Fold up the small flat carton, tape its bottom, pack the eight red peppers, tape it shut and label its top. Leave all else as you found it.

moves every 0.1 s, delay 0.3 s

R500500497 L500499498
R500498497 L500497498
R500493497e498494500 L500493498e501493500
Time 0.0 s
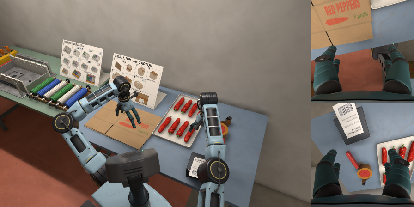C542 R551719434500600500424500565112t519434631i519566631m481566631r481434631e546690362 L455716463500600500576500435112t519566631i519434631m481434631r481566631e395681419

R499486497e500487500 L500486499e501486501
R500479497e500479500 L500479499e501479501
R500473498e492472501 L500472498e501474500
R500468498e486467502 L500468498e502470500
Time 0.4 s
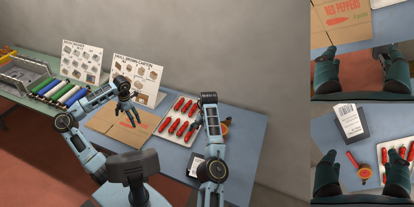C542 R551718434500600500424500565112t519434631i519566631m481566631r481434631e545689362 L455715463500600500576500435112t519566631i519434631m481434631r481566631e395680419

R499468497e488467502 L499467498e502469500
R499469497e491469501 L500469499e502470500
R500472497e497472500 L500471499e501472500
R500473497e499473500 L500472499e501473500
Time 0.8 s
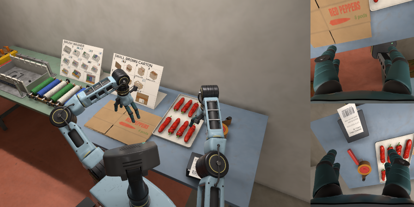C542 R551708434500600500424500565112t519434631i519566631m481566631r481434631e544680362 L455705463500600500576500435112t519566631i519434631m481434631r481566631e396672419

R500474497e499474500 L500473498e500474500
R500474497e500474500 L500473498e500474500
R500473497e499474500 L500473498e501473500
R500473497e499474500 L500472498e501473500
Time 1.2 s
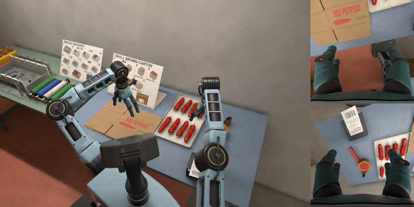C542 R551700434500600500424500565112t519434631i519566631m481566631r481434631e542670362 L455696463500600500576500435112t519566631i519434631m481434631r481566631e396662419

R500473497e499474500 L500473498e501473500
R500473497e499474500 L500472498e501473501
R499473497e502474500 L500473499e501473501
R499477497e510478499 L500476499e500475501
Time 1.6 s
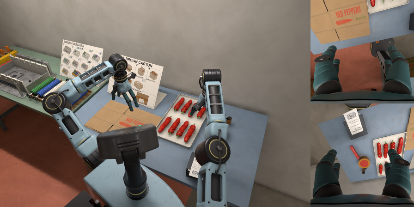C542 R551689434500600500424500565112t519434631i519566631m481566631r481434631e542660362 L455686463500600500576500435112t519566631i519434631m481434631r481566631e396652419

R500483497e513485499 L500482498e499480501
R500491497e509492499 L500490498
R500496497e502497499
hold
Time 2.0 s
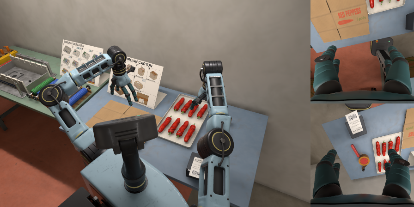C542 R551680434500600500424500566112t519434631i519566631m481566631r481434631e543651362 L455677463500600500576500435112t519566631i519434631m481434631r481566631e396643419

hold
hold
hold
hold
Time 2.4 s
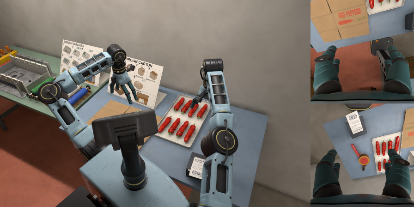C542 R551679434500600500424500566112t519434631i519566631m481566631r481434631e546649362 L455676463500600500576500435112t519566631i519434631m481434631r481566631e395640419

B500502500
B500507500
B499513500
B499519499
B499525499
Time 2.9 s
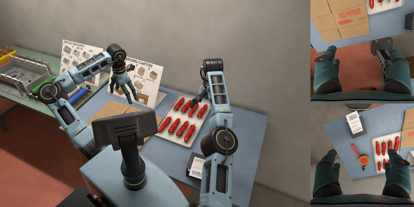C542 R551679434500600500424500565112t519434631i519566631m481566631r481434631e545649362 L455676463500600500576500435112t519566631i519434631m481434631r481566631e395640419

B499530499
B498535499
B498540499
B498545499
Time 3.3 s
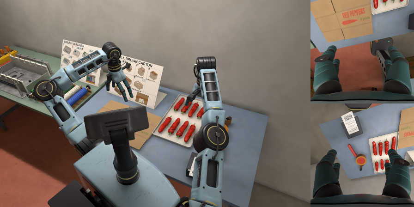C542 R544679440500600500425500566112t519434631i519566631m481566631r481434631e539649367 L448676469500600500575500434112t519566631i519434631m481434631r481566631e389641424

B498549499
B497552499
B497555499
B497558499
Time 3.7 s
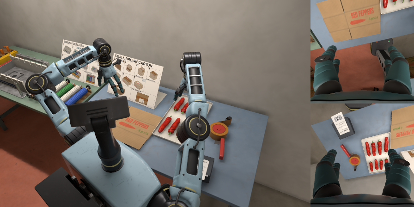C542 R531679450500600500425500566112t519434631i519566631m481566631r481434631e527649377 L435676480500600500575500434112t519566631i519434631m481434631r481566631e377640435

B497561499
B497562498
B497562498
B497562499
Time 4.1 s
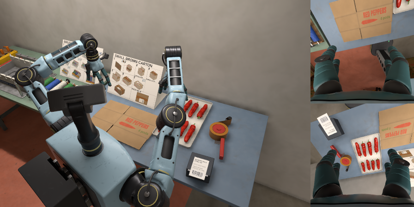C542 R515679463500600500425500566112t519434631i519566631m481566631r481434631e509649391 L419676493500600500575500434112t519566631i519434631m481434631r481566631e359640449

B497563499
B498562498
B498560498
B497558499
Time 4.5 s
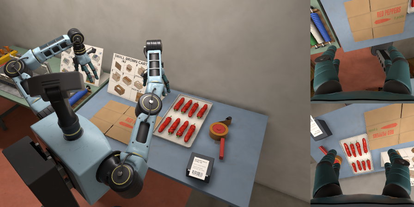C542 R492679481500600500425500566112t519434631i519566631m481566631r481434631e488649407 L396676511500600500575500434112t519566631i519434631m481434631r481566631e339640466

B497555499
B497552499
B498549499
B498545499
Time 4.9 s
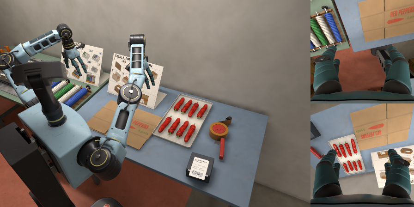C542 R473679497500600500426500567112t519434631i519566631m481566631r481434631e469649423 L377676528500600500574500433112t519566631i519434631m481434631r481566631e319640482

B498540499
B498535499
B499530499
B499525499
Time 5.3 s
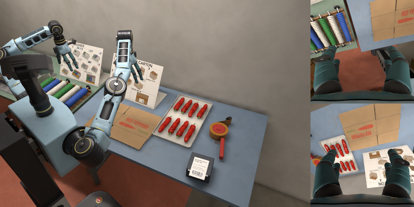C542 R458679509500600500426500567112t519434631i519566631m481566631r481434631e453649436 L362676540500600500574500433112t519566631i519434631m481434631r481566631e304640496

B499519500
B499513500
B500507500
hold
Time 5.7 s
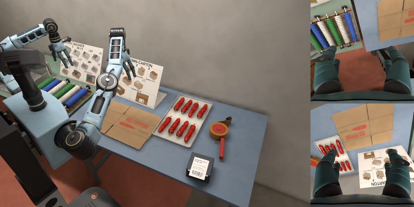C542 R449678516500600500426500567112t519434631i519566631m481566631r481434631e443649444 L354676547500600500574500433112t519566631i519434631m481434631r481566631e294640504

hold
hold
hold
hold
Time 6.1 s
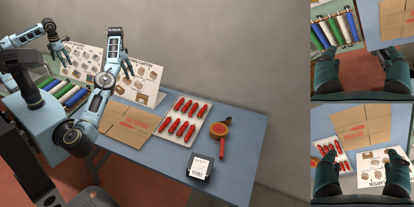C542 R447679518500600500426500567112t519434631i519566631m481566631r481434631e440649446 L351676549500600500574500433112t519566631i519434631m481434631r481566631e291640507

hold
hold
hold
hold
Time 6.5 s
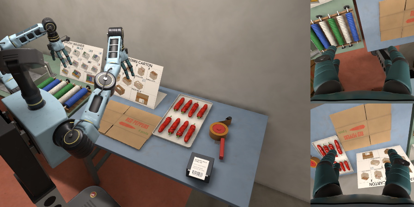C542 R447679518500600500426500567112t519434631i519566631m481566631r481434631e440649446 L351676550500600500574500433112t519566631i519434631m481434631r481566631e291640507

L499501499500498500500
L496507500499494499500
L494515502498487498500
L492524503496480498500
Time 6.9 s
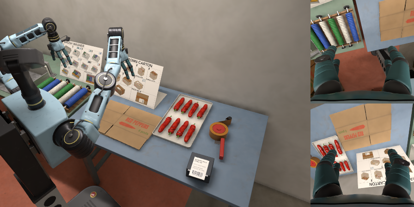C542 R447679518500600500426500567112t519434631i519566631m481566631r481434631e440649446 L352676549500600500574500433112t519566631i519434631m481434631r481566631e291640507

L493535503494473498500
L496545501492468498500e493537509
L503555497491463499500e495547511
L513562492489461500500e500555514
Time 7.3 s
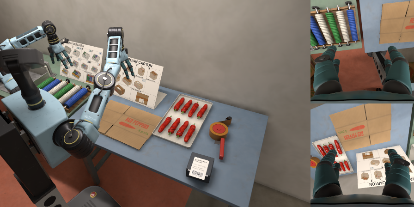C542 R447679518500600500426500567112t519434631i519566631m481566631r481434631e439649446 L349682551503600497584496447112t519566631i519434631m481434631r481566631e289644507

L527567484488460502500e508559516
L542568474487460504500e519561519
L558566463488462506500e531561520
L572559452490464507500e544557521
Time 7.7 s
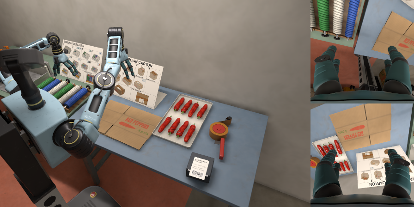C542 R447679518500600500426500567112t519434631i519566631m481566631r481434631e439649446 L350698550508599488598491483112t519566631i519434631m481434631r481566631e287659511

L582550440494468509500e556550521
L587540429498471509500e567540520
L587529421502474509500e575530517
L581519416507476507500e580515514
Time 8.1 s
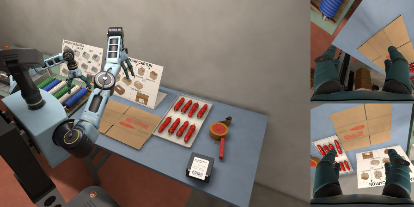C542 R447679519500600500426500567112t519434631i519566631m481566631r481434631e440649446 L372724538510597477594499535112t519566631i519434631m481434631r481566631e296680518

L570512414512478505500e583505508
L557508416516480502500e581493503
L544506422518482498500e577485497
L532506431519484495500e570478493
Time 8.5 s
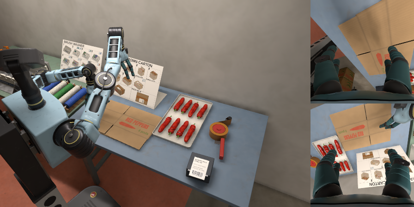C542 R447679518500600500426500567112t519434631i519566631m481566631r481434631e439649446 L403735513505598482578508562112t519566631i519434631m481434631r481566631e321692525

L522507442519486493500e563474489
L513508453518487491500e555472486
L507508464516489490500e546472485
L503508474513491490500e537476484
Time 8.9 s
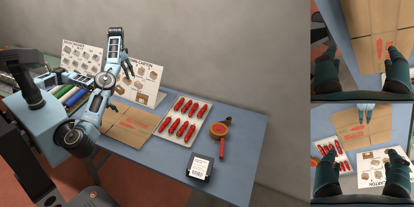C542 R447679518500600500426500567112t519434631i519566631m481566631r481434631e439649446 L419738488506600505563492578112t519566631i519434631m481434631r481566631e349688526

L501507482510493491500e527481487
L500505489508495493500e520484489
L500503493505497496500e513488493
L499501497503499498500
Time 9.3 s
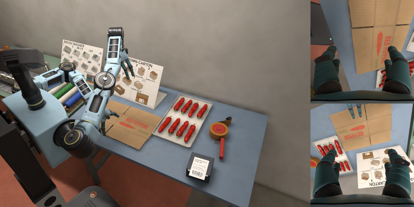C542 R447679518500600500426500567112t519434631i519566631m481566631r481434631e439649446 L423741477515595526550470581112t519566631i519434631m481434631r481566631e367679522

L500500498
hold
hold
hold
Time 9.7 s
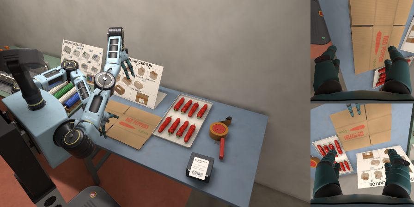C542 R447679518500600500426500567112t519434631i519566631m481566631r481434631e439649446 L423742475518593533546462581112t519566631i519434631m481434631r481566631e373674519

hold
hold
L499499499
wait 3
R498512500500490498500t500509500i500491500m500491500r500509500 L500503498t500490500i500510500m500510500r500490500
R497526502500478497500t500512500i500488500m500488500r500512500 L500507498t500488500i500512500m500512500r500488500
R496543504500466496500t500511500 L500510498t500489500i500512500m500512500r500488500
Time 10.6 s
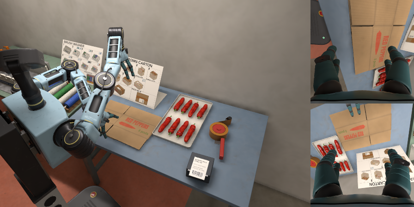C542 R447679518500600500426500567112t519434631i519566631m481566631r481434631e439649446 L423742475519593533546462581112t519566631i519434631m481434631r481566631e373674519

R496553503499460497500t500511499i500490499m500490499r500510499e524531497 L500511499t500489500i500511500m500511500r500489500
R495560501498457498500t500511500i500489500m500489500r500511500 L500510499t500489500i500511500m500511500r500489500
R496562497497456499500t500511500i500489500m500489500r500511500 L500510498t500489500i500511500m500511500r500489500
R497562494497457500500t500512500i500488500m500488500r500512500 L500510498t500489500i500511500m500511500r500489500
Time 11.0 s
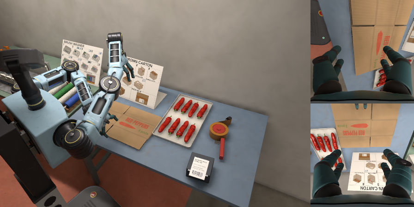C542 R446688520504600500411503545093t519446631i519555631m481555631r481445631e444655446 L423744474518593533546462581092t519554631i519445631m481446631r481555631e373675518

R499562492497459501500t500511500i500489500m500489500r500511500 L500510498t500489500i500511500m500511500r500489500
R501561490498461501500t500501500i500499500m500499500r500501500 L500510499t500489500i500511500m500511500r500489500
R502560488498462502500t500509499i500486499m500486499r500514499 L499510499t500488500i500511500m500511500r500489500
R504557485499463503500t500503500i500496500m500496500r500504500 L499510499t500490500i500512500m500512500r500488500
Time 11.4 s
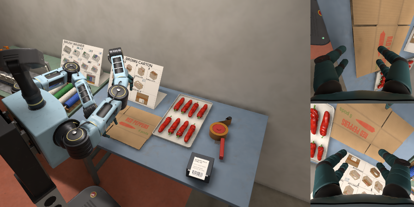C542 R445710519506600499400506493067t519460631i519543631m481543631r481457631e451666445 L423748474518593533546462581067t519541631i519457631m481457631r481543631e374677518

R506556484499465503500i500495500m500495500r500505500 L499510499t500494500i500505500m500505500r500495500
R508554483499467503500 L499510499t500497500i500506500m500506500r500494500
R510552482500468503500 L499511499t500496499i500505499m500505499r500495499
R513550481500468503500 L499510500t500491498i500513497m500513497r500487497
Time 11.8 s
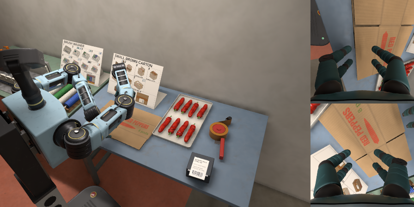C542 R446731515504600499414503449051t519467631i519534631m481534631r481466631e457677441 L423752474518593533546462581041t519528632i519470632m481470632r481530632e374679518

R514546482501471503500 L499509500t500500499i500502500m500502500r500498500
R510531487501480502500 L499506499t500502500i500499500m500499500r500501500
R505515493
L499501499
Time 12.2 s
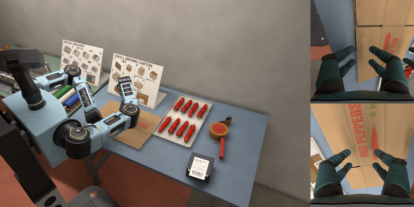C542 R450750510501600499440500420052t519466631i519534631m481534631r481466631e462686436 L423755474518593533546462581027t519521630i519478630m481478630r481522630e374681517

hold
hold
hold
hold
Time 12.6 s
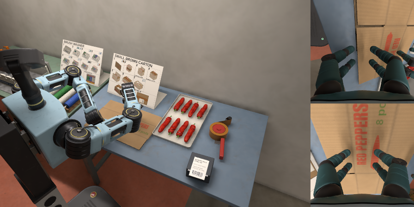C542 R452756508499600500451499413052t519466631i519534631m481534631r481466631e464690433 L423757474518593533546462581034t519525631i519475631m481475631r481525631e374682517

hold
R499498498
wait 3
R499497500500499499500 L500497499
L500496498499499500500
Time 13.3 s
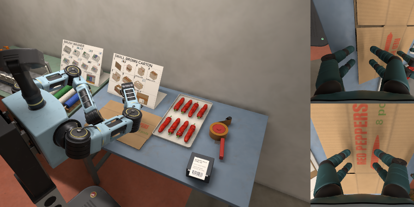C542 R452756507499600500451500413052t519466631i519534631m481534631r481466631e465690432 L423757474518593533546462581034t519525631i519475631m481475631r481525631e374682517

R499511500 L500502499
R499527499 L500512500
R499533499 L501520501
R499527499 L501521501
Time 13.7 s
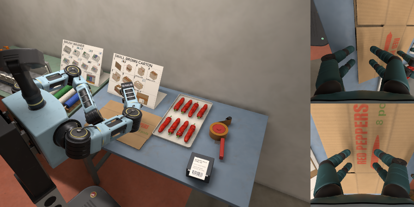C542 R452755508500600500451500413052t519466631i519534631m481534631r481466631e464689433 L423756474518593533546463581034t519525631i519475631m481475631r481525631e374682517

R500516499 L501515501
hold
hold
hold
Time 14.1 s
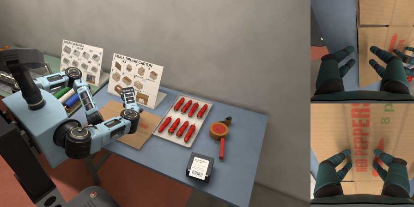C542 R452764508500600499451499413052t519466631i519534631m481534631r481466631e461693433 L424761474518593532545463581034t519525631i519475631m481475631r481525631e374685516

hold
hold
R499503499 L501505502
R499504499 L503510505
L505510507
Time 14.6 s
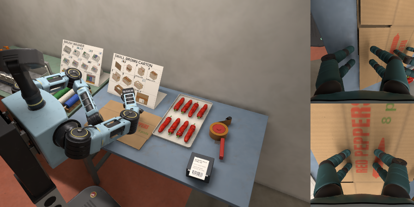C542 R452766508500600500451500413052t519466631i519534631m481534631r481466631e461694433 L424763475518593532545463581034t519525631i519475631m481475631r481525631e374685516

L505505508
L505501509
L505500509
hold
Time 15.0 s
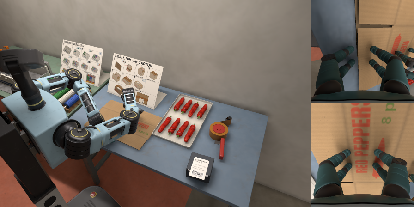C542 R452766508500600500451500413052t519466631i519534631m481534631r481466631e461694434 L425766476518593532545463581034t519525631i519475631m481475631r481525631e373687516

hold
Ri500500499 Li500503500m500503500
L501500502m500504500
Li500504500
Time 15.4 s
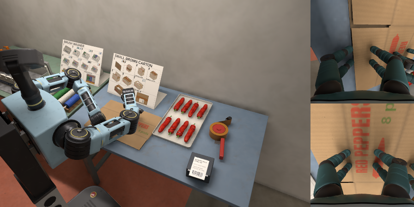C542 R452766508500600500451500413052t519466631i519534631m481534631r481466631e461694434 L426766479518593532545463581037t519525631i519472631m481472631r481525631e373686517

L501500502502500499500i500505499m500505499
Ri500500501 L500496500510500494500m500506499
L499493499519500489500i500506499m500507499e519498485
L498489498525500485500i500507499
Rr500501500 L498487497527500483500i500508499m500508499
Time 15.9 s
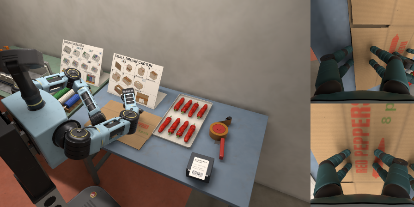C542 R452766508500600500451500413052t519466631i519534630m481534631r481466631e461694434 L426766479518593532545463581037t519525631i519471631m481471631r481525631e372686517

L499487497528500482500m500508499
Ri500501500 L500487498526500483500i500508499m500509499e527504466
Ri500502500m500503501r500503500 L502487502519500488500i500508499e521496475
Rm500504501 L506487507e513486489
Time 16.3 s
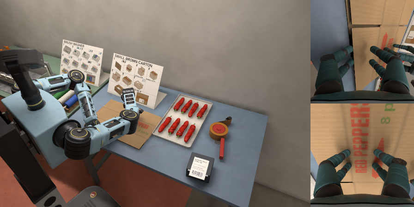C542 R452766508500600500451500413051t519466631i519533631m481532631r481464631e461694434 L426763478530579554539439569037t519525631i519472631m481472631r481526631e380686511

Ri500503500m500506501r500504500 L508489512501499499500i500507499m500508498
Rm500509501 L509491515495499503500i500507499
Rm500511501 L509492517490499506500
R499504498m500512502r500504500 L509492515486500509500m500508499
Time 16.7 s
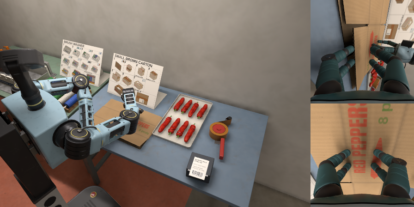C542 R452766508500600500451500413051t519466631i519533631m481528630r481464631e461694434 L426758478540559570529419551034t519525631i519474631m481474631r481526631e387686503

Rm500512502 L508491513483500510500m500507499
Rm500512502 L506491509483500510500t500496500i500504499m500503499r500495500
Rm500512501 L504493506488500507500i500501500m500501500
Ri500499500 Lt500496500m500499500
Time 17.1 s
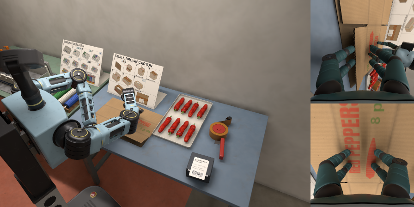C542 R452766508500600500451500413052t519466631i519534631m481530630r481465631e461694434 L428756483535569564534427560033t519525631i519476631m481475631r481526631e384680509

Rm500512501 L502497502498500501500t500496500i500501499r500496500
Rr500503500 L501498501t500496500i500502499r500496500
Lt500496500i500502499m500501499r500496500
Lt500496500i500501499r500496500
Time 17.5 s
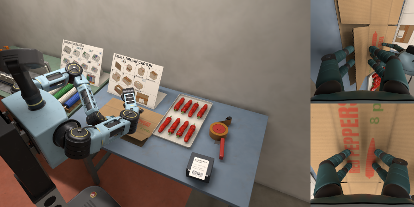C542 R452766508500600500451500413053t519466631i519535631m481533631r481466631e461694434 L429754485529581551540441571032t519521631i519473632m481473631r481521631e378676515

Lt500496500m500501499r500496500
Lt500496501i500501500m500501500r500496501
Lt500496500i500501500m500501500r500496500
Rr500502500 Lt500496500i500499500m500499500r500495500
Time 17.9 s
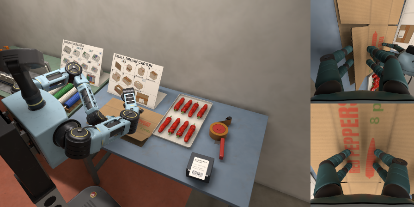C542 R452766508499600500451500413052t519466631i519534631m481534631r481466631e461694434 L430754485528581551540442571031t519517631i519470631m481470631r481517631e378676515

Lt500495500i500499500m500499500r500494500
Lt500495500r500495500
Rm500508501r500501500 Lt500495500r500495500
Rt500499500 Lt500495500r500495500
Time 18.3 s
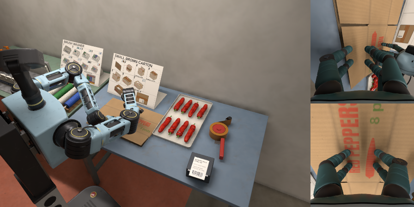C542 R452766508500600500451500413052t519466631i519534631m481535631r481467631e461694434 L430754485529581551540442571026t519513631i519470631m481470631r481514631e377676515

Lt500496499i500507499m500507499r500494498
Rm500508500 Lt500488494i500523494m500523494r500481490
Lt500499500i500505500m500505500r500498500
Rr500501500 Li500503501m500503501r500502502
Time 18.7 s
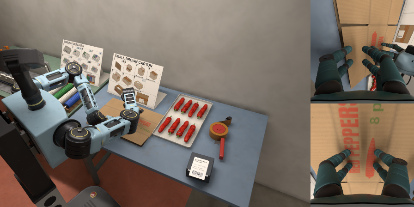C542 R452766508500600500451500413052t519466631i519534631m481535631r481467631e461694434 L430754485529581551540442571020t519506631i519469631m481469631r481507631e378676515

Li500500502m500500502
Rm500505501r500501500 Lm500502501
Rm500504501 Li500504501m500504501
Rm500503501 Li500504500m500504500
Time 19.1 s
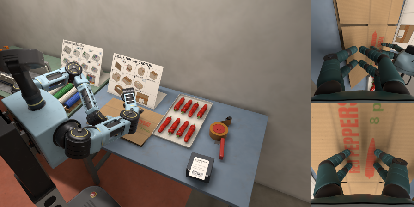C542 R452766508500600500451500413053t519466631i519534631m481537631r481466631e461694434 L430754485529581551540442571005t519502630i519480630m481480630r481500629e378676515

Li500505500m500504500
Rm500502501r500501500 Li500505500m500505500
Li500505500m500505500
Rm500501501 Li500505500m500505500
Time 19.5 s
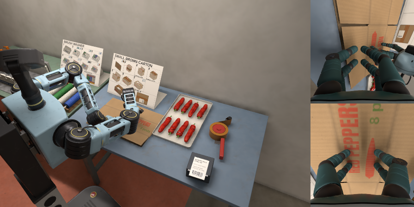C542 R452766508500600500451500413053t519466631i519534631m481537631r481466631e461694434 L430754485529581551540442571005t519504631i519483631m481482631r481504631e378676515

Rr500501500 Li500505500m500505500
Rm500500501 L499500498499500501500t500509500i500499500m500499500r500509500
R499505498 L493502489492500505500t500520500i500486500m500487500r500521500
R499506498t500501499 L488506481485500509500t500520500i500485500m500485500r500520500
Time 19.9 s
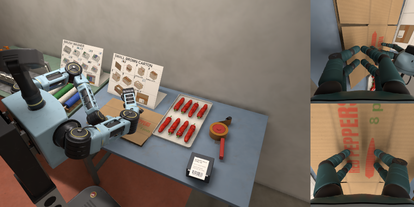C542 R452766508500600500451500413053t519465631i519534631m481537631r481466631e461694434 L430754485529581551540442571000t519504631i519488631m481487631r481504631e378676515

Rm500499500 L489515483483500510500m500488500
Rt500501500 L494524492487500508500e493510504
Rm500499500 L500529500492500505500
Rm500498501r500501501 L503526504496500502500
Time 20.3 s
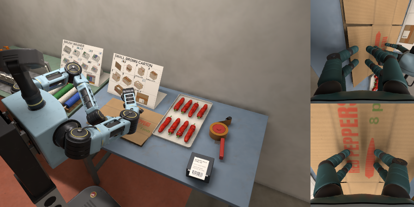C542 R452766508499600500451500413053t519465631i519534631m481536631r481466631e461694434 L428755482525586544542449575022t519520631i519481632m481481631r481518632e376677516

L502517504
L501508503499500500500
Rm500497500 L500502501
hold
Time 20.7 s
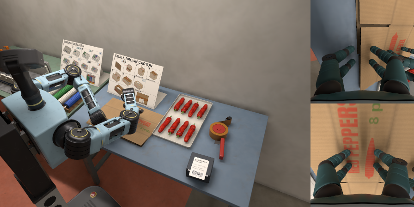C542 R452766508499600500451500413052t519466631i519534631m481536631r481465631e461694434 L427764480518592533545462581034t519525631i519475631m481475631r481525631e375681516

Rr500502500
Ri500501500m500496500 L500500501
L502499504
Rm500495501r500502501 L504498507
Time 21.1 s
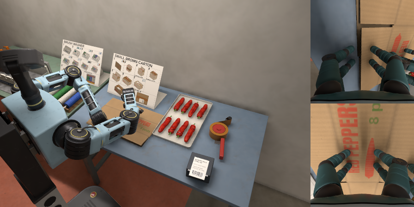C542 R452766508499600500451500413052t519466631i519534631m481536631r481465631e461694433 L427766481518593533545463581034t519525631i519475631m481475631r481525631e374682517

R500506499 L506498509501500499500
Ri500501501 L506498509504500498500
Rm500494501 L504497507510500494500
Rm500494500 L502495504515500491500
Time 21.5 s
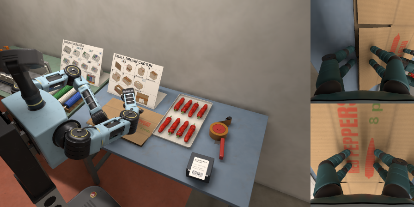C542 R452766508499600500451500413052t519466631i519534631m481536631r481465631e461694433 L428765482518593533545463581034t519525631i519475631m481475631r481525631e374682517

Rm500493500 L500492501520500487500
L499490499524500485500
Rr500502500 L500489498525500484500
Ri500501500m500492500 L500488498523500486500e522505475
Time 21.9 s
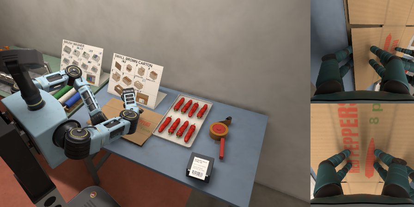C542 R452766508499600500451500413052t519466631i519534631m481536631r481466631e461694434 L429764485524587544542450576035t519525631i519474631m481474631r481525631e375681516

L502489501516500490500
L503491504509500495500i500501499m500502499
Rm500491499 L505492507501500499500i500502499m500503499
Ri500501499 L505492510496500502500m500504499
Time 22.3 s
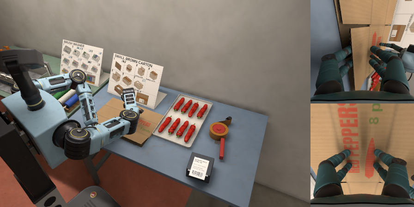C542 R452766508499600500451500413052t519466631i519534631m481536631r481465631e461694434 L429760485537565566532424557036t519525631i519474632m481473631r481525631e383683509

Rr500503500 L506492512491500505500i500504499m500505499
L506492511488500508500m500506499
Rm500493500 L505492510485500510500i500505499m500507499
L505491508483500511500t500495500i500502500m500502500r500494500
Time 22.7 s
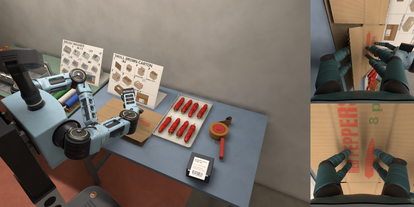C542 R452766508499600500451500413052t519466631i519534631m481534631r481465631e461694434 L431757487538564567531423556037t519525631i519472631m481471631r481525631e384682508

Rr500505500 L504492505487500508500i500501500m500501500
Ri500499500m500495500 L502495503t500495500i500501500m500501500
Lt500495500i500501500m500502500r500494500
Rm500495500r500506500 Lt500495500m500501499r500494500
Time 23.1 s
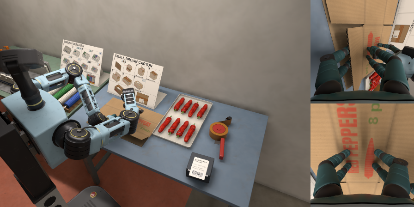C542 R452766508499600501451500413053t519466631i519535631m481533631r481464631e461694434 L432755489530578554539438568037t519523631i519470631m481470632r481523631e378677515

Rm500495501 Lt500495500i500501499r500494500
Lt500495500r500494500
Rm500496501 Lt500495500m500501499r500494500
Rr500506500 Lt500495500i500501500m500501500r500494500
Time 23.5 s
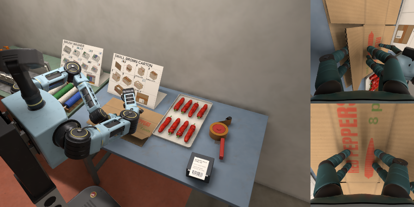C542 R452766508499600501451500413052t519466631i519534631m481533631r481464631e461694434 L432754490529581551540441570033t519517631i519468632m481467632r481516631e376676516

Lt500495500i500501500m500501500r500494500
Rr500507501 Lt500495500i500501500m500501500r500494500
Rm500497501 Lt500495500i500501500m500500499r500495500
Lt500495500
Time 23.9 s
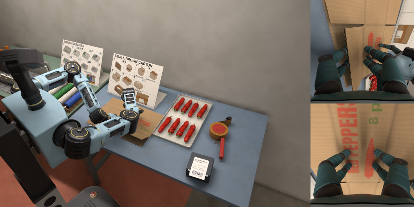C542 R452766508499600500451500413052t519466631i519534631m481533631r481465631e461694434 L432754490529581551540441570029t519511631i519466632m481466631r481510631e376676516

Rr500507500 Lt500494497i500513498m500513498r500489495
Lt500485491i500531491m500531492r500476484
Lt500478484i500546480m500545482r500466471
Rm500497500 Lt500480485i500543478m500543479r500471472
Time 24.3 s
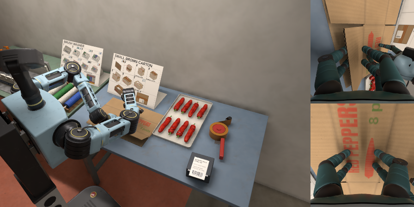C542 R452766508499600501451500413052t519466631i519534631m481533631r481465632e461694434 L432754490529581551540441570025t519506631i519465632m481464631r481505631e376676516

Rm500498500r500507499 Lt500489491i500534480m500534481r500477478
L500498500500500500500t500491493
Lt500492494r500478479
hold
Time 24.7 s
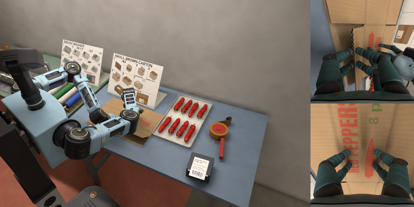C542 R452766508499600501451500413052t519466631i519534631m481533631r481466632e461694434 L432754490529581551540442571000t519492622i519480629m481479629r481491623e376676516

Rm500498501
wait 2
R508487506m500499501
R517467511r500505500 Lm500534481
R529448505r500501500 Li500533481
R533439491t500506500i500494501m500493500r500506500 L499497500
R530437483501500499500t500512500i500488500m500487499r500505500 L496487503
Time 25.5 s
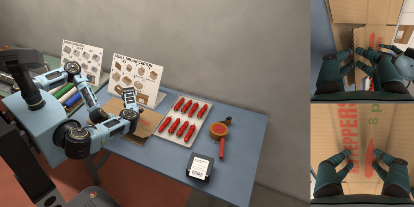C542 R454764509499600500451500413052t519466631i519534631m481532631r481470631e461693434 L432754490529581551539442571000t519493623i519481629m481479629r481491623e376676517

R522439482501500499500t500512500 L494474508
R513442483502499498500t500507500i500490500m500494499r500505500 L493464512
R507445483503499497500t500505500i500495500m500496500r500504500e520483480 L494461515e485474512
R503448480505499496500t500501500i500499500m500499500r500501500 L497460516
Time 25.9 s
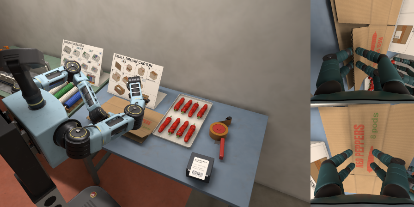C542 R464744508500600501451501413038t519473631i519528631m481525631r481475631e467685432 L432752491529581551539441571000t519493622i519481629m481479629r481491623e375675517

R501450477506499496500t500508498i500490497m500488497r500510497 L500460516
R499451474507499495500t500501500i500498500m500499500r500502500 L502459516498500502500
R496452473508499495500t500507498i500489497m500490497r500510497 L503458517496499503500
R494453474509499494500t500497501i500503501m500504501r500498501 L503457519492499506500
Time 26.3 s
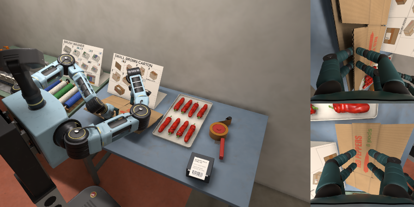C542 R467727503503600505452506412026t519479631i519521631m481520631r481478631e476678424 L430740495529581550540442571000t518493623i519481629m481479629r481491623e369666521

R491454476509499494500t500498501i500503501m500504501 L504456521488499508500
R490456478508498494500 L505457523485500509500
R488460481508498494500 L506458524484500510500
R487464486508499495500 L506460524484500509500
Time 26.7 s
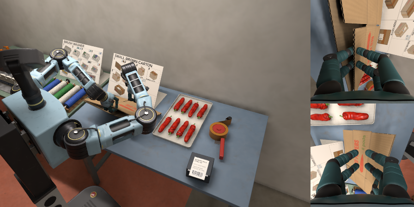C542 R467710495509598516454519413014t519484630i519514629m481514629r481485629e483673414 L431726501526585546541447574000t518494623i519482629m481479629r481491623e361659525

R485467491507499495500 L506461524484500510500i500531482r500478480
R484472498506499496500 L506464525485500510500
R483476506505499496500 L506466526485500510500
R481483517504499497500 L506469527485500509500
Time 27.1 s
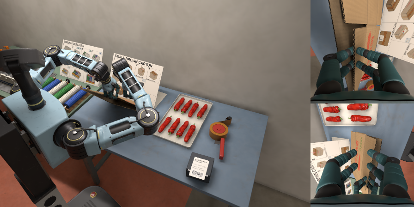C542 R464695488517594528457533416022t519481631i519519631m481519631r481481631e486668408 L432710510515595526546470583000t518494623i519482629m481479629r481491623e354655526

R480488524503500498500 L506472527485500509500
R485494520 L504481519490500506500
hold
hold
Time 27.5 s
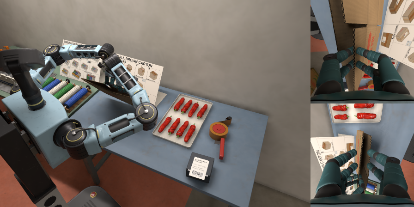C542 R458687491520592534460539417023t519481631i519519631m481519631r481481631e485664411 L434698519504600506549493587000t518494623i519482629m481479629r481491623e356653525

R499499498
hold
R499501499t500501500
R498512498t500506498i500492498m500492498r500507498
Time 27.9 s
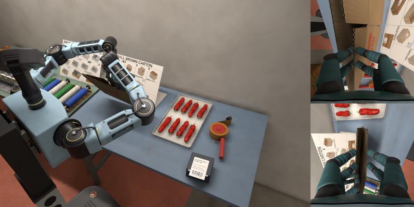C542 R455686495521591535460540418023t519481631i519519631m481519631r481481631e482662416 L435695523500600499549501587000t518494623i519482629m481479629r481491623e359652524

R498522497t500502499i500498500m500498500r500502500
R499527498t500507498i500490497m500489497r500510497
R501526501t500498501i500502501m500502501r500499501 Lt500491494m500534480
R503523504t500498501
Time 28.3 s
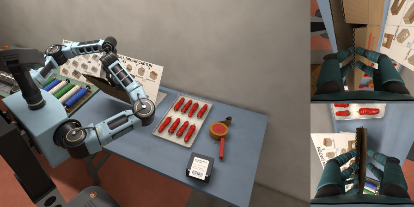C542 R455687495521591535460541418020t519482631i519518631m481519631r481481630e482663416 L435695523500600500549500587000t518494623i519482629m481479629r481491623e359652524

R504521506t500501501i500500502m500500502r500500502
R503514505t500506498i500491497m500491497r500508497
R502507503t500516493i500475488m500474488r500524489
Rt500524486i500463475m500463475r500536476
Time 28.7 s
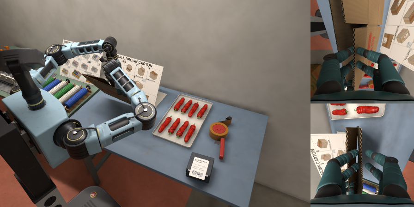C542 R455697496521591535460540418016t519484631i519516630m481516631r481485630e483667415 L435695523500600500549500587000t518494623i519482629m481480629r481491623e359652524

Rt500518490i500473482m500471481r500528482
Rt500511495i500482490m500480488r500519489 Lt500492495r500477478
Rt500517491i500474482m500472480r500528481
Rt500520489i500470478m500468476r500531477
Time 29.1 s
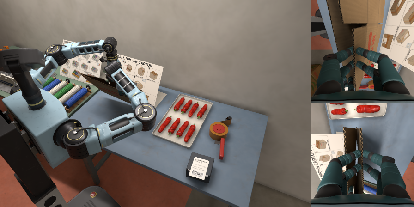C542 R456700497521591535460541418000t519492627i519506627m481506628r481493628e483669415 L435695523500600500548500587000t518494623i519482629m481480629r481492624e359652524

Rt500521488i500470477m500468475r500532476
Ri500469477
Rt500520488m500467474
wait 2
R498493494494488498500 L499491499
R497487488489476496500 L499484499
R497482484485466495500 L498480499
R499482482485464496500 L498481498
R502483481485463497500 L499485498
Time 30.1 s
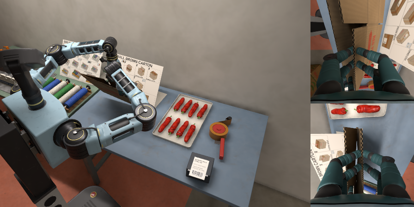C542 R456699497520592534463540416000t519493627i519506628m481506628r481493628e483669415 L435695523500600500548500587000t518494623i519482629m481480629r481492624e359652524

R504486481485462498500e502487493 L499488499
R506489481486462499500i500469476r500533474e502483491 L500492499t500492495r500475476
R508491482486462500500e502485491
R511493483487462501500e501484492 L499500499
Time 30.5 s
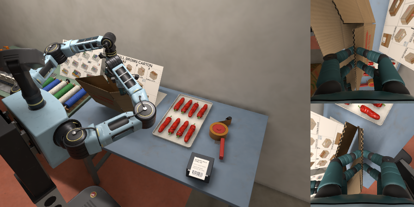C542 R456693491514596525502525403000t519493627i519506628m481506628r481493628e483664414 L434688523500600500548500588000t518494623i519482629m481480629r481493624e360650523

R513496484488461502500e501488493 L499504499
R516500486489461503500e500487494 L499508499
R518502487489461503500e500493495 L499509499e499502501
R519502488492461502500e501496495 L499508499501502499500m500531482r500473475e499501501
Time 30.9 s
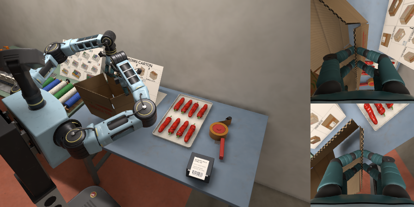C542 R459690485507599513545509411000t519493627i519506628m481505628r481492628e484659411 L435687523500600499548501588000t518495624i519482629m481481629r481493624e360649523

R519501489494461502500t500519489m500469475r500534473e501494493 L499505499t500491494r500473474
R520500490497461501500e502495491
R521499491498462501500
R521500492499462500500
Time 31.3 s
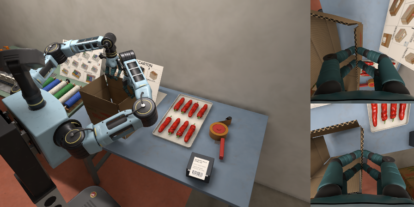C542 R465691481502600503580500440000t519493627i519506628m481505628r481492628e485655408 L435690523500600500548501588000t518495624i519482629m481481628r481494625e359650523

R522500495499462500500 Lr500472473
R522500498499462500500
R522499500499462500500 Li500531483
R521499503499462500500
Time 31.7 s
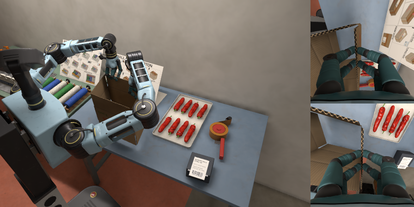C542 R473691478500600501598500481000t519493627i519506628m481505628r481492628e486655404 L435690523500600500549500587000t518495624i519481629m481481628r481494625e359650523

R520499505499462500500
R519500508499462500500
R518500509499464499500m500471476r500535472 L498499500i500531482
R512500506499474499500t500516490m500473478r500537471 Li500533481m500530483r500472473
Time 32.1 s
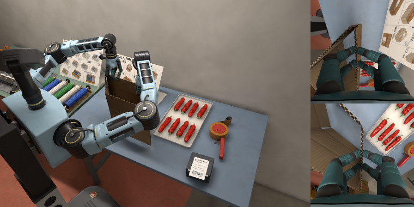C542 R481691478499600501597500526000t519493627i519506627m481505628r481492628e486656404 L435690523500600500549500587000t518495624i519482629m481481628r481494625e359650523

R505500501499487499500m500476480r500539469 Lt500492495
R494500494499507499500t499515491m500478481 Li500535480r500471472
R486500489499522498500
R479499488499532498500 Lr500470470
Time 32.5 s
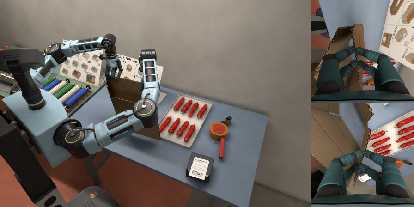C542 R487691482498600501579501561000t519496626i519509628m481500626r481486630e485656408 L435690523501600500548500588000t518493623i519479630m481483628r481496625e359650523

R476499489498537499500i500466475r500542465 Li500533481r500469469
R475499493498539500500i500468477m500475481r500540467e500496496 Li500532482r500470470
R474501496498540500500e499496499 L499500500
R474506499499540500500t500519489i500470478m500473480r500538468e499498501 L499505499
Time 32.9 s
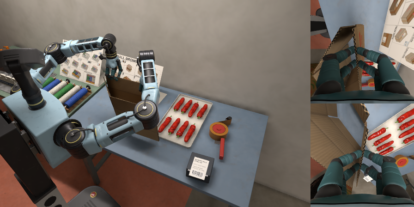C542 R484691480499600501590500544000t519494627i519507627m481502627r481489629e486657405 L435690523501600500548500588000t519494624i519481629m481482628r481495625e359650523

R474512501499540500500e499502504 L499512499
R475519504499540500500e498503508 L498519499500501500500
R477523506499538500500 L498523499
R483524506499527500500 L499524499
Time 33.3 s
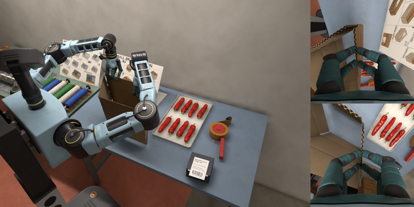C542 R476692478500600501600500499000t518493628i519506627m481503627r481491629e486656404 L435691523500600500549500587000t519495624i519481629m481482628r481495625e359650523

R490522503 L499521499
R496515500 L499514499
hold
hold
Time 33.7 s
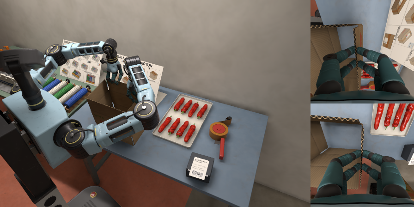C542 R468699479500600501590500456000t519493628i519506627m481504627r481491629e486657406 L435698523500600500549500587000t519495624i519481629m481482628r481495625e358653524

hold
R500503499t500515492i500477485m500479487r500530478 L499499500500499500500t500493495i500524488m500523489r500476478
R500502499t500505498i500491496m500492496r500512494 L499498500t500497498i500509497m500508497r500491494
Rt500499500i500501500m500501500r500499500 Lt500501500i500499500m500499500r500501500
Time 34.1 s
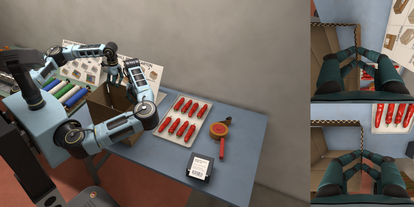C542 R467702480500600500588500453000t519493628i519506627m481504626r481491629e486658406 L435702523500600500549500587000t519495624i519481629m481482628r481495625e358655525

R499498499t500497500i500503500m500503500r500497500 L499494499t500503500i500497500m500497500r500503500
R499479498t500495500i500505500m500505500r500495500 L499475499t500505500i500496500m500496500r500505500
R499460498501503500500t500498501i500503501m500503502r500498501 L499456498501503500500t500510503i500498500m500497501r500510502
R501461498502513502500m500502501 L496457495501513498500t500518504i500491500m500491501r500519503
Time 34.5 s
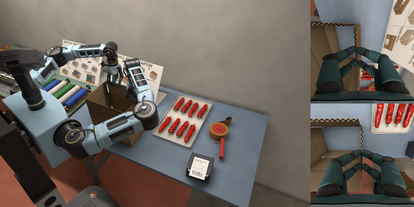C542 R467702480500600500588500453000t519491628i519507628m481506627r481490629e486658406 L435702523500600499548501588001t519496625i519479630m481480629r481497625e358655525

R503478498502524504500t500499502i500503502m500504503r500499501 L493471491502525497500t500530505i500479501m500478502r500531505
R506494498501533506500t500497501i500504502m500505502r500498501 L490485489503534496500t500537505i500468502m500467502r500539504
R507500498501536506500t500497501i500504502m500505502 L490490490504537496500t500542503i500468502m500467502r500544503
R508501498501537507500t500497501i500504502m500504502r500498501 L490493491505537497500t500537501i500473500m500473500r500539501
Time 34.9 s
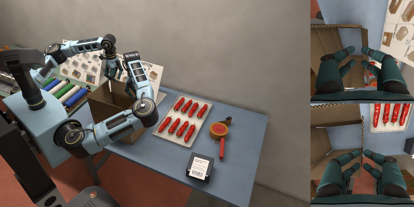C542 R468691479499600501584502446007t519488629i519511628m481509628r481487630e485654406 L434690522501600500556499583019t519509628i519474630m481474630r481509628e359650523

R507501497500537507500m500503501r500498501 L489494491506537497500r500528500
R508501496499537507500m500502501 L488496491507536498500t500514499r500516499
R508501496499537507500 L487498492507536499500t500506499r500507499e487499504
R509501496499537507500 L487500493508536501500
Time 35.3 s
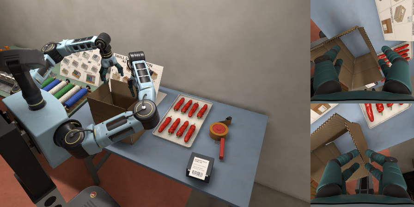C542 R470691479493600504558507419013t519485630i519514630m481514630r481485630e486655404 L432687519506600503583493556093t518552632i519442632m481442632r481550633e354650525

R509501496498537508500 L487502494508536502500
R509502496497537508500 L488504494509536503500
R510502496497537508500 L488507493509536504500
R509501495496537508500e501498491 L487510493509535505500
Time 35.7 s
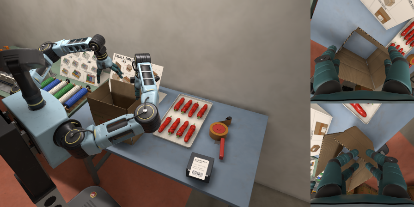C542 R473691478485599508510509401015t519484631i519516631m481516631r481484631e487656400 L427686516510599510599489509112t518566631i519434631m481434631r481566631e349649526

R509501495496534508500 L487511494508533506500
R506500496497524506500 L491508495506523505500
R503500498499512503500 L495503498503512503500
hold
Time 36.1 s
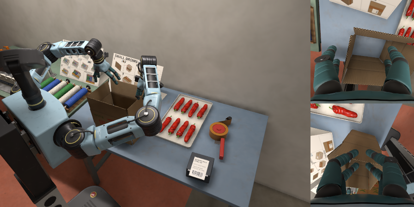C542 R476692478480597511471505405015t519484631i519516631m481516631r481484631e488656397 L424688514511598516595494470112t518566631i519434631m481434631r481566631e346650527

hold
hold
L499500499
hold
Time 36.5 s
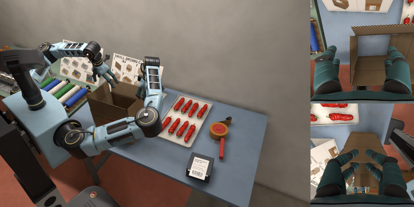C542 R478692477478597513451500413015t519484631i519516631m481516631r481484631e488656395 L422690513510598518587501451112t518566631i519434631m481434631r481566631e345651527

R498500499
hold
R498500499
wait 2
R506499510500497500500 L501500504500497499500
R512501519500495501500 L503502508500495499500
R511511519 L502512509500495499500
R506523511 L501524505
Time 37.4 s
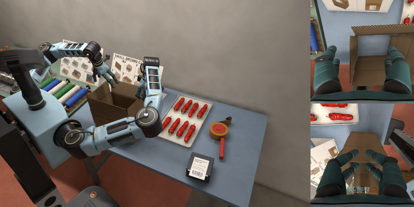C542 R478692477478597513451500413015t519484631i519516631m481516631r481484631e488656395 L422690513509598518587501451112t518566631i519434631m481434631r481566631e346651527

R501532503 L499532501
R499532499 L500532497
R494522501 L505521494
R488511504 L512509492e514500497
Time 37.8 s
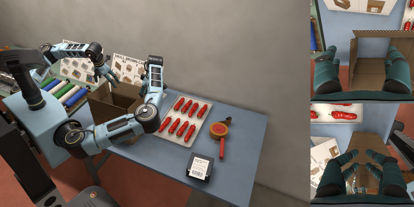C542 R481696483476596511455499411015t519484631i519516631m481516631r481484631e487657401 L423694516509598519590500456112t518566631i519434631m481434631r481566631e345653528

R481503509 L518501489
R476503512 L522500487
R473510513 L523503486
R473518513500499500500 L523506486
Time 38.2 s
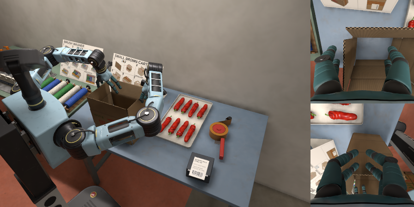C542 R480704483476597512455500411015t519484631i519516631m481516631r481484631e488661401 L425702515509598519590500456112t518566631i519434631m481434631r481566631e347656528

R479525510500499500500 L522510487
R486529506 L522514487m500506502
R490529501 L520518488m500508503
R490525498r500497501 L518521489m500510504
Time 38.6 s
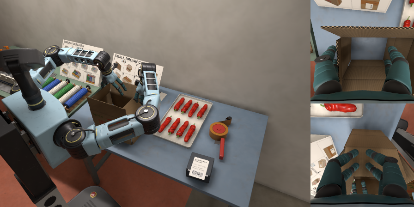C542 R473706487477597512455500411015t519484631i519516631m481516631r481484631e487662405 L432703512509598519590500456112t518566631i519434631m481430630r481566631e356655526

R493517498 L515524492m500511504
R495511498 L513526493m500512504r500510496
Rm500501500 L511528494m500511504r500519494
L508526495m500509503r500525492
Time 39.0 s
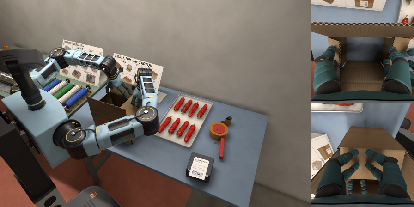C542 R467716489477596512455500411015t519484631i519516631m481516631r481485630e487665406 L439708507508598519590501456112t518566631i519433631m481428628r481557634e363657523

Rr500501500 L506520497m500506503r500532490
Ri500502501 Lr500535488
Rt499499501i500503501 Lm500500501r500535486
Rt499498501 Lm500497499r500534485
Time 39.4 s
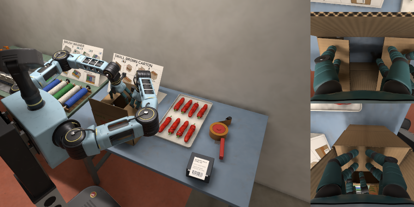C542 R466717488477597512455500410014t519484630i519515631m481516631r481483631e487666406 L442716506508598519589501455112t518566631i519434631m481437631r481545636e367661522

Ri500504501 Lm500494498r500531484
Lm500492497r500529484
Lm500491497r500527484
Lm500491497r500525485
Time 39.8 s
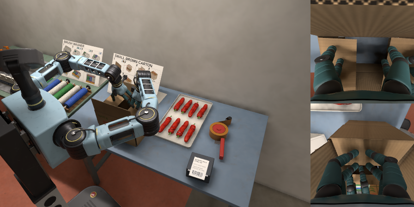C542 R466718488477597511456500410014t518485631i519515631m481516631r481483631e487666406 L443719506508598519589501455112t518566631i519434631m481443634r481560633e368662522

Rt500497501 Lm500492497r500525485
Lm500493498r500525485
Ri500504501
Rt500497502i500504502
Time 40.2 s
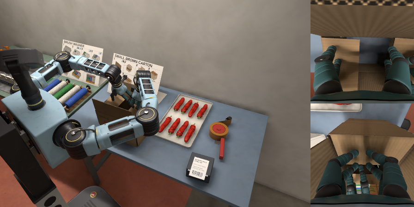C542 R466718488477597511456500410015t518485631i519516631m481516631r481483631e487666406 L443719506508598519589501455112t518566631i519434631m481437632r481566631e368662522

Lm500497499
Rt500496502 L501498498m500498499
L499494499
L499491499
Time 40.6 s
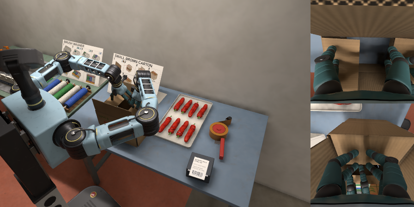C542 R466718488477597511456500410015t518485631i519516631m481516631r481483631e487666406 L443719506508598519589502455112t518566631i519434631m481432631r481566631e368662522

L499490497m500499499
Rt500495501 L502492495
L504495493r500510495
L506499493m500504501r500486508
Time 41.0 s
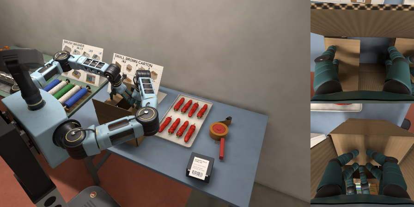C542 R466717488478597511456500410015t518485631i519516631m481516631r481483631e487666406 L443718506508598520590502456112t518566631i519434631m481432631r481568630e367661522

Rt501495501 L508501494m500506502r500480512
L507503495m500508503r500482510
L505506497m500510504
Rt500496501 L502507499m500510504r500495502
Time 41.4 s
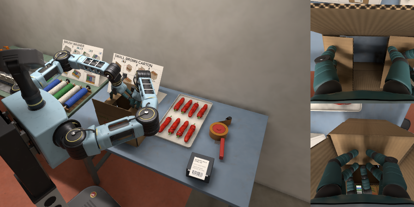C542 R466717488477597511456500410016t518484631i519516631m481516631r481483631e487666406 L444716504509598519590500455112t518566631i519434631m481427628r481580624e368661521

L501508500m500512505
Ri500505501 L500506500m500512505
Lm500513505
Rt500497501 Lm500513505
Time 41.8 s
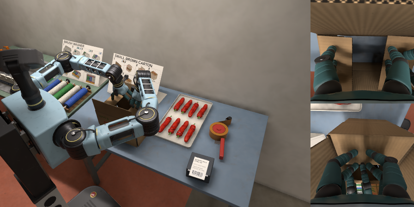C542 R466717488477597511456500410016t519483631i519515631m481516631r481483631e487666406 L446718503509598519590500455112t518566631i519434631m481428628r481567631e370661520

L500502500m500513505
Lm500514505
Lm500514505
Lr500499501
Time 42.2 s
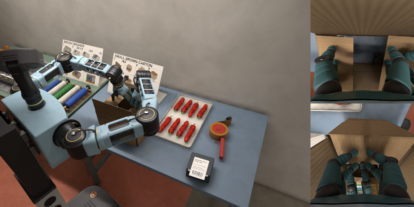C542 R466718488477597511456500410017t519483631i519516631m481516631r481483631e487666406 L446719503509598519590500456112t518566631i519434631m481431629r481567631e370662520

hold
R500501499t500498501 Lm500513505
R502494498 Lr500498500
R505484497t500496501i500506501m500502500r500499500
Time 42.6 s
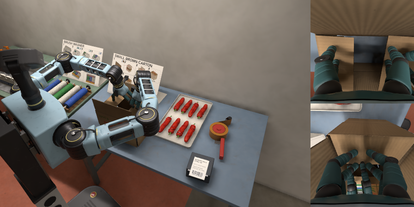C542 R466718488477597511456500410017t519483631i519516631m481516631r481483631e487666406 L446719503509598519590501456112t518566631i519434631m481433631r481567631e370662520

R514477492t500497500i500503500
R520474486500501500500t500506499i500494499m500496500r500505500
R510464479r500505500 Lm500508502
R491450473500501500500r500505500
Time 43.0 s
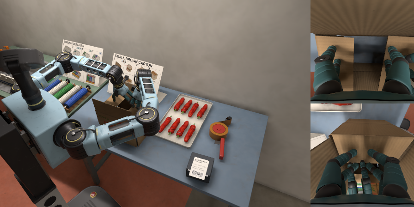C542 R467715488477597511456500410024t519481632i519521632m481517631r481483631e487665405 L446719503509598519590501456112t518566631i519434631m481437633r481566631e370662520

R473443466t500505500i500494500m500495500r500505500 Lm500507502r500499501
R464445461t500505500i500495500m500496500r500505500e501478472 Lm500506501r500499501
R458462452t500505500i500495500m500496500r500505500e501484466 Lm500505501
R456481447t500505500i500495500m500495500r500505500 Lm500504501
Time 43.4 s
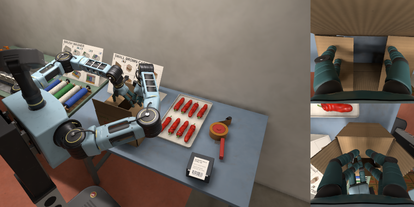C542 R470701481477597512454501411012t519487631i519515631m481513631r481488631e488661400 L446719503509598519590500455112t518566631i519434631m481438633r481566631e370662521

R467495458t500505500i500495500r500505500 Lm500503501
R482501476i500495500m500495500 Lm500502501
R494507492t500503499i500496498m500496498r500505498 Lm500501501
R498513500t500512494i500482491m500481491r500519490 Lm500501500
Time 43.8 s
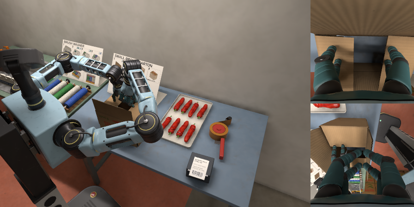C542 R456689464478597513454502411000t519493631i519509631m481508631r481493631e489655387 L446719503509598519590500455112t518566631i519434631m481438632r481566631e370662521

R499518501t500509495i500486493m500486493r500515492 Lm500501500
R498518501t500503499i500495498m500494498r500506498 Lm500499500
R499513500m500496498r500505498 Lm500499500
R499507501t500502499i500496498
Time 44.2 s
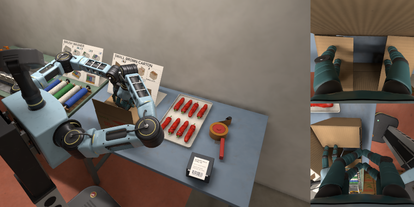C542 R454692460477597512454500411000t519495631i519507631m481506631r481495631e490656383 L446719503509598519590500456112t518566631i519434631m481437632r481565631e370662521

R502505505t500505497i500490495m500490495r500510494 Lm500499499
R506505512t500515491i500474484m500474484r500526483 Lm500498499r500501500
R511507520t500523483i500462469m500463469r500537468 Lm500497499
R514509526t500524483i500460466m500461466r500539466
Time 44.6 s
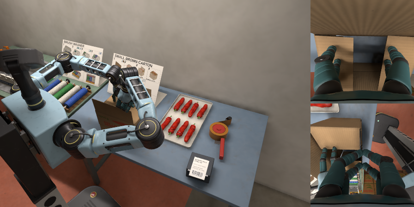C542 R454695461477597512455500411000t518496630i519508631m481507631r481495631e490658383 L446719503510598519590500455112t518566631i519434631m481437632r481565631e370662521

R515514528t500521487i500464472m500465472r500535472 Lm500497499
R515518529t501517490i500468478m500469478r500531478 L500499500
R514523526t501514492i500471481m500472481r500528480 L502482503500501500500m500498499
R512528524t500511495i500475486m500476486r500524485 L503463507m500498499
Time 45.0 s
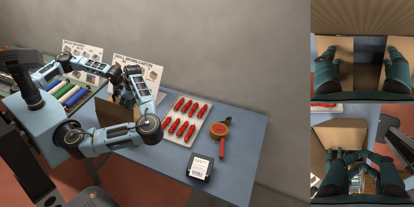C542 R457696466477597511455500411000t518498628i519507631m481505630r481496630e490658388 L446719503510598519590500456112t518566631i519434631m481435632r481566631e370662521

R510532519t500511496i500478488m500478488r500522487 L487455508
R508535515t500512494i500477487m500476486r500524486 L467460503m500501500
R505537511t500509496i500483492m500482491r500518491e500513507 L454477485
R503535507t500506497i500489495m500488494r500512494e500512504 L455494466
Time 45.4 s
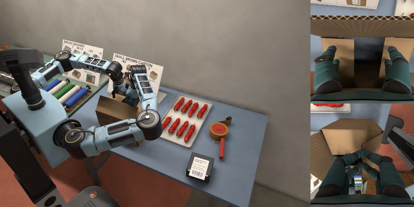C542 R462704477477597511455499411000t519498629i519505630m481506630r481496630e489660396 L447711505510598518589499455112t518566631i519434631m481433631r481566631e370660520

R501526504t500506498i500489495m500488495r500512494e500509502 L464513458
R501513501t500507497i500487494m500487493r500514493e500505501 L474527462
R500485501t500509496i500486493m500485492r500515492e499493502 L484536475
R501459503i500484493m500484492r500516492 L492538486e505514500
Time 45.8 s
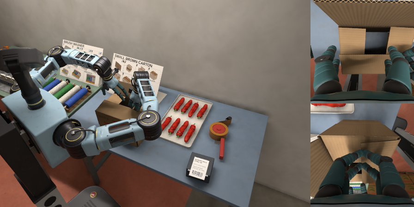C542 R464715481477597511455499411000t519496630i519506631m481506631r481495631e489664399 L433704498511598519589499455112t518566631i519434631m481434631r481566631e361655524

R504442514t500511495i500483491m500483491r500517491 L496528494e503510500
R507438525i500481490m500482490r500518490 L498514498
R511443537t500505498i500489495m500489495r500511495
R514451545t500501500i500495498m500496498r500504498 Lr500499500
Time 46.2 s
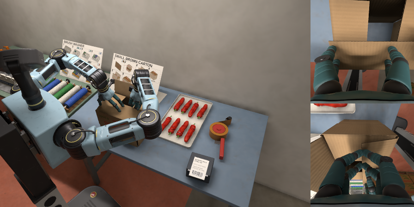C542 R465709482477597512454500411000t519496630i519507631m481506631r481495631e488663400 L429716490510598519589500455112t519566631i519434631m481434631r481567631e362659524

R520471553t500501499i500496498 Lm500500501
R524490555t500501499m500496498r500504498
R519502540
R510504521t500501499m500496498 Lm500501501
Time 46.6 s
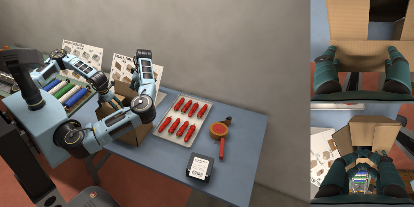C542 R469690495476597511455499411000t519495631i519508632m481507631r481495631e483655412 L429717489510598518589500455112t519566631i519434631m481434630r481567631e362660524

Rr500504498
Ri500496498 Lr500498500
hold
Lm500501500
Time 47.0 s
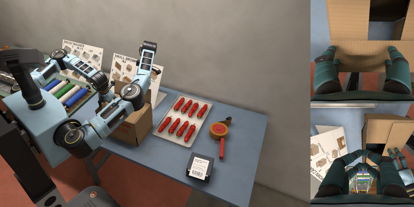C542 R474690508476596511455499411000t519495630i519508631m481507631r481495631e471653429 L429717489509598518589500455112t519566631i519434631m481434631r481567631e362660524

R500500500m500496498
R500501501500499500500
R500506500 Lr500498501
R498513498
R498517496r500503498
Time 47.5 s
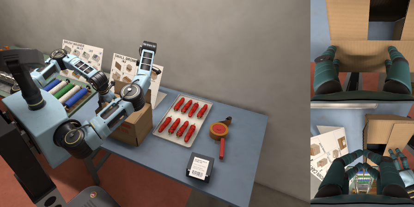C542 R475690508477597512455500411000t519494630i519507631m481507631r481494631e471653429 L429718489509598519589500455112t519566631i519434631m481433631r481566630e362660524

R498518496 Lr500498502
R498513497
R497507497m500497498 Lm500502500
R495501493t500504499i500494497m500493497r500508497
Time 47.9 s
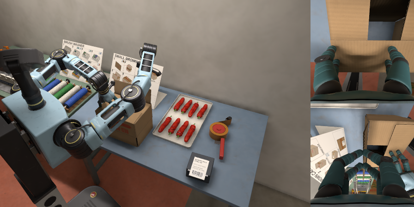C542 R475693508477597511455500411000t519494630i519507631m481507631r481495631e472655428 L429718489509598519589500455112t519566631i519434631m481434631r481567630e362660524

R492500487i500494497m500492497 Lr500497501
R488501480
R485503475t500505498i500493497r500508497 Lm500501501
R484507472m500492497
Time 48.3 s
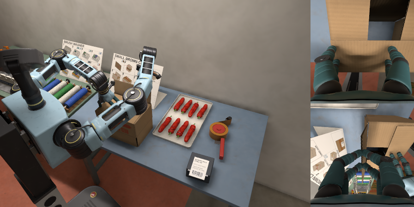C542 R474696507477597511455500411000t518495630i519506630m481507630r481494630e474656426 L429717489510598518589500455112t519566631i519434631m481434631r481567631e362660524

R484511471
R484515472m500491497 Lr500497501
R485519474t500505499r500509496 Lm500502501
R486523477
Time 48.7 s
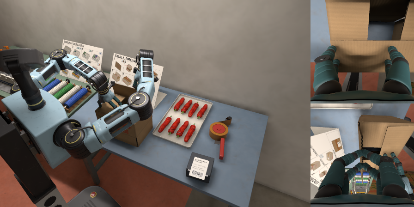C542 R471696501478597512455501411000t518495630i519506630m481507631r481495631e480656417 L429718489510598518589500455112t519566631i519434631m481434630r481567631e362660524

R487526479i500492497m500491496
R489529482
R491532486 Lr500497501
R493534489
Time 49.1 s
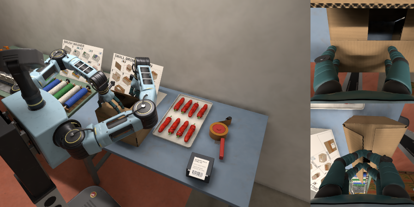C542 R466701491478597512455501411000t518497630i519505630m481507631r481495631e485659408 L429718489510598518589500455112t519566631i519434631m481434631r481566631e362660524

R495533493i500491496m500490496r500510496
R497524496t500505498i500489495m500489495r500511495
R498512498t500506497i500487494m500488494r500513494 L498500500
R499490499t500507496i500486493m500487493r500514493 L496485497r500497501
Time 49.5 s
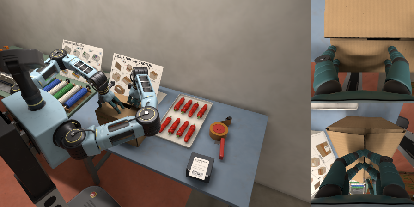C542 R463711485477597512455500411000t518497630i519507631m481506631r481495631e487663403 L429718489510598518589500455112t519566631i519434631m481434631r481566631e362660524

R500472499t500508496i500486493m500486493 L494464493m500502501
R505460496t500503497i500491495m500492495r500509495e499483498 L489442496r500499500
R510456491t500493500i500502499m500503499r500496499e499480495 L484432500m500499500r500502500
R515457487t500486501i500511500m500512500r500487500 L485446502r500502499
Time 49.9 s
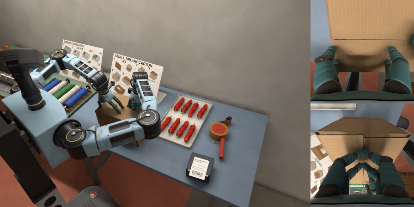C542 R463716484477597511455500411000t518496630i519507631m481506631r481495631e488665402 L428717489509598518589500455112t519566631i519434631m481435631r481565631e362659524

R517458487t500486501i500513500m500513500r500486500 L491470502
R513470490i500511501m500511501 L496490501
R507484495
hold
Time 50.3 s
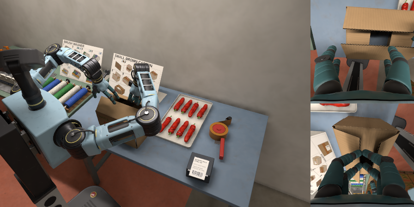C542 R466702482477597512455500411003t518490630i519509630m481509630r481492630e488659400 L424697488510598519589499455112t519566631i519434631m481435632r481565632e358651524

hold
hold
hold
hold
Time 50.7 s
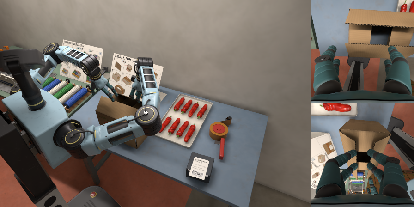C542 R470694479476597512455500411023t518480631i519519631m481519631r481481631e488657398 L424694489510598519589500455112t519566631i519434631m481434631r481566631e358650524

B501499499
B504494498
B509486495
B514478491
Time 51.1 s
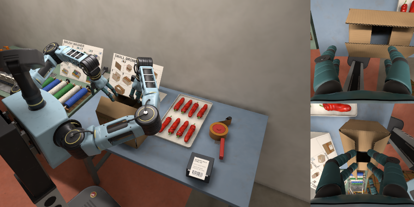C542 R470694479477597511455500411023t518480631i519519631m481520631r481481631e488656398 L424694489510598519589500455112t519566631i519434631m481434631r481566631e358650524

B519470488
B523463485
B526457483
B530452480
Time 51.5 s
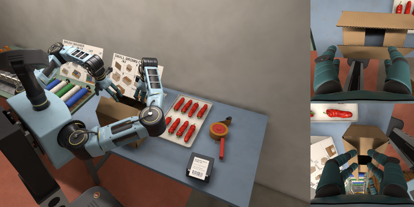C542 R478694477477597512454500411023t518480631i519519631m481520631r481481631e494657396 L432694487510598518588499453112t519566631i519434631m481434631r481566631e365650523

B533447479
B535444477
L501500498 B536441476
B537439475
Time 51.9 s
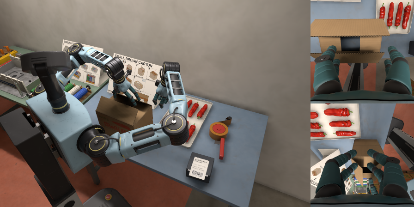C542 R503694466478597513449500414023t518480631i519519631m481520631r481481631e513657385 L458694479511598518586499449112t519566631i519434631m481434631r481566631e391650519

B537438476
B537439476
B536441476
R498499500 B534445477
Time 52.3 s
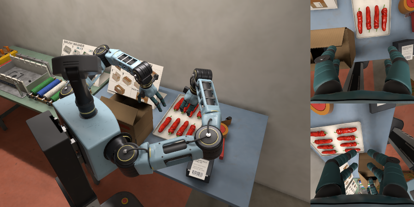C542 R536694451478597515443500418023t518480631i519519631m481520631r481481631e539657370 L492694466512598517582500443112t519566631i519434631m481434631r481566631e427650511

B532449479
B529453481
B526458483
B522465486
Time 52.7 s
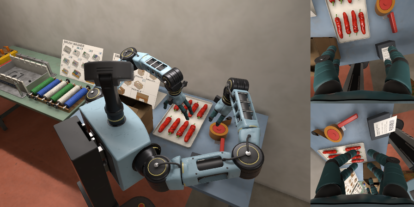C542 R567695433479596516438500422023t518480631i519519631m481520631r481481631e565656352 L524694451513598516578500437112t519566631i519434631m481434631r481566631e463650501

B518472489
B513480492
B508487495
hold
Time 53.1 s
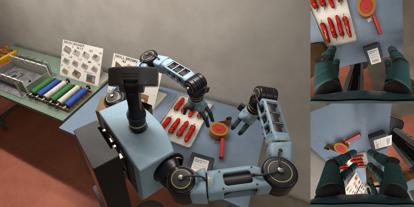C542 R587694419480596517434500425023t518480631i519519631m481520631r481481631e582656338 L545694440514598516575500434112t519566631i519434631m481434631r481566631e488650492

hold
hold
hold
hold
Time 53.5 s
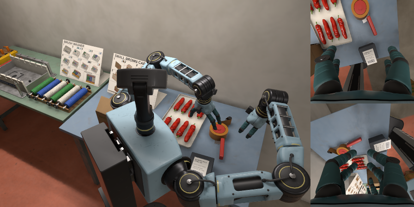C542 R592694416480596517433500426023t518480631i519519631m481520631r481481631e588656333 L551694437514598515574500433112t519566631i519434631m481434631r481566631e496650489

hold
hold
hold
L499500500500502500500t500499500i500501500m500501500r500499500
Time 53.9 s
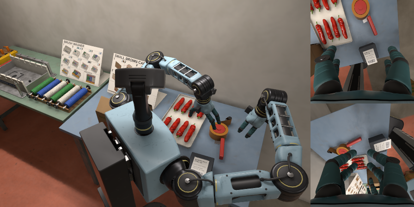C542 R592694416480597517433500426023t518480631i519519631m481520631r481481631e588656333 L550694437514598515574500433112t519566631i519434631m481434631r481566631e496650489

R500498497 L503506502502510502500t500488500i500512500m500512500r500488500
R502497494 L508512503505519503500t500488500i500512500r500488500
R504496492 L512517504506525504500t500489500i500511500m500510499r500488500
R504496491 L513518505507527505500t500489500i500511500m500509499r500489500
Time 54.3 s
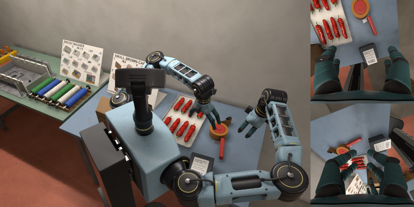C542 R592694416480597517433500426023t518480631i519519631m481520631r481481631e588656333 L550694437514598515573500432112t519565631i519434631m481435632r481565631e496650489

R504496491 L512518505507528505500t500489500i500511500m500510500r500488500
R503495492 L512518505507529505500t500489500i500511500m500511500r500488500
R503495492 L512518505507529505500t500489500i500511500m500512500r500489500
R503495492 L512518505507528505500t500489500i500511500m500511500r500489500
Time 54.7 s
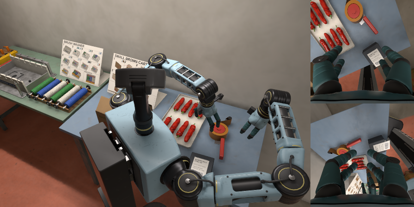C542 R594693414480597517433500426023t518480631i519519631m481520631r481481631e588656331 L555700439513598518550509414085t519550631i519448631m481448631r481550631e498652488

R504496491 L512518505506528506500t500488500i500511500m500511500r500488500
R504496491 L512518505506528506500t500494500i500511500m500512500r500489500
R504496492 L512518505506528506500t500495500i500505500m500510500r500495500
R503496492 L512518505507528506500t500497500i500505500m500505500r500496500
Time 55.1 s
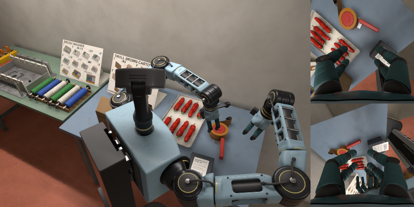C542 R595692411480597517433500426023t518480631i519519631m481520631r481481631e588656329 L559706441513597521521518404062t519538631i519459631m481459631r481539631e501655486

R503496492 L512518506507528507500t500495499i500505499m500504499r500494499
R503495491 L512517506506528507500t500488497i500518496m500515496r500482496
R503495492 L512518505506528507500t500499500i500502500m500501500r500499500
R503495492 L512518505506528507500
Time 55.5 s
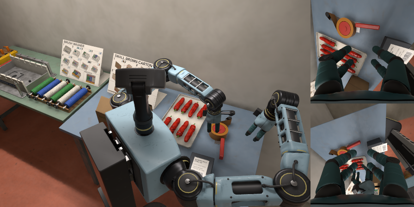C542 R597691408480597517433500426023t518480631i519519631m481520631r481481631e588656327 L564713443512596524482526405045t519530631i519469632m481470631r481530631e504658485

R503496492 L512518505506528507500
R504496491 L512517505506528508500
R503496492 L512518506506527508500t500501500
R503495492 L512518505506527508500
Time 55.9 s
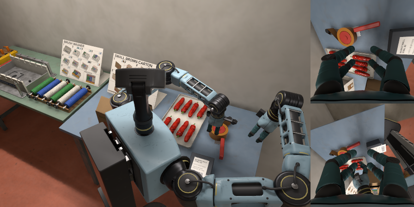C542 R599689405480597517433500426023t518480631i519519631m481520631r481481631e587656325 L568720445511596527449529419036t519527631i519474631m481474631r481525631e506660483

R503495492 L512518506506527508500
R503495492 L512517505506528508500
R503495492 L512517505506527509500
R503496492 L512517505506527509500
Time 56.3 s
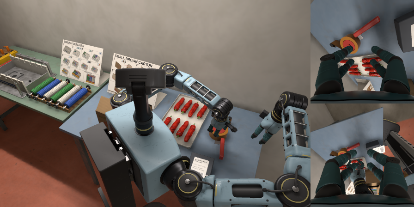C542 R601688403480597517433500426023t518480631i519519631m481520631r481481631e587656324 L573726447510595530425527439040t519528631i519472631m481472631r481528631e509662480

R503496492 L512517506506527509500
R503496492 L512517505506527509500
R503495492 L511517505506526509500
R503495492 L511517505506526509500
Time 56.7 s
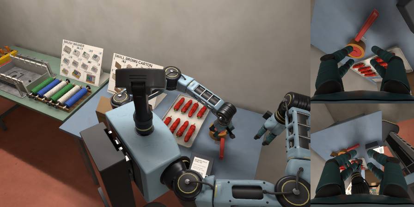C542 R603686399480597517433500426023t518480631i519519631m481520631r481481631e587656322 L578733449510594533406519473040t519528631i519472631m481472631r481528631e512664477

R503495492 L511517505505526510500
R503496493 L511516506505524509500
R502497495 L507511504503517506500
L503505502502509503500
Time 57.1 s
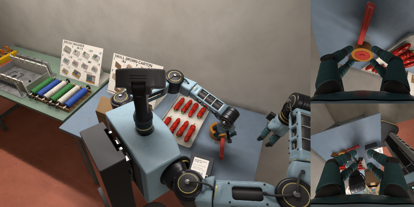C542 R604685397480597517433500426023t518480631i519519631m481520631r481481631e586656320 L582738451509593536400509501040t519528631i519472631m481472631r481528631e515667473

hold
hold
hold
hold
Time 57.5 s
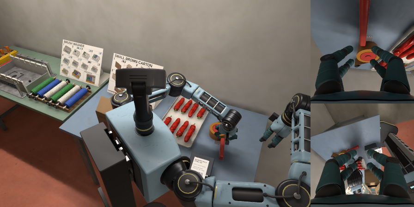C542 R606684395480597517433500426023t518480631i519519631m481520631r481481631e586656319 L585743453509592538403500524040t519528631i519472631m481472631r481528631e517669470

hold
R498499501 L498499501
L497499502
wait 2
R498500501
L499500500
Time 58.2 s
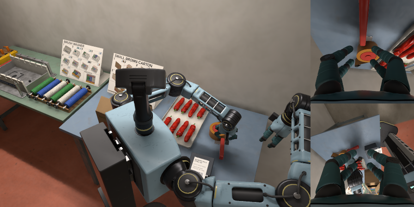C542 R606684395480597517433500426023t518480631i519519631m481520631r481481631e586656320 L585742453509592538403500525040t519528631i519472631m481472631r481528631e517669470

hold
L498510499
L497528498
L496541497
L497543498
L498537498500501499500
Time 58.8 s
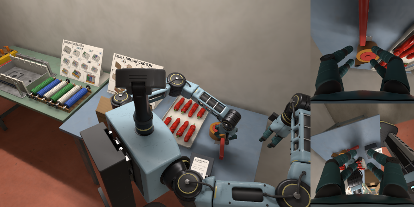C542 R606684395480597517433500426023t518480631i519519631m481520631r481481631e586656320 L585743453509592538403500524040t519528631i519472631m481472631r481528631e517669470

L498533500
L498524500
L498514500
hold
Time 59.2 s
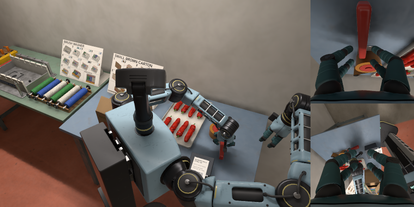C542 R606684395480597517433500426023t518480631i519519631m481520631r481481631e586656320 L584757452509592538403499524040t519528631i519472631m481472631r481528631e518677467

hold
Lt500495500i500506500m500506500r500495500
hold
Lt500495500r500495500
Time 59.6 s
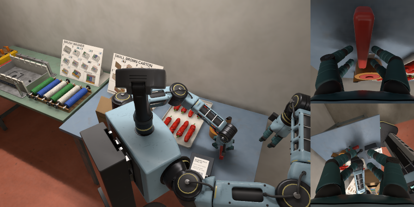C542 R606684395480597517433500426023t518480631i519519631m481520631r481481631e586656320 L584764452510592538403500525040t519528631i519472631m481472631r481528631e518680465

Lt500495500i500506500m500506500r500495500
Lt500495500i500506500m500506500r500495500
Lt500495500i500506500m500506500r500495500
Lt500495500i500506500m500506500r500495500
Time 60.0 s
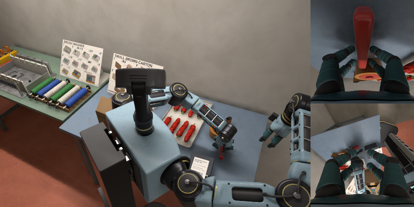C542 R606684395480597517433500426023t518480631i519519631m481520631r481481631e586656320 L584764452510592538403500525032t519524631i519476631m481476631r481524631e518680465

Lt500495500i500506500m500506500r500495500
Lt500499499i500502499m500502499r500498499
Lt500488495i500519492m500519492r500482492
Lt500477488i500534480m500534480r500466481
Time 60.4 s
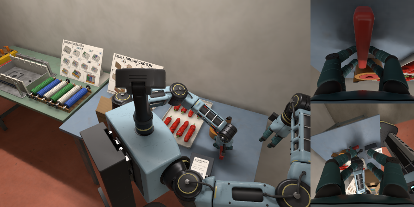C542 R606684395480597517433500426023t518480631i519519631m481520631r481481631e586656320 L584764452510592538403500525019t519518631i519483632m481483632r481519631e518680465

Lt500470483i500543469m500543469r500457470
hold
L498499500m500541470r500459471
Li500541470
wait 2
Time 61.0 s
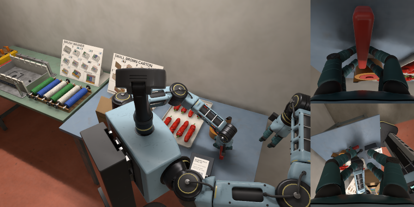C542 R606684395480597517433500426023t518480631i519519631m481520631r481481631e586656320 L584764452510592538403500525015t519516630i519485631m481485631r481516631e518680465

L499477500
L499455500
L499438500
L498436500
L498453500
hold
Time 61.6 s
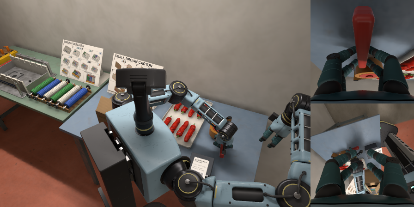C542 R606684395480597517433500426023t518480631i519519631m481520631r481481631e586656320 L584758452510592537403500525015t519516630i519485631m481485631r481516631e518677467

L499491500
hold
hold
L495485480
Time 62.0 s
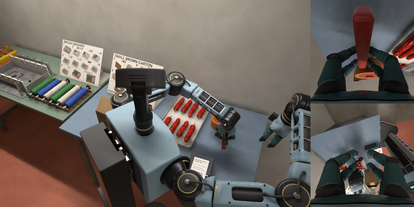C542 R606684395480597517433500426023t518480631i519519631m481520631r481481631e586656320 L584742452510592537403501525015t519516630i519485631m481485631r481516631e516668471

L492472459
L489462443
L489461439
L489460439t500473485
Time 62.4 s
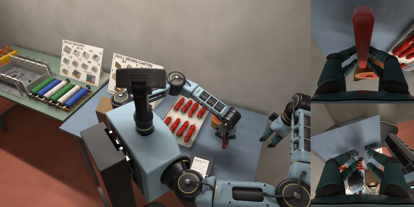C542 R606684395480597517433500426023t518480631i519519631m481520631r481481631e586656320 L584741451510593537403500525015t519516630i519485631m481485631r481516631e517668470

L490463443
L492473461
L495486481
L497495495
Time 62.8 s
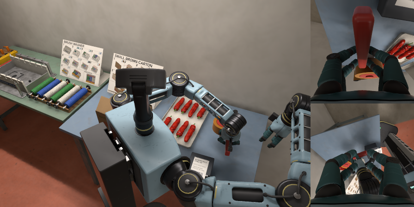C542 R606684395480597517433500426023t518480631i519519631m481520631r481481631e586656320 L582729433510592537403500525015t519516630i519485631m481485631r481516631e521662461

hold
hold
B499500501
L498498500 B494501508
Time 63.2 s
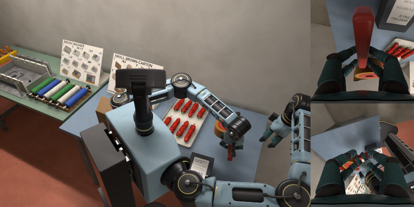C542 R606684395480597517433500426023t518480631i519519631m481520631r481481631e586656320 L581721420510592537403500525015t519516630i519485631m481485631r481516631e523659454

B485503520
B474505535
B464506549
B455507560
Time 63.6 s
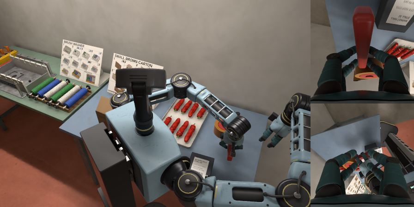C542 R606685396480597517433500425023t518480631i519519631m481520631r481481631e586656320 L581721420509593537403500525015t519516630i519485631m481485631r481516631e521659454

B449507568
B446507574
L499499499502500500500 B445507576
B445507574
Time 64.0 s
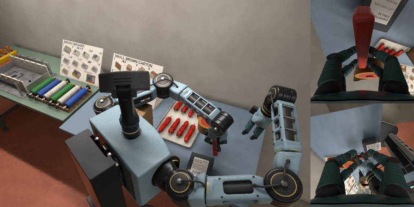C542 R591684406478597515442500418023t518480631i519519631m481520631r481481631e579655329 L564721427505593538401500514015t519516630i519485631m481485631r481516631e497659455

L499499500502500500500 B449507569
B455507561
B463506550
B472505538
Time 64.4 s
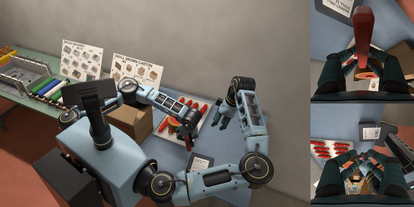C542 R558684421476597509463500407023t518480631i519519631m481520631r481481631e566656343 L526721435496592538401500490015t519516630i519485631m481485631r481516631e459659447

B483503523
hold
hold
hold
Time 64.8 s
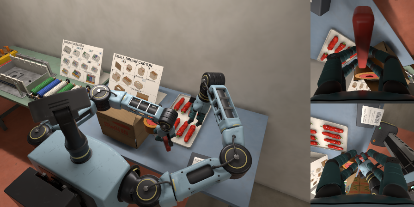C542 R536684425475597506477500403023t518480631i519519631m481520631r481481631e555656351 L502721435491592538403500476015t519516630i519485631m481485631r481516631e434659437

hold
hold
hold
hold
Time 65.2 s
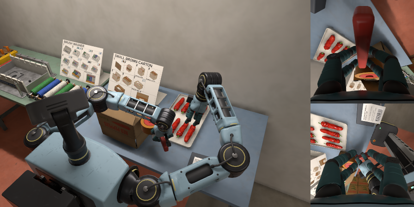C542 R534685427474596505480499402023t518480631i519519631m481520631r481481631e554656351 L499722436490592537404500473015t519516630i519485631m481485631r481516631e432659435

hold
R505477508507502493500t500498500i500503500m500503500r500497500 L512494496492493490500
R509454516515504487500t500486500i500515500m500515500r500485500 L524489493483486480500
R511435521521505482500t500474500i500526500m500526500r500474500 L531483494476480473500t500473486i500541470m500541469
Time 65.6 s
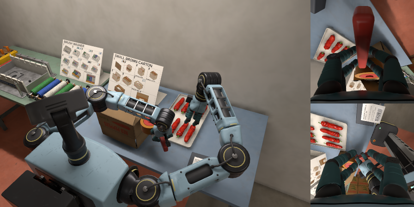C542 R533684426475597505480500402023t518480631i519519631m481520631r481481631e554656351 L499721435490592537404500473015t519516630i519485631m481485631r481516631e431659435

R510430520522505482500 L531480499474477472500
R508429518521506483500 L530477507474475473500
R506428516521506484500 L528474514474474473500
R503428514521506485500 L524470523475473474500
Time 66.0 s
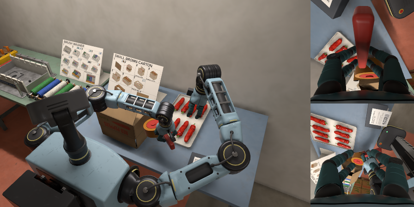C542 R536672431486597519477516404046t518468631i519530632m481530632r481470631e553651351 L506719433504598522409513460015t519516630i519485631m481485631r481516631e429661438

R499426512522506486500e487473501 L519468531475472475500
R494426510522506487500e486473500 L513466541475470476500
R491426510522506488500 L507465549475469477500
R485429512522506490500 L499464557476469478500
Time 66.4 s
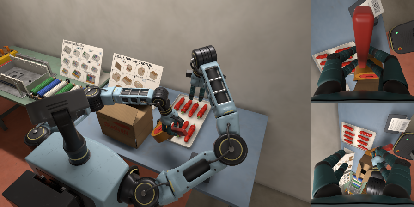C542 R539651437502591541476540412075t518454631i519545631m481545631r481455631e549642352 L516712436530595500429522433015t519516630i519485631m481485631r481516631e422665444

R479433517522505493500 L492464563477469479500
R469447527519503498500 L484466567478469480500
R461465537516501503500 L478467567480470481500
R456492546510498507500 L472468566482472482500
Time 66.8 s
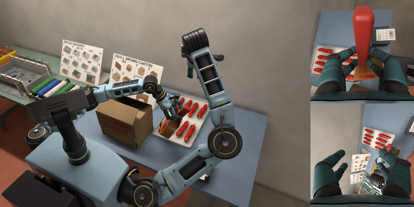C542 R537622442519574564478567429075t518454631i519545631m481546631r481455631e544633353 L521700453562578490469513406015t519516630i519485631m481485631r481516631e412670449

R456515549504496510500 L467469564484474483500
R459534547499495512500 L462469561485475484500
R462544543496495514500 L459469558486476485500
R464551537494495514500 L455469554488477485500
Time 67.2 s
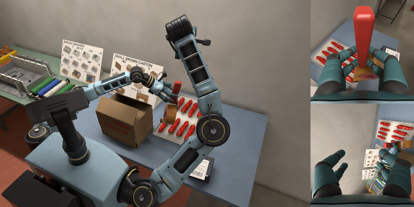C542 R528608452520562576475578442075t518454631i519545631m481546631r481455631e536627360 L516689473579561497501494400015t519516630i519485631m481485631r481516631e399673453

R465555533492495514500 L451468550489479486500
R465558529491495515500 L447467545490480486500
R465560525490495515500 L444466541491481487500
R465561520489496515500 L441464535492481487500
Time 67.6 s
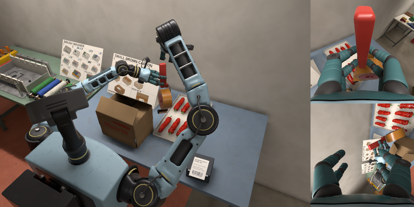C542 R511622469505567574467571438075t518454631i519545631m481546631r481455631e531631371 L500677498589543516530472409015t519516630i519485631m481485631r481516630e385675455

R465562516488496515500 L438463528494482488500
R465562513488497515500 L435462519494483490500
R465562510488497515500 L433462512495484491500
R463562506488497515500 L432465501495484493500
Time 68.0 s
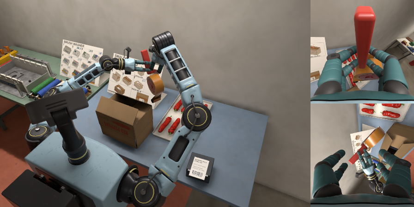C542 R498643478490575565460556428075t518454631i519545631m481546631r481455631e528639380 L480666513589531534545457421015t518516630i519485631m481485631r481516630e371674453

R463562503487498516500 L431470491495485494500
R462561499486498516500 L431482479493485498500
R462560496485499516500 L432495469491485500500
R460560493485499516500 L437511461488485503500
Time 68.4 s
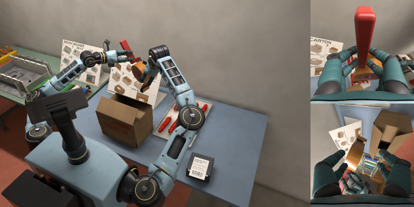C542 R487662482476581554455539420075t518454631i519545631m481546631r481455631e525649387 L460655518584524548553449432015t518516630i519485631m481485631r481516630e354671448

R463557492486500515500 L445521459488486504500
R474539493491500511500 L464518470490491504500
R487519495 L483511484
R498505497499500502500 L497503494497499501500
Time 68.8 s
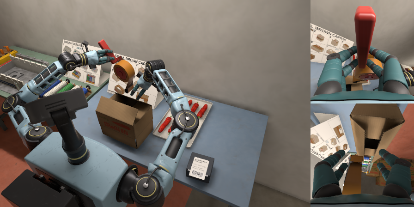C542 R471687481458583536451512414075t518454631i519545631m481546631r481455631e521660392 L432650509573527563564441450015t518516630i519485631m481485631r481516630e335668434

hold
L501499498
L500498498499500499500
L499498497
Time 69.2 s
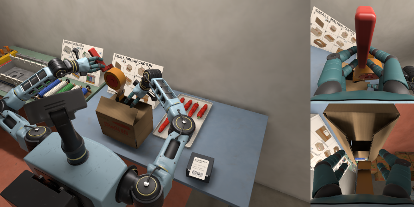C542 R464697480450582529450500413075t518454631i519545631m481546631r481455631e519666393 L423655501567534566569440460015t518516630i519485631m481485631r481516630e328666425

R500498497 L500498497499500498500
R502498496
hold
L501498498499500499500
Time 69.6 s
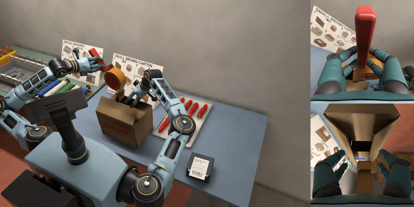C542 R464697480450582528450500413075t518454631i519545631m481546631r481455631e519666393 L423656501567535566570440461015t518516630i519485631m481485631r481516630e328666425

L500498498t500473487m500542468
hold
hold
R500499498 L501498497500500497500
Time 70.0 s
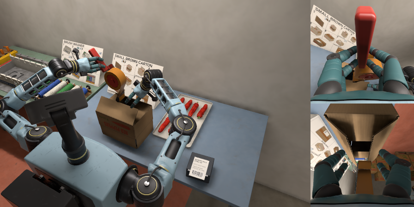C542 R465697479450582529450500413075t518454631i519545631m481546631r481455631e520666393 L423656501567535566569439462015t518516630i519485631m481485631r481516630e328666425

R500502498 L502498496501500495500
R500515498
R500530498 L501498497500501497500
R500540498
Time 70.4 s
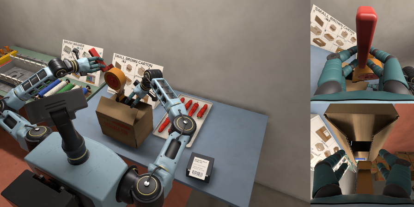C542 R465697479450582528450500413075t518454631i519545631m481546631r481455631e520666393 L423656501567534566568438462015t518517630i519486630m481485631r481516631e328666425

R501541498 L501501498
R500536497 L503515496
R500531497t501501500 L506532494
R501521498 L508545494
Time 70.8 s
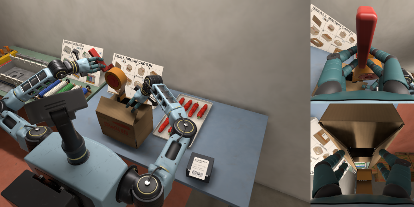C542 R465707479450582528450500413076t518453631i519546631m481546631r481455631e521670393 L424655501569531566566436461015t518517630i519486630m481485631r481516631e327666424

L509546494500500500500
L506534496502499505500
Rt501500501 L504519497505499509500
Rt501500501 L503509497507500513500
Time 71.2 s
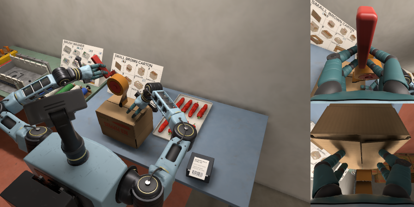C542 R464715479450582529450500413074t518455631i519545631m481546631r481455631e521675392 L425667500569531566566436461015t518517630i519486630m481485631r481516631e326666422

Ri500501501 L502506498507500514500
R501504499 L502506499505500512500
L500506501t499476488i500543469m500539470r500457470
Rt501500500i500502500 L491507507501500504500
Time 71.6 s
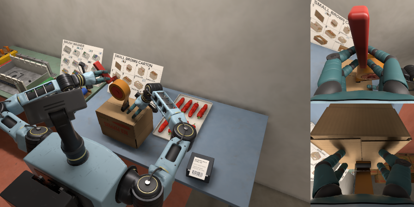C542 R464716479450582529450500413074t518454631i519545631m481546631r481455631e521676392 L426673499566533568571444458015t519515630i519484631m481486630r481517631e326667422

L480509514500500502500
Ri500502500 L470509519500500501500
Ri500502500 L466508521500500501500
Rt501499500 L466507522500499501500
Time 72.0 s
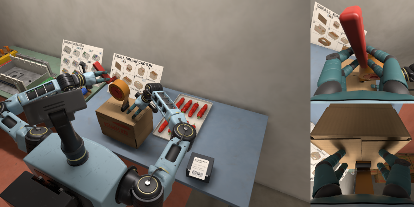C542 R464715479450582529450500413074t519455631i519545631m481546631r481455631e521676392 L426673499563535569575450457015t519514630i519483631m481487630r481519631e327667423

L466507522500499501500e493499489
L467507522500500501500t499478489i500545467
Ri500503500 L466507521500500501500
L466507521
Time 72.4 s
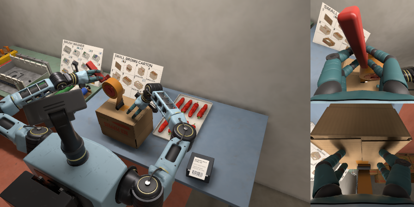C542 R464716479450582529450500413074t519455631i519545631m481546631r481455631e521676392 L414676506565535568573445459015t519513629i519482632m481487630r481519630e323665417

L466507521501500502500
Rt501498499 L466507521501500501500
L468507520501500501500
L477506514
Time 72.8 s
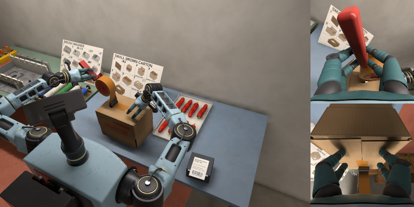C542 R464716479450582529450500413074t519455631i519545631m481546631r481455631e521676392 L402677513566534567570441460015t520513629i519482632m481487630r481519630e322665414

hold
L496503502
Rt500499501
Ri500503500
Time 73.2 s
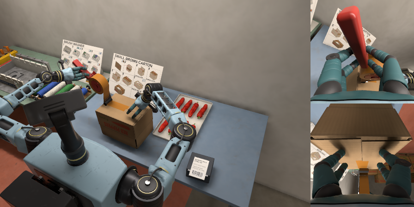C542 R464716479450582528450500413075t519454630i519545631m481546631r481455631e521676392 L392679518568533566568438461015t520513629i519482632m481488630r481519630e322666414

Lt498479490i501545466
hold
L498503501501500503500
L491506506496500495500
L483508511491500485500
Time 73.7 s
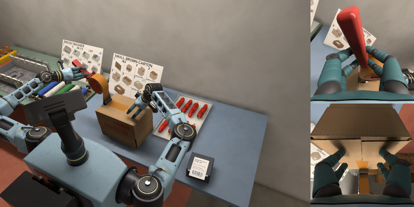C542 R464716479450582529450500413075t519454631i519545631m481546631r481455631e521676392 L392679519567533566568438461015t520513629i519482632m481488630r481519630e322666414

Ri500503500 L475510516488500479500
L471510518489500479500i501545464m501539470r501457470
R501504499500499500500 L472514517492500484500t499476489i501544466m501540470r501457470
L477519513496500490500t500475487i501542467r501458470
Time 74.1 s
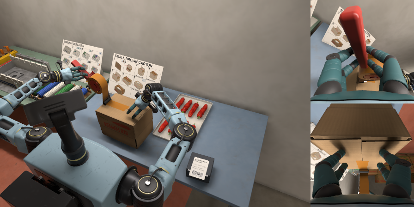C542 R464716479450582529450500413075t519454631i519546631m481546631r481455631e521676392 L390680520570531564563430465015t519514630i519483631m481487630r481518630e322666414

L487520507498500495500
L498517501498500497500t500473486i501541468m501540470r501458470
L504510497496499494500
L507505495493499489500
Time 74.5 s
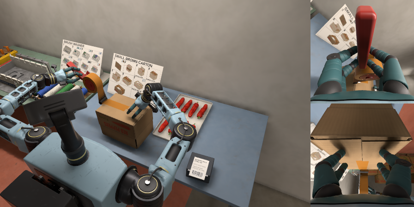C542 R464716479451582529450500413076t519454631i519546631m481546631r481455631e521676392 L380686526576521561546415473015t518517631i519486630m481486630r481517630e323668417

Ri500503501 L507501494490500485500
L508499494489501484500i501539470m501541470r501459471
Rt500498500 L507498495491501488500i501537472m501542470r501460472
L506499496t502469485i501535474
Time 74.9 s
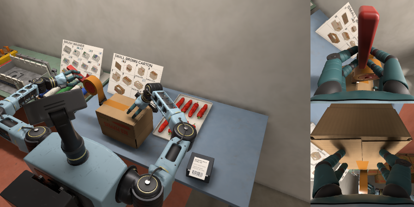C542 R464716479451582529450500413076t519454631i519546631m481546631r481455631e521676392 L379690526577519561541412476015t518518631i519487630m481485630r481516630e323669418

L505503497497500495500i501533476
Ri500502500 L505507497t503467484i500532477m500541472r500460470
L505510497
L505512497
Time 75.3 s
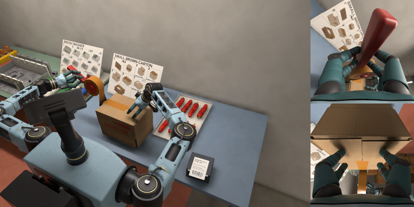C542 R465715479450582528451500413076t519454631i519546631m481546631r481455631e521675392 L380691525579514560530406483014t516522632i519491628m481484629r481516631e324669418

L505514497
Ri500502500 L505513497
L505509497
Rt501499499 L504503498498500497500t502467483i500532478
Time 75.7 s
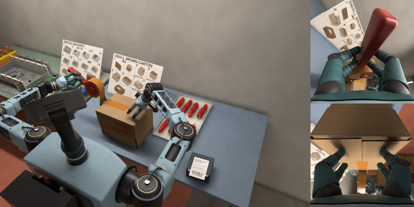C542 R465715479450582528451500413076t518454631i519546631m481546631r481455631e521676392 L380694525579514560530406482015t517522632i519491628m481484629r481516631e324670418

L502497499501500502500
L499493501505500508500
L497491502508500512500
Ri500501500 L495487502509500514500t502467483r500459469
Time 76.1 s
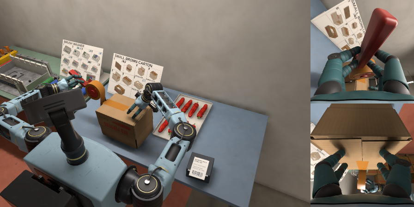C542 R465716479450582528451500413076t518454631i519546631m481546631r481455631e521676392 L380699525579514560530406482015t517522632i519491628m481484629r481516631e324670419

Rt500499501 L497473500508500512500t501469484i500536475m500540473
R500500499t500500501 L501456498506500509500
R500482499 L504443496505500507500
R500464499i500501500 L505438496505499507500
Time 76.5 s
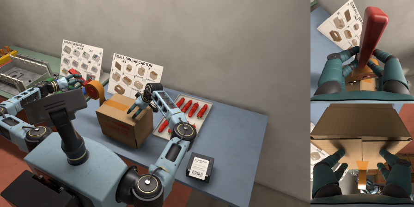C542 R465716479450582528451500413077t519454630i519546631m481546631r481455631e521676392 L379697526577520561544414474015t518519631i519488629m481485629r481516631e324669419

R500463498i500499500 L505437495505500507500
R500478497t500501500 L504440495505500506500
R500492497 L503457495
hold
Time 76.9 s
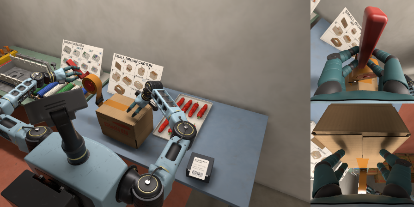C542 R465713479450582528451500413077t519454631i519547631m481546631r481455631e521673393 L380683526574525562553421469015t518519631i519488629m481485629r481516631e323667416

hold
L501498498500499499500
hold
hold
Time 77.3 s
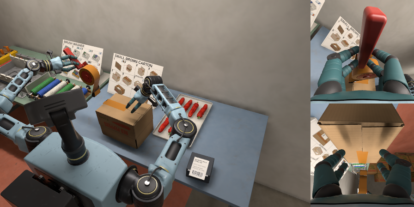C542 R465705479450582528451500413076t519454631i519546631m481546631r481455631e521671393 L381665525572528564559427465015t518519631i519488629m481484629r481516631e323666417

hold
hold
hold
R501500498 L501498498t501469483i499536476r499459468
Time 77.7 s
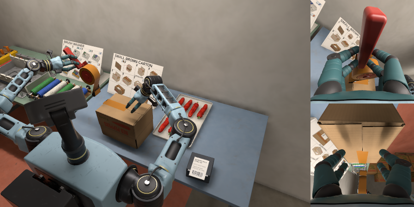C542 R464705479450582528451500413076t519454631i519546631m481546631r481455631e521671393 L381665525571528564559427466015t518519631i519488629m481484629r481516631e323666417

R501500498 L502498497
L503498496500501500500
R501500498 L502498497
hold
hold
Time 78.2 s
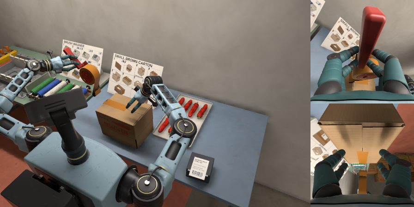C542 R465706479450582528451500413076t519454631i519546631m481546631r481455631e521671393 L381665525571528564559427466015t518518631i519487630m481484630r481515631e323666417

hold
R500500496502502502500t500507500i500493500m500493500r500508500 L519492493501499500500
R499501493504503503500t500512500i500488500m500489500r500513500 L538486488502499501500
R499502490505504505500t500512500i500488500m500488500e517506489 L551483484503500502500
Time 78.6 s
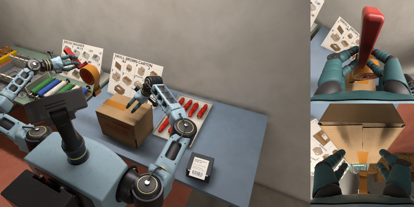C542 R465706479450582528451500413076t519454631i519546631m481546631r481455631e521671393 L382665525572528564559428465015t518518631i519487630m481484630r481515630e323666417

R498502489506505506500t500512500i500488500m500488500r500512500 L552482483503500503500
R497502489507505507500t500512500i500488500m500488500r500512500 L548484483503500504500t501470484i499537475m499542473r499460469
R496502488507505507500t500512500i500488500m500488500r500512500 L545486483503500504500
R495503487507505507500t500512500i500488500m500488500r500512500 L543487482504500504500
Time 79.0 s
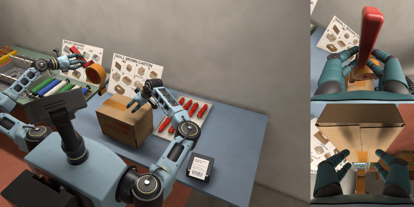C542 R464706478448579533448502415054t519466631i519536631m481536631r481465631e525672390 L394661523570528565562430464015t518518630i519487630m481484630r481515630e324666419

R496503487507506508500t500512500i500488500m500487500r500512500 L545487481504500504500i499538474m499542471r499460469
R496503486508506509500t500505500i500489500m500492500r500505500 L547487478505500505500e516499520
R496503485509506510500t500505500i500495500m500494500r500505500 L550488475505500506500
R495503485509506510500m500498499r500502499 L554489471506500507500
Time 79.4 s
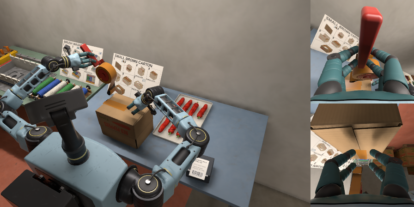C542 R463707474445571543442504419027t519480631i519523631m481523631r481478631e532675385 L410657518568530566566436461015t518518630i519486630m481483630r481515630e327667424

R495504484509506510500t500508498i500492497m500490497r500510497 L557491467506500508500
R495504485509506510500t500501500i500498500m500498500r500503500e508510489 L562492462507499510500e536492531
R495504486508505510500r500501501e510516483 L565493457508499511500
R496503487507505509500m500502501 L566495452508500512500
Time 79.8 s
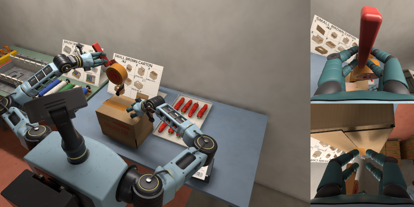C542 R461708470441560554435504424014t519486631i519516631m481516631r481484631e538679379 L428654511565532569572445458015t518517630i519486630m481484630r481515630e333667432

R496503487507504508500 L565498449508500512500
R496503489507504507500 L563502447508500513500
R496503489506504507500 L560504445508500513500
R496502490506503507500 L558507443508501513500e570480514
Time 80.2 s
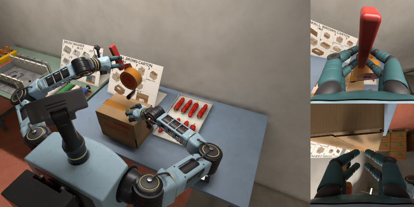C542 R460710466439547563429503429011t519487631i519514631m481513631r481486631e542684373 L451653498560535572579460454015t518517630i519486630m481484630r481515630e346664443

R496501490505503507500 L557509441507501513500e573478507
R496502490506503506500 L555512440507501513500
R497502491505503506500 L551513442506501513500i499539473m499542471r499460469
R498502493504502504500 L534509459504501509500
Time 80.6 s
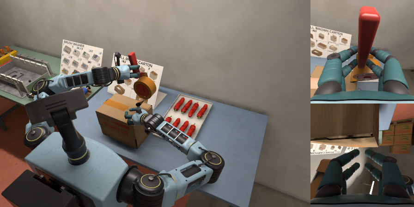C542 R459710463438537569426502432011t519487631i519514631m481514631r481486631e544690368 L472655481554538575584478451015t518517630i519486630m481483630r481515630e369659452

R498500496 L517504478
hold
L497499499
hold
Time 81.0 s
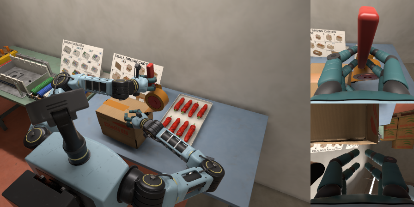C542 R459711461438530572424500435011t519487631i519514631m481514631r481486631e543697364 L489659464548541577586493450015t518517630i519486631m481483630r481515630e393652452

hold
L500499498501500500500i499539473m499542471r499460470
L499499499i499539473m499542471r499460470
L498499501500499498500i499539473m499542471r499460470
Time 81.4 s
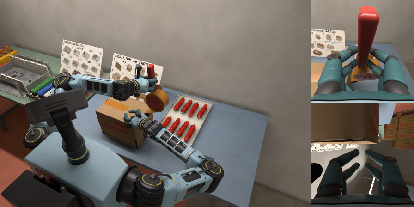C542 R458711461438530573424500435011t519487631i519514631m481514631r481486631e543698363 L489659464548541577586493450015t518517630i519486631m481483630r481515630e395652452

R499502499 L497511502i499539473m499542471r499460470
R499507499 L497532501500498499500i499539473m499542471r499460470
R499512499e499502500 L497551500501499501500i499539473m499542471r499460470
R499515499e499503500 L498561499501499502500i499539473m499542471r499460470
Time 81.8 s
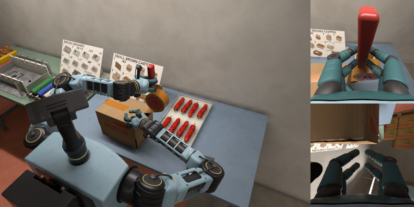C542 R458711461438529573424500435011t519487631i519514631m481514631r481486631e543698363 L489660464548541578586493450015t518517630i519486631m481483630r481515630e395652452

R499512499 L496552500504500506500i499539473m499542471r499460470
L494532501508500513500i499539473m499542471r499460470
R499506499 L491512503512500519500i499539473m499542471r499460470
L491502505513500522500i499539473m499542471r499460470e509482495
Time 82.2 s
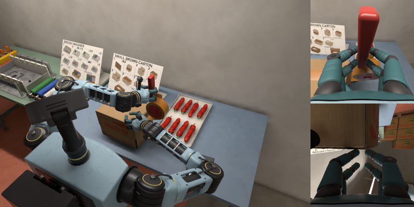C542 R458714461438529573424500435011t519487631i519514631m481514631r481486631e543699363 L489674465547540579587494451015t518517630i519486631m481483630r481515630e394658453

L492500505511499520500t501473486i499541471m499542471r499459469e508480495
L494499504508499513500t500476487i499543469m499541470r499458468e506485496
Ri500501500 L495496503t500478489i499545468m499540471r499458469e503489497
R499505500499500499500i500501500 L496491502t499479489i499546468m499540470r499457469e500487497
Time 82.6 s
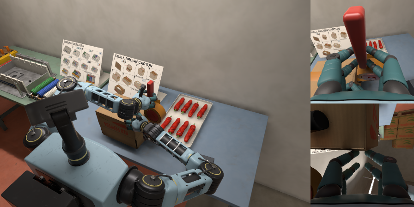C542 R458715461437528573424500435011t518486631i519513631m481514631r481486631e542699363 L486683465539539583586518452015t519513629i519482632m481485631r481516630e396658453

L496487501i499545468m499540470r499458470e500485496
Rt500499499 L497484501i499545468m499540470r499458470e499487497
L497483501i499545468m499540470r499458470
Ri500499500 L497483501i499545468m499540470r499458470
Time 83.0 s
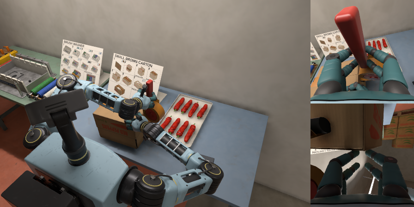C542 R458715461437528573424500435012t518486631i519515631m481514631r481486631e542699363 L486681466536539585585525453014t520512629i519481632m481486631r481517630e397654452

L497486501i499546467m499541470r499458470
Rm500498499r500502499
Rt500504499i500492497m500492497r500509497
Rt500508497i500486494m500486494r500515494
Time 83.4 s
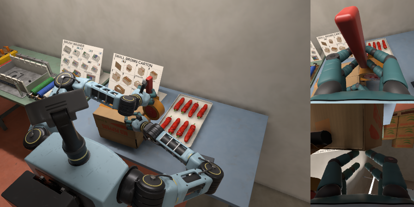C542 R458715461437528573424499435013t518486630i519514631m481514631r481486631e542699363 L486676466536539585585525453014t520512629i519481632m481486631r481517630e397650451

Rt500511496i500482492m500483492r500517492
Rt500507497i500484493m500490495r500510495
Rt500501500i500491497m500496498r500504498 Lt499480490i499546466m499541469r499458470
R502505499t500498502i500497499m500499500r500501500
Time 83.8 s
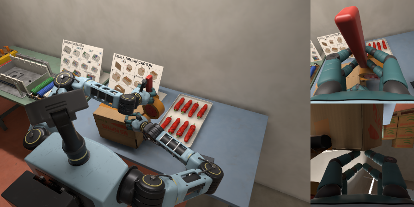C542 R458715461437528572424499435005t518490629i519512630m481506628r481494629e542699363 L486675466536539585585525453014t520512629i519481632m481486631r481517630e397650451

Rt500496502i500500501m500502501r500498501 L494496502495500493500
Rt500496502i500501500m500503501r500497501 L488492506483500475500
Rt500496501i500502500m500503501r500497501 L477486513477501464500
Rt500497501i500502500m500503501r500497501 L465479521477500464500t499476488
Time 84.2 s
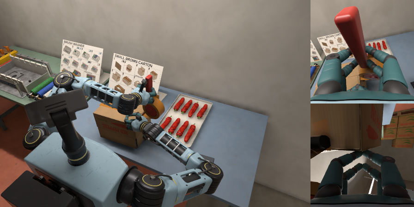C542 R458715461437528573424499435000t518493628i519508629m481507628r481494629e542699363 L486675466536538585585525453014t520512629i519481632m481486631r481517630e396650451

Ri500502501m500503501r500497501 L452479529482500470500
Rt500498501 L441485536484500474500
Rm500502501r500498501 L444495534489500481500
Ri500503501 L458502524495500493500
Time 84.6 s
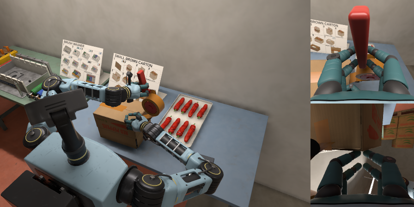C542 R458715461437528573424500435004t518490630i519509629m481510629r481491630e542699363 L478670471552540576585480452015t519516630i519484631m481485631r481516629e381656454

Rt500498501 L476506513501500503500
Rr500499500 L487508508504500509500m500542468r500459471
Rm500501500 L493507505504499508500
L495505503503499506500
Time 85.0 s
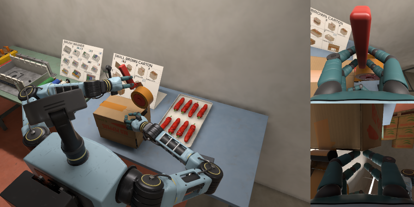C542 R458715461437528573424500435005t518488630i519509629m481512630r481488631e543699363 L460669480559537571579459455015t518516630i519485631m481485631r481516629e354664447

L491504505
L482504511501500502500t500478490
L474504517500500501500
R500505500 L469503520
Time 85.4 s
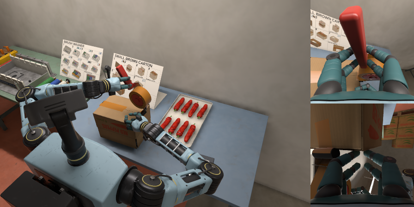C542 R458715461437528573424500435007t518488631i519510629m481512630r481488631e542699363 L457670481557539573582466454015t519514629i519483632m481486631r481517630e351664446

Ri500502501 L467503520501499501500
L468506519
L469506520501500501500
L470506520500500501500
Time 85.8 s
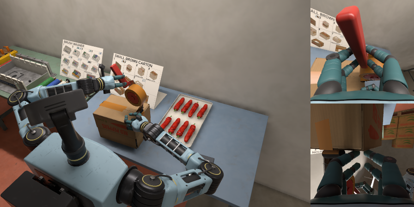C542 R458715461437528573424500435007t518487631i519511629m481513630r481488631e542699363 L449671486558538572581463454015t520513629i519482632m481487631r481518630e344665441

L469506520
L469506520501499502500
L469506520501499502500
L469506520501500501500t498480490i500546465m500539469
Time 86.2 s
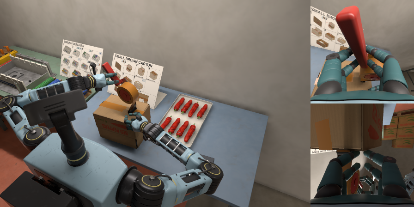C542 R458715461437528573424500435007t518487631i519510629m481513630r481488631e542699363 L438671492559538571580460455015t520513629i519482632m481487631r481518630e335667433

L475506516501500502500
L484505511
L493502506500499500500
L496498504497500495500
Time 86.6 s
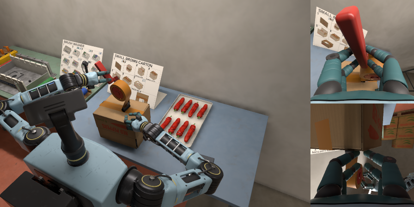C542 R458715461437528573424500435007t518487631i519510629m481513630r481488631e542699363 L427672498560537571579457456015t520513629i519482632m481487631r481518630e329667426

L496495503494500490500
L495491503492500486500i500546463r500457471
R500496500 L490482506493500486500t499477489i500544465
R500481500 L482468511494500489500t500474488i500542467
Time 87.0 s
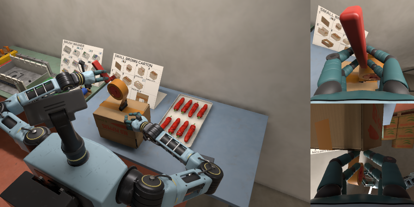C542 R458715461437528573424500435007t518487631i519510629m481513630r481488631e542699363 L424672500561536570577453457015t519514629i519483632m481487631r481518630e327667423

R500474499 L473456516496500492500i500540468
R500478498t500499500i500502501m500501500r500498500 L468449517496500493500
Rm500501501 L473456512497500494500
L484472506
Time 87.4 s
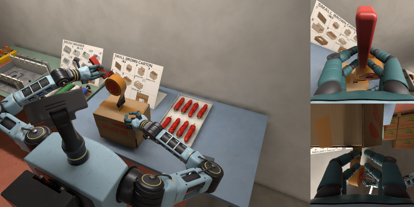C542 R458712461438529573424500435009t518487631i519512630m481513630r481488631e543698363 L420665504567532567568437462015t518518631i519486630m481486630r481517630e325667420

R501499498
hold
hold
hold
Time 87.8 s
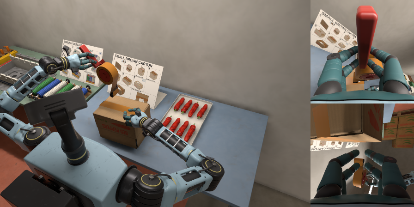C542 R458708461438529572424500435011t518486631i519513631m481514631r481486631e543696364 L411653507569530566564433464015t518518631i519487630m481487630r481518630e325666420

hold
hold
L500498498
Lt500472487i500539470m500539471
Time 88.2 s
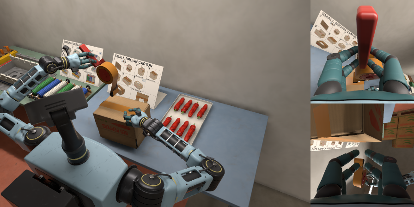C542 R458708461438529572424500435011t518486631i519513631m481514631r481486631e543696364 L411652508569530566564433464015t518518631i519487630m481487630r481518630e325666420

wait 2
L494514501488494494500
L488529505477489489500
L483540508468485486500
L482542509467483486500
L482542509467482486500
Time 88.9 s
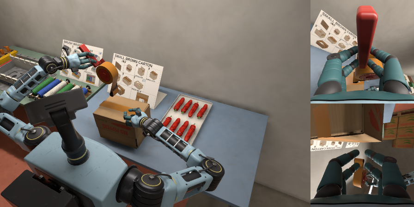C542 R458708461438529572424500435011t518486631i519513631m481514631r481486631e543696364 L411653508568531566564431467015t518518631i519487630m481487630r481518630e325666420

L483542508469481487500
R500499498 L484540508470480487500
L484539508471479488500
L484539508471478488500
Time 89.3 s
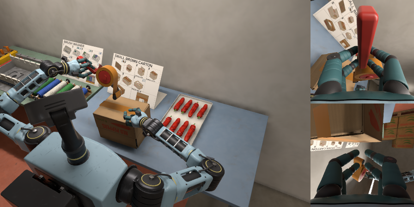C542 R458708461438529572424500435011t518486631i519513631m481514631r481486631e543696364 L404669511562544565552415508015t518518631i519487630m481486630r481517630e324667419

L483539508472477488500
L484539508474477488500
L485538508475476489500
L485538508476475490500
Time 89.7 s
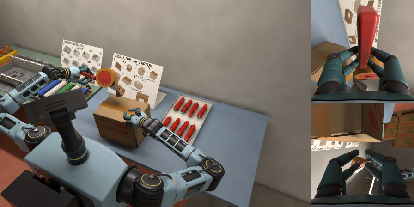C542 R458708461438529573424500435011t518486631i519513631m481514631r481486631e543696364 L398684515554557562532418548015t518518631i519487630m481486630r481517631e324667419

L484538508476474490500
L484538507478473490500
L484537507479472490500t500472486i500539471r500457469
L485537508480472491500
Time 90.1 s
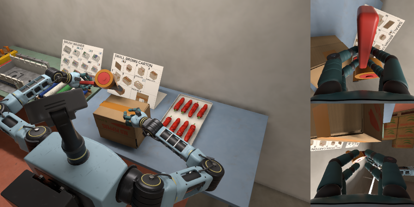C542 R458708461438529573424500435011t518486631i519513631m481514631r481486631e543697364 L392698518546568557503435576015t518518631i519487630m481487630r481518631e326668422

L484538508480471492500
Re500500501 L485538508481470492500e512503515
L484538508482469493500
L484537509484468493500
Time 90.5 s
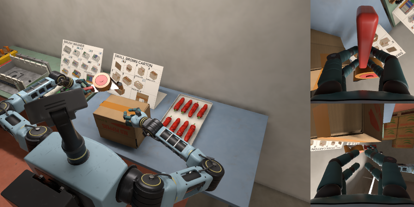C542 R458708461438529573424500435011t518486631i519513631m481514631r481486631e543697364 L387711521538577552473455585015t519518631i519487630m481487630r481518631e328669426

L484538508484468494500
L484540509485467495500
L484538508487467496500
L489526505491476497500
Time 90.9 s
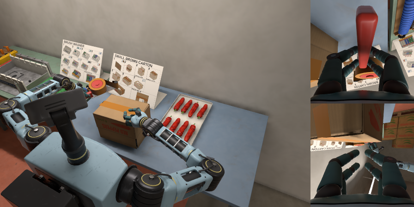C542 R458708461438529573424500435011t518486631i519513631m481514631r481486631e543697364 L380727524527586544436482575015t519518631i519487630m481487630r481518631e333671431

hold
L499500499m500538472r500456468
hold
L500497498503500500500
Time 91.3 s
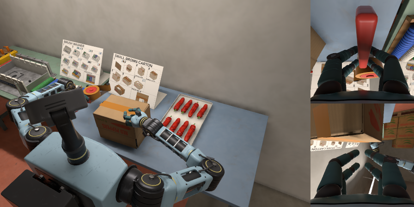C542 R458708461438529573424500435011t518486631i519513631m481514631r481486631e543697364 L374741528517592536412498547015t519517631i519487630m481487630r481518631e339673437

hold
hold
hold
hold
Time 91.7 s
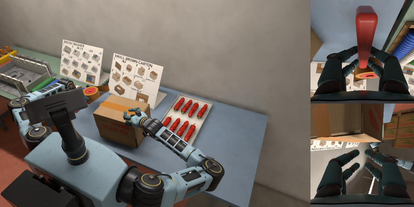C542 R458708461438529573424500435011t518486631i519513631m481514631r481486631e543697364 L374742528516592535410499544015t519517631i519487630m481487630r481518631e339674437

hold
hold
L501496499
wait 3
L500517498504501499500
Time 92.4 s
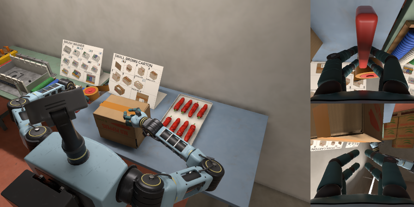C542 R458708461438529572424500435011t518486631i519513631m481514631r481486631e543697364 L374742528516592536410498544015t519517631i519487630m481487630r481518631e339674437

L500537498505501499500
L500550498505501499500
L500548498505500500500
L500538498504500500500
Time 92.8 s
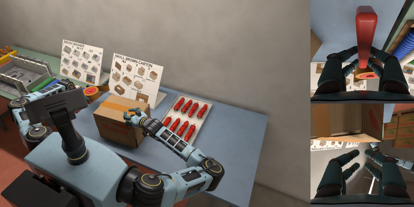C542 R458708461438529572424500435011t518486631i519513631m481514631r481486631e543697364 L374745528516591537411498545015t519518631i519487630m481487630r481518631e339674437

L500527497502500500500t500478490i500531481m500531481r500464478
L500514498t500492498i500512496m500511496r500486495
Lt500501500i500499500m500499500r500501500
Lt500503500i500497500m500497500r500503500
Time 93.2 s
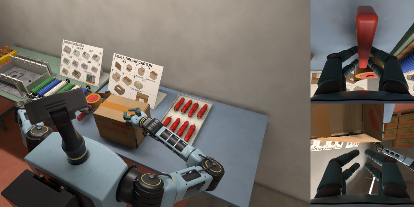C542 R458708461438529572424500435011t518486631i519513631m481514631r481486631e543697364 L374761528517590540411496545015t519518631i519487630m481487630r481518631e342679439

Lt500505500i500496500m500495500r500505500
L500499498t500510500i500489500m500488500r500509499
Lt500508500i500489500r500507499
Lt500504500i500492500m500492500r500504499
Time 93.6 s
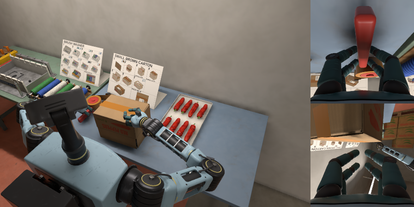C542 R458708461438529573424500435011t518486631i519513631m481514631r481486631e543697364 L374763528517590541411496545020t519520631i519483630m481484631r481521631e343681440

Lr500501500
hold
hold
hold
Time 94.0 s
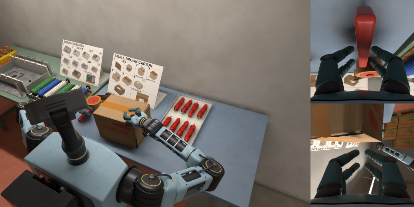C542 R458708461438529572424500435011t518486631i519513631m481514631r481486631e543697364 L374764528517590541411496545038t519528631i519473630m481473631r481527631e343681440

L500481499
L500463499
L500449499
L500449498
L501463498
hold
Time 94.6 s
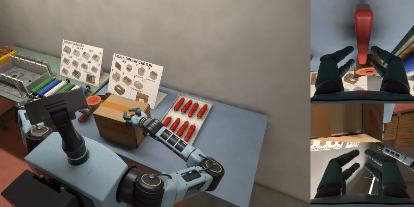C542 R458708461438529572424500435011t518486631i519513631m481514631r481486631e543697364 L374761528517590541411496545038t519527631i519473630m481473631r481527631e341679439

hold
hold
hold
R500480498e503488504 L511474492
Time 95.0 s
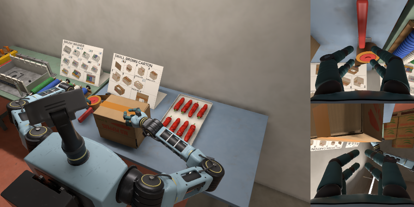C542 R458708461438529573424500435011t518486631i519513631m481514631r481486631e543697364 L374745528517590541411496545038t519527631i519473630m481473631r481527631e338675436

R500464498e505480507 L521450486
R500465498 L529431482
R501481498 L531427481
L532426481
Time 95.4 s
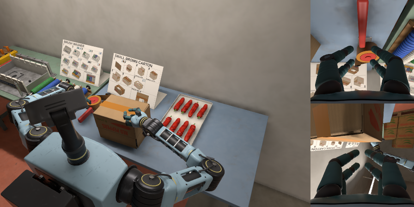C542 R458707461438529572424500435011t518486631i519513631m481514631r481486631e544696364 L375744527517590541411496545038t519527631i519473630m481473631r481528631e337675436

R501498499 L532427481
L532427481e510485508
L530431481e513482510
L521451486e511487509
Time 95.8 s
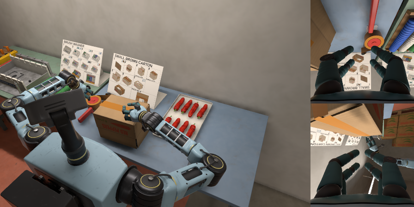C542 R458698461438529573424500435011t518486631i519513631m481514631r481486631e545691366 L385720522517589542411496545038t519527631i519473630m481473631r481527631e335670434

L511474491
hold
hold
hold
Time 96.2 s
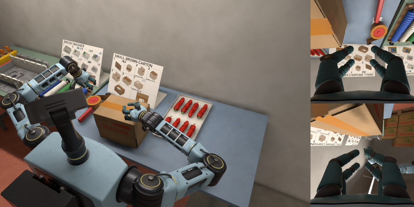C542 R458698461438529572424500435011t518486631i519513631m481514631r481486631e545691366 L395697517517590541411496545038t519527631i519473630m481473631r481527631e338665437

hold
B503507500
B507518500
B513531501
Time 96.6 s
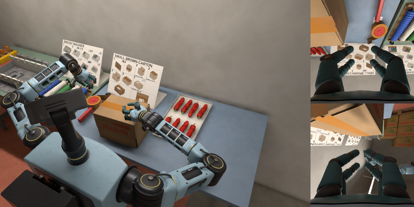C542 R458698461438529572424500435011t518486631i519513631m481514631r481486631e545691366 L396695516517590541411496545038t519527631i519473630m481473631r481527631e339665437

B517541501
B521550502
B522555502
B523556502
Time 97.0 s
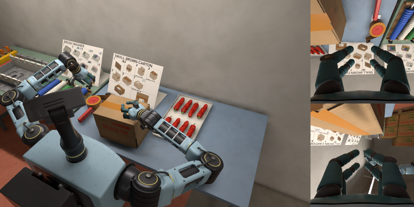C542 R454698465437529573424500435011t518486631i519513631m481514631r481486631e540691371 L393694520516590541411495545038t519527631i519473630m481473631r481527631e334665443

B522554501
B520549501
B517542501
B513531501
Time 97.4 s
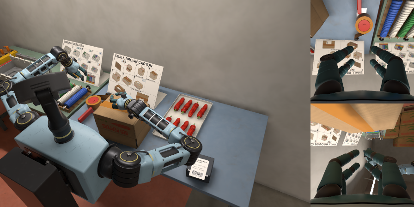C542 R437698485437529572425500434011t518486631i519513631m481514631r481486631e524691390 L375695540517590541411496545038t519527631i519473630m481473631r481527631e318665460

B508518500
hold
hold
hold
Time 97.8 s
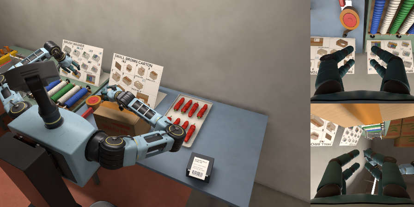C542 R424698500437530572425500434011t518486631i519513631m481514631r481486631e512691405 L361696555517590541410496544038t519527631i519473630m481473631r481527631e305665475

hold
hold
hold
hold
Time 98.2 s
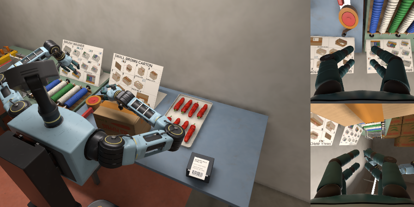C542 R424698500437529572425500434011t518486631i519513631m481514631r481486631e511691406 L362694555516590541411496545038t519527631i519473630m481473631r481527631e304665476

R501499497
hold
hold
hold
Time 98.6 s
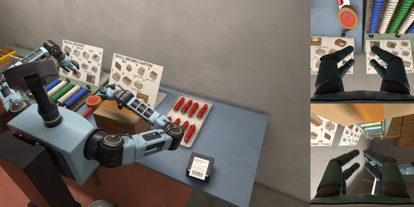C542 R423698501437529572425500434011t518486631i519513631m481514631r481486631e511691407 L361695556516590541410496544038t519527631i519473630m481473631r481527631e304665476

R506496497502497496500t500499500i500502500m500501499r500499500 L506507494500511502500t500491500i500508500m500509500r500491500
R512492495504495492500 L513514489500523505500t500488500i500511500m500511500r500488500
R518490493506493488500 L517519484500531506500m500511500
R518488493506492488500m500501500 L518519483499533506500t500496499i500506499m500506499r500494499
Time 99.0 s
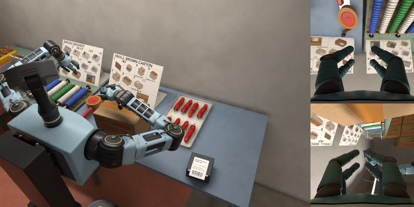C542 R423698501437529572425500434011t518486631i519513631m481514631r481486631e511691407 L361695556516590541410496544038t519527631i519473630m481473631r481527631e304665476

R518489494506492488500 L517519483499532504500t500487495i500520493m500520492r500480492
R518488494506492488500 L516519484500532503500t500496499i500505499m500506498r500494498
R519489494505493488500 L515518483501532503500t500488495i500516493m500517492r500482492
R519489492505493489500 L515517482501532502500t500506503i500493504m500492504r500508504
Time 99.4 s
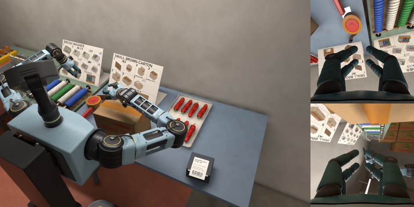C542 R428696500436532569430513429014t518485631i519515631m481515631r481485631e514683404 L366701552522591535429491570017t519516631i519483630m481483631r481517631e304666476

R520489492505493490500 L515517481502532501500
R521488491505493490500 L515517482502532500500
R523488491505493490500 L515516482503532499500i500495502
R523488490506492490500 L514515482503531499500
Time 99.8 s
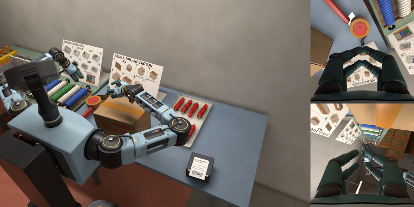C542 R434692499434536566438525425014t518485631i519515631m481515631r481485631e517677401 L371707547529592526456489589000t519508628i519494627m481494627r481506627e304667477

R525488489506491489500 L514515481503530498500
R527488488506491489500 L513515481504530497500
R530489486507490488500 L513514481504530496500
R531490485508489488500 L512513481505530495500
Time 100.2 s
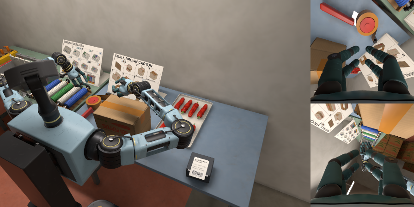C542 R442688496433540563450539422014t518485631i519515631m481515631r481485631e519676397 L378714540538592514498486599013t519515631i519486631m481485631r481515631e305669477

R532491483508488487500 L512513481505529494500e501503501
R533494482508488487500 L512513481506528494500e501501501
R532497481509487486500 L511512481506527493500
R531501480509486486500 L511511481507527493500
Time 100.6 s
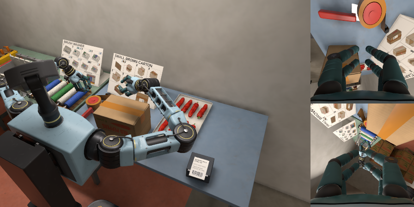C542 R451685493432543559463550421014t518485631i519515631m481515631r481485631e521676391 L382718535544590505529481594013t519515631i519485631m481485631r481515631e305671477

R529506480509485486500 L510511481507527492500
R527511479509485486500 L510511481508526491500
R524517479509485486500 L510511482508526490500
R522522479510485487500 L510510482508525489500
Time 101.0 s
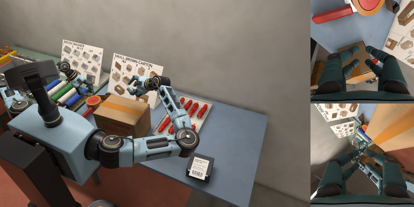C542 R463683487431548554484563424014t518485631i519515631m481515631r481485631e523676386 L387723529550587495557472577013t519515631i519485631m481485631r481515631e305672477

R519528480510485487500e501502485 L509509482509524489500
R517533481509485488500e500504487 L509509482509523489500
R515538483509485488500 L508509483510523488500
R512542484509484489500 L508509483510522488500
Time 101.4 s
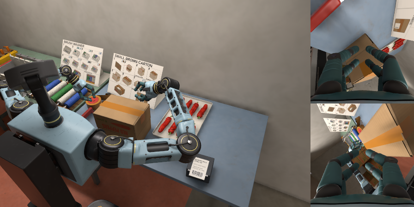C542 R473688479430553547511573433014t518485631i519515631m481515631r481485631e523678380 L391727522556581485575457549013t519515631i519485631m481485631r481515631e305674477

R511547486509485489500 L508509484510521487500
R510550488508485489500 L508508484511521487500
R509554491508485490500 L507508484511520486500
R508557494508485490500 L507508484512519486500
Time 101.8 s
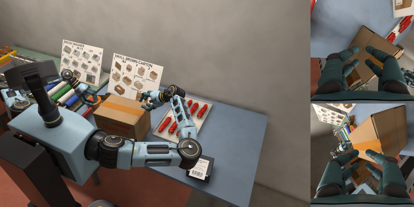C542 R479701474429558541532578446014t518485631i519515631m481515631r481485631e523680375 L395731516562576478579442521014t519515631i519485631m481485631r481515631e305676477

R509560496508486491500 L506508485512518486500
R509558498508487492500 L506507487512517487500
R506541499506491494500 L504505490508512491500
hold
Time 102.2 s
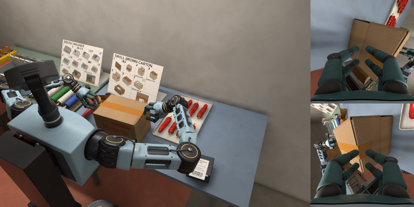C542 R482720471429562534549578462014t518485631i519515631m481515631r481485631e522685375 L398734511567569473570429494014t519515631i519485631m481485631r481515631e305678476

R500505499
L499499499
hold
hold
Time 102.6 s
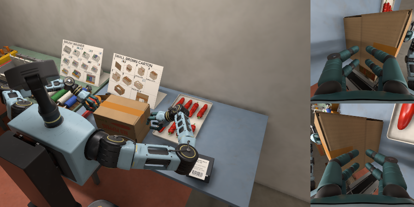C542 R485736470429564530559577475014t518485631i519515631m481515631r481485631e521690378 L400736507570564469559423475014t519515631i519485631m481485631r481515631e305680476

hold
R500499500 L499500500
R499499500 L499501500
R499499500
hold
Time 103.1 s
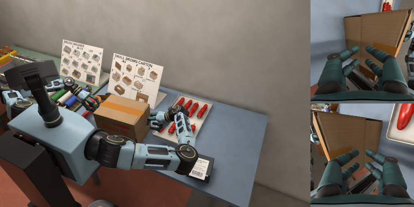C542 R485736470430564531559576475014t518485631i519515631m481515631r481485631e521690377 L400736507570564469559423475014t519515631i519485631m481485631r481515631e305680476

hold
hold
R488500504 L511498493501500500500
R478500509 L521498488
R478500509499500501500 L522498487501500499500
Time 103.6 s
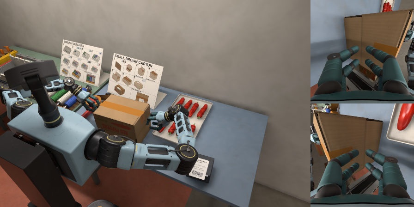C542 R485735471430564531559576475014t518485631i519515631m481515631r481485631e521690378 L399736508570564469559423475014t519515631i519485631m481485631r481515631e305680476

R486500506 L515499491
R492499503500500500500 L508499495
R494499501 L505499496
hold
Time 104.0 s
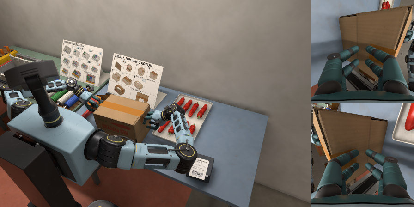C542 R479736473430564530559577474014t518485631i519515631m481515631r481485631e520691380 L405736505570564470559424474014t519515631i519485631m481485631r481515631e307681477

R497500500t501497501r500499501
hold
Rt501495502 Lr500504501
Rr500497501 Lr500505502
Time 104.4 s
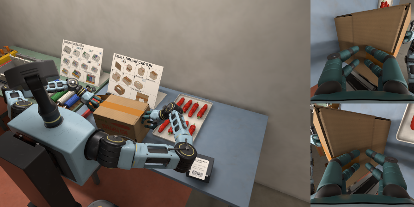C542 R477735474430564530559576474011t518488630i519515631m481515631r481486630e520692381 L407735504571564470559423474012t519514631i519485631m481485631r481512630e307681478

Rt500494502 Lt500503501
Rt500494502r500496501 Lr500506502
R498498500498500501500t500493502 L502498498498500501500r500507502
R499487502489500507500r500496502 L502487500488500505500
R499475505479500513500t500493502 L504475503477500509500t499504501r500508502
R500471509472500519500t499493502r500496502e494494542 L504471507468499511500e530499518
R500475511470501522500t499493502 L505474508464498510500r500509503e534503519
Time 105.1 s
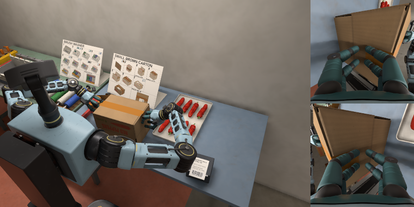C542 R477735474429564530558577473012t519487630i519515631m481515631r481486631e520692381 L407735504570564469559423476012t519514631i519485631m481485631r481512630e307681478

R500480511471503524500 L505480509463496508500t500504502e534506517
R498484511472505526500r500495501 L505484509462494506500t500504502r500509503e533509514
R497487511472508527500t500493503 L505488509462492505500r500510503e530513510
R497490512472511528500 L505490509461489504500t501505502e525515506
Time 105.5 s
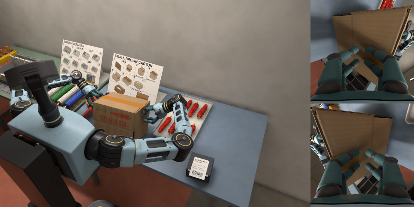C542 R478727476417555511542574447013t519486631i519515631m481515631r481486631e518690392 L407726507565555448567426505012t518514630i519485631m481485631r481513630e315681483

R496493512472514528500t500492503 L505493508461486504500r500511503
R495495513473516528500 L505495508461483505500
R494497512472519527500 L505497507462480506500r500511503
R493497512472521525500t499491502r500495501 L506498507462478508500r500511503
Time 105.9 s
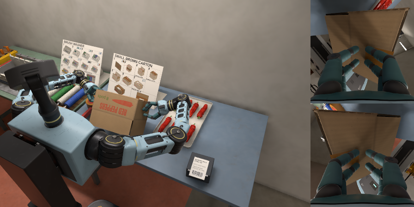C542 R479722480405530506514559420013t519486631i519515631m481515631r481486631e512692403 L408722511569530435567440544012t518514631i519485631m481485631r481513630e324685487

R492499512470524523500 L506499507463477510500r500512503
R492500513469525521500 L506501507464476512500t501505501
R493501513468525519500 L505502507466475515500
R495502512467525517500t500497501i500498499m500499499r500499500 L503504508467474517500
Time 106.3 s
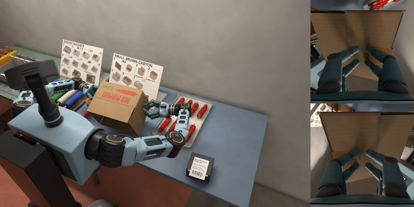C542 R478721485403507523480526406014t519485631i519515631m481515631r481485631e510698402 L409720515583506445554473579013t518515631i519485631m481485631r481514630e324689486

R497504511466525514500t500507498i500491497m500492497r500510497 L502505509468475520500
R498506511465524511500t500516494i500486494m500486494r500520492 L501507509469476522500t500497499r500502501
R499508510464523509500t500520491i500481491m500481490r500526487 L501508510471478525500t499496499i500497501m500494502r500493499
R500509510462521507500t500498501i500511505m500510504r500496502 L500510511472479526500i500497501r500491498
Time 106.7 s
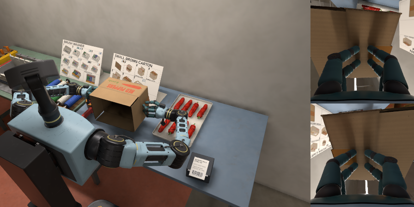C542 R477722490413503550450483415016t518480632i519511629m481512629r481482631e514700390 L409721519596503471528517595016t519519632i519487630m481489629r481523633e314689481

R502511510461518506500i500513506m500512505 L500511512473482527500i500497501m500494502
R502514511461515505500 L500514512473485527500e505479508
R502518512462512504500i500511504m500510504 L502517512472488528500m500494503
R502521512462509504500i500511504m500509504 L503521512472491528500i500496501m500493503
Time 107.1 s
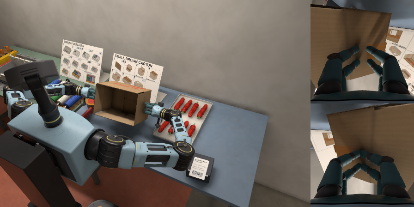C542 R477725494428523565435446447000t518489629i519504627m481505627r481491629e518694384 L409725524597524492494553584013t518516631i519486631m481487630r481518632e307683477

R502526511462507505500i500512504m500509504 L503526511472494527500m500492503
R502532511462505507500i500512504m500509504 L503533509471496526500
R502545510463503509500i500511503m500509503 L504545508470498524500i500495502m500491503
R501552509465501510500i500511503 L504553506471499521500m500490503
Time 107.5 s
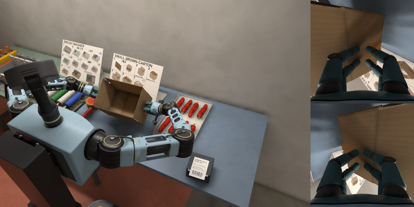C542 R479733498435549558433428486009t518485631i519510629m481511630r481485631e520683392 L409732528586550492464573559012t518515631i519487630m481488630r481516631e311676481

R499541505476500508500m500508502 L504541503480500514500i500495502
R498521502 L503522500490500507500m500490503
R500505497i500509502 L499505498
R505498493m500506501 L493498499m500490503
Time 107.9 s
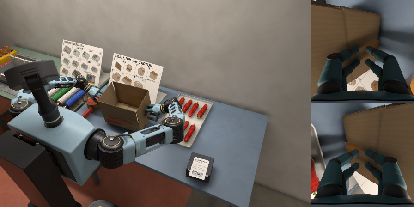C542 R480749501431564534440423521013t518485631i519514631m481515632r481485631e512683409 L409748532572563473444577530013t518515631i519486631m481487631r481516631e327678490

R518484489 L480484507i500496501m500490502
R530470485m500502500 L470469514i500499500
R527471486i500497499m500496499 L473471512i500502499m500502499
R515482490i500493499m500494499 L485482505i500503499m500507498
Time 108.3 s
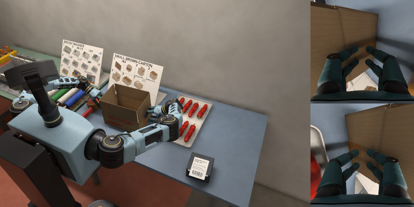C542 R481751500430564531441423525018t518485631i519520632m481520632r481485631e507686414 L408751532570564469441577526016t518515631i519483632m481482633r481516631e333681491

Ri500493498m500495499
Ri500495499
Lm500503499
hold
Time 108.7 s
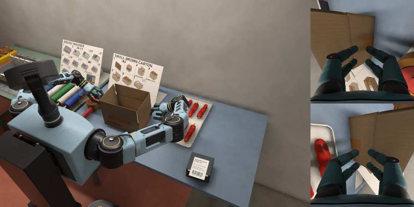C542 R489743497430564531441423525017t518485631i519519632m481517632r481485631e512682409 L400743536570564470441576526016t518515631i519484631m481481632r481516631e328677490

L499499498
R499499497
Re499497503 L499499497
hold
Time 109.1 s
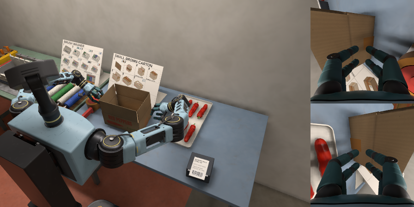C542 R490743497430564531441423525014t518485631i519515631m481516632r481485631e512682410 L400743536570564469441577526015t518515631i519484631m481485631r481516631e328677490

hold
hold
hold
R520499486 L500476499
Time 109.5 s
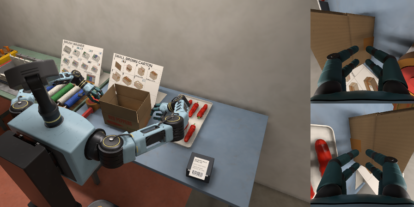C542 R489743497430564531441423525014t518485631i519515631m481516632r481485631e512681410 L399743535570564469441577526015t518515631i519484631m481485631r481516631e327677490

R542499475 L500454499
R558499465 L500436499e487471498
R558499464 L500432498
R541499474 L500431498
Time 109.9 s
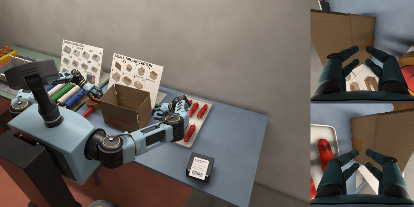C542 R493743495430564531441423525014t518485631i519515631m481516632r481485631e512680409 L399739536570564469441577526015t518515631i519484631m481485631r481516631e327676490

L500436499
L499455499
L499477499
hold
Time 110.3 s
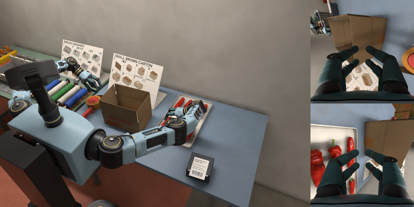C542 R511743486430564531441423525014t518485631i519515631m481516632r481485631e514682405 L399716535570565470441576526015t518515631i519484631m481485631r481516631e321666488

hold
hold
hold
hold
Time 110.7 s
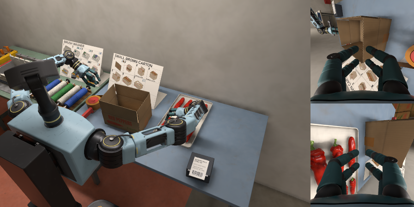C542 R512743486430564531441423525014t518485631i519515631m481516632r481485631e514682406 L399708536570565469441576526015t518515631i519484631m481485631r481516631e320663487

hold
L500500499
hold
hold
L500499499
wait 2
B502499502
B510496507
R500500499 B520493515
B530489522
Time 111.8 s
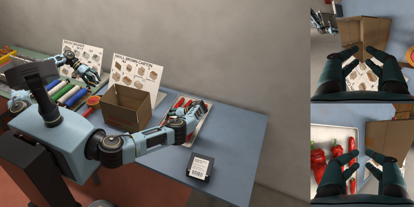C542 R512743486430564531441423525014t518485631i519515631m481516632r481485631e514682406 L399708536570564469441577526015t518515631i519484631m481485631r481516631e321663487

B539486529
B546484534
B550482537
B551482537
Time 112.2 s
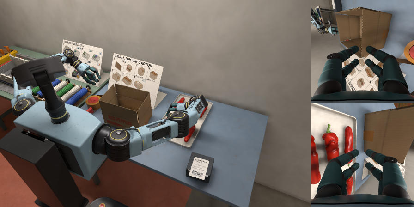C542 R514743498428564527440423522014t518485631i519515631m481516632r481485631e518682416 L399708542572564473440577523015t518515631i519484631m481485631r481516631e323663490

B550482537
B547484535
B542485531
B534488524
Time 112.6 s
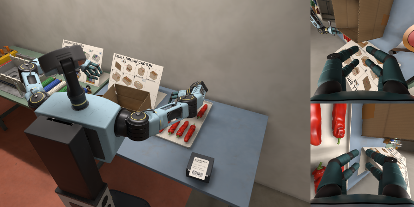C542 R517743526426564519438423516014t518485631i519515631m481516632r481485631e530682444 L398708558574564481438576516015t518515631i519484631m481485631r481516631e327663497

B523491517
B512496510
hold
hold
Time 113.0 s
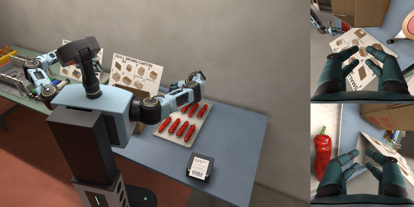C542 R517743546424564513437423511014t518485631i519515631m481516632r481485631e538682469 L396708569575564486437576511015t518515631i519484631m481485631r481516631e330663503

hold
hold
hold
R493500488507487496500t500488500i500512500m500511500r500488500
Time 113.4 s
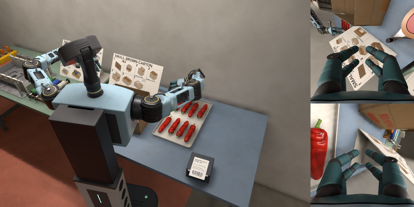C542 R516743550424564512436423510014t518485631i519515631m481516632r481485631e539682473 L395708570576564488437577511015t518515631i519484631m481485631r481516631e330663504

R486499475515473492500t500486500i500514500m500513500r500486500
R483498467520463489500
R484499465521460488500
R486499467521459488500
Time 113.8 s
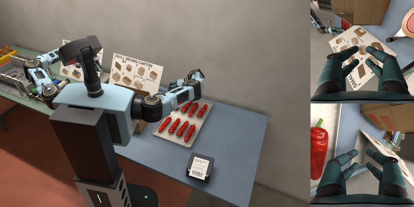C542 R515743548425565509434425502023t518480631i519519631m481519632r481481631e539682473 L395708571576564488436577510015t518515631i519484631m481485631r481516631e331663504

R487499467521458489500
R490498468521458489500
R492498469520458490500
R493498470520458490500
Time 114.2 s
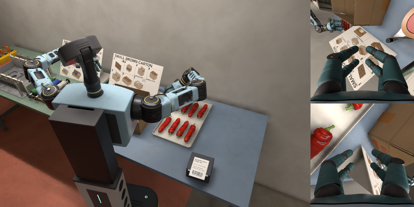C542 R510743536434575494436439452041t518471631i519529631m481528632r481472631e544677468 L395708571576564488437577510015t518515631i519484631m481485631r481516631e331663504

R494499471519458490500
R495499472519458490500e507488489
R497498473518457490500
R497498474517457490500
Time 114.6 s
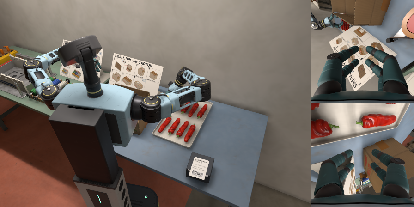C542 R508743526449584484465463414042t518471631i519529631m481529632r481471631e548674463 L395708571576564488437577510015t518515631i519484631m481485631r481516631e331663504

R498498475516457490500
R497498476515457490500
R497497477515457490500
R496497478514457490500
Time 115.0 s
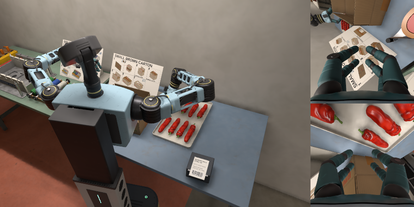C542 R508743518465592483505484401042t518471631i519529631m481529632r481471631e551670458 L395708571576564488437577510015t518515631i519484631m481485631r481516631e331663504

R496497479513457489500
R495496479513457489500
R494495481512459490500e503494489
R495496486508471493500
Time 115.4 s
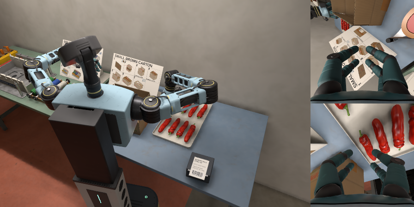C542 R508742509487599489559499419042t518471631i519529631m481529632r481471631e554668452 L395708571576564488437577510015t518515631i519484631m481485631r481516631e331663504

hold
hold
hold
hold
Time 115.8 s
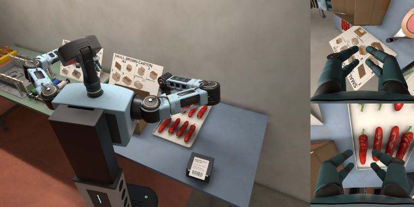C542 R506741504500600500588500452042t518471631i519529631m481529632r481471631e555667448 L395708571576564488437577510015t518515631i519484631m481485631r481516631e331663504

R500500499500500500500
hold
R501507495503501505500
R501519488508504513500
R502530483513507520500
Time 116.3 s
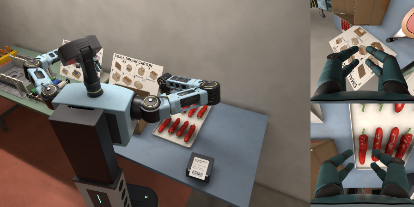C542 R506741504500600500588500453042t518471631i519529631m481529632r481471631e555666448 L395708571576564488436577510015t518515631i519484631m481485631r481516631e331663504

R502535481515508523500
R501535485513507519500
R499535490508504512500
R497534497
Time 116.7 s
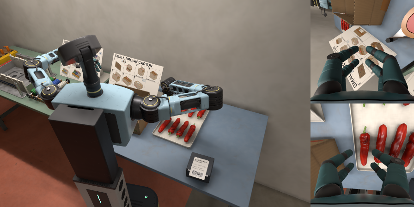C542 R506745502491600505587510451042t518471631i519529631m481529632r481471631e558669439 L395708571576564488437577510015t518515631i519484631m481485631r481516631e331663504

R496534500 L499500500
R496527501t500505500i500495500m500494500r500505500
R497515500
Ri500495500m500494500r500505500
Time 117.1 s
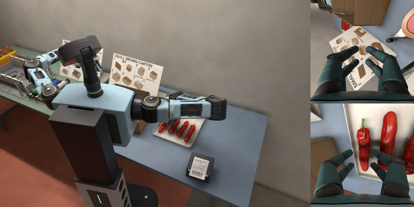C542 R506759497471594518578534448042t518471631i519529631m481529632r481471631e559673430 L395708571576564488436576510015t518515631i519484631m481485631r481516631e331663505

Rt500505500i500495500m500494500r500505500
Rt500505500i500495500m500494500r500505500
R500500499t500499500i500495500m500494500r500505500
Rt500501499i500497499m500496498r500503499
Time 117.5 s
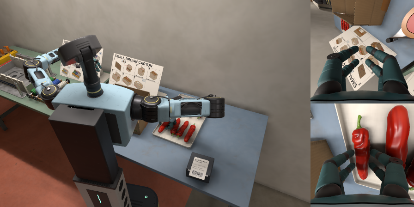C542 R505766498471594518578534448033t518476631i519525631m481524632r481475631e558675433 L395708571576564488436576510015t518515631i519484631m481485631r481516631e331662504

Rt500505499i500492498m500492497r500508498
Rt500510497i500489496m500488495r500513495
Rt500510497i500488496m500487495r500514495
Rm500487496
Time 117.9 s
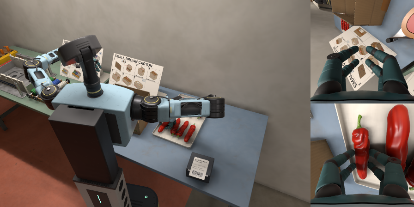C542 R505766498471594519578534448030t518476631i519522632m481521632r481477632e558675433 L395708571576564488436577510015t518515631i519484631m481485631r481516631e331662504

hold
Rt500508498i500488496
hold
hold
hold
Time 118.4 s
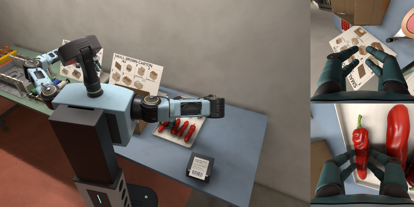C542 R505766498471594518578534448027t518479630i519521631m481520631r481479631e558675433 L395708571576564488436577510015t518515631i519484631m481485631r481516631e331662504

hold
R500500501
hold
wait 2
R500476499
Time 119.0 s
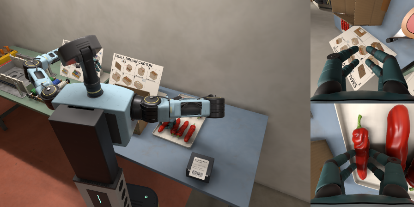C542 R505766498471594518578534448026t518478630i519521631m481520631r481479631e558675433 L395708571576564488436577510015t518515631i519484631m481485631r481516631e331662504

R501451500
R504431501500501499500
R506424503499501499500
R504422505498502499500
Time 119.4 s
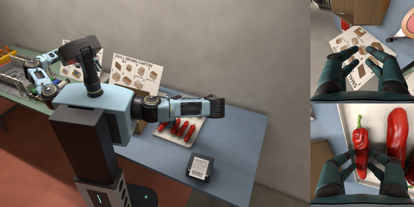C542 R505762498471594519578534448026t518478630i519521631m481519631r481479631e558675433 L395708571576564488436577510015t518515631i519484631m481485631r481516631e331663504

R500421506497503499500
R491423507496504498500
R481425507495504497500e500480528 Le502500501
R467433508494505496500e498473543
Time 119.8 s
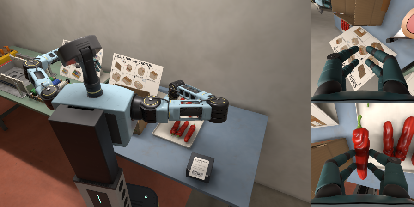C542 R507736500473594519578533446026t518478630i519521631m481519631r481479631e559670425 L395708570576564488437577510015t518515631i519484631m481485631r481516631e331663504

R457442509494506495500
R448456510494507495500
R443467511494507496500
R440479512495506496500e472469565
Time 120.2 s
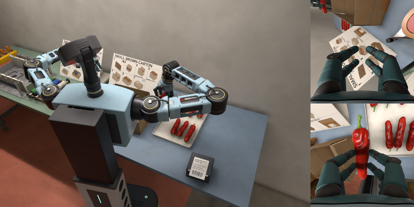C542 R500711502478596515576527440026t518478630i519521631m481519631r481479631e559664431 L395708571576564488436576510015t518515631i519484631m481485631r481516631e331662505

R439487514495506496500e465471563
R440495515496506496500e458474560
R440500516496506496500
R440505518496506496500
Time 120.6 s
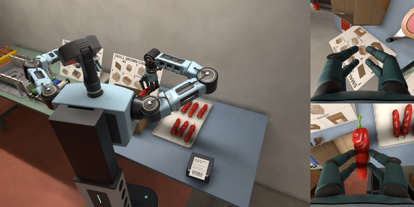C542 R480701506485598510572517433026t518478630i519521631m481519631r481479631e552653453 L395708571576564488436576510015t518515631i519484631m481485631r481516631e331662504

R439508520496506496500
R440512522497507496500
R441515524497507496500
R444517525497506496500
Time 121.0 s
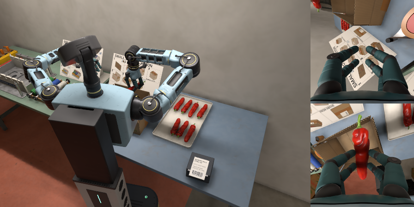C542 R459701511492600505568509427026t518478630i519521631m481519631r481479631e535645473 L395708571576564488436576510015t518515631i519484631m481485631r481516631e331662504

R450517525498505497500
R466513517499504498500
hold
hold
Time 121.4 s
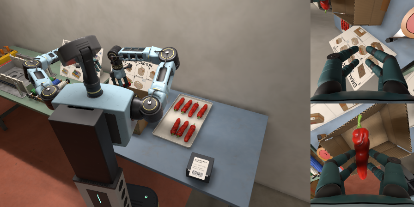C542 R441705518498600501563502422026t518478630i519521631m481519631r481479631e512645487 L395708571576564488436577510015t518515631i519484631m481485631r481516631e331662504

hold
R502499499501500501500
hold
R500499499501502501500
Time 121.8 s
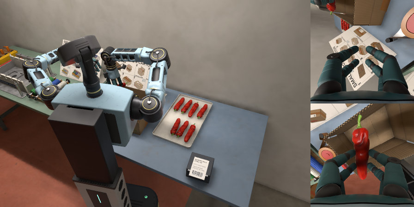C542 R432709522501600499560499420026t518478630i519521631m481519631r481479631e501647490 L395708571576564488436577510015t518515631i519484631m481485631r481516631e331662504

R500502498501503501500
R501523498501503501500
R502549498
R502567499e495528509
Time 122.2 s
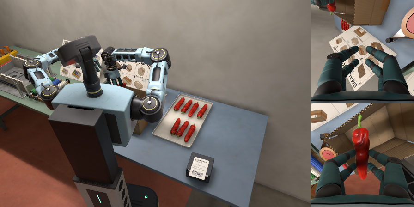C542 R432709522500600500559500420026t518478630i519521631m481519631r481479631e502647490 L395708571576564488437577510015t518515631i519484631m481485631r481516631e331662504

R501574499e492530509
R501574499
R501574498501500500500
R501569498
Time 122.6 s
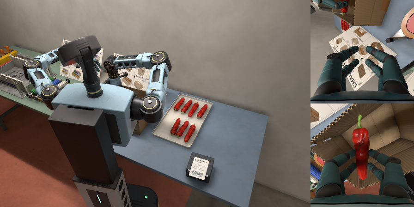C542 R432725522499600500557501418026t518478630i519521631m481519631r481479631e502652492 L395708571576564488436577510015t518515631i519484631m481485631r481516631e331662504

R501562498
R501551498
R501540498
R501525499
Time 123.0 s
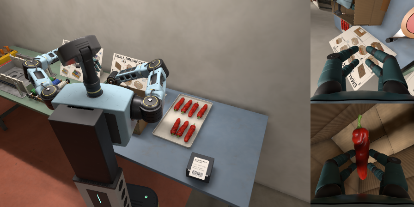C542 R432750522500600500557500418026t518478630i519521631m481519631r481479631e498664494 L395708571576564488436577510015t518515631i519484631m481485631r481516631e331662504

R501511499
hold
hold
Rt500506498i500491497m500491497r500509497
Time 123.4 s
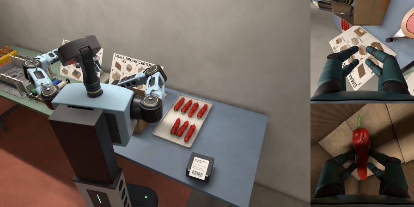C542 R432764522499600500557500418026t518478630i519521631m481519631r481479631e495673495 L395708571576564488436577510015t518515631i519484631m481485631r481516631e331662504

Rt500502499i500497499m500497499r500503499
Rt500499500i500501500m500501500r500499500
Rt500497500i500503500m500503500r500497500
Rt500495500i500505500m500505500r500495500
Rt500494500i500506500m500508500r500494500
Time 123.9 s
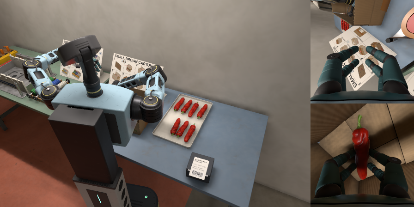C542 R432764522499600501557501418028t518478630i519521631m481520631r481479631e495673495 L395708571576564488437577510015t518515631i519484631m481485631r481516631e331662504

Rt500496500
Rm500504500
R501496499
R501478499
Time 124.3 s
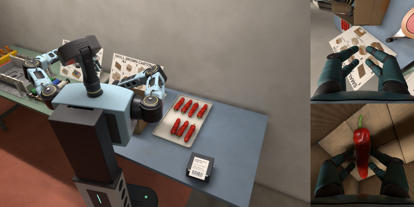C542 R432764522499600501557501418038t518473631i519526631m481526631r481474631e495673495 L395708571576564488437577510015t518515631i519484631m481485631r481516631e331662504

R501457499
R501437499
R500426498
R500421499
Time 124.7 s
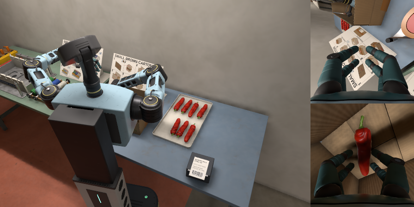C542 R432760522499600501557501418041t518472630i519528631m481528631r481472631e495672495 L395708571576564488437577510015t518515631i519484631m481485631r481516631e331662504

R500419499
R501419499
R505422497i500501500m500501500r500499500
R524437492499497499500
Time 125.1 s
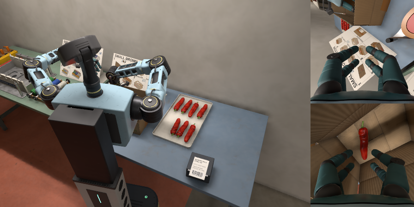C542 R432735522499600502557502418041t518472630i519528631m481528631r481472631e500659494 L395708571576564488437577510015t518515631i519484631m481485631r481516631e331662504

R546456485499493500500e541479479
R564473481499491500500
R572483478499490500500
R574492478499489499500
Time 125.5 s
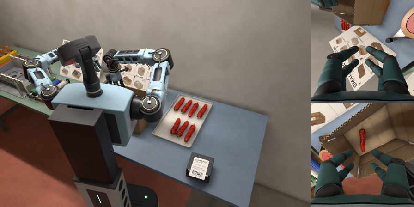C542 R434712522499600502558502418041t518472630i519529631m481529631r481471631e505647490 L395708571576564488437577510015t518515631i519484631m481485631r481516631e331662504

R573500478499489499500
R572509478499489499500
R572517478498490499500
R570525478498490499500e542521452
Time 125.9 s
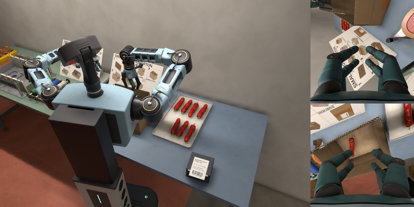C542 R460704515498600502568502427042t518472630i519529631m481529631r481471631e526645480 L395708571576564488437577510015t518515631i519484631m481485631r481516631e331663504

R568531479499490499500e536524451
R565537480499491499500e530524451
R562542481499491499500
R559546481499492499500
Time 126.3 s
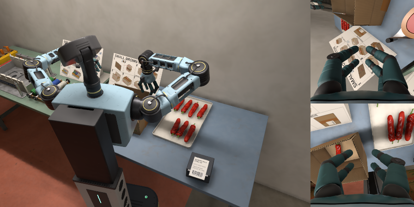C542 R485710510498600501577502436042t518472630i519529631m481529631r481471631e545651464 L395708571576564488437577510015t518515631i519484631m481485631r481516631e331663504

R557549482500491499500
R555552483500492499500
R551551484500493499500
R535536488500495499500
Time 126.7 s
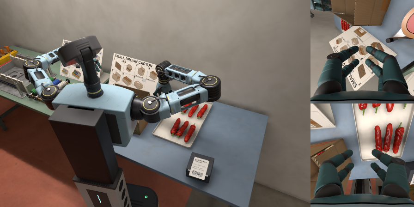C542 R506725504498600500583502444042t518472630i519529631m481529631r481471631e555660447 L395708571576564488437577510015t518515631i519484631m481485631r481516631e331663504

R518519492
hold
hold
R500500499500500499500
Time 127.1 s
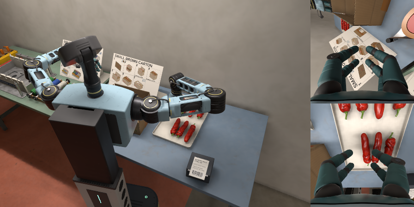C542 R522740501498600500587502451042t518472630i519529631m481529631r481471631e558667435 L395708571576564488436576510015t518515631i519484631m481485631r481516631e331663504

R500504498500499499500
R499523490500495499500
R498545482500491499500
R499553481500491499500e500509503
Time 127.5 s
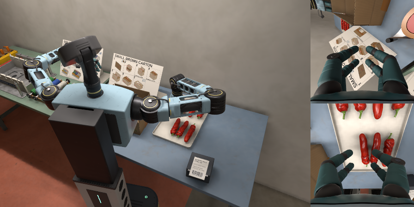C542 R522741500499600500587501451042t518472630i519529631m481529631r481471631e558668434 L395708571576564488436577510015t518515631i519484631m481485631r481516631e331663504

R499550485500493499500
R500543492
R499537496t500504500i500496500m500495500r500504500
R500524499
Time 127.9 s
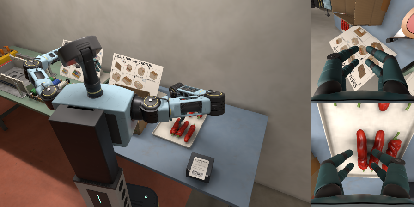C542 R522755496500600500591500459042t518472630i519529631m481529631r481471631e558670435 L395708571576564488436576510015t518515631i519484631m481485631r481516631e331663504

R500513499i500496500m500496500r500504500
Rt500504500i500496500m500495500r500504500
Ri500496500m500495500r500504500
Rt500504500i500496500m500501500r500499500
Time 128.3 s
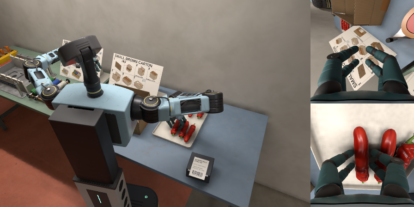C542 R522766494501600499592499461037t518474630i519527631m481526631r481473631e558673439 L395708571576564488436576510015t518515631i519484631m481485631r481516631e331663504

R500499499t500499500i500496500m500501500r500499500
Rt500501500i500497499m500495499r500504499
Rt500505499i500492498m500489497r500510498
Rt500509497i500488496m500485495r500515496
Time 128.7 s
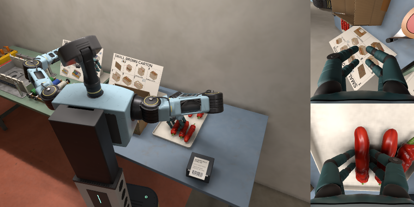C542 R522767494501600500592499461030t518477631i519524631m481524631r481475631e558673439 L395708571576564488436577510015t518515631i519484631m481485631r481516631e331662504

Rm500487496
hold
Rr500511497
Rt500506499m500487496
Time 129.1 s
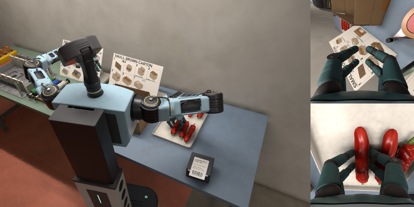C542 R522767494501600500592499461028t518478631i519522631m481522631r481476631e558673439 L395708571576564488436577510015t518515631i519484631m481485631r481516631e331663504

hold
hold
R500475499
R498451500500501500500
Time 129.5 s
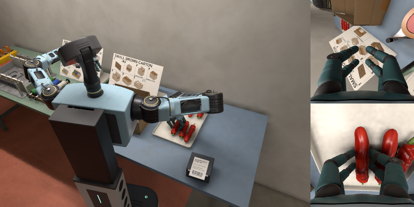C542 R522767494501600500592499461027t518479630i519521630m481522631r481477630e558673439 L395708571576564488436577510015t518515631i519484631m481485631r481516631e331662504

R487435503500503500500
R475434506500506500500
R465437509500509500500e498482516
R460439511499510500500e497479525
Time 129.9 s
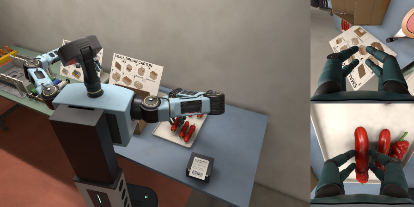C542 R522757495501600500592500461027t518479630i519521630m481522631r481477631e558671436 L395708571576564488436577510015t518515631i519484631m481485631r481516631e331663504

R457440512499511500500e494477533
R454442512499511500500e490476539
R451445512500512501500e485473542
R447449513500513501500
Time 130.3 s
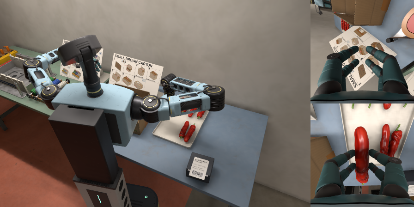C542 R510735498501600501587500451027t518479630i519521630m481522631r481477631e558666438 L395708571576564488436577510015t518515631i519484631m481485631r481516631e331662505

R444456514500514501500
R441462516499514501500
R438473517499515501500
R435483517500516501500e456479552
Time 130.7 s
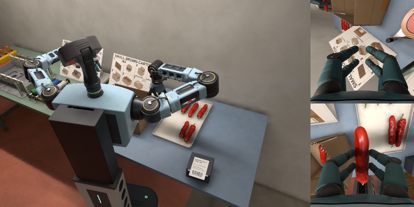C542 R493717502501600501579500439027t518479630i519521630m481522631r481477631e553657451 L395708571575564488436576510015t518515631i519484631m481485631r481516631e331663504

R433496517500517501500e451484550
R436510516501516501500
R454534511501511501500
R477555505501506501500
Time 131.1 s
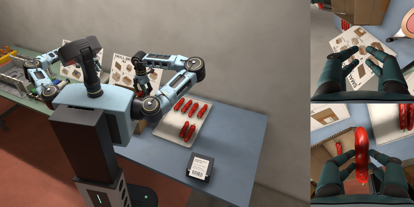C542 R472708507501600499567499426027t518479630i519521630m481522631r481477631e540649469 L395708571576564488436576510015t518515631i519484631m481485631r481516631e331663504

R494570501
R501575499
R501576498
R500574498e490534512
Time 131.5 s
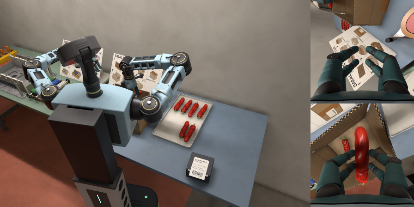C542 R457718510502600499557498418027t518479630i519521630m481521631r481477631e526649481 L394708571576564488437577510015t518515631i519484631m481485631r481516631e331663504

R499569498
R500562498
R501552498
R501541497
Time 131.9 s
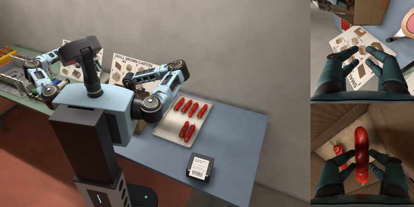C542 R457747511501600499557498418027t518479630i519521630m481521631r481477631e523661486 L395708571576564488436577510015t518515631i519484631m481485631r481516631e331663504

R501525498
R501512498
hold
hold
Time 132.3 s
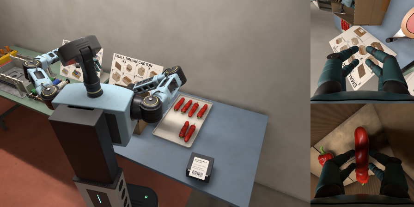C542 R457764510501600499557499418027t518479630i519521630m481521631r481477631e520671488 L395708571576564488436577510015t518515631i519484631m481485631r481516631e331662504

hold
Rt500505499i500492498m500491498r500508498
Rt500502499i500497499m500497499r500503499
Rt500499500i500501500m500501500r500499500
Rt500497500i500503500m500503500r500497500
Rt500496500i500504500m500504500r500496500
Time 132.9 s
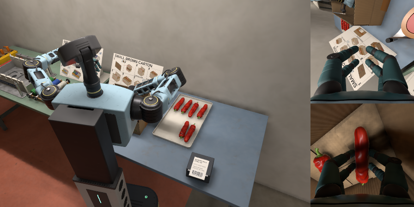C542 R457766510501600500557499418027t518479630i519521630m481522631r481477631e519673488 L395708571576564488437577510015t518515631i519484631m481485631r481516631e331662504

hold
Rt500497500m500503500
Ri500502500
R500496499
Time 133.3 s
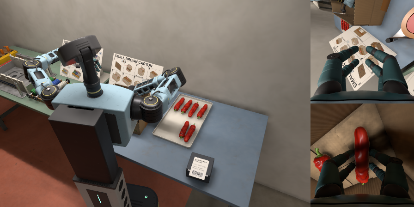C542 R457766510501600500557500418032t518476630i519524631m481525631r481474631e519673488 L395708571576564488437577510015t518515631i519484631m481485631r481516631e331662504

R500479499
R500457499i500501500m500501500
R500437499t500499500
R501426499r500499500e510459491
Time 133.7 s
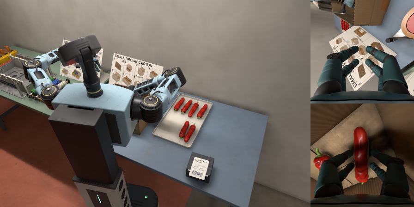C542 R457766510501600500557500418038t518473630i519527631m481527631r481472631e519673488 L395708571576564488437577510015t518515631i519484631m481485631r481516631e331662504

R501421498e509459489
R500420498
R500419498
R505422498t500499500i500501500m500501500
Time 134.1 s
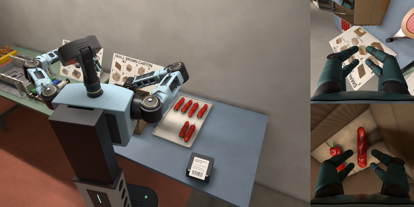C542 R457747510500600501557500418039t518473630i519528631m481528631r481472631e523663486 L395708571576564488437577510015t518515631i519484631m481485631r481516631e331662504

R525436494499496500500t500499500
R548453489499493500500t500499500
R566470484499490500500t500499500
R574482482499490499500t500500501e546506447
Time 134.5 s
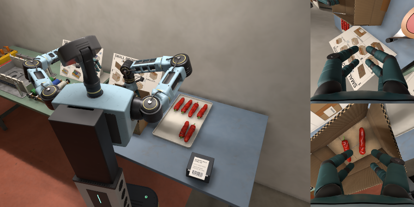C542 R457720510500600501557501418040t518472630i519528631m481528631r481472631e527650481 L395708571576564488437577510015t518515631i519484631m481485631r481516631e331663504

R576495482499489499500e542513444
R575505483499489499500e537518442
R573517483499490499500
R570525483499490499500
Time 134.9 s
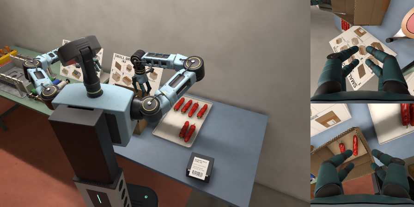C542 R476707507500600501565501424041t518471630i519528631m481529631r481472631e542648467 L395708571576564488437577510015t518515631i519484631m481485631r481516631e331663504

R567535483499491499500
R564541484499491499500
R562548485500491498500
R559552486500492498500
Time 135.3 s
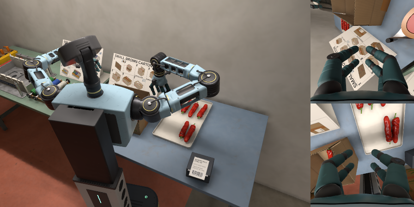C542 R501711503499600501574501432041t518471631i519528631m481529631r481472631e555656447 L395708571576564488437577510015t518515631i519484631m481485631r481516631e331663504

R556556486500492498500
R550555487500493499500
R535539490500495499500
R518520494
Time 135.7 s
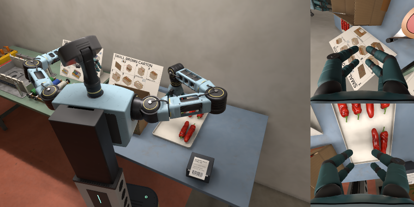C542 R523726499500600500580500440041t518471631i519528631m481529631r481472631e559665431 L395708571576564488436577510015t518515631i519484631m481485631r481516631e331663504

hold
hold
hold
R496522485500494500500
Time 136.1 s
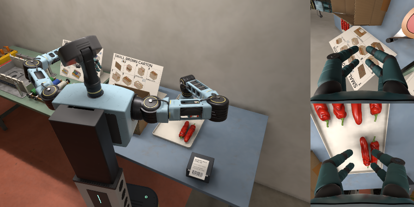C542 R537741497500600500584500446041t518471631i519528631m481529631r481472631e559669425 L395708571575564488436576510015t518515631i519484631m481485631r481516631e331663504

R493544473500488500500
R493555471500488500500
R494550478501491500500
R497544489
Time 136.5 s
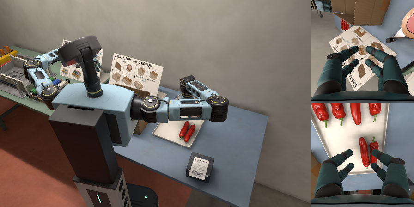C542 R537742496500600500585500447041t518471631i519528631m481529631r481472631e559669424 L395708571576564488436577510015t518515631i519484631m481485631r481516631e331663504

R498538495t500505499i500496500m500495500r500504500
R500526498500500500500t500505499
Rt500505500i500496501
R500503499t500504500i500496500m500496500r500504500
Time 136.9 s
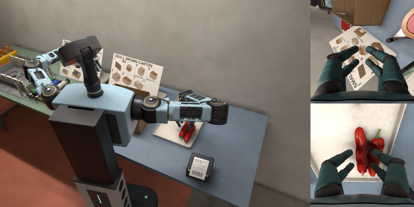C542 R535761488500600500591500458041t518471631i519528631m481529631r481472631e559672423 L395708570576564488436576510015t518515631i519484631m481485631r481516631e331663504

Rt500504500i500496500m500496500r500504500
Rt500502500i500495500m500501500r500499500
Ri500496499m500496499r500503499
Rt500505499i500491498m500491498r500508498
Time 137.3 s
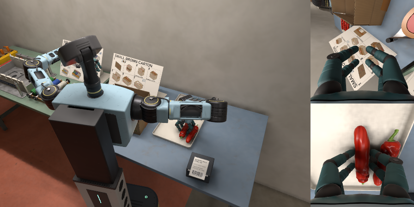C542 R535767487500600500591500458033t518476631i519525631m481524631r481475631e559673426 L395708571575564488436576510015t518515631i519484631m481485631r481516631e331663504

Rt500508497i500487496m500486496r500514496
hold
hold
Rr500511497
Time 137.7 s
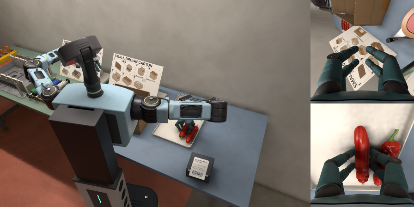C542 R535767487500600500591500458029t518477631i519523631m481523631r481476631e559673426 L395708571576564488436577510015t518515631i519484631m481485631r481516631e331663504

hold
hold
R500475499
R498451500
R487436505500504500500
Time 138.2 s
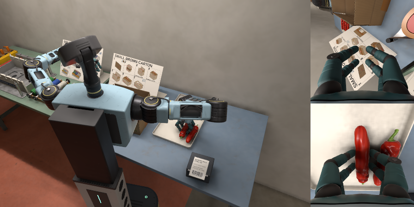C542 R535767487500600500591500458027t518479630i519522631m481522631r481477630e559673426 L395708571576564488436577510015t518515631i519484631m481485631r481516631e331663504

R475436511500507500500
R465439517500509500500
R459442520499510500500
R455444520499510500500e501484538 Le501500500
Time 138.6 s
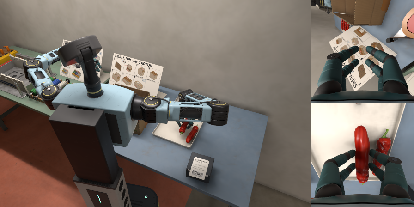C542 R534754488500600501590500457027t518479630i519522631m481522631r481477630e559672421 L395708571576564488436577510015t518515631i519484631m481485631r481516631e331663504

R452447520499510500500e499480545
R449450520500509500500e495477550
R446453520500509501500e489475555
R443457521500509501500
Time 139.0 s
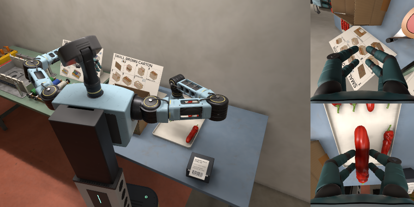C542 R521734494501600500585500447027t518479630i519522631m481522631r481478630e559668428 L395708571576564488436576510015t518515631i519484631m481485631r481516631e331663505

R440461522500509501500
R438466522500509501500
R435471521500510501500
R433477521500510501500e460477556
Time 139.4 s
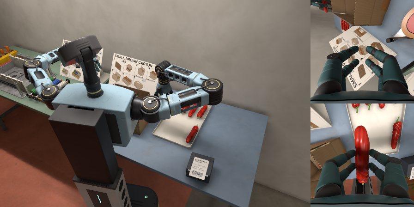C542 R505719500501600500579499439027t518479630i519522631m481522631r481478630e555660446 L395708571576564488436576510015t518515631i519484631m481485631r481516631e331662504

R431484520500510501500e454480554
R431493520500510501500e450485550
R430501519501510501500e446493547
R431511518501510501500e444498542
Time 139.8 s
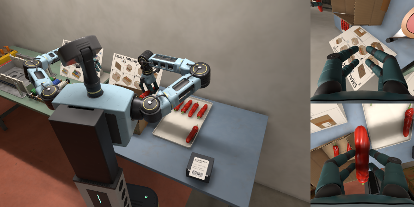C542 R480707508501600500571499429027t518479630i519522631m481522631r481478630e544652466 L395708571576564488436576510015t518515631i519484631m481485631r481516631e331662504

R435521515501509501500
R454540509
R477558504
R494571500
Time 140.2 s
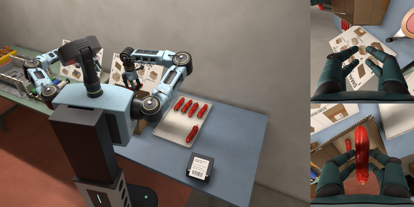C542 R456707514502600499562498421027t518479630i519522631m481522631r481478630e525648482 L395708571576564488436577510015t518515631i519484631m481485631r481516631e331662504

R501575498
R501575498
R500574498
R500569498
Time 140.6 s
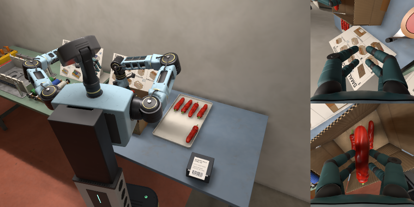C542 R444724516502600499558498418027t518479630i519522631m481522631r481478630e514655489 L395708571576564488437577510015t518515631i519484631m481485631r481516631e331662504

R500563498
R501552498e489527503
R501541498e490521502
R501525498e494512501
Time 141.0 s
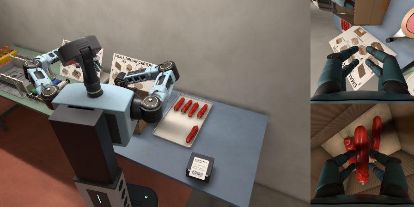C542 R444750516501600499558498418027t518479630i519522631m481522631r481478630e511667492 L395708571576564488436577510015t518515631i519484631m481485631r481516631e331662504

R501512498
hold
hold
hold
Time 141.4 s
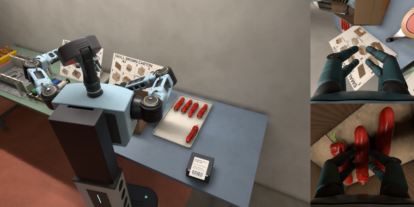C542 R444765516501600499558499418027t518479630i519522631m481522631r481478630e508675492 L395708571576564488436577510015t518515631i519484631m481485631r481516631e331662504

hold
Rt500504499i500491497m500491497r500508498
Rt500501500i500497499m500497499r500503499
Rt500499500i500501500m500501500r500499500
Rt500497500i500503500m500503500r500497500
Rt500496500i500504500m500504500r500496500
hold
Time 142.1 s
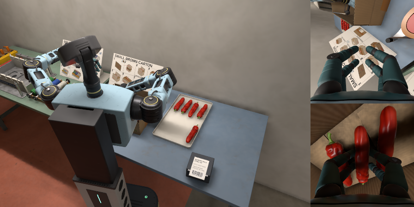C542 R444766516501600500558499418027t518479630i519522631m481522631r481477630e508675492 L395708571576564488437577510015t518515631i519484631m481485631r481516631e331662504

Ri500503500
Rr500498500
R500496499i500502500
R500479499
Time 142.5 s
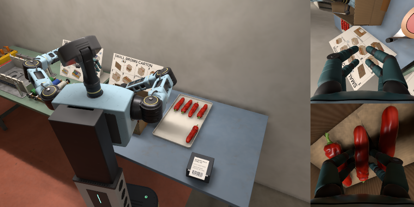C542 R444766516501600500558499418034t518475630i519525631m481526631r481474630e508675492 L395708571576564488437577510015t518515631i519484631m481485631r481516631e331662504

R500457499
R501437499t500499500i500501500m500501500r500501500
R501426499r500500501
R501421499t500498500
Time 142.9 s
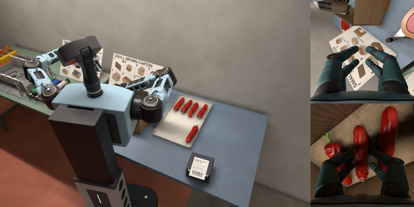C542 R444765516501600500558499418037t518474630i519527631m481527631r481473630e508674492 L395708571576564488437577510015t518515631i519484631m481485631r481516631e331663504

R500419499
R501419499t500499501r500499500
R504422500t500499501i500501500m500501500
R523437506499497500500t500499501r500499500
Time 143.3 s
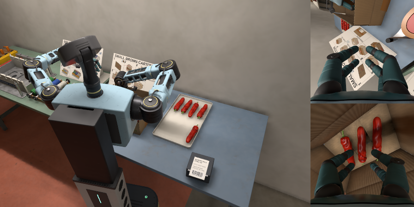C542 R444741516500600501558500418039t518473630i519528631m481528631r481472631e513662491 L395708571576564488437577510015t518515631i519484631m481485631r481516631e331663504

R543455514499494500500t500499500e526484482
R560471521499491500500
R566481523500490499500
R566490523500490499500
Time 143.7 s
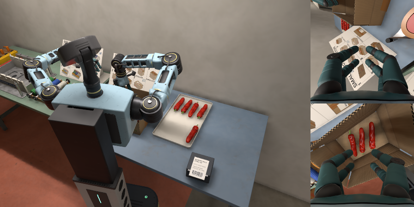C542 R446714517500600501558500419041t518472631i519528631m481528631r481472631e516651487 L395708571576564488437577510015t518515631i519484631m481485631r481516631e331663504

R564496523500491499500
R563503522500491499500
R564508522500491499500
R564515522500490499500
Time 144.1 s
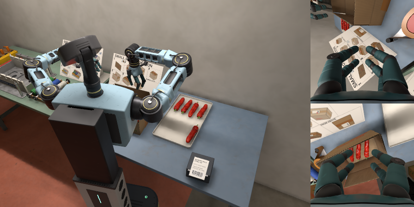C542 R467706526500600500567500426042t518471631i519529631m481529631r481471631e529650480 L395708571576564488436577510015t518515631i519484631m481485631r481516631e331662504

R563520522500490499500
R562526521500491499500
R561532521501491499500
R559537521501491499500
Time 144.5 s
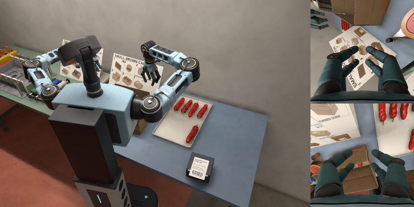C542 R488708535500600500575500433042t518471631i519529631m481529631r481471631e536654475 L395708571576564488437577510015t518515631i519484631m481485631r481516631e331662504

R558540520501491499500
R555544519501492499500
R553546518501492499500
R548545516501493499500
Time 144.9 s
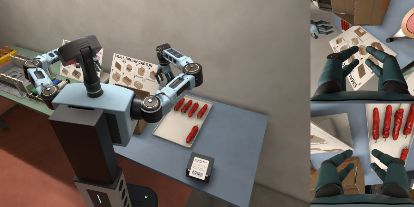C542 R508718544500600499582500442042t518471631i519529631m481529631r481471631e539660474 L395708571576564488436577510015t518515631i519484631m481485631r481516631e331662504

R542541514501494499500
R528528508502496499500
R514515503
R504504500
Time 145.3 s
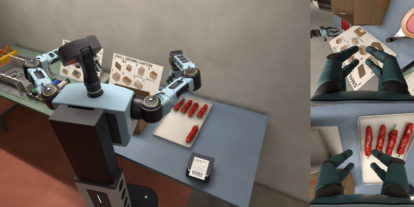C542 R526734551500600499587500450042t518471631i519529631m481529631r481471631e537668476 L395708571576564488436576510015t518515631i519484631m481485631r481516631e331662504

hold
hold
R497523489500503500500
R494545480499506500500e506515492
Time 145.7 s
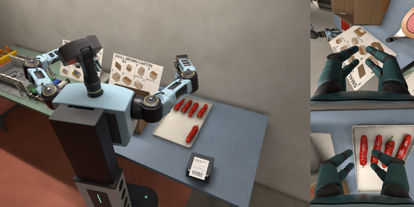C542 R533741554500600500588500453042t518471631i519529631m481529631r481471631e535672478 L395708571576564488436577510015t518515631i519484631m481485631r481516631e331662504

R494556478e504519493
R496550484500504500500
R498543492
R499537496t500505500i500495500m500496500r500505500
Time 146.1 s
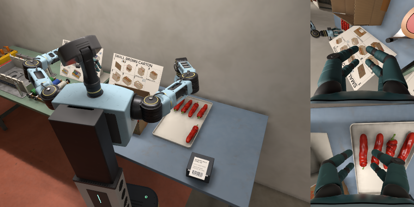C542 R532748551501600500587499451042t518471631i519529631m481529631r481471631e537674477 L395708571576564488437577510015t518515631i519484631m481485631r481516631e331662504

R500525498
Rt500505500m500496500r500505500
Rt500505500i500496500m500496500r500505500
Rt500505500i500496500m500496500r500505500
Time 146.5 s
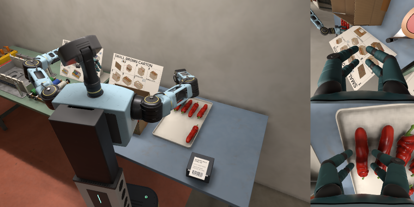C542 R531764548500600499585499448041t518472631i519528631m481528631r481472631e535680477 L395708571576564488436577510015t518515631i519484631m481485631r481516631e331662504

R500499499t500502500i500496500m500501500r500500499
Rt500502499i500496499m500496499r500504499
Rt500505498i500491497m500491497r500509497
Rt500508497i500487496m500485496r500514496
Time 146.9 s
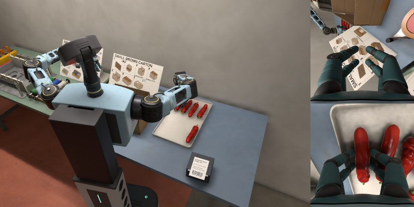C542 R532767548501600500585499448030t518478631i519524631m481525631r481476631e535682477 L395708571576564488436577510015t518515631i519484631m481485631r481516631e331662504

hold
Rm500487497
hold
hold
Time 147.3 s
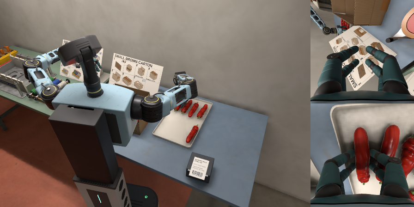C542 R532767548501600500585499448028t518479630i519522631m481524630r481478631e535682477 L395708571576564488436577510015t518515631i519484631m481485631r481516631e331662504

R500475499
R498452498
R490440492500498500500
R480443485500497501500
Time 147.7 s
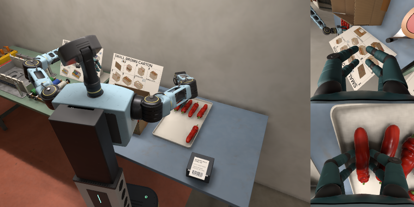C542 R532767548501600500585499448027t518479630i519522631m481523631r481479631e535682477 L395708571576564488436577510015t518515631i519484631m481485631r481516631e331662504

R471446481500496501500
R465445479499495501500
R461443479499494500500
R458441479499492500500e503473494
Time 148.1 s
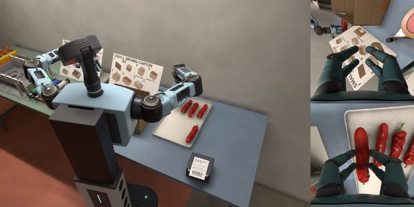C542 R530753547501600500586499449027t518479630i519522631m481523631r481479631e541673473 L395708571576564488437577510015t518515631i519484631m481485631r481516631e331662504

R454442481499492500500
R451444482498491501500
R447447485498490501500
R444451488499489501500
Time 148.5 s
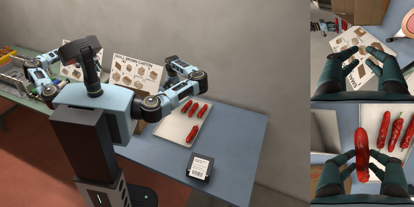C542 R516731539501600501590500455026t518479630i519522631m481523631r481479631e545665468 L395708571576564488437577510015t518515631i519484631m481485631r481516631e331662504

R439457490499488500500
R434464492499487500500
R429474493499486500500e466482529
R427483495499485501500
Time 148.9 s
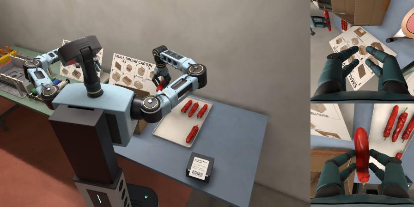C542 R499713533501600501594500466026t518479630i519522631m481523631r481479631e542657469 L395708571576564488437577510015t518515631i519484631m481485631r481516631e331662504

R426494494500485501500
R426502493500486501500
R427510491500487501500
R427515489500487501500
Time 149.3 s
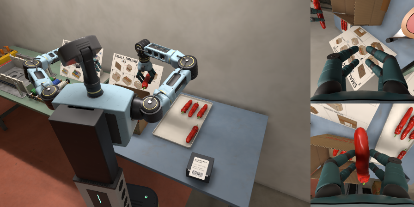C542 R478703530501600500598499479026t518479630i519522631m481523631r481479631e531650478 L395708571576564488436577510015t518515631i519484631m481485631r481516631e331662504

R428519486500488501500
R433525484500489501500
R454543487
R477563492
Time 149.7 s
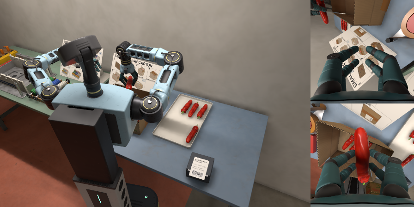C542 R453704527501600500600499496026t518479630i519522631m481523631r481479631e515650487 L395708571576564488436577510015t518515631i519484631m481485631r481516631e331662504

R494577496
R500581498501499502500
R501578498e494536504
R501572498e490532503
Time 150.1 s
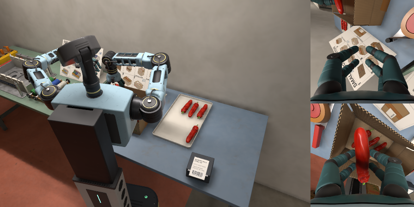C542 R432715522502600500600498507026t518479630i519522631m481523631r481479631e502656493 L394708571576564488437577510015t518515631i519484631m481485631r481516631e331662504

R501560498e490529502
R501547498501500500500
R501529498
hold
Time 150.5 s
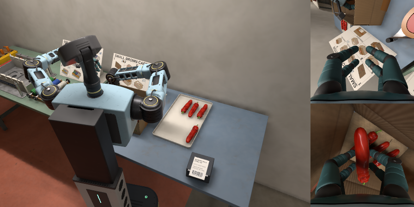C542 R432745522501600499600500508026t518479630i519522631m481523631r481479630e499668494 L395708571576564488436576510015t518515631i519484631m481485631r481516631e331662504

hold
hold
hold
hold
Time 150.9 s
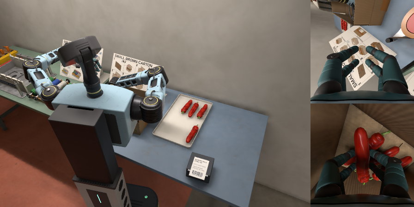C542 R432758522501600500600499508026t518479630i519522631m481523631r481479630e497675494 L395708571576564488437577510015t518515631i519484631m481485631r481516631e331663504

Rt500504499i500491497m500490497r500508498
Rt500501500i500497499m500497499r500503499
Rt500499500i500501500m500501500r500499500
Rt500497500i500503500m500503500r500497500
Rt500496500i500504500m500504500r500496500
hold
Rr500497500
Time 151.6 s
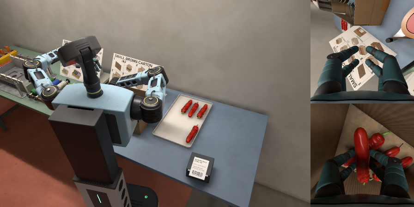C542 R432758522501600500600499508028t518478630i519523631m481524631r481478631e497675494 L395708571576564488437577510015t518515631i519484631m481485631r481516631e331663504

Rt500498500i500502500
R501497499
R501482499t500498500r500499500
R501464499r500499500
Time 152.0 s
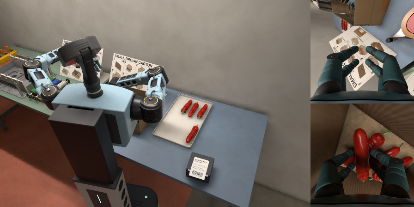C542 R432758522501600500600499508036t518475630i519526631m481527631r481474631e497675494 L395708571576564488437577510015t518515631i519484631m481485631r481516631e331663504

R501447499i500501500
R501438498
R501433498
R500431499
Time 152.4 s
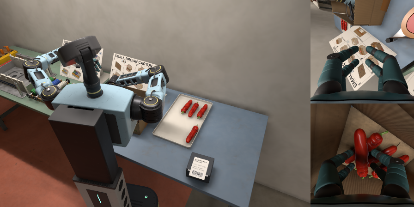C542 R432755522500600500600500508038t518473630i519527631m481528631r481473631e498672494 L395708571576564488437577510015t518515631i519484631m481485631r481516631e331663504

R500430499
R504433499t500499500i500501500m500501500r500499500
R526445503499504500500
R552460508499507500500
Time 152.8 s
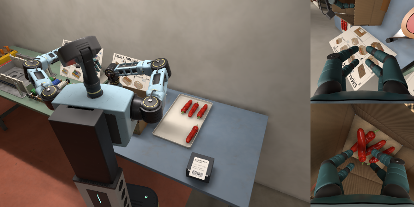C542 R432734522500600501600500508040t518472630i519528631m481528631r481472631e502661493 L395708571576564488437577510015t518515631i519484631m481485631r481516631e331663504

R572473511499510500500
R580482513499511500500
R581489513499512500500e547497474
R581495513499512499500
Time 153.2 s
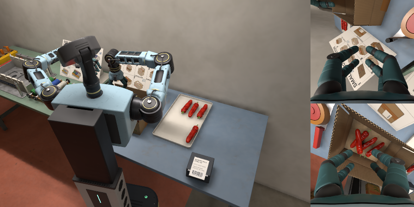C542 R438711524500600501600500505041t518472630i519529631m481528631r481472631e508653490 L394708571576564488437577510015t518515631i519484631m481485631r481516631e331663504

R581501513500512499500
R581507513500511499500
R581514513500511499500
R581520513500511499500
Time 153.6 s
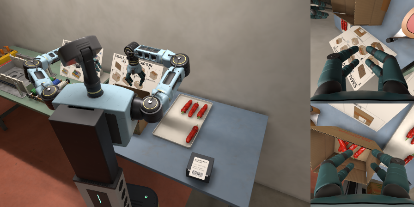C542 R466706530499600500600501491041t518472630i519529631m481529631r481472631e526651482 L395708571576564488437577510015t518515631i519484631m481485631r481516631e331662504

R579526512500512499500
R577531512500511499500
R574535511500511499500
R573539511500510499500
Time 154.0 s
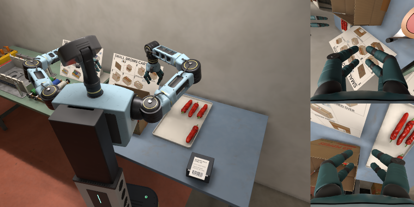C542 R493710536499600500598501478041t518472630i519529631m481529631r481471631e538655474 L395708571576564488437577510015t518515631i519484631m481485631r481516631e331662504

R570543511500510499500e502516500
R568547510500510499500
R564547510501509498500
R557544508501508498500
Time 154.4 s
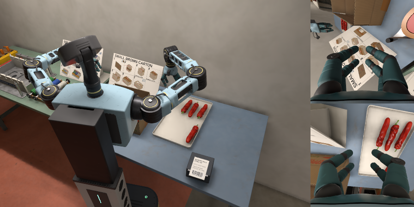C542 R515719541499600500594501467041t518472630i519529631m481529631r481471631e543662469 L395708571576564488436577510015t518515631i519484631m481485631r481516631e331662504

R538531505
R520516501501503499500
R506505499
hold
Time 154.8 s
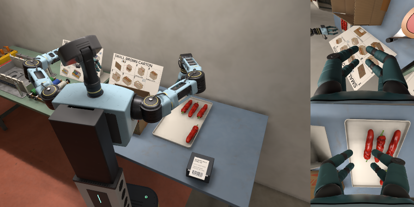C542 R540737547499600499590500455041t518472630i519529631m481529631r481471631e542668471 L395708571576564488436576510015t518515631i519484631m481485631r481516631e331662504

hold
R498523488501504499500
R496545479501508499500
R496555477501509500500
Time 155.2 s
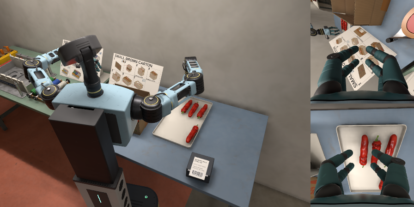C542 R545741548500600499588500453041t518472630i519529631m481529631r481471631e541670472 L395708571576564488436577510015t518515631i519484631m481485631r481516631e331662504

R497550483
R498543491500503500500
R498538496t500504500i500496500m500495500r500504500
R500525498
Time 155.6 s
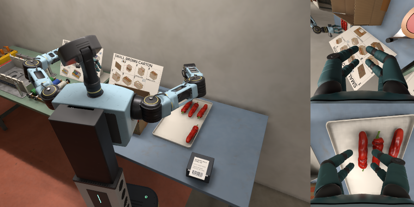C542 R544753543501600500585499447041t518472630i519529631m481529631r481471631e544674469 L395708571576564488437577510015t518515631i519484631m481485631r481516631e331662504

R500512499i500496500r500504500
Rt500504500i500496500m500495500r500504500
Ri500496500m500495500r500504500
Rt500503501i500496500m500501500r500499500
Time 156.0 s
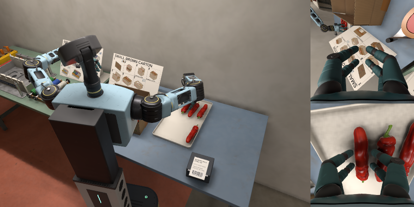C542 R544766541501600500583499445036t518474630i519527631m481526631r481474631e542681470 L395708571576564488436576510015t518515631i519484631m481485631r481516631e331662504

Rt500498501i500499500m500501500
Rt500502500i500496499m500494499r500505499
Rt500506498i500491497m500489497r500511497
Rt500509497i500487496m500485496r500515496
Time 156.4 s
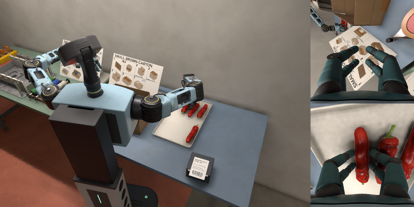C542 R544767541501600500583499445030t518477631i519523631m481524631r481475631e542681470 L395708571576564488436577510015t518515631i519484631m481485631r481516631e331662504

hold
hold
R500475499r500512497
R497451499
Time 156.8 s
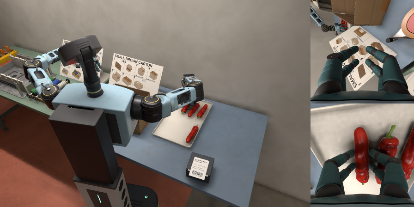C542 R544767541501600500583499445028t518478631i519522630m481522631r481477631e542681470 L395708571576564488436577510015t518515631i519484631m481485631r481516631e331662504

R484434499500497500500
R468433498500495500500
R455436494500492501500e506471493 Le502500501
R448440489499491501500e504471493
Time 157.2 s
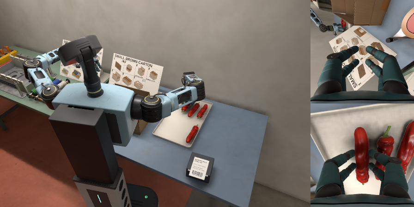C542 R544761541501600500584499445027t518479630i519521630m481522631r481477630e544678469 L395708571576564488436577510015t518515631i519484631m481485631r481516631e331662504

R444444483499490501500e502474496
R442447480499489500500e500479498
R440451478499488500500e498481500
R438454477499487501500
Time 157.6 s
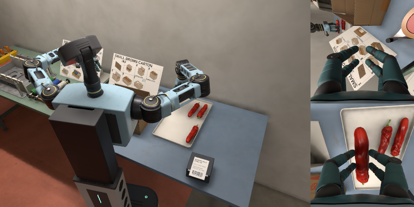C542 R534741540501600502587500450027t518479630i519521630m481522631r481478631e547667465 L395708571576564488437577510015t518515631i519484631m481485631r481516631e331662504

R436458475499487501500
R434462474498486501500
R431467473498485500500
R429473473499484500500
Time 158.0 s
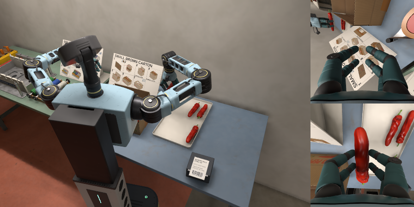C542 R511721532501600502593500464027t518479630i519521630m481522631r481478631e547660463 L395708571576564488437577510015t518515631i519484631m481485631r481516631e331662504

R427482472499483501500e476486526
R426491472499483501500e471487529
R426503474499481501500
R430515476499482501500
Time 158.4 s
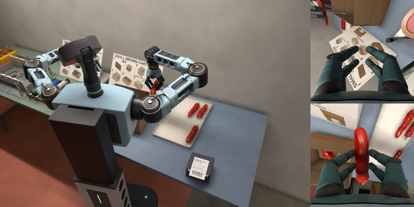C542 R488709522501600501598499481027t518479630i519521630m481522631r481478631e543655468 L395708571576564488436577510015t518515631i519484631m481485631r481516631e331662504

R450539483499486501500
R474561491t500505499m500487496
R493577496
R500581497e496535509
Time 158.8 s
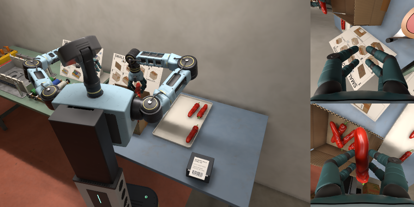C542 R463709513501600501600499502027t518479630i519521630m481522631r481478631e531651478 L395708571576564488436577510015t518515631i519484631m481485631r481516631e331662504

R501578497
R500572497
R500560498
R501547498
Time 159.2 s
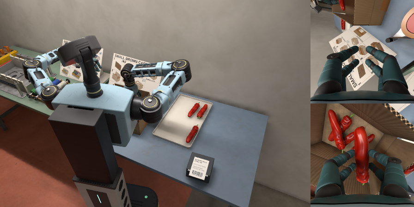C542 R457732511501600500600499508027t518478630i519521630m481522631r481477631e526661484 L395708571576564488436577510015t518515631i519484631m481485631r481516631e331662504

R501528498
R501513498
hold
hold
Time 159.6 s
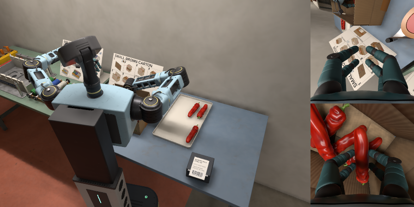C542 R456755510501600500600499509027t518478630i519521630m481522631r481477631e523672486 L395708571576564488437577510015t518515631i519484631m481485631r481516631e331663504

hold
Rt500503499i500495498m500493498r500506498
Rt500501500i500501500m500501500r500501500
R501500498t500498500i500502500m500502500r500498500
Rt500496500i500504500m500504500r500496500
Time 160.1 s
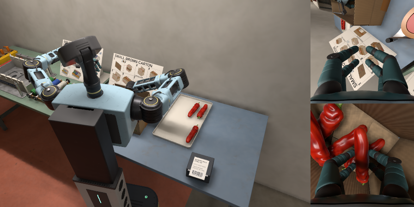C542 R457758510500600500600500509027t518478630i519521630m481522631r481477631e523674486 L395708571576564488437577510015t518515631i519484631m481485631r481516631e331663504

Rt500496500m500503500r500496500
Rt500497500
Rt500498500i500503500m500503500
hold
R500490499
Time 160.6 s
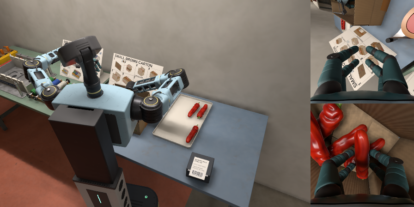C542 R457758510500600500600500509035t518474630i519525630m481526631r481473631e523674486 L395708571576564488437577510015t518515631i519484631m481485631r481516631e331663504

R500473499t500499500
R500455499r500499500
R501442499i500501501
R501435499t500499501
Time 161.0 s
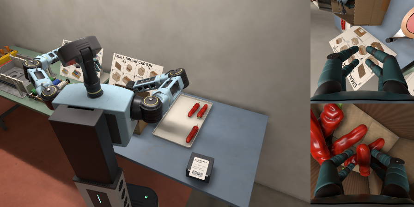C542 R457756510500600500600500509038t518473630i519527630m481528631r481473631e523673486 L395708571576564488437577510015t518515631i519484631m481485631r481516631e331663504

R501431499500500500500e505465493
R501430499
R500430499
R513438499499506500500i500501500r500499500
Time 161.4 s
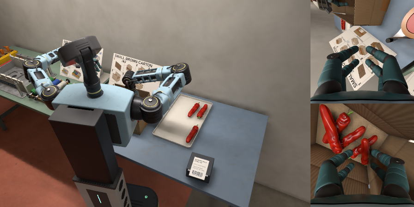C542 R457737510500600501600500509041t518472631i519528631m481528631r481472631e526665485 L395708571576564488437577510015t518515631i519484631m481485631r481516631e331663504

R534450501499516500500
R556466502499523500500
R570480501499525500500
R574493497499522499500
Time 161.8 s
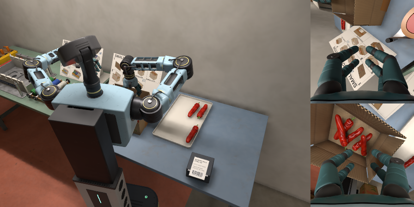C542 R459714510500600501600500505041t518471631i519529631m481528631r481472631e528654481 L395708571576564488437577510015t518515631i519484631m481485631r481516631e331662504

R574505492499519499500
R571515486500516499500e533514449
R569523480500513499500e529516446
R566529474500511499500
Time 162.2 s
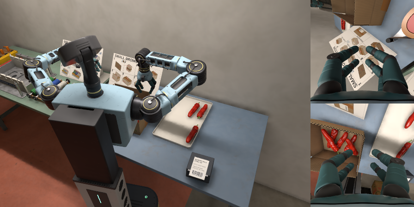C542 R482707512500600501597501478042t518471631i519529631m481528631r481471631e542653468 L395708571576564488437577510015t518515631i519484631m481485631r481516631e331662504

R563533470499510499500
R560535468499509499500
R558536466499508499500
R556537464500507499500
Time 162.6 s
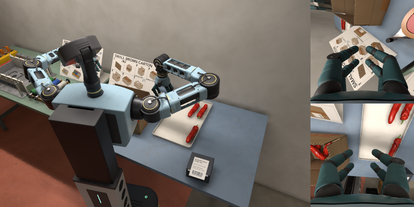C542 R505715506500600501593501463042t518471631i519529631m481528631r481471631e554658450 L395708571576564488437577510015t518515631i519484631m481485631r481516631e331662504

R554538462500506499500
R553538460500506499500
R552538459500506499500
R542532465
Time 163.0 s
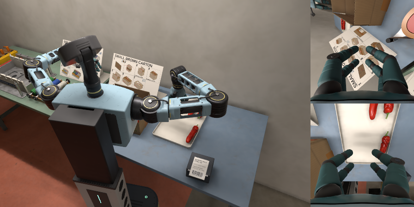C542 R523726498500600501589501455042t518471631i519529631m481528631r481471631e559666429 L395708571576564488437577510015t518515631i519484631m481485631r481516631e331662504

R525519477499503499500
R510508490499501499500
hold
hold
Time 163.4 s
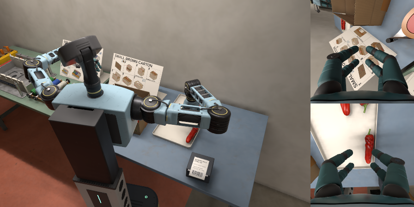C542 R541739485500600501586501449042t518471631i519529631m481528631r481471631e557671411 L395708571576564488436577510015t518515631i519484631m481485631r481516631e331662504

hold
R498512495494501491500
R496526491489503483500
R495536490485504478500
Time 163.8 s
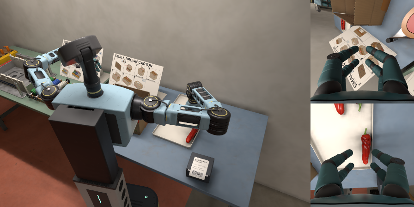C542 R544741483500600500586500448042t518471631i519529631m481528631r481471631e557671409 L395708571576564488436577510015t518515631i519484631m481485631r481516631e331662505

R496537490485504478500
R499535491489502485500
R501534492495501492500e502504527
R503533493
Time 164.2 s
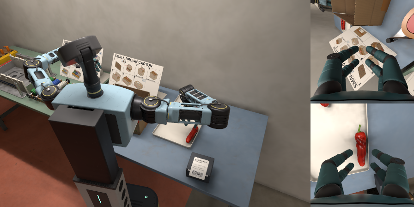C542 R544750480519597488582477447042t518471631i519529631m481528631r481471631e558671417 L395708571575564488436576510015t518515631i519484631m481485631r481516631e331662505

R503530494t500506500i500495500m500495500r500504501
R503521496
Rt500506500i500495500m500495500r500505500
Rt500499500i500494500m500495500r500506500
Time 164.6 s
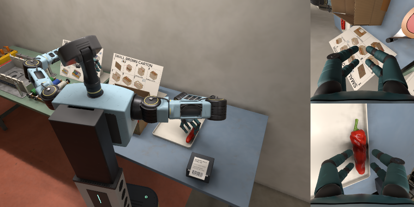C542 R545762478529594481578465448042t518471631i519529631m481528631r481471631e559673428 L395708571576564488436576510015t518515631i519484631m481485631r481516631e331662504

Ri500499500m500499500r500506500
hold
Rm500501500r500505500
Rt500503499i500495499m500496499r500503499
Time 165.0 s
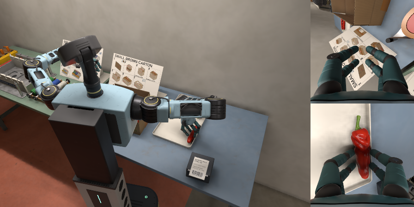C542 R545766478529594481578465448033t518476632i519525632m481524631r481477631e559674430 L395708571576564488436577510015t518515631i519484631m481485631r481516631e331662504

Rt500506498i500489497m500490497r500507497
Rt500509498i500484496m500484496r500512496
Rt500509498m500484496r500513496
Ri500486496
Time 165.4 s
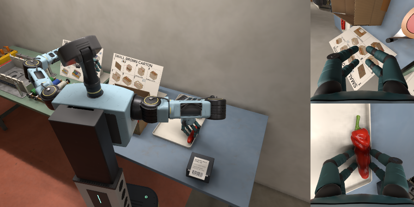C542 R545766478529594481578466448034t518475631i519525631m481525631r481480632e559674430 L395708571576564488436577510015t518515631i519484631m481485631r481516631e331662504

R499500500m500487496r500512496
hold
hold
hold
R500476500
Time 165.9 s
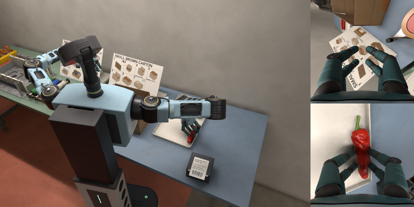C542 R545766478529594481578465448029t518477631i519522631m481522631r481481631e559674430 L395708571576564488436577510015t518515631i519484631m481485631r481516631e331662504

R498453503
R488443518500499501500
R475447534500497502500
R462452544499495503500
R454452544500494504500e496484550 Le501500500
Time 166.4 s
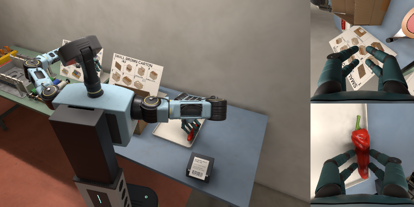C542 R545759478529594481578466448029t518477631i519522631m481522631r481481631e559673427 L395708571576564488436577510015t518515631i519484631m481485631r481516631e331662504

R449451538500492505500
R445450531501491505500
R442451525501490506500
R439452522501490507500
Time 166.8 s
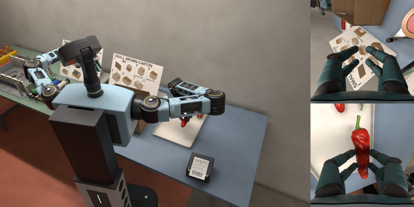C542 R533742491527595483581468451029t518478631i519522631m481522631r481481631e558669438 L395708571575564488436576510015t518515631i519484631m481485631r481516631e331662505

R437455520501489507500
R435458519501489507500e476477544
R432461517501488508500
R430465516501487508500
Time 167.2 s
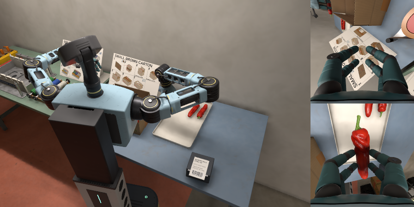C542 R514725500523596487588474461029t518478631i519522631m481522631r481481631e553663452 L395708571576564488436576510015t518515631i519484631m481485631r481516631e331662504

R427470515502485509500
R426477516503484509500
R424485517504484509500
R424493517504483509500
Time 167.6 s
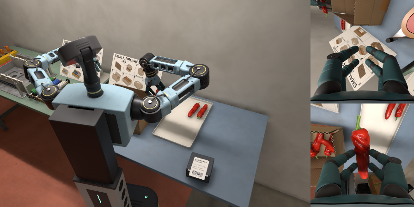C542 R490711506517598490595481474029t518478631i519522631m481522631r481481631e544655467 L395708571576564488436577510015t518515631i519484631m481485631r481516631e331662504

R424503519505482509500e452501535
R429515519505482509500e454507530
R451539513504488507500e469516521
R475561506e485527513
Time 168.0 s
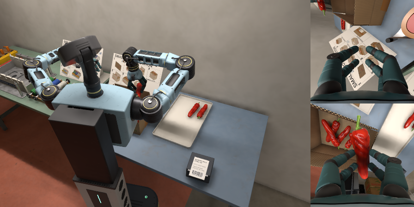C542 R464705511509600495599491492029t518478631i519522631m481522631r481481631e528652481 L395708571576564488436576510015t518515631i519484631m481485631r481516631e331662504

R494576501502498503500e495535508
R501581499
R501578498
R500572498
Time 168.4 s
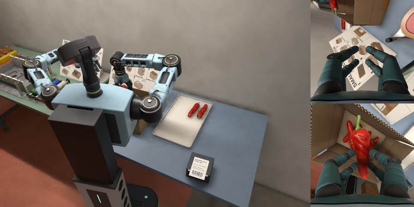C542 R444716516502600499600498508029t518478631i519522631m481522631r481481631e515657489 L394708571576564488437577510015t518515631i519484631m481485631r481516631e331662504

R500560497
R501547498
R501528498
hold
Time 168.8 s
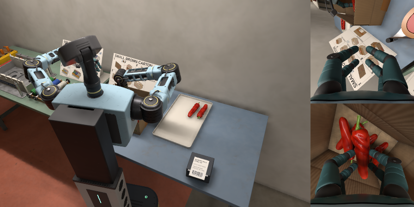C542 R444743516501600500600499508029t518478631i519522631m481522631r481481631e514670491 L395708571576564488436576510015t518515631i519484631m481485631r481516631e331662504

R501503498
hold
hold
hold
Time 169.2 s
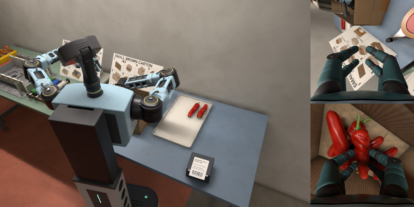C542 R444756516500600500600500508029t518478631i519522631m481522631r481481631e512676491 L395708571576564488436577510015t518515631i519484631m481485631r481516631e331662504

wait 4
R501500499t500503499i500493498m500493498r500506498
Rt500499500i500499500m500499500r500499500
Rt500498500i500502500m500502500r500498500
Rt500496500i500505500m500505500r500496500
Rt500496500i500505500m500505500r500496500
Rt500497500r500494500
Rr500495500
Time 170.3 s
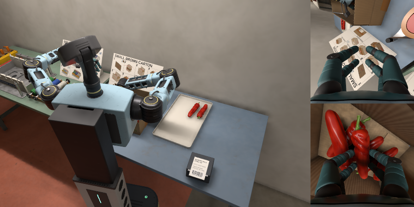C542 R444756516500600501600500508032t518476631i519523631m481523631r481479631e512676491 L395708571576564488437577510015t518515631i519484631m481485631r481516631e331662504

hold
R501490498m500501500r500498500
R501473498t500499500
R501455499
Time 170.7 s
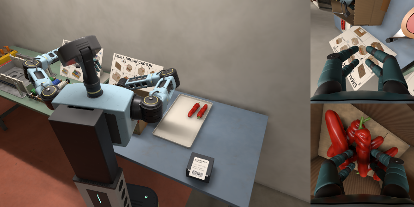C542 R444756516500600501600500508039t518472631i519528631m481527631r481474631e512676491 L395708571576564488437577510015t518515631i519484631m481485631r481516631e331662504

R500441499
R500435499
R500431498
R500431499
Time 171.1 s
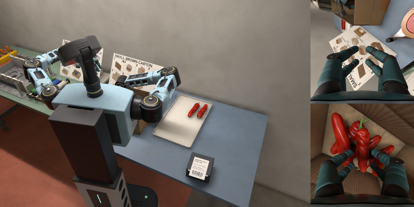C542 R444749516500600501600500508040t518472631i519528631m481528631r481472631e514672491 L395708571576564488437577510015t518515631i519484631m481485631r481516631e331662504

R501430499
R514443504499501499500i500501500m500501500r500499500
R537465515499502499500
R559485524499504500500
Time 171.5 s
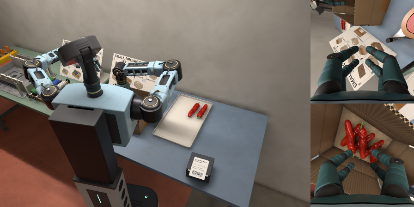C542 R444728516500600501600500508041t518472631i519528631m481528631r481472631e516662489 L395708571576564488437577510015t518515631i519484631m481485631r481516631e331662504

R572497528499505500500
R576502528500507500500e535504476
R575504526500508499500e530504477
R575506524500509499500e526505478
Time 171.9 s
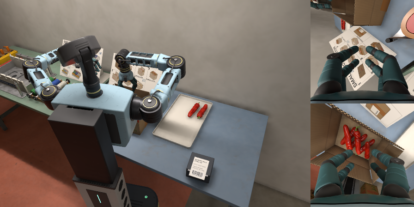C542 R454711521500600501600500506041t518471631i519529631m481529631r481471631e523656486 L395708571576564488437577510015t518515631i519484631m481485631r481516631e331662504

R575509522500509499500e523507479
R576512520500510499500
R577514517501511499500
R577518514501512499500
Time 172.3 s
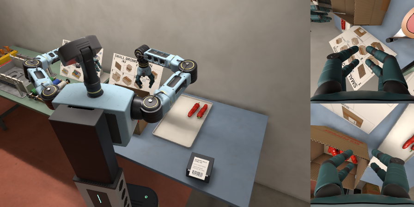C542 R479712532500600500600500497041t518471631i519529631m481529631r481471631e534658478 L395708571576564488437577510015t518515631i519484631m481485631r481516631e331662504

R576521511501512499500
R575525507500512499500
R574528504500513499500
R574531500501513499500
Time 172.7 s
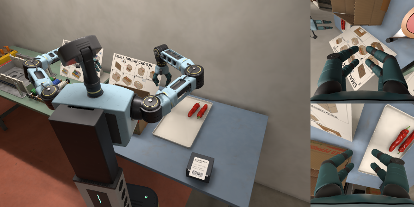C542 R505717539500600500599500485041t518471631i519529631m481529631r481471631e542661471 L395708571576564488437577510015t518515631i519484631m481485631r481516631e331662504

R572534497501514499500
R571536493501514499500
R568539490501514499500
R555533490501511498500
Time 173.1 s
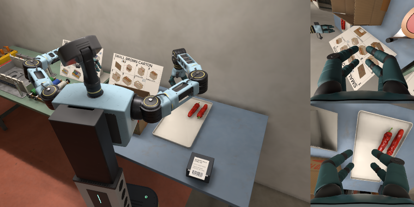C542 R531726543499600499595500470041t518471631i519529631m481529631r481471631e545666467 L395708571576564488436577510015t518515631i519484631m481485631r481516631e331662504

R533521492
hold
hold
hold
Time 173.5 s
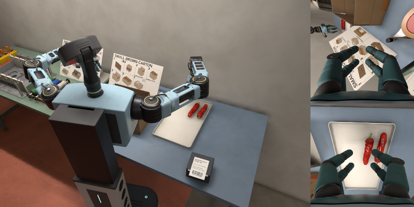C542 R552737542499600500590501456041t518471631i519529631m481529631r481471631e546672466 L395708571576564488436576510015t518515631i519484631m481485631r481516631e331662504

R499499500500500500500
hold
R500500499
hold
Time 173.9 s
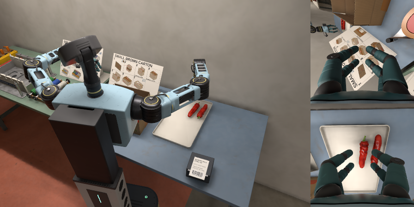C542 R558741541501600500588500453041t518471631i519529631m481529631r481471631e547673465 L395708571576564488436577510015t518515631i519484631m481485631r481516631e331662504

hold
R499499499
R498499499
hold
hold
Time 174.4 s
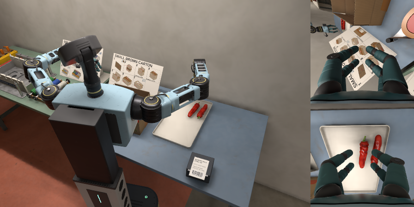C542 R558741541500600500588500453041t518471631i519529631m481529631r481471631e546673466 L395708571576564488436577510015t518515631i519484631m481485631r481516631e331662504

hold
R492520483500506500500
R486541469500512500500e513509475
R485553466500512501500e511512478
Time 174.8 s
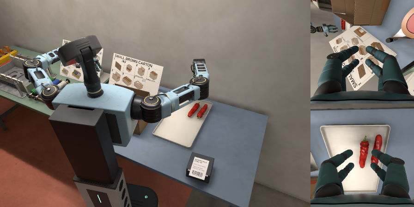C542 R558741541500600500588500453041t518471631i519529631m481529631r481471631e546673466 L395708571576564488436577510015t518515631i519484631m481485631r481516631e331662504

R489551474500509501500
R493546486
R496541493t500504500i500495500m500495500r500505500
R498526498
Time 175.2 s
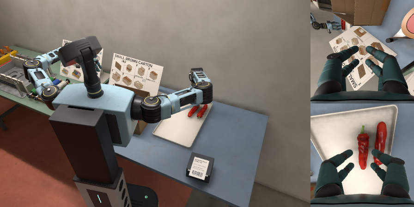C542 R554754532500600500583500444041t518471631i519529631m481529631r481471631e550675460 L395708571576564488436577510015t518515631i519484631m481485631r481516631e331663504

R500512499t500504500i500495500r500505500
Rt500504500i500494500m500495500r500505500
R500500498501500500500t500499500i500494500m500496500r500505500
Rt500499500i500499500m500496500r500502500
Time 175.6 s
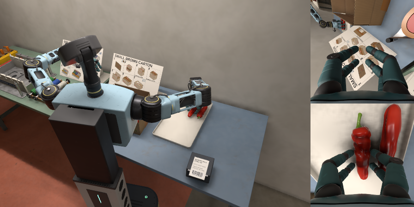C542 R553767530500600499581500442035t518475631i519525631m481525631r481475631e549680460 L395708571576564488436577510015t518515631i519484631m481485631r481516631e331662504

Rt500503499i500495498m500497499r500505498
Rt500508498i500491497m500492498r500510497
Rt500510498i500486495m500487496r500514495
hold
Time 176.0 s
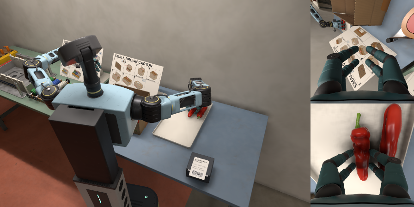C542 R553767530500600500581500442033t518474631i519523632m481523631r481477631e549680460 L395708571576564488436577510015t518515631i519484631m481485631r481516631e331662504

Ri500486496r500513496
Rt500507498
hold
Ri500487496
R499495499
R499475499
R497452499
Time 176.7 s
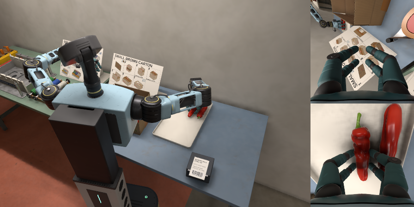C542 R553767530500600500581500442029t518477630i519522631m481521631r481478631e549680460 L395708571576564488436577510015t518515631i519484631m481485631r481516631e331662504

R484439497500502500500
R468439495500504500500
R454442494499506500500
R447445495499506500500
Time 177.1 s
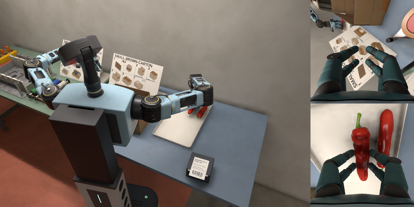C542 R552758530500600501581500442029t518477630i519522631m481521631r481479631e551677458 L395708571576564488436577510015t518515631i519484631m481485631r481516631e331662504

R444447496499506500500
R442449496499506501500e496482509
R439452496499506501500e494482513
R437455496499505501500e490483521
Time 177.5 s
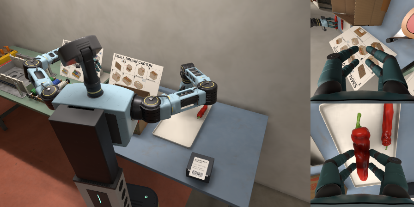C542 R537738528501600501577500436029t518477630i519522631m481521631r481479631e553670453 L395708571576564488437577510015t518515631i519484631m481485631r481516631e331662504

R435459497499505501500e487484525
R433461498499505501500e483484530
R430466497499506501500e479483533
R429469497499506500500
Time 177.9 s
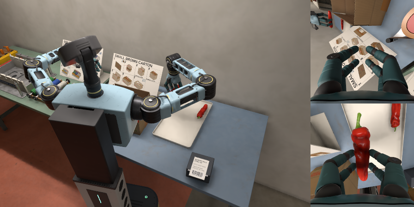C542 R516721526501600501573500431029t518477630i519522631m481521631r481479631e552664456 L395708571576564488436577510015t518515631i519484631m481485631r481516631e331662504

R427474497500505500500
R426479497500505501500
R424485496500505501500
R424491495500506501500
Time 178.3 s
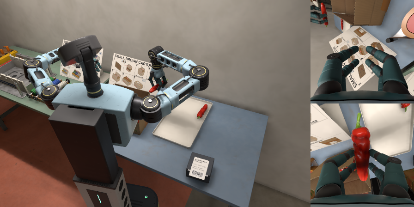C542 R493710525501600500568500426029t518477630i519522631m481521631r481479631e545658466 L395708571576564488436577510015t518515631i519484631m481485631r481516631e331662504

R423498494500506501500
R424505493500506501500e450494533
R425512492500505501500
R430520491500505501500
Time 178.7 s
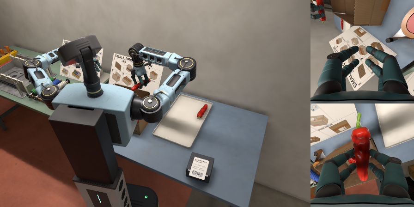C542 R467705523501600500563499422029t518477630i519522631m481521631r481479631e532654479 L395708571576564488436577510015t518515631i519484631m481485631r481516631e331662504

R451539493
R475557495
R494570497
R501572498
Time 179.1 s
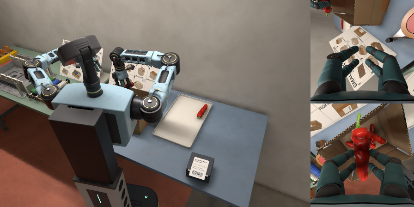C542 R441710520501600500558499418029t518477630i519522631m481521631r481479631e514653489 L395708571576564488437577510015t518515631i519484631m481485631r481516631e331662504

R501568498
R500561498
R500551498
R501541498
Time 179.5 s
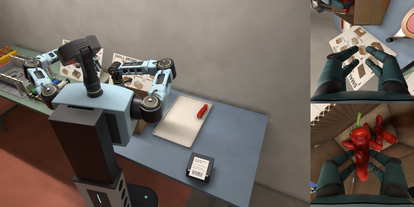C542 R438733519501600499557499418029t518477630i519522631m481521631r481479631e508663492 L395708571575564488436576510015t518515631i519484631m481485631r481516631e331662504

R501525498
hold
R501503499
R501500499
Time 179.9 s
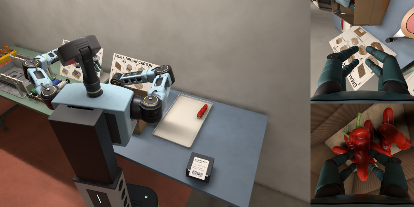C542 R438750519500600499557499418029t518477630i519522631m481521631r481479631e506672493 L395708571576564488437577510015t518515631i519484631m481485631r481516631e331662504

hold
hold
hold
R501499499
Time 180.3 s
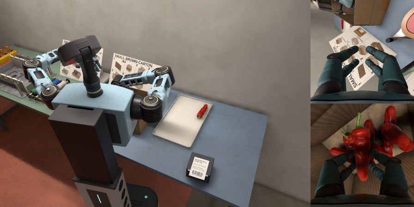C542 R438752519500600500557500418029t518477630i519522631m481521631r481479631e506674493 L395708571576564488437577510015t518515631i519484631m481485631r481516631e331662504

hold
R501499499
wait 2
Rt500504499i500494498m500494498r500506498
Rt500501500i500501500m500501500r500501500
Rt500498500i500502500m500502500r500498500
Rt500496500i500504500m500504500r500496500
Rt500496500
hold
Rt500499500i500502500m500502500r500498500
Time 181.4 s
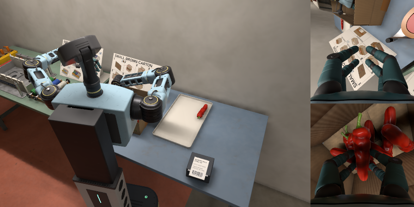C542 R438752519500600500557500418033t518476631i519524631m481524631r481477631e506673493 L395708571576564488437577510015t518515631i519484631m481485631r481516631e331662504

Rm500502500r500498500
R501488499
R501467499i500501500
R501445499t500499500m500501500r500499500
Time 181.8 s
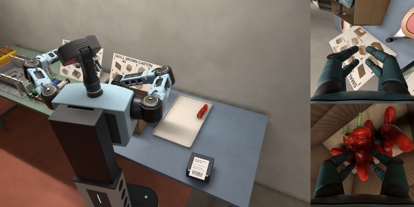C542 R438752519500600500557500418038t518473631i519527631m481526631r481474631e506673493 L395708571576564488437577510015t518515631i519484631m481485631r481516631e331662504

R501430499i500501500
R501423499
R501420499
R514429498500508500500i500501500m500501500r500499500e510466491
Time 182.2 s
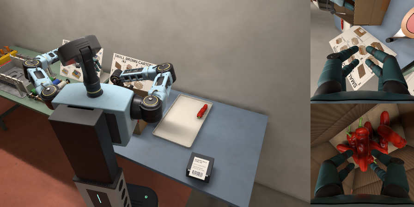C542 R438740519500600500557500418039t518472631i519528631m481527631r481473631e508669493 L395708571576564488437577510015t518515631i519484631m481485631r481516631e331662504

R538448498500523500500e528473483
R560467497499536500500
R573478497499543500500
R577485497499546500500
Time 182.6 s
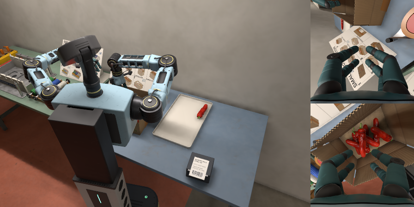C542 R440714519500600501553501415041t518472631i519528631m481528631r481472631e510657491 L395708571576564488437577510015t518515631i519484631m481485631r481516631e331662504

R577490497499547499500
R577494497499547499500
R577499497499547499500
R578504498499547499500
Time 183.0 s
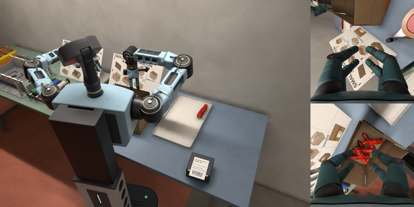C542 R464706520499600501505501400041t518472631i519529631m481528631r481472631e528652481 L395708571576564488437577510015t518515631i519484631m481485631r481516631e331662504

R578509497499547499500e529507460
R578513497499547499500
R577518497499547499500
R577523497499547499500
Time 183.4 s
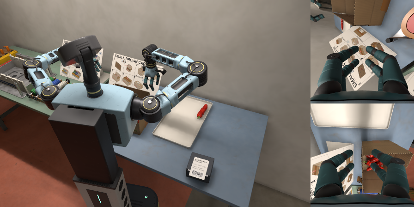C542 R487706520499600501458500409041t518472631i519529631m481528631r481472631e543653467 L395708571576564488437577510015t518515631i519484631m481485631r481516631e331662504

R576528497500547499500
R576531497500546499500
R575535497500545499500
R573538497500544499500
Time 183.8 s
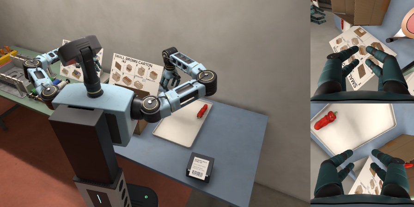C542 R517713521499600500412499452041t518472631i519529631m481528631r481472631e552657454 L395708571576564488437577510015t518515631i519484631m481485631r481516631e331662504

R571542497500544499500e503512493
R569545497500542499500e500509500
R568547497500541498500e499512507
R555538497500533498500e498513509
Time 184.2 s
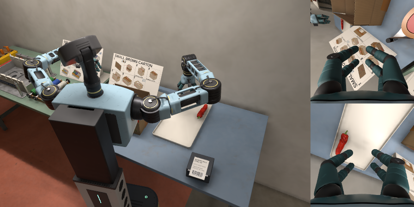C542 R542725522499600500400499504041t518472631i519529631m481528631r481472631e555663447 L395708571576564488436577510015t518515631i519484631m481485631r481516631e331662504

R534523497500521498500e498508507
hold
hold
hold
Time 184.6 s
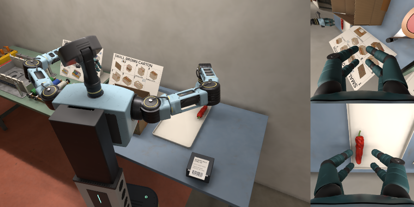C542 R564739523499600499412499547041t518472631i519529631m481528631r481472631e555667448 L395708571575564488436576510015t518515631i519484631m481485631r481516631e331662504

hold
R500500499
hold
R499500499
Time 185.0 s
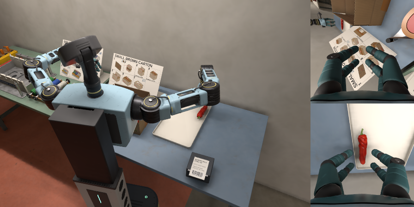C542 R566741522500600499414500551041t518472631i519529631m481528631r481472631e555667449 L395708571576564488436577510015t518515631i519484631m481485631r481516631e331662504

R498500499
hold
R499500499
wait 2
R499512506495501492500
R499525512489502483500
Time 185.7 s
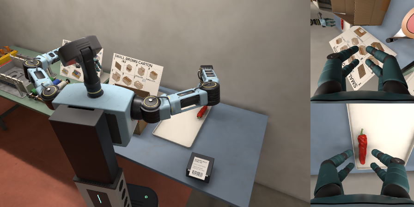C542 R565741522500600499414500551041t518472631i519529631m481528631r481472631e555668449 L395708571576564488436577510015t518515631i519484631m481485631r481516631e331662504

R499535516485503478500
R499537515486504478500
R500536510491503484500
R502534503496501491500
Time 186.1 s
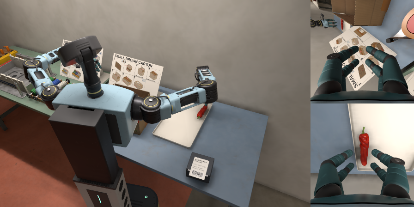C542 R566746525511599492415514551041t518472631i519529631m481528631r481472631e553668454 L395708570575565488436576511015t518515631i519484631m481485631r481516631e331662504

R504533498499500496500
R504531496t500504500i500495500m500496500r500504500
R503522497
Rm500496500r500504500
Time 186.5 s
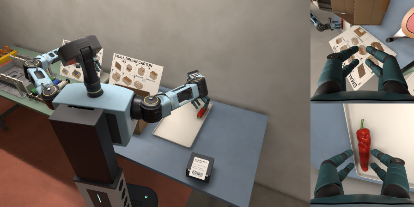C542 R566759528528594481421533551041t518472631i519529631m481528631r481472631e545674468 L395708571576564488436577510015t518515631i519484631m481485631r481516631e331662504

Rt500504500i500495500m500496500r500504500
Ri500495500m500496500r500504500
Rt500504500m500496500r500504500
Rt500499500i500501500m500496500r500504500
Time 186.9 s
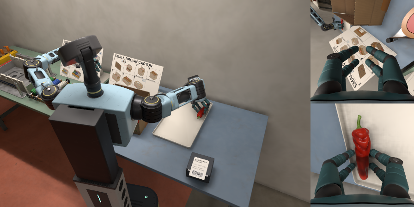C542 R567766528529594481421534551033t518475631i519524631m481525631r481475631e542679470 L395708571576564488436576510015t518515631i519484631m481485631r481516631e331662504

Rm500501500r500504500
Rt500503499i500494498m500496499r500503499
Rt500507498i500489497m500491497r500508497
Rt500509498i500484496m500486496r500513496
Ri500486496
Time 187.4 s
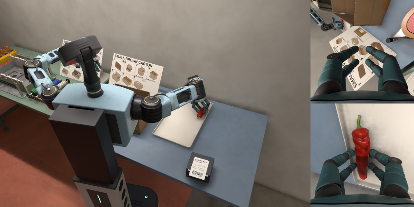C542 R567766527529594482421534551032t518476631i519524631m481522631r481478631e543679470 L395708571576564488436577510015t518515631i519484631m481485631r481516631e331662504

Rm500489497
Rt500508498i500489496
hold
hold
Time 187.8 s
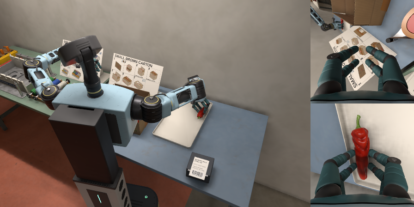C542 R567766527529594482421534551026t518478630i519520631m481520630r481480631e543679470 L395708571576564488436577510015t518515631i519484631m481485631r481516631e331662504

hold
hold
R499499498
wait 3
R500475499
R497453499500498501500
R482447498498488504500
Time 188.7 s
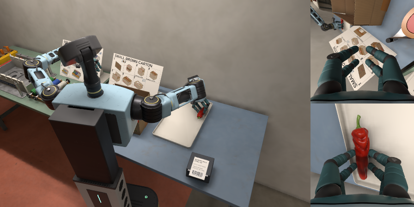C542 R567766527529594482421534551026t518478630i519520630m481520630r481480631e543678469 L395708571576564488436577510015t518515631i519484631m481485631r481516631e331662504

R464457495495477507500
R449465494493468509500e507478489 Le502500501
R442465494492463511500
R439461494492461512500
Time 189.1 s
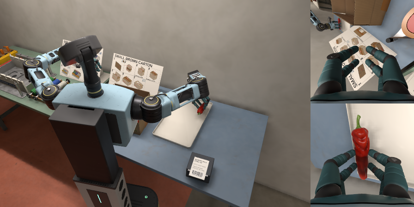C542 R566754527528594483419533548026t518478630i519520630m481520630r481480631e546672466 L395708571576564488436577510015t518515631i519484631m481485631r481516631e331662504

R439458494492460512500
R439456493493460511500
R440456493494460510500
R440455493494460510500
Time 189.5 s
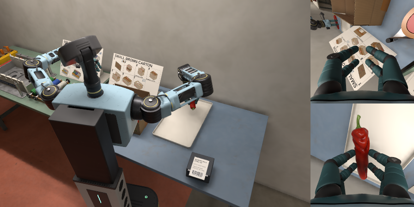C542 R550744525525596485405527514026t518478630i519520630m481520630r481480631e549665461 L395708571576564488436577510015t518515631i519484631m481485631r481516631e331662504

R440455494495460510500
R439456494495460510500e490482512
R439458494496459509500e487481515
R438460493496458509500
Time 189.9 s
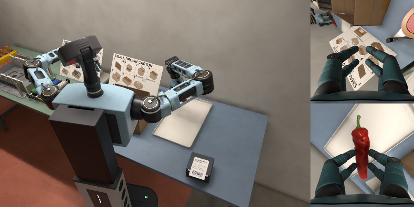C542 R526727522519598489409513461026t518478630i519520630m481520630r481480631e549660461 L395708571576564488437577510015t518515631i519484631m481485631r481516631e331662504

R437463493497457509500
R437467493497457509500
R437473493498457508500
R437480493499457507500
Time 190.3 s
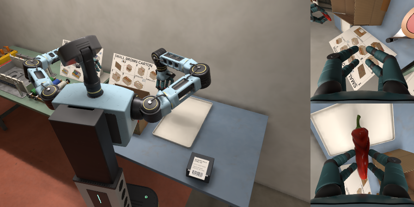C542 R508714520515599492433504426026t518478630i519520630m481520630r481480631e545653464 L395708571576564488436577510015t518515631i519484631m481485631r481516631e331662504

R437487493500457507500
R437496493500457507500
R437505493500457507500e470501527
R437515493501457506500
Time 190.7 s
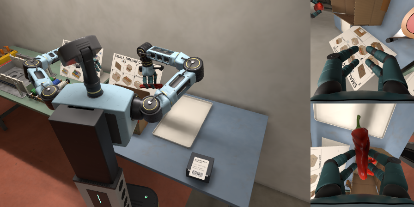C542 R483702517509599495484496401026t518478630i519520630m481520630r481480631e538649472 L395708571576564488436577510015t518515631i519484631m481485631r481516631e331662504

R441526494502460506500
R458543495502471505500
R479559496
R494570497
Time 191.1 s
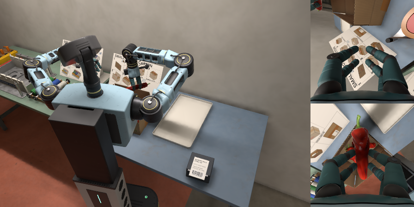C542 R461703514504600498535496406026t518478630i519520630m481520630r481480631e527649481 L395708571576564488436577510015t518515631i519484631m481485631r481516631e331662504

R501573498
R501568498
R500561498
R500551498
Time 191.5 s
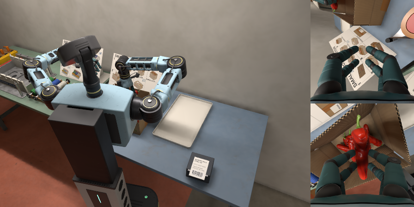C542 R450718513501600499557499418026t518478630i519520630m481520630r481480631e521658486 L395708571576564488437577510015t518515631i519484631m481485631r481516631e331662504

R501541498
R501525498
R501512498
hold
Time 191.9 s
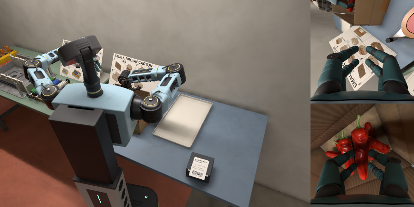C542 R450743513500600499557499418026t518479630i519520630m481520630r481480631e520668488 L395708571576564488436577510015t518515631i519484631m481485631r481516631e331662504

hold
hold
hold
hold
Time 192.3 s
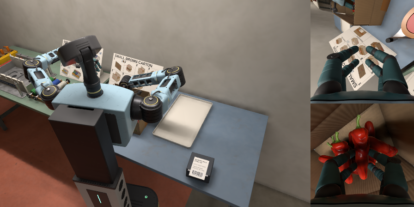C542 R450750513500600499557500418026t518478630i519520630m481520630r481480631e519672488 L395708571576564488437577510015t518515631i519484631m481485631r481516631e331662504

R502500499
hold
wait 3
Rt500504499i500494499m500495499r500506498
Rt500501500i500501500m500501500r500499500
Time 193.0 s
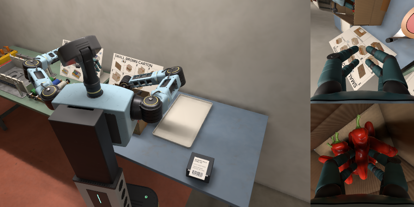C542 R451750513500600500557500418026t518478630i519520630m481520630r481480631e520672488 L395708571576564488437577510015t518515631i519484631m481485631r481516631e331662504

Rt500498500i500502500m500502500r500498500
Rt500496500i500504500m500504500r500496500
Rt500495500i500504500m500505500r500495500
Rm500504500
hold
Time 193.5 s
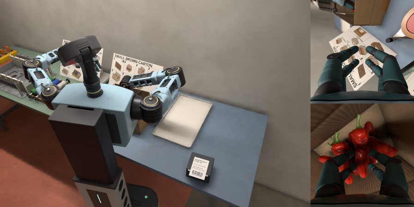C542 R451750513500600500557500418029t518477631i519522631m481522631r481479631e520672488 L395708571576564488437577510015t518515631i519484631m481485631r481516631e331662504

hold
R500488499
R500467499e502481499 Le502501502
R500445499i500501500m500501500r500498500
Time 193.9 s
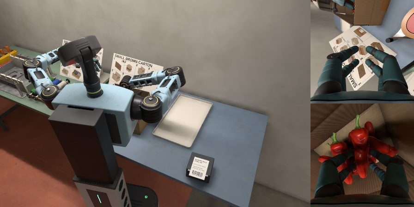C542 R451750513500600499557500418037t518473631i519526631m481526631r481475631e520672488 L395708571576564488437577510015t518515631i519484631m481485631r481516631e331662504

R501430499i500502500m500502500r500497500
R501422498t500499500
R501419499
R501434498
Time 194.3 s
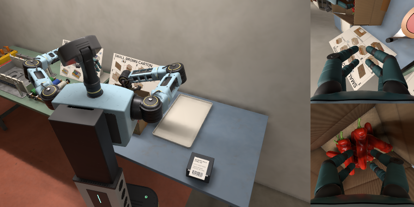C542 R451738513500600500557500418037t518473631i519526631m481526631r481474631e521666488 L395708571576564488437577510015t518515631i519484631m481485631r481516631e331662504

R500459498
hold
R501496499
hold
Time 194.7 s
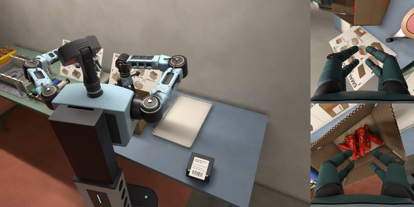C542 R451713513499600500557501418040t518472631i519528631m481528631r481472631e522655485 L395708571576564488437577510015t518515631i519484631m481485631r481516631e331662504

hold
B496500500
B485499500
B471498501
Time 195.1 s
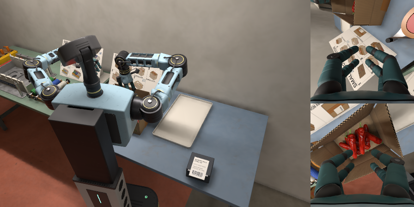C542 R451711513500600500557500418040t518472631i519528631m481528631r481472631e522653485 L395708571576564488437577510015t518515631i519484631m481485631r481516631e331662504

B457498501
B447497501
B441497501
B442497501
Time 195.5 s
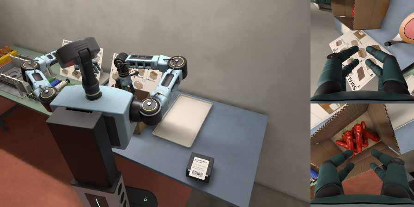C542 R450711509500600499557499418040t518472631i519528631m481528631r481472631e521653479 L394709566576564487436577510015t518515631i519484631m481485631r481516631e330662498

B448497501
B459497501
B473498500
B488499500
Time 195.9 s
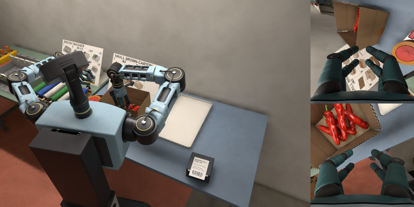C542 R445710480500600500558500418040t518472631i519528631m481528631r481472631e517653456 L389707538576564488437577510015t518515631i519484631m481485631r481516631e325662475

hold
hold
hold
R500498496
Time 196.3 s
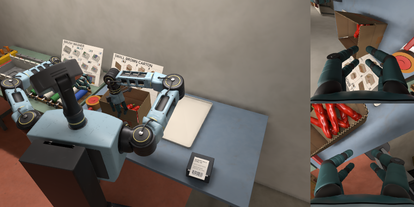C542 R444710471500600500558500418040t518472631i519528631m481528631r481472631e515653444 L387707528576564488436577510015t518515631i519484631m481485631r481516631e324662463

hold
hold
hold
hold
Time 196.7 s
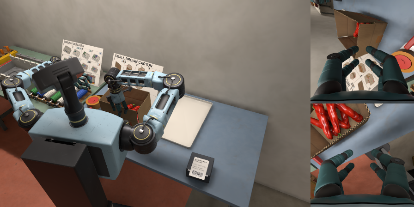C542 R444711472500600499558500418040t518472631i519528631m481528631r481472631e515653444 L387708529576564488436577510015t518515631i519484631m481485631r481516631e324662463

R507496503501504501500t500511500i500489500m500489500r500511500 L507499498511511502500t500511500i500489500m500488500r500511500
R514492507501509502500 L513498497522522503500t500523500i500477500m500476500r500523500
R520490510501512503500t500508500i500492500m500492500r500508500 L518498496530531504500t500534500i500466500m500466500r500534500
R522491512501513503500t500503499i500494499m500495499r500505499 L520499497531533504500t500538499i500461499m500461499r500539499
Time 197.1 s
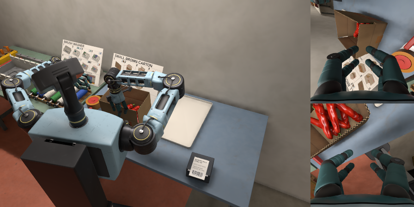C542 R444711472500600499558500418040t518472631i519528631m481528631r481472631e515653444 L387708530576564488436576511015t518516631i519484631m481485631r481516631e324662463

R521492512502513503500t500502500i500497500m500497500r500503500 L519500498530534504500t500528500i500467499m500467499r500533499
R520493513502513503500i500497499m500496499r500503499 L518500499529534504500t500518499
R520494512501514503500t500505499i500493498m500492498r500507498 L517500499528535504500
R521494512501514503500t501500500i500499500m500499500r500501500 L518500500528535504500
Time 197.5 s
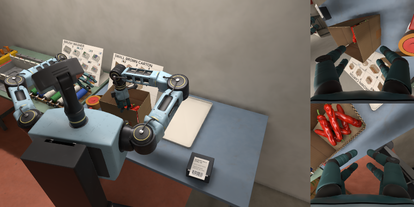C542 R450708476496600501546502411020t518482630i519518631m481518630r481482630e520653442 L393708529567573486444561556088t518554632i519450632m481450632r481550632e327661465

R522496512501514503500t500503499i500494499m500495499r500505499 L518500500527536503500
R522497513501514503500t500499501i500501501m500501501r500499501 L518500501527536503500
R522498513500514504500t500503499i500496499m500496499r500504499 L517500501526537504500e518494508
R522499513500514504500t500498501i500504501m500504501r500497501 L517501501525537505500e519494508
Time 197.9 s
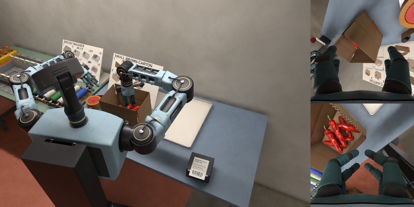C542 R455706481493600503532505405012t519485630i519513629m481513629r481486629e524653439 L398708530557581486469537587112t518565631i519434631m481434631r481566631e332660468

R522500513501514504500i500504501m500504501r500497501 L517501502524537505500e520494508
R522501513501514503500t500498501 L518502502523537505500e520495507
R521502513500513503500r500498501 L518501503522537505500
R521503512500513503500 L518501503522538506500
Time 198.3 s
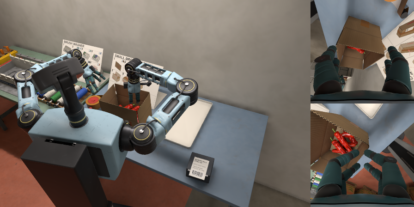C542 R463705486489599504515506401010t519486630i519512630m481512630r481487629e528654436 L404709531546588489511507599112t518566631i519434631m481434631r481566631e338658471

R521504512500513504500 L518501503521538506500
R521505512500514504500 L519502502520539507500
R520506512500514504500 L519502502519539508500
R520507513500513504500 L519502502519539508500
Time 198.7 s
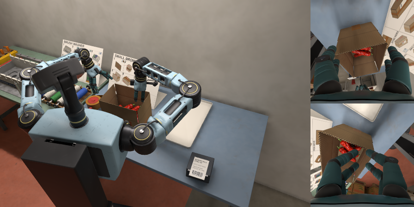C542 R471706492485599506497506400016t519484631i519516631m481516631r481484631e531656433 L410710533534594495559482579112t518566631i519434631m481433631r481566631e344657474

R519509512500513504500 L519502503518539509500
R520509512499513504500 L520502502517540509500
R519510512499512504500 L521502502516540510500
R519510512499512503500 L521502501516540511500
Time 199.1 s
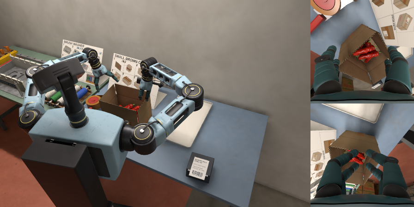C542 R478708497481598508480504402016t519484631i519516631m481516631r481484631e533658431 L417711535524597503590477538112t518566631i519434631m481434631r481566631e351656476

R518511511500512503500 L522503501515540512500
R517511510500512503500 L520502500514538512500
R512508507500508503500 L514501500510527509500
L507500499
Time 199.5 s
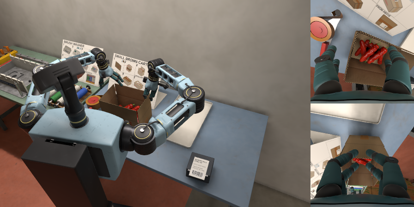C542 R484712502478597509466501406016t519484631i519516631m481516631r481484631e535661431 L424712536514598512598487487112t518566631i519434631m481434631r481566631e358655477

hold
hold
hold
hold
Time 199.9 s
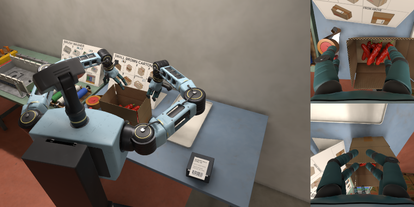C542 R488715505476596511458500409016t519484631i519516631m481516631r481484631e535663430 L429713537509598519591500458112t518566631i519434631m481434631r481566631e364655478

hold
R499499499
R498499499
hold
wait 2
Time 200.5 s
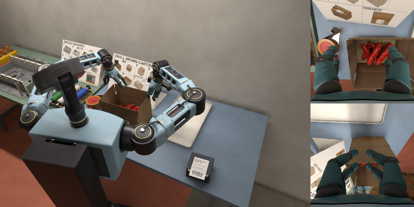C542 R488715505476596511458500409016t519484631i519516631m481516631r481484631e535663430 L429713537509598519591500458112t518566631i519434631m481434631r481566631e364655478

L498499498
R499501499 L497500497
R498511499 L497510497
R498522499500499499500 L498522498e502508502
R498531499 L499532498e503510502
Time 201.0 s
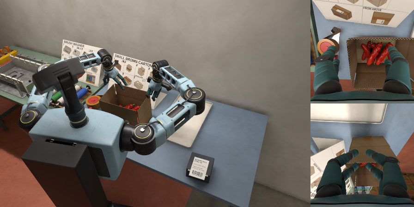C542 R488715505476596511458500409016t519484631i519516631m481516631r481484631e535663430 L428713537509598519591500458112t518566631i519434631m481434631r481566631e364655478

R498532500 L500533498e505512503
R495523502 L505522495
R489511504 L511509492
R481503507 L518501489
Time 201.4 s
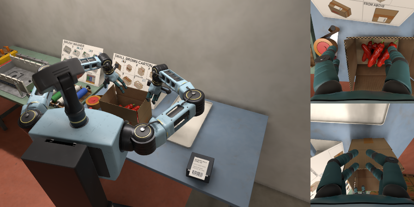C542 R487722505477597511458500409016t519484631i519516631m481516631r481484631e535665431 L428720536509598519591500458112t518566631i519434631m481434631r481566631e363657478

R475502510 L522500487
R473509512 L524503486
R474517512 L524506486
R480525509 L523510487m500503501
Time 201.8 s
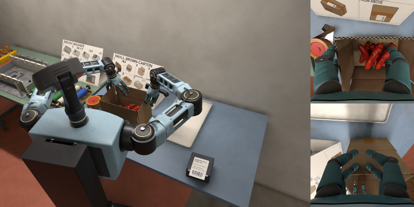C542 R484727506477597511458500409016t519484631i519516631m481516631r481484631e533667433 L431724535509598519591500458112t518566631i519434631m481433631r481566631e366658478

R487529505m500500501 L522514487i500502501m500504502
R490529500e491510508 L520518488i500504502m500506503
R491525498m500502502 L519522489m500507503
R493517497 L515525491i500504502m500509504
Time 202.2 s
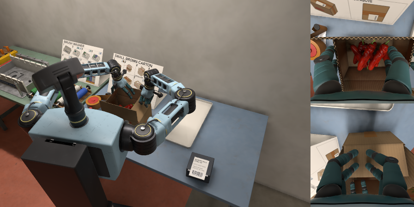C542 R475733511477597510459500409016t519484631i519516631m481515630r481484631e527669439 L441727531509598519591500458112t518566631i519431630m481430629r481566631e372659479

Rm500504502 L512527493499499499500i500504501m500509504
Rm500505502 L507527495i500502500m500510504
R498503498 L504525496i500499499
Ri500501501 L501518497m500510503
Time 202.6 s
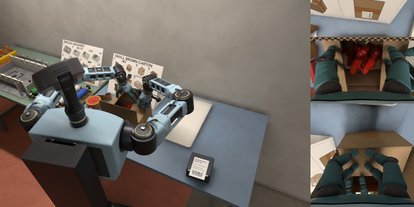C542 R472740511476597511458500409016t519484631i519516631m481513630r481483631e525672440 L447734528508598519591501458112t518566631i519434632m481431630r481566631e378663478

Ri500502501m500500499 L501511498
Rm500499499 Li500499500
hold
Ri500503502
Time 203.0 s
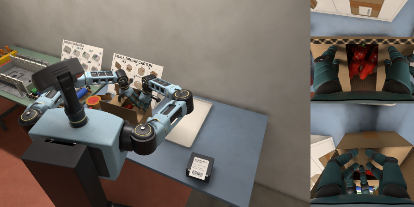C542 R472740510477597511458501409015t519483631i519515630m481518632r481484631e525672440 L449741527508598518591500458112t518566631i519435631m481434631r481565631e381667478

R500499498t499499501i500505502m500501500r500498500
R501485497i500506502 Lr500502500
R501468495t500505500i500498501m500495500r500505500 Lr500502499
R494450486t500506500i500494500r500505500
R483442477t500506499i500493499 Lr500502499
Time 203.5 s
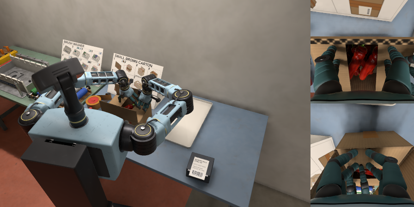C542 R472740510477597511459500409017t518483631i519516631m481517631r481483631e525672440 L449741527509598518591500458112t518566631i519434631m481435631r481565631e381667478

R473440468t500506500i500493499m500495500r500505500
R468446462t500506500i500494500m500495500r500505500 Lm500506503
R463462453i500494500m500495500
R462481449t500505500i500495500m500495500r500505500 Lm500505502r500502499
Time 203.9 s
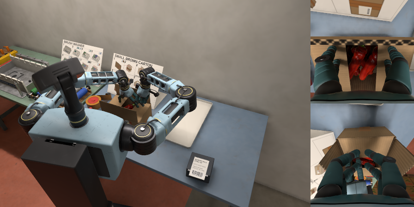C542 R470726507477597511458501409009t518488631i519513632m481513631r481487631e528666438 L449741527508598518591500458112t518566631i519434631m481435631r481565631e381667478

R472494461i500496500m500495500r500505500e501491497
R485500478t500503499i500496498m500497499r500502499
R495507492t500505498i500492497m500494498r500505498
R499513497i500493497 Lm500504502
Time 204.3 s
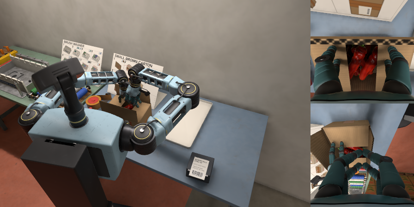C542 R457711489477597512458501409000t518494632i519507632m481507631r481492631e530659435 L449741527509598518591500458112t518566631i519434631m481435632r481566631e381667478

R500518499i500492497m500494497r500506498 Lm500503501
R500518499
R499513499
R500506500m500495498r500505498 Lr500501500
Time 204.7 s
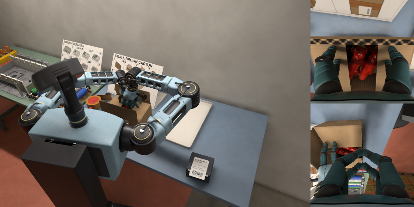C542 R455714486477597511458501409000t518495632i519507632m481506631r481493631e530658435 L449741527509598518591500458112t518566631i519434631m481435632r481566631e381668478

R503504505t500506498i500492497m500493497r500507497 Lm500503501
R507505513t500507497i500491496m500491496r500509496
R511508520
R513511525 Lm500502501
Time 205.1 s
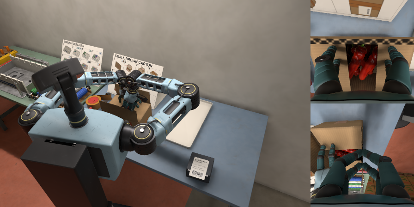C542 R455718486477597511458500409000t518495631i519505631m481506631r481493631e530660435 L449741527509598519591500458112t518566631i519434631m481435632r481566631e381668478

R514516527t500505497m500492496r500508496
R514520527t500506497 L499499500
R513525524 L495481503
R512527521 L489461507
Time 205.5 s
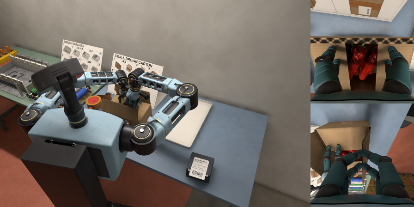C542 R458719493477597510459500409000t518496631i519505631m481506631r481494631e529661437 L449741527509598519591500458112t518566631i519434631m481435631r481566631e381668478

R510530517 L473453507m500501500
R507533513 L458459500m500499499r500499500
R505535509 L452478481m500498499
R503533506i500491496m500490496r500509496 L456496463
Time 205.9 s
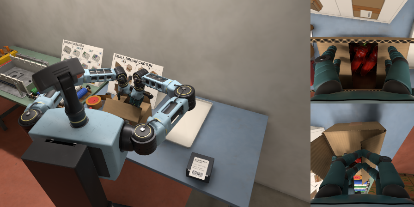C542 R463727502477597510459500409000t518496631i519504630m481506631r481494631e526665439 L447734528509598519591500458112t518566631i519434631m481436632r481567631e379665478

R501524502t501508496i500489495m500489495r500510495 L467515457e461493497
R501509500t501510496i500488495m500488495r500512495 L476528462
R500482500t501511495i500486494m500487494r500513494 L486536475
R501459503t500511495 L492537486
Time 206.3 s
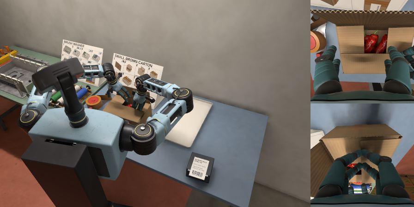C542 R464738505477597510459500409000t518494632i519505631m481505631r481494631e524670441 L433727521509598520591500458112t518566631i519434631m481435631r481566631e362657478

R502442510 L497526494m500499500
R504438518t500510495i500486493r500512494
R506441528m500488494
R509450537t500505498i500494497m500496498r500504498 Lm500501500
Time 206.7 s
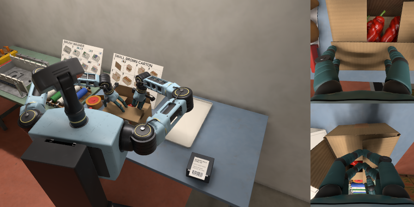C542 R465731506477597511458500409000t518494632i519505631m481505631r481494631e524669441 L428738513509598519591500458112t518566631i519434631m481434631r481566631e355659477

R515470546t500504498i500495497
R520491549r500504498 Lm500502500
R516502536t500503498r500504498
R509504518i500495498m500496498 Lm500502501r500500501
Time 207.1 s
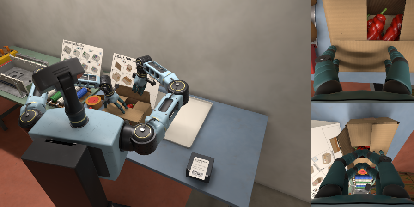C542 R467712517477597510459500409000t518494632i519506631m481506631r481493631e519662444 L428740512509598519591500458112t518566631i519434631m481433631r481566631e355660477

Ri500495498
Rr500504498 Lr500499501
Lm500502501
Ri500496498
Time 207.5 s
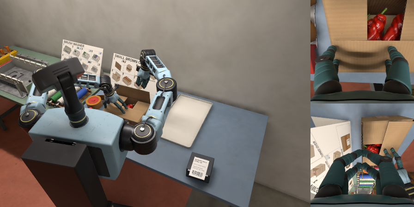C542 R471711529476597510459499409000t518494631i519506631m481506631r481493631e507662450 L428740513509598519591500458112t518566631i519434631m481433630r481567631e355660477

Rt500503498 Lr500499500
R500503499
R500510499
R501516499 Lm500503502
R500519499r500503498
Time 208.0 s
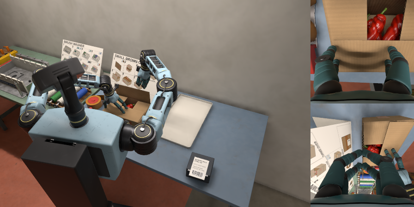C542 R471712529477597511458500409000t518494631i519506631m481506631r481493631e507662450 L428740512509598519591500458112t518566631i519434631m481433631r481567631e355660477

R500515498t500503499m500497498 Lr500498501
R500509498
R498504495m500497498
R495504489t500503499i500498499 Lm500504501
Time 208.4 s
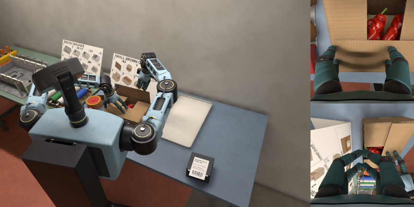C542 R472717529477597511458500409000t518493631i519506631m481506631r481493631e508664450 L428740512509598519591500458112t518566631i519434631m481433631r481566631e355660477

R491505482
R488507475t500506497i500496498m500493497r500507497
R486511471i500495498e521499488
R485516470t500507497m500492497r500508497
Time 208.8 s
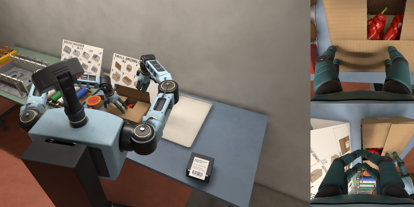C542 R471718527477597511458501409000t518493631i519504629m481506630r481493630e509665449 L428740512509598519591500458112t518566631i519434631m481433631r481566631e355660478

R486521471i500495499
R487525474i500495499
R489528477
R491532481t501506499i500492497 Lm500504501
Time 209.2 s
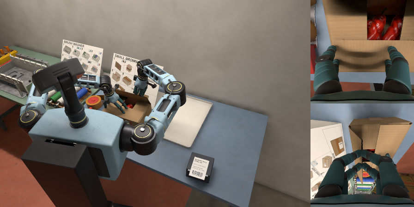C542 R467722518477597512458501409000t518494630i519503628m481505630r481493630e517664445 L428740512509598519591500458112t518566631i519434631m481434631r481567631e355660477

R493535485t501505499i500492497 Lr500497501
R495536489t501506498r500508497
R497530493t500506498i500489496m500490496r500510497
R499519496t500507497i500487494m500489495r500511495
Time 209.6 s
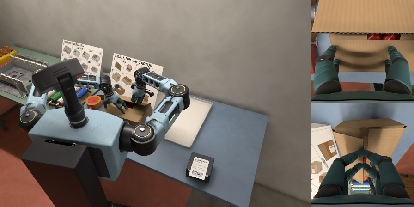C542 R463729511477597511458501409000t518495630i519505630m481505630r481493630e521667443 L428740512509598519591500458112t518566631i519434631m481434631r481566631e355660477

R499499497t500508496i500486493m500488494r500512494 L498492497m500504502
R500479498t500509496i500485493m500487494r500513494 L496473494m500504502
R503464496t501507496i500488494m500489495r500510495 L491450495
R509457492t501499499i500498497m500499498r500501498 L486433499m500499500r500501500e480470490
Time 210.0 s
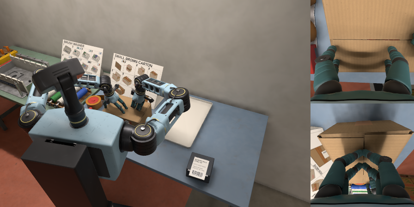C542 R462739509477597511458500409000t518495631i519506631m481505631r481494631e521671443 L428740512509598519591500458112t518566631i519434631m481434631r481566631e355660477

R515456488t500489500i500510499m500510500r500490500 L485438502m500497499r500502499
R518456487t500486500i500514500m500514500r500487500 L490460502
R516464489r500488501
R510478493
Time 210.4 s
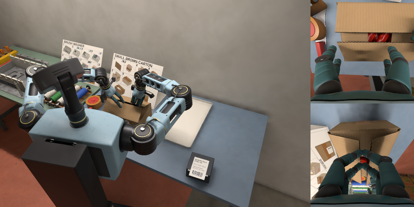C542 R464728507477597511458501409000t519494631i519507631m481506631r481493630e523667441 L425723511509598519591499458112t518566631i519434631m481437632r481565632e350654475

R505491497
Ri500501500
hold
L499499498
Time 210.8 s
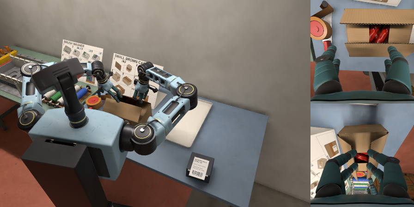C542 R469717504477597511458501409023t518481631i519519631m481519631r481481631e528662437 L423717512509598519591500458112t518566631i519434631m481435631r481566631e348650473

R499489499 L499489499
R500471499 L500470499
R500453499 L500464499
R499444498 L500473499
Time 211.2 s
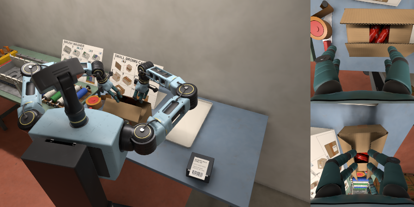C542 R469716504477597511458500409023t518480631i519520631m481519631r481481631e528662437 L423717512509598519591500458112t518566631i519434631m481435631r481566631e348650473

R499453498
R499472499
R500489500
L500500499
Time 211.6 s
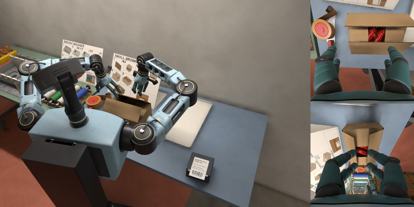C542 R469701504477597511458500409023t518480631i519520631m481519631r481480631e528657437 L423707512509598519591500458112t518566631i519434631m481435631r481566631e347647472

hold
hold
R500502498 L499501498
R500508499e499507500 L499508499e501509500
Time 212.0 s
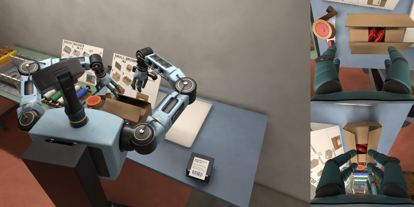C542 R469697505477597511458500409023t518480631i519520631m481519631r481480631e527654437 L423707512509598518591500458112t518566631i519434631m481435631r481566631e348647472

R500518499e499516500 L500518499e502518500
R499526499e499525501 L500526499e502526500
R499529499e499528501 L500529499e501529501
R500528499e499528501 L500528499e501528501
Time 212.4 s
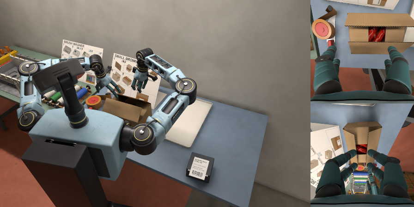C542 R469698504477597511458500409023t518480631i519520631m481519631r481480631e527655437 L423708512509598519591500458112t518566631i519434631m481435631r481566631e347647472

R500522498e499524501 L500522499e501525500
R500513498e499516501 L500512499
hold
hold
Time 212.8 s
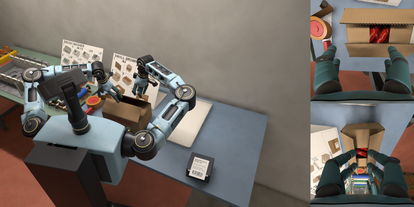C542 R469708505477597511458500409023t518480631i519520631m481519631r481480631e527663437 L423718512509598518591500458112t518566631i519434631m481435631r481566631e348657472

hold
hold
L493500501500489497500t500496500i500505500m500504500r500495500
L486499503499478495500t500488500i500512500m500511500r500488500
L481498505498469493500m500511500r500488500
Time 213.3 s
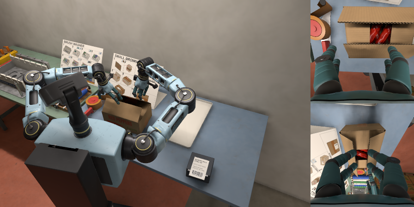C542 R469710504477597511458500409023t518480631i519520631m481519631r481480631e527667437 L423720512509598519591500458112t518566631i519434631m481435631r481566631e348660472

L480498506498466492500t500489500i500511500m500510500r500488500
L480499506498465492500t500489500i500511500m500510500r500489500
L480501507498466492500t500489500i500511500m500510500r500488500
L481501507498466492500t500489500i500511500m500510500r500488500
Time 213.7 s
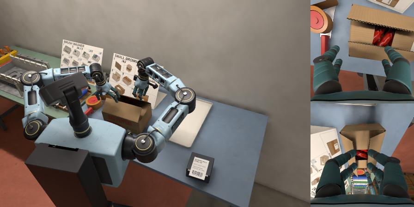C542 R469710504477597511458500409023t518480631i519520631m481519631r481480631e527667437 L420720513510598520596496473101t518558632i519441632m481441632r481559631e344660471

L481502506498466491500t500489500i500511500m500510500r500489500
L481503506498466491500t500489500i500511500m500510500r500488500e486501493
L480504506497466491500t500489500i500511500m500510500r500488500
L480504506497466491500t500495500i500511500m500510500r500490500
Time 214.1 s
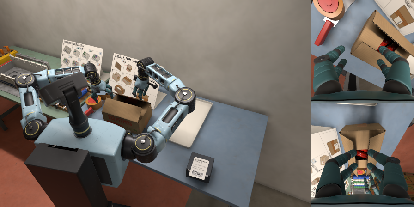C542 R469710504477597511458500409023t518480631i519520631m481519631r481480631e527667437 L413720515511597522597484519073t518544631i519455631m481453632r481544631e338661469

R500499499 L480505506497465491500t500495500i500505500m500510500r500495500
L480506506497465491500i500505500m500505500r500497500
L481507506497466490500t500498499i500502499m500502499r500498499
L481508506497466490500t500493498i500511498m500508498r500490498
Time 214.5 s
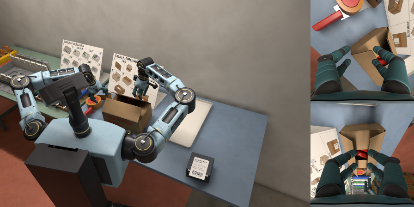C542 R469710504477597511458500409023t518480631i519520631m481519631r481480631e527667437 L406722518513596524578475557049t518531632i519466632m481464632r481532631e333662466

L480509506497466490500t500499500i500502500m500502500r500499500
L480510506496465489500m500501500e488506493
L480510506496465489500e489505493
L480511506496465489500m500499500
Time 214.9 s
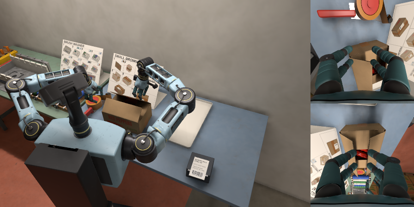C542 R469710504477597511458500409023t518480631i519520631m481519631r481480631e527667437 L399724520514595527545470584040t518528631i519472631m481470631r481528631e327665463

L480512506496466489500
L480514506496466489500
L480514506496466488500
L480515506496465488500
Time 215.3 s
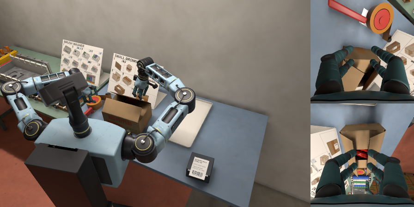C542 R469710504477597511458500409023t518480631i519520631m481519631r481480631e527667437 L392728522515595529502471596039t518528631i519473631m481472631r481528631e323667460

L480516506496465488500
L480517506495465487500
L480518507495465487500e492506493
L480519507495465487500
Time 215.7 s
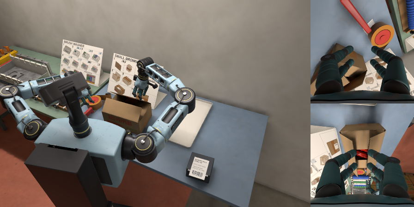C542 R469710504477597511458500409023t518480631i519520631m481519631r481480631e527667437 L384733525516594531459478588039t518528631i519472631m481471631r481528631e319671457

L481519506496467488500
L486513503497477491500
L493506501
hold
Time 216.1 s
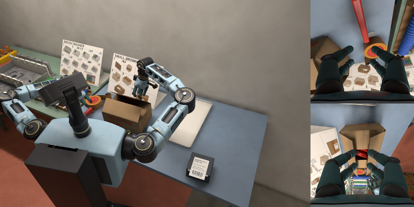C542 R469710504477597511458500409023t518480631i519520631m481519631r481480631e527667437 L378739527518593533427490567039t518528631i519472631m481471631r481528631e316674454

L500499499500499500500
L501499499
hold
hold
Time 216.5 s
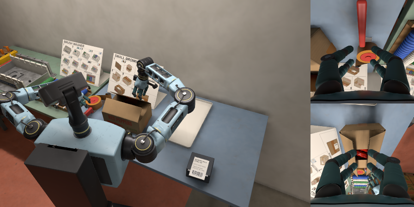C542 R469710504477597511458500409023t518480631i519520631m481519631r481480631e527667437 L374743528518592534412500547039t518528631i519472631m481471631r481528631e314676453

L501524499500499500500
L501548499500498501500
L501559499
L501552498t500494500i500506500m500505500r500495500
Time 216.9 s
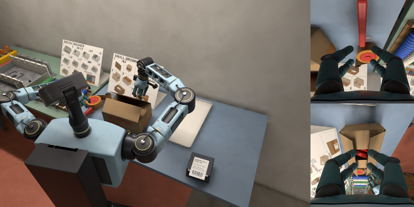C542 R469710504477597511458500409023t518480631i519520631m481519631r481480631e527667437 L374743528518592535411500546039t518528631i519472631m481471631r481528631e314676453

L501532498
L500515497m500505500r500495500
Lt500494500i500506500m500505500r500495500
Lt500494500i500506500m500505500r500495500
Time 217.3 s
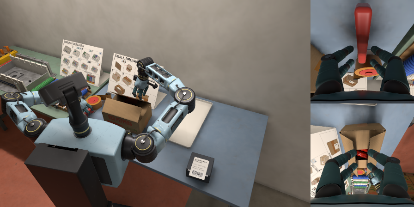C542 R469710505477597511458500409023t518480631i519520631m481519631r481480631e526667437 L374760528517593534410500545038t518527631i519473631m481472631r481528631e317680457

Lt500494500i500506500m500505500r500495500
Lt500494500i500506500m500505500r500495500
Lt500500499i500501500m500505500r500495500
Lm500505500r500495500
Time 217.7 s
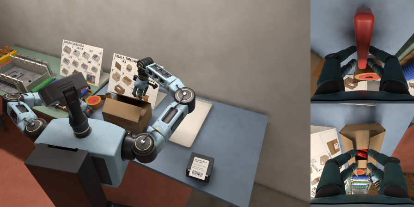C542 R469710504477597511458500409023t518480631i519520631m481519631r481480631e527667437 L374764528517592535411499545021t518519631i519481631m481479631r481521631e318681457

Lt500493497i500510496m500508497r500492497
Lt500480492i500528487m500524489r500475488
Lt500470485i500541474m500538476r500462475
L501499499t500469482i500544468m500541470r500458470
Lm500541471r500459471
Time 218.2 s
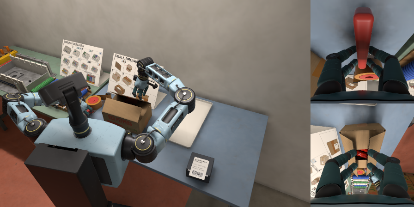C542 R469710504477597511458500409023t518480631i519520631m481519631r481480631e527667437 L374764528517592535411499545018t518517631i519483631m481483631r481517631e318681457

Lt500470483
hold
hold
hold
hold
L501498500
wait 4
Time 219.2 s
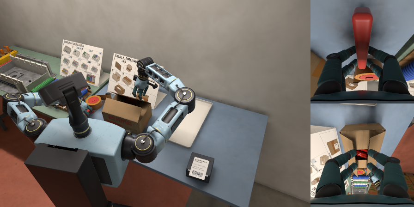C542 R469710504477597511458500409023t518480631i519520631m481519631r481480631e527667437 L374764528517592534411500545015t518515630i519484631m481484631r481515630e318681457

L500477499e497490496
L500455499
L501437499
L501436498
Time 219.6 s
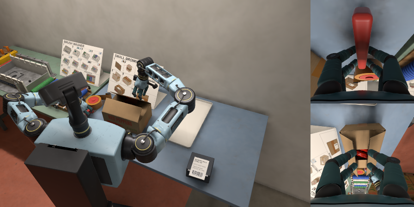C542 R469710504477597511458500409023t518480631i519520631m481519631r481480631e527667437 L374764528517592534411500545015t518515630i519484631m481484631r481515631e318681457

L501454498
L501476499
hold
L501495500
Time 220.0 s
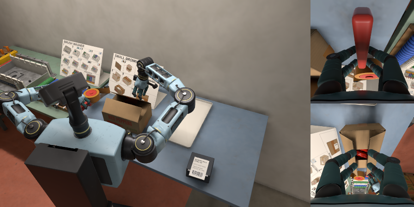C542 R469710504477597511458500409023t518480631i519520631m481519631r481480631e527667437 L374745528517593534411500545015t518515630i519484631m481484631r481515631e315676454

Lt500471484i500543469m500541471
L500496498502500499500
hold
hold
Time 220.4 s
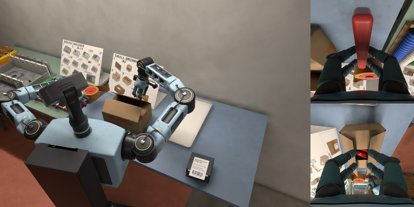C542 R469710505477597511458500409023t518480631i519520631m481519631r481480631e526667437 L374742528516593533411500545014t518515630i519484631m481484631r481515631e315675453

R500501499501500502500t500494500i500506500m500507500r500493500 L512482511512512500500
R499503500502500504500t500482500i500518500m500519500r500482500 L524467523522524501500
R499505500503500505500t500475500i500525500m500526500r500475500 L533454529529532502500
R499505499503500506500i500521500m500521500r500479500 L534451527531534504500e505491504
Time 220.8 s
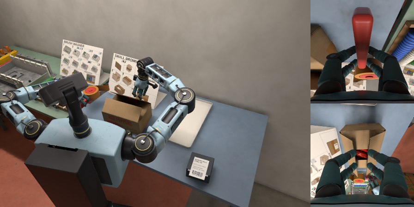C542 R469710504477597511458500409024t518480631i519520631m481519631r481480631e527667437 L374741528517592534411500545015t518515630i519484631m481484631r481515631e315675453

R498504500503500506500 L533450521532533506500
R498504500503501505500 L531450516533533508500
R498505500503501505500 L530451510533532510500
R498504500503500505500 L530452506533531512500
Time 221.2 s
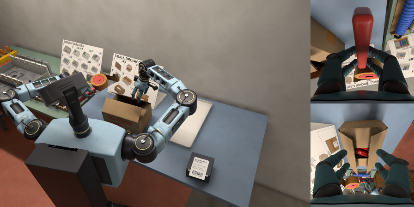C542 R468712505471595513458500409069t518457631i519542631m481542631r481458631e528669436 L384727539529580553433478571015t518515630i519484631m481484631r481515631e316674454

R498504500503500506500 L529454501532530515500
R498505500503500506500 L529455497532529516500
R498505499503500505500 L528458493532528518500
R498505499503500505500 L527461489532526519500e503489500
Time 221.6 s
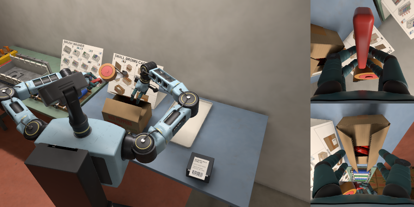C542 R467714506465592516458500409074t518455631i519545631m481545631r481455631e530671434 L395711544541563566469442575015t518515630i519484631m481484631r481515631e317671454

R498504500503500505500 L526463485532525520500
R498504500502500505500 L525465482532524521500
R497504500502500505500 L524468479531523522500t500471485m500541470
R497505500503500505500 L523470477531522523500
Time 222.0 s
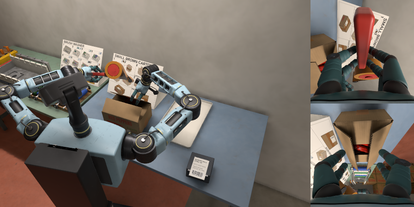C542 R466715506460590519458500409074t518455631i519545631m481545631r481454631e532674433 L403698543549551570505418557015t518515630i519484631m481484631r481515631e318668455

R497505500503500506500 L522473475531520524500
R498504500503500506500 L521475472531519525500
R498505500503500505500 L520478470531519525500e503488497
R498504500503500505500 L518480470529517524500e503486496
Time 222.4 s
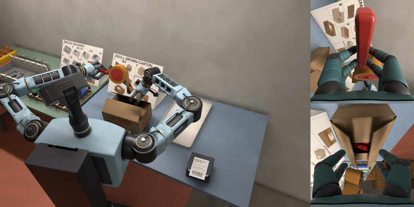C542 R465717507454586521458500409074t518455631i519545631m481545631r481454631e534676432 L413685536557540572546412512015t518516631i519485631m481484631r481515631e318665454

L511487479521512517500
L505492489
R500500499 L501497496
hold
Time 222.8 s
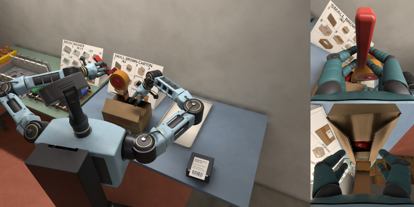C542 R464719507449582524458500409074t518455631i519545631m481545631r481454631e535679431 L421678527560533572570435471015t518516631i519485631m481484631r481515631e319661453

hold
L500499498499500498500
hold
hold
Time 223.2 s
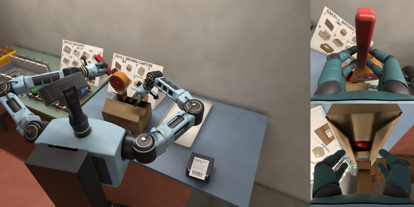C542 R464719507448582524458500409074t518455631i519545631m481545631r481454631e535679430 L422677526561532572572440466015t518516631i519485631m481484631r481515631e319659452

R500499498 L500499499499500499500
hold
hold
L500498498499500499500
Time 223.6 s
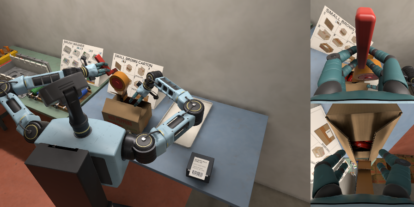C542 R464719507448582524458500409074t518455631i519545631m481545631r481454631e535679430 L422677525561532572572439466015t518516631i519485631m481484631r481515631e319660452

hold
hold
L499498498500499497500
R500502499 L498499498500499495500
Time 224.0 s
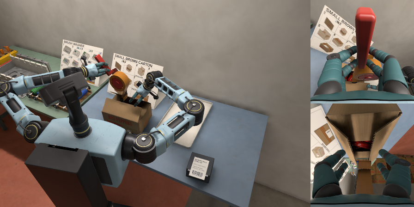C542 R464719507448582524458500409074t518455631i519545631m481545631r481454631e535679430 L422677526561533572572439466015t518516631i519485631m481484631r481515631e319660452

R500515498 L498499498499499495500
R500530498 Lt501471485m500542469
R500539498
R500541498 L501501498
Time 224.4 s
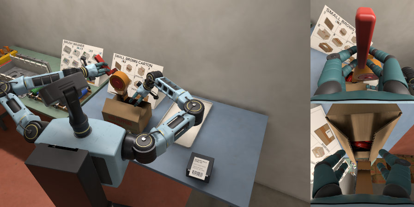C542 R464719507448582524458500409074t518455631i519545631m481545631r481454631e535679430 L421677526562531572571438467015t518516631i519485631m481484631r481515631e318660452

R500536498 L503516496
R500531498 L506532495500500499500
R500522499 L508545495
Rt501500501 L508547495500500500500
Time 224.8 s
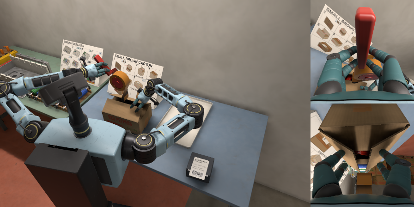C542 R464732507448582524458500409076t518454631i519546631m481545631r481454631e536684430 L421678525562530572569436467015t518516631i519485631m481484631r481515631e318661452

L506535496502500505500e508510510
Ri500502500 L503519497505500510500e508496506
L502508498506500514500
L501507499506500515500r500459469
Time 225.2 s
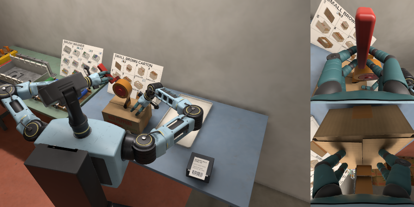C542 R464738507448582525458500409073t518456631i519545631m481545631r481454631e535687430 L424693524562530573570436467015t518516631i519485631m481484631r481515631e319667456

Rt501499500i500503500 L501507500504500512500
L499506501t499474487i500545468m500539470
L490507506501500504500
Ri500504501 L478508512500500502500
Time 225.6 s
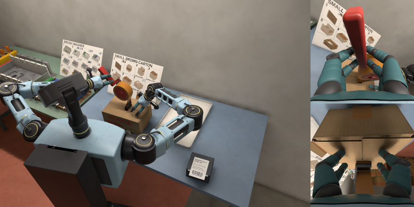C542 R464738507448582524458500409074t518454631i519544631m481545631r481454631e535687430 L424695523557534575578449464015t520513630i519482632m481486630r481517631e321665458

L469508516499500501500
L465507518499500501500t498477488i500547466m500539470e480515483
Ri500504500 L465507519500500500500
Rt501498500 L465507519500500500500
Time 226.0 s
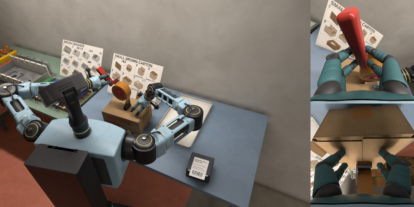C542 R464738507448582525458500409074t518455631i519545631m481545631r481454631e535687430 L421696525557534575578449464015t520512630i519481632m481486630r481517630e320666456

Ri500505500 L464507519
Rt501498499 L464507518501499501500
L465507519501499501500
L465508519500499501500
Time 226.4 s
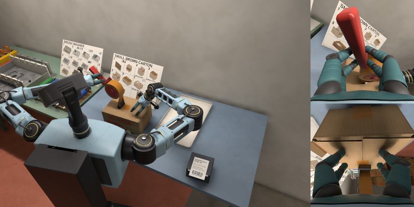C542 R464738507448582524458500409074t519455631i519545631m481545631r481454631e535687430 L408698531559534574575444465015t519512630i519481633m481486630r481517630e313672450

L465508519500500501500e492509489
Ri500506500 L466507518501500501500e493510490
L475505512
Rt500499501 L486503507t499478489i500548465r500457470
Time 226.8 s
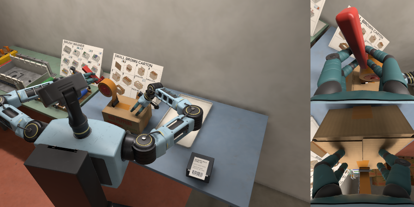C542 R464738507448582524458500409075t519454630i519545631m481545631r481454631e535687431 L396700537560533573573440467015t519511630i519480633m481486630r481517630e309674444

hold
hold
hold
Ri500506499
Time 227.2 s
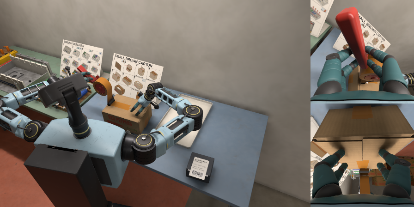C542 R464738507448582524458500409075t519454631i519545631m481545631r481454631e535687431 L388701540561532573571438467015t520511630i519480633m481486630r481518630e307677441

Rt500499500
L497503501501500503500
Ri500506500 L492505504498500497500
Ri500505500 L485507507494500489500t498478489i501548464m501539470r501457471
L479508511492500484500
Rt500499500i500504500 L475507513492500482500
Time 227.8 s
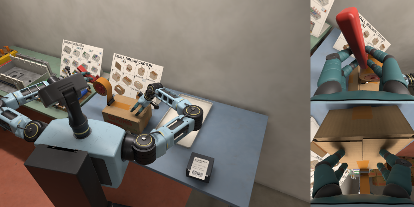C542 R464738507448582525458500409077t519454631i519547631m481545631r481454631e535687430 L388701540561532573571438467015t520512630i519481633m481486630r481518630e307677441

L474507514493500482500i501547463m501540469r501458470
L474511513495500485500
Ri500503500 L477516512497499489500t500474486i501545464m501541469r501459471
L484519508498499494500t500473486i501544466m501540470r501459471
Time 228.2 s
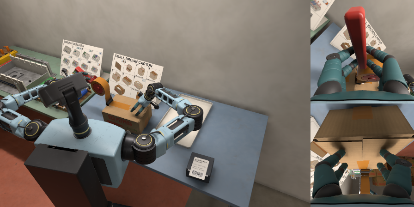C542 R464738507448582525458500409077t519454631i519547631m481545631r481454631e535687430 L383704543566527570559423474015t519514631i519483632m481485630r481516630e306680440

L494518503
Ri500502500 L502513498497500495500
L506506496495500490500
L507501495492500485500
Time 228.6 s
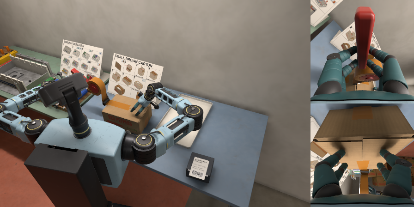C542 R464738507448582524458500409077t518454631i519547631m481545631r481454631e535687430 L374709547570520569547415478015t518516631i519485631m481485630r481516630e306684440

L508499495491500484500t500471485i501542467m501540470r501459471
Ri500502501 L508499496492500486500i501540469m501540471r501460471
Ri500501501 Lt501467483i501537472m501540472r501459470
L505502497t502466483i501536474m501540473r501460471
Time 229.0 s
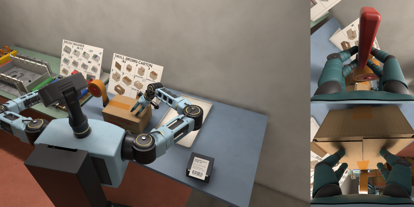C542 R464738507448582524458500409077t518454631i519547631m481545631r481454631e535687430 L375713547571518568542411480015t518517632i519486630m481484630r481515630e306686440

Rt501500500 L505505497i501535475m501540474r501460471
L505509497
Ri500500501 L505512498
L505513498
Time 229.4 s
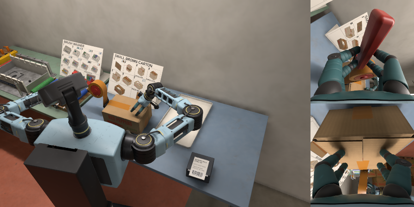C542 R464738507448582524458500409077t518454631i519547631m481545631r481454631e535687430 L375713546572514568531406486014t516520633i519490628m481484628r481515631e306687440

Ri500499500 L505514498
L504510498
L504505498498500496500
Rt500501500i500499500 L503498499501500500500t502465482i500534476r500460470
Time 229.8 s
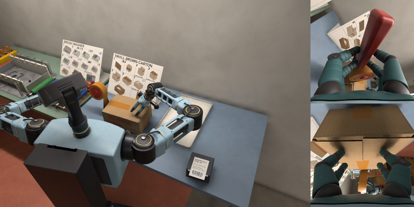C542 R464738507448582524458500409077t519454631i519547631m481545631r481454631e535687430 L376717546572514568532406486014t516520633i519490629m481484628r481515631e307688441

L500494500504500506500
Ri500498501 L498491502507500511500
Rt500501501 L495490503508499514500
L496478502507499514500t502467482i500538473m500539475r500459469
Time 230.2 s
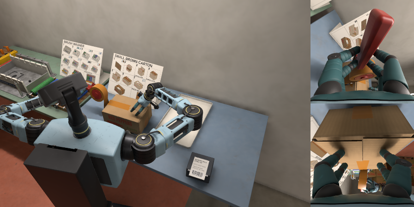C542 R464738507448582524458500409078t519453631i519547631m481545631r481454631e535687430 L375721546572514567532406485014t516520633i519490629m481484628r481515631e307689442

Ri500497501 L500460499506500511500
R501489499 L504445497505500509500
R501468499t501502500 L505439497504500507500
R500461499i500498500e501483501 L506437497504500507500
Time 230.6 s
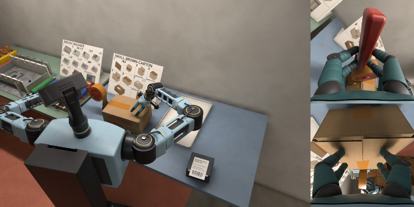C542 R464738507448582524458500409077t518454631i519547631m481545631r481454631e535687430 L374718547569521569548415477015t517518632i519487630m481484629r481515631e307687441

R500473497t500500499i500500499 L505437495504499507500
R500489497i500501499 L504451495503499505500
L502472497
Rt500499500
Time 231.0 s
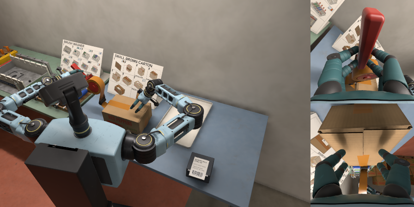C542 R464730507448582524458500409073t519455631i519545632m481545631r481454631e536684430 L376699547567525570557423473015t518518632i519487630m481484629r481515631e306681439

L501497499500500499500
R500499499
R500499498
R500508498 L498507499499500495500
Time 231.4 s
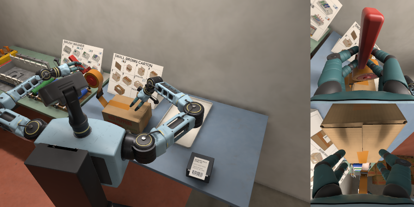C542 R464728507448582524458500409075t519454631i519545631m481545631r481454631e536682430 L376687546565527571562427471015t518518632i519487630m481484629r481515631e306679439

R501521499 L494519501497501491500
R501530499 L490530504495501487500
R501530499 L488534505494500485500
R501521498 L487535505494500484500
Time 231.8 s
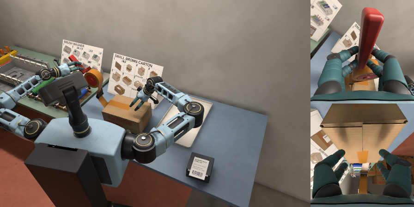C542 R464728507448582524458500409076t519454631i519545631m481545631r481454631e536683430 L376687546565526571561426471015t518518632i519487630m481484629r481515631e306679439

R501511498 L487534504494500484500
L488534504494500484500
L489534505494500484500
Ri500501501 L494532504495500486500
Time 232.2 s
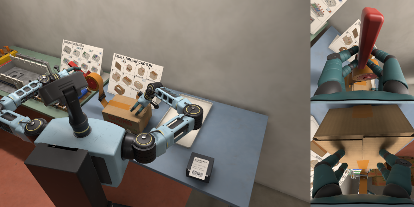C542 R464738507448582524458500409076t519454631i519546631m481545631r481454631e535687430 L372699548570519569548416475015t518518632i519487630m481484629r481515631e305682439

Rt500501501 L499528501496500489500
Rt500501501 L504525498496499492500
L507523496496499493500
L507517495497500494500
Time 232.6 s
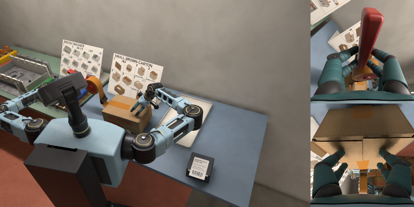C542 R464738507448582524458500409076t519453631i519545631m481545631r481454631e535687430 L368710549572511568534408479015t518518632i519487630m481484629r481515631e307686441

L508509495498500495500t501468482i500539474m500539476r500459468
L508502495498500496500
L508499495498500496500
L507498496
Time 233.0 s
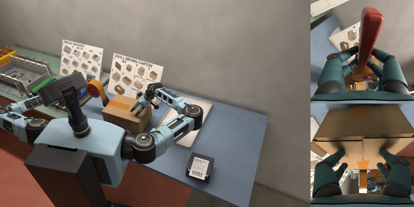C542 R464738507448582524457500409076t518454631i519546631m481545631r481454631e535687430 L369720549573507568524404483015t518518632i519487630m481484629r481515631e308689443

Rt501501500 Lm500541474
hold
hold
L505502497
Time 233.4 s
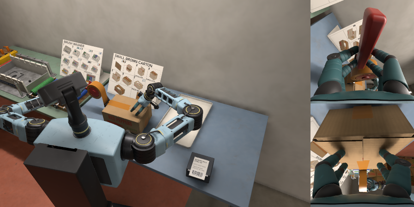C542 R464738507448582524458500409076t518454631i519546631m481545631r481454631e535687430 L371721548573505568522404484015t518518632i519487630m481483630r481514630e308690443

L505506497
Ri500501500 L505509498
L505509498t501467481i499538475
L504509498
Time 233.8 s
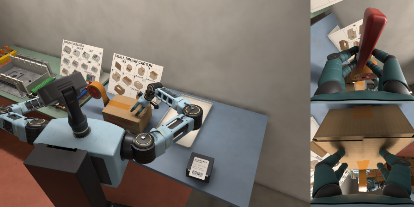C542 R464738507448582524458500409076t519454631i519546631m481545631r481454631e535687430 L371721548573506568523404484015t518518632i519487630m481483630r481514630e308690443

L504509498
Rt500501500 L504509498
L505509498
L505506498
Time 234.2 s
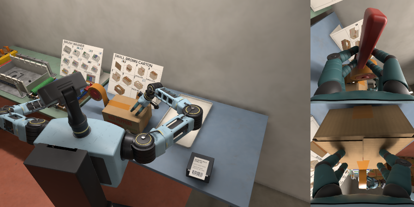C542 R464738507448582524458500409076t519454631i519546631m481545631r481454631e535687430 L371725548573506568523404484015t517518632i519487630m481483630r481514630e309691444

hold
hold
hold
Rt501501500i500500501 L501495499499501498500
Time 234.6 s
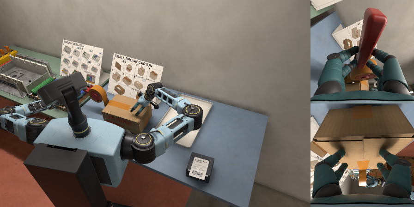C542 R464738507448582524458500409076t518454631i519546631m481545631r481454631e535687430 L371728548573506568523404484015t517518632i519487630m481482630r481514630e309693444

L497492501500501501500
L494489502501500502500
L494484503502500504500
L500466500504500507500i499540473m499541474r499461469
R500501498 L508444496506501511500
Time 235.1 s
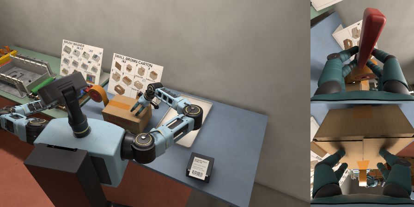C542 R464738507448582524458500409076t518454631i519546631m481545631r481454631e535687430 L371728548573506568523404483015t517518632i519487630m481483630r481514630e309692444

R500483498 L513428492508501514500
R500464498 L515422491509500515500i499541472m499542473r499462470
R501463498 L515421490509500516500
R500478497t499499500i500500499 L513425491508500514500
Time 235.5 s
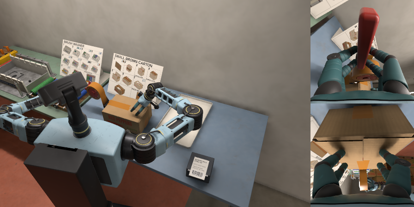C542 R464738507448582524458500409076t519454631i519546631m481545631r481454631e535687430 L370718549572511568533408479015t518516631i519485631m481482630r481513630e308688442

L509446494506499510500
L505472497i499541471m499542473r499462470
Li499542471m499543472r499462470
hold
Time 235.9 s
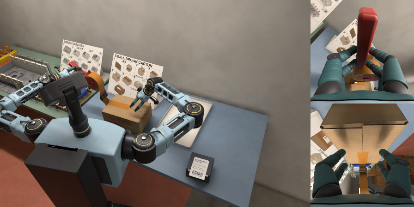C542 R464728507448582524458500409075t519455631i519546632m481545631r481454631e536683430 L375692546570518569551419470015t518516631i519485631m481482630r481513630e305682438

Li499542471m499542473r499462471
R501499498 Li499542471m499542473r499462471
Li499542471m499542473r499462471
R502499499 Li499542471m499543473r499462471
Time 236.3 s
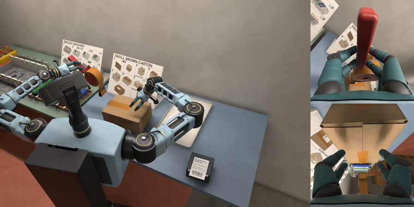C542 R464728507448582524458500409076t518454631i519546631m481545631r481454631e536683430 L376686546568520570555423469015t518516631i519485631m481482630r481513630e305680438

L501498497i499542471m499543472r499462471
Li499542471m499543472r499462471
L501498497t502470483i499542471m499543472r499462471
Li499542471m499543472r499462471
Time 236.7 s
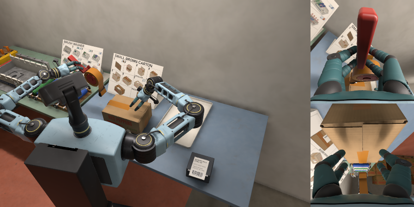C542 R464728507448582524458500409076t518454631i519546631m481545631r481454631e536683430 L376686546568520570555422469015t518516631i519485631m481482631r481513630e305680438

Li499542471m499543472r499462471
Li499542471m499543472r499462471
R500501496502502502500t500512500i500487500m500488500r500511500 L509486494501502501500i499542471m499543472r499462471
R499502491505504505500r500512500 L523465488503506505500i499542471m499543472r499462471
R498504486507507509500t500512500i500488500m500488500 L537447482505508509500i499542471m499543472r499462471
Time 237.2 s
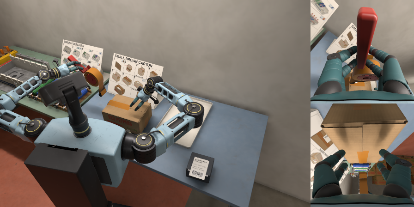C542 R464728507448582524458500409076t518454631i519546631m481545631r481454631e536683430 L376686546568520570555422469015t519516631i519485631m481482630r481513630e305680438

R498504483509508511500t500512500i500488500m500488500r500512500 L544441479506507513500i499542470m499543472r499462471
R498504483509508511500t500512500i500488500m500488500r500512500 L547446479505504515500i499542470m499543471r499462471
R496504483509507511500t500512500i500488500m500488500r500512500 L548453482505501517500i499542470m499543472r499462471
R496504484509507511500t500512500i500488500m500488500r500513500 L550461485505498517500i499542470m499543471r499462471e528464527
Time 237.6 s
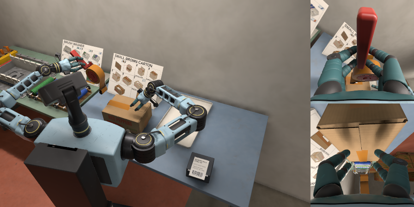C542 R463729505444577531453502412052t518466631i519534631m481534631r481465631e539684426 L384675543571523566558428462015t519516631i519485631m481482631r481513630e306678440

R496504484509507511500t500510500i500488500m500488500r500513500 L553468487505495517500
R496504484509507511500t500504499i500495499m500494499r500506499 L557476487505493517500
R496504484509507511500t500504500i500496500m500496500r500505500 L563485486506492516500
R496504485508506511500t500503499i500497499m500496499r500504499 L569493484506492514500
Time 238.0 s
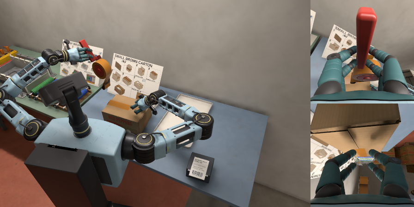C542 R462730500438565545444504417024t518481631i519521631m481521631r481479631e544687417 L402660538566534567572444458015t519515630i519484631m481482630r481513630e313669449

R497504487507505510500t500506498i500492497m500492497r500509497 L574502480507492512500
R497503489506504508500t500501499i500498499m500498499r500503499 L575509476507493511500e565466518
R497502490505503507500t500503499i500495498m500494498r500506498 L575515472506494509500e568471513
R497501491504503506500t500498501i500501501m500501501r500499501 L572520467506496508500
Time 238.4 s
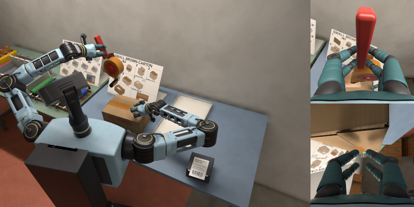C542 R461731495435552555437504422013t518486631i519515631m481515631r481485631e547690409 L424655535551542575585463463015t519515630i519484631m481482630r481513630e327655459

R497502492504503506500t500502500i500496499m500496499r500504499 L569525462505498506500
R497501493504503505500t500505498i500492497m500492497r500508497 L565528458505500506500
R496502492504502505500t500498501i500502501m500503501r500496501 L561529455505501505500
R496501493504502505500i500505502m500505502r500494502 L557530451504502504500e561496494
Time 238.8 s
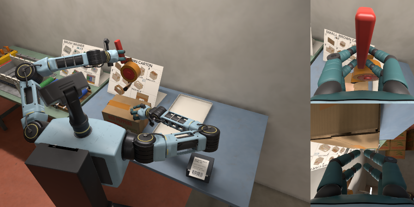C542 R460732492433543561434502425007t518488630i519511629m481511629r481490630e549693405 L450660527541542581591476467015t519515630i519484631m481482630r481513630e350644465

R496501493503502505500i500507503 L553530447504503503500
R496501493503502504500 L549530443504504502500
R496501493504502504500 L546530441503504502500
R497501494503502504500 L535524450502504501500
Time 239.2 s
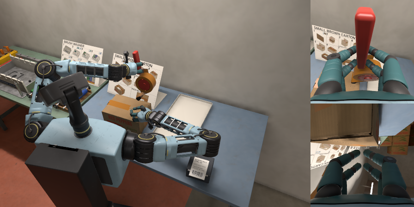C542 R460732490432535564431501427008t518487630i519511630m481511630r481489630e549697401 L472671513538540583592484465015t519515630i519484631m481482630r481514630e372642466

L520514469t500470483i499543469m499542471r499462471
hold
hold
hold
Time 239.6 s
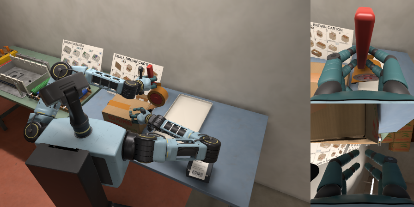C542 R459733488432530567430500429012t518486631i519514631m481513631r481486631e548702397 L489681495541538583591488461015t519515630i519484631m481483630r481514630e391643462

R499500499
hold
L499498498501500500500
L497498499
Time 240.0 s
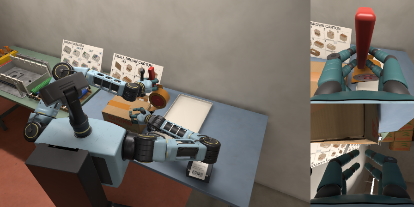C542 R459733488432529567430499429012t518486631i519514631m481513631r481486631e548703397 L489682494541538583591488460015t518515630i519484631m481483630r481514630e393643461

L496498500
L496498500500500500500
hold
hold
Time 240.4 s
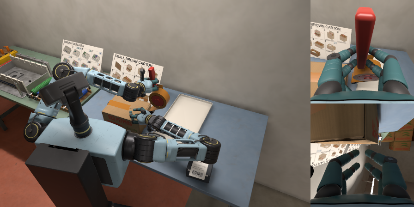C542 R459733488432529567430499429012t518486631i519514631m481513631r481486631e548702397 L490682493541538583591489460015t518515630i519484631m481483630r481514630e393643461

hold
L499499499501500501500
R498500499 L500503500501499503500t501470484i499543469m499542471r499462472
R497505499 L499521501501499504500
R496511499501500499500 L498542500501499503500
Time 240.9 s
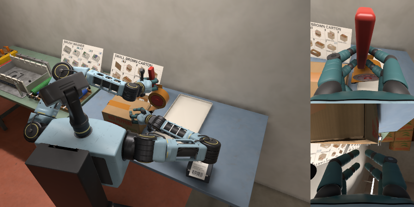C542 R459733488432529567430499429012t518486631i519514631m481513631r481486631e548702397 L489681494541538583591489460015t518515630i519484631m481483630r481514630e393643461

R496515500 L497558500502500502500
R497515500 L497560499502501503500
R498510499 L494542500505501509500
L491521501508501516500
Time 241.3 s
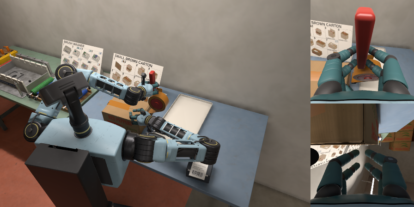C542 R459735488432529567430500429012t518486631i519514631m481513631r481486631e548704397 L489691494538539584592494461015t519515630i519484631m481483630r481514630e396645462

L489506503510501521500
Ri500501501 L490500505510501522500
L492500504508500516500t500473485i499545467m499540472r499459471
Ri500502501 L494497503505500510500
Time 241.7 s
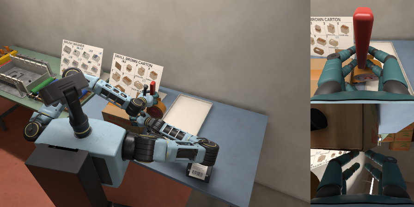C542 R458737488432528568430501429011t518486631i519513630m481513631r481486631e547706397 L487705495535537586591508460014t519514630i519484632m481484630r481515630e401651462

Ri500502501 L495493502t499475486i499547465m499537473r499457469
Rt501500500 L496489502
L496485502
L496483501t498476487r499456470e499490494
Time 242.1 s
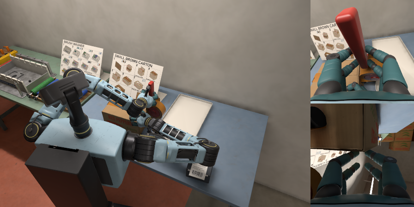C542 R458737488432528568430500429011t518486631i519513631m481513631r481486631e547707397 L486705495530537588589523460014t520512629i519481633m481487630r481518630e403649460

L496482501
L496484501
L497488501
Ri500503501
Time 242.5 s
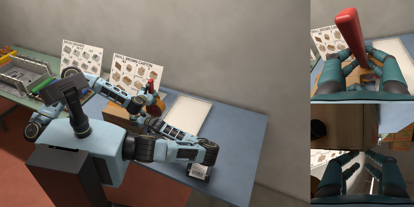C542 R458737488432528568430500429011t519486631i519513631m481513631r481486631e547706397 L486700495530537588589523460014t520512629i519481633m481486630r481518630e401647460

Ri500503501
Rt500500501i500503502
L496498501
hold
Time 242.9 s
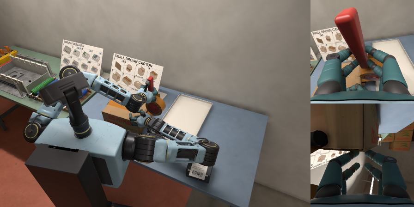C542 R458737488432528568430501429011t519486631i519513631m481513631r481486631e547706397 L486697495530537588589523460014t520512629i519481633m481486630r481518630e400645459

hold
Ri500504501 L490494504492499485500t499477488i500548464
L483489508484498467500
Rt501500499 L468481516480498461500
L456477522483499466500t499474486i500546463m500540471r500459471
R499506500499500499500 L443481529486500472500
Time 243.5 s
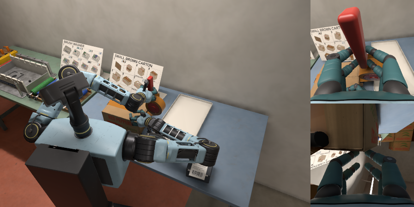C542 R459737488432528568430500429011t518486632i519513631m481513631r481486631e547706397 L485697496533538586591512460015t520513630i519482632m481485631r481517630e399645460

Ri500505502 L437490531488500476500e412514516
L448499525492500486500i500545465
L465505516498501497500
Ri500506502 L481507509502501505500
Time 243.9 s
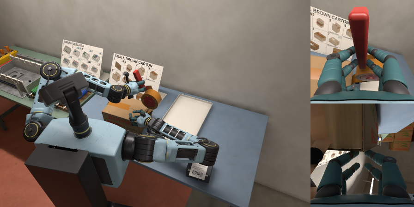C542 R458737488432528567430501429011t519486631i519513631m481513631r481486631e547706397 L472691502547537580588472462015t519514630i519484632m481484631r481516630e375647469

L488508506503501508500
Rt501502500i500507502 L491507505503501507500m500538473
L493506504
L486506507501500503500
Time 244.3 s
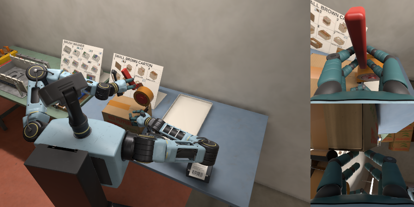C542 R458737488432528567430501429011t519485631i519512631m481513631r481486631e547706397 L458692508551536578584462462015t519514630i519483632m481486630r481517630e357650470

Ri500507502 L477506512500500502500
L469505516500500501500t499476488e472504494
L466506517
L467506517501500502500
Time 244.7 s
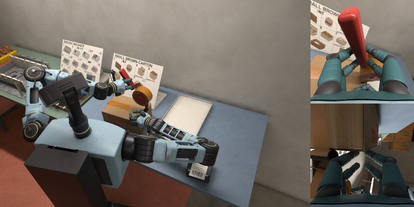C542 R458737488432528567430501429011t519486631i519513631m481513631r481486631e547706397 L455692510551537578585464461015t520513630i519482632m481487630r481519630e354651470

Rt500501499 L467506517501499502500
Ri500507502 L467506517501499501500
L467506517
Ri500508503 L467506517500500502500e472508487
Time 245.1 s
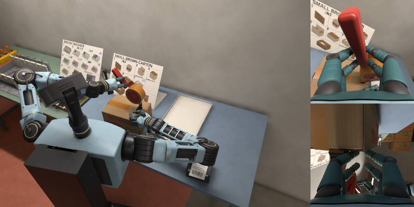C542 R458737488432528568430501429011t519486631i519513631m481513631r481486631e547706397 L445693514552536577584461462015t520513630i519482632m481487630r481519630e342653467

L467506517500500502500e474508486
Rt501500500 L467507517500500501500t498476488i501547463m501536474r501456470
L469506516
Ri500509503 L478505511
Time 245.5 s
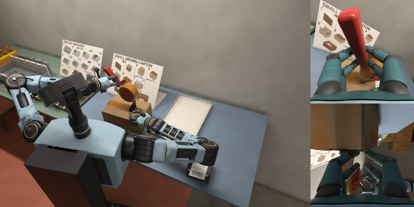C542 R458737488432528567430500429010t519487631i519513631m481513631r481486631e547706397 L434694519553536577583458463015t520513630i519482632m481487630r481519630e331658463

L488504507502500503500
Rt500499501 L495501504499499498500e495509499
Ri500510503 L496497503496499493500
L494493503494498489500
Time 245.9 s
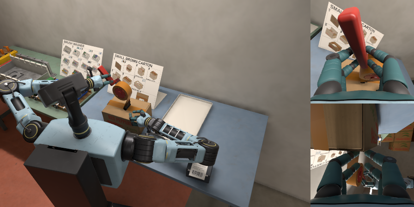C542 R458737488432528567430501429010t519487631i519513631m481513631r481486631e547706397 L423694524554535577582455463015t519513630i519482632m481487630r481518630e322662458

R500503500 L492488504494498487500i501546463m501538473r501456469
R500490499i500510503 L485475507495499488500i501546463m501539472r501458470
R499476499i500510503 L475461512496500490500t500473486i501545464m501540472r501460471
R498474499i500506501 L468451515496500492500
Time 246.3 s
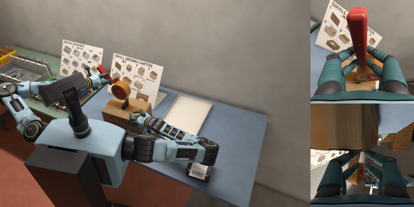C542 R458737488432528567430500429010t519487631i519513631m481513631r481486631e547706397 L421693525556534575577445467015t518515631i519484631m481485630r481516630e320665456

Ri500496498 L467450513497500493500
Ri500493497 L477464509498500495500
Ri500493498 L489481504
R501500499 L497494501
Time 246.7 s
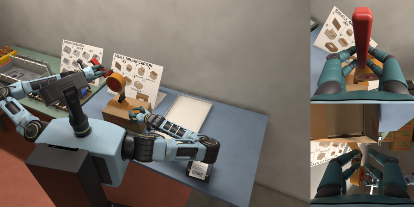C542 R458731489432530567430500429020t519486631i519522633m481513631r481486631e548703397 L413681529559531574570435471015t518515631i519484631m481484630r481515630e315666450

hold
hold
hold
L499499498500500498500
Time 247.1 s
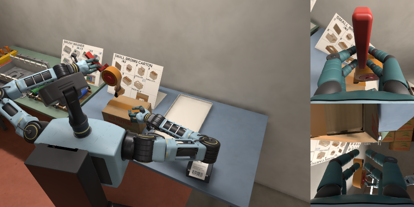C542 R458731489432529567430500429013t519486631i519515631m481513631r481486631e548702397 L408674531561530574569433471015t518515631i519484631m481484630r481515630e312665447

R499500499 L500499499
L500499499
R499500499
R499500499
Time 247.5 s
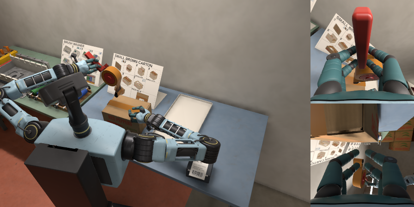C542 R458730488432529567430500429012t519486631i519514631m481513631r481486631e548702397 L408674531561530574569433471015t518515631i519484631m481484630r481515630e312665447

hold
hold
hold
B501499497
B502496490
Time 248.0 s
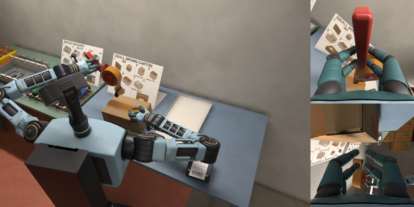C542 R458731489432529567430500429012t519486631i519514631m481513631r481486631e548703397 L408674531561529574568433471015t518515631i519484631m481484630r481515630e312666447

B505491479
B507485467
B510480455
B512476445
B513473437
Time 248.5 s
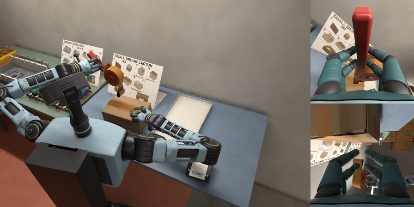C542 R462730488434530569428501431012t519486631i519514631m481513631r481486631e550703394 L414674532563529572567433469015t518515631i519484631m481484630r481515630e316666451

B514470431
B515468426
B516466421
B517465419
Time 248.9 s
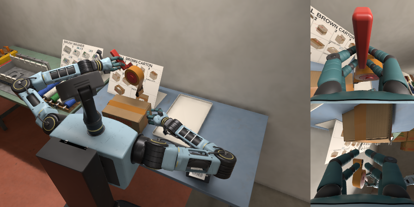C542 R489731483446529579418500443012t519486631i519514631m481513631r481486631e561703376 L448675534573530561562433459015t518515631i519484631m481484630r481515630e339665468

B517464419
B516465421
B515467425
B514470430
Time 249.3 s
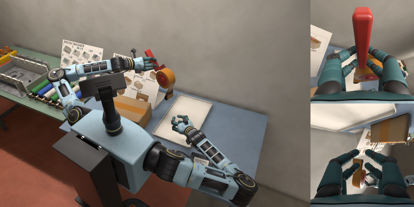C542 R521731470462529588408500460012t519486631i519514631m481513631r481486631e572703348 L491675528584530546552433448015t518515631i519484631m481484630r481515630e376665488

B513473437
B512476445
B510480454
B507485465
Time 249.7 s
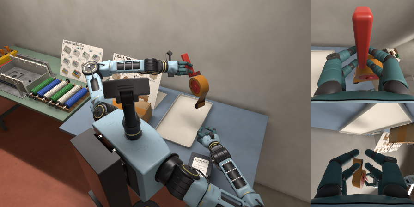C542 R558731445485529594401500484012t519486631i519514631m481513631r481486631e576703318 L543674509593530524538433436015t518515631i519484631m481484630r481515630e416666498

B505490477
B503495489
hold
hold
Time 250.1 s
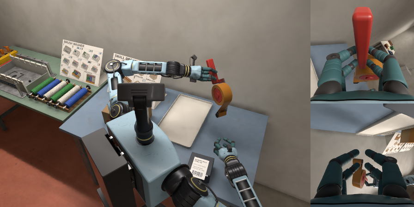C542 R575731428498529596400500498012t519486631i519514631m481513631r481486631e575703300 L570675493595530511529433431015t518515631i519484631m481484630r481515630e441666500

hold
Li501544464m501540471r501459471
hold
hold
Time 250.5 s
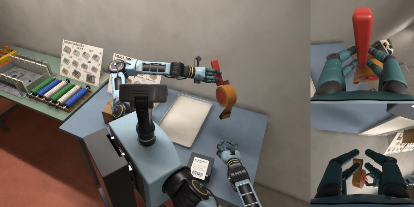C542 R577731425500529596400500500012t519486631i519514631m481513631r481486631e575703297 L573674490595529509527433431015t518515631i519484631m481484630r481515630e445666500

hold
R509505494494502495500 L500501493512503505500
R519510488488503491500 L502503487525505511500i501544465m501540472r501459470
R526513482483504488500 L504507481534508515500
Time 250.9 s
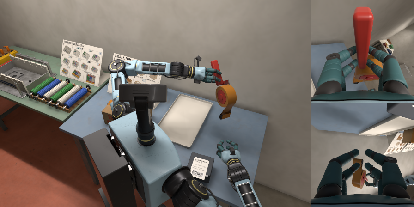C542 R577731425500529596400500500012t519486631i519514631m481513631r481486631e575703297 L573674491595530509527433431015t518515631i519485631m481485630r481516630e445666500

R526513480482503488500 L504511479537510517500e523472492
R525512479482503489500 L504515479537512518500
R523511478482502490500 L503518480536513519500
R521510477482501491500 L503521480535515520500
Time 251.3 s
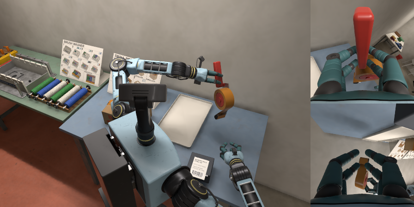C542 R581733424505537593400507502012t519486631i519514631m481513631r481486631e576700296 L573676488593536511529449419015t518516631i519485631m481485630r481516630e449661499

R520509476481500491500 L503525480534516521500
R519508475481500492500 L504527480533518522500e533476483
R517507474482499494500 L504529480531519522500e534477481
R515506473482499495500 L503531480530520522500
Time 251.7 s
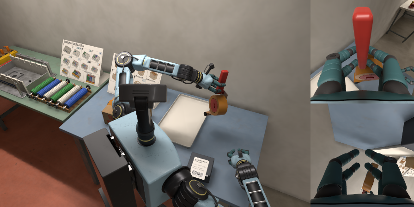C542 R592738415514556582403523501012t519486631i519514631m481513631r481486631e576696295 L576683481583553518521501402015t518515631i519485631m481485630r481516630e458652496

R513505472483498495500 L503532481528521522500
R512504472482498496500 L503533482526521523500
R511503472483497497500 L503533482524522523500
R509502471483497498500 L503533482523522522500
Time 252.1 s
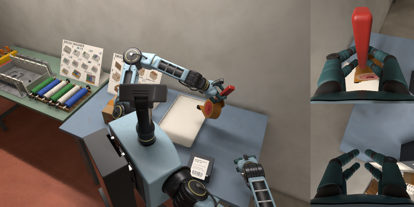C542 R599742407519571568405531494012t519486631i519514631m481513631r481486631e576692294 L578694474571567524493540409015t518515631i519484631m481485630r481516631e469644491

R507501470483496499500 L503532483521523522500i501544466m501539473r501458469
R505499470483496500500 L503531483519522521500
R504498470484495501500 L502531484518522522500
R503497470484495501500 L502530484516522521500
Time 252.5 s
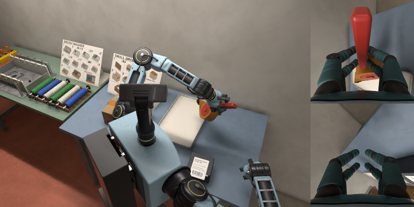C542 R604743396521582553407534484012t519486631i519514631m481513631r481486631e575690293 L579707468557577529458557430015t519515631i519484631m481485630r481517631e482642485

R502497470484495502500 L502529485515523521500
R501495471484494503500 L502528485513522521500e531511478
R499494471485494504500 L502528486512522521500
R498493471486493505500 L503526486511522520500
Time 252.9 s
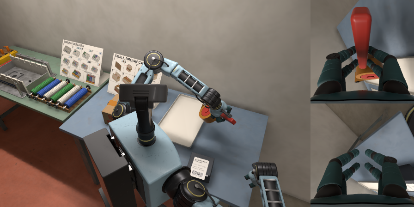C542 R606744387519590539408531474012t519486631i519514631m481513631r481486631e574688291 L581717464545584532430555454015t519515631i519484631m481486630r481517631e494644479

R496492470486493505500 L503525487510522520500
R495491471487493506500 L502524487509522519500
R494490471487492507500 L502523487509522519500
R493489472488492508500 L502522487508521519500
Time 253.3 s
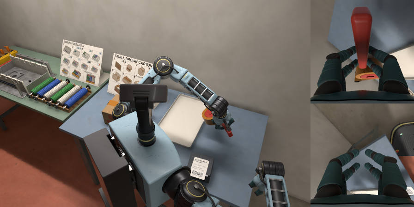C542 R607742375514597522410521462012t519486631i519514631m481513631r481486631e574687290 L582729458529590534408535486015t519515631i519484631m481486630r481517631e504648473

R492488474489492508500 L502519488507520518500
R494491482492495506500 L500513491504514513500i501544466m501538473r501457468
L499505496
R498498498498499501500
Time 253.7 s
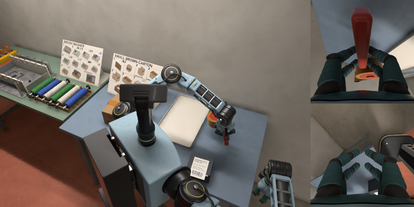C542 R606739364505600508413508451012t519486631i519514631m481513631r481486631e573686289 L584738454516592535402512513015t519515631i519484631m481485630r481517631e513656467

R498499500 L498498501502500499500
L498498500503500499500
L499498500
hold
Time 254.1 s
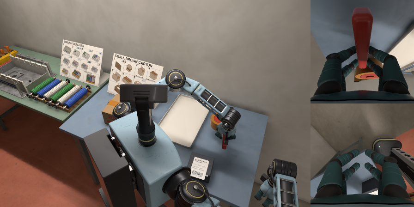C542 R605737359500600501415500447012t519486631i519514631m481513631r481486631e573685289 L584742451510593535403500526015t519515631i519484631m481485630r481517631e516660465

L499501500502500500500
L498518501504500500500
L498536501505501500500
L499547501505501501500e512532492
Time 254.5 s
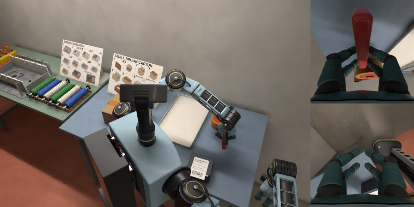C542 R605737359500600500416500446012t519486631i519514631m481513631r481486631e573685289 L584742452510592537403500526015t519515631i519484631m481485630r481517631e516659464

L499547500505501500500e511536494
L499538500e508531495
Re501497501 L498528500501501500500t499479490i501536477m501531482r501465478e505525498
L498516500t500492498i500514495m500511496r500487495
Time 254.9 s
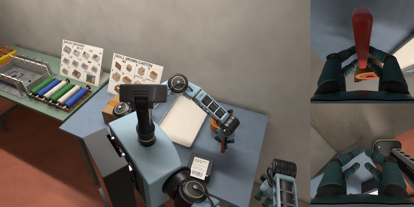C542 R604737359500600500416500446012t519486631i519514631m481513631r481486631e573685289 L584752452509591540404498526014t519515631i519484631m481485630r481517631e519665462

Lt500501500i500499500m500499500r500501500
L498500500501500499500t500503500i500497500m500497500r500503500
Lt500505500i500495500m500495500r500505500
Lt500511500i500490500m500489500r500510500
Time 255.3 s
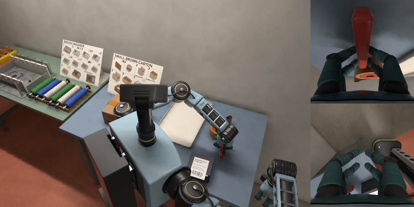C542 R604737359500600500416500446012t519486631i519514631m481513631r481486631e573684289 L584763452509591541404497527015t518516631i519484631m481485630r481517631e521675462

Li500490500m500489500r500508500
Lt500506500i500494500m500493500
Lr500502500
hold
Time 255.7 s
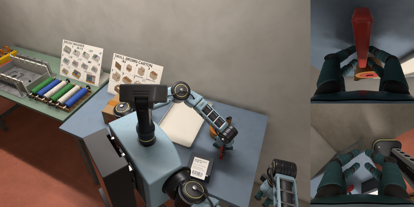C542 R604737359500600500416500446012t519486631i519514631m481513631r481486631e573684289 L584763452509590542404498527026t519522631i519479631m481480631r481522631e521675462

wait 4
L499500501
hold
hold
hold
L499482500
L499464500
L499449500
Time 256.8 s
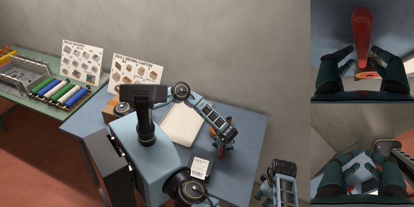C542 R604737359500600500416500446012t519486631i519514631m481513631r481486631e573684289 L584764452509590542404498527039t519528631i519473631m481473631r481527631e521675462

L499449501
L499464501
L499482501
hold
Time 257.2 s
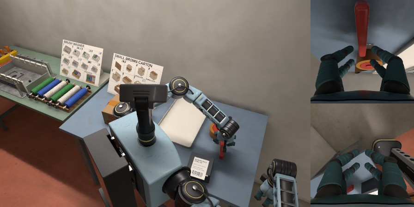C542 R604737359500600500416500446012t519486631i519514631m481513631r481486631e573684289 L584752452510590542404498527039t519528631i519473631m481473631r481527631e520669463

hold
L498499500
L498499500
hold
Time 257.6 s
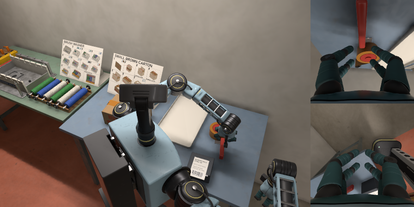C542 R604737359500600500416500446012t519486631i519514631m481513631r481486631e573684289 L584745452509590542404498527039t519528631i519473631m481473631r481527631e518665464

B496504500
B490511500
B483519500
B476527500
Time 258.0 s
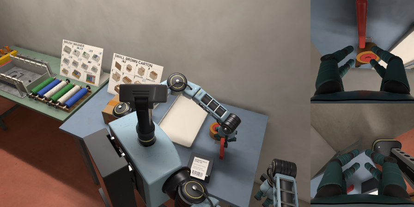C542 R604737359500600500416500446012t519486631i519514631m481513631r481486631e573684289 L584745452509590542404498527039t519528631i519473631m481473631r481527631e518665464

B470534501
B464540501
B460544501
B457548500
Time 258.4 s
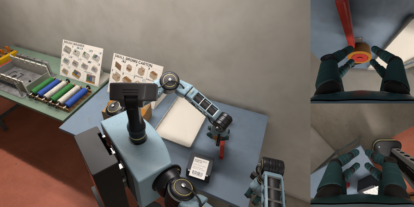C542 R593737362500600500416500446012t519486631i519514631m481513631r481486631e564684292 L573745455509590542404497527039t519528631i519473631m481473631r481527631e508664467

B455550500
B453551501
B453551501
B455550501
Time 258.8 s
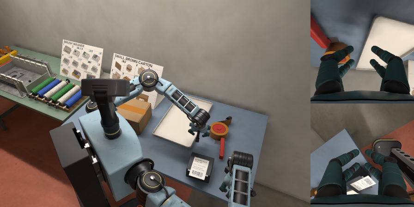C542 R572737369500600500416500446012t519486631i519514631m481513631r481486631e540684299 L551745462509590542404497527039t519528631i519473631m481473631r481527631e485664474

B458547500
B461543500
B466538501
B472531501
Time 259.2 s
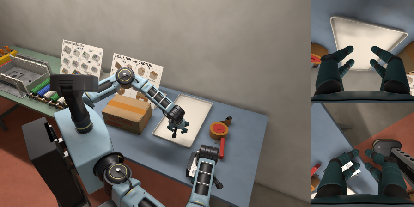C542 R543737376500600500416500446012t519486631i519514631m481513631r481486631e512684306 L523745469509590542404498526039t519528631i519473631m481473631r481527631e457665481

B478524500
B485517500
B492509500
hold
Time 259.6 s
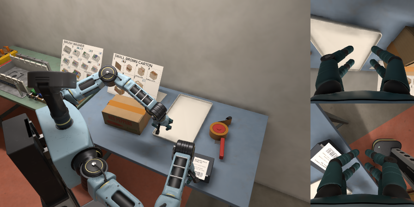C542 R520737383500600500416500446012t519486631i519514631m481513631r481486631e492684312 L500745476509590542404498526039t519528631i519473631m481473631r481527631e436665487

hold
hold
hold
hold
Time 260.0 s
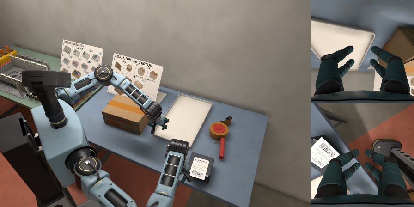C542 R516737384500600500416500446012t519486631i519514631m481513631r481486631e486684314 L496745477509590542404498526039t519528631i519473631m481473631r481527631e429665489

hold
hold
hold
hold
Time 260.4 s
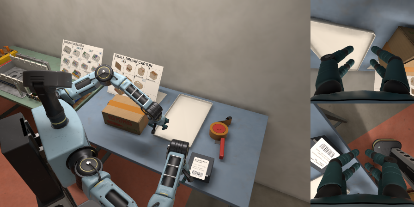C542 R516737384500600500416500446012t519486631i519514631m481513631r481486631e486684314 L496745477509590542404498526039t519528631i519473631m481473631r481527631e429664489

hold
R499499499501499499500i500501500m500501500r500499500
R501499490507496496500t500492499i500508500m500509500r500491500
R504501479513492493500
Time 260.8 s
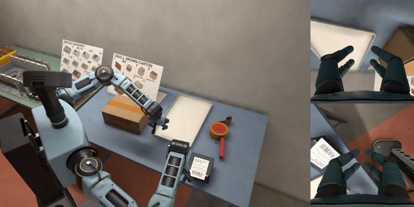C542 R517737384500600500416500446012t519486631i519514631m481513631r481486631e486684314 L496745477509590542404497526039t519528631i519473631m481473631r481527631e430665489

R505503474517489490500t500493500i500507500
R505505476518487489500
R504507482518487488500
R505509487518488488500
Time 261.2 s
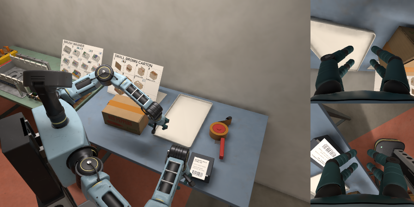C542 R518737380504599510419509441025t519479631i519520631m481520631r481480631e481683309 L496745477509590542404497526039t519528631i519473631m481473631r481527631e430665489

R505511491517489487500
R506512494517490487500
R506512497516490487500
R506512500515491487500
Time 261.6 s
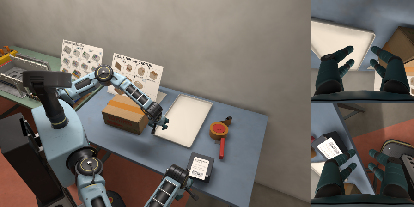C542 R521740375513593533432533435029t519478631i519522631m481522631r481477631e466679299 L496745477509590542404498526039t519528631i519473631m481473631r481527631e429665489

R507511502514492487500
R507509505513493488500
R508508505511494489500
R508506506510494489500
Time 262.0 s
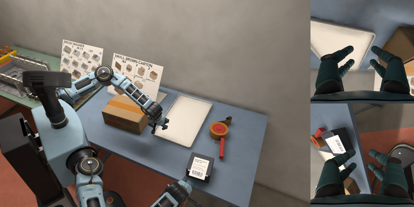C542 R523744374521583552446554436029t519478631i519522631m481522631r481477631e458678295 L496745477509590542404498526039t519528631i519473631m481473631r481527631e430665489

R509505506509495489500
R509504506509496490500
R509503507508496491500
R509502507508496491500
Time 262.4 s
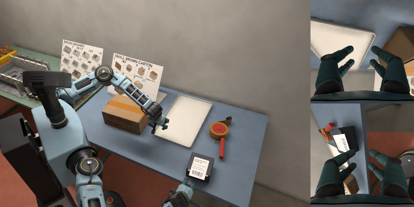C542 R526747376525573564457568440029t519478631i519522631m481522631r481477631e457679295 L496745477509590542404498526039t519528631i519473631m481473631r481527631e430665489

R509501508507496491500
R509500508507497491500
R510499508507497491500
R510498508507497492500
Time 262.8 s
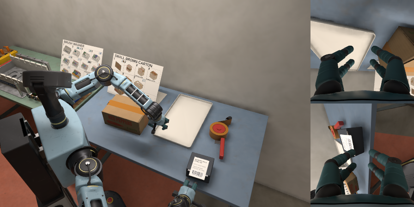C542 R530748379530561574470579447029t519478631i519522631m481522631r481477631e459682295 L496745477509590542404498526039t519528631i519473631m481473631r481527631e430665489

R507498505504498494500
hold
hold
hold
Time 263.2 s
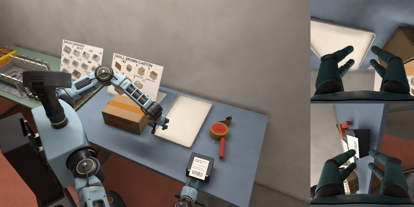C542 R534748382532551580480586453029t519478631i519522631m481522631r481477631e461686296 L496745477509590542404498526039t519528631i519473631m481473631r481527631e430665489

hold
hold
R499499501
hold
hold
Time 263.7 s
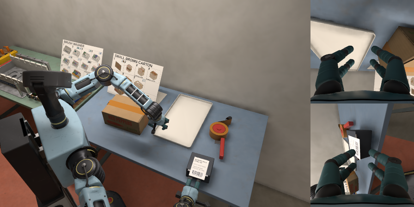C542 R535748382533550580481586453029t519478631i519522631m481522631r481477631e461687296 L496745477509590542404498526039t519528631i519473631m481473631r481527631e430665489

R498499501
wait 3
R508508518
R516516535501500500500
R518516541
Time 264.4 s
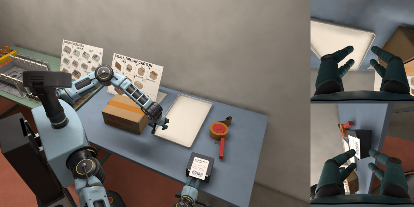C542 R534748383532550580481586453029t519478631i519522631m481522631r481477631e461687296 L496745477509590542404498526039t519528631i519473631m481473631r481527631e430665489

R515509534
R508502520499501499500
hold
hold
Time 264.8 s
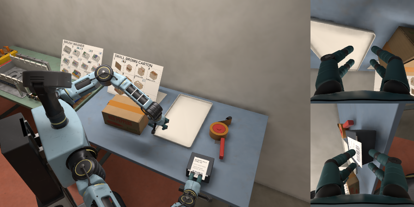C542 R539752393532549581481587454029t519478631i519522631m481522631r481477631e472687302 L496745477509590542404497526039t519528631i519473631m481473631r481527631e429665489

Rt500506500i500495500m500496500r500505500
hold
Rt500506500i500495500m500496500
Rt500506500i500495500m500496500r500505500
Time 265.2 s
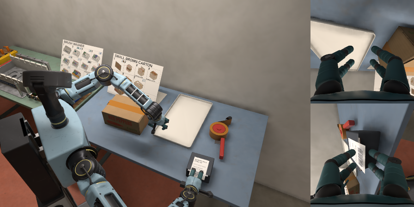C542 R540753397533550580481587454029t519478631i519522631m481522631r481477631e476686305 L496745477509590542404498526039t519528631i519473631m481473631r481527631e429664489

Rt500506500i500495500m500496500r500505500
Rt500506500i500495500m500496500r500505500
Rt500506500i500495500m500496500r500505500
Rt500506500i500495500m500496500r500505500
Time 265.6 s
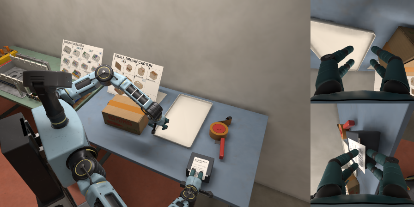C542 R541753397533550580481587454017t519484631i519517631m481518631r481482631e477686305 L496745477509590542404497526039t519528631i519473631m481473631r481527631e430665489

Rt500506500i500495500m500496500r500505500
Ri500495500m500496500r500505500
Rt500501499i500494500m500496500r500505500
Ri500500499m500496500r500505500
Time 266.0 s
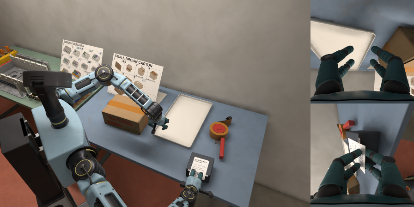C542 R541753397533550580481587454002t519493632i519511631m481513631r481489631e476686305 L496745477509590542404498526039t519528631i519473631m481473631r481527631e429665489

Ri500500499m500498500
Rt500506498i500494497m500497498r500504498
Rt500508497i500489496m500493497r500507496
hold
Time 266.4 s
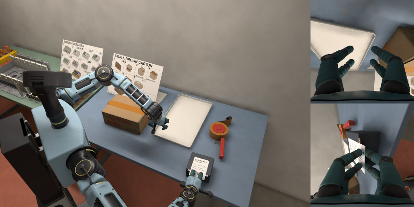C542 R541753397533550580481587454000t519493631i519510632m481510631r481493631e476686305 L496745477509590542404498526039t519528631i519473631m481473631r481527631e430665489

R498498500m500493497
R497489497
R495478493
R493470489e480499487 Le501502499
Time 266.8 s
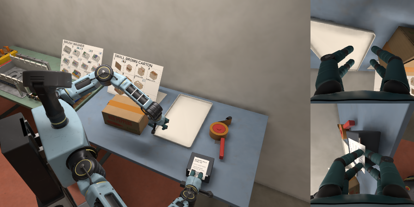C542 R541753397533550580481587454000t519495631i519508631m481509630r481494630e476686305 L496745477509590542404498526039t519528631i519473631m481473631r481527631e430665489

R492466486
R493466488
R495466490
R495467490
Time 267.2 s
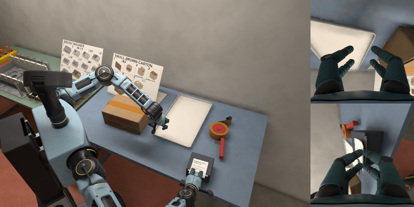C542 R539746394533550580481587454000t519495631i519507631m481508630r481495630e472686302 L496745477509590542404497526039t519528631i519473631m481473631r481527631e430665489

R494469490
R495478493
R496488497
hold
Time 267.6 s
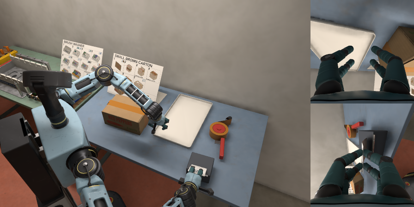C542 R538734390533550580481587454000t519495631i519507631m481508630r481495630e465685298 L496745477509590542404497526039t519528631i519473631m481473631r481527631e430665489

hold
hold
R491495509498497500500 L488492507498491496500t500496500i500503500m500504501r500496500
R483491519496493499500 L478484515496481492500t500491498i500512497m500511498r500487497
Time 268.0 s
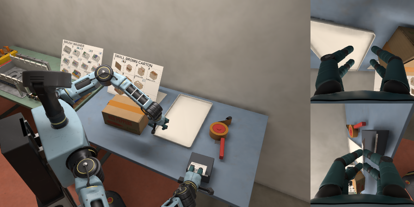C542 R537730389533550580481587454000t519495631i519507631m481508630r481495630e462684297 L496745477509590542404498526039t519528631i519473631m481473631r481527631e430665489

R476487528494490499500 L470478521494473489500t500497500i500503500m500503500r500497500
R476486533493488499500 L469476523493470488500t500490497i500515496m500514496r500485496
R477486536492487499500 L469477523493469488500t500502501i500497501m500497501r500504501
R479486539492486499500 L469477523493468488500
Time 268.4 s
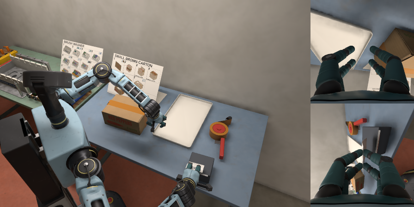C542 R534729392529552580484585451000t519495631i519507631m481508630r481495630e463684297 L492742480509591541401504514028t519522631i519478630m481478631r481521631e427662492

R480486540493485499500 L468478523493466489500
R481486541493485499500 L467478524493465489500e466484523
R481487541494485499500 L467479525493464489500t500501500e465485521
R481487541494485499500 L467479525493463489500
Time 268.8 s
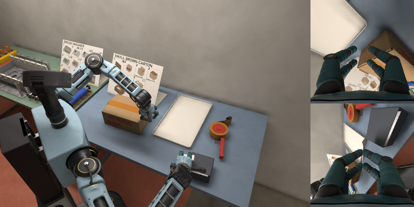C542 R526724404518559579494581441000t519495631i519507631m481508630r481495630e468683300 L481734487509593537405519476027t519522631i519479630m481479631r481521631e416655502

R481487541494485499500 L466480525493462489500
R481488541495485499500 L466481525493461489500
R481489541495486499500 L466482525493460489500
R480490541496486499500 L466483524493459489500
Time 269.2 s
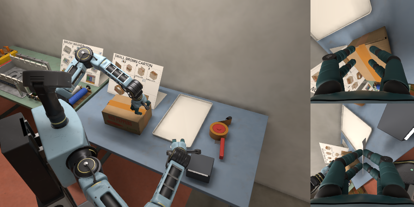C542 R519720418504565576506576435000t519495631i519507631m481508630r481495630e479682307 L470727495508594533427528437031t519524631i519477631m481476631r481524631e403650510

R480491540496486500500 L466484524493459490500
R479491539497486500500e525490538 L466485523493458490500e459512517
R479492539497487500500 L467486523493458491500e461515515
R478492539497487499500 L468488522493458491500
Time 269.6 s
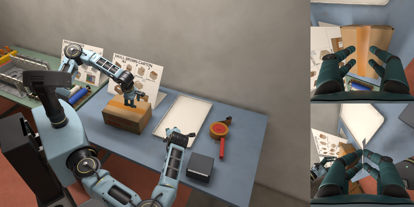C542 R511717432492570571519571433000t519495631i519507631m481508630r481495630e490682319 L458721503507596528469529410031t519524631i519477631m481476631r481524631e388649516

R477494538497487500500 L469489521493458492500e465519511
R476494538498486500500 L470491519494458492500e468521509
R476495537498487500500 L472492517494458493500e470518506
R475495537499487500500 L473493516494458494500
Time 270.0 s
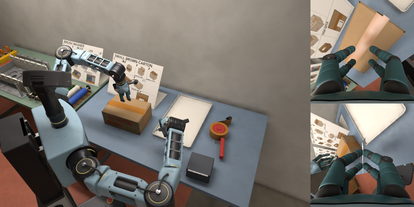C542 R505715444482572567528569433000t519495631i519507631m481508630r481495630e497679333 L448717509506597524513523404031t519524631i519477631m481476631r481524631e373653521

R474495537499487500500 L474495515494458494500
R472496536499487501500 L475496513495459495500
R472497536499487501500 L476498512495460495500
R471497535499487501500 L477498510495461496500
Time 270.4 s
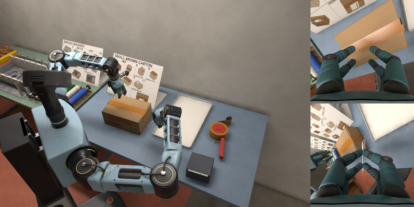C542 R494713459470574560540567437000t519495631i519507631m481508630r481495630e502677348 L437714516505598518565511425031t519524631i519477631m481476631r481524631e361660523

R471497534500488501500t500505499i500491496r500505498 L479499509495462496500
R469498533500488501500e496499543 L480501507495462497500
R469499533500488501500e493500543 L482502505496463497500
R468500532500488501500e490499543 L483503503496463498500
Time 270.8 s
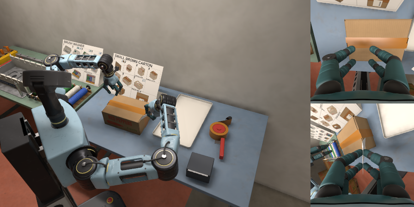C542 R484712471460575553549566443000t519495631i519507631m481508630r481495630e502677364 L428713520503599514593502463031t519524631i519477631m481476631r481524631e352666523

R468501531501489501500 L484505502496464498500
R467500530501489502500 L485505501496464498500
R467500529501489502500 L486505500496465498500
R466501528501490502500 L487506498496466499500
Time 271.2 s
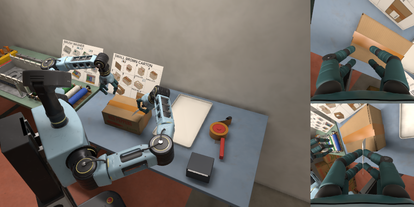C542 R474712481452575546555566450000t519495632i519507631m481508630r481495630e500677379 L423714522502599510600497502031t519524631i519477631m481476631r481524631e346672522

R467502527501490502500 L488508497496466499500
R467502526501491502500 L489509495497467500500
R468502524501491502500 L490510494497467500500
R470502522502492501500 L491510493497468500500
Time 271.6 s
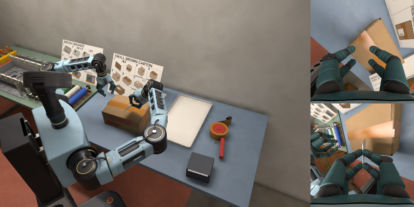C542 R460712492444573538561568459000t519495632i519507631m481508630r481495630e494678393 L417716522502600506587496548031t519524631i519477631m481476631r481524631e342678521

R471503520502492501500 L492511492497468500500
R473503519502493501500 L493511492497470500500e494503497
R480502512501495501500 L495507494498479501500
R490500506
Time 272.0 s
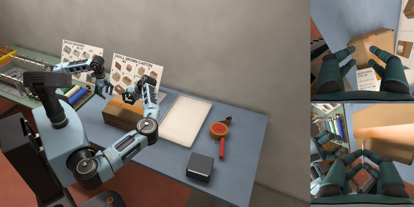C542 R449713501438572532563570466000t519495632i519507631m481508630r481495630e485680405 L414720520501600502562498579031t519524631i519477631m481476631r481524631e339681520

L499501497
hold
R500499498 L500499498500500500500
hold
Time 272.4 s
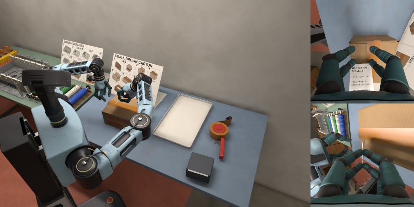C542 R443714505435571529564571471000t519495632i519507631m481508630r481495630e478680412 L412723518500600500542500591031t519524631i519477631m481476631r481524631e338682519

hold
R501499499 L501499498500500499500
R503502499500501500500 L502499497
R503514499t500506497m500495498r500504499 L502499497
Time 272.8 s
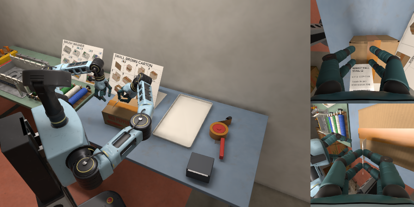C542 R443714505436571529564571471000t519495632i519507631m481508630r481495630e478680412 L413723518500600500541500591031t519524631i519477631m481476631r481524631e338682519

R503528498
R507536495
R513537491
R515533490
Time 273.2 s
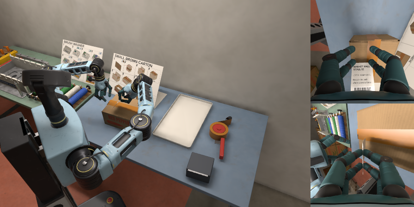C542 R444716505436571530564571470000t519495632i519508631m481508630r481495630e478681412 L413723518500600500541500591031t519524631i519477631m481476631r481524631e338682519

R514530490 L503500497
R509527493 L517508489
R505523495 L534518481
R502516497 L547526474
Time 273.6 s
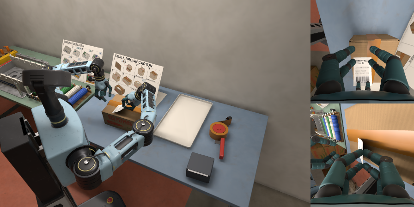C542 R448729503436570530564571470000t519496631i519508631m481508630r481495631e480688410 L413723518500600500541500591031t519524631i519477631m481476631r481524631e338682519

L549528473
L538527478
L523526486
L511524493e515506503
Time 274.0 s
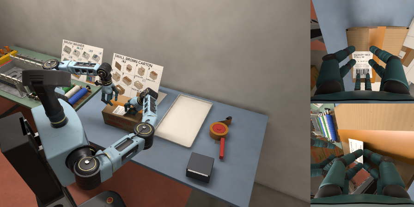C542 R450737502436571530564571470000t519496631i519508631m481508630r481495631e480692409 L425729513499600500542500591031t519524631i519477631m481476631r481524631e347674523

L504522496
L501515497
hold
hold
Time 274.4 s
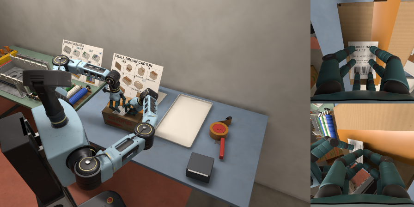C542 R450737502436571530564571470000t519496631i519508631m481508630r481495631e480692409 L434738508500600500542500591031t519524631i519477631m481476631r481524631e360670526

hold
Rt500504498i500493497m500496499
Rt500501499i500498499m500499499r500501499 Lt500499500i500499501r500499500
Rt500499500i500501500m500501500r500499500
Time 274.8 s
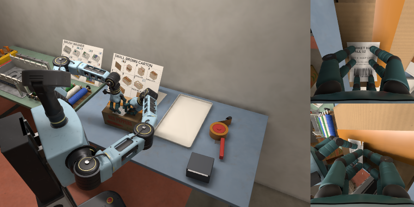C542 R450737502436571530564571470000t519496631i519508631m481508630r481495631e480692409 L434740508501600500541500591031t519524631i519477631m481477631r481524631e361671526

Rt500497500i500503500m500503500r500496500 L500504499
Rt500495500i500505500m500505500r500495500 Li500498501
Rt500490499i500508499m500509500r500492500
Rt500493500i500508499
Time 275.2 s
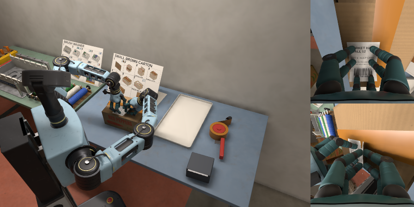C542 R450737502436571530564571470000t519494631i519509632m481509630r481494631e480692409 L434740508501600500542500591031t519524631i519477631m481477631r481524631e361671526

Ri500506499m500506501
Rm500502500
hold
Li500498501
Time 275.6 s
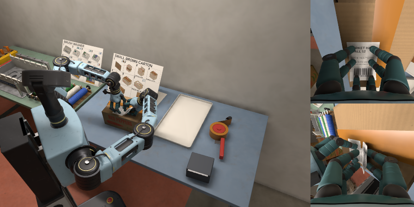C542 R450737502436571530564571470015t519486631i519517631m481517630r481487631e480692410 L434740508500600500542500591031t519524631i519477631m481476631r481524631e361671526

Ri500499499
hold
R503499498i500498499
R504498497i500498500m500499501
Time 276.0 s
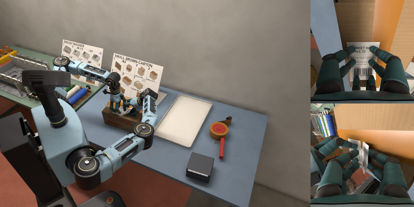C542 R450737502436571530564571470017t519486631i519519631m481518631r481486631e480692410 L434740508500600500542500591031t519524631i519477631m481476631r481524631e361671526

R506498496i500497500m500496501
R507498496 Li500497501
R507498496i500497499m500497500 Lm500500501
R508497495
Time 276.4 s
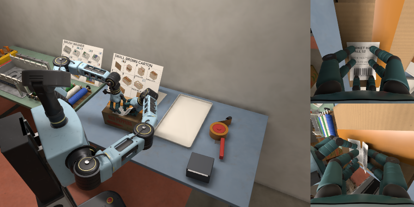C542 R450737502436571530564571470016t519486631i519518631m481518631r481485631e480692409 L434740508500600500542500591031t519524631i519477631m481476631r481524631e361671526

R508497495i500498499
R508497495
R508497495
R508497495
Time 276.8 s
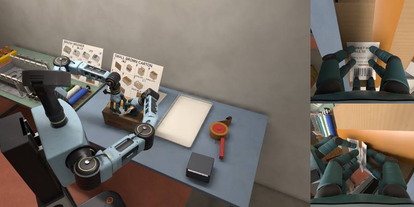C542 R451737502435570529564571470015t519486631i519516632m481515632r481485631e480692409 L434740508501600500542500591031t519524631i519477631m481476631r481523631e361671526

hold
Lm500499500
hold
hold
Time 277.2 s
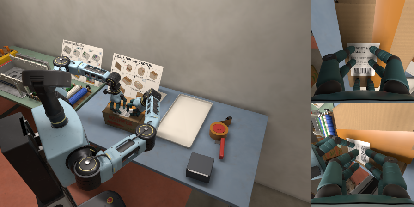C542 R454736500436571530564571470013t519486631i519514631m481515631r481485631e482692408 L435740508501600500542500591031t519524631i519477631m481477631r481523631e361671526

R500499499
hold
R503497498t500492500i500508501m500508500r500492501
R512490493t500480500i500520501m500520500r500480501
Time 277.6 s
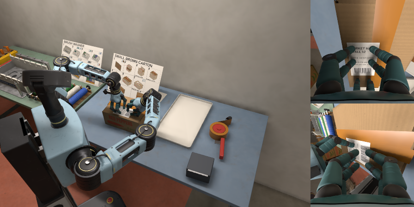C542 R454736500436571530564571470013t519486631i519514631m481515631r481485631e482692408 L435740508500600500542500591031t518523631i519476631m481476631r481523631e361671526

R525480486t500478500i500522500m500521500r500478500 L498501499t500502500i500495501m500497500r500502500
R538470479 L498494499
R547464474 L501487497t500503500i500494501m500496500
R552460471 L511484493t500501500i500497500m500499500
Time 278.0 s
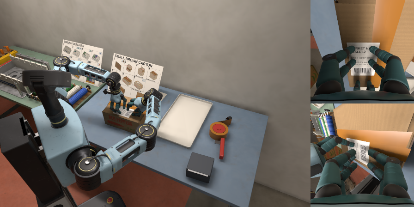C542 R457734499436571530564571470034t519474632i519524632m481525632r481476632e482691407 L434740508500600500542500591031t518523631i519476631m481476631r481523631e361671526

R548462472m500502500r500499500 L521487487i500501499
R532475480 L527496484i500503499m500501500
L526504485
R503497497 L517514491
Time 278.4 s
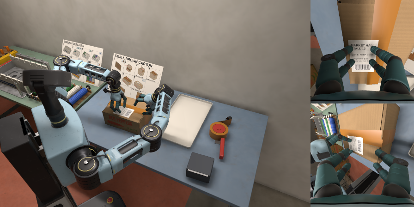C542 R473722492436571530564571470058t519463631i519537631m481536631r481463631e488686401 L436736507500600500542500591038t518526631i519472632m481473631r481525631e362670526

L507518496
L501514498
hold
hold
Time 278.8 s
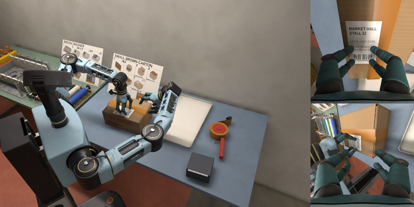C542 R480718489436571530564571470058t519463631i519537631m481537631r481463631e490683400 L445739503500600500542500591035t518526631i519474631m481474631r481525631e372668526

L499499499t500509500i500490500m500491500r500510500
L497485500t500520500i500478500m500479500r500521500
L492467503t500523499i500476499m500476499r500524499
L479449509t500512500i500487500m500486500r500513500
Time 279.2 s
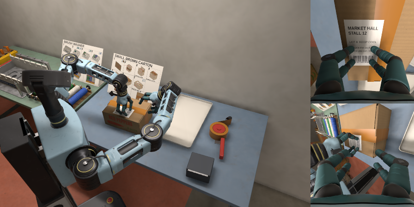C542 R479718489436571530564571470058t519463631i519537631m481537631r481463631e489683400 L445740503500600500542500591035t518526631i519475631m481475631r481525631e373668526

L466439515t500501500i500497500m500496500r500503500e459495498
L458435520m500502500e453498496
R499499498 L459440519i500503500
L473460512m500502500
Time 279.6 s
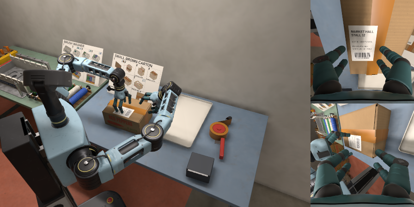C542 R480718489436571530564571470058t519463631i519537631m481537631r481463631e489683400 L441729505501600500541500591076t518547631i519454631m481454631r481546631e368667526

L487481505r500499500
hold
hold
hold
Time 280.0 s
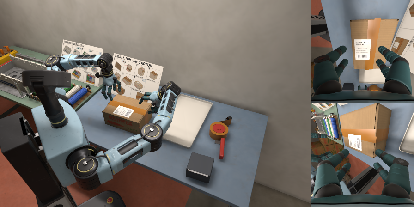C542 R479718489436571530564571470058t519463631i519537631m481537631r481463631e489683400 L428711511502600500541500591070t518543631i519457631m481456631r481544631e353668524

hold
hold
R499500497 L500499497
R500500496
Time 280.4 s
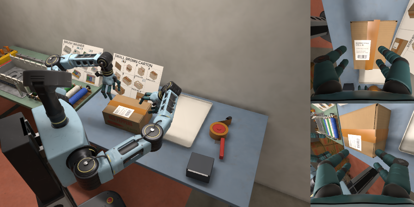C542 R480718489436571530564571470058t519463631i519537631m481537631r481463631e489683400 L428710511501600500542500591070t518543631i519457631m481457631r481543631e353668524

hold
hold
hold
hold
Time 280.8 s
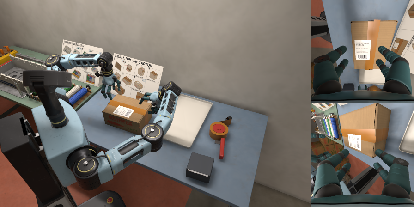C542 R480718488436571530564571470058t519463631i519537631m481537631r481463631e490683399 L428710511500600500541500591070t518543631i519457631m481457631r481543631e354667524

hold
hold
hold
hold
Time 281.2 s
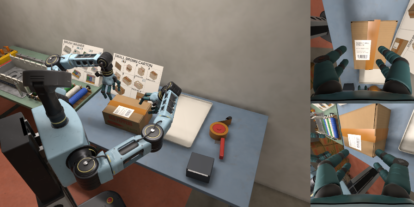C542 R480718488436571530564571470058t519463631i519537631m481537631r481463631e490683399 L428710511500600500542500591070t518543631i519457631m481457631r481543631e354667524

hold
hold
hold
hold
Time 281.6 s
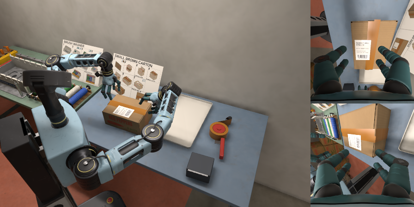C542 R480718488436571530564571470058t519463631i519537631m481537631r481463631e490683399 L428710511500600500541500591070t518543631i519457631m481457631r481543631e354667524

done
